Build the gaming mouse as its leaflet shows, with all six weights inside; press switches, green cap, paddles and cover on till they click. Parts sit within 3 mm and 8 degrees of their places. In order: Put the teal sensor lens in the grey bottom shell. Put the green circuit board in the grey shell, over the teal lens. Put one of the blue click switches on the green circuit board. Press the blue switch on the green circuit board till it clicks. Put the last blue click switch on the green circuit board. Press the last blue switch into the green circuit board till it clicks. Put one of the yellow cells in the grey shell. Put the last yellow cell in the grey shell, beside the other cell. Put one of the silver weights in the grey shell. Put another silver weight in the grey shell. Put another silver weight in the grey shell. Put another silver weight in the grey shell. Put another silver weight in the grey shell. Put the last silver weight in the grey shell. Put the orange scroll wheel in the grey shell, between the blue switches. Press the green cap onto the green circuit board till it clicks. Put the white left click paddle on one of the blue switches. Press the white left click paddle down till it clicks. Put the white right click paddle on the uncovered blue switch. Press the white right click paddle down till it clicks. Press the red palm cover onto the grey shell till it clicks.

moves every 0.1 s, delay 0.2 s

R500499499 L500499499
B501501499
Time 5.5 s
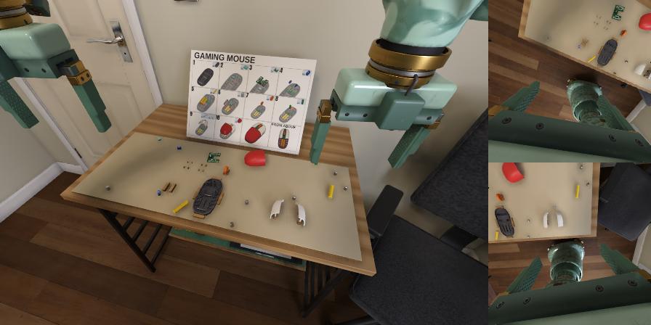C544 R539558313500600499600500491110e601508277 L429547321500600501600500491110e376512275 E505544

B503505498
B506510496
B510515494
B513520492
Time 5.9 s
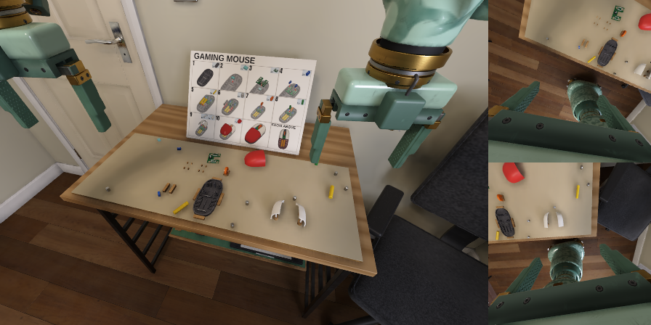C543 R539558313500600499600500491110e601508277 L429547321500600501600500491110e376512275 E505544

B515523490
B518527489
R500500500 L500500500 B520530488
B521532486
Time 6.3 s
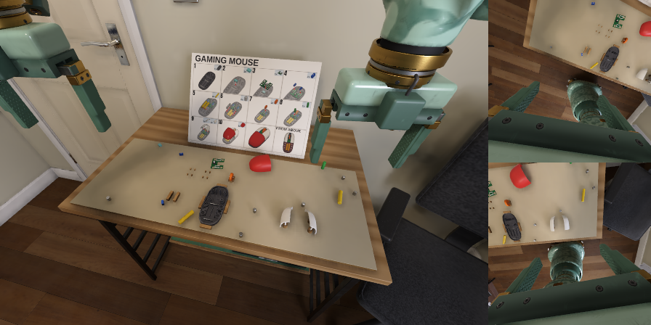C543 R539558313500600499600500491110e602508277 L429547321500600501600500491110e377512274 E505544

B522534486
B523535485
B523535485
B523535486
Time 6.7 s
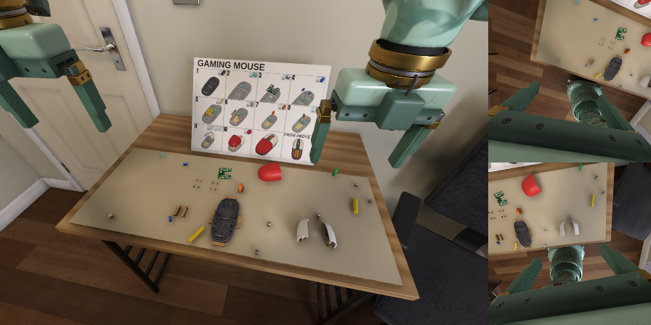C544 R539558313500600499600500491110e603508276 L429547321500600501600500491110e378512273 E505544

B522533486
B521531487
B519529488
B516526489
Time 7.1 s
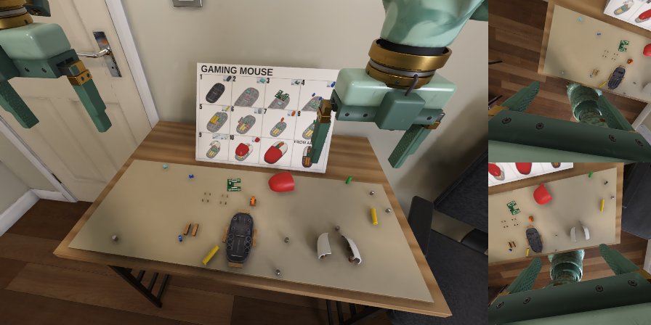C544 R539558313500600499600500491110e603508276 L429547321500600500600500491110e377512273 E505544

B514521491
B511517493
B508513495
B505508497
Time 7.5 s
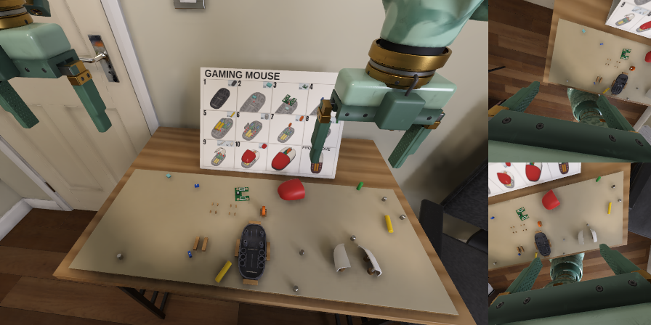C544 R539558313500600499600500491110e602508277 L429547321500600500600500491110e376512275 E505544

hold
hold
hold
hold
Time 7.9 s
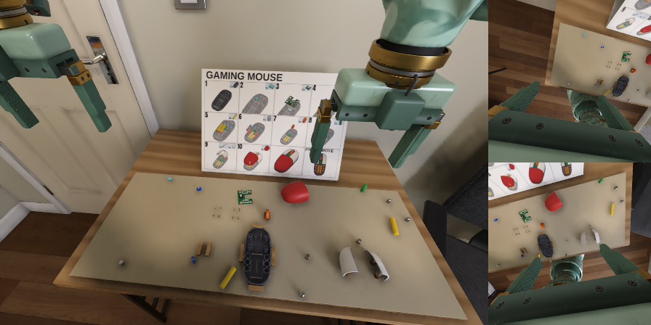C544 R539558313500600499600500491110e601508277 L429547321500600501600500491110e376512275 E505544

hold
L500500499
L501504498
L501512498499501500500e497509502
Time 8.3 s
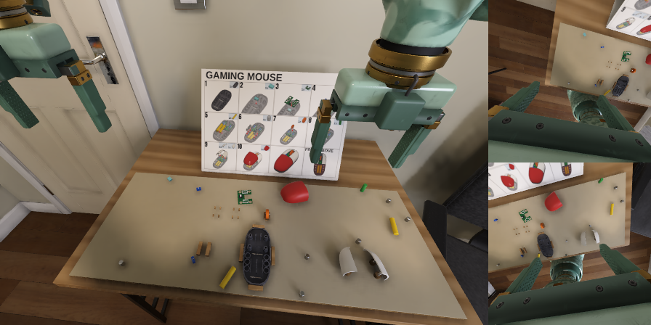C544 R539558313500600499600500491110e601508277 L429547321500600501600500491110e376512275 E505544

L500519497499502499500e495518504
L500525495499502499500e493524504
L499529492498502499500e491528502
Re500500500 L498531489e490530499
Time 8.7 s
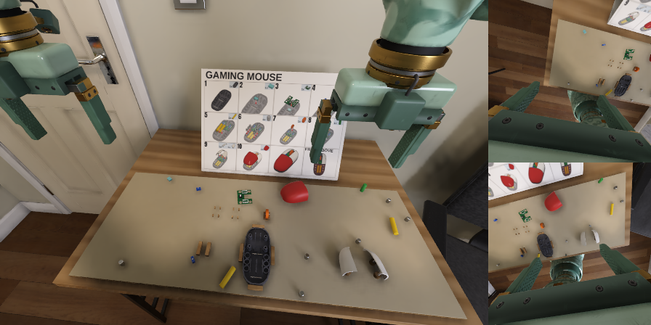C544 R539558313500600499600500491110e601508277 L429555319500600499599499489110e374519276 E505544

L496532488499500499500e489531494
L494532487500500499500e489530491
L493530486e489526488
L492526485501499500500e490523486
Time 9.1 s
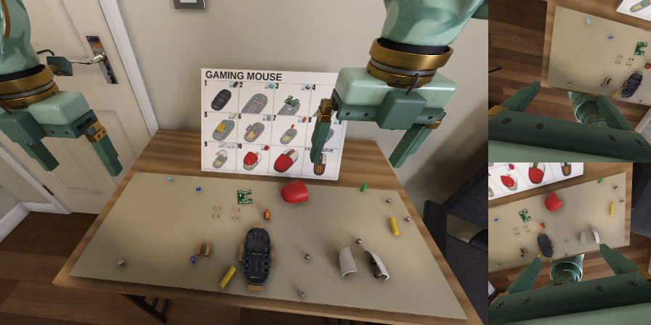C544 R539558313500600499600500491110e602508277 L427571314502600498599498488110e369533274 E505544

L492522486501498501500e491519486
L492518488501498501500e493515487
L494513490501498501500e494511489
L495509492e497506492
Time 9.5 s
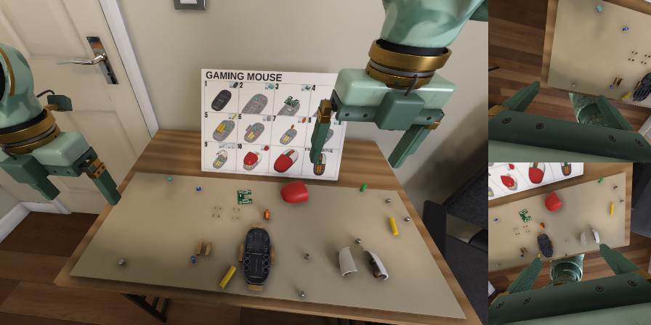C544 R539558313500600499600500491110e601508277 L424580309501600499599499490110e365541269 E505544

L497504495500500501500e498503496
L499501498
hold
hold
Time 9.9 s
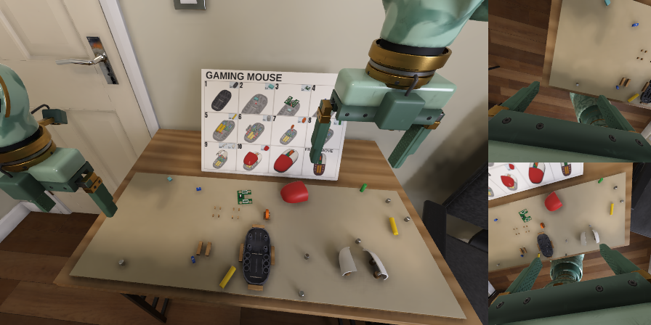C544 R539558313500600499600500491110e601508277 L422582307500600500600500491110e364543266 E505544

hold
hold
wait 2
R498500498500501501500
R495500497499502504500
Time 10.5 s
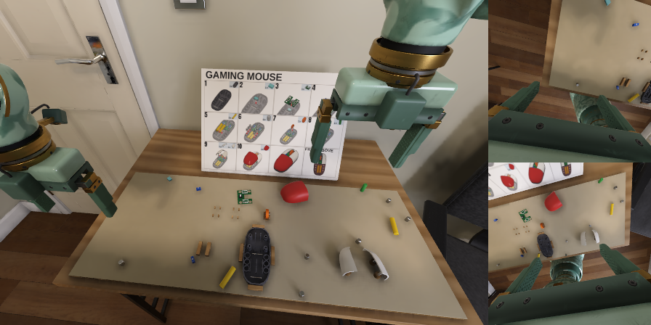C544 R539558313500600499600500491110e601508277 L423582307500600500600500490110e364543266 E505544

R491500496498503506500e503502499
R487501495497505508500e502501499
R483500493496507511500e504502498
R480498492495508514500e506507499
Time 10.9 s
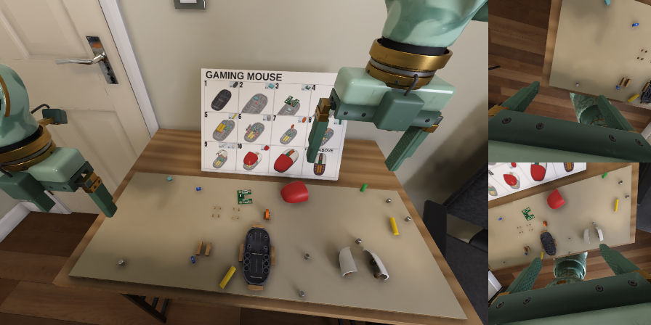C544 R536558311494600497599506487110e602509277 L423582307500600500600500490110e364543266 E505544

R477496491494510516500e507509499
R473494490492512518500e506508499
R470489489489515520500e507508498
R468484488486518523500e508509497
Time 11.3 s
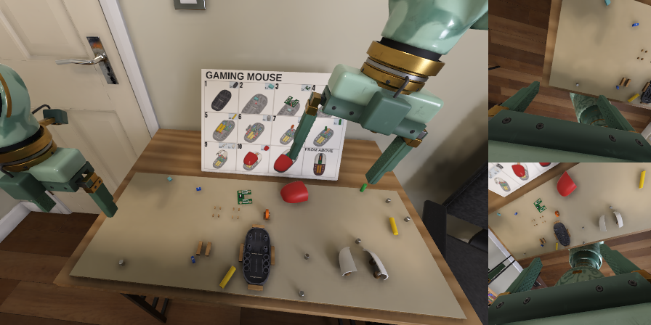C544 R525557308468594491591528469110e605512277 L423583307500600500600500490110e364543266 E505544

R466478489483520525500e511510495
R467471491480522526500e510512496
R468464495475524527500e511513495
R472457500470526529500e511515496
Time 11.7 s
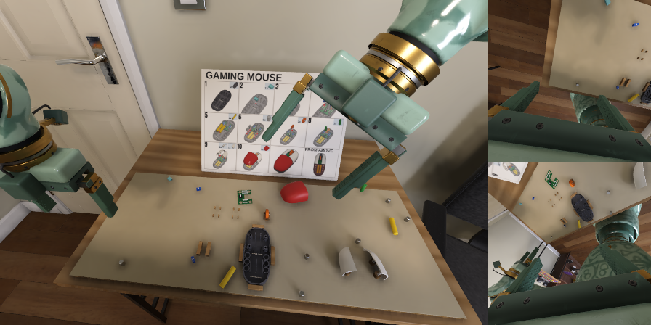C544 R512550304438577485568543441110e608516275 L423583307500600500600500490110e364543266 E505544

R477451506466527530500e513515494
R485447513462527530500e511514494
R494447522458527531500e512516493
R504450531454527532500e512516492
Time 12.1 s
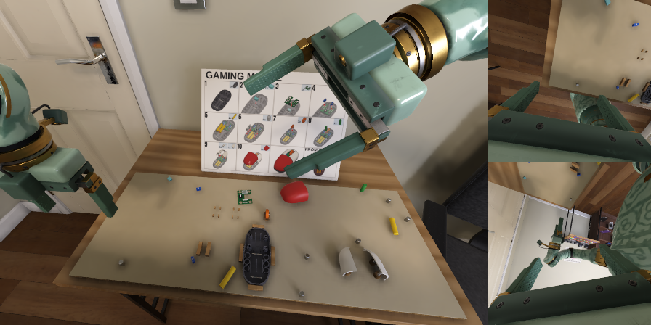C544 R501531305408538490520525405110e613521273 L423583307500600500600500490110e364543266 E505544

R515456539450527532500
R525465545448526532500
R534477550445525533500
R542492551445525534500
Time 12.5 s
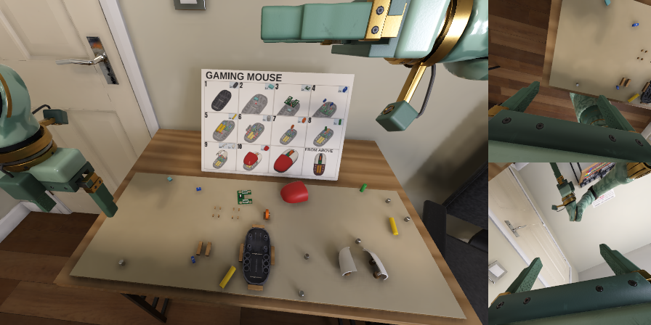C544 R504511321402494521484454412110e617527269 L423583307500600500600500490110e364543267 E505544

R549507550444525534500
R552523544444524534500
R553537536445525533500
R553550525447526531500
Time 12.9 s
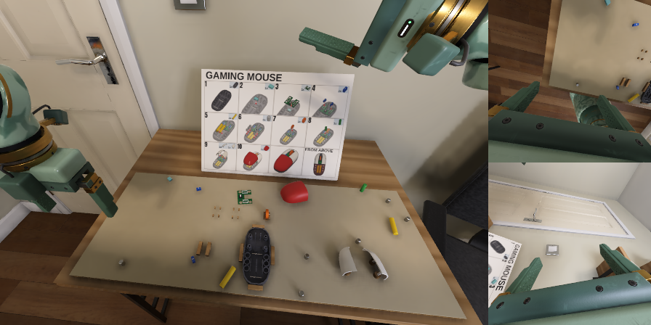C544 R526512345429488569509401492110e622532264 L423583307500600500600500490110e364543266 E505544

R551558513449526529500e508512488
R547564500450527527500e507512489
R542565487453527523500e506509489
R538563475456526519500e506507488
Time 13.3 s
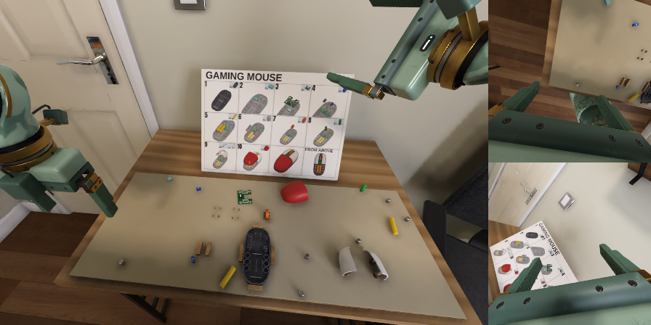C544 R546533351455521587553427544110e626537259 L423583307500600500600500490110e364543266 E505544

R534559466459526516500e506506488
R530554459460525513500e505505489
R526546455464523509500e504504490
R524539452467522505500e503502491
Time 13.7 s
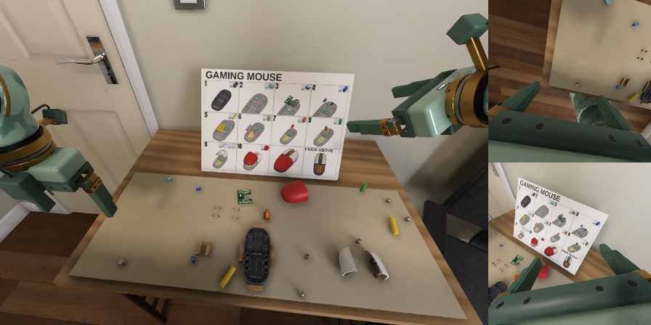C544 R562559339476564573586480546110e629540252 L423582307500600500600500490110e364543266 E505544

R521532452470520503500e503502491
R519525454473517501500e503503492
R518520457476515499500e502504494
R515515461479512498500e502502494
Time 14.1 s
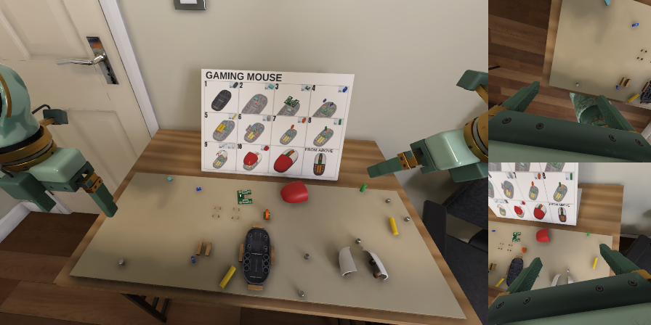C544 R571576319487590542598505520110e630542248 L423583307500600500600500490110e364543267 E505544

R514510464482510498500e501501494
R512507468485509497500e501500495
R510505474487507497500e501501497
R509503479490506497500e501500496
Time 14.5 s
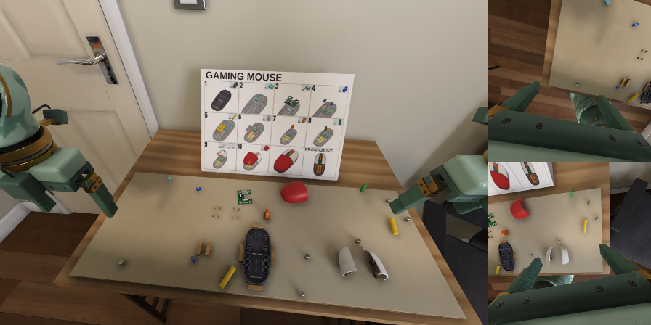C544 R578582301496599513600505499110e631543244 L423583307500600500600500490110e364543267 E505544

R507502483492504497500e501500497
R505501488494503498500e500502500
R503501493496502499500
R501500497
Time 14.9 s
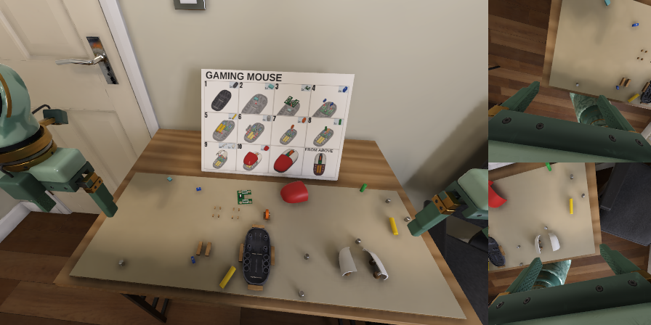C543 R581583293499600502600501491110e632543243 L423583307500600500600500490110e364543267 E505544

hold
hold
hold
E499501
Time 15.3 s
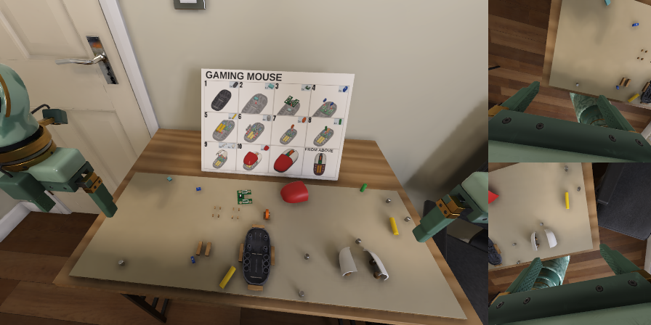C544 R582582292500600500600500491110e632543243 L423582307500600500600500490110e364543266 E505544

E491509
E480520
E478523
hold
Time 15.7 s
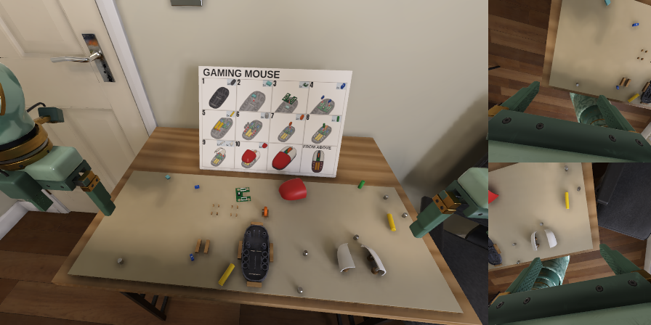C545 R580582295500600500600500494110e631542247 L420582305500600500600500494110e363542262 E503546

hold
hold
hold
hold
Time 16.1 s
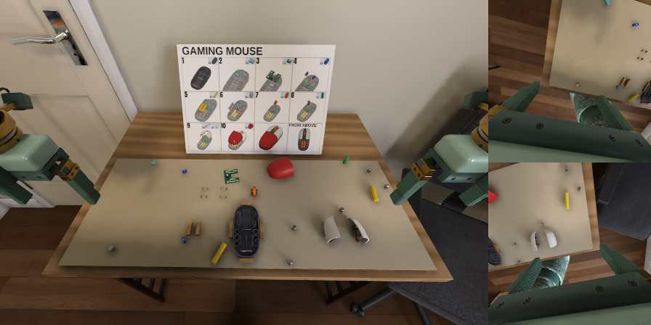C549 R576581300500600500600500500110e630541255 L416581301500600500600500499110e362541256 E500549

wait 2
L501503505500497500460
L503507512500493500460
L506513522500489500460
L508517531501485500500
L509521538501481500500
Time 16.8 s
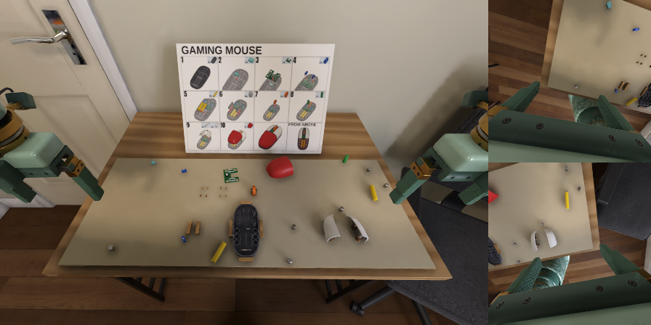C549 R576581300500600500600500499110e631541255 L418584307500600499600500509110e364543261 E500549

L510525544501478500460
L512527548501477501460
L512528549501476501466
L512527548502476500500
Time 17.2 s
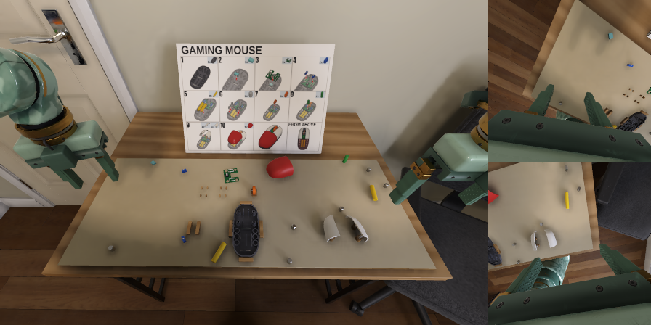C549 R576581300500600500600500500110e631541255 L422595326500600499592501540030e372548275 E500549

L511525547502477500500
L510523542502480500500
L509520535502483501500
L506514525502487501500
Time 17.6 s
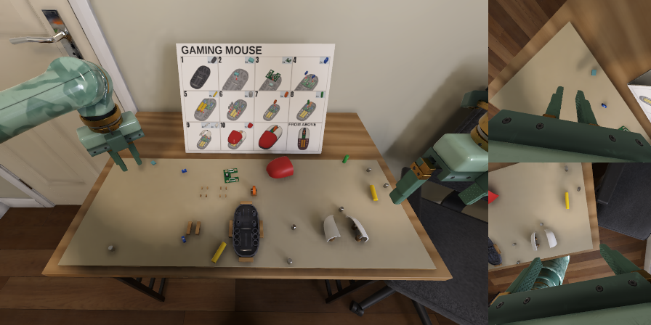C549 R576581300500600500600500500110e630541255 L427606346500600499573501568025e385554287 E500549

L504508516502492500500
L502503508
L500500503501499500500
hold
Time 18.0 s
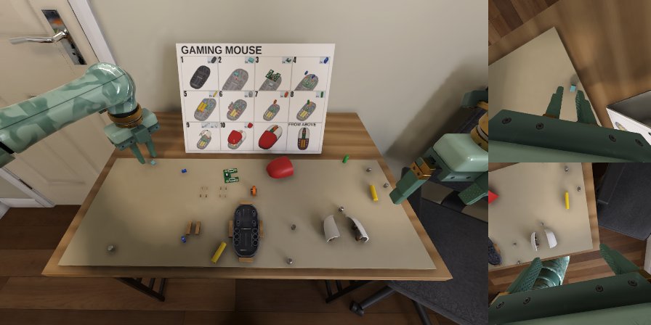C549 R576581300500600500600500500110e630541255 L429611354500600500563500578025e391556292 E500549

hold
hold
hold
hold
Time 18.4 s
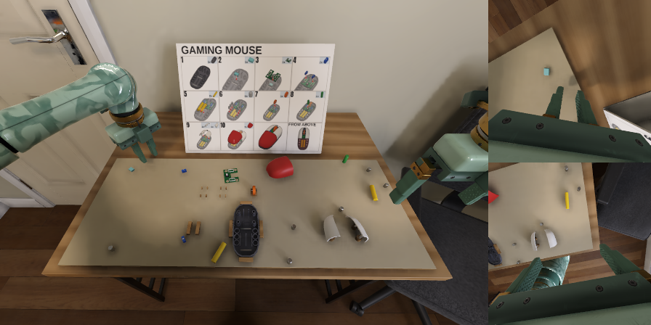C549 R576581300500600500600500500110e630541255 L429611354500600500563500578025e391556292 E500549

hold
L494498496500498500500
L486497493500496500500
L478498490501495499500
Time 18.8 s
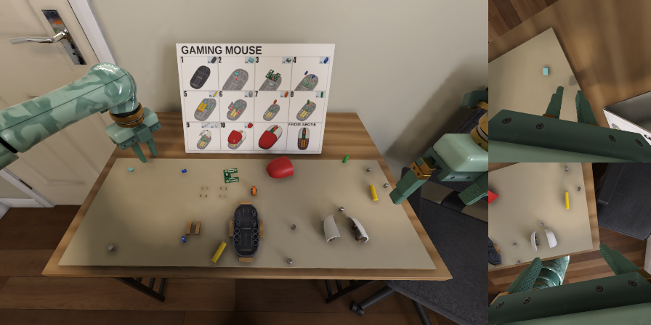C549 R576581300500600500600500499110e630541255 L428611353500600500562500579025e390556291 E500549

L474500488501494499500
L476501488500494500500
L483502491499496500500
L491501496500498500500
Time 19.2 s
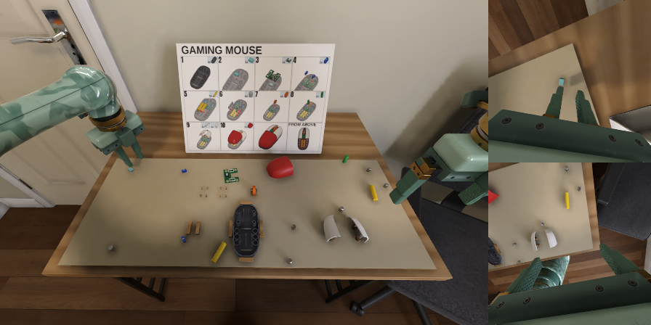C549 R576581300500600500600500499110e631541255 L417611349500600501554499584025e383555285 E500549

hold
hold
L500499499
hold
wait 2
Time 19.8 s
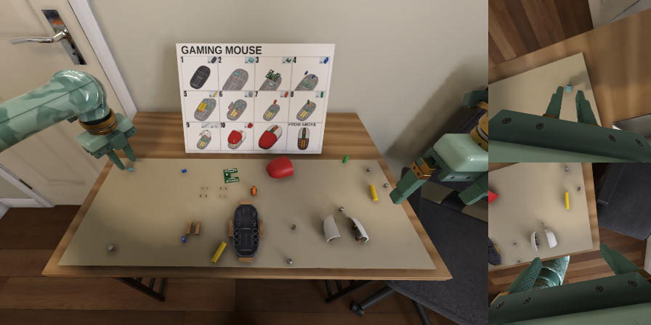C549 R576581300500600500600500499110e630541255 L416611348500600501554499584025e381555283 E500549

L499505499
L498510499
L498512499
L500510499500501500500
L500506499
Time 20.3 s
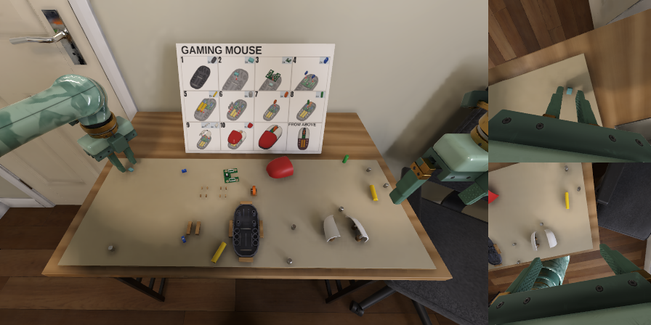C549 R576581300500600500600500500110e631541255 L415615348500600501554499584025e381557283 E500549

L500503500
L500501500
hold
L500500499500500500485
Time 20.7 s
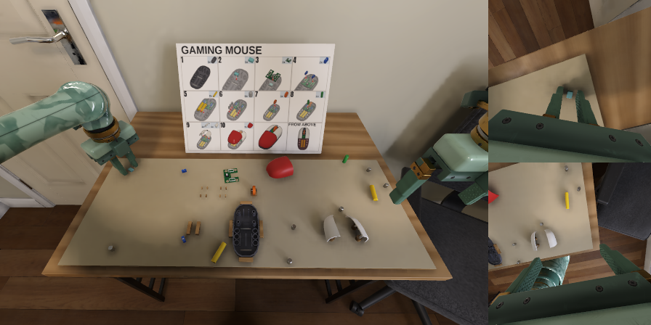C549 R576581300500600500600500500110e631541255 L415617348500600501554499584025e381558283 E500549

hold
hold
L500499500500500500497
hold
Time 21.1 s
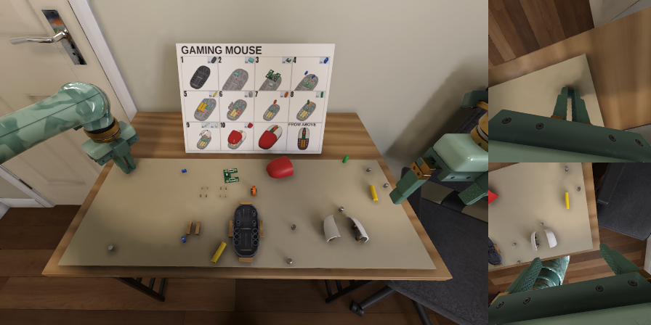C549 R576581300500600500600500499110e630541255 L415617348500600501554499584009e381558283 E500549

L501499500500500500495
L500499499500500500506
L500500499
hold
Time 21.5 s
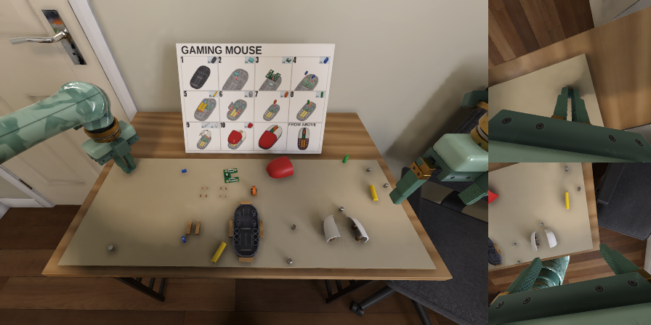C549 R576581300500600500600500499110e630541255 L415617348500600501554499584009e381558283 E500549

hold
L500499500
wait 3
L503490498500502500500
L507482496501506500500
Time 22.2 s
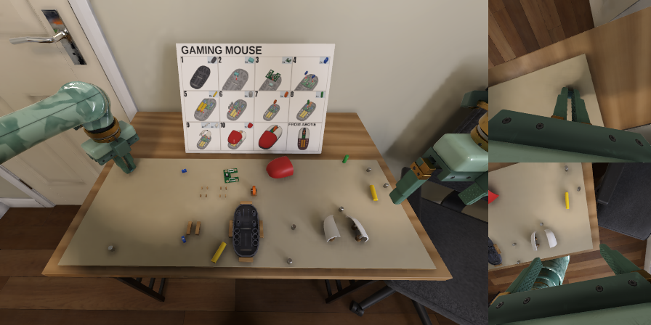C549 R576581300500600500600500500110e630541255 L415617348500600501554499584009e382558283 E500549

L513481493501512500500
L519484490501517500500e500499500
L525487487502522499500
L530489485502526498500
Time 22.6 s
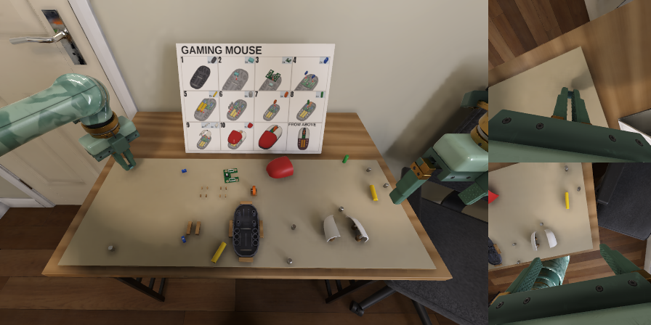C549 R576581300500600500600500499110e630541255 L420610346500600502565498576009e381556283 E500549

L534490483502530498500
L538491481502534498500
L541493479502537497500
L543494478502538496500
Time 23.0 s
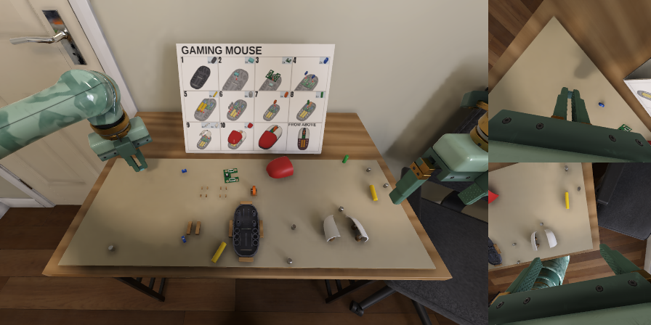C549 R576581300500600500600500499110e630541255 L436605338505600506593494536009e382557284 E500549

L545494477502540496500
L546495476501541496500
L546497477500541496500e522513513
L546498477499541495500e526515514
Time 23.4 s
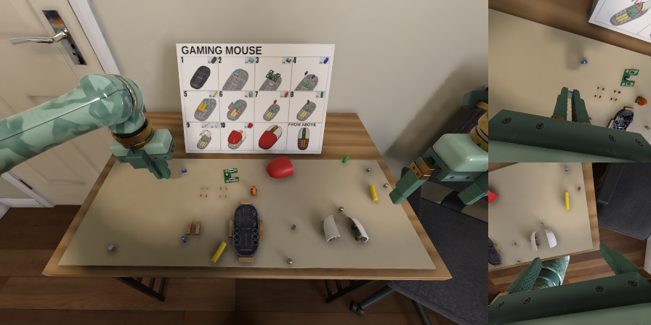C549 R576581300500600500600500499110e630541255 L453603329512599504598489483009e387560288 E500549

L545499477499540495500e529513515
L543501479499539496500e531512515
L541504480498537496500e534512513
L539506480498534496500e535512511
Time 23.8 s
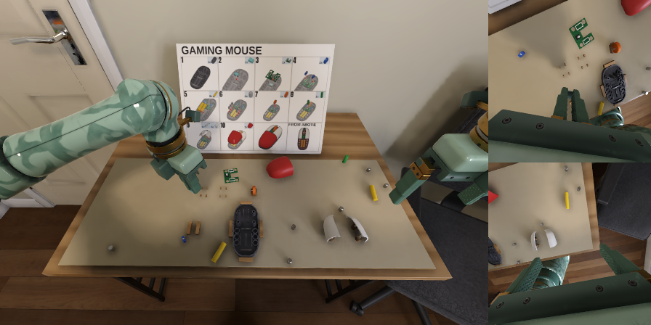C549 R576581300500600500600500500110e630541255 L475603318518598492563483424009e400566295 E500549

L535508482498531497500e534513508
L531510484498529498500
L526512487498523498500
L521514489499518498500
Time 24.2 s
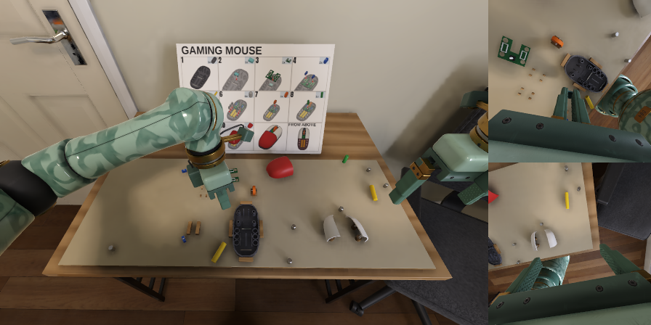C549 R576581300500600500600500499110e630541255 L491606310515597480518478404009e416571299 E500549

L514513492500513499500
L509512495500508499500
L505507497500504500500
L501502499500501500500
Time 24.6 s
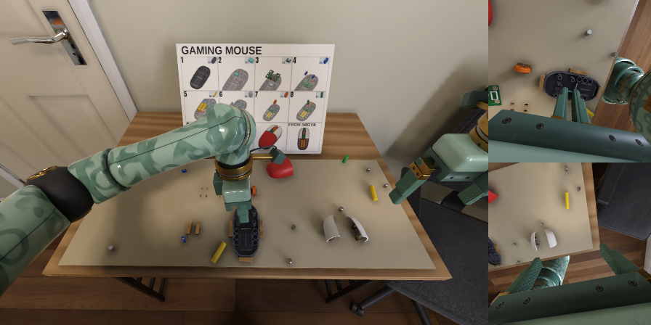C549 R576581300500600500600500500110e630541255 L498612307512596476498476403009e424576298 E500549

hold
hold
hold
hold
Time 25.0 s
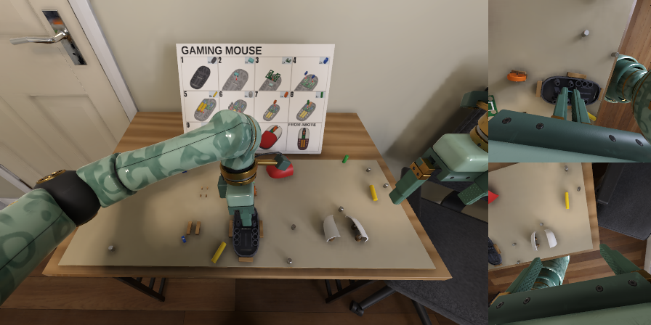C549 R576581300500600500600500499110e630541255 L498613306512596476496476403009e424576298 E500549

hold
L500502498
L500505497
L500505498
L500503499
L500502499
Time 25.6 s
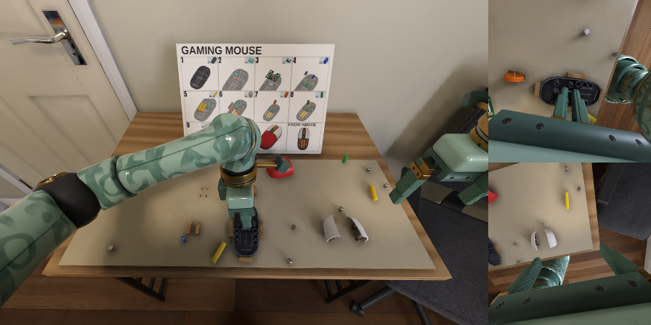C549 R576581300500600500600500499110e630541255 L498615306512596476496476403009e424577298 E500549

hold
L499500500
hold
L499500500500500504500
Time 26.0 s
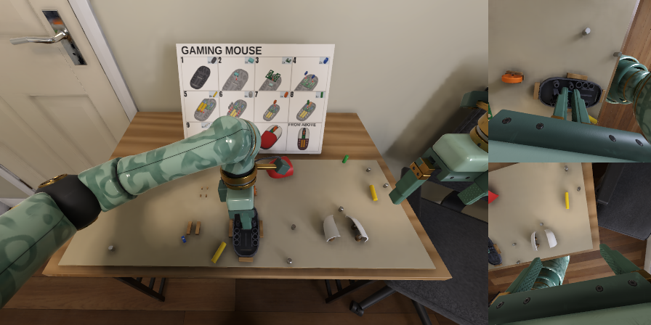C549 R576581300500600500600500499110e630541255 L498615306512596476496476403009e424578297 E500549

L499500501500500507500
L500500501500500508500
L501500500500500507500
Le506498502
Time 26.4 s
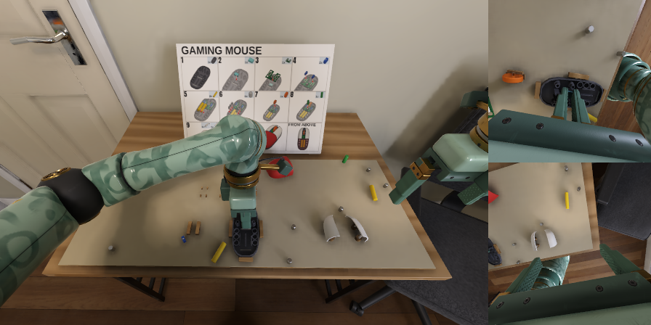C549 R576581300500600500600500499110e630541255 L498616306502597476499476403009e427574300 E500549

hold
hold
hold
L500499500500500500510
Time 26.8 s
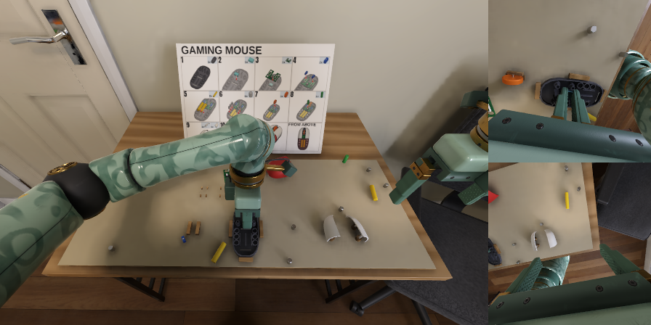C549 R576581300500600500600500500110e630541255 L498616306501597476499476403009e429573300 E500549

L499500500500500500504
L499496501
L500490503
L501487502
L500490501
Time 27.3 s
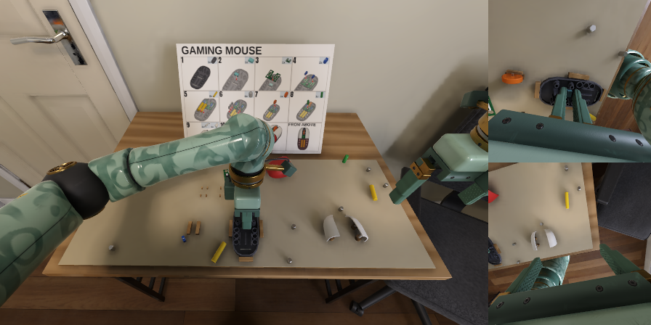C549 R576581300500600500600500499110e630541255 L498613306501597476499476403013e429571301 E500549

L499490503
L498484507502499500500
L495483514503497500500
L492490523505497500500e496494502
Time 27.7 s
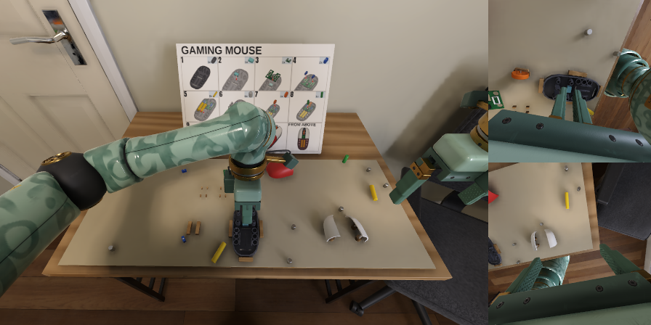C549 R576581300500600500600500499110e630541255 L498609308500597476499476403013e428567303 E500549

L490498530506496500540e497501499
L489504534507495500540e498504498
L488507538508494501540e499506498
L488510539508494501510
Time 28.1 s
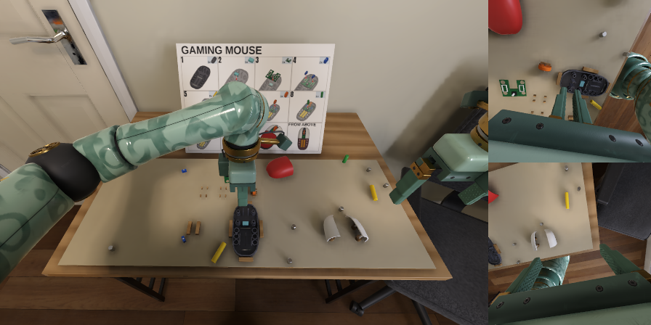C549 R576581300500600500600500499110e630541255 L495606319502599484505484401036e427566303 E500549

L489510536508495501500
L490508532508496501500
L492506525507496501500
L494505518505497501500
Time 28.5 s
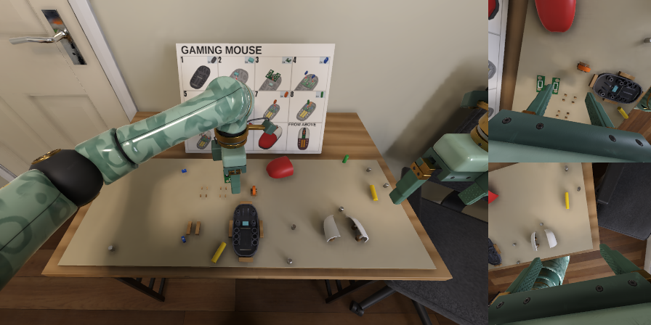C549 R576581300500600500600500500110e630541255 L489610337501600496514496401062e428568302 E500549

L497503510
L499501503
hold
hold
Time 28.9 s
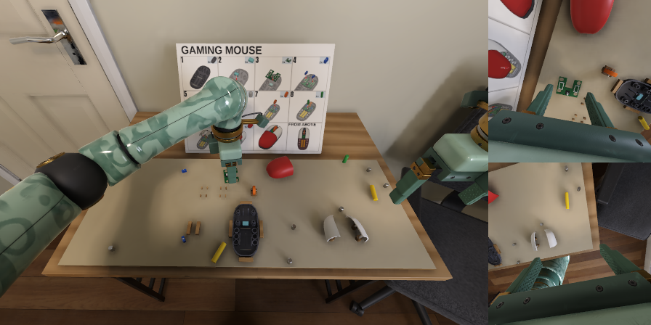C549 R576581300500600500600500499110e630541255 L487612342500600500516500401062e428569302 E500549

hold
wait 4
L500504500
L500509500501500499500
L501511500
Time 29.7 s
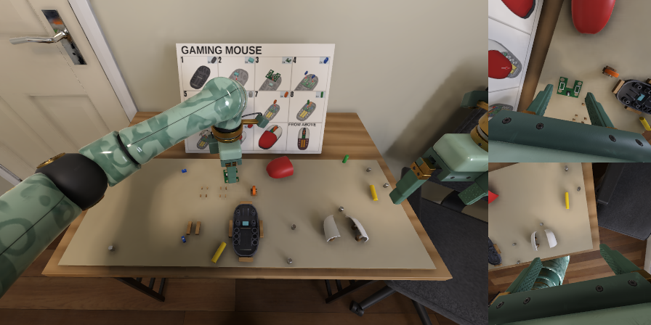C549 R576581300500600500600500500110e630541255 L487613342500600500516500401062e428570302 E500549

L500510499500500500500
L500506499
L500503500
hold
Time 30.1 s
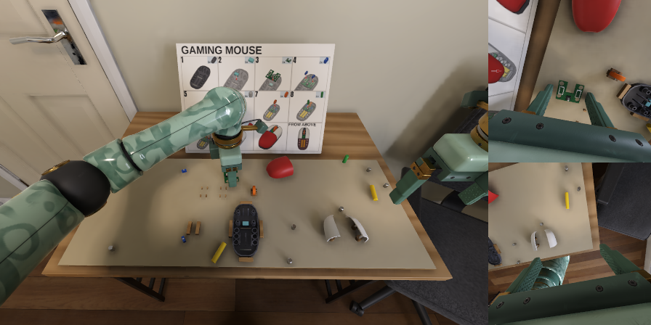C549 R576581300500600500600500500110e630541255 L488617342501600501516501401062e428573300 E500549

hold
L500500499500500500484
hold
hold
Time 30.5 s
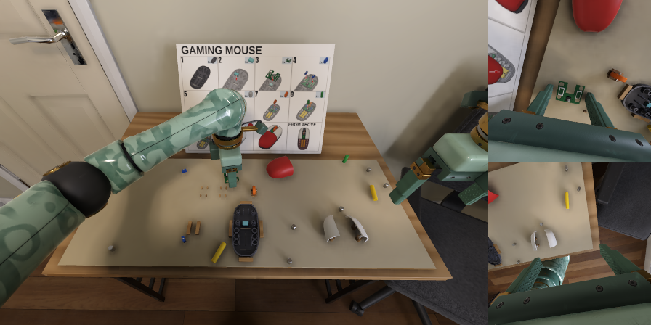C549 R576581300500600500600500499110e630541255 L488617343501600501516500401047e429573300 E500549

hold
L500500500500500500496
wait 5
L501493495500494500500
L503486489500487500500e495495501
L505484481500478500500
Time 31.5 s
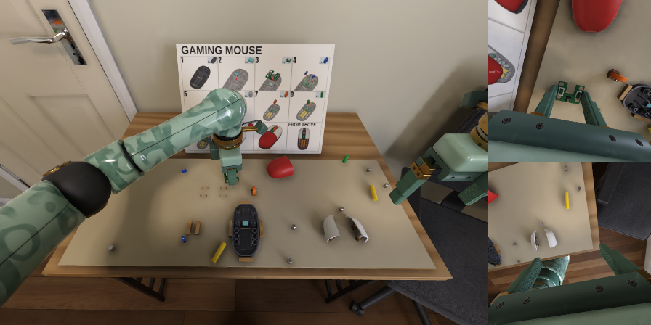C549 R576581300500600500600500500110e630541255 L488616342501600501520501402046e428572300 E500549

L507485474500470500500
L509487468499463500500
L511487465499458500500
L512488463499456500500e496481506
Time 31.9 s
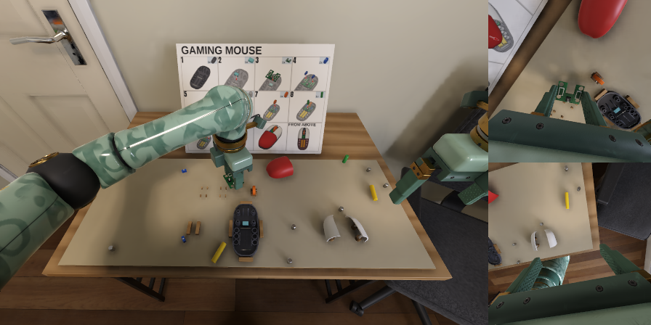C549 R576581300500600500600500499110e630541255 L492609329501600502566501425046e425567302 E500549

L511491463499456499500e499483505
L510497466499461499500e501485504
L509501471499466499500e503489503
L507507479499474500500e504497501
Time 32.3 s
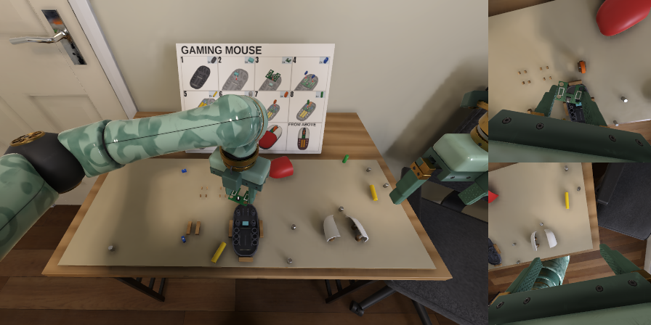C549 R576581300500600500600500499110e630541255 L496607314501600502597500478046e424559304 E500549

L505510486500483500500
L502507493500492499500
L500502497
L500500499
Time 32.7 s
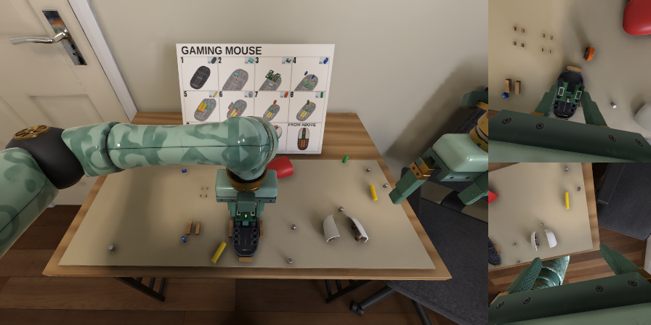C549 R576581300500600500600500499110e630541255 L498610309501600501600499500046e425559305 E500549

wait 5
L499500500
L499501500500501501500
L499501500
L500502500500500500500
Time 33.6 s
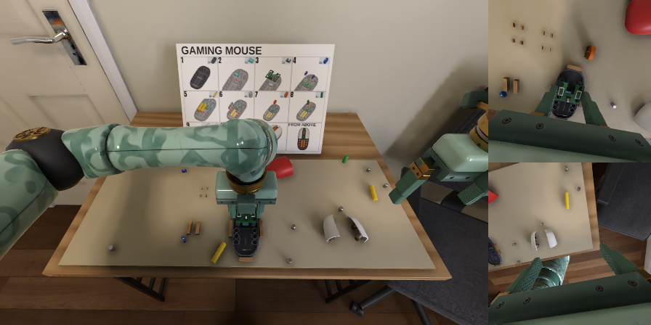C549 R576581300500600500600500500110e630541255 L498611309501600501600499499046e425559305 E500549

L500504500
L500505499
L500504499
L500503500
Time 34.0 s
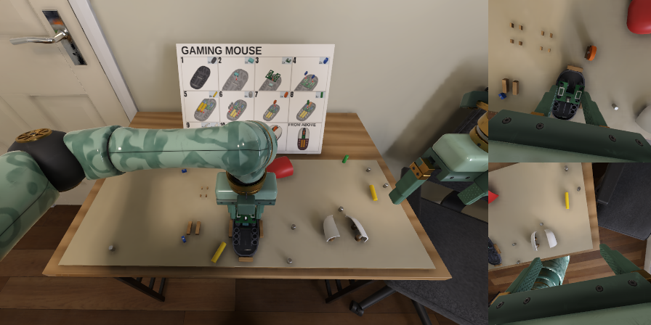C549 R576581300500600500600500499110e630541255 L498612309501600501600499499046e425561304 E500549

L500502500
L501501500
hold
L499500500
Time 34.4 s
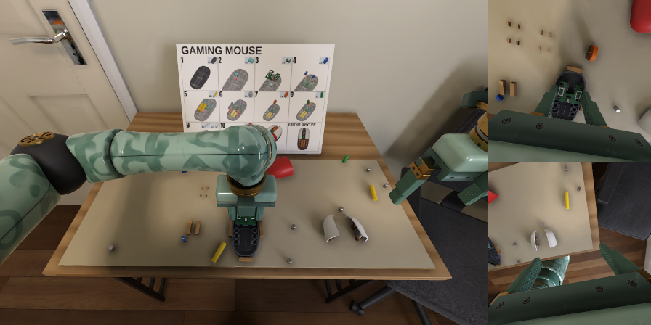C549 R576581300500600500600500499110e630541255 L498614309501600501600499499046e425561304 E500549

hold
L498500499
hold
L500501498
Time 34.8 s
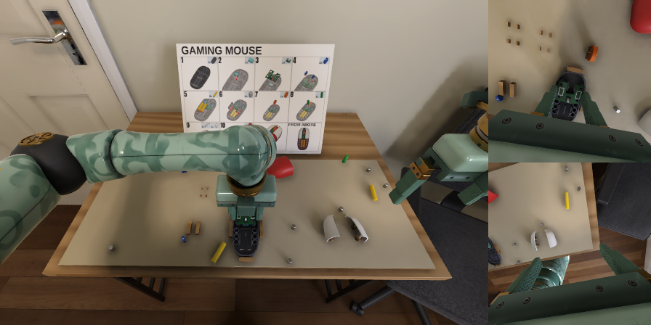C549 R576581300500600500600500499110e630541255 L497614309501600501600499499046e425561304 E500549

L501501498
L501501499
L501502500
L500503500
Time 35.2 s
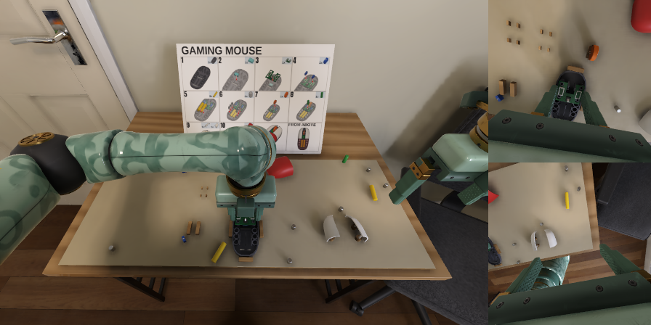C549 R576581301500600500600500499110e630541255 L498614309501600501600499499046e425561304 E500549

L500500500
hold
hold
hold
hold
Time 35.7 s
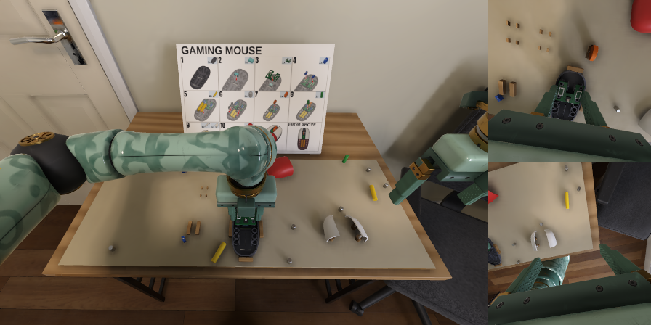C549 R576581300500600500600500500110e630541255 L498614309501600501600499499046e425561304 E500549

hold
L499497500
L499496500
L500496500
L500497500
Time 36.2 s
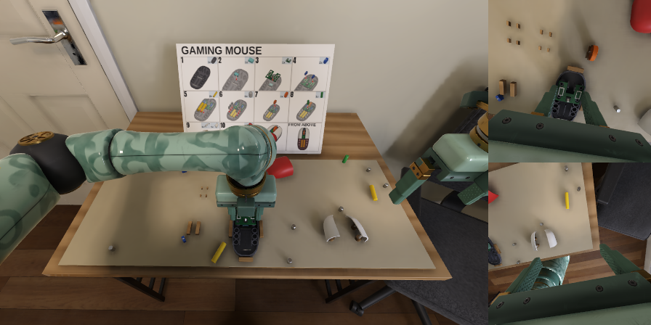C549 R576581300500600500600500500110e630541255 L497613309501600501600499499046e425561304 E500549

L500498500
hold
hold
hold
hold
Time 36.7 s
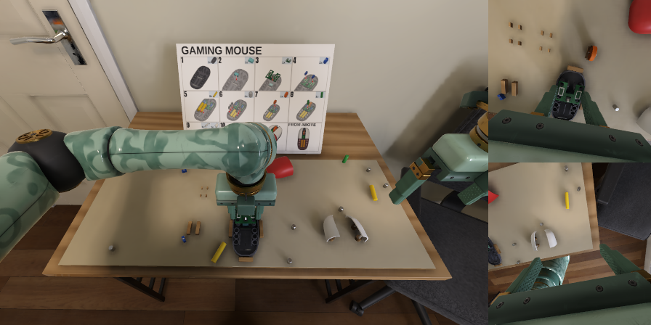C549 R576581300500600500600500499110e630541255 L498612309501600501600499499046e425560304 E500549

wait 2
L500500500499500500500
L499501499
L499502499
L500502499
L500502500
L501502500
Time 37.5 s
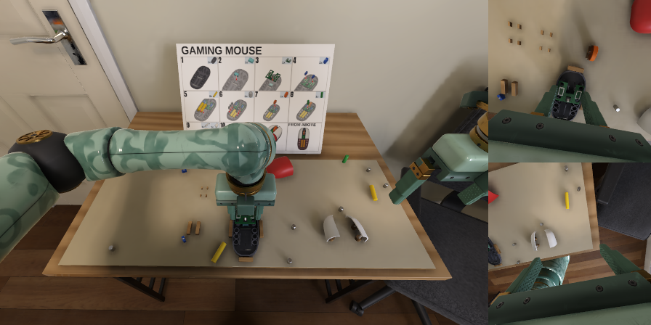C549 R576581300500600500600500500110e630541255 L497613309501600500600499499046e425561304 E500549

hold
L500500500
L499500500
L498500499
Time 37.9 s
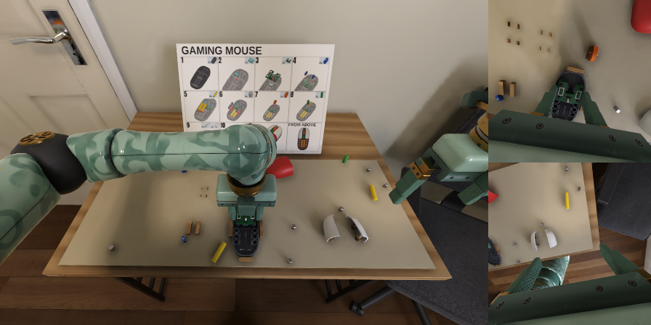C549 R576581300500600500600500499110e630541255 L498614309501600500600499499046e425561304 E500549

hold
L499500498
L500500498
L501501499
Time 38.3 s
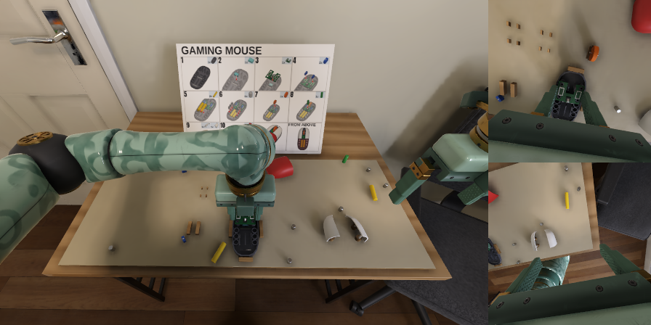C549 R576581300500600500600500500110e630541255 L497614309501600500600499499046e424561304 E500549

L502501500
L501501501
L500500501
L498499500
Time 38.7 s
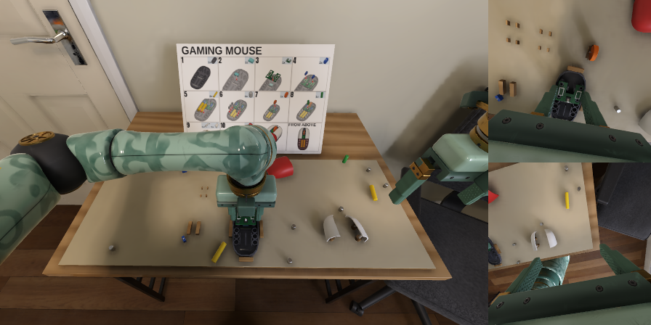C549 R576581300500600500600500500110e630541255 L498614309501600500600499499046e425561304 E500549

hold
L499500499
L499500498
L500500498
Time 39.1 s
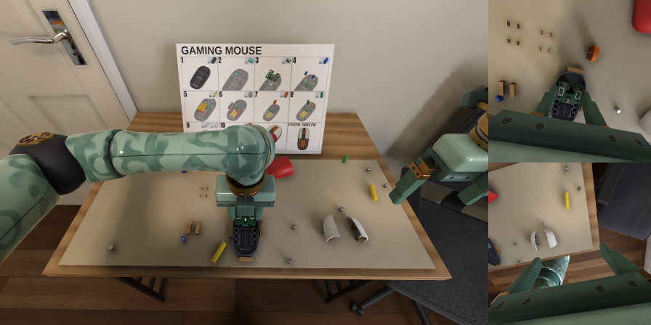C549 R576581300500600500600500500110e630541255 L497614309501600500600499499046e424561304 E500549

L501500499
L500501500
L499502501
L499503500
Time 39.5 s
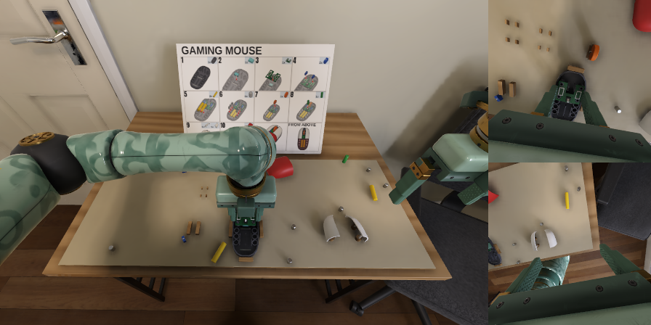C549 R576581300500600500600500499110e630541255 L497614309501600500600499499046e425561304 E500549

L500502500
hold
L500500499
hold
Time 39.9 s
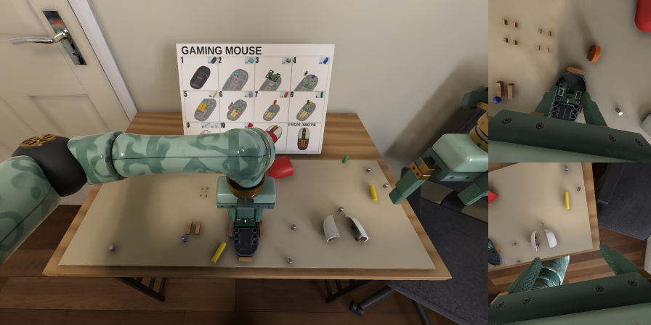C549 R576581300500600500600500499110e630541255 L497615309501600500600499499046e425562304 E500549

hold
hold
L500500500500500500510
L500500500500500500506
hold
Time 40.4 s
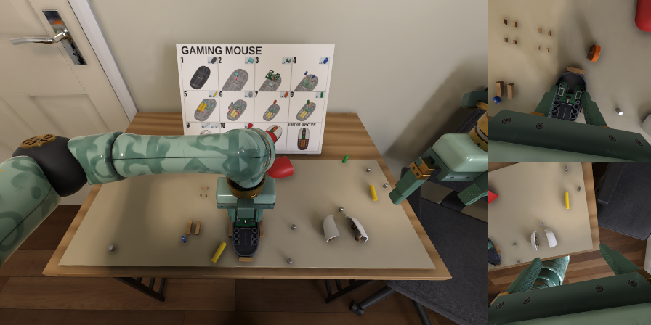C549 R576581300500600500600500499110e630541255 L497615309501600500600499499048e425562304 E500549

hold
L500496499
L500490499
L496487498500503500500
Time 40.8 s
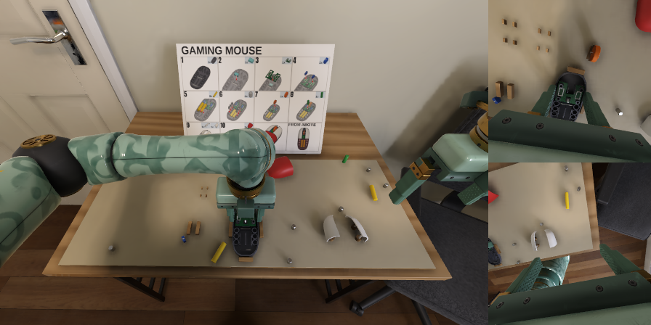C549 R576581300500600500600500500110e630541255 L498615309501600500600499499052e425562304 E500549

L489486496500508500500
L479488493500516500476
L469493489500525500500e470504492
L460498485499532500500e463510487
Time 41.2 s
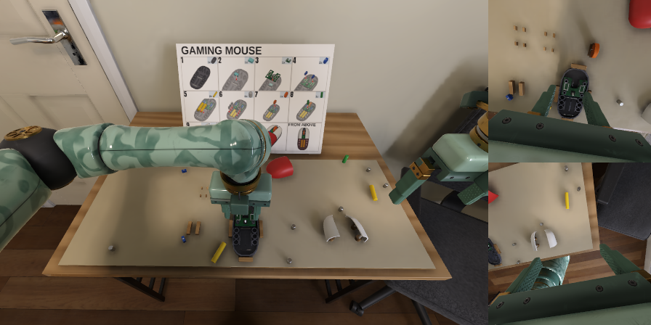C549 R576581300500600500600500499110e630541255 L491609307501600500598499480052e420558304 E500549

L455501484500535501500e459511482
L455503484500536501500e459511479
L458503484500534501500e461510476
L466503487500528501500e469508478
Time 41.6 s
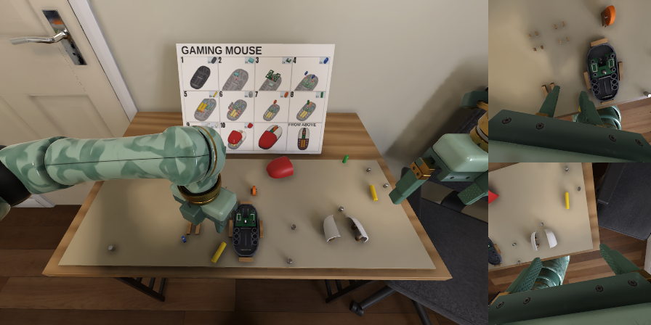C549 R576581300500600500600500499110e631541255 L472609300501600501575500434028e402563296 E500549

L475503491500520501500
L485503494499512501500
hold
hold
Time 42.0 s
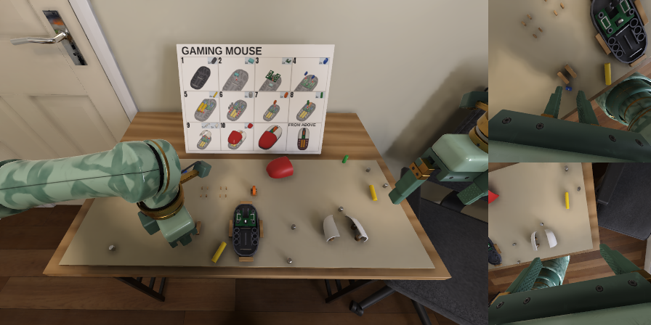C549 R576581301500600500600500499110e631542255 L462611297501600500555500416028e391566288 E500549

hold
hold
hold
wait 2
L500505500501502500500
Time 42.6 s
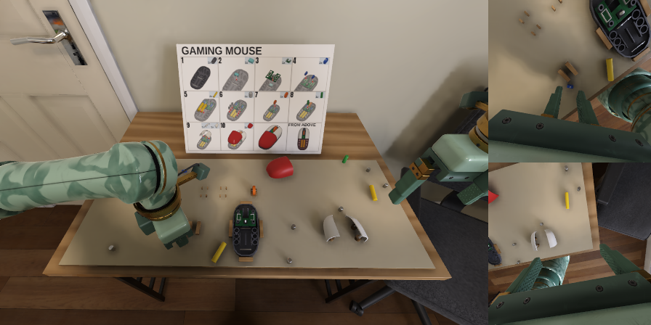C549 R576581301500600500600500500110e630542255 L462611297500600500555500416028e391566288 E500549

L500510499501503500500
L500511499
L499509500
L499506500
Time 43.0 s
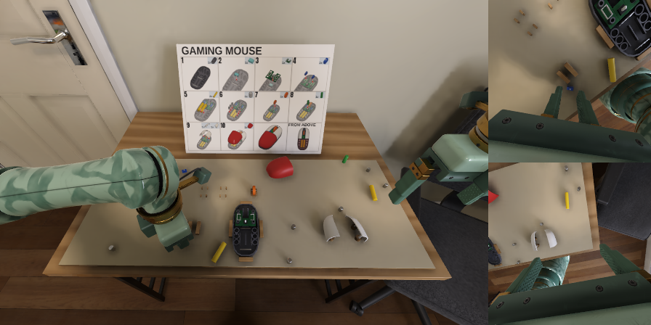C549 R576581301500600500600500500110e630542255 L463614297500600501553501415028e391569287 E500549

L500503499
hold
L500500500
L500500500500500500483
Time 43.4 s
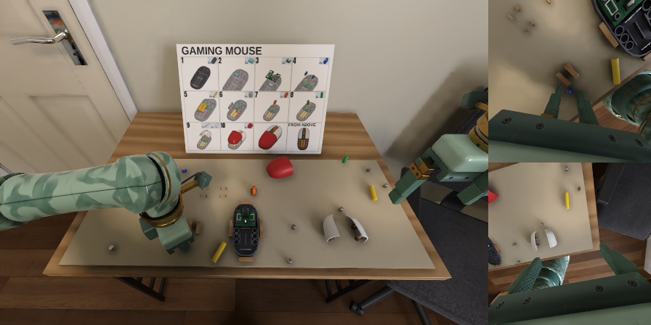C549 R576581301500600500600500500110e630542255 L462616297500600501553501415028e391570286 E500549

hold
hold
hold
L500499500500500499497
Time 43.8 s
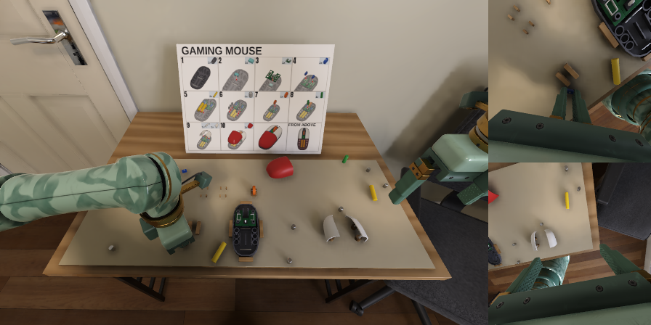C549 R576581301500600500600500499110e630542255 L462616297500600501553501415012e391570286 E500549

L500499500500500499497
L500500499500500500497
hold
hold
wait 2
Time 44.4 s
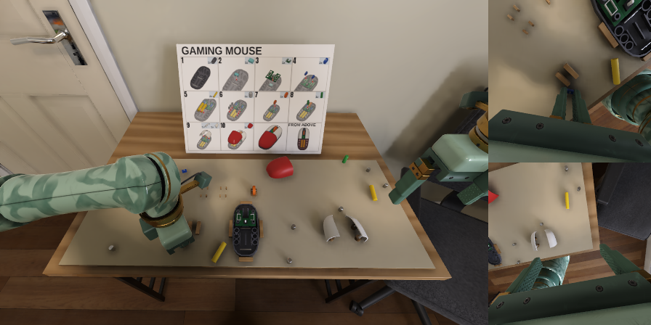C549 R576581301500600500600500499110e630542255 L462616297501600501553500415012e391570286 E500549

hold
L506492502500503500500
L513485506500507500500
L523486510500512500500
L531491513500517500500e532502519
L536494515500520500500
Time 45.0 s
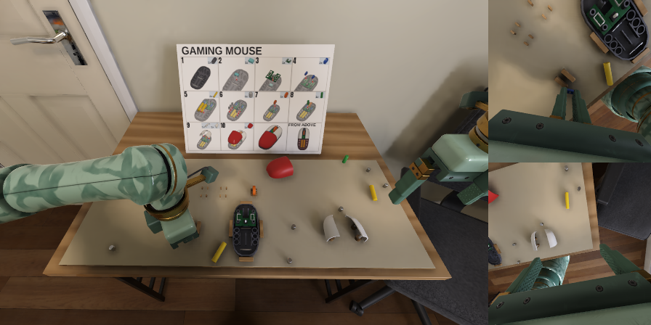C549 R576581301500600500600500500110e630542255 L468612300500600501543500410012e396568292 E500549

L539496515500521500500
L537498515501520499500
L534500514501518499500
L525502510501514500500e527509504
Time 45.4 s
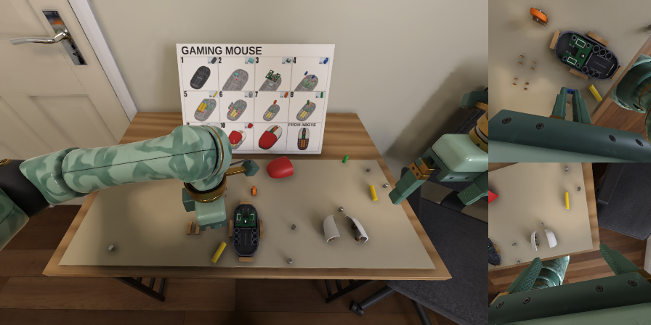C549 R576581301500600500600500500110e630541255 L484610306500600500514500401012e413569299 E500549

L516503507501509500500
L508502504501504499500
hold
L500500499
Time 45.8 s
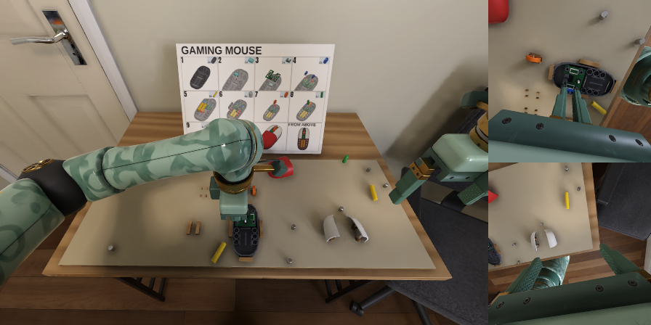C549 R576581300500600500600500500110e630541255 L492611310500600501499501400012e422572300 E500549

L500500499500500500500
hold
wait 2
L500502500
L500504500
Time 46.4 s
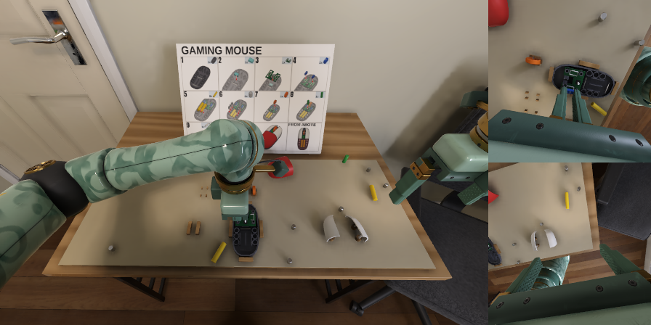C549 R576581300500600500600500499110e630541255 L493611310501600501499501400012e422572300 E500549

L500504499
L499503499
L499502499
L500501500
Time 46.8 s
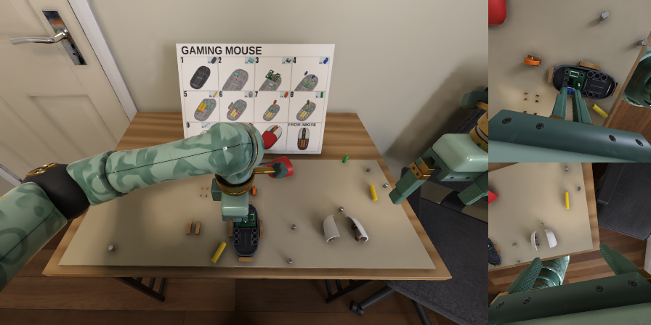C549 R576581300500600500600500499110e630541255 L492613310501600501499501400012e422573299 E500549

L500501500
hold
hold
L500500499500500500504
hold
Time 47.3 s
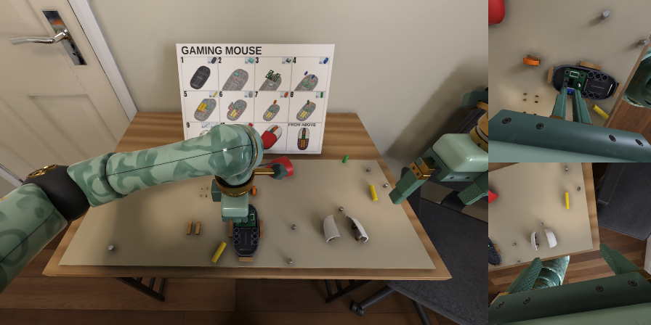C549 R576581300500600500600500499110e630541255 L493613310501600501499501400012e422574299 E500549

hold
hold
L500498500
L500496500
L500495500
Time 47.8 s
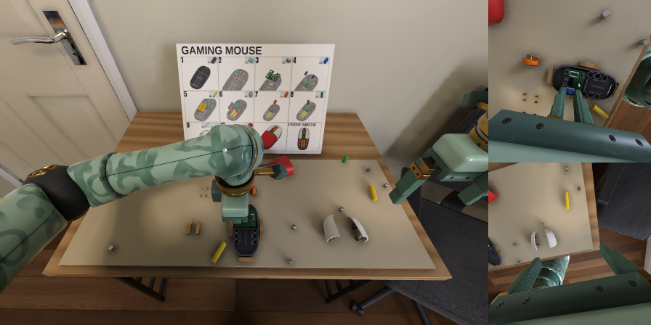C549 R576581300500600500600500500110e630541255 L493613310501600501499501400016e422573299 E500549

L500494499
L500495499
hold
hold
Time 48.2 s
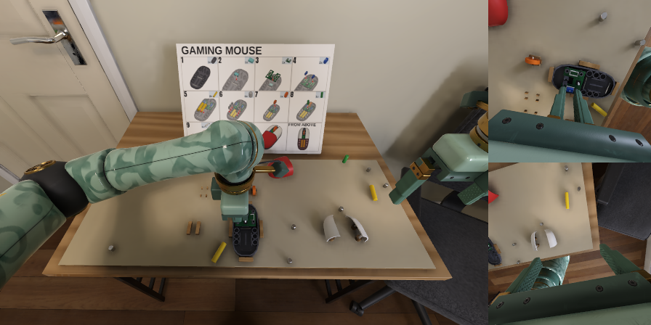C549 R576581300500600500600500500110e630541255 L493611310501600501499501400016e422572300 E500549

L499499500500500500491
L500499500
hold
hold
hold
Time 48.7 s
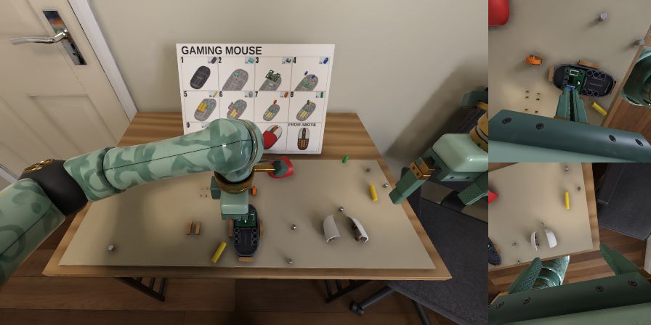C549 R576581300500600500600500500110e630541255 L493611310501600501499501400004e422571300 E500549

L500500499
L500502499
L500504499
L500505500
L500505500
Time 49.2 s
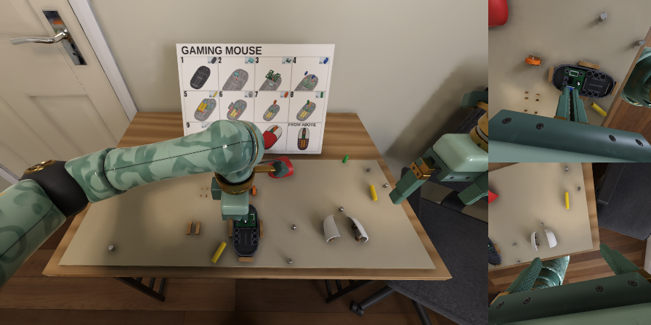C549 R576581300500600500600500499110e630541255 L493612310501600501499501400004e422572300 E500549

L500506499
L499507499
L499508499
L500508500
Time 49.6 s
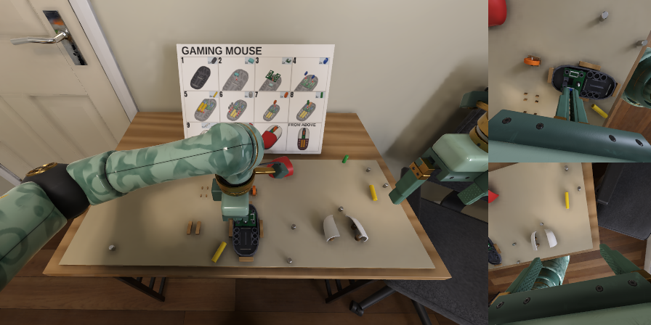C549 R576581301500600500600500499110e630542256 L493613310501600501499501400004e422573300 E500549

hold
hold
L499504500
L499499500
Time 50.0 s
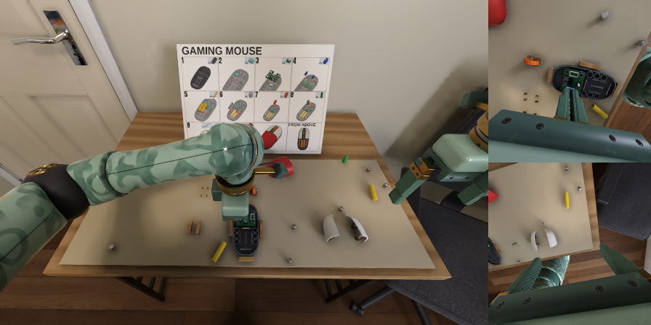C549 R576581301500600500600500499110e630542256 L493613310501600501499501400004e422573300 E500549

L500493500e501497501
L499488500500501500500
L494488504500505500500
L488491511500511500524
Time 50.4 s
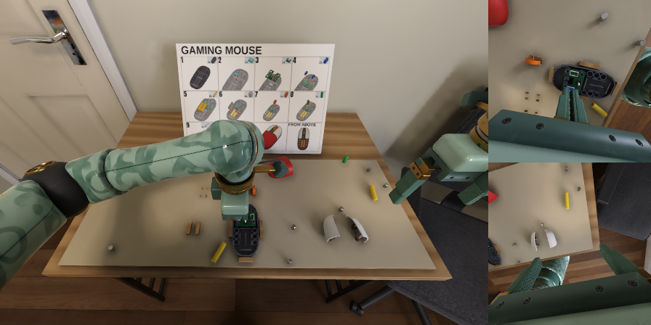C549 R576581301500600500600500499110e630541255 L492610310501600501497501400004e422571300 E500549

L479495520500519500500
L471497526500527500500
L464499532500533500500e482512489
L460501537500536500500e482509490
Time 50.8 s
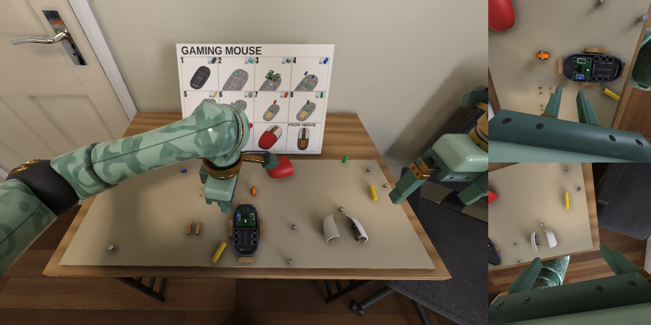C549 R576581301500600500600500499110e630541255 L484608318501600500470501404028e416572298 E500549

L458503538500538501500e482504492
L459503538501538500500e486502494
L463504535501535500500
L467505530501531500500
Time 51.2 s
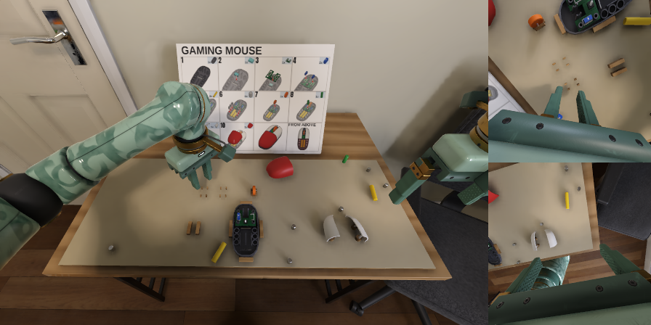C549 R576581300500600500600500500110e630541255 L464609337501600500420501440028e409574295 E500549

L476504522501523500500e497502497
L485503514501514500500e497498499
L493501507501507501500
L498501501501502501500
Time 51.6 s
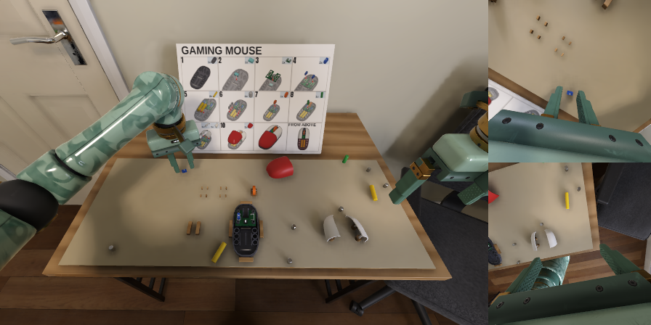C549 R576581301500600500600500499110e630541255 L455611345501600500406501466028e407575293 E500549

hold
hold
hold
hold
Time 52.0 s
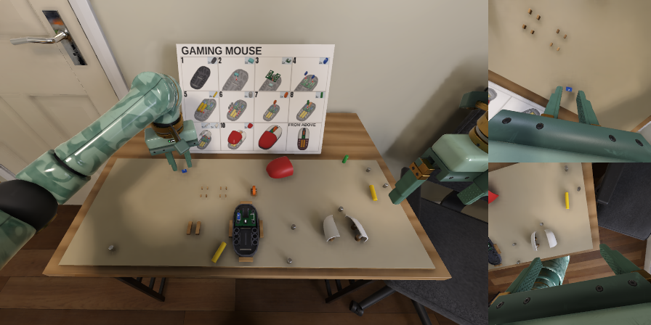C549 R576581301500600500600500499110e630541255 L454611345500600501405500468028e407576293 E500549

hold
L500504500500499500500
L500509500500498500500
L500511500
L500509499
L500506499
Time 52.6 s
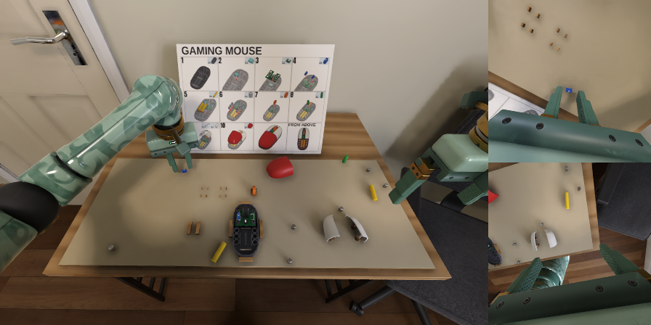C549 R576581301500600500600500500110e630541255 L454614346500600500406500466028e408578292 E500549

L500503500
L500501500
hold
L500500499501500500484
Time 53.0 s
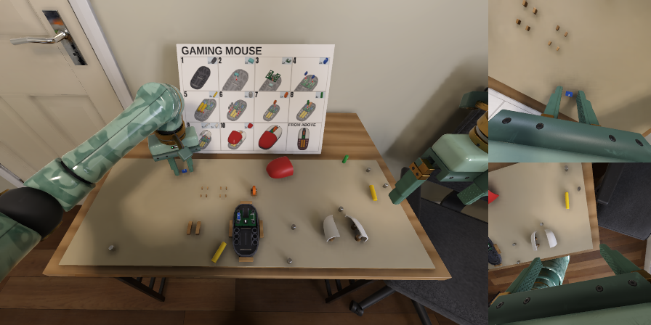C549 R576581301500600500600500500110e630541255 L455616346500600500406500466028e409579292 E500549

hold
hold
L500499500500500500497
hold
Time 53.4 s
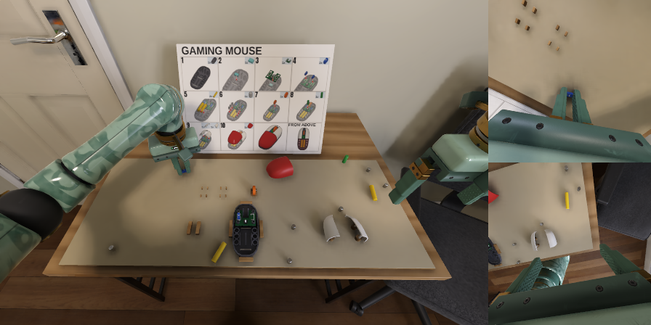C549 R576581301500600500600500499110e630542255 L455616346500600501406501466012e408579292 E500549

hold
L500500499500500500497
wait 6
L505491496500496500500
L511483491500491500500
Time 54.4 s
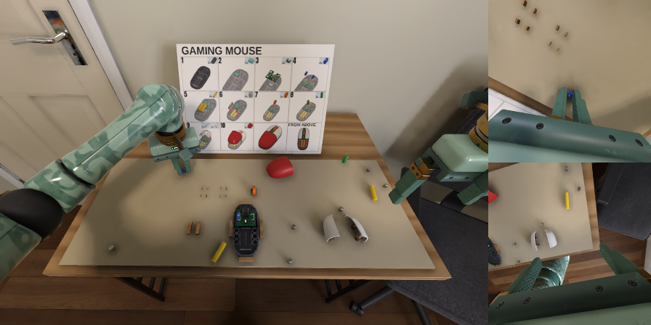C549 R576581301500600500600500499110e630541255 L455616346500600501406501466012e408579292 E500549

L520483485500485500500
L528486479500480499500
L535488473499475499500
L540490469499471500500
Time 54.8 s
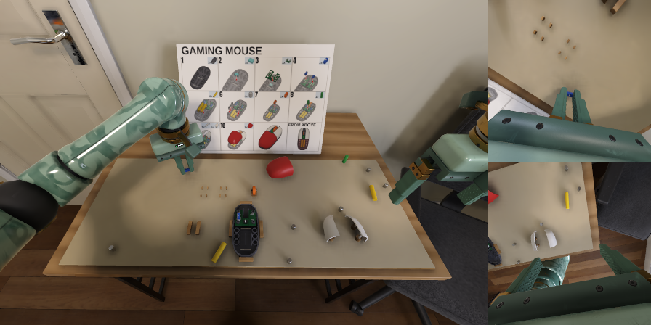C549 R576581301500600500600500499110e630542255 L461611341500600501413501450012e408574295 E500549

L544491467499468500500e518485513
L546492466499467500500e523486514
L545496466500468500500e525487513
L543499468500469499500e527488511
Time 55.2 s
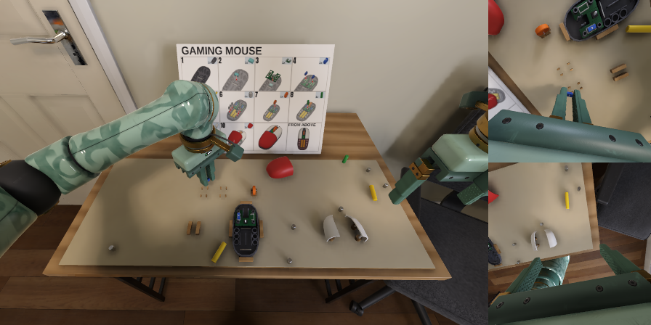C549 R576581301500600500600500499110e630542255 L479607327500600501444501417012e415567300 E500549

L538503471500472499500e527492508
L533507475499476499500e525498504
L524511482499483499500
L515512488500490499500
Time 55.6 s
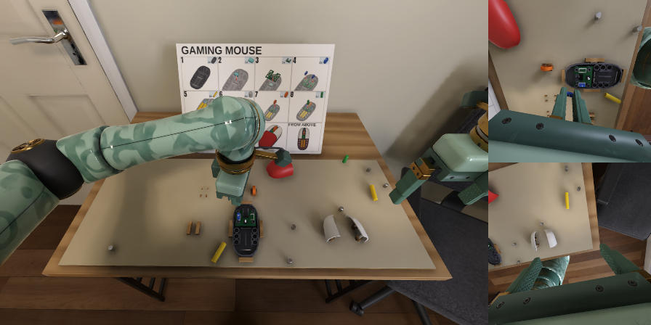C549 R576581300500600500600500500110e630541255 L498608312500600501489501401012e427563304 E500549

L508508494500495499500
hold
L500499500500500500500
hold
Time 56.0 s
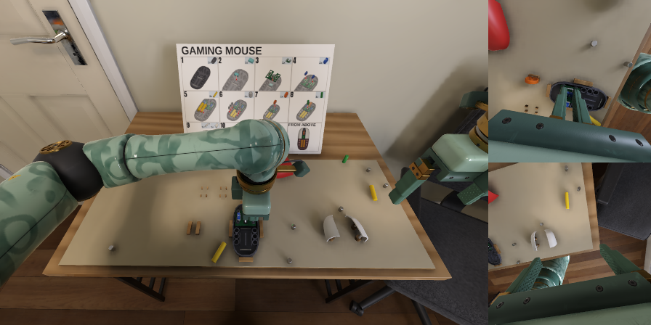C549 R576581301500600500600500500110e630541255 L502611309501600500499500400012e430565303 E500549

hold
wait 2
L500502499
L499504500
L499504500
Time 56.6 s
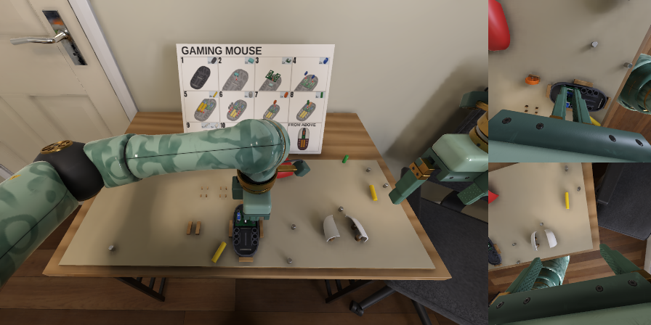C549 R576581301500600500600500499110e630541255 L502612309501600501499501400012e430565303 E500549

L500504499
L500503499
L500502500
hold
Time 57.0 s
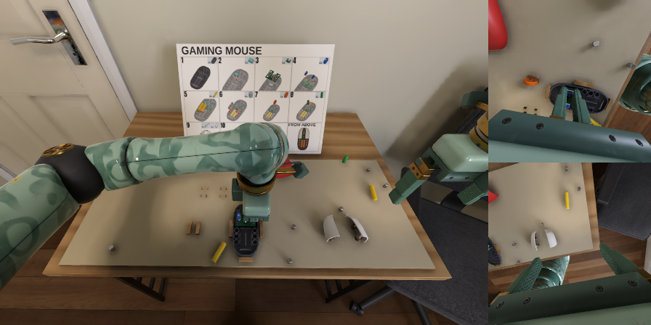C549 R576581301500600500600500499110e630541255 L502613309501600500499500400012e430567303 E500549

hold
hold
L500500500500500500504
hold
hold
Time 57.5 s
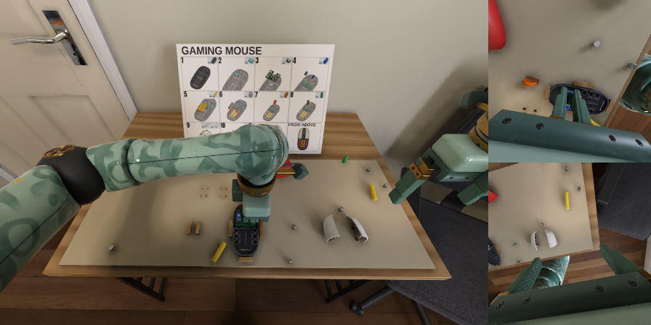C549 R576581301500600500600500499110e630541255 L502614310501600500499500400016e430567303 E500549

hold
L500498499
L500496499
L499495500
L499494500
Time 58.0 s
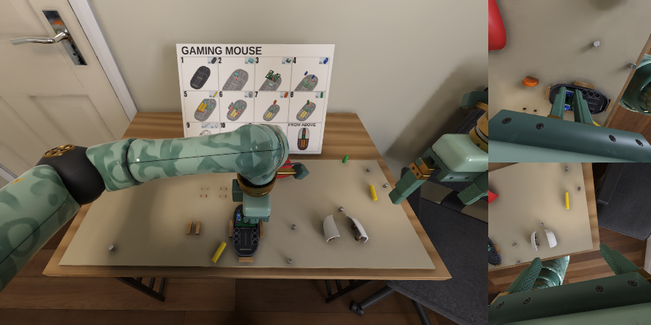C549 R576581301500600500600500500110e630541255 L502613310501600501499501400016e430566303 E500549

L500495499
hold
hold
L500500500500500500491
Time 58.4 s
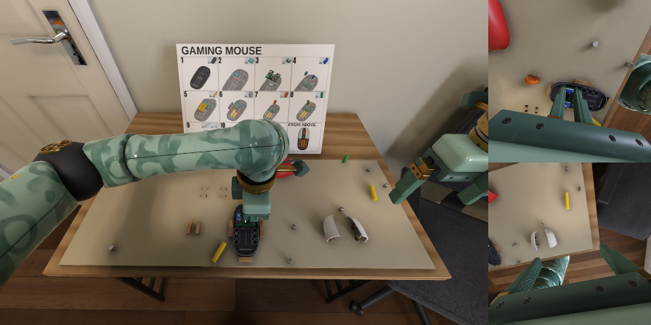C549 R576581301500600500600500499110e630541255 L502611310501600500499500400016e430565304 E500549

L500499500
hold
hold
hold
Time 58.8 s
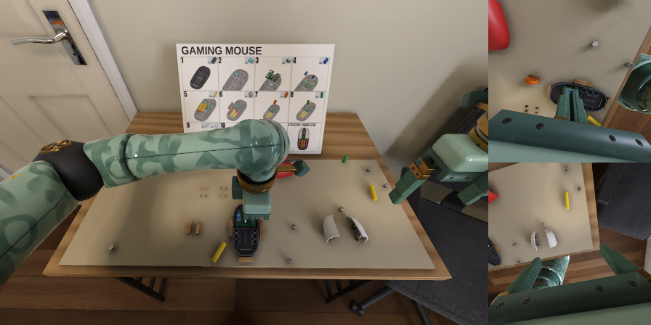C549 R576581301500600500600500499110e630541255 L502611310501600500499500400004e430565304 E500549

L500501500
L500502500
L500503499
L500505499
L500506499
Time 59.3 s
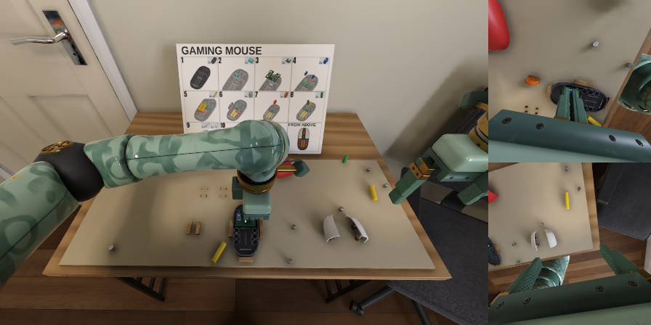C549 R576581301500600500600500499110e630541255 L502612310501600500499500400004e430565303 E500549

L499506499
L499508499
L499509499
hold
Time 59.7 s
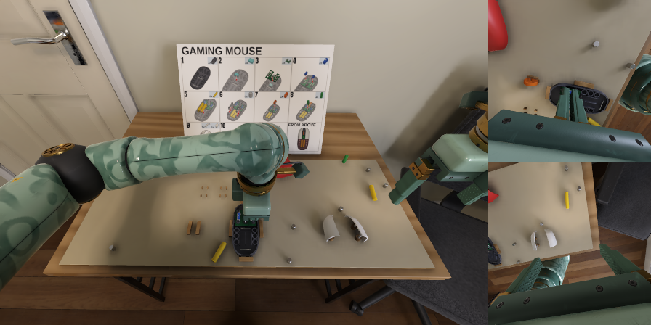C549 R576581301500600500600500499110e630542256 L502613310501600501499501400004e430566303 E500549

hold
hold
R501504504500494500460 L499504500
R501509509500487500460 L499499500
R502516515500478500460 L500494499
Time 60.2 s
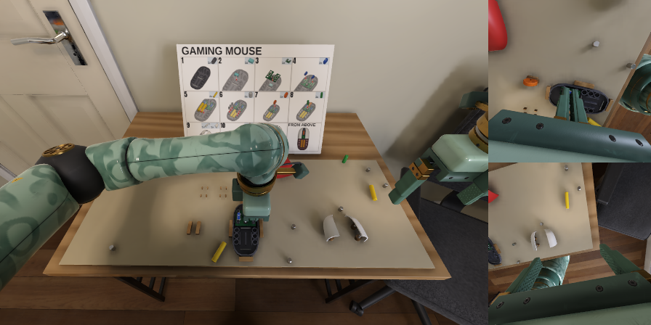C549 R577583302500600500600500506086e630542256 L502613310501600500499500400004e430566303 E500549

R503522520500470500488 L499488499
R504526524500463500500 L494486497500502500500e494494501
R505530527500458500500 L486488494500504500540
R505532529501457500500 L475490489500507500540
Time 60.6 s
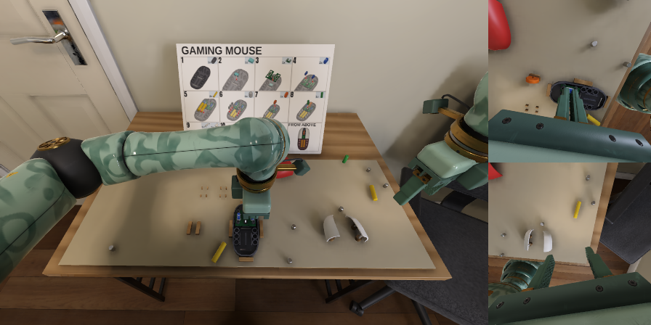C549 R578593311499600499585501553059e628548260 L500608309501600500497501400004e429563304 E500549

R505531528501457500500 L466490485500511500538
R505528525501460499500 L459490482500514500500
R504525522501466499500 L454491480500515501500e456497488
R503519517501475499500 L451492479500515501500e454499483
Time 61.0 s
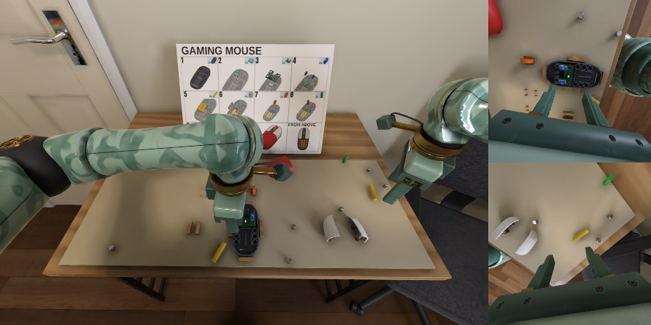C549 R580605321500600498544502590059e624558265 L487605303501600501483501402050e415561302 E500549

R502512511501484500500 L451493479499515501500e454498479
R501505505502492500500 L455494481499514501500e458498477
R501501501 L462495483499513501500
L472497487499510501500
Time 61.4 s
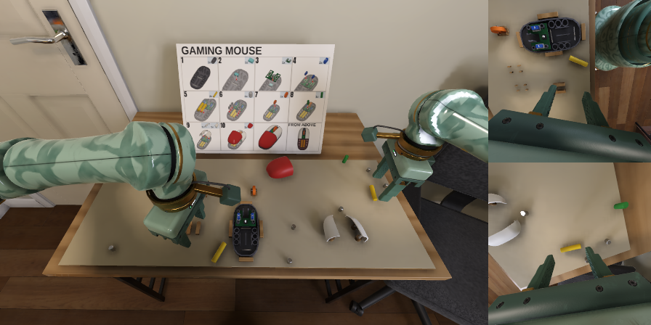C549 R581612327500600499518501598059e621562268 L467602295501600501461502408050e395561293 E500549

R500499500500500500500 L482498492500506501500
L491499496
hold
L499500499499500500500
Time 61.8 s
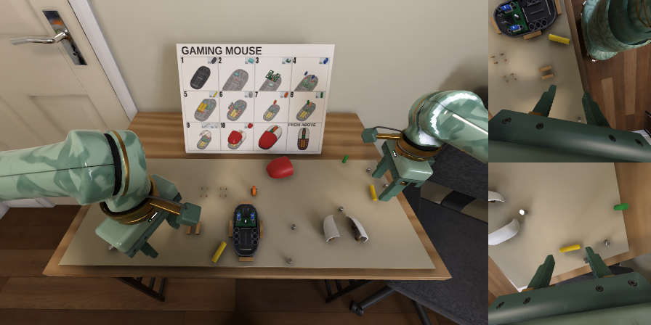C549 R581611327500600499518501598059e621562268 L458601291501600502452502412050e386560287 E500549

hold
hold
hold
hold
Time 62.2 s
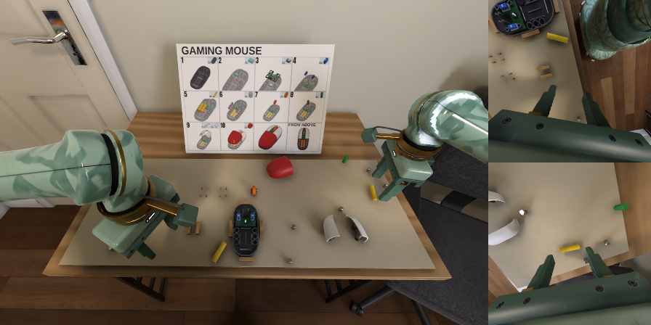C549 R581611327500600499518501598059e621562268 L458601291501600501452501412050e386560287 E500549

R501505500
R501511500 L500499500
R500512500
R500510499500500499500
R500506499
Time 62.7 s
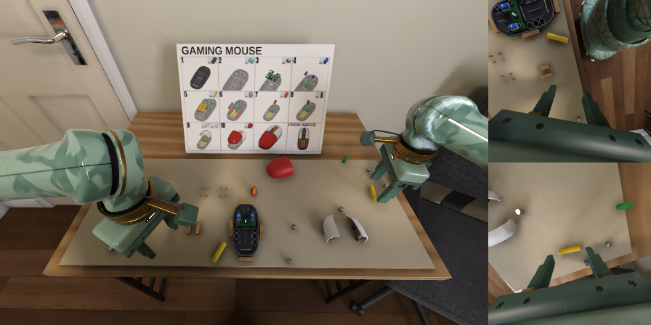C549 R582616327501600499518501598059e621564267 L458601291501600501452501412050e386560287 E500549

R499504500
hold
hold
R500499499501500500484
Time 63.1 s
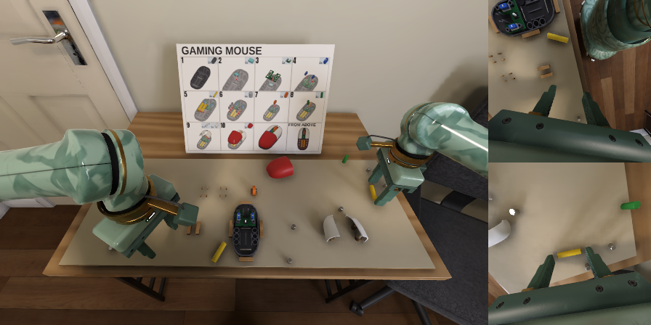C549 R581617327501600499517501598059e620565267 L458601291501600501452501412050e386560287 E500549

hold
hold
R500500500500500500497
hold
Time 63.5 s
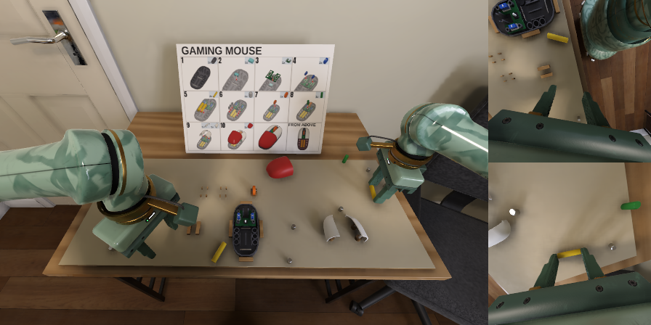C549 R581617327501600500518500598044e621565267 L458601291501600501452501412050e386560287 E500549

R500499500500500500496
hold
hold
R500500499
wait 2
R496492498
R490485496500499500500
R482485492
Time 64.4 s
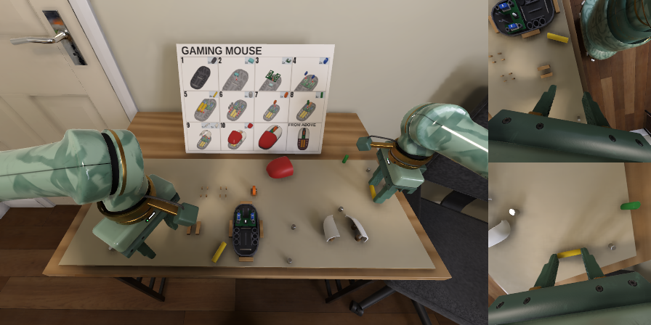C549 R581617327501600499518500598044e621565267 L458601291501600501452501412050e386560287 E500549

R475488490499498500500
R467490487
R460492485500498500500
R455494483500497500500
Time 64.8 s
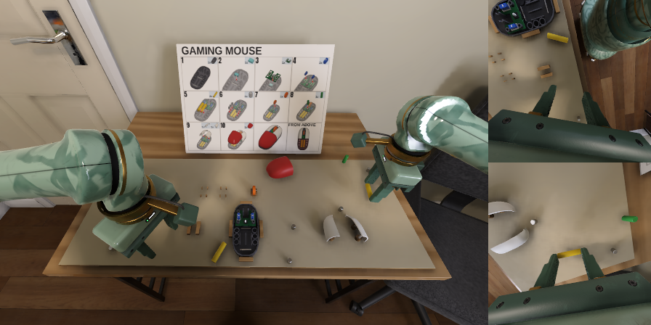C549 R570611323501600499515501599044e619563271 L458601291501600501452501412050e386560287 E500549

R451495481499497501500
R449496480500497501500e476505525
R446497479500496501500e470505528
R446499480500496500500e466503529
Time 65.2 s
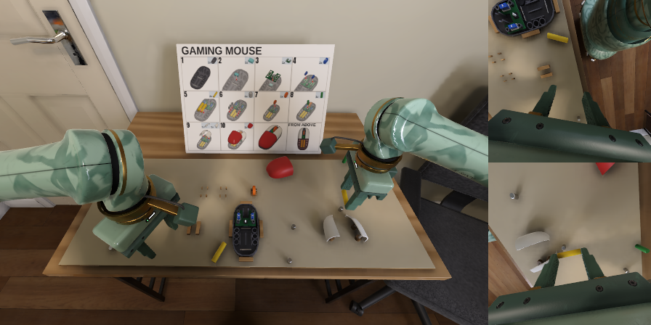C549 R552609316501600499512500599044e611564281 L458601291501600501452501412050e386560287 E500549

R446500480500497500500e462502529
R447501480499497501500e460503526
R449502481499497501500e458504523
R453503482500497501500e459504518
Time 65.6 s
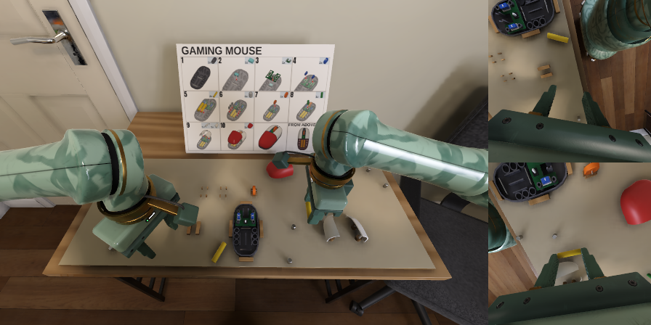C549 R525609306502600499506500600044e594565294 L458601291501600501452501412050e386560287 E500549

R458504484e462505514
R465506487500498501500e467507509
R471508489500498501500e472508505
R480507492e481508502
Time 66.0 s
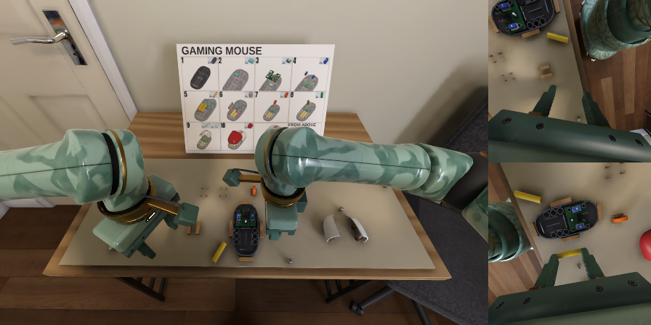C549 R508610300501600500503500600044e577567300 L458601291501600501452501412050e386560287 E500549

R487507494500499501500
R494504497
hold
hold
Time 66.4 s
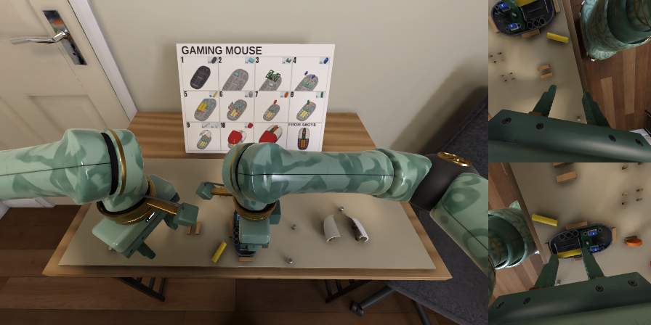C549 R500614297501600499501501600044e571569301 L458600291501600501452501412050e386559287 E500549

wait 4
R500500500
R500500500500500499500
R500501500
R500502500
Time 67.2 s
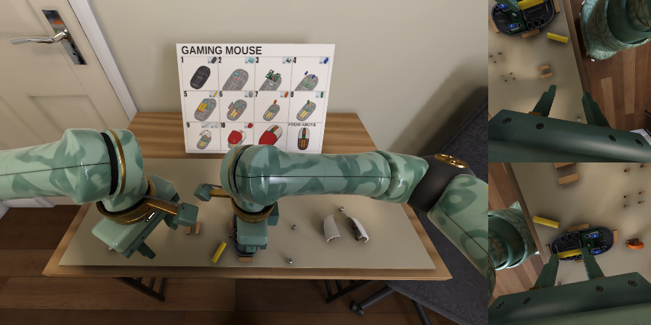C549 R500614297501600499501501600044e571569301 L458600291501600501452501412050e386560287 E500549

R500503500
R500502500
R500502499
R500502499
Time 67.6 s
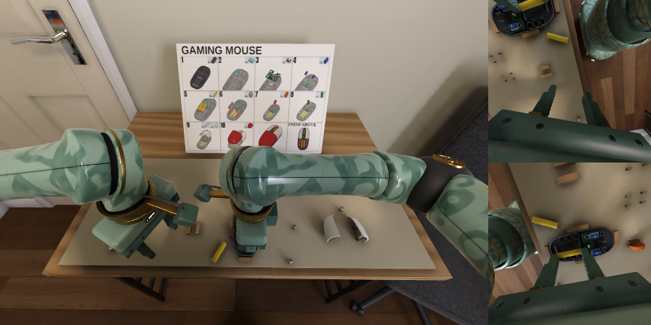C549 R500615297501600499501501600044e570570300 L458600291501600501452501412050e386560287 E500549

R500502500
R500502500
hold
hold
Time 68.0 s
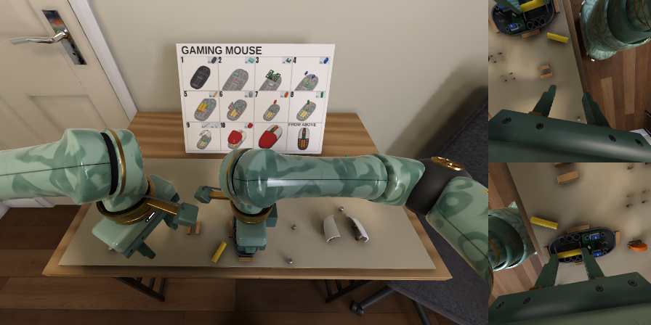C549 R500616297501600499501501600044e570571300 L458600291501600501452501412050e386560287 E500549

R500500499
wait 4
R500499500500500500510
R500499500500500500503
R501499502
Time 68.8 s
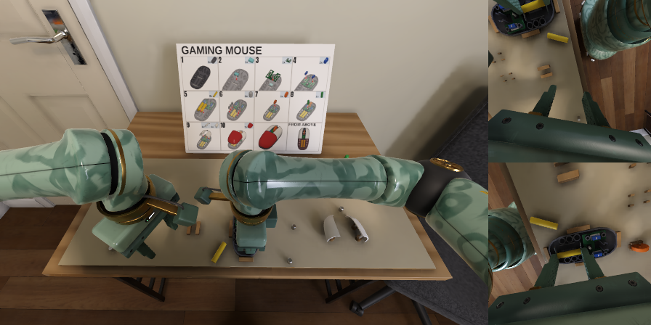C549 R500616297501600499501501600044e570571300 L458600291501600501452501412050e386560287 E500549

R500494501
R500488500
R500489499
R501492500
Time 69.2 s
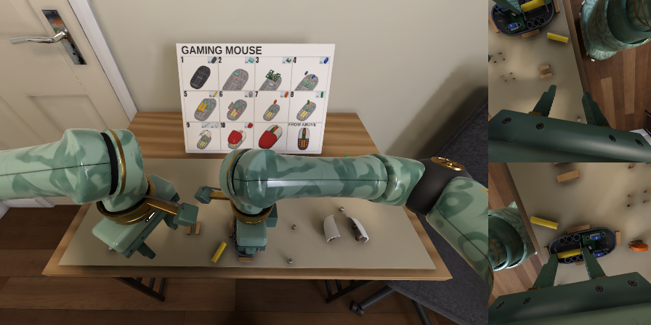C549 R500614297501600499501501600047e570569301 L458600291501600501452501412050e386560287 E500549

R506495501500504500500
R513495504500511500477
R523495507500519500500e524493496
R533495510500526500500e534492492 L502500500
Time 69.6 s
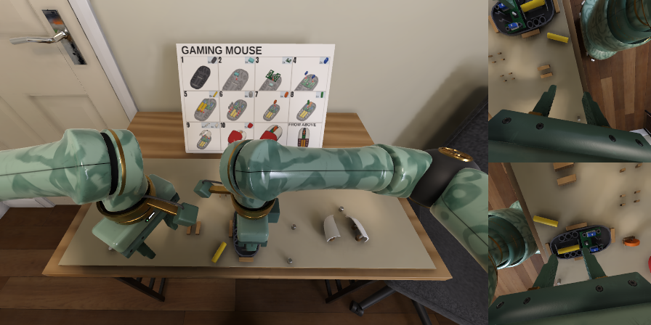C549 R502611298501600499505501600047e574565302 L458600291501600501452501412050e386560287 E500549

R542496513500533500500e542490488 L508503499
R547497515500538500500e546488484 L516506499
R551499517500541500500e547488479 L527510499
R553500518500543500500e545489475 L535513499
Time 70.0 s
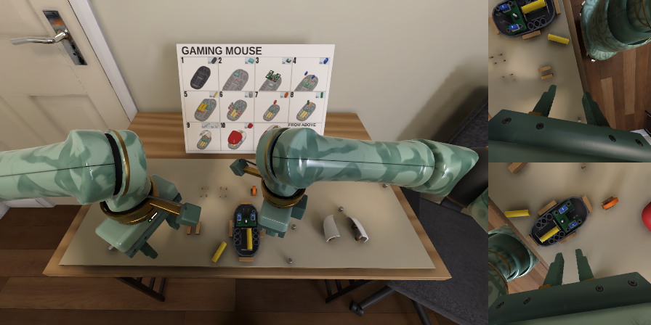C549 R517610303501600499547500588024e591562296 L460602291501600500452501412050e390561289 E500549

R552501516500542500500e540490473 L538514499
R549501515500539499500e535490473 L537514499
R543502514500534499500e527492477 L529511499
R537503512500530500500e521494480 L520508500
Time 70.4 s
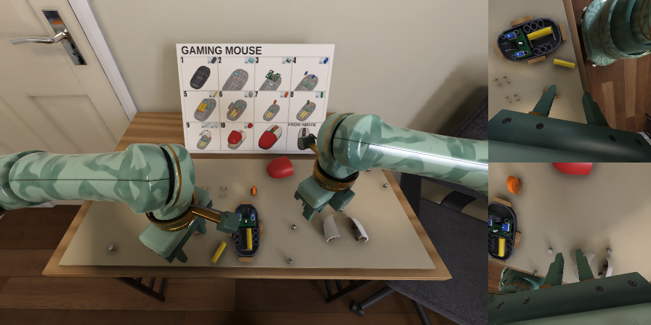C549 R540610310500600499591500541024e609557284 L475608291500600500452500412050e406566297 E500549

R526502508500521500500e514497485 L510504500
R517501505500514499500
R508501501500507499500
hold
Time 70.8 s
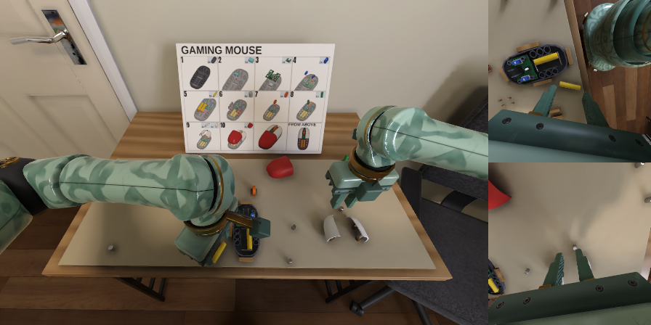C549 R555611315500600499600500503024e616555278 L483610291501600500452501412050e411569298 E500549

R500500500
hold
hold
hold
hold
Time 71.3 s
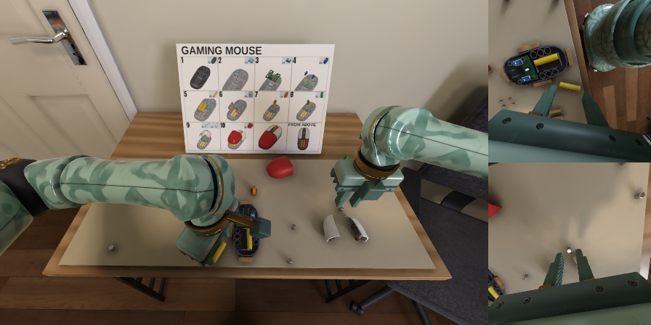C549 R556611315501600499600499499024e617555277 L483610291501600500452501412050e411569298 E500549

L500505499500500500504
L500510498
L500511499
L500509500
L500506500
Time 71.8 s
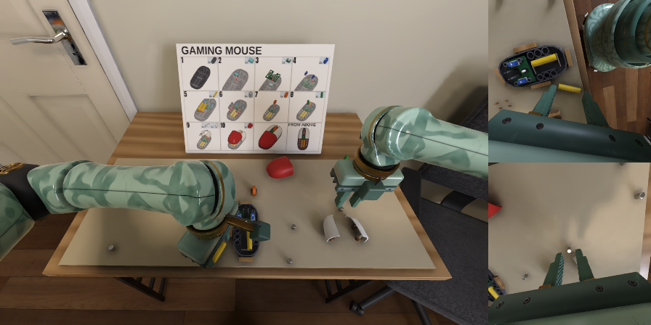C549 R556611315501600499600499499024e617555277 L483614290501600500452501412050e411572297 E500549

L500503499
L500501499
hold
L500500500501500500489
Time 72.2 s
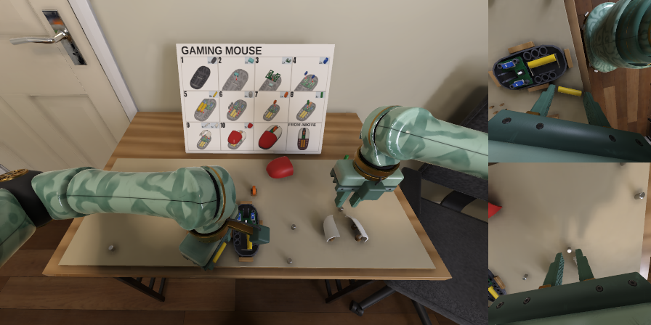C549 R556611315501600499600499499024e617555277 L483616290501600500452501412054e411573296 E500549

hold
hold
hold
L500499499500500500495
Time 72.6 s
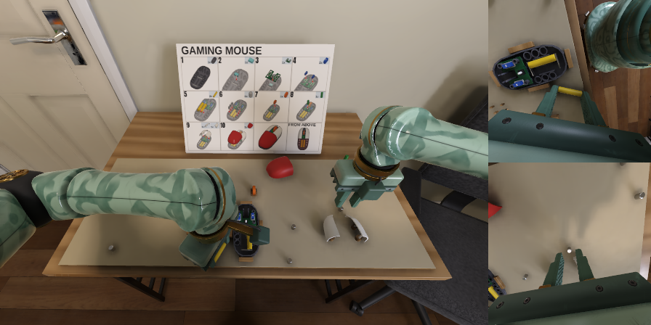C549 R556611315501600499600499499024e617555277 L483616290501600501452501412044e411573296 E500549

hold
hold
L500500500
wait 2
L506490503500493500500
L513482507500485500500
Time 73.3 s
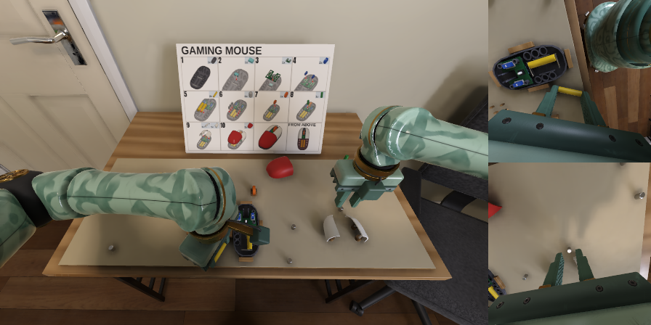C549 R556611315501600499600499499024e617555277 L483616290501600501452501412044e411573296 E500549

L520484510499477500500e520483513
L524492512499473500500e523489511
L521501511500476500500e520495507
L516507508501482500500e514502502
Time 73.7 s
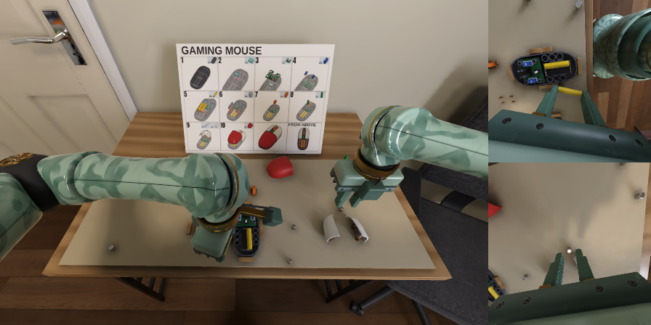C549 R556611315501600499600499499024e616555278 L489610294501600500477500403044e419566302 E500549

L509506504501490499500
hold
hold
hold
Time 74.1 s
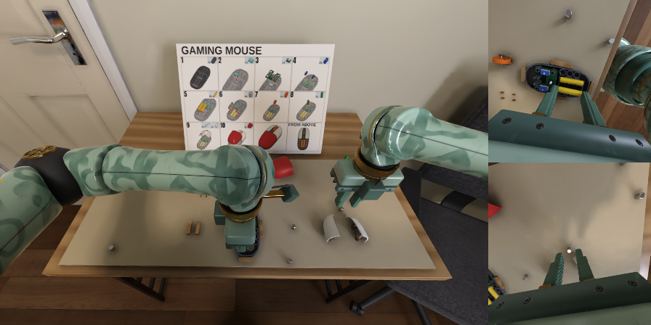C549 R556611315501600499600499499024e616555278 L495613297501600501500501400044e423567302 E500549

hold
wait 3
L501500499500498500500
L502501499
L501502499
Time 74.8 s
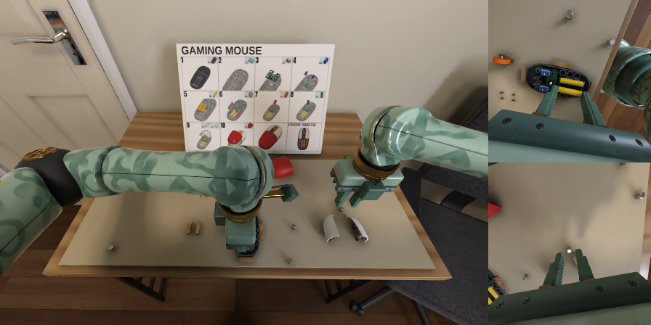C549 R556611315501600499600499499024e617555277 L495613297501600501500501400044e423567302 E500549

L500503499
hold
L500502499
L500502499
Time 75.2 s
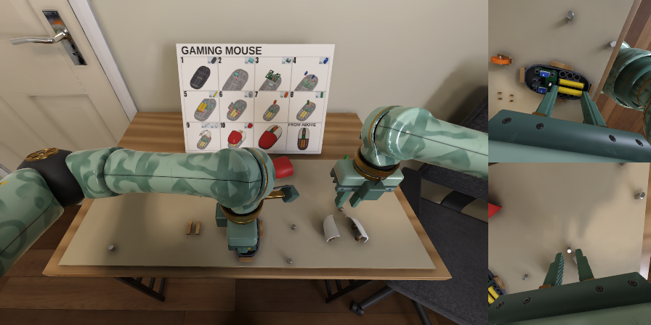C549 R556611315501600499600499499024e617555277 L496614297501600501501501400044e423568302 E500549

L500502500
L500501500
L500501500
hold
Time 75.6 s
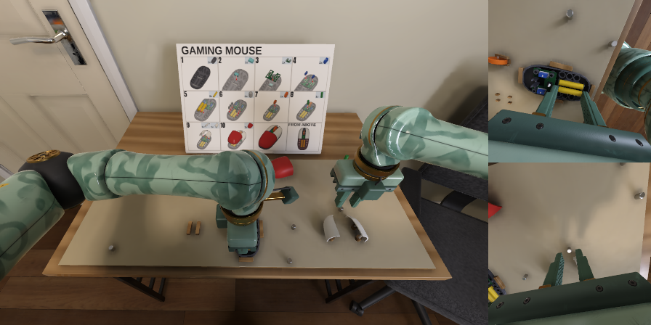C549 R556611315501600499600499499024e617555277 L496615297501600501501501400044e423568301 E500549

hold
hold
L500499499500500500510
L500499499500500500503
R504498501 L500496499
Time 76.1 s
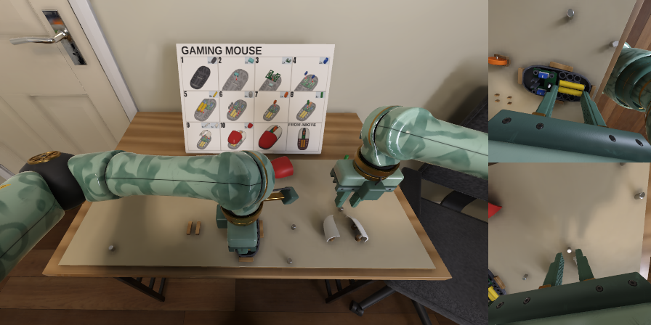C549 R556611315501600499600499499024e617555277 L496615297501600501501501400044e423569301 E500549

R511495505 L500490502
R520494510 L497486500500498500500
R531495515 L491487499500494500500
R539498519 L482491498500489500477
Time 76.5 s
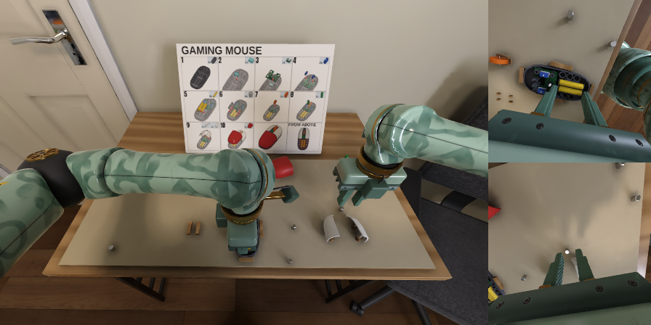C549 R561610318501600499600499499024e618554275 L495611297501600501502501400047e423565303 E500549

R544500521500500500500 L472493498500483500500
R544501521 L463495497500476500500e463490492
R542502520 L454496496500471501500e455490486
R534503517 L449497496499468501500e449489480
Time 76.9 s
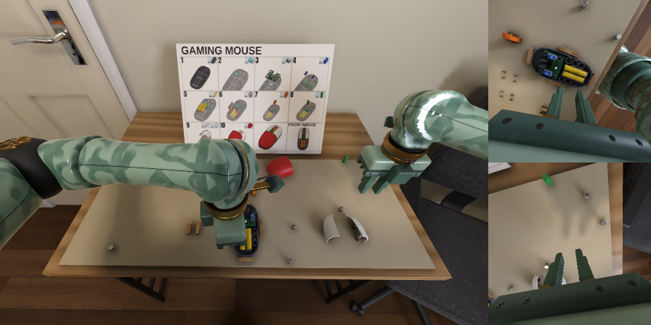C549 R577610326500600498600500499024e622553270 L486608296501600501523501403024e411560301 E500549

R524503512 L445498496499465500500e445489472
R514502507 L441500496499463500500e443489464
L441500496500463500500e446490457
R501500500 L443501495500464501500
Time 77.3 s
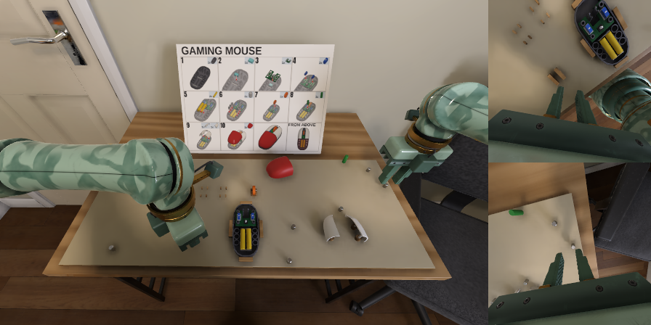C549 R591611332500600498600500499024e623553269 L460608295501600501572500431024e387556289 E500549

L446502495499466501500
L451503496499469501500
L458504497500473501500
L468504498500480500500
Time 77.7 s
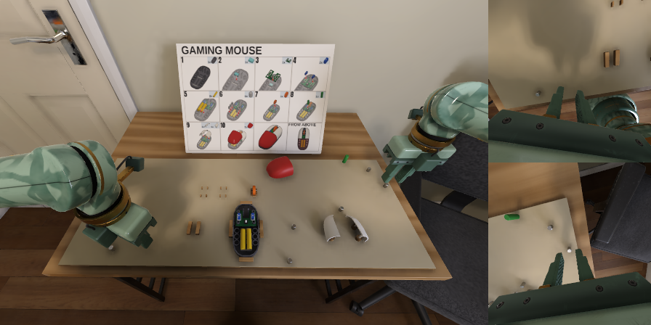C549 R591611333501600499600499499024e623553269 L439608293501600500595499470024e368551267 E500549

L478503498500487500500
L487501499500492501500
L495500499
hold
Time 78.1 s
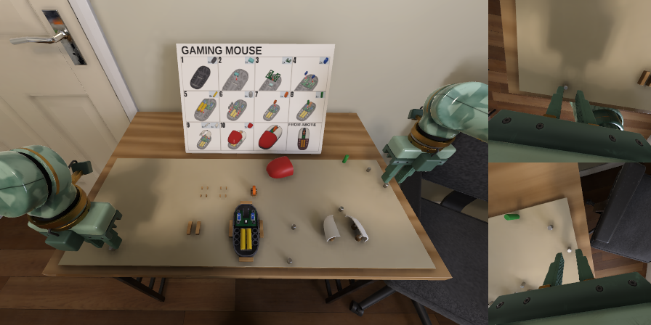C549 R591611332501600499600499499024e623553269 L426610292501600501600499497024e363549256 E500549

hold
hold
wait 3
R500504499
R500509499
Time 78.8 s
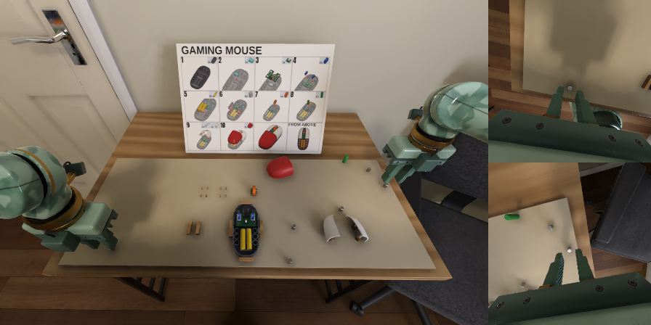C549 R591611332501600499600499499024e623553269 L426610292500600500600500499024e363549256 E500549

R500511500500500501500
R500510500
R500506500
R499503500
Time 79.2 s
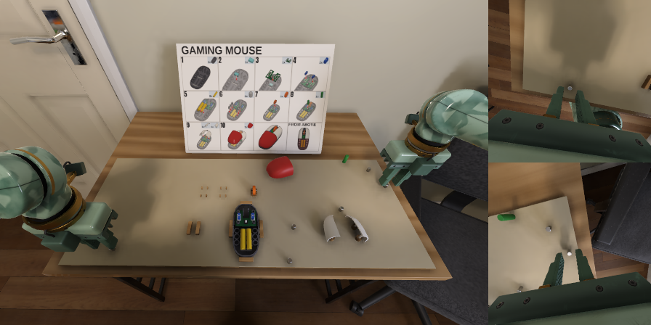C549 R591616332500600499600500499024e623555268 L426610292500600500600500498024e363549256 E500549

hold
R500500499
R501500499500500500485
hold
R500499500
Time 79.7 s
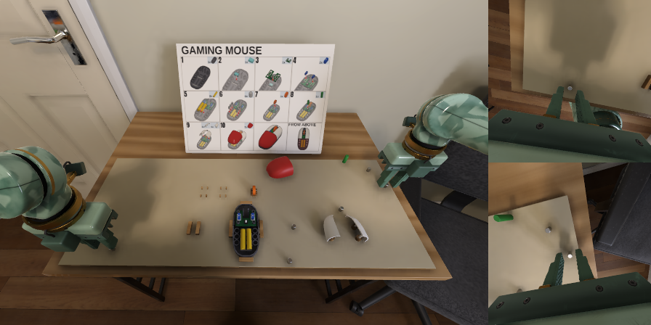C549 R591617332500600499600500499024e623556268 L426610292500600500600500499024e363549256 E500549

hold
hold
hold
hold
hold
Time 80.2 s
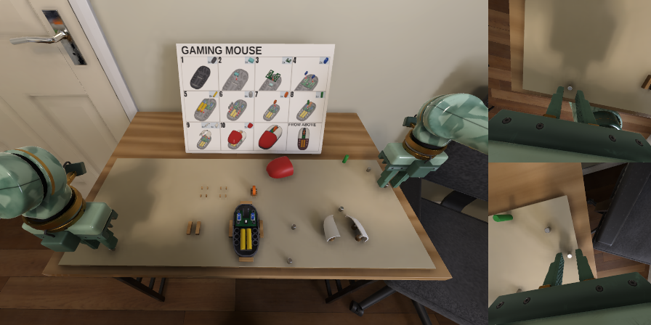C549 R591617333500600499600500499008e623555269 L426610292500600500600500498024e363549256 E500549

R500499499500500500497
hold
hold
R500500500
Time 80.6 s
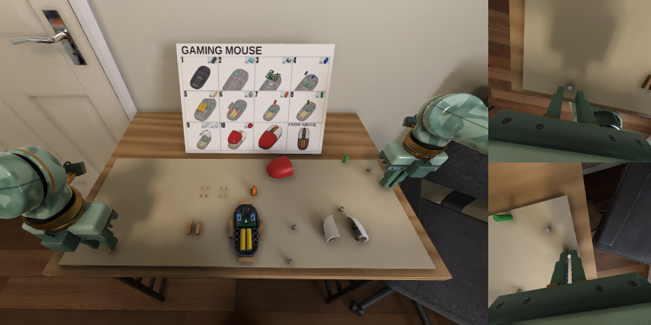C549 R591617332500600499600500499007e623555268 L426610292500600500600500499024e363549256 E500549

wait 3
R496493498
R491486496
R484486494
R477488491
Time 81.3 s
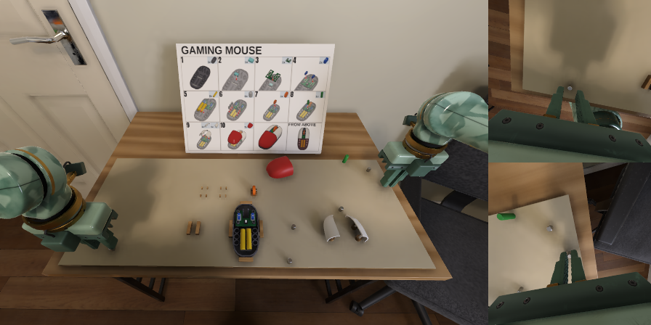C549 R589614332500600499600500499007e623554269 L426610292500600500600500499024e363549256 E500549

R469491489
R464493487500499500500
R459495485
R454497483
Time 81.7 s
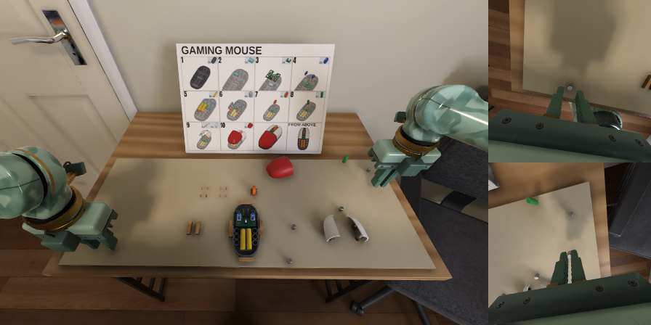C549 R577610327500600499600500500007e621553271 L426610292500600500600500499024e363549256 E500549

R451498483
R448500482
R447501481
R446500480500499500500
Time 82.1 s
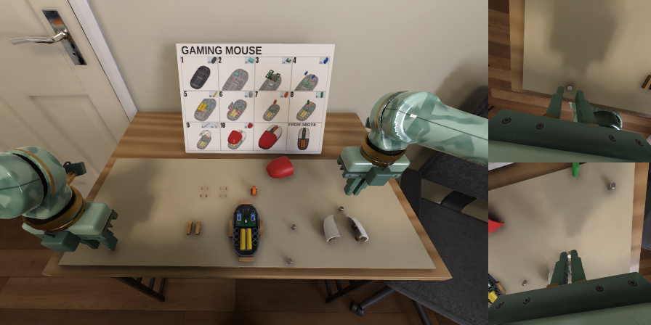C549 R555609320501600499600499500007e615554280 L426610292500600500600500498024e363549256 E500549

R448501481
R449501482
R451502483e463505524
R453502483
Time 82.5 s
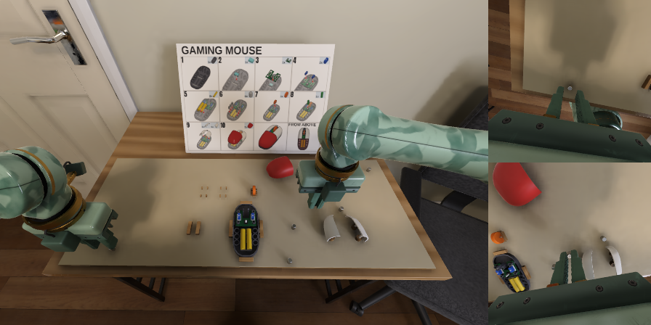C549 R529610311501600499600499501007e600555293 L426610292500600500600500498024e363549256 E500549

R456502484500499501500
R461502486
R468502488
R474502490
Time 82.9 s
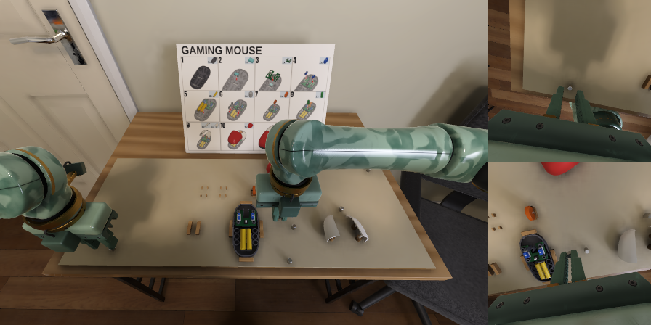C549 R512611305501600500600499501007e584556301 L426610292500600500600500499024e363549256 E500549

R482501493e482504504
R489501496
R495500498
R498500499
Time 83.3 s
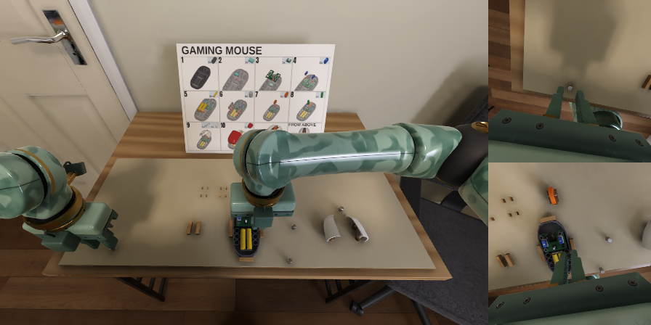C549 R504612302501600499600499501007e575557304 L426610292500600500600500499024e363549256 E500549

hold
hold
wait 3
R500503499500501500500
R500506499
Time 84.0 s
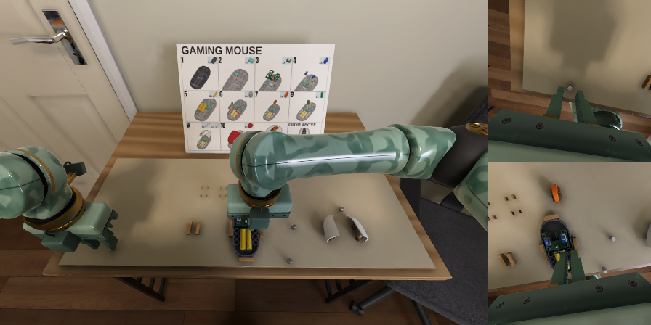C549 R503612302500600500600500501007e575557304 L426610292500600500600500499024e363549256 E500549

R500506500500501500500
R500505500
R500504499
R500502499
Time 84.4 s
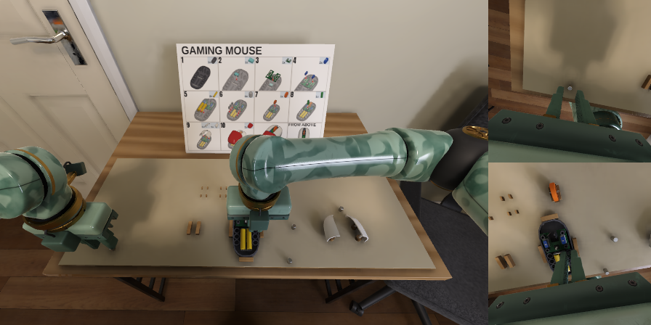C549 R503615302500600499600500500007e575559303 L426610292500600500600500499024e363549256 E500549

R500501500
hold
hold
hold
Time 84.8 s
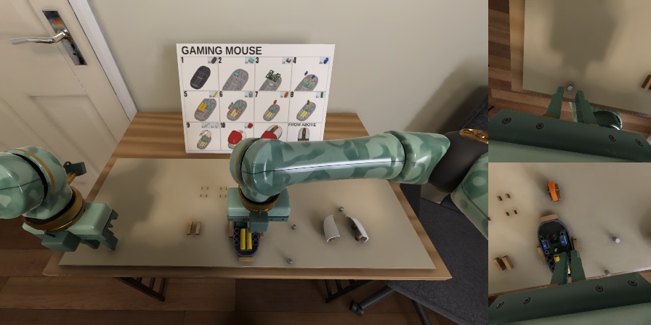C549 R503616302500600499600500500007e575559303 L426610292500600500600500499024e363549256 E500549

R500499499500500500505
hold
hold
hold
R500497500 L500502500
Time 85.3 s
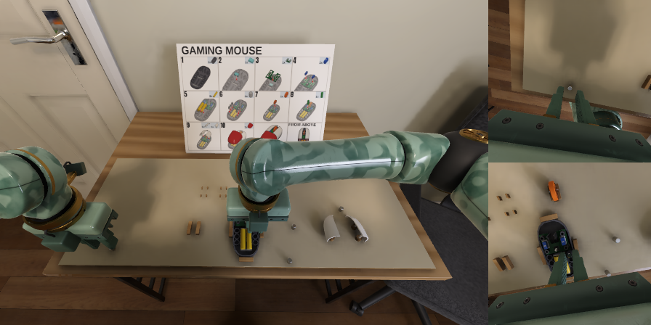C549 R503615302500600499600500500012e575559303 L426610292500600500600500498024e363549256 E500549

R500493500 L501507500
R502490500 L501510500
R506489502 L500511499
R512491506500500500511 L500508499
R519492510 L500505499
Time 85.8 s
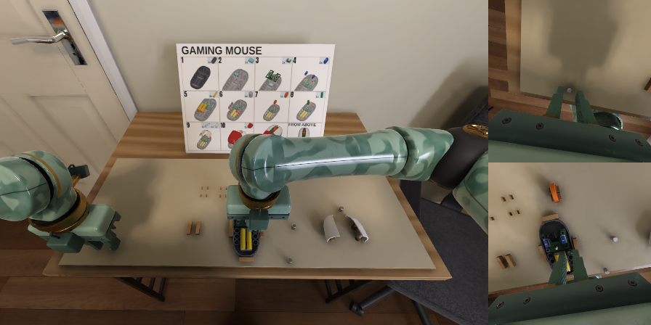C549 R504612302500600499600500500012e576556304 L426613292500600500600500499024e363550257 E500549

R525493513e524498493 L500502500501500500485
R531494516e528500490
R536496519e531499487
R541496522e533498484
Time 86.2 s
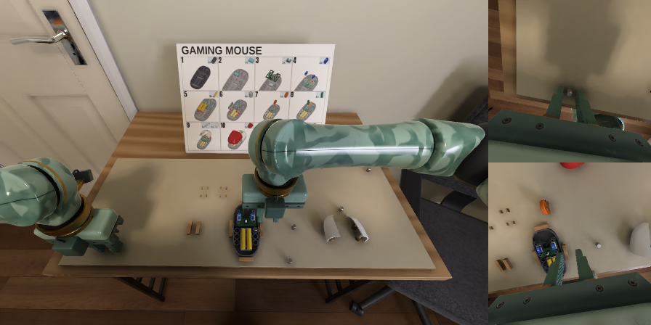C549 R513609307500600499600500500023e586555300 L426615292500600501600500498008e363551257 E500549

R544497523e531499482
R548498525e531500480
R550499526e529501479 L500500499500500500497
R549500526
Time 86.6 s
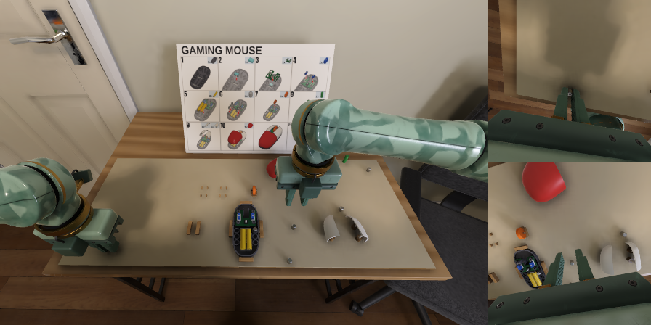C549 R531608317500600499600500500023e601554292 L426615292500600501600500498008e363551257 E500549

R549501527500501499500 L500499500
R550502527
R547502525
R546502524
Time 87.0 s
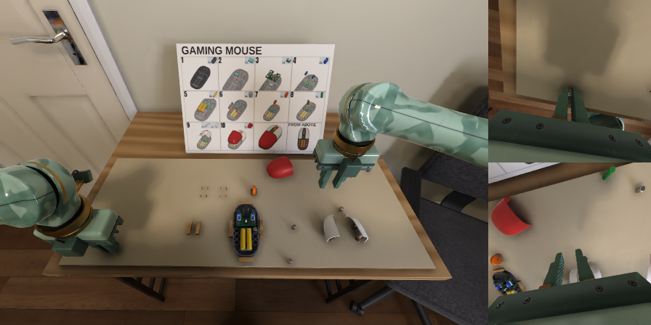C549 R553608329500600498600500499023e611555284 L426615292500600501600500498008e363551257 E500549

R542502522
R538503521
R532503518
R527503514
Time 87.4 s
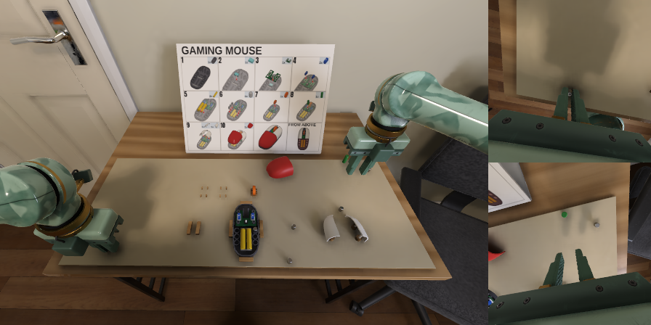C549 R573609339500600498600500499023e614555281 L426615292500600501600500498008e363551257 E500549

R520503511
R513502507
R507501504
hold
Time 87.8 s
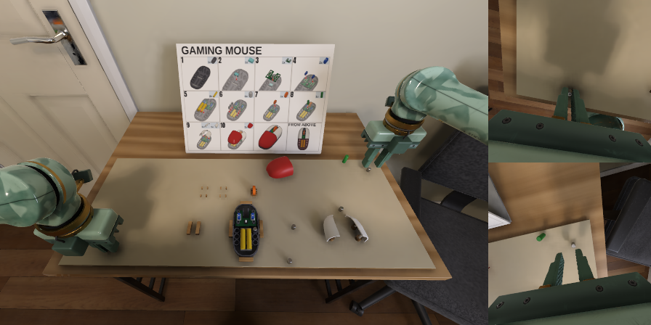C549 R584611345500600498600500499023e614555280 L426615292500600501600500498008e363551257 E500549

R500500500
hold
hold
hold
hold
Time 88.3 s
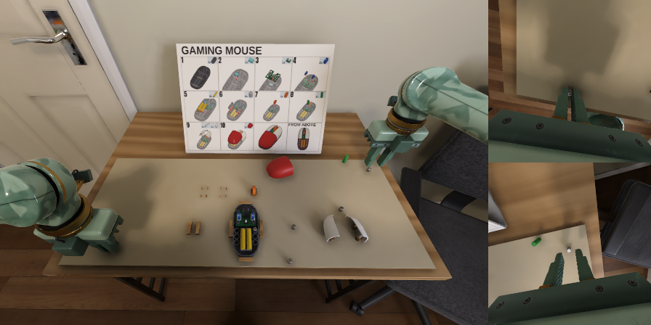C549 R585611346501600499600499499023e614556281 L426615292500600501600500498008e363551257 E500549

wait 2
L506492500
L513486501
L522486502
L531490503
L540494503
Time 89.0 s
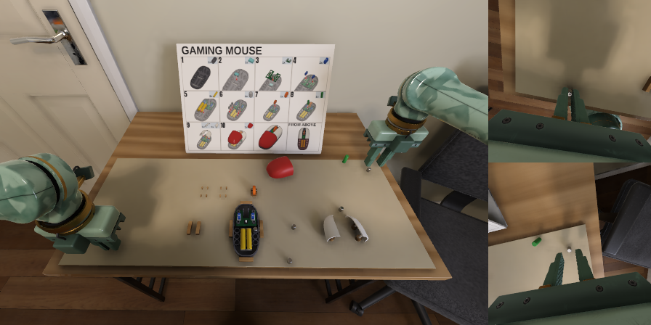C549 R585611346501600499600499499023e614556281 L431611293500600501600500499008e365551262 E500549

L546496504
L551497505500499499500
L554499504
L555500504
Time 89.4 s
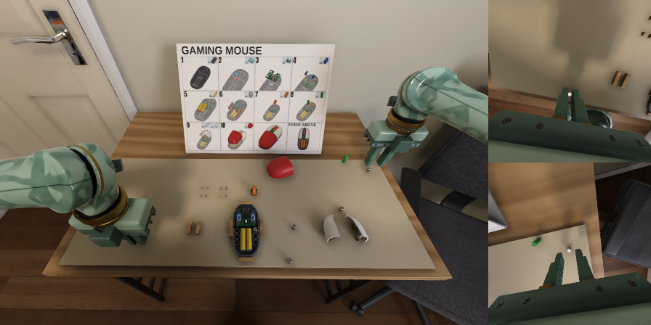C549 R585611346501600499600499499023e614556281 L451609295500600501600500499008e379553282 E500549

L555501505
L552502505
L548501504e547504522
L542501503e541505515
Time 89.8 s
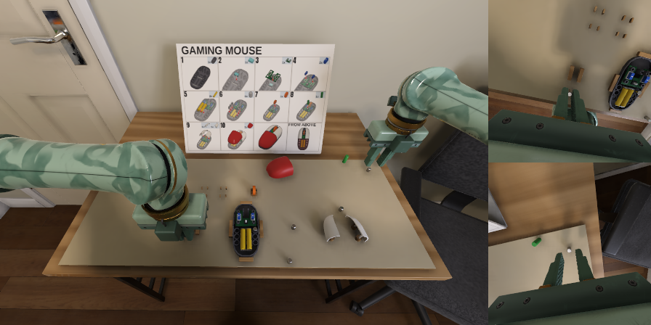C549 R585611346501600499600499499023e614556280 L475610297500600501600500499008e402554299 E500549

L535501503e534504510
L525501502
L515501501
L507501501
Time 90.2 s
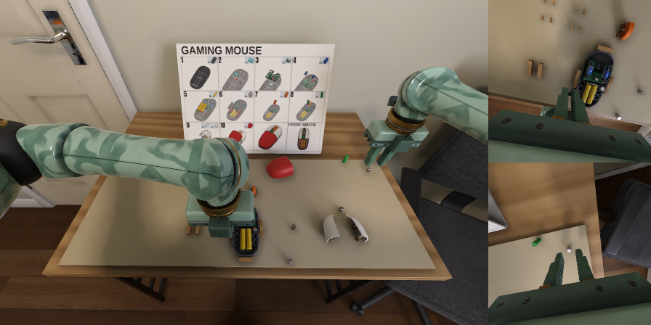C549 R585611346501600499600499499023e614556281 L491610298500600500600500499008e418555304 E500549

hold
hold
hold
hold
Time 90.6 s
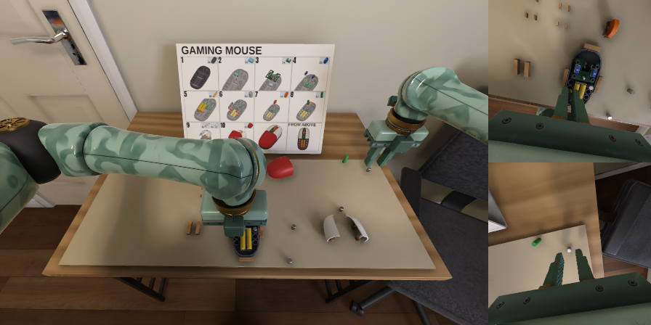C549 R585611346501600499600499499023e614556281 L492611298501600501600499499008e420555305 E500549

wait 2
L500503499
L499506499
L499506500
L500505500
L500504499
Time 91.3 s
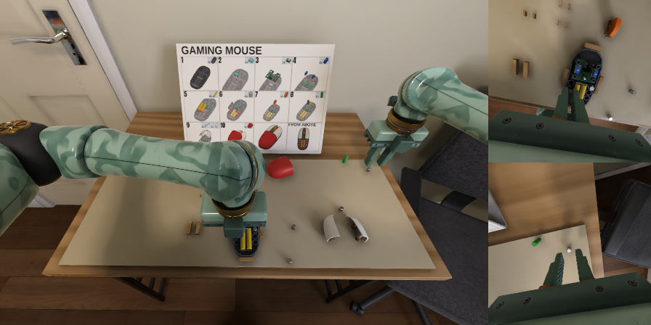C549 R585611346501600499600499499023e614556280 L492612298501600501600499499008e419557304 E500549

L500503499
hold
hold
hold
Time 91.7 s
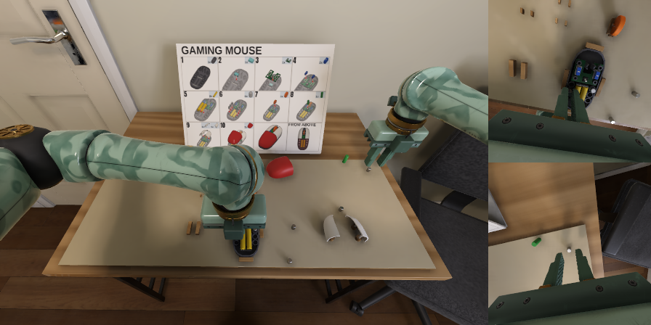C549 R585611346501600499600499499023e614556281 L492614298501600501600499499008e419558304 E500549

L500499500500500500505
hold
hold
R500504500 L500495499
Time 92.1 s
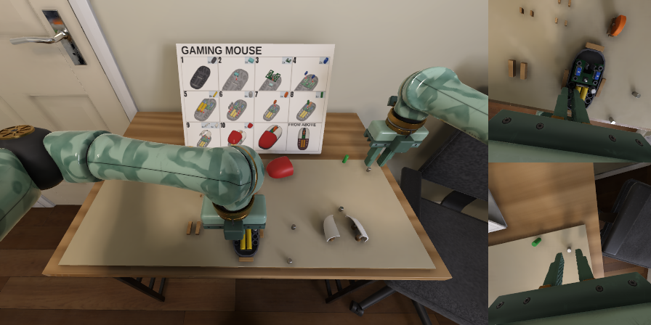C549 R585611346501600499600499499023e614556280 L492614298501600500600499499013e419558304 E500549

R500509500 L499490500
R499511500 L496488503500505500500
R499510499 L490488506500511500526
R500506499 L483488512499518501500e484499496
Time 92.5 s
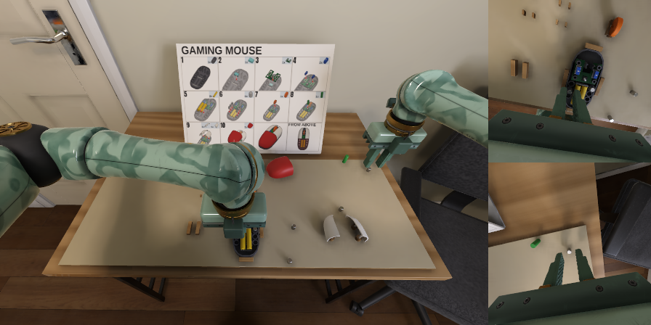C549 R585615346501600499600499499023e613557281 L492611299501600501600499496013e418555304 E500549

R500502500501500500485 L476488517499525501500
R500501500 L471489521500533500500
R500500499 L466489525500538500500
L463490528500541501500e473507487
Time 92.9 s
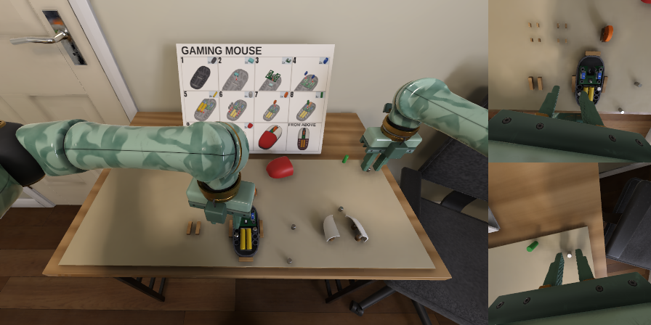C549 R585617346501600499600499499008e613558280 L482606307501600500592499460039e409555301 E500549

L463491528500542501500e476510486
L463492528500541501500
R500500499500500500497 L466493526500539500500
L470494523501535500500
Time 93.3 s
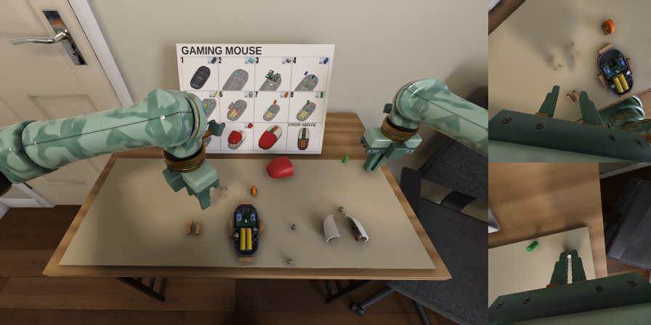C549 R585617346501600499600499499008e613558280 L467602318500600500557500418039e398559295 E500549

L474496519501530501500
L482497514501522501500
L488498509501514501500e498506497
L494498504
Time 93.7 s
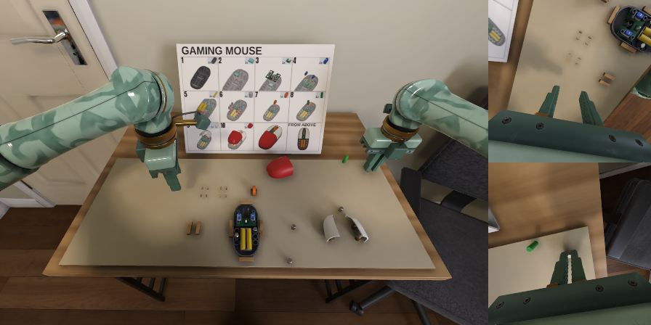C549 R585617346501600500600499499008e613558280 L454600328500600500507500400039e393561292 E500549

L499499500500501500500
hold
hold
L500500500
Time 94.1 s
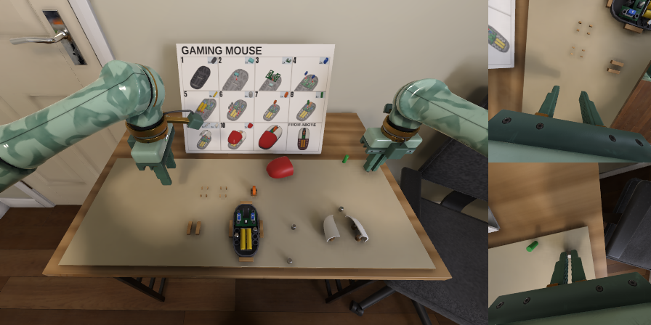C549 R585617346501600499600499499008e613558280 L453599329500600501502501400039e393562291 E500549

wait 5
L500499499
hold
L500499499
hold
hold
R496493498
R492486495
R485485490
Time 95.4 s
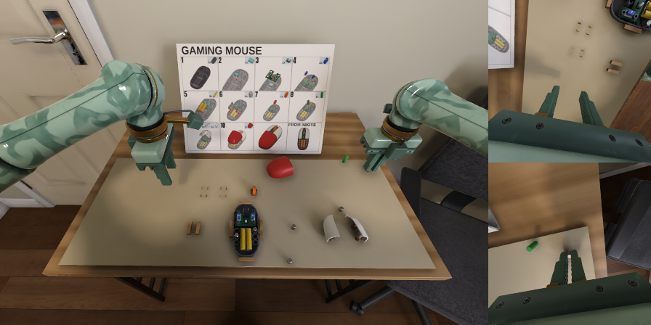C549 R585616346501600499600499499008e613558280 L453599329500600501502501400039e393562291 E500549

R478487487
R472491483
R466492480
R461494477
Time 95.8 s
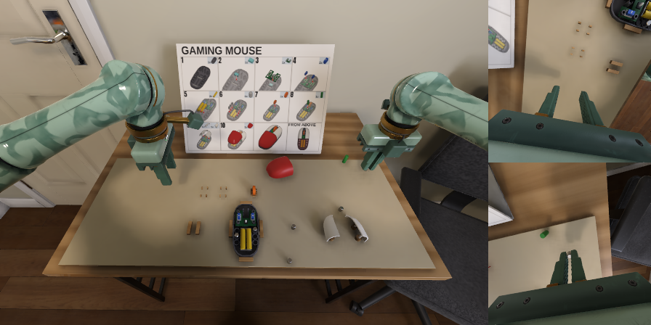C549 R577611342501600500600499499008e614555280 L453599329500600501502501400039e393562291 E500549

R457495474
R454496473
R452498472
R450499471
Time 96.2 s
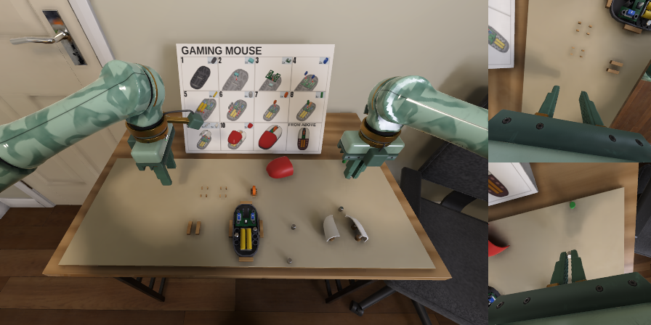C549 R560608331501600500600499499008e612554283 L453599329500600501502501400039e393562291 E500549

R449499470e477503519
R450500470
R451501471
R453501473
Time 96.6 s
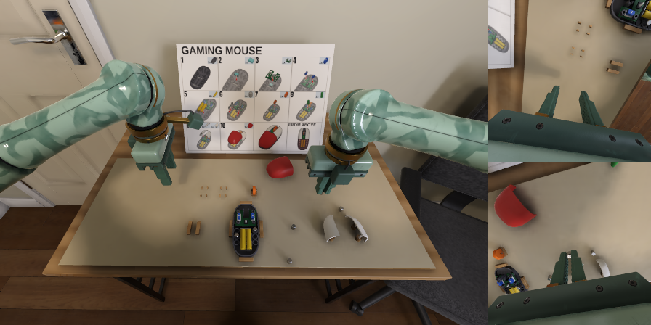C549 R535608317501600500600499499008e602555292 L453599329500600501502501400039e393562291 E500549

R456501474
R460502476
R464503479e467505513
R469504482
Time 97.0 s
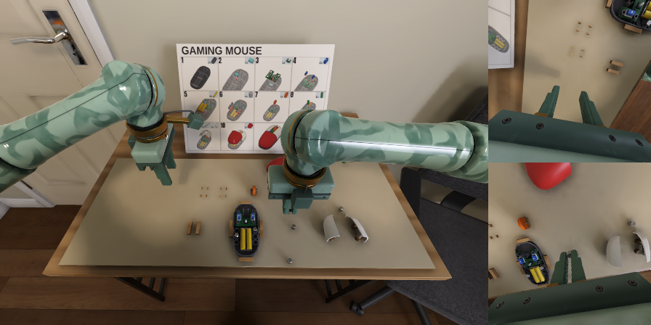C549 R518609307501600500600499499008e587554300 L453599329500600501502501400039e393562291 E500549

R475505485
R483504490
R489503493
R495502496
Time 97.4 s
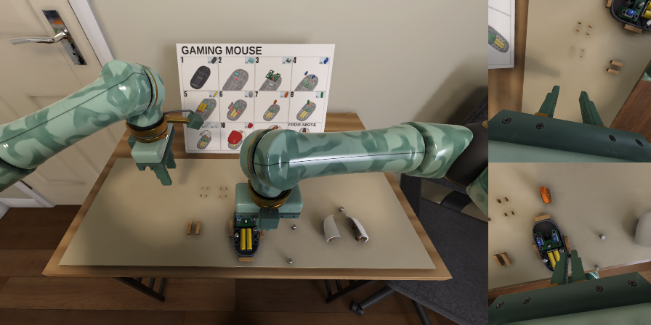C549 R505611300501600500600499499008e576556304 L453599329500600501502501400039e393562291 E500549

hold
hold
hold
hold
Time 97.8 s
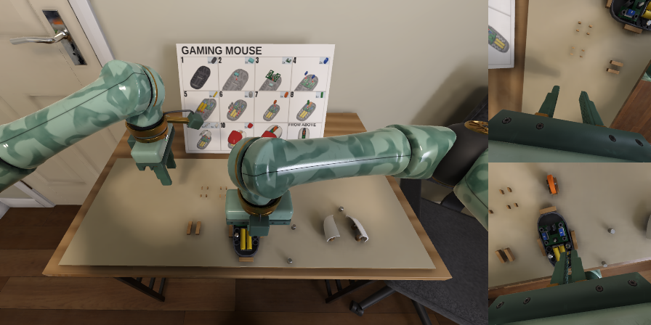C549 R503612299501600500600499499008e574556304 L453599329500600501502501400039e393562291 E500549

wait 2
R500503500
R499506500500499500500
R499506499
R500505499
R500504500
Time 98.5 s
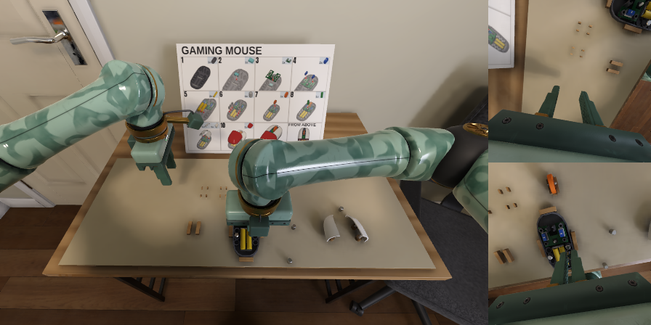C549 R503614299501600500600499500008e574558304 L453599329500600501502501400039e393562291 E500549

R500503500
hold
R500502500
hold
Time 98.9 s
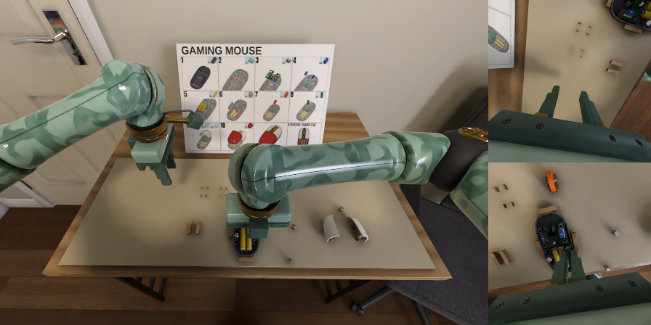C549 R503615299501600500600499500008e574559303 L453599329500600501502501400039e393562292 E500549

hold
hold
hold
R500499499500500500505
hold
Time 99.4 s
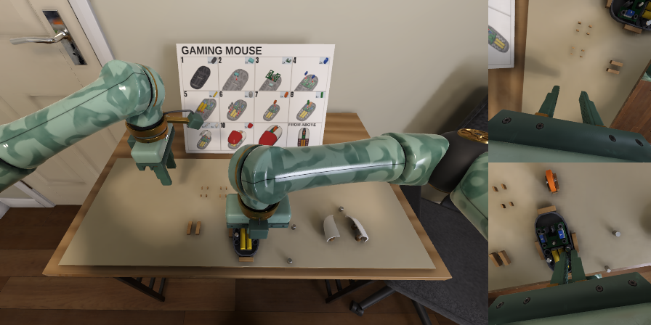C549 R503616299501600500600499500008e574559303 L453599329500600501502501400039e393562291 E500549

hold
hold
R500499500
R500495500
R502490500
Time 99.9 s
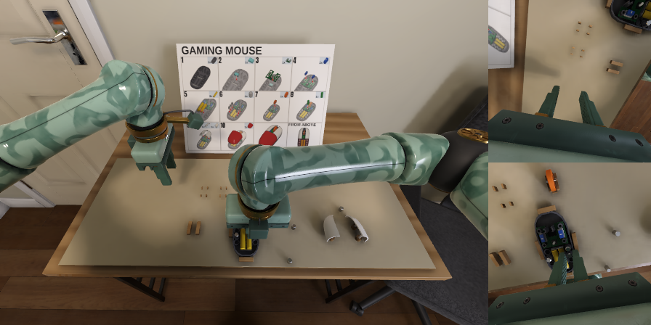C549 R503615299501600500600499500013e574559303 L453599329500600501502501400039e393562291 E500549

R508489502
R516490504500500500511e517496496
R529492508e530498491
R541495512e540498486
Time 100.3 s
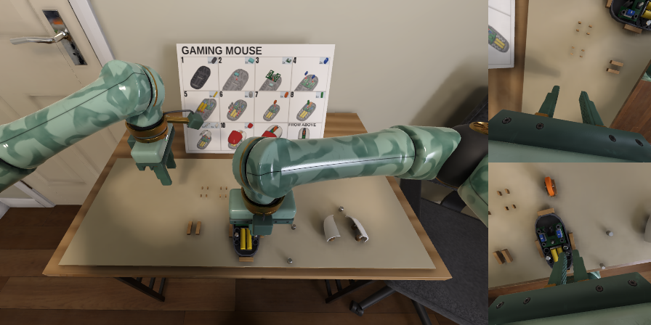C549 R506611300501600500600499500014e578556303 L453599329500600501502501400039e393562291 E500549

R550497515e547497480
R555498517500501500500e549499473
R557499517e547500469
R557500517e542499468
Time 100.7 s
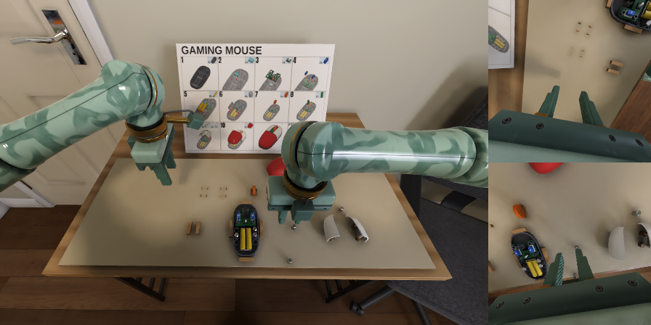C549 R530610308500600500600500499024e598556294 L453599329500600501502501400039e393562291 E500549

R552502516e534499470
R545503514
R533503510
R521502506
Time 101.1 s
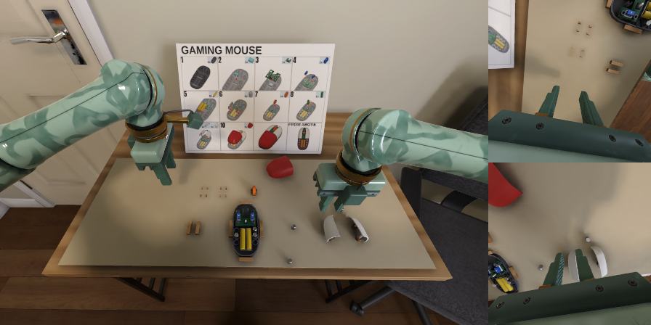C549 R550610313500600499600500500024e614555280 L453599329500600501502501400039e393562291 E500549

R510501503
hold
hold
hold
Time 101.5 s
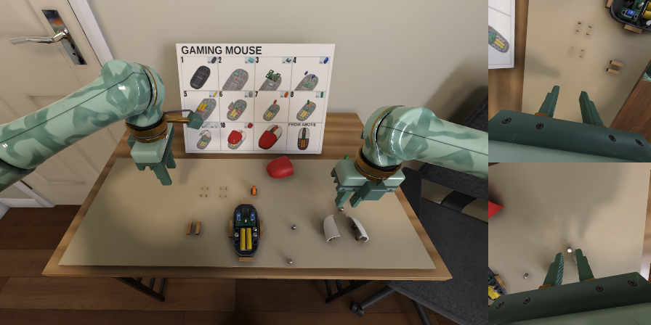C549 R556611315500600499600500499024e617555277 L453599329500600501502501400039e393562291 E500549

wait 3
R500505500
R500510500
R500511499499501500500
R500509499
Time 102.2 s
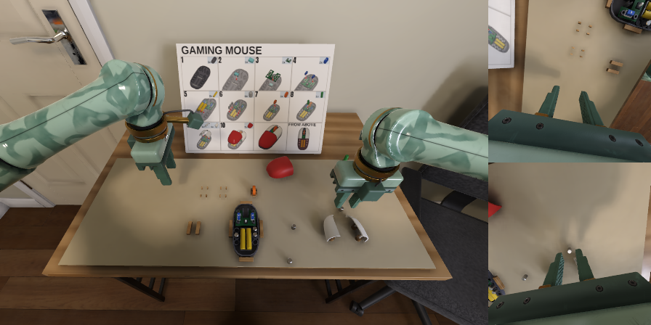C549 R556613315500600499600500499024e617556277 L453599329500600501502501400039e393562291 E500549

R500506500
R500503500
hold
hold
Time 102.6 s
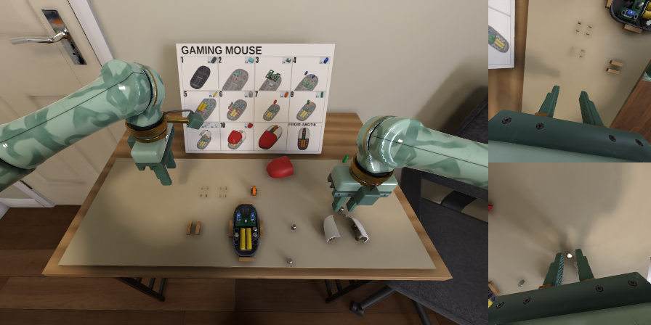C549 R556616315500600498600500499024e616558277 L453599329500600501502501400039e393562291 E500549

R500499499501500500485
hold
hold
hold
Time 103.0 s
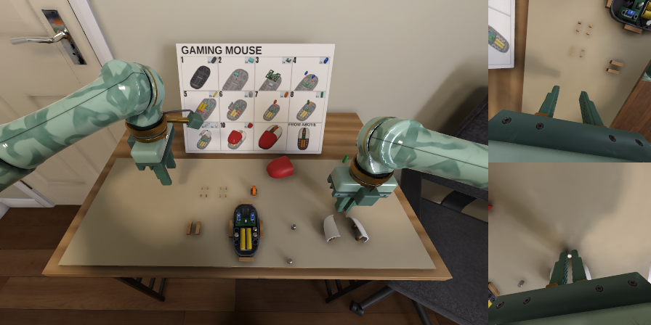C549 R556616315500600499600500499008e616558277 L453599329500600501502501400039e393562291 E500549

R500500500500500500497
hold
hold
hold
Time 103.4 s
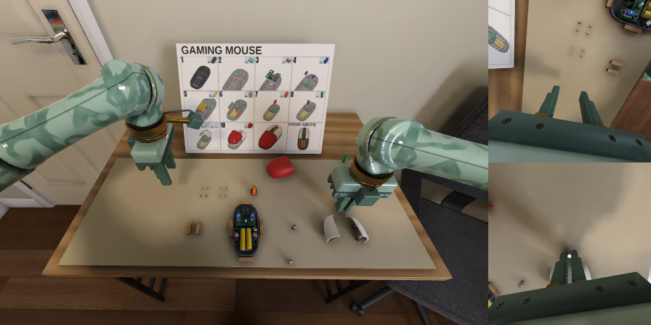C549 R556616315500600499600500499008e616558277 L453599329500600501502501400039e393562291 E500549

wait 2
R494489497
R487479494
R478481491
R469488488
R461493485
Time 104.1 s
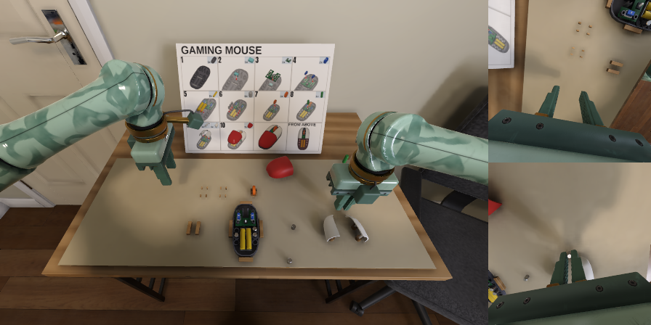C549 R550610313500600500600500499008e614555280 L453599329500600501502501400039e393562292 E500549

R455496482499499500500
R452499481e464502528
R450500481e459504527
R451502481e457503525
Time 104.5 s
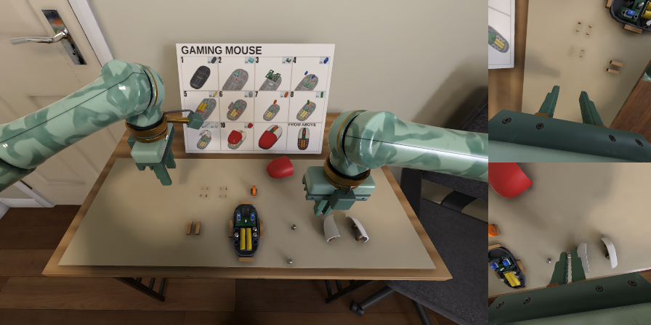C549 R531609306501600499600499499008e601554292 L453599329500600501502501400039e393562291 E500549

R453503482e457502521
R459503484e460503516
R466503486e466505511
R475504490e475505507
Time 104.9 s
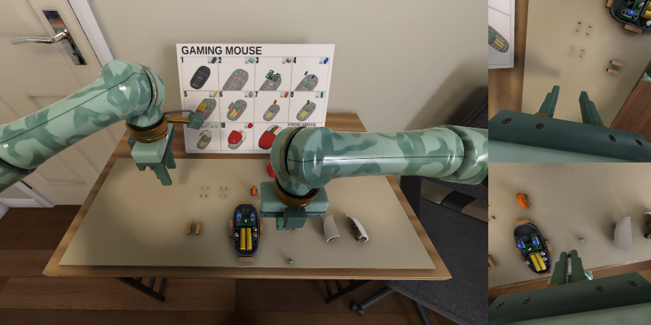C549 R513610299501600499600499499008e582555302 L453599329500600501502501400039e393562291 E500549

R484505494
R492503496
hold
hold
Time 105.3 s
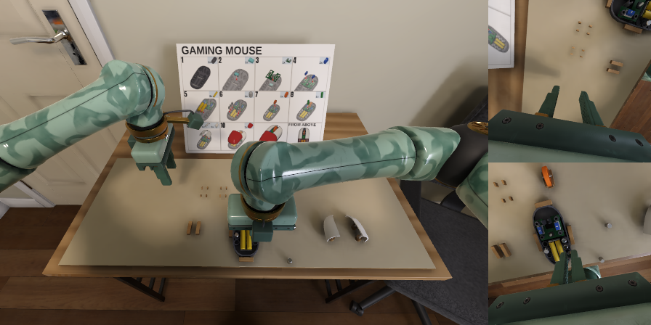C549 R503612296501600499600499499008e574557304 L453599329500600501502501400039e393562291 E500549

hold
hold
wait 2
R500503500501499500500
R500506501
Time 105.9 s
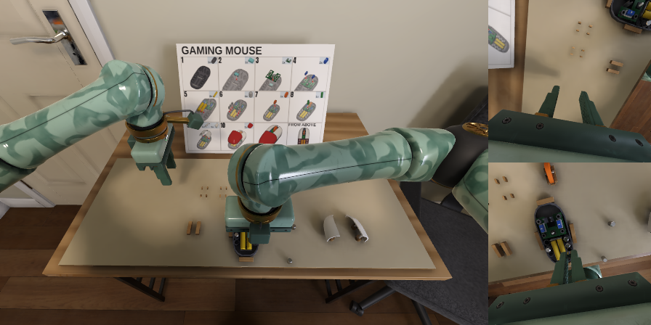C549 R503612295500600499600500500008e574557304 L453599329500600501502501400039e393562291 E500549

R500506500500499500500
R500505500
R500504500
R500503499
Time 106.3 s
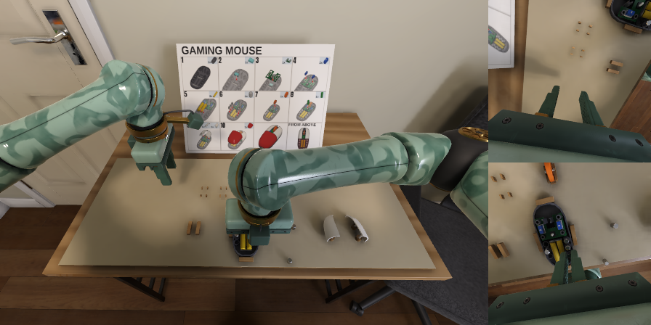C549 R503615296501600499600499501008e574559303 L453599329500600501502501400039e393562291 E500549

hold
R500501500
hold
hold
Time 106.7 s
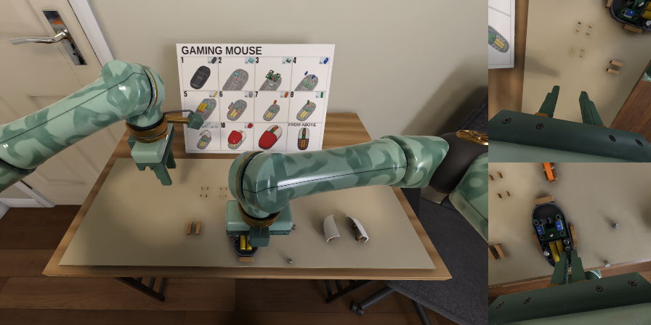C549 R503615296501600499600499501008e574560303 L453599329500600501502501400039e393562291 E500549

R500500500500500500505
hold
R500499499
R500499499
R500497499
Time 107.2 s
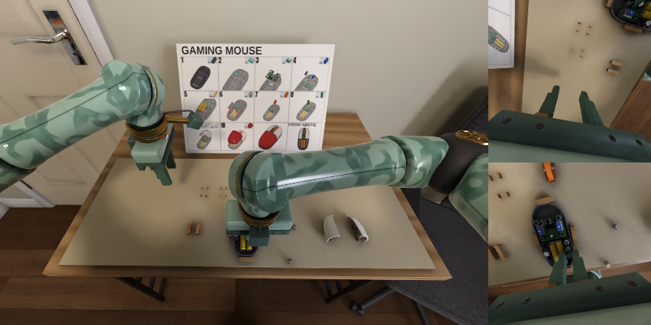C549 R503615296501600499600499501013e574560303 L453599329500600501502501400039e393562291 E500549

R500493499
R506490502
R517490506
R530493510500501500511
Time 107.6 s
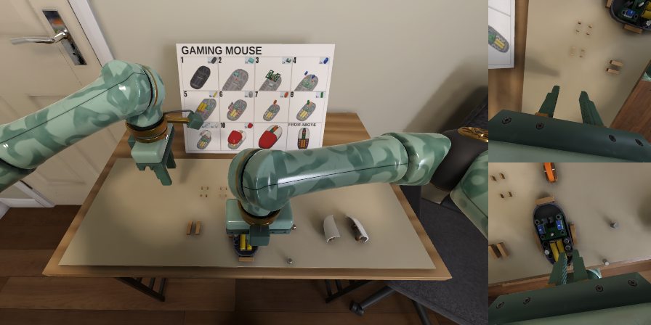C549 R504613296501600499600499501013e575557303 L453599329500600501502501400039e393562291 E500549

R541496515e541500485
R542498515500501500500e541502482
R534500512e532501484
R521500508
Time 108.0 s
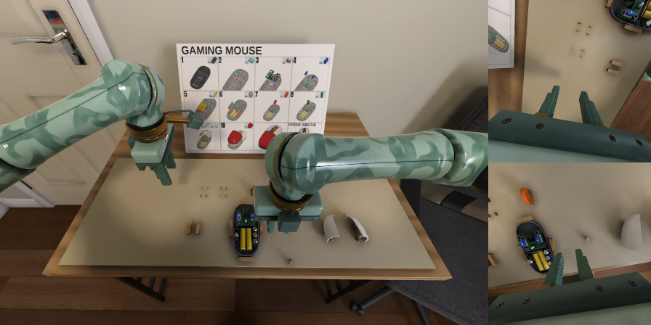C549 R519611302500600499600500499024e591556297 L453599329500600501502501400039e393562291 E500549

R509500503
hold
hold
R500499500
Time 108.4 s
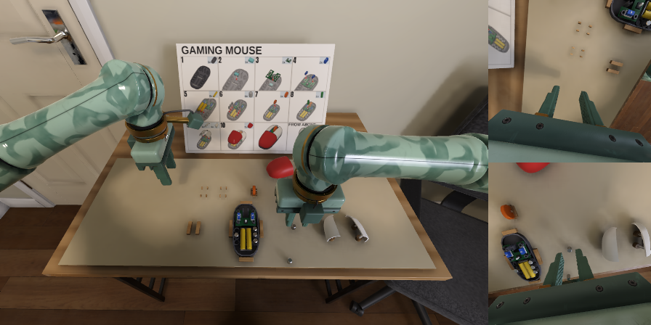C549 R525611304500600499600500499024e597556295 L453599329500600501502501400039e393562291 E500549

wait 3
R500505500
R500510500
R500511500
R499509500
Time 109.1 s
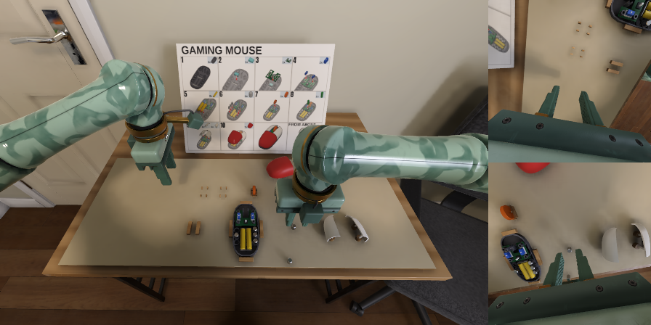C549 R525613304500600499600500499024e597558294 L453599329500600501502501400039e393562291 E500549

R499506499
R500504499501501500500
hold
R500500500500500500500
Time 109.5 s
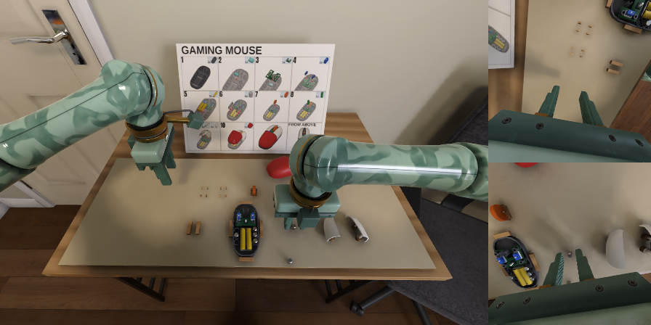C549 R525616304500600499600500499024e596560294 L453599329500600501502501400039e393562291 E500549

R500499500
R500499500500500500485
hold
hold
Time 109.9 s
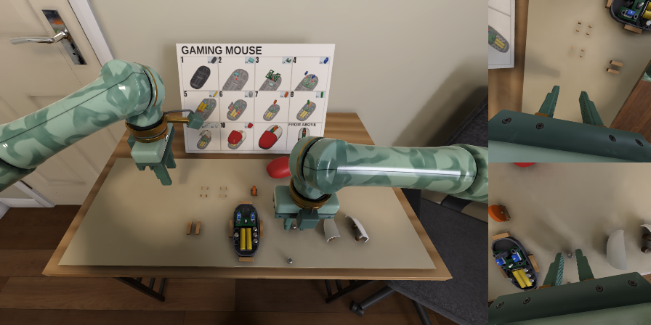C549 R525617304500600499600500499023e596560294 L453599329500600501502501400039e393562291 E500549

hold
R500499499500500500497
hold
hold
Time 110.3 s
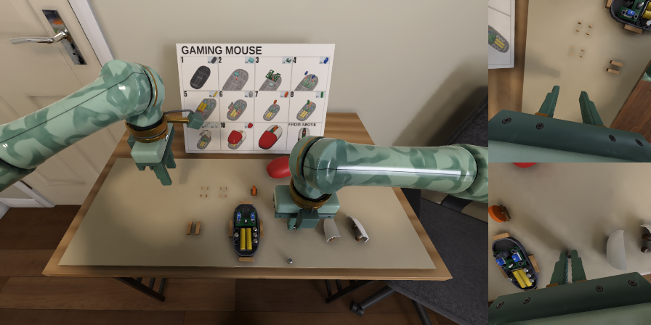C549 R525616304500600499600500499007e596560294 L453599329500600501502501400039e393562291 E500549

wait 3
R494492499
R486485499
R475485498
R466489497500499500500e467494517
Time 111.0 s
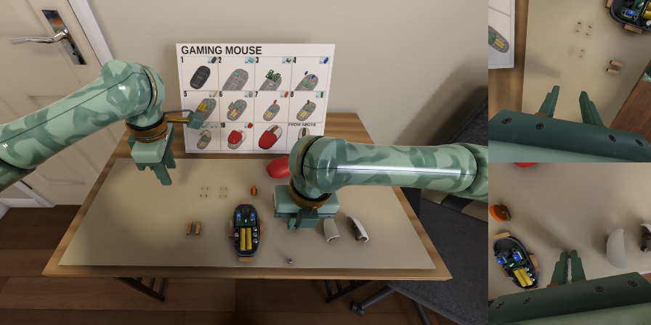C549 R522613304500600500600500499007e594558296 L453599329500600501502501400039e393562291 E500549

R461492497e461496516
R459493497500499500500e459496514
R459496497e459498512
R463500497e464501508
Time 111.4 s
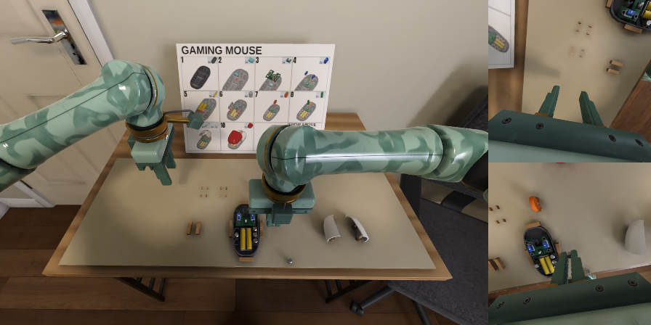C549 R508610303501600499600499500007e577555303 L453599329500600501502501400039e393562291 E500549

R472505498
R482507498
R492505499
R498502500
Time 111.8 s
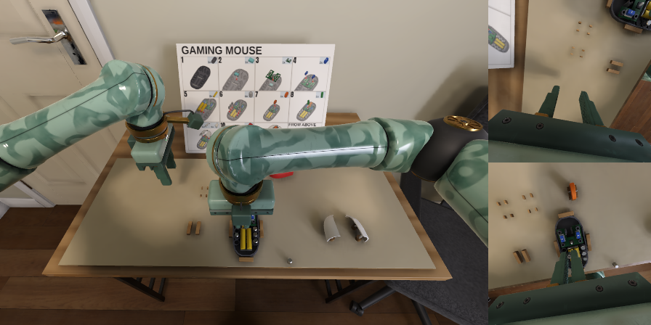C549 R494611303501600499600499500007e565556306 L453599329500600501502501400039e393562291 E500549

hold
hold
R500499499
hold
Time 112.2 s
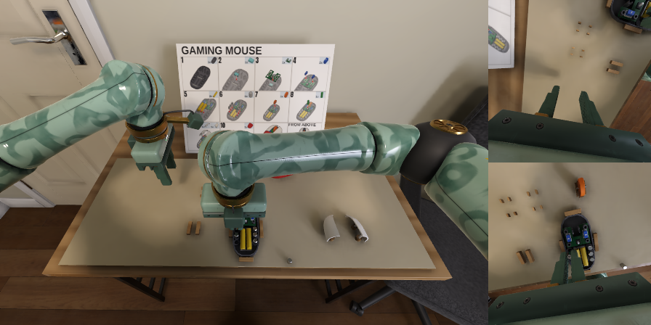C549 R492612302501600500600499500007e564557305 L453599329500600501502501400039e393562291 E500549

hold
R500503499
R500506499
R500507500
R500506500
R501504499
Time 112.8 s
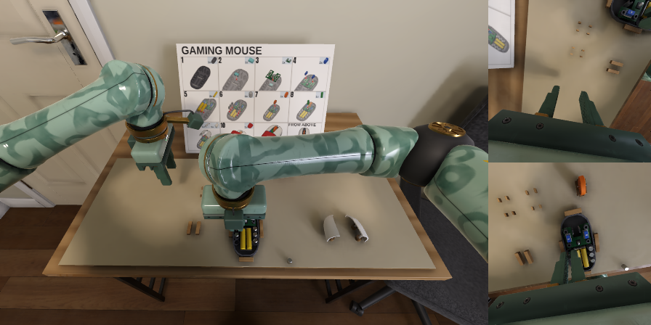C549 R492614302501600500600499500007e564558305 L453599329500600501502501400039e393562291 E500549

R501502499
R500501500
hold
hold
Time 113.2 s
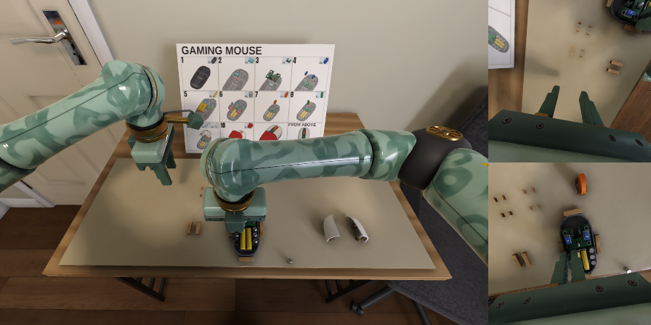C549 R493615302501600500600499500007e564559305 L453599329500600501502501400039e393562291 E500549

hold
hold
hold
R500499499
hold
hold
R500499499500500500505
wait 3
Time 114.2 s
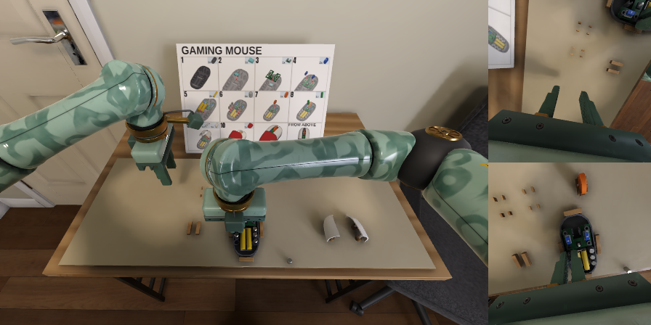C549 R492615302501600500600499500012e564559305 L453599329500600501502501400039e393562291 E500549

hold
R500495499
R502490498
R509490495
R518492489500500500511
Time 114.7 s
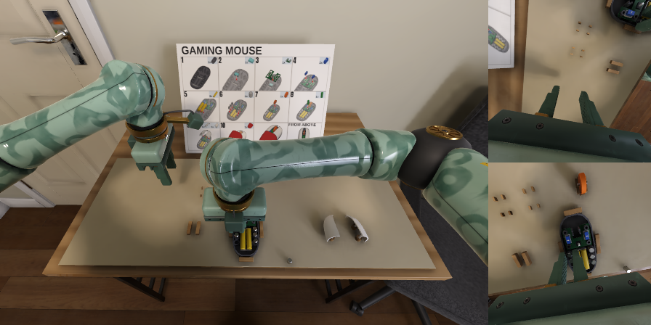C549 R493614302501600500600499500012e564557305 L453599329500600501502501400039e393562291 E500549

R529494482e528497496
R539496476e536499492
R543498473e540498489
R542500474e539498488
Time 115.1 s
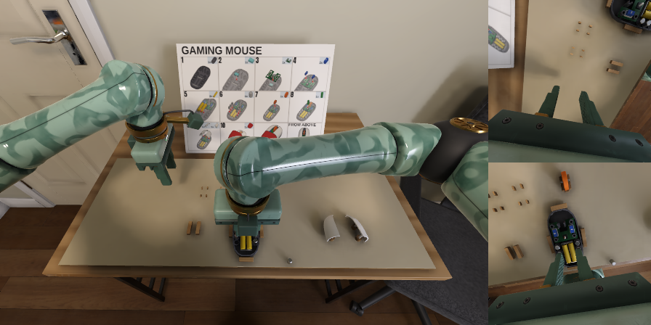C549 R502611296500600500600500500023e576556304 L453599329500600501502501400039e393562291 E500549

R533501479499501499500e530500489
R522501486
R511501492
R504500497
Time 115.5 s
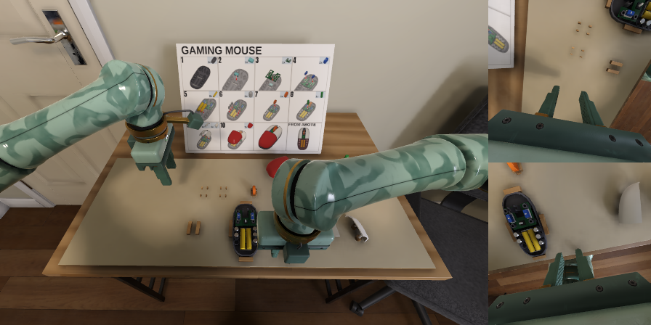C549 R518611286500600500600500499023e590555299 L453599329500600501502501400039e393562291 E500549

R501500499500500500500
hold
hold
R500499500
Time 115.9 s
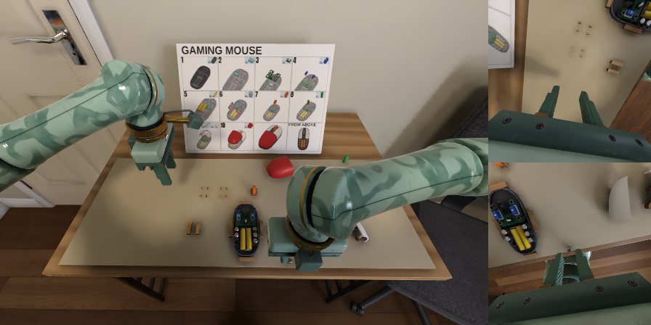C549 R520611285500600500600500499023e591556298 L453599329500600501502501400039e393562291 E500549

hold
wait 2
R500505500
R500510501
R500511501
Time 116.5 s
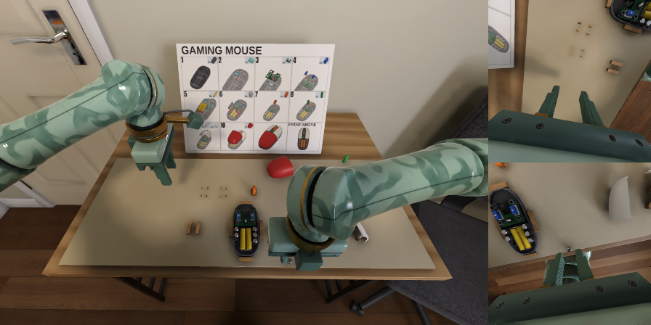C549 R520612285500600500600500499023e591556298 L453599329500600501502501400039e393562291 E500549

R500510501
R500507500
hold
hold
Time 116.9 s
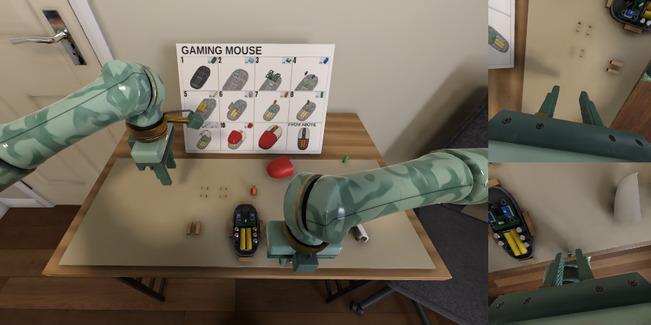C549 R520616286501600499600499499023e591560297 L453599329500600501502501400039e393562291 E500549

R500500499500500500485
hold
R500500500
hold
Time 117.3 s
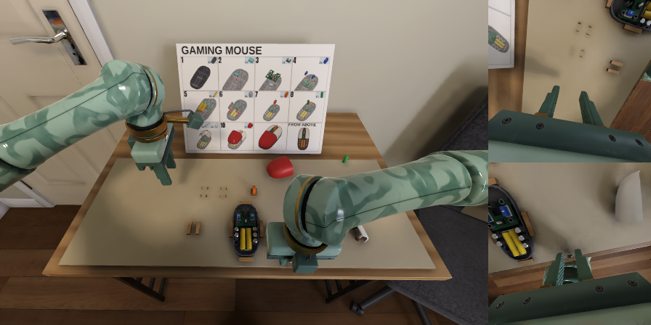C549 R520616286500600499600500499008e591560297 L453599329500600501502501400039e393562291 E500549

hold
R500500500500500500497
hold
hold
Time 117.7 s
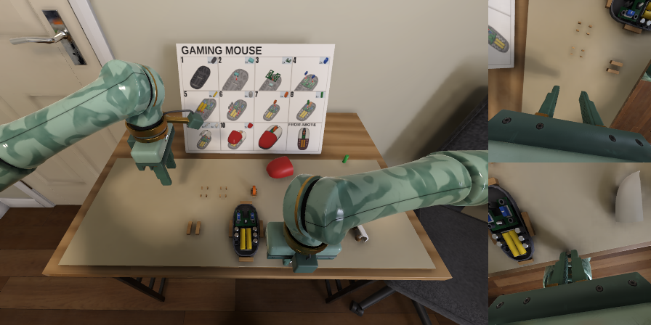C549 R520616286501600499600499499008e591560297 L453599329500600501502501400039e393562291 E500549

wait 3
R492491502
R482483505
R470483509
R461488513e461493515
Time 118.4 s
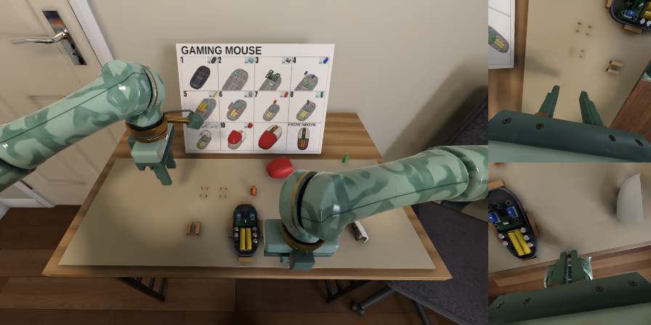C549 R516613287501600499600499499008e587557300 L453599329500600501502501400039e393562291 E500549

R457492515e458498512
R459497513e460500509
R467503510e469505505
R477507507
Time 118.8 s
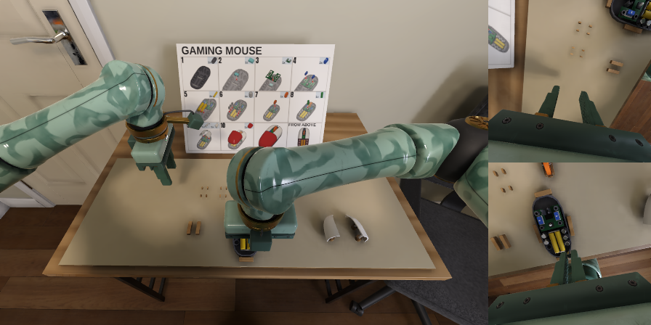C549 R499610293501600499600499499008e569554305 L453599329500600501502501400039e393562291 E500549

R489506504501499501500
R497502501
hold
hold
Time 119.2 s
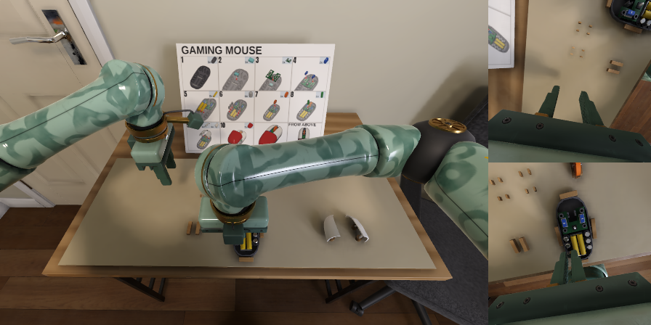C549 R492612295501600500600499500008e563556306 L453599329500600501502501400039e393562291 E500549

hold
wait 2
R500503500
R500507500
R500507499
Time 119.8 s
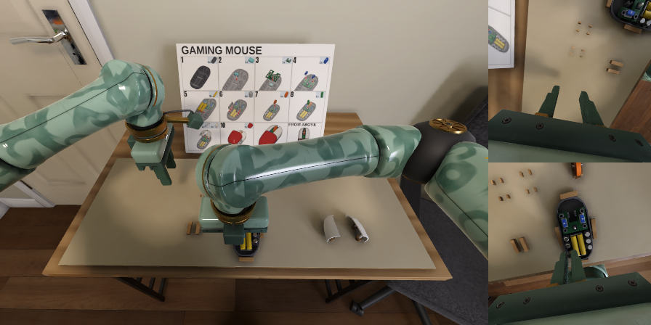C549 R493612295500600500600500500008e564557306 L453599329500600501502501400039e393562291 E500549

R500506499
R500504499
R500503500
hold
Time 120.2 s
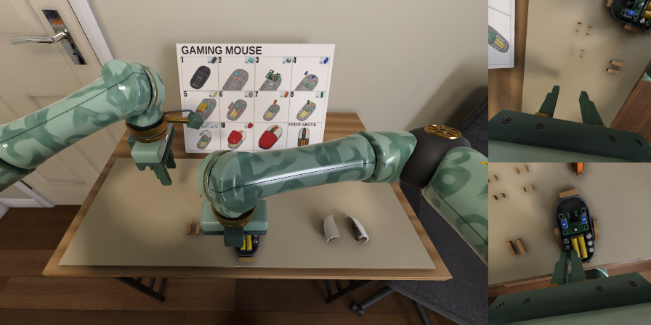C549 R492615295500600500600500500008e564559305 L453599329500600501502501400039e393562291 E500549

R500500499
hold
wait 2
R500499500500499500505
hold
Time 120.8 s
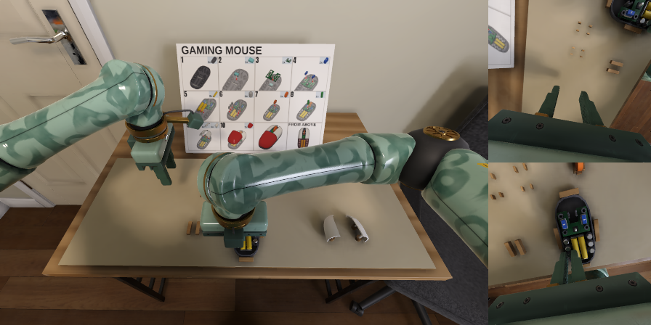C549 R492615295500600500600500500008e564559305 L453599329500600501502501400039e393562291 E500549

hold
R500500499
R500497499
R500492499
R502489501
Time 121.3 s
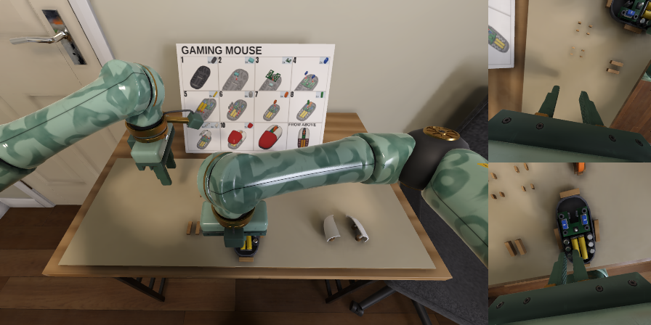C549 R492615295500600500600500501013e564559305 L453599329500600501502501400039e393562291 E500549

R505490504
R511491508500501500512
R518491513
R525492518e525498496
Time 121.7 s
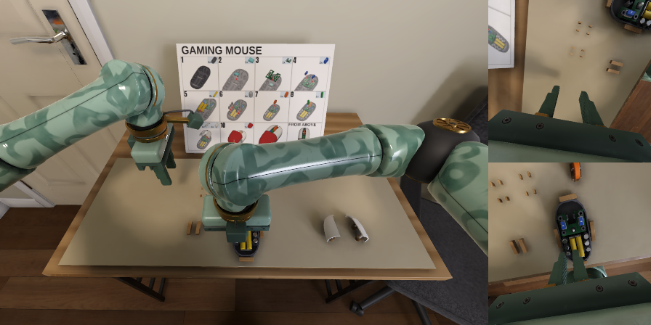C549 R496610298500600500600500500025e566555306 L453599329500600501502501400039e393562291 E500549

R530493522e530500493
R535495526e533499491 L504500500
R539496529e535499489 L511501499
R542497531e534500487 L522504499
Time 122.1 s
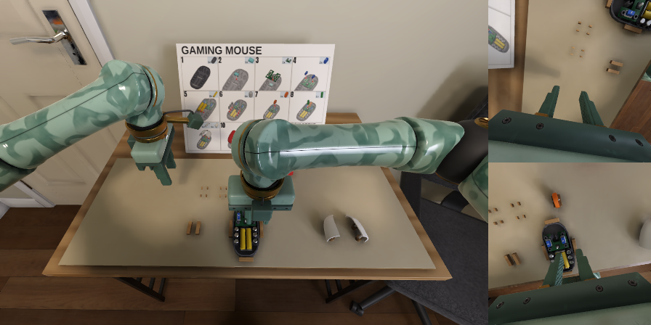C549 R508608307500600500600500500025e580555303 L453599329500600501502501400039e394562292 E500549

R545497534e533500485 L533506500
R546498535e529501485 L543508499
R548499536500501499500e526501485 L550509499
R547499536e521502486 L553510499
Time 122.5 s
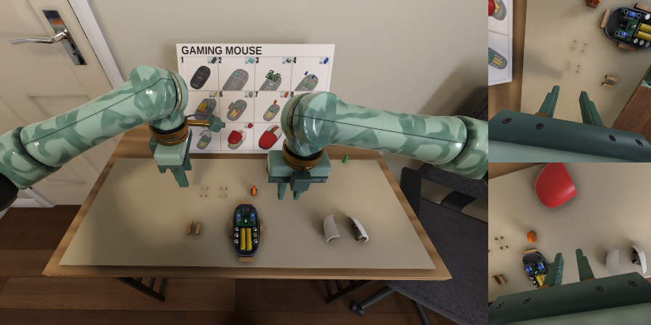C549 R530607324500600499600500500025e595555296 L470603329499600500502500400039e404564297 E500549

R546500535 L554510499
R546501534 L552509499
R544502533 L547508499
R540502531 L537507499e535507501
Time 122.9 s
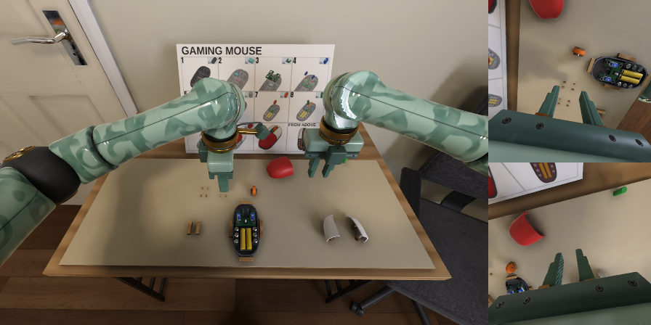C549 R551607339500600499600500499025e602556291 L493607328499600500502500400039e424566303 E500549

R535502527 L525504499
R530502524 L514502499
R526502520501501500500 L506501500
R519502515 L501500500
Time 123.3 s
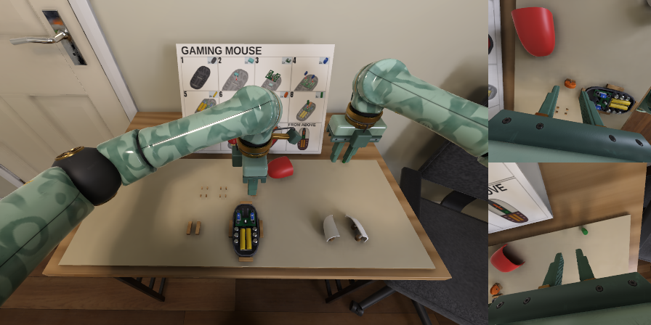C549 R566609351500600498600500499025e603556290 L503609328499600500502500400039e436567303 E500549

R512502510
R506501505
R502500502
hold
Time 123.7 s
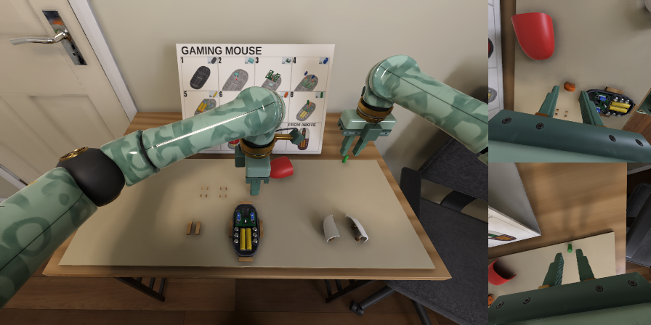C549 R571610355500600499600500499025e603557290 L503609328500600500502500400039e436568303 E500549

hold
hold
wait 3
L500505499500502499500
L501510499500503499500
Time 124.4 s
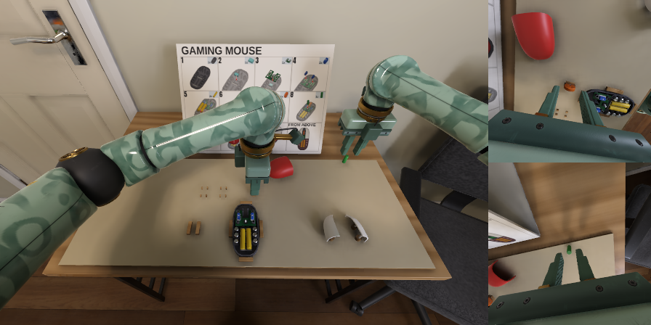C549 R571610355500600499600500499025e603557290 L503609328500600500502500400039e436568303 E500549

L501511499
L500510499
L500507499
L500504500
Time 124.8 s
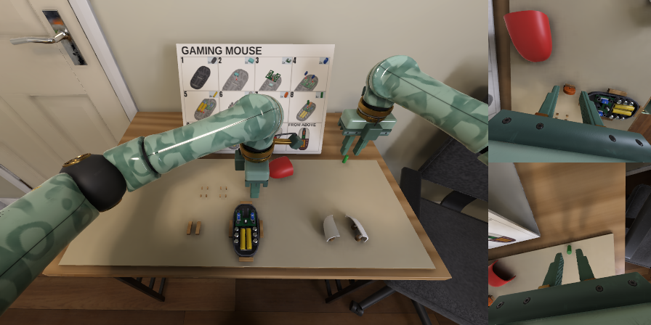C549 R571610355500600499600500499025e603557290 L503613328501600500499500400039e436571301 E500549

hold
hold
L499499499501500500484
hold
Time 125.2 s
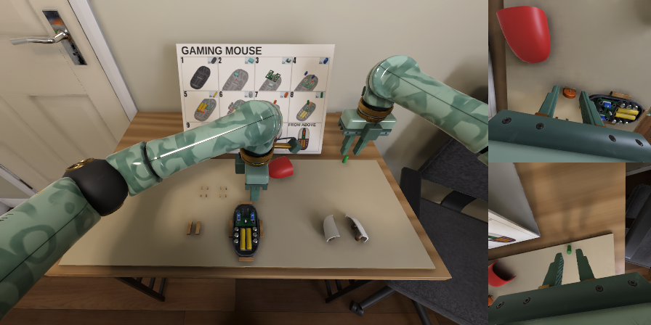C549 R571610355500600499600500499025e603557290 L503615328501600500499500400039e436572301 E500549

hold
L500500499500500500497
hold
hold
L500500500500500500496
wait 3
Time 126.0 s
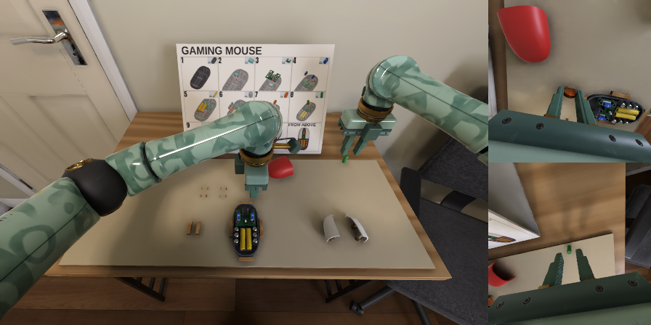C549 R571610355500600499600500499025e603557290 L503615328501600501499501400023e436572301 E500549

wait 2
L500496499
L500492499
L500489499
L500488498
L497489492
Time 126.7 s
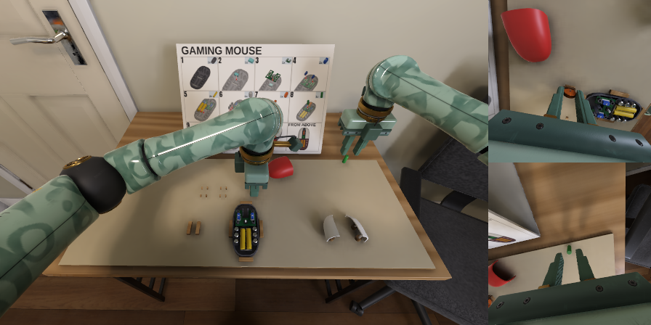C549 R571610355500600499600500499025e603557290 L503612328501600501499501400023e436570302 E500549

L494490484499500500500
L491491475e485497501
L489492469499499500500e483497500
L490498471
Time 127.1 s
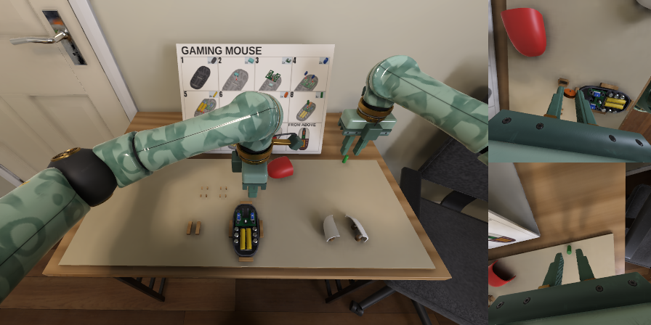C549 R571610355500600499600500499025e603557290 L500607320501600501500501400023e431567303 E500549

L493502479
L496503488
hold
hold
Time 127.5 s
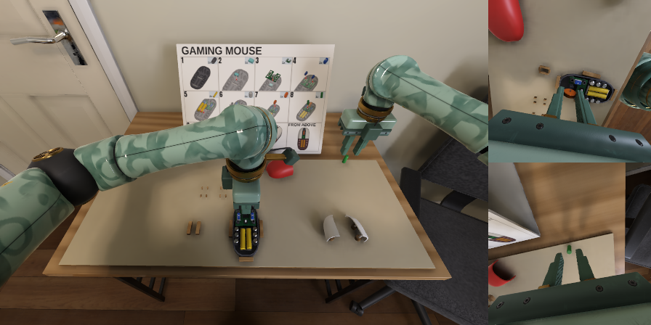C549 R571610355500600499600500499025e603557290 L497608312501600500500500400023e426567302 E500549

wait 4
L500500500501500500500
L501501500
L501502499
L500504499
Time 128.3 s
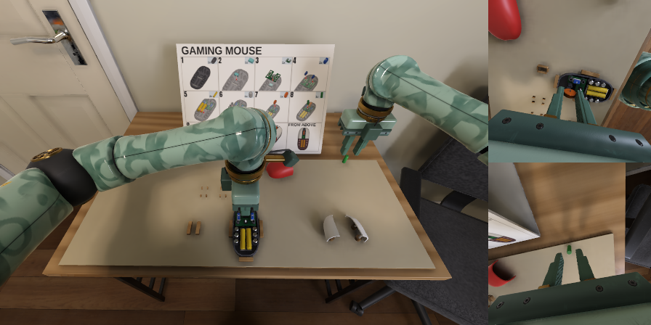C549 R571610355500600499600500499025e603557290 L497608313501600501500501400023e426568302 E500549

L499505500
L499505500
L500503500
L500502499
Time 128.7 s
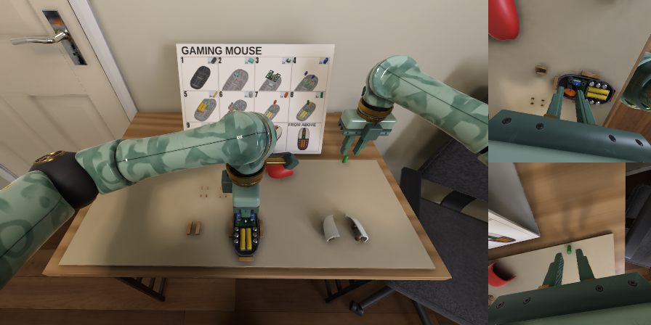C549 R571610355500600499600500499025e603557290 L497611313501600501500501400023e426569302 E500549

L500502499
L500502499
L500502500
hold
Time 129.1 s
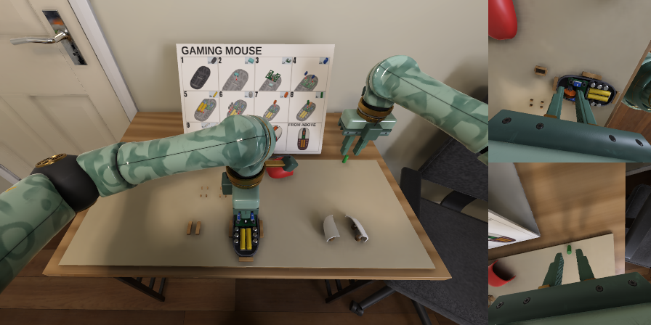C549 R571610355500600499600500499025e603557290 L497612312501600501500501400023e426570301 E500549

L500500499
hold
hold
L500500500500500500510
L500500500500500500505
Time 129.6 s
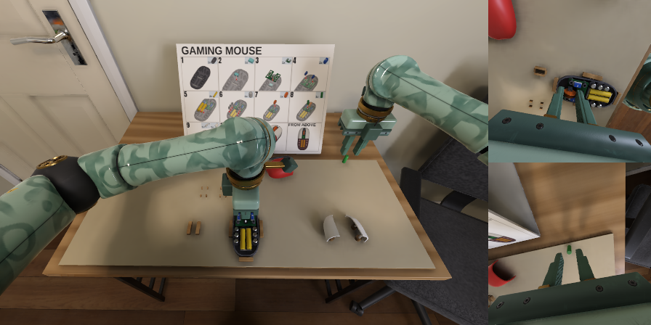C549 R571610355500600499600500499025e603557290 L497612312501600501500501400023e426571301 E500549

L500499499
hold
R500500499
R499505499 L500495500
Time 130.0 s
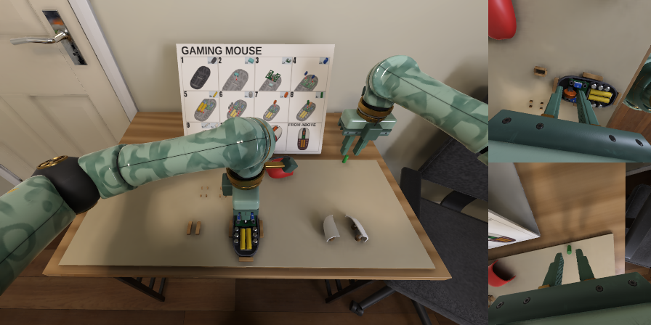C549 R571610355500600499600500499025e603557290 L497612312501600501500501400028e426571301 E500549

R499509500 L500490500
R500510500 L500486500
R500509499 L499485499
R500506499 L492485499e493491503
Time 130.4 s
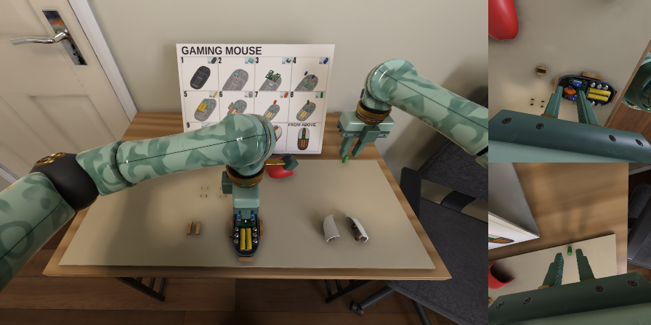C549 R571613355500600499600500499025e602559290 L497609313501600501500501400028e426567302 E500549

R500503500500500500484 L483486500500500500503e485492501
R500501500 L470487500e472491497
L458488500e461491493
L449489500e453492488
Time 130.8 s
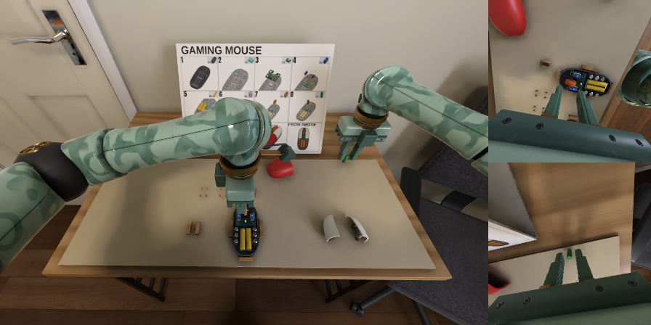C549 R571615355500600499600500499008e602559290 L492603312501600501500501400031e419563302 E500549

L443490500e449492482
L440490499e449493476
L441491499e452494472
L445493500e458494471
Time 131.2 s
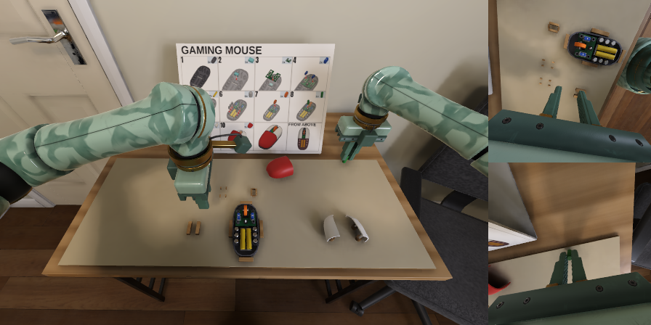C549 R571615355500600499600500499009e602559290 L469598313501600502500502400031e397560294 E500549

L453495500e466495473
L466496500e477496480
L478497500e486497487
L489499500
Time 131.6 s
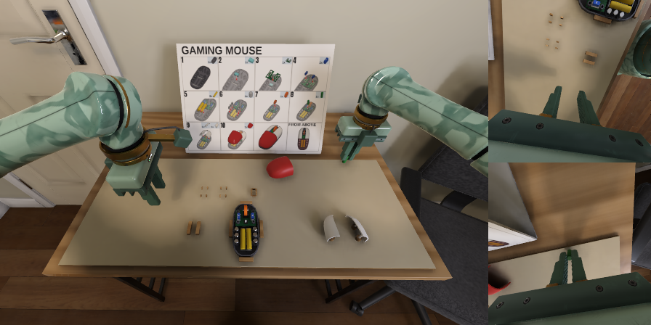C549 R571615355500600499600500499009e602560290 L447595313501600502500502400031e381558283 E500549

L496500499
L499500499500500501500
hold
hold
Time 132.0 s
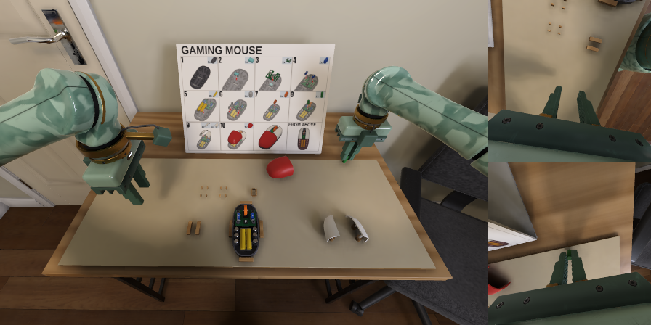C549 R571615355500600499600500499009e602560290 L443595313500600501500501400031e379558281 E500549

hold
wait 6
R496493497
R491486493
R484483488
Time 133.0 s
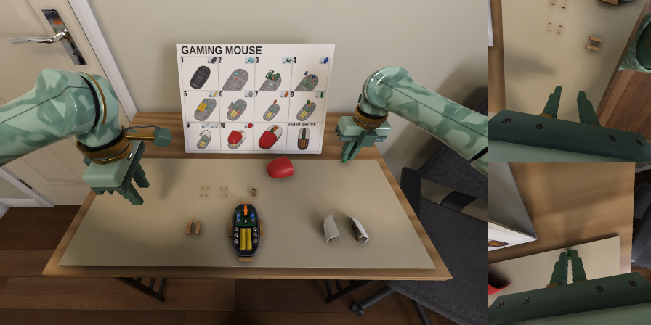C549 R570614354501600499600499499009e602559290 L443595313500600501500501400031e379558281 E500549

R477485484
R470487480
R464488476500499500500
R459489472
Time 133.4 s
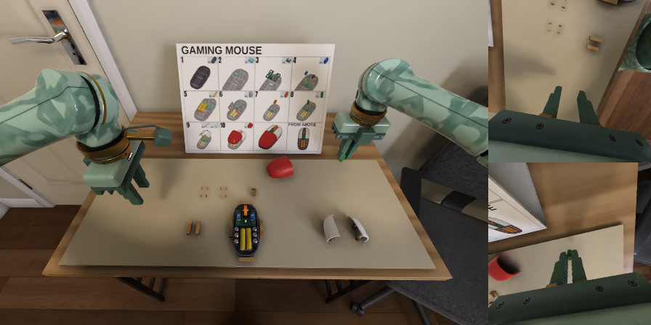C549 R561607348501600500600499499009e603556290 L443595313500600501500501400031e379558281 E500549

R456489470
R453489469
R451490468
R450492467e477494515
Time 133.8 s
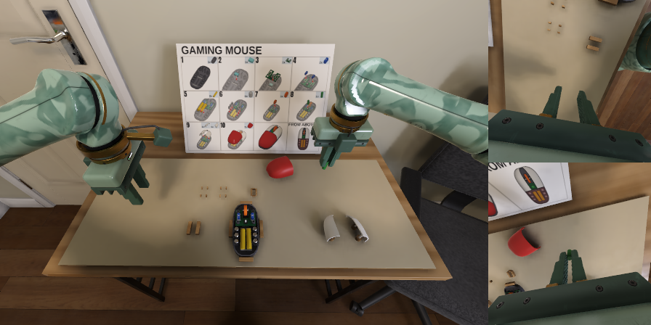C549 R542603336501600500600499499009e600552294 L443595313500600501500501400031e379558281 E500549

R450494466499499500500e473496515
R452496467
R455499469
R458503472
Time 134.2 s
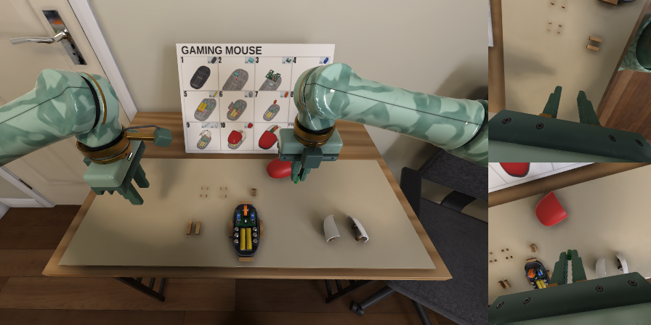C549 R520600322501600500600499500009e588550300 L443595313500600501500501400031e380558281 E500549

R462506475
R468510478e473509507
R474513482
R482514488
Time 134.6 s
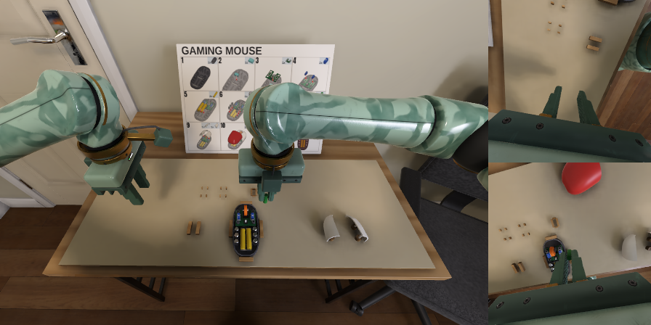C549 R503603311502600500600498500009e574550305 L443595313500600501500501400031e380558281 E500549

R489513492
R495508495
hold
R500500500500499501500
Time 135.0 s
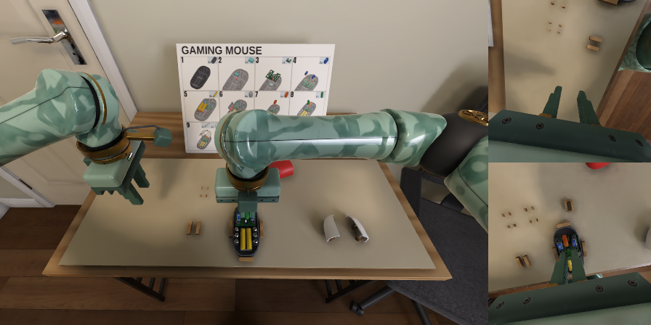C549 R498608307501600499600499500009e569554305 L443595313500600501500501400031e380558281 E500549

hold
hold
hold
hold
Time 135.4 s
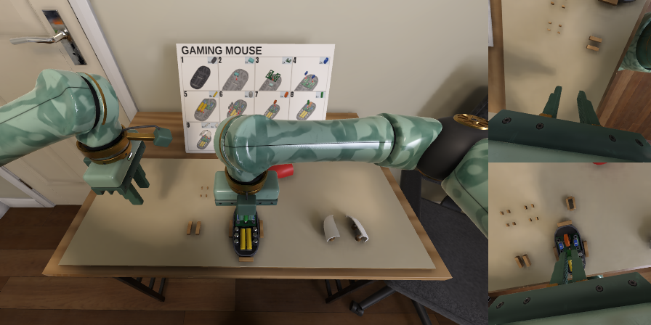C549 R498609307500600499600500501009e569554305 L443595313500600501500501400031e379558281 E500549

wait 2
R500501500
R500502500
R500502499
R500502499
R500502500
R500502500
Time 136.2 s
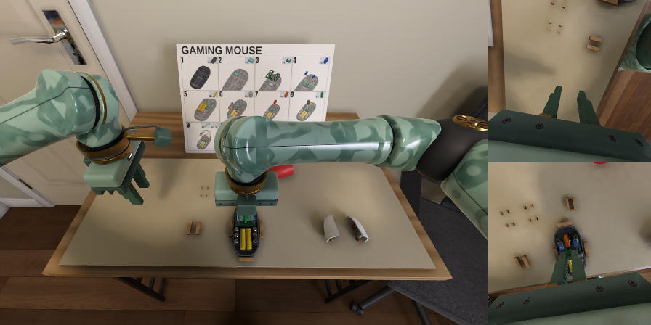C549 R498610307501600499600500501009e569555305 L443595313500600501500501400031e379558281 E500549

hold
R500501499
R500501500
R500501500
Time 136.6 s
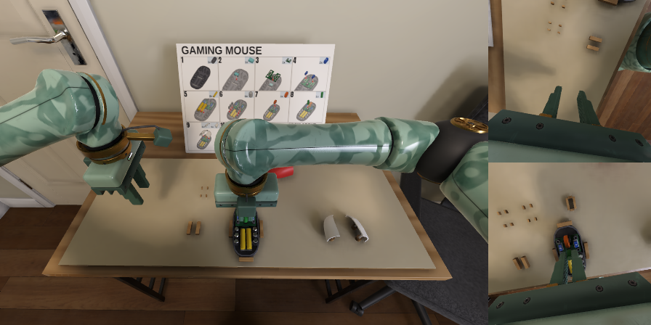C549 R498611307501600499600499501009e569556305 L443595313500600501500501400031e379558281 E500549

hold
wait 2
R500501499
R500502499
R500503499
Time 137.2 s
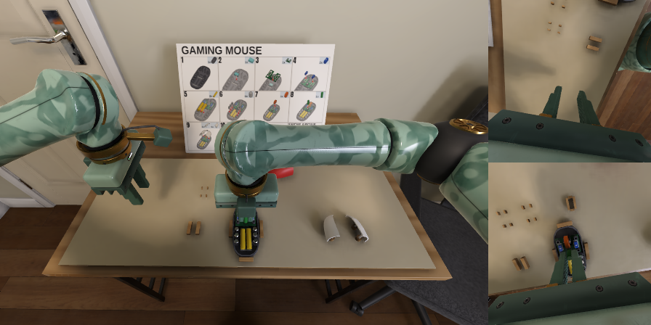C549 R498611307500600499600500501009e569556305 L443595313500600501500501400031e379558281 E500549

R500504500500500500495
R500504500500500500495
R500504500
hold
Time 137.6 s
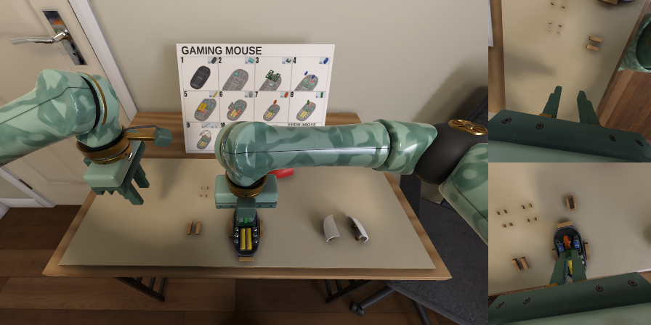C549 R497612307500600500600500501008e569557305 L443595313500600501500501400031e379558281 E500549

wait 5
R500501500
R500500500
hold
R500499500500500500510
R500499500500500500508
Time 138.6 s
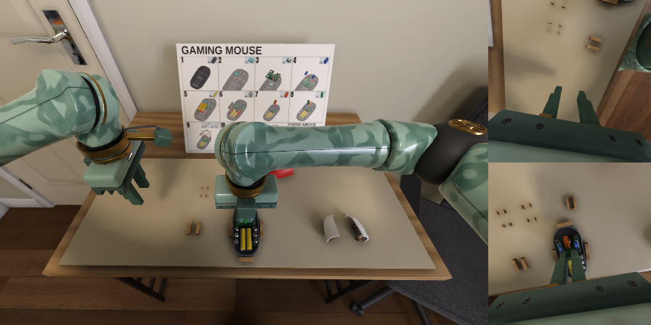C549 R498612307501600499600499501008e569556305 L443595313500600501500501400031e379558281 E500549

hold
R500495499
R500491499
R500488499
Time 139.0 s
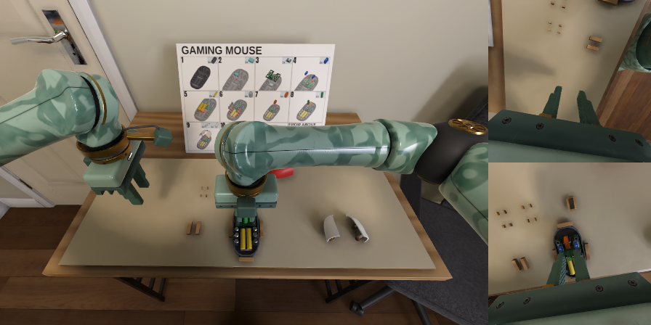C549 R497611307501600499600499501016e569556305 L443595313500600501500501400031e379558281 E500549

R502487499500499500500
R507489499500495500500e506496499
R514492499500489500540e513501497
R526495498499481500540e524504494
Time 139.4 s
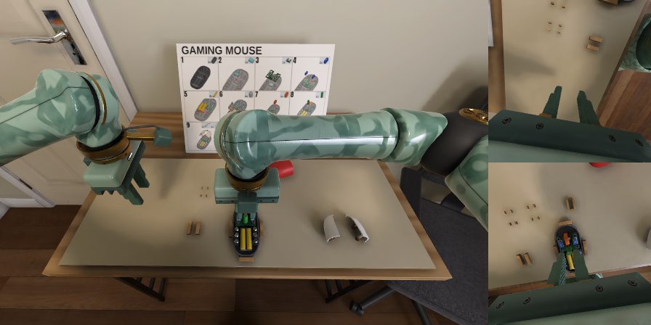C549 R499606307500600500600500504016e571552305 L443595313500600501500501400031e380558281 E500549

R536498498499474499540e533507490
R544500497499468499531e540510485
R549501496499464499500e544511480
R552502496499462499500e545512475
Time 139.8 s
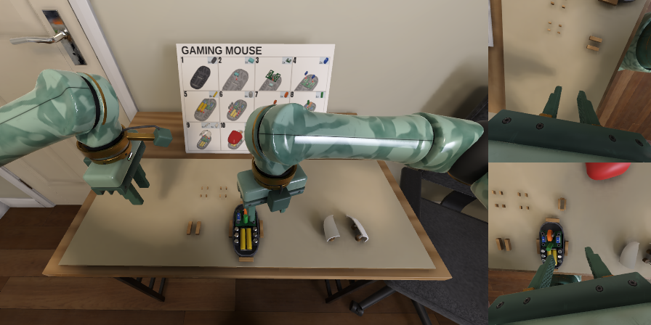C549 R516605306501600498588500547080e585555301 L443595313500600501500501400031e380558281 E500549

R552504496499463498500e542511472
R548505496500466498500e537510471
R541504497500471498500e531508473
R531504498500478498500
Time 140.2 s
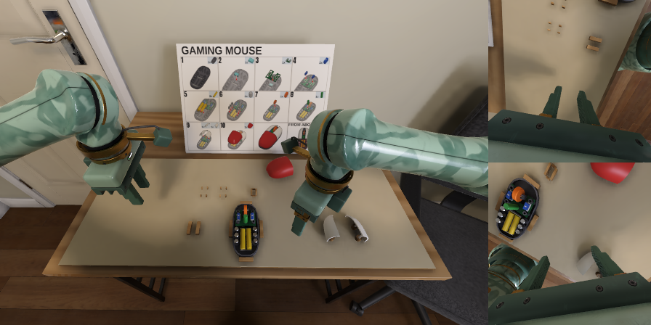C549 R538606304503600499551500586080e603561289 L443595313500600501500501400031e379558281 E500549

R519504499500486498500
R509502499499493499500
R503500499
hold
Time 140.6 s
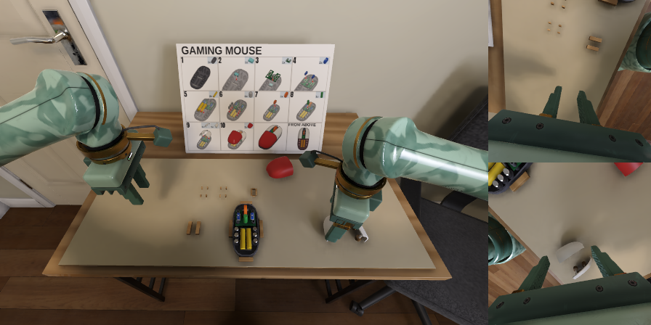C549 R545607304504600498535500594080e610562282 L443595313500600501500501400031e379558281 E500549

hold
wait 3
R500505500501500497500
R501511500501501495500
R501516499501501496500
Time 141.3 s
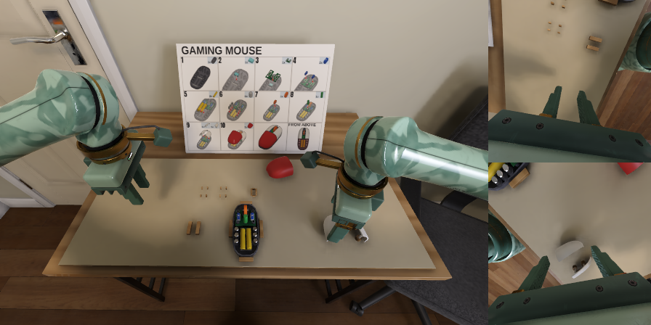C549 R545608304506600499535499594080e610563283 L443595313500600501500501400031e379558281 E500549

R500517499
R500515499
R500511500
R500507500
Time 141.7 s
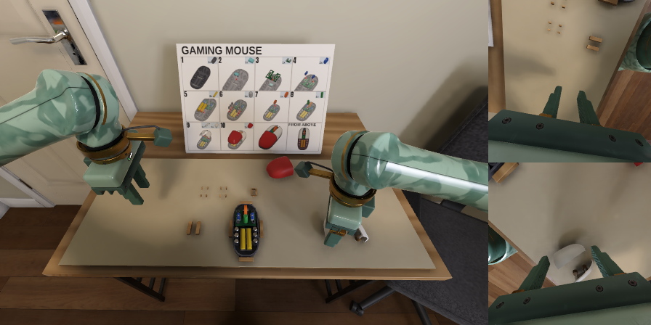C549 R545615303510600499535497593080e608567282 L443595313500600501500501400031e379558281 E500549

hold
R500501500
R500500500500500500484
hold
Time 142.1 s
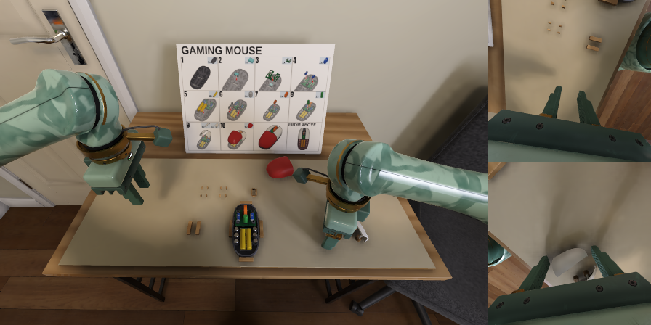C549 R545618303510600499535497593080e608568281 L443595313500600501500501400031e379558281 E500549

hold
R500499500500500500497
R500499500500500500492
hold
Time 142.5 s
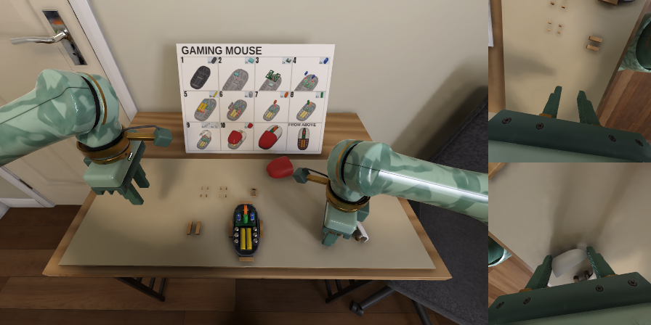C549 R545618303510600499535498594064e608568281 L443595313500600501500501400031e379558281 E500549

hold
R500499500500500500504
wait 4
R500495500
R500490499
R499487499
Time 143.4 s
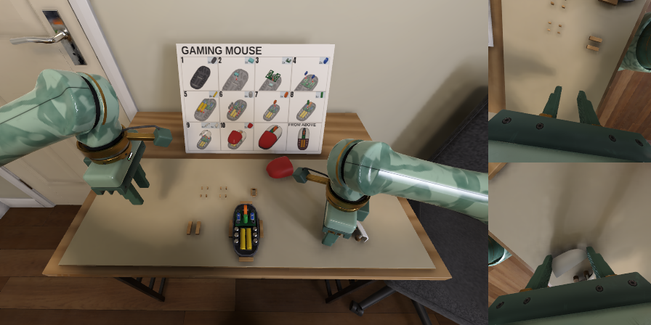C549 R545617303510600499535498594063e608567282 L443595313500600501500501400031e379558281 E500549

R498487499
R495488500
R490490501
R483491502500500501500e486498513
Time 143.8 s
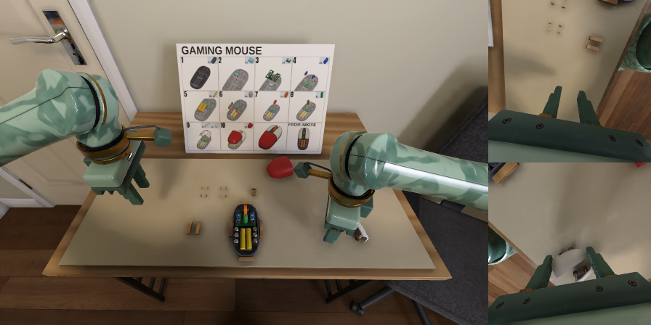C549 R544612304510600499535497593063e608563284 L443595313500600501500501400031e379558281 E500549

R476490503e481499516
R469487504500499502500
R464486505500499502500
R461486506500499502500
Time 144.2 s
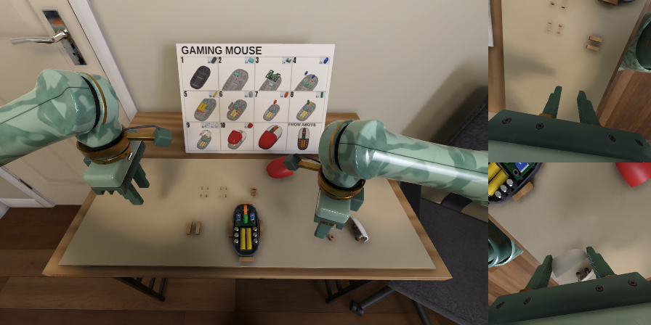C549 R534607305508600499535498594063e599562291 L443595313500600501500501400031e379558281 E500549

R458485507500499503500
R457488506500499503500e462496518
R457492506500499503500e462500514
R460498506e464503510
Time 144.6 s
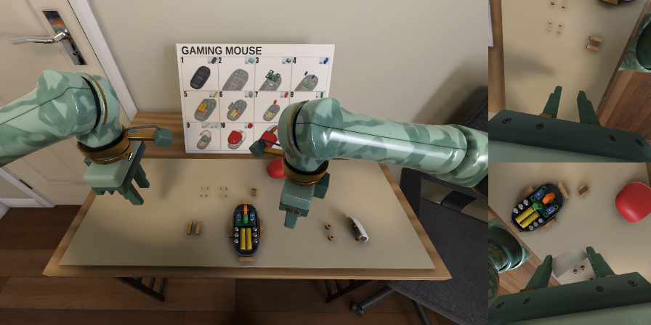C549 R518602308505600499534499594063e583557301 L443595313500600501500501400031e380558281 E500549

R463504505500500503500e467508506
R467513504e471516502
R473520504500499502500
R481524504
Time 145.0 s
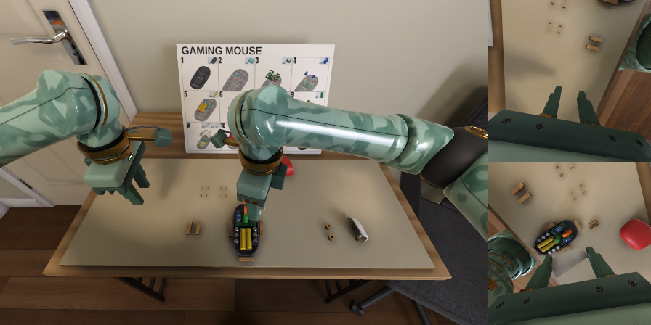C549 R501602311503600498533501594063e568561304 L443595313500600501500501400031e380558281 E500549

R488524502501500502500
R495515500
R500505500
hold
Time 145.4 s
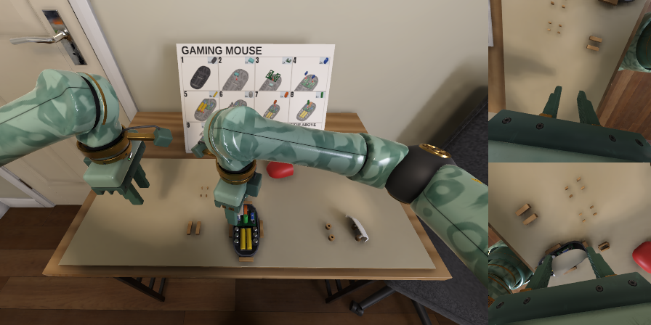C549 R493612312501600498533502595063e563568302 L443595313500600501500501400031e380558281 E500549

hold
hold
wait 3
R500500499500500499500
R500501499
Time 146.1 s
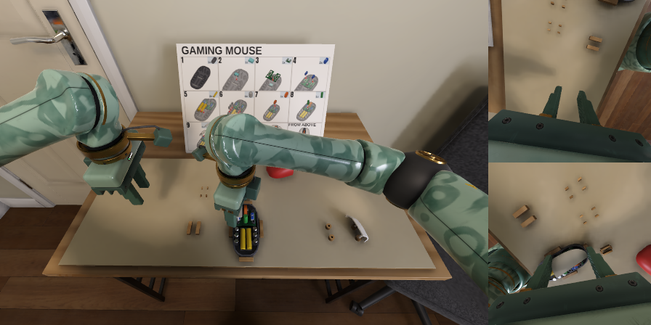C549 R493613312501600498533501595063e563569302 L443595313500600501500501400031e379558281 E500549

R500502500
R500502500
R501501500
hold
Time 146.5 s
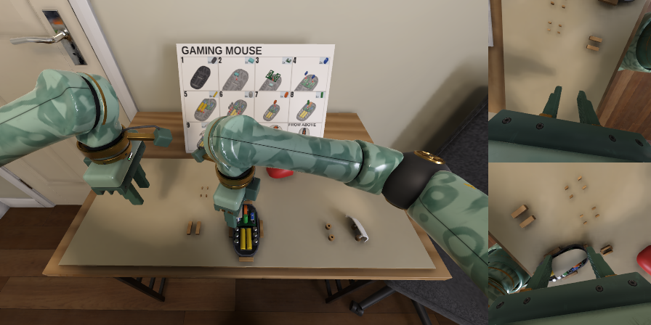C549 R493614312501600498533501595063e563569302 L443595313500600501500501400031e379558281 E500549

R500500500
R499500500
R498500499
hold
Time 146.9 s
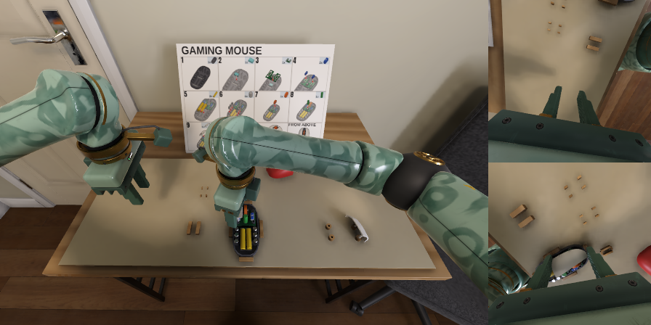C549 R493614312501600498533501595063e563569302 L443595313500600501500501400031e380558281 E500549

R500500498
R501500498
R502500499
R501500500
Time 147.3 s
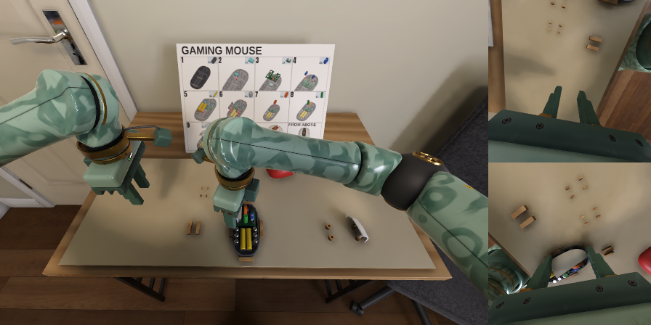C549 R493614312501600498533501595063e563569302 L443595313500600501500501400031e380558281 E500549

R500501500
R500502500
hold
R500501500
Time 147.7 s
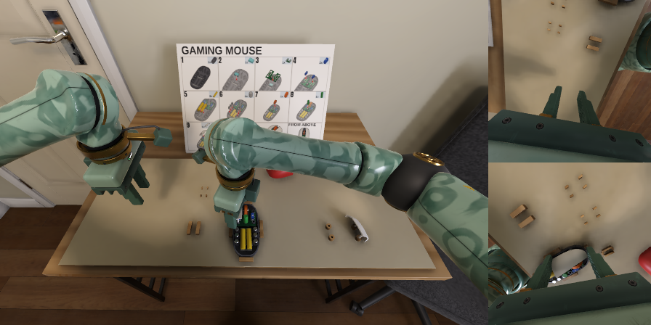C549 R493615312501600498533501595063e563570302 L443595313500600501500501400031e380558281 E500549

hold
hold
hold
R500499499500500500510
R500499499499500500506
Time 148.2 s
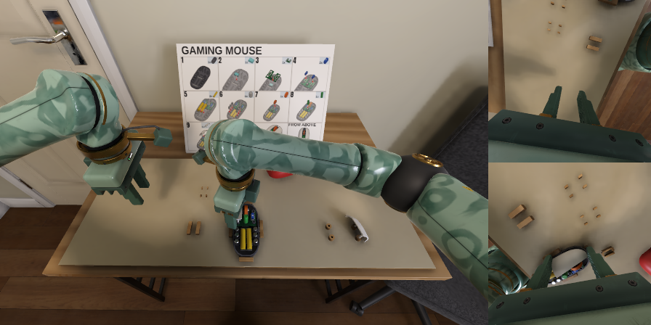C549 R493615312501600498533501595063e563570302 L443595313500600501500501400031e380558281 E500549

hold
hold
R500496500
R500490500e500496501
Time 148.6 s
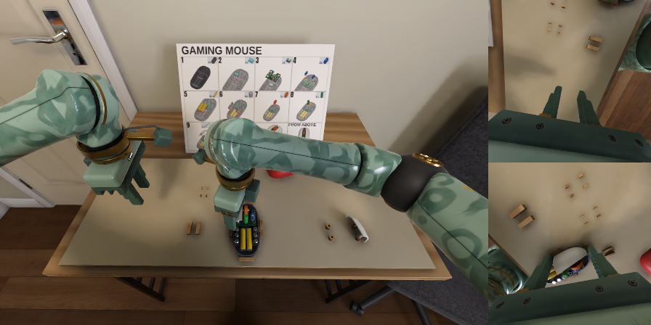C549 R493615312501600497533502595069e563570302 L443595313500600501500501400031e380558281 E500549

R500486499
R500485499
R499488499501493500460
R498493500501483500460
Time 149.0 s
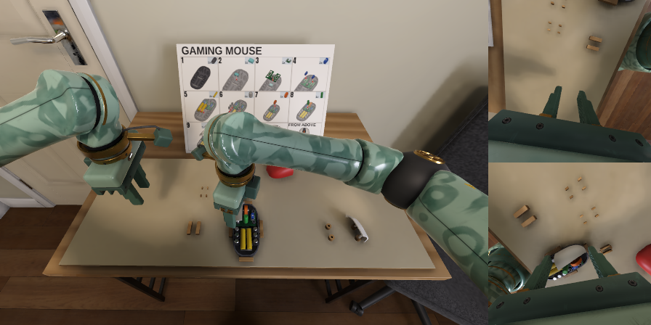C549 R493611312501600498533502595069e562567303 L443595313500600501500501400031e380558281 E500549

R497497500501478500460
R496499500501479500500
R497501500501486500460e496509497
R499503499501494500466
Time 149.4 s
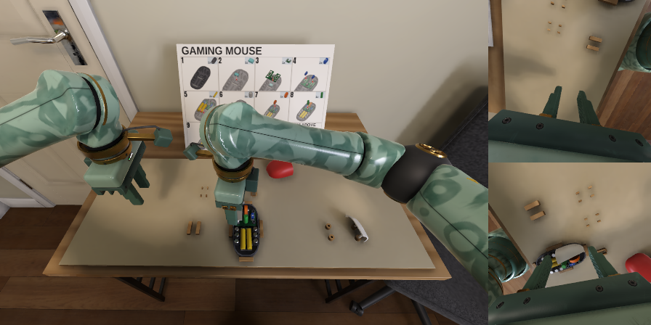C549 R492608312501600499508501600049e561567303 L443595313500600501500501400031e380558281 E500549

R501504499
R500503500
R500504500
R500505499
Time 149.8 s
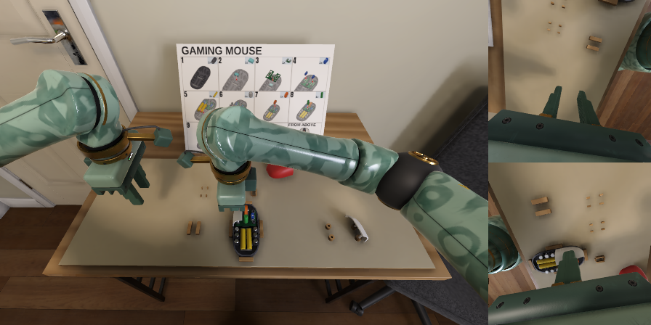C549 R491610312502600500499500600000e560570302 L443595313500600501500501400031e380558281 E500549

R500505499
R500505500
R500506500
R501507500
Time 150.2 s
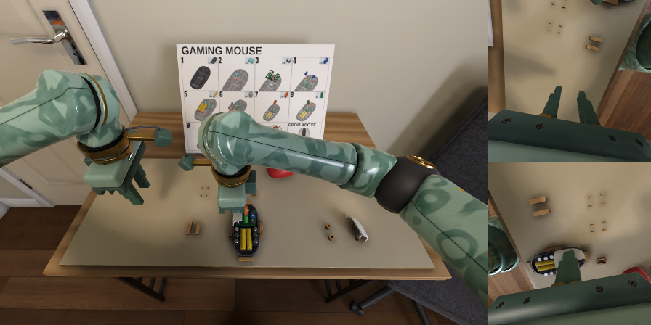C549 R491611312501600500499500600000e560571301 L443595313500600501500501400031e379558281 E500549

R501507500
hold
hold
hold
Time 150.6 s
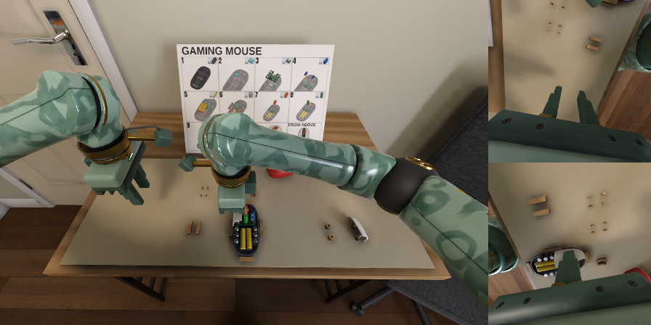C549 R491612312502600500499500600000e560571301 L443595313500600501500501400031e380558281 E500549

R500502500
R501497500
R501492500
R501488499
R506488498500499501500
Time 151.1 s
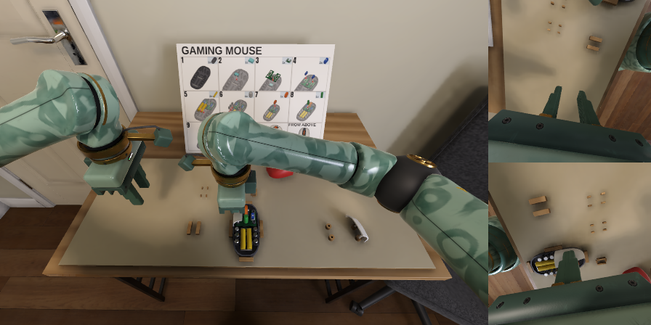C549 R491610312502600500499500600000e560569302 L443595313500600501500501400031e380558281 E500549

R513490499500498501540
R523492497500497500540e522498499
R532494496500496500540e531500496
R541496494500495501540e540501491
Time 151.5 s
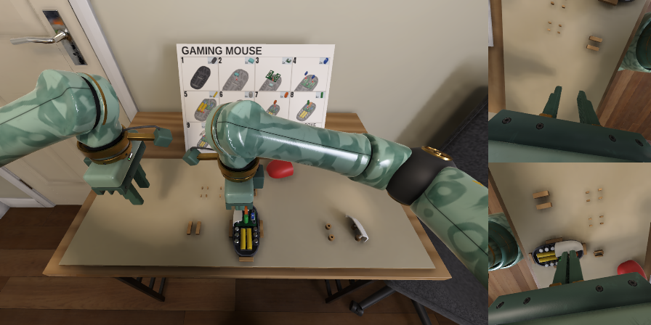C549 R497606311501600500496500600033e567567302 L443595313500600501500501400031e380558281 E500549

R548497493500493501537e547503486
R554498493500492501500e551504480
R557500493500492500500e552504473
R558501492499492500500e552504467
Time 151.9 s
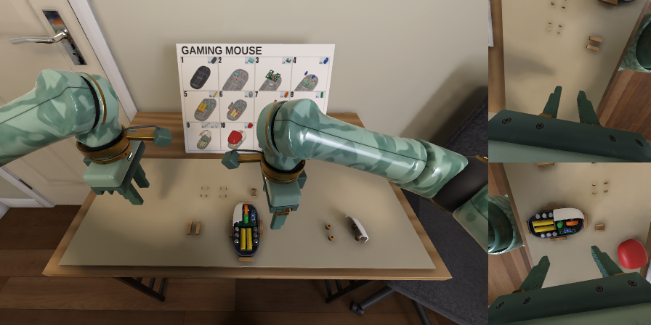C549 R517604309498600501486499599079e587568296 L443595313500600501500501400031e379558281 E500549

R557502492499492501500e549504463
R555504493500493500500e544503461
R551504494500494500500e538501460
R545504494499494500500e531499462
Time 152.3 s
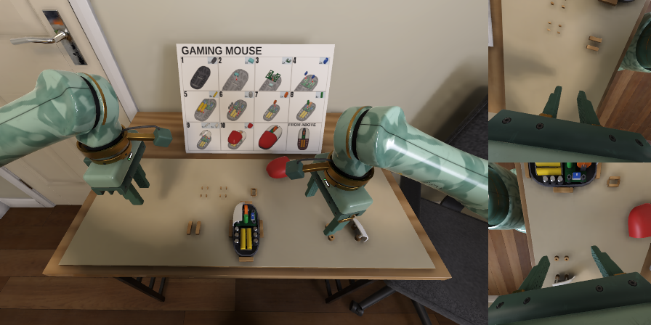C549 R545605305496600500474499597079e608570280 L443595313500600501500501400031e379558281 E500549

R538505495499495500500e524498468
R527504496500496500500e516498477
R517503498
R508501499500499499500
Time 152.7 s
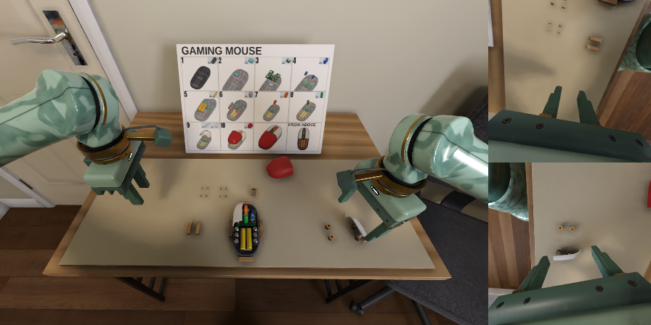C549 R558607303495600499467499595079e619570266 L443595313500600501500501400031e379558281 E500549

hold
hold
hold
hold
hold
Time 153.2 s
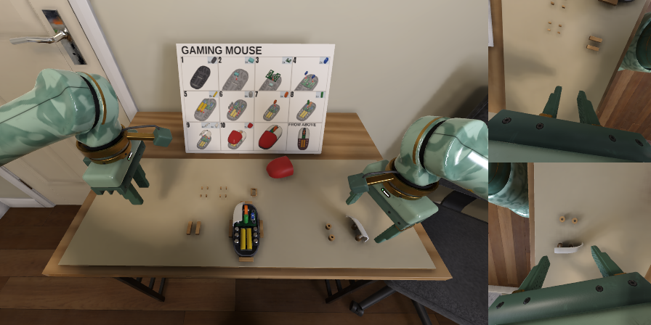C549 R561607303496600499467500594079e620569264 L443595313500600501500501400031e379558281 E500549

hold
R500506499500500503500
R500512499501500505500
R500516499501500504500
R500517500
R499515500
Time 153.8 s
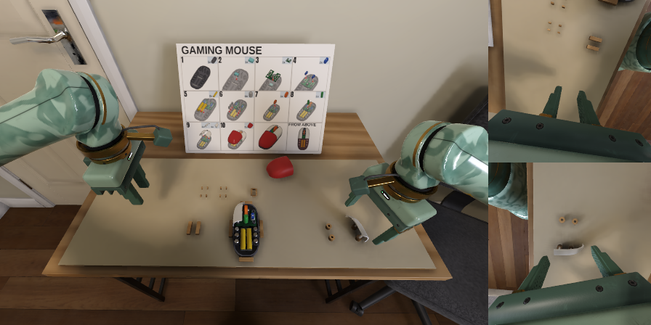C549 R561611303492600500467497594079e621573260 L443595313500600501500501400031e379558281 E500549

R500511500
R500507499
R500503499500500500500
hold
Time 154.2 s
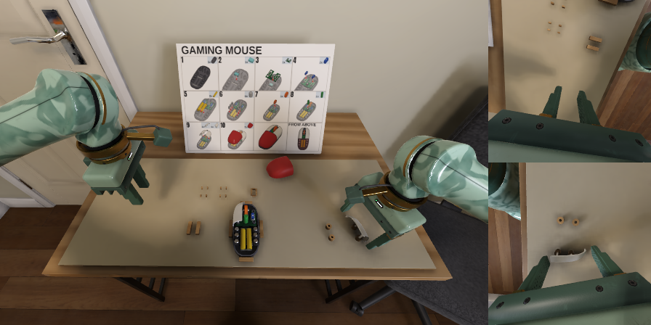C549 R560617303491600500467497594079e620576258 L443595313500600501500501400031e379558281 E500549

R500500500
R500500500500500500484
hold
hold
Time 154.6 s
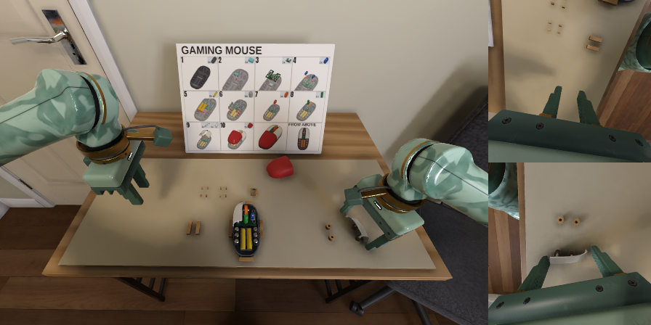C549 R561618303491600500466497594078e620576258 L443595313500600501500501400031e379558281 E500549

hold
R500499500500500500492
hold
hold
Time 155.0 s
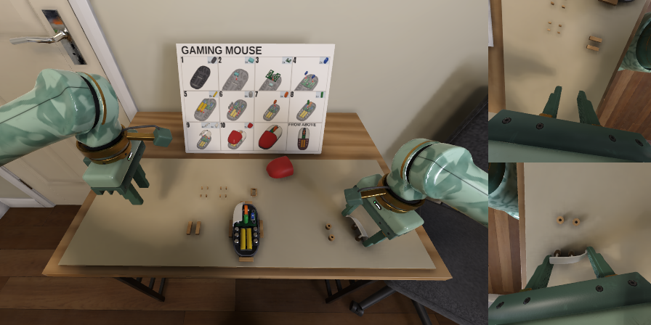C549 R560618303491600499466498594063e620576258 L443595313500600501500501400031e379558281 E500549

R500499499500500500504
hold
hold
R500500500
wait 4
R500495499
R501490499
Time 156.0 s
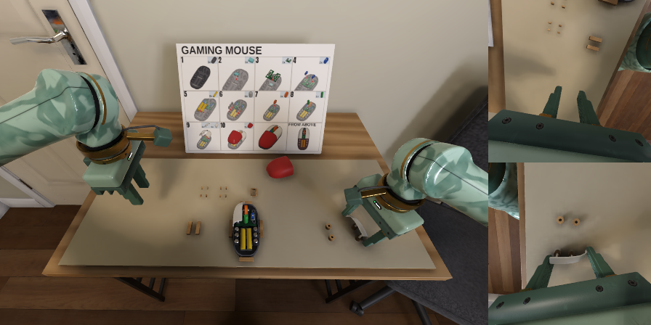C549 R560618303491600499466498594063e620576258 L443595313500600501500501400031e379558281 E500549

R502487500
R501487500
R495489500
R486491501500500499500
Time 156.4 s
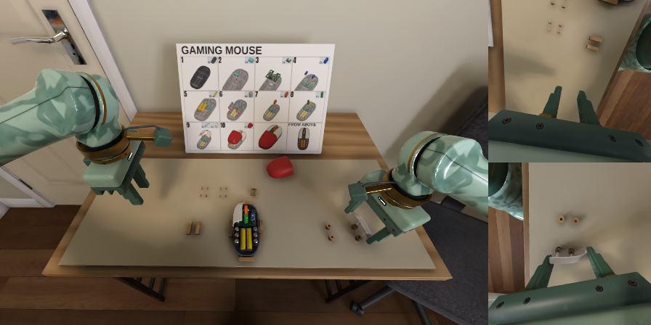C549 R561612303491600499466497594063e621573260 L443595313500600501500501400031e379558281 E500549

R475493503500500498500e483506525
R465495505
R457497506500499498500
R451498507500499497500
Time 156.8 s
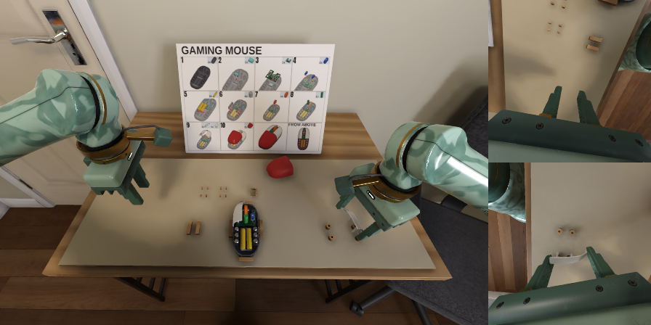C549 R548610305493600499466499594063e614574270 L443595313500600501500501400031e379558281 E500549

R446500508500500497500e454503542
R444501508500500498500e450503537
R445502507500499498500e450501531
R448502506501499498500e450500525
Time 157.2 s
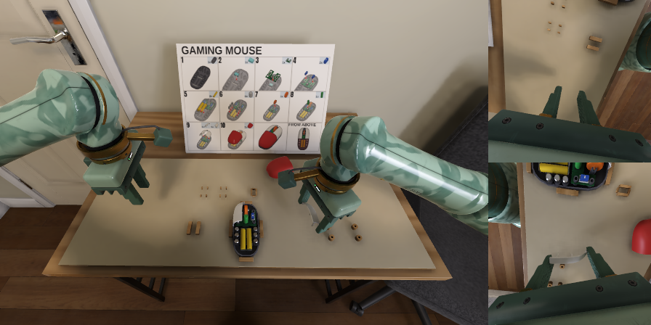C549 R528610308498600498466501594063e595575288 L443595313500600501500501400031e380558281 E500549

R454503506501500499500e455501518
R461504505500500499500e462502512
R472504504
R482503502
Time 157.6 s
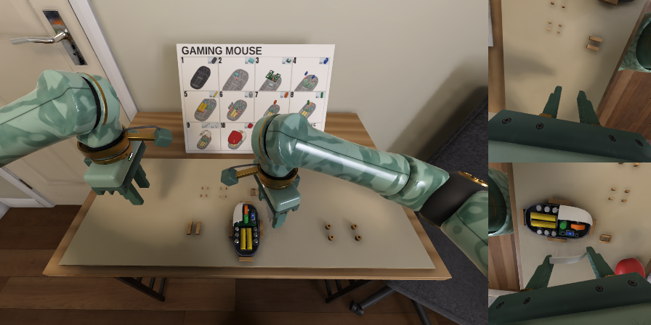C549 R507612311502600499465502594063e575574298 L443595313500600501500501400031e380558281 E500549

R492501501
R498500500500500500500
hold
hold
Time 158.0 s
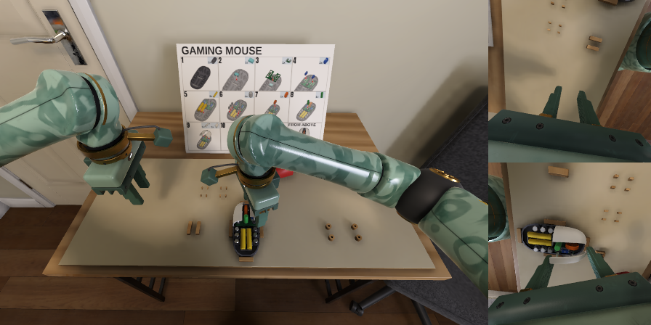C549 R502613312502600499465502594063e570575298 L443595313500600501500501400031e379558281 E500549

hold
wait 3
R501501500500499500500
R501502500
R500502499
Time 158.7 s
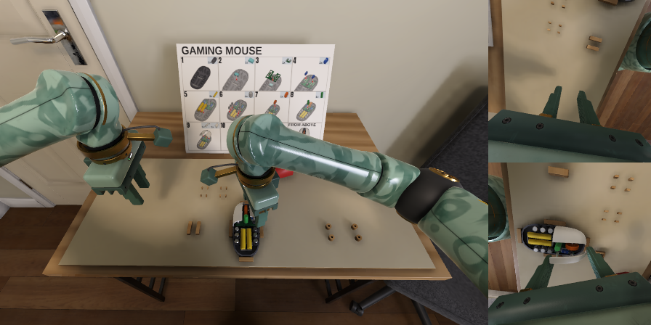C549 R503613312502600498464502593063e570575298 L443595313500600501500501400031e380558281 E500549

R500502499
hold
R501500500
R500500500
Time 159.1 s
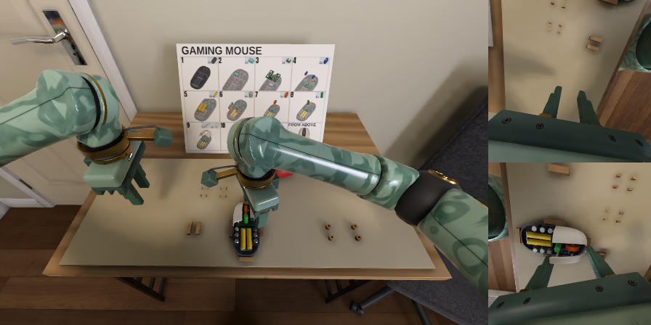C549 R503614312502600499464502593063e570576298 L443595313500600501500501400031e380558281 E500549

R499500500
hold
R499500499
R500500498
R501500498
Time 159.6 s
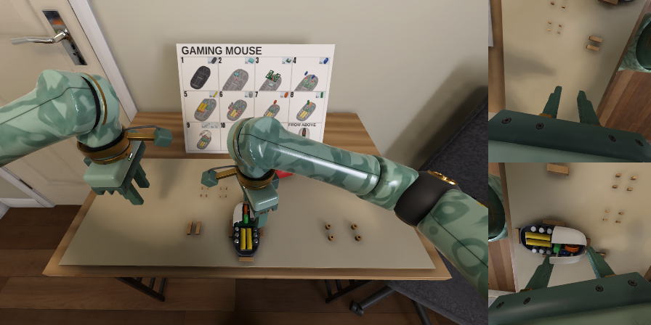C549 R502614312502600499464502593063e569576298 L443595313500600501500501400031e380558281 E500549

hold
R501500500
R500502500
R500502500
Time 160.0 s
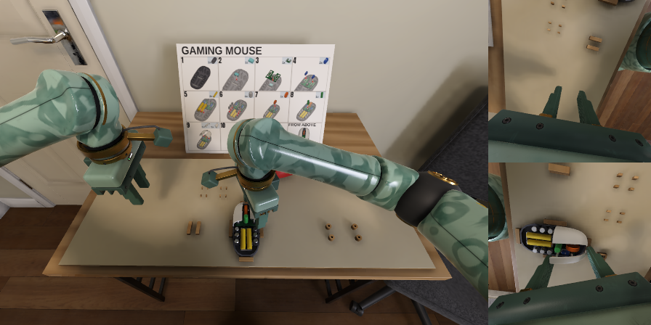C549 R502614312502600499464502593063e570576298 L443595313500600501500501400031e380558281 E500549

hold
hold
hold
R500499500501500501510
R500499500501500501506
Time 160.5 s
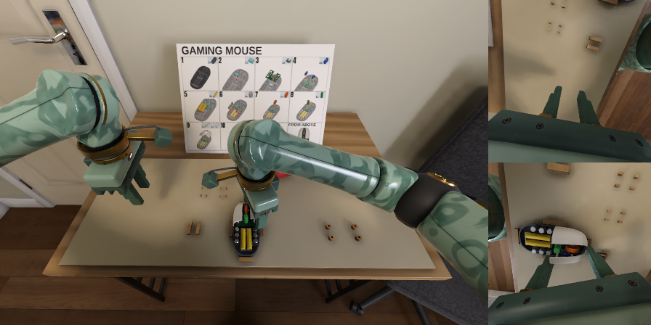C549 R503615312502600499464502593063e570577297 L443595313500600501500501400031e380558281 E500549

R500500499500500500500
hold
R500496500
R500490500
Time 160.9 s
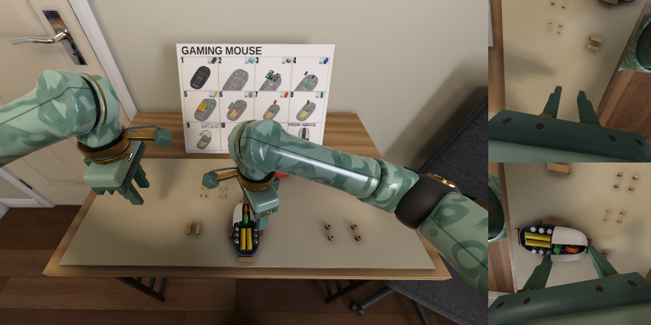C549 R502615312502600499464502593069e570577297 L443595313500600501500501400031e380558281 E500549

R500486499
R500485499
R501487499500506500460e501490505
R503493499500518500460e504492503
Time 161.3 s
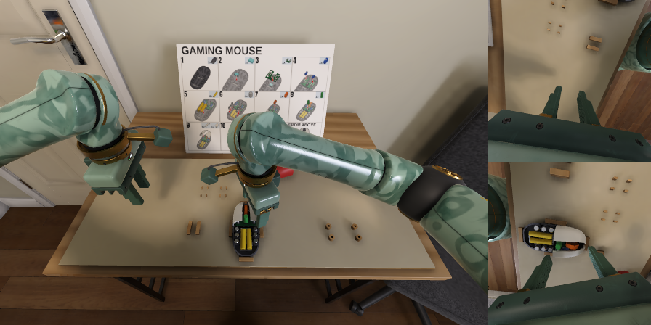C549 R502609312502600499465501594068e570572300 L443595313500600501500501400031e380558281 E500549

R504497499500523501460e507493502
R503499499500521501471e506495501
R502501499500515500500
R501503499500507500500
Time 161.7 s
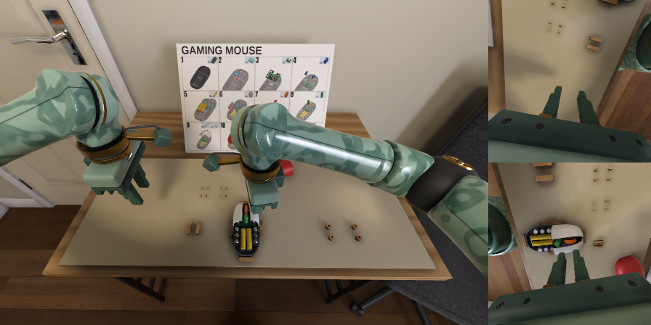C549 R504608312501600499493501600000e572569300 L443595313500600501500501400031e379558281 E500549

R500503499
R500504499
R500504500
R500505500
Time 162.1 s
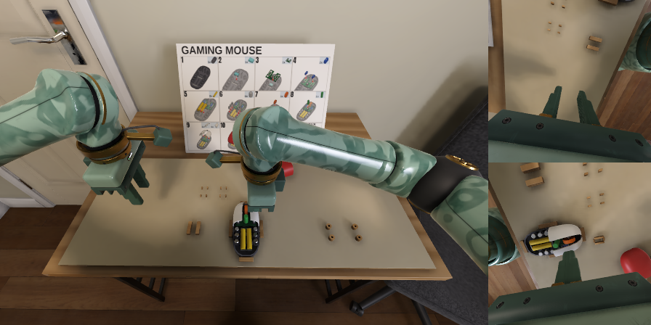C549 R504610311501600499499501600000e573570300 L443595313500600501500501400031e379558281 E500549

R500505500
R501505499
R501507499
R501508500
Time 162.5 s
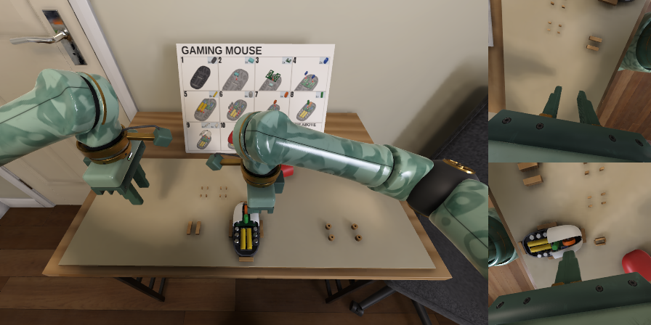C549 R504611312500600499499501600000e573571300 L443595313500600501500501400031e379558281 E500549

R501508500
hold
hold
hold
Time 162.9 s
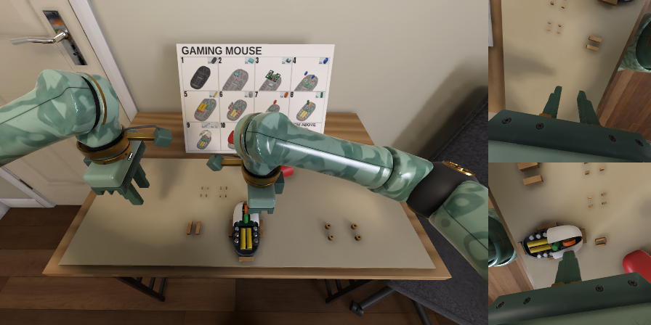C549 R504611312500600499499501600000e573572299 L443595313500600501500501400031e379558281 E500549

R501503500
R501499500
R501493499
R501489500
R504488507501498500500
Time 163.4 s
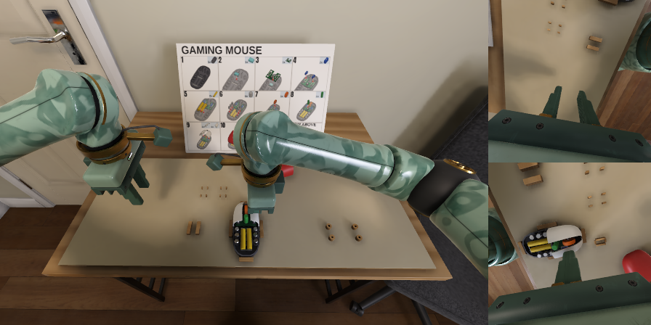C549 R504610311500600499499501600000e573570300 L443595313500600501500501400031e379558281 E500549

R508492516500496500540e503498499
R514495527500493500540e505503497
R519497536500490500540e505505497
R523500544501489500540e503506497
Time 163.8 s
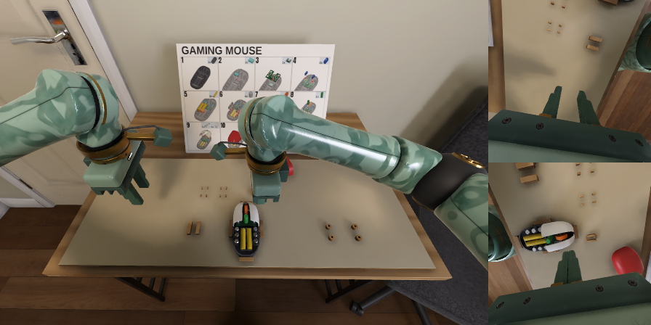C549 R509606321500600499490501600040e575568300 L443595313500600501500501400031e380558281 E500549

R525502547501488500533e499507497
R524503545501488500500e495507498
R522504541501490500500e492507499
R517504532501492499500
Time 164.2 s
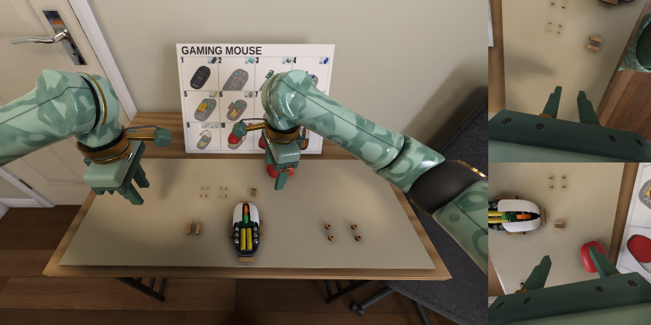C549 R518607338500600499475501597073e575571299 L443595313500600501500501400031e379558281 E500549

R511503520501495499500
R505501510
R501500503502499500500
hold
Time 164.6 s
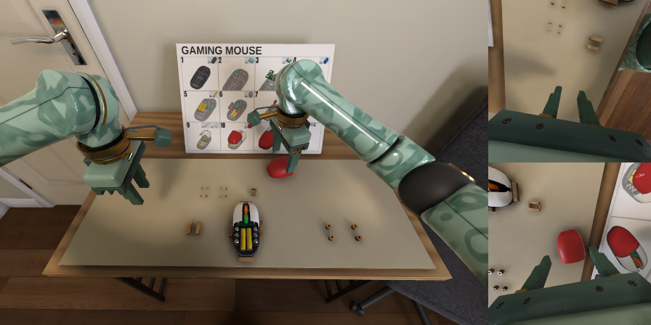C549 R523609348501600499467501594073e572572299 L443595313500600501500501400031e380558281 E500549

hold
hold
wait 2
R500505499
R500511499499500500500
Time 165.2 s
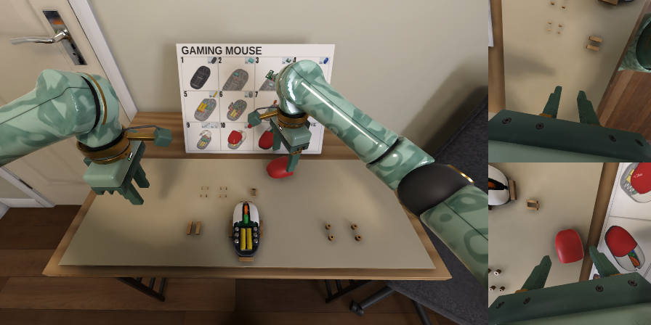C549 R523609348501600500466500594073e572573299 L443595313500600501500501400031e379558281 E500549

R500515499
R500516499
R500513499
R500511500
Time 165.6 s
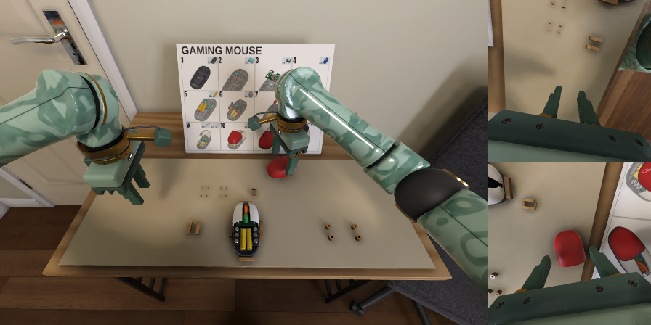C549 R523614348501600499466501594073e571576297 L443595313500600501500501400031e380558281 E500549

R499506500
R500503499
R500501499
hold
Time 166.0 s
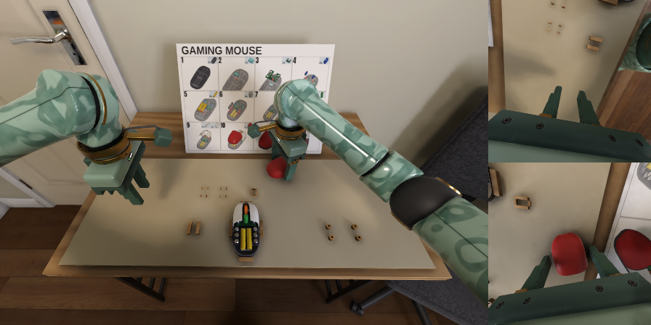C549 R523618348501600499466501594073e570578296 L443595313500600501500501400031e380558281 E500549

hold
R500499499500500500484
hold
hold
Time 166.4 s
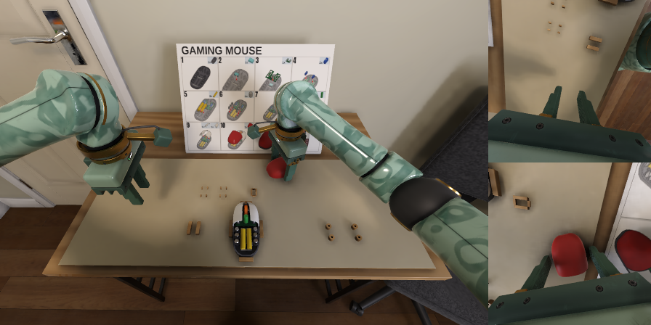C549 R523619348501600499466501594059e570578296 L443595313500600501500501400031e380558281 E500549

R500500500
R500500500501500500490
hold
R500499499500500500500
hold
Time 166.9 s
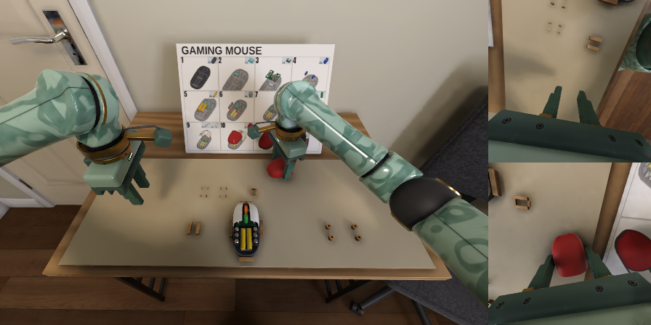C549 R523619348501600500466501594056e570579296 L443595313500600501500501400031e379558281 E500549

R500500500
R500500500500500500504
hold
hold
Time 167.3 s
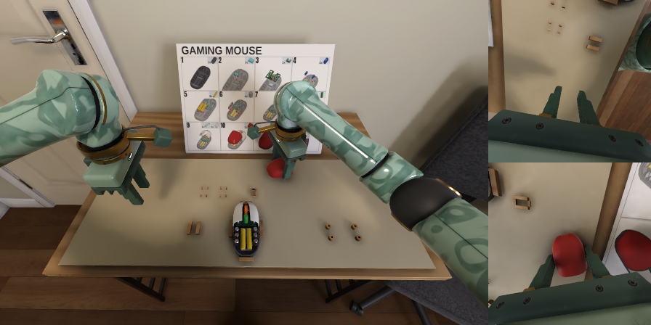C549 R523619348501600499466501594055e570578296 L443595313500600501500501400031e379558281 E500549

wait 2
R498492495500497500500
R495485490500493500500
R492483483500488500500e504497501
R489484476500483500500e506496501
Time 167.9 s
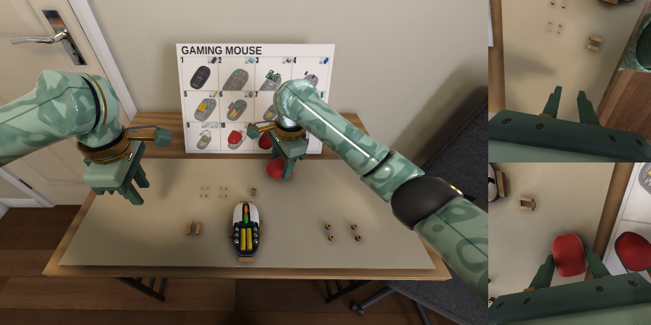C549 R522615346501600500461501592055e571577297 L443595313500600501500501400031e379558281 E500549

R486484469500479500500e510488504
R483483465499476500500e509486505
R481484460499473500500e505484506
R479485458499471500500e502483507
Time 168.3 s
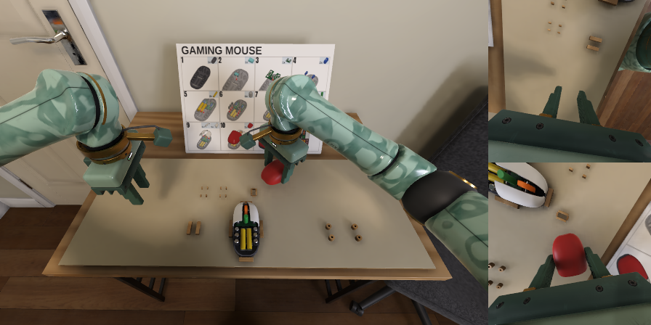C549 R515607332501600500432500573055e575573298 L443595313500600501500501400031e379558281 E500549

R479486457499470500500e497488506
R480489457499470500500
R480495459499471500500e490494504
R481502461499473500500e488498503
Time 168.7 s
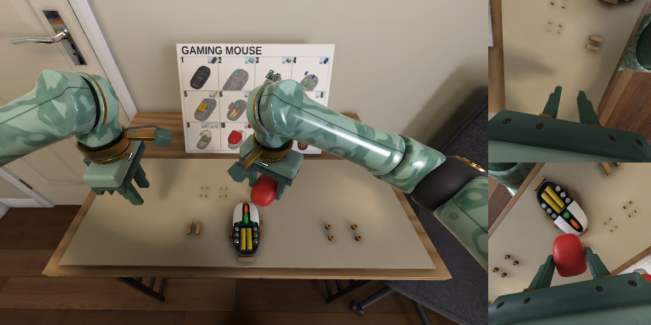C549 R507603315500600500409500541055e574568300 L443595313500600501500501400031e379558281 E500549

R484509466499477500500e487509499
R487516473499481500500
R490521480500486500500
R493521487500492501500
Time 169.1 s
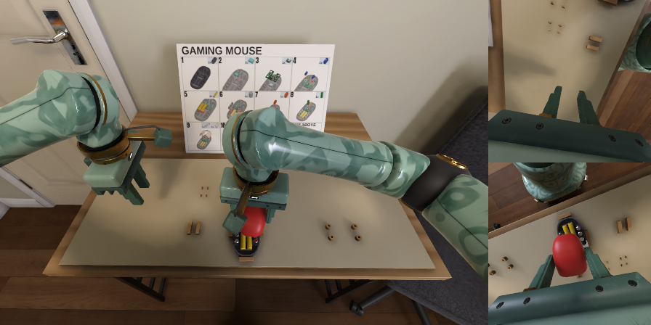C549 R499608300501600499400501504055e568572300 L443595313500600501500501400031e380558281 E500549

R497514494500496501500e499511495
Re501501500
R500499500500500500504
R500499499
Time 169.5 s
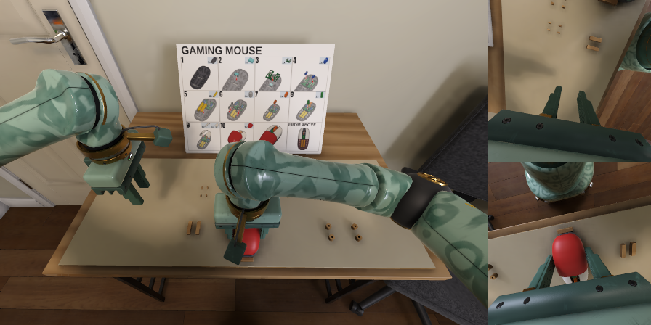C549 R498613297500600499400500498057e567577298 L443595313500600501500501400031e379558281 E500549

hold
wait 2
R500501500
R500503500501501500500
R500505501
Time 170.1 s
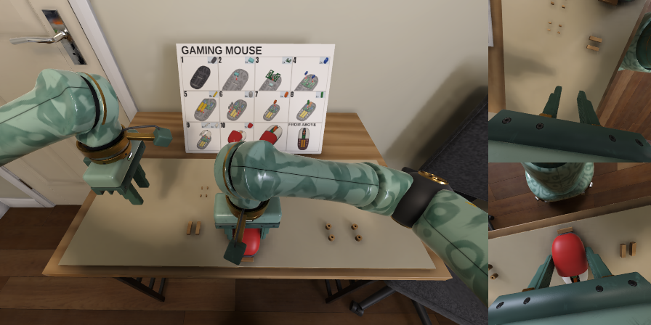C549 R498613297500600499400500498058e567577298 L443595313500600501500501400031e379558281 E500549

R501505501
R501504500
R500504500
R500503500
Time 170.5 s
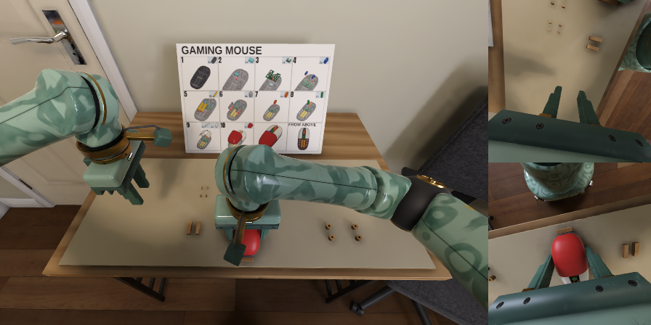C549 R498615298500600500400500499058e567579297 L443595313500600501500501400031e379558281 E500549

hold
hold
hold
hold
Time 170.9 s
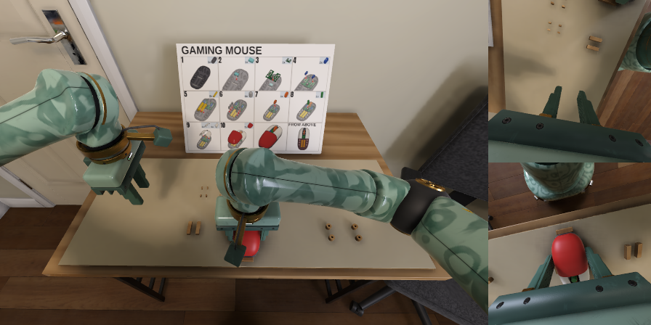C549 R498616298500600500400500499058e567579296 L443595313500600501500501400031e379558281 E500549

R500502500
R500504500
R500506500
R500508500
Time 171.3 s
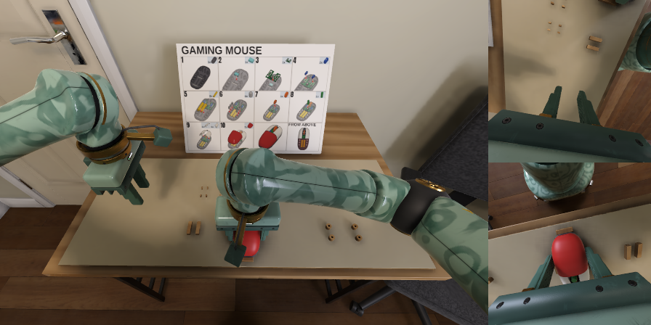C549 R498616298500600500400500499058e567580296 L443595313500600501500501400031e379558281 E500549

R500508500
R500508500
hold
hold
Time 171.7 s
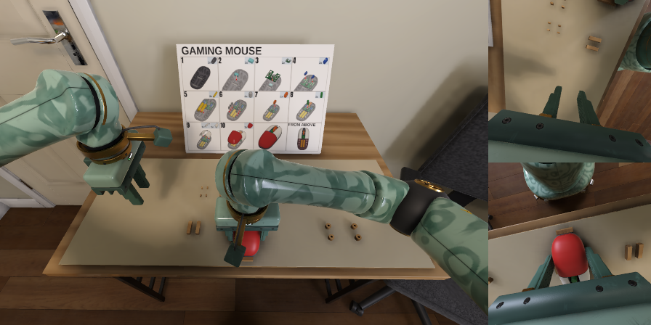C549 R498617298501600501400501499058e567580297 L443595313500600501500501400031e379558281 E500549

hold
R500504500
R500500500
hold
R500500500500500500510
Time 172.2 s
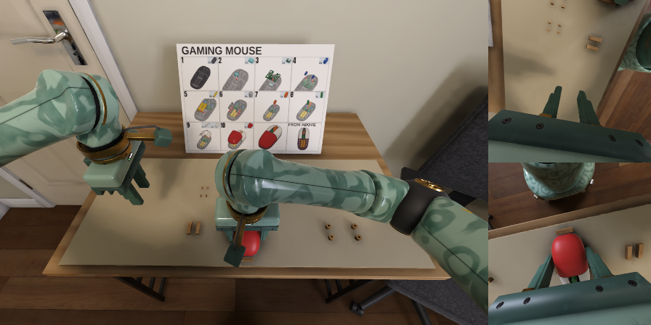C549 R498616298501600500400501499058e567579296 L443595313500600501500501400031e380558281 E500549

R500500499
hold
hold
R500499499
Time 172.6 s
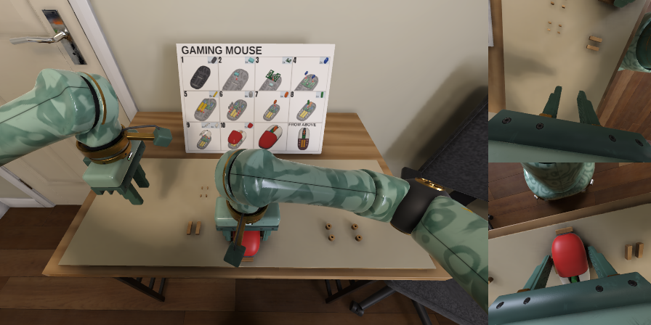C549 R498616298501600500400501499068e567579296 L443595313500600501500501400031e379558281 E500549

R500495499e499498501
R500490500e499494503
R500486500e499489506
R501484499
R506480501
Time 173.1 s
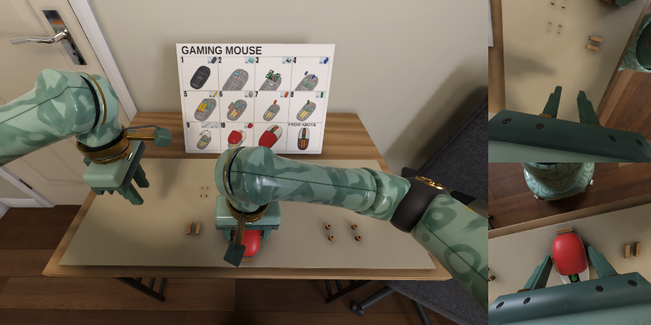C549 R498613298501600500400501499068e567577298 L443595313500600501500501400031e379558281 E500549

R514476503
R525476505
R533477507
R539478509e537483494
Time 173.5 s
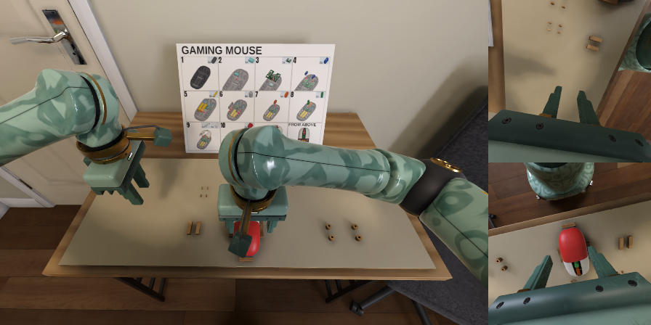C549 R502604299500600501400500499068e573567301 L443595313500600501500501400031e380558281 E500549

R543480510e540482491
R541484509499500499500e540480489
R537487508
R528490506
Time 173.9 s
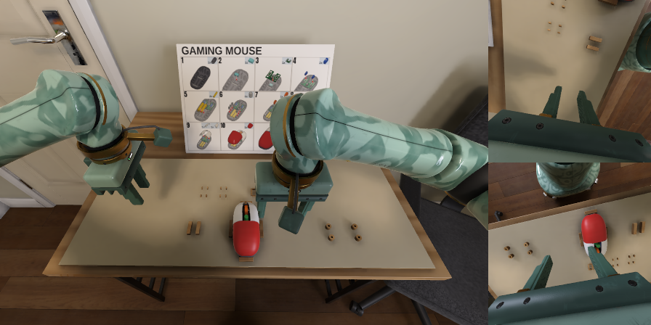C549 R521594304500600500400500499068e590559297 L443595313500600501500501400031e379558281 E500549

R519494504
R509497502
hold
hold
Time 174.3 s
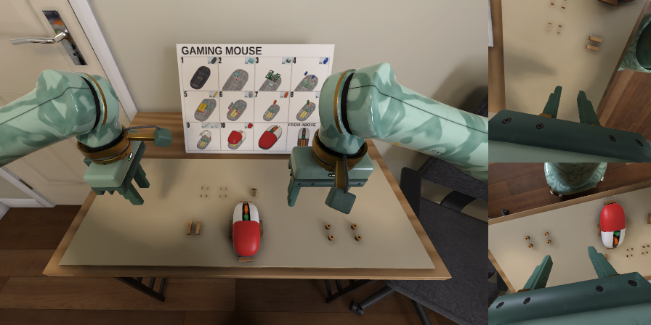C549 R530592306500600500400500500068e598556294 L443595313500600501500501400031e379558281 E500549

hold
hold
hold
hold
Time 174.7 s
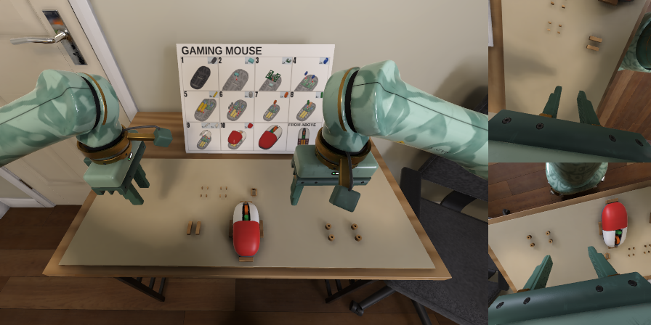C549 R530591306501600499400501500068e598556294 L443595313500600501500501400031e379558281 E500549

hold
hold
hold
hold
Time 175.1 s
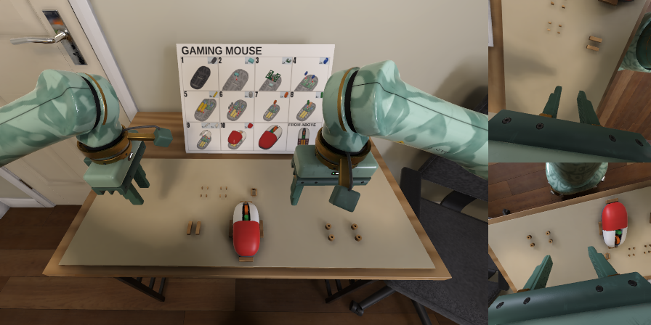C549 R530592306501600499400501500068e598556294 L443595313500600501500501400031e380558281 E500549

done
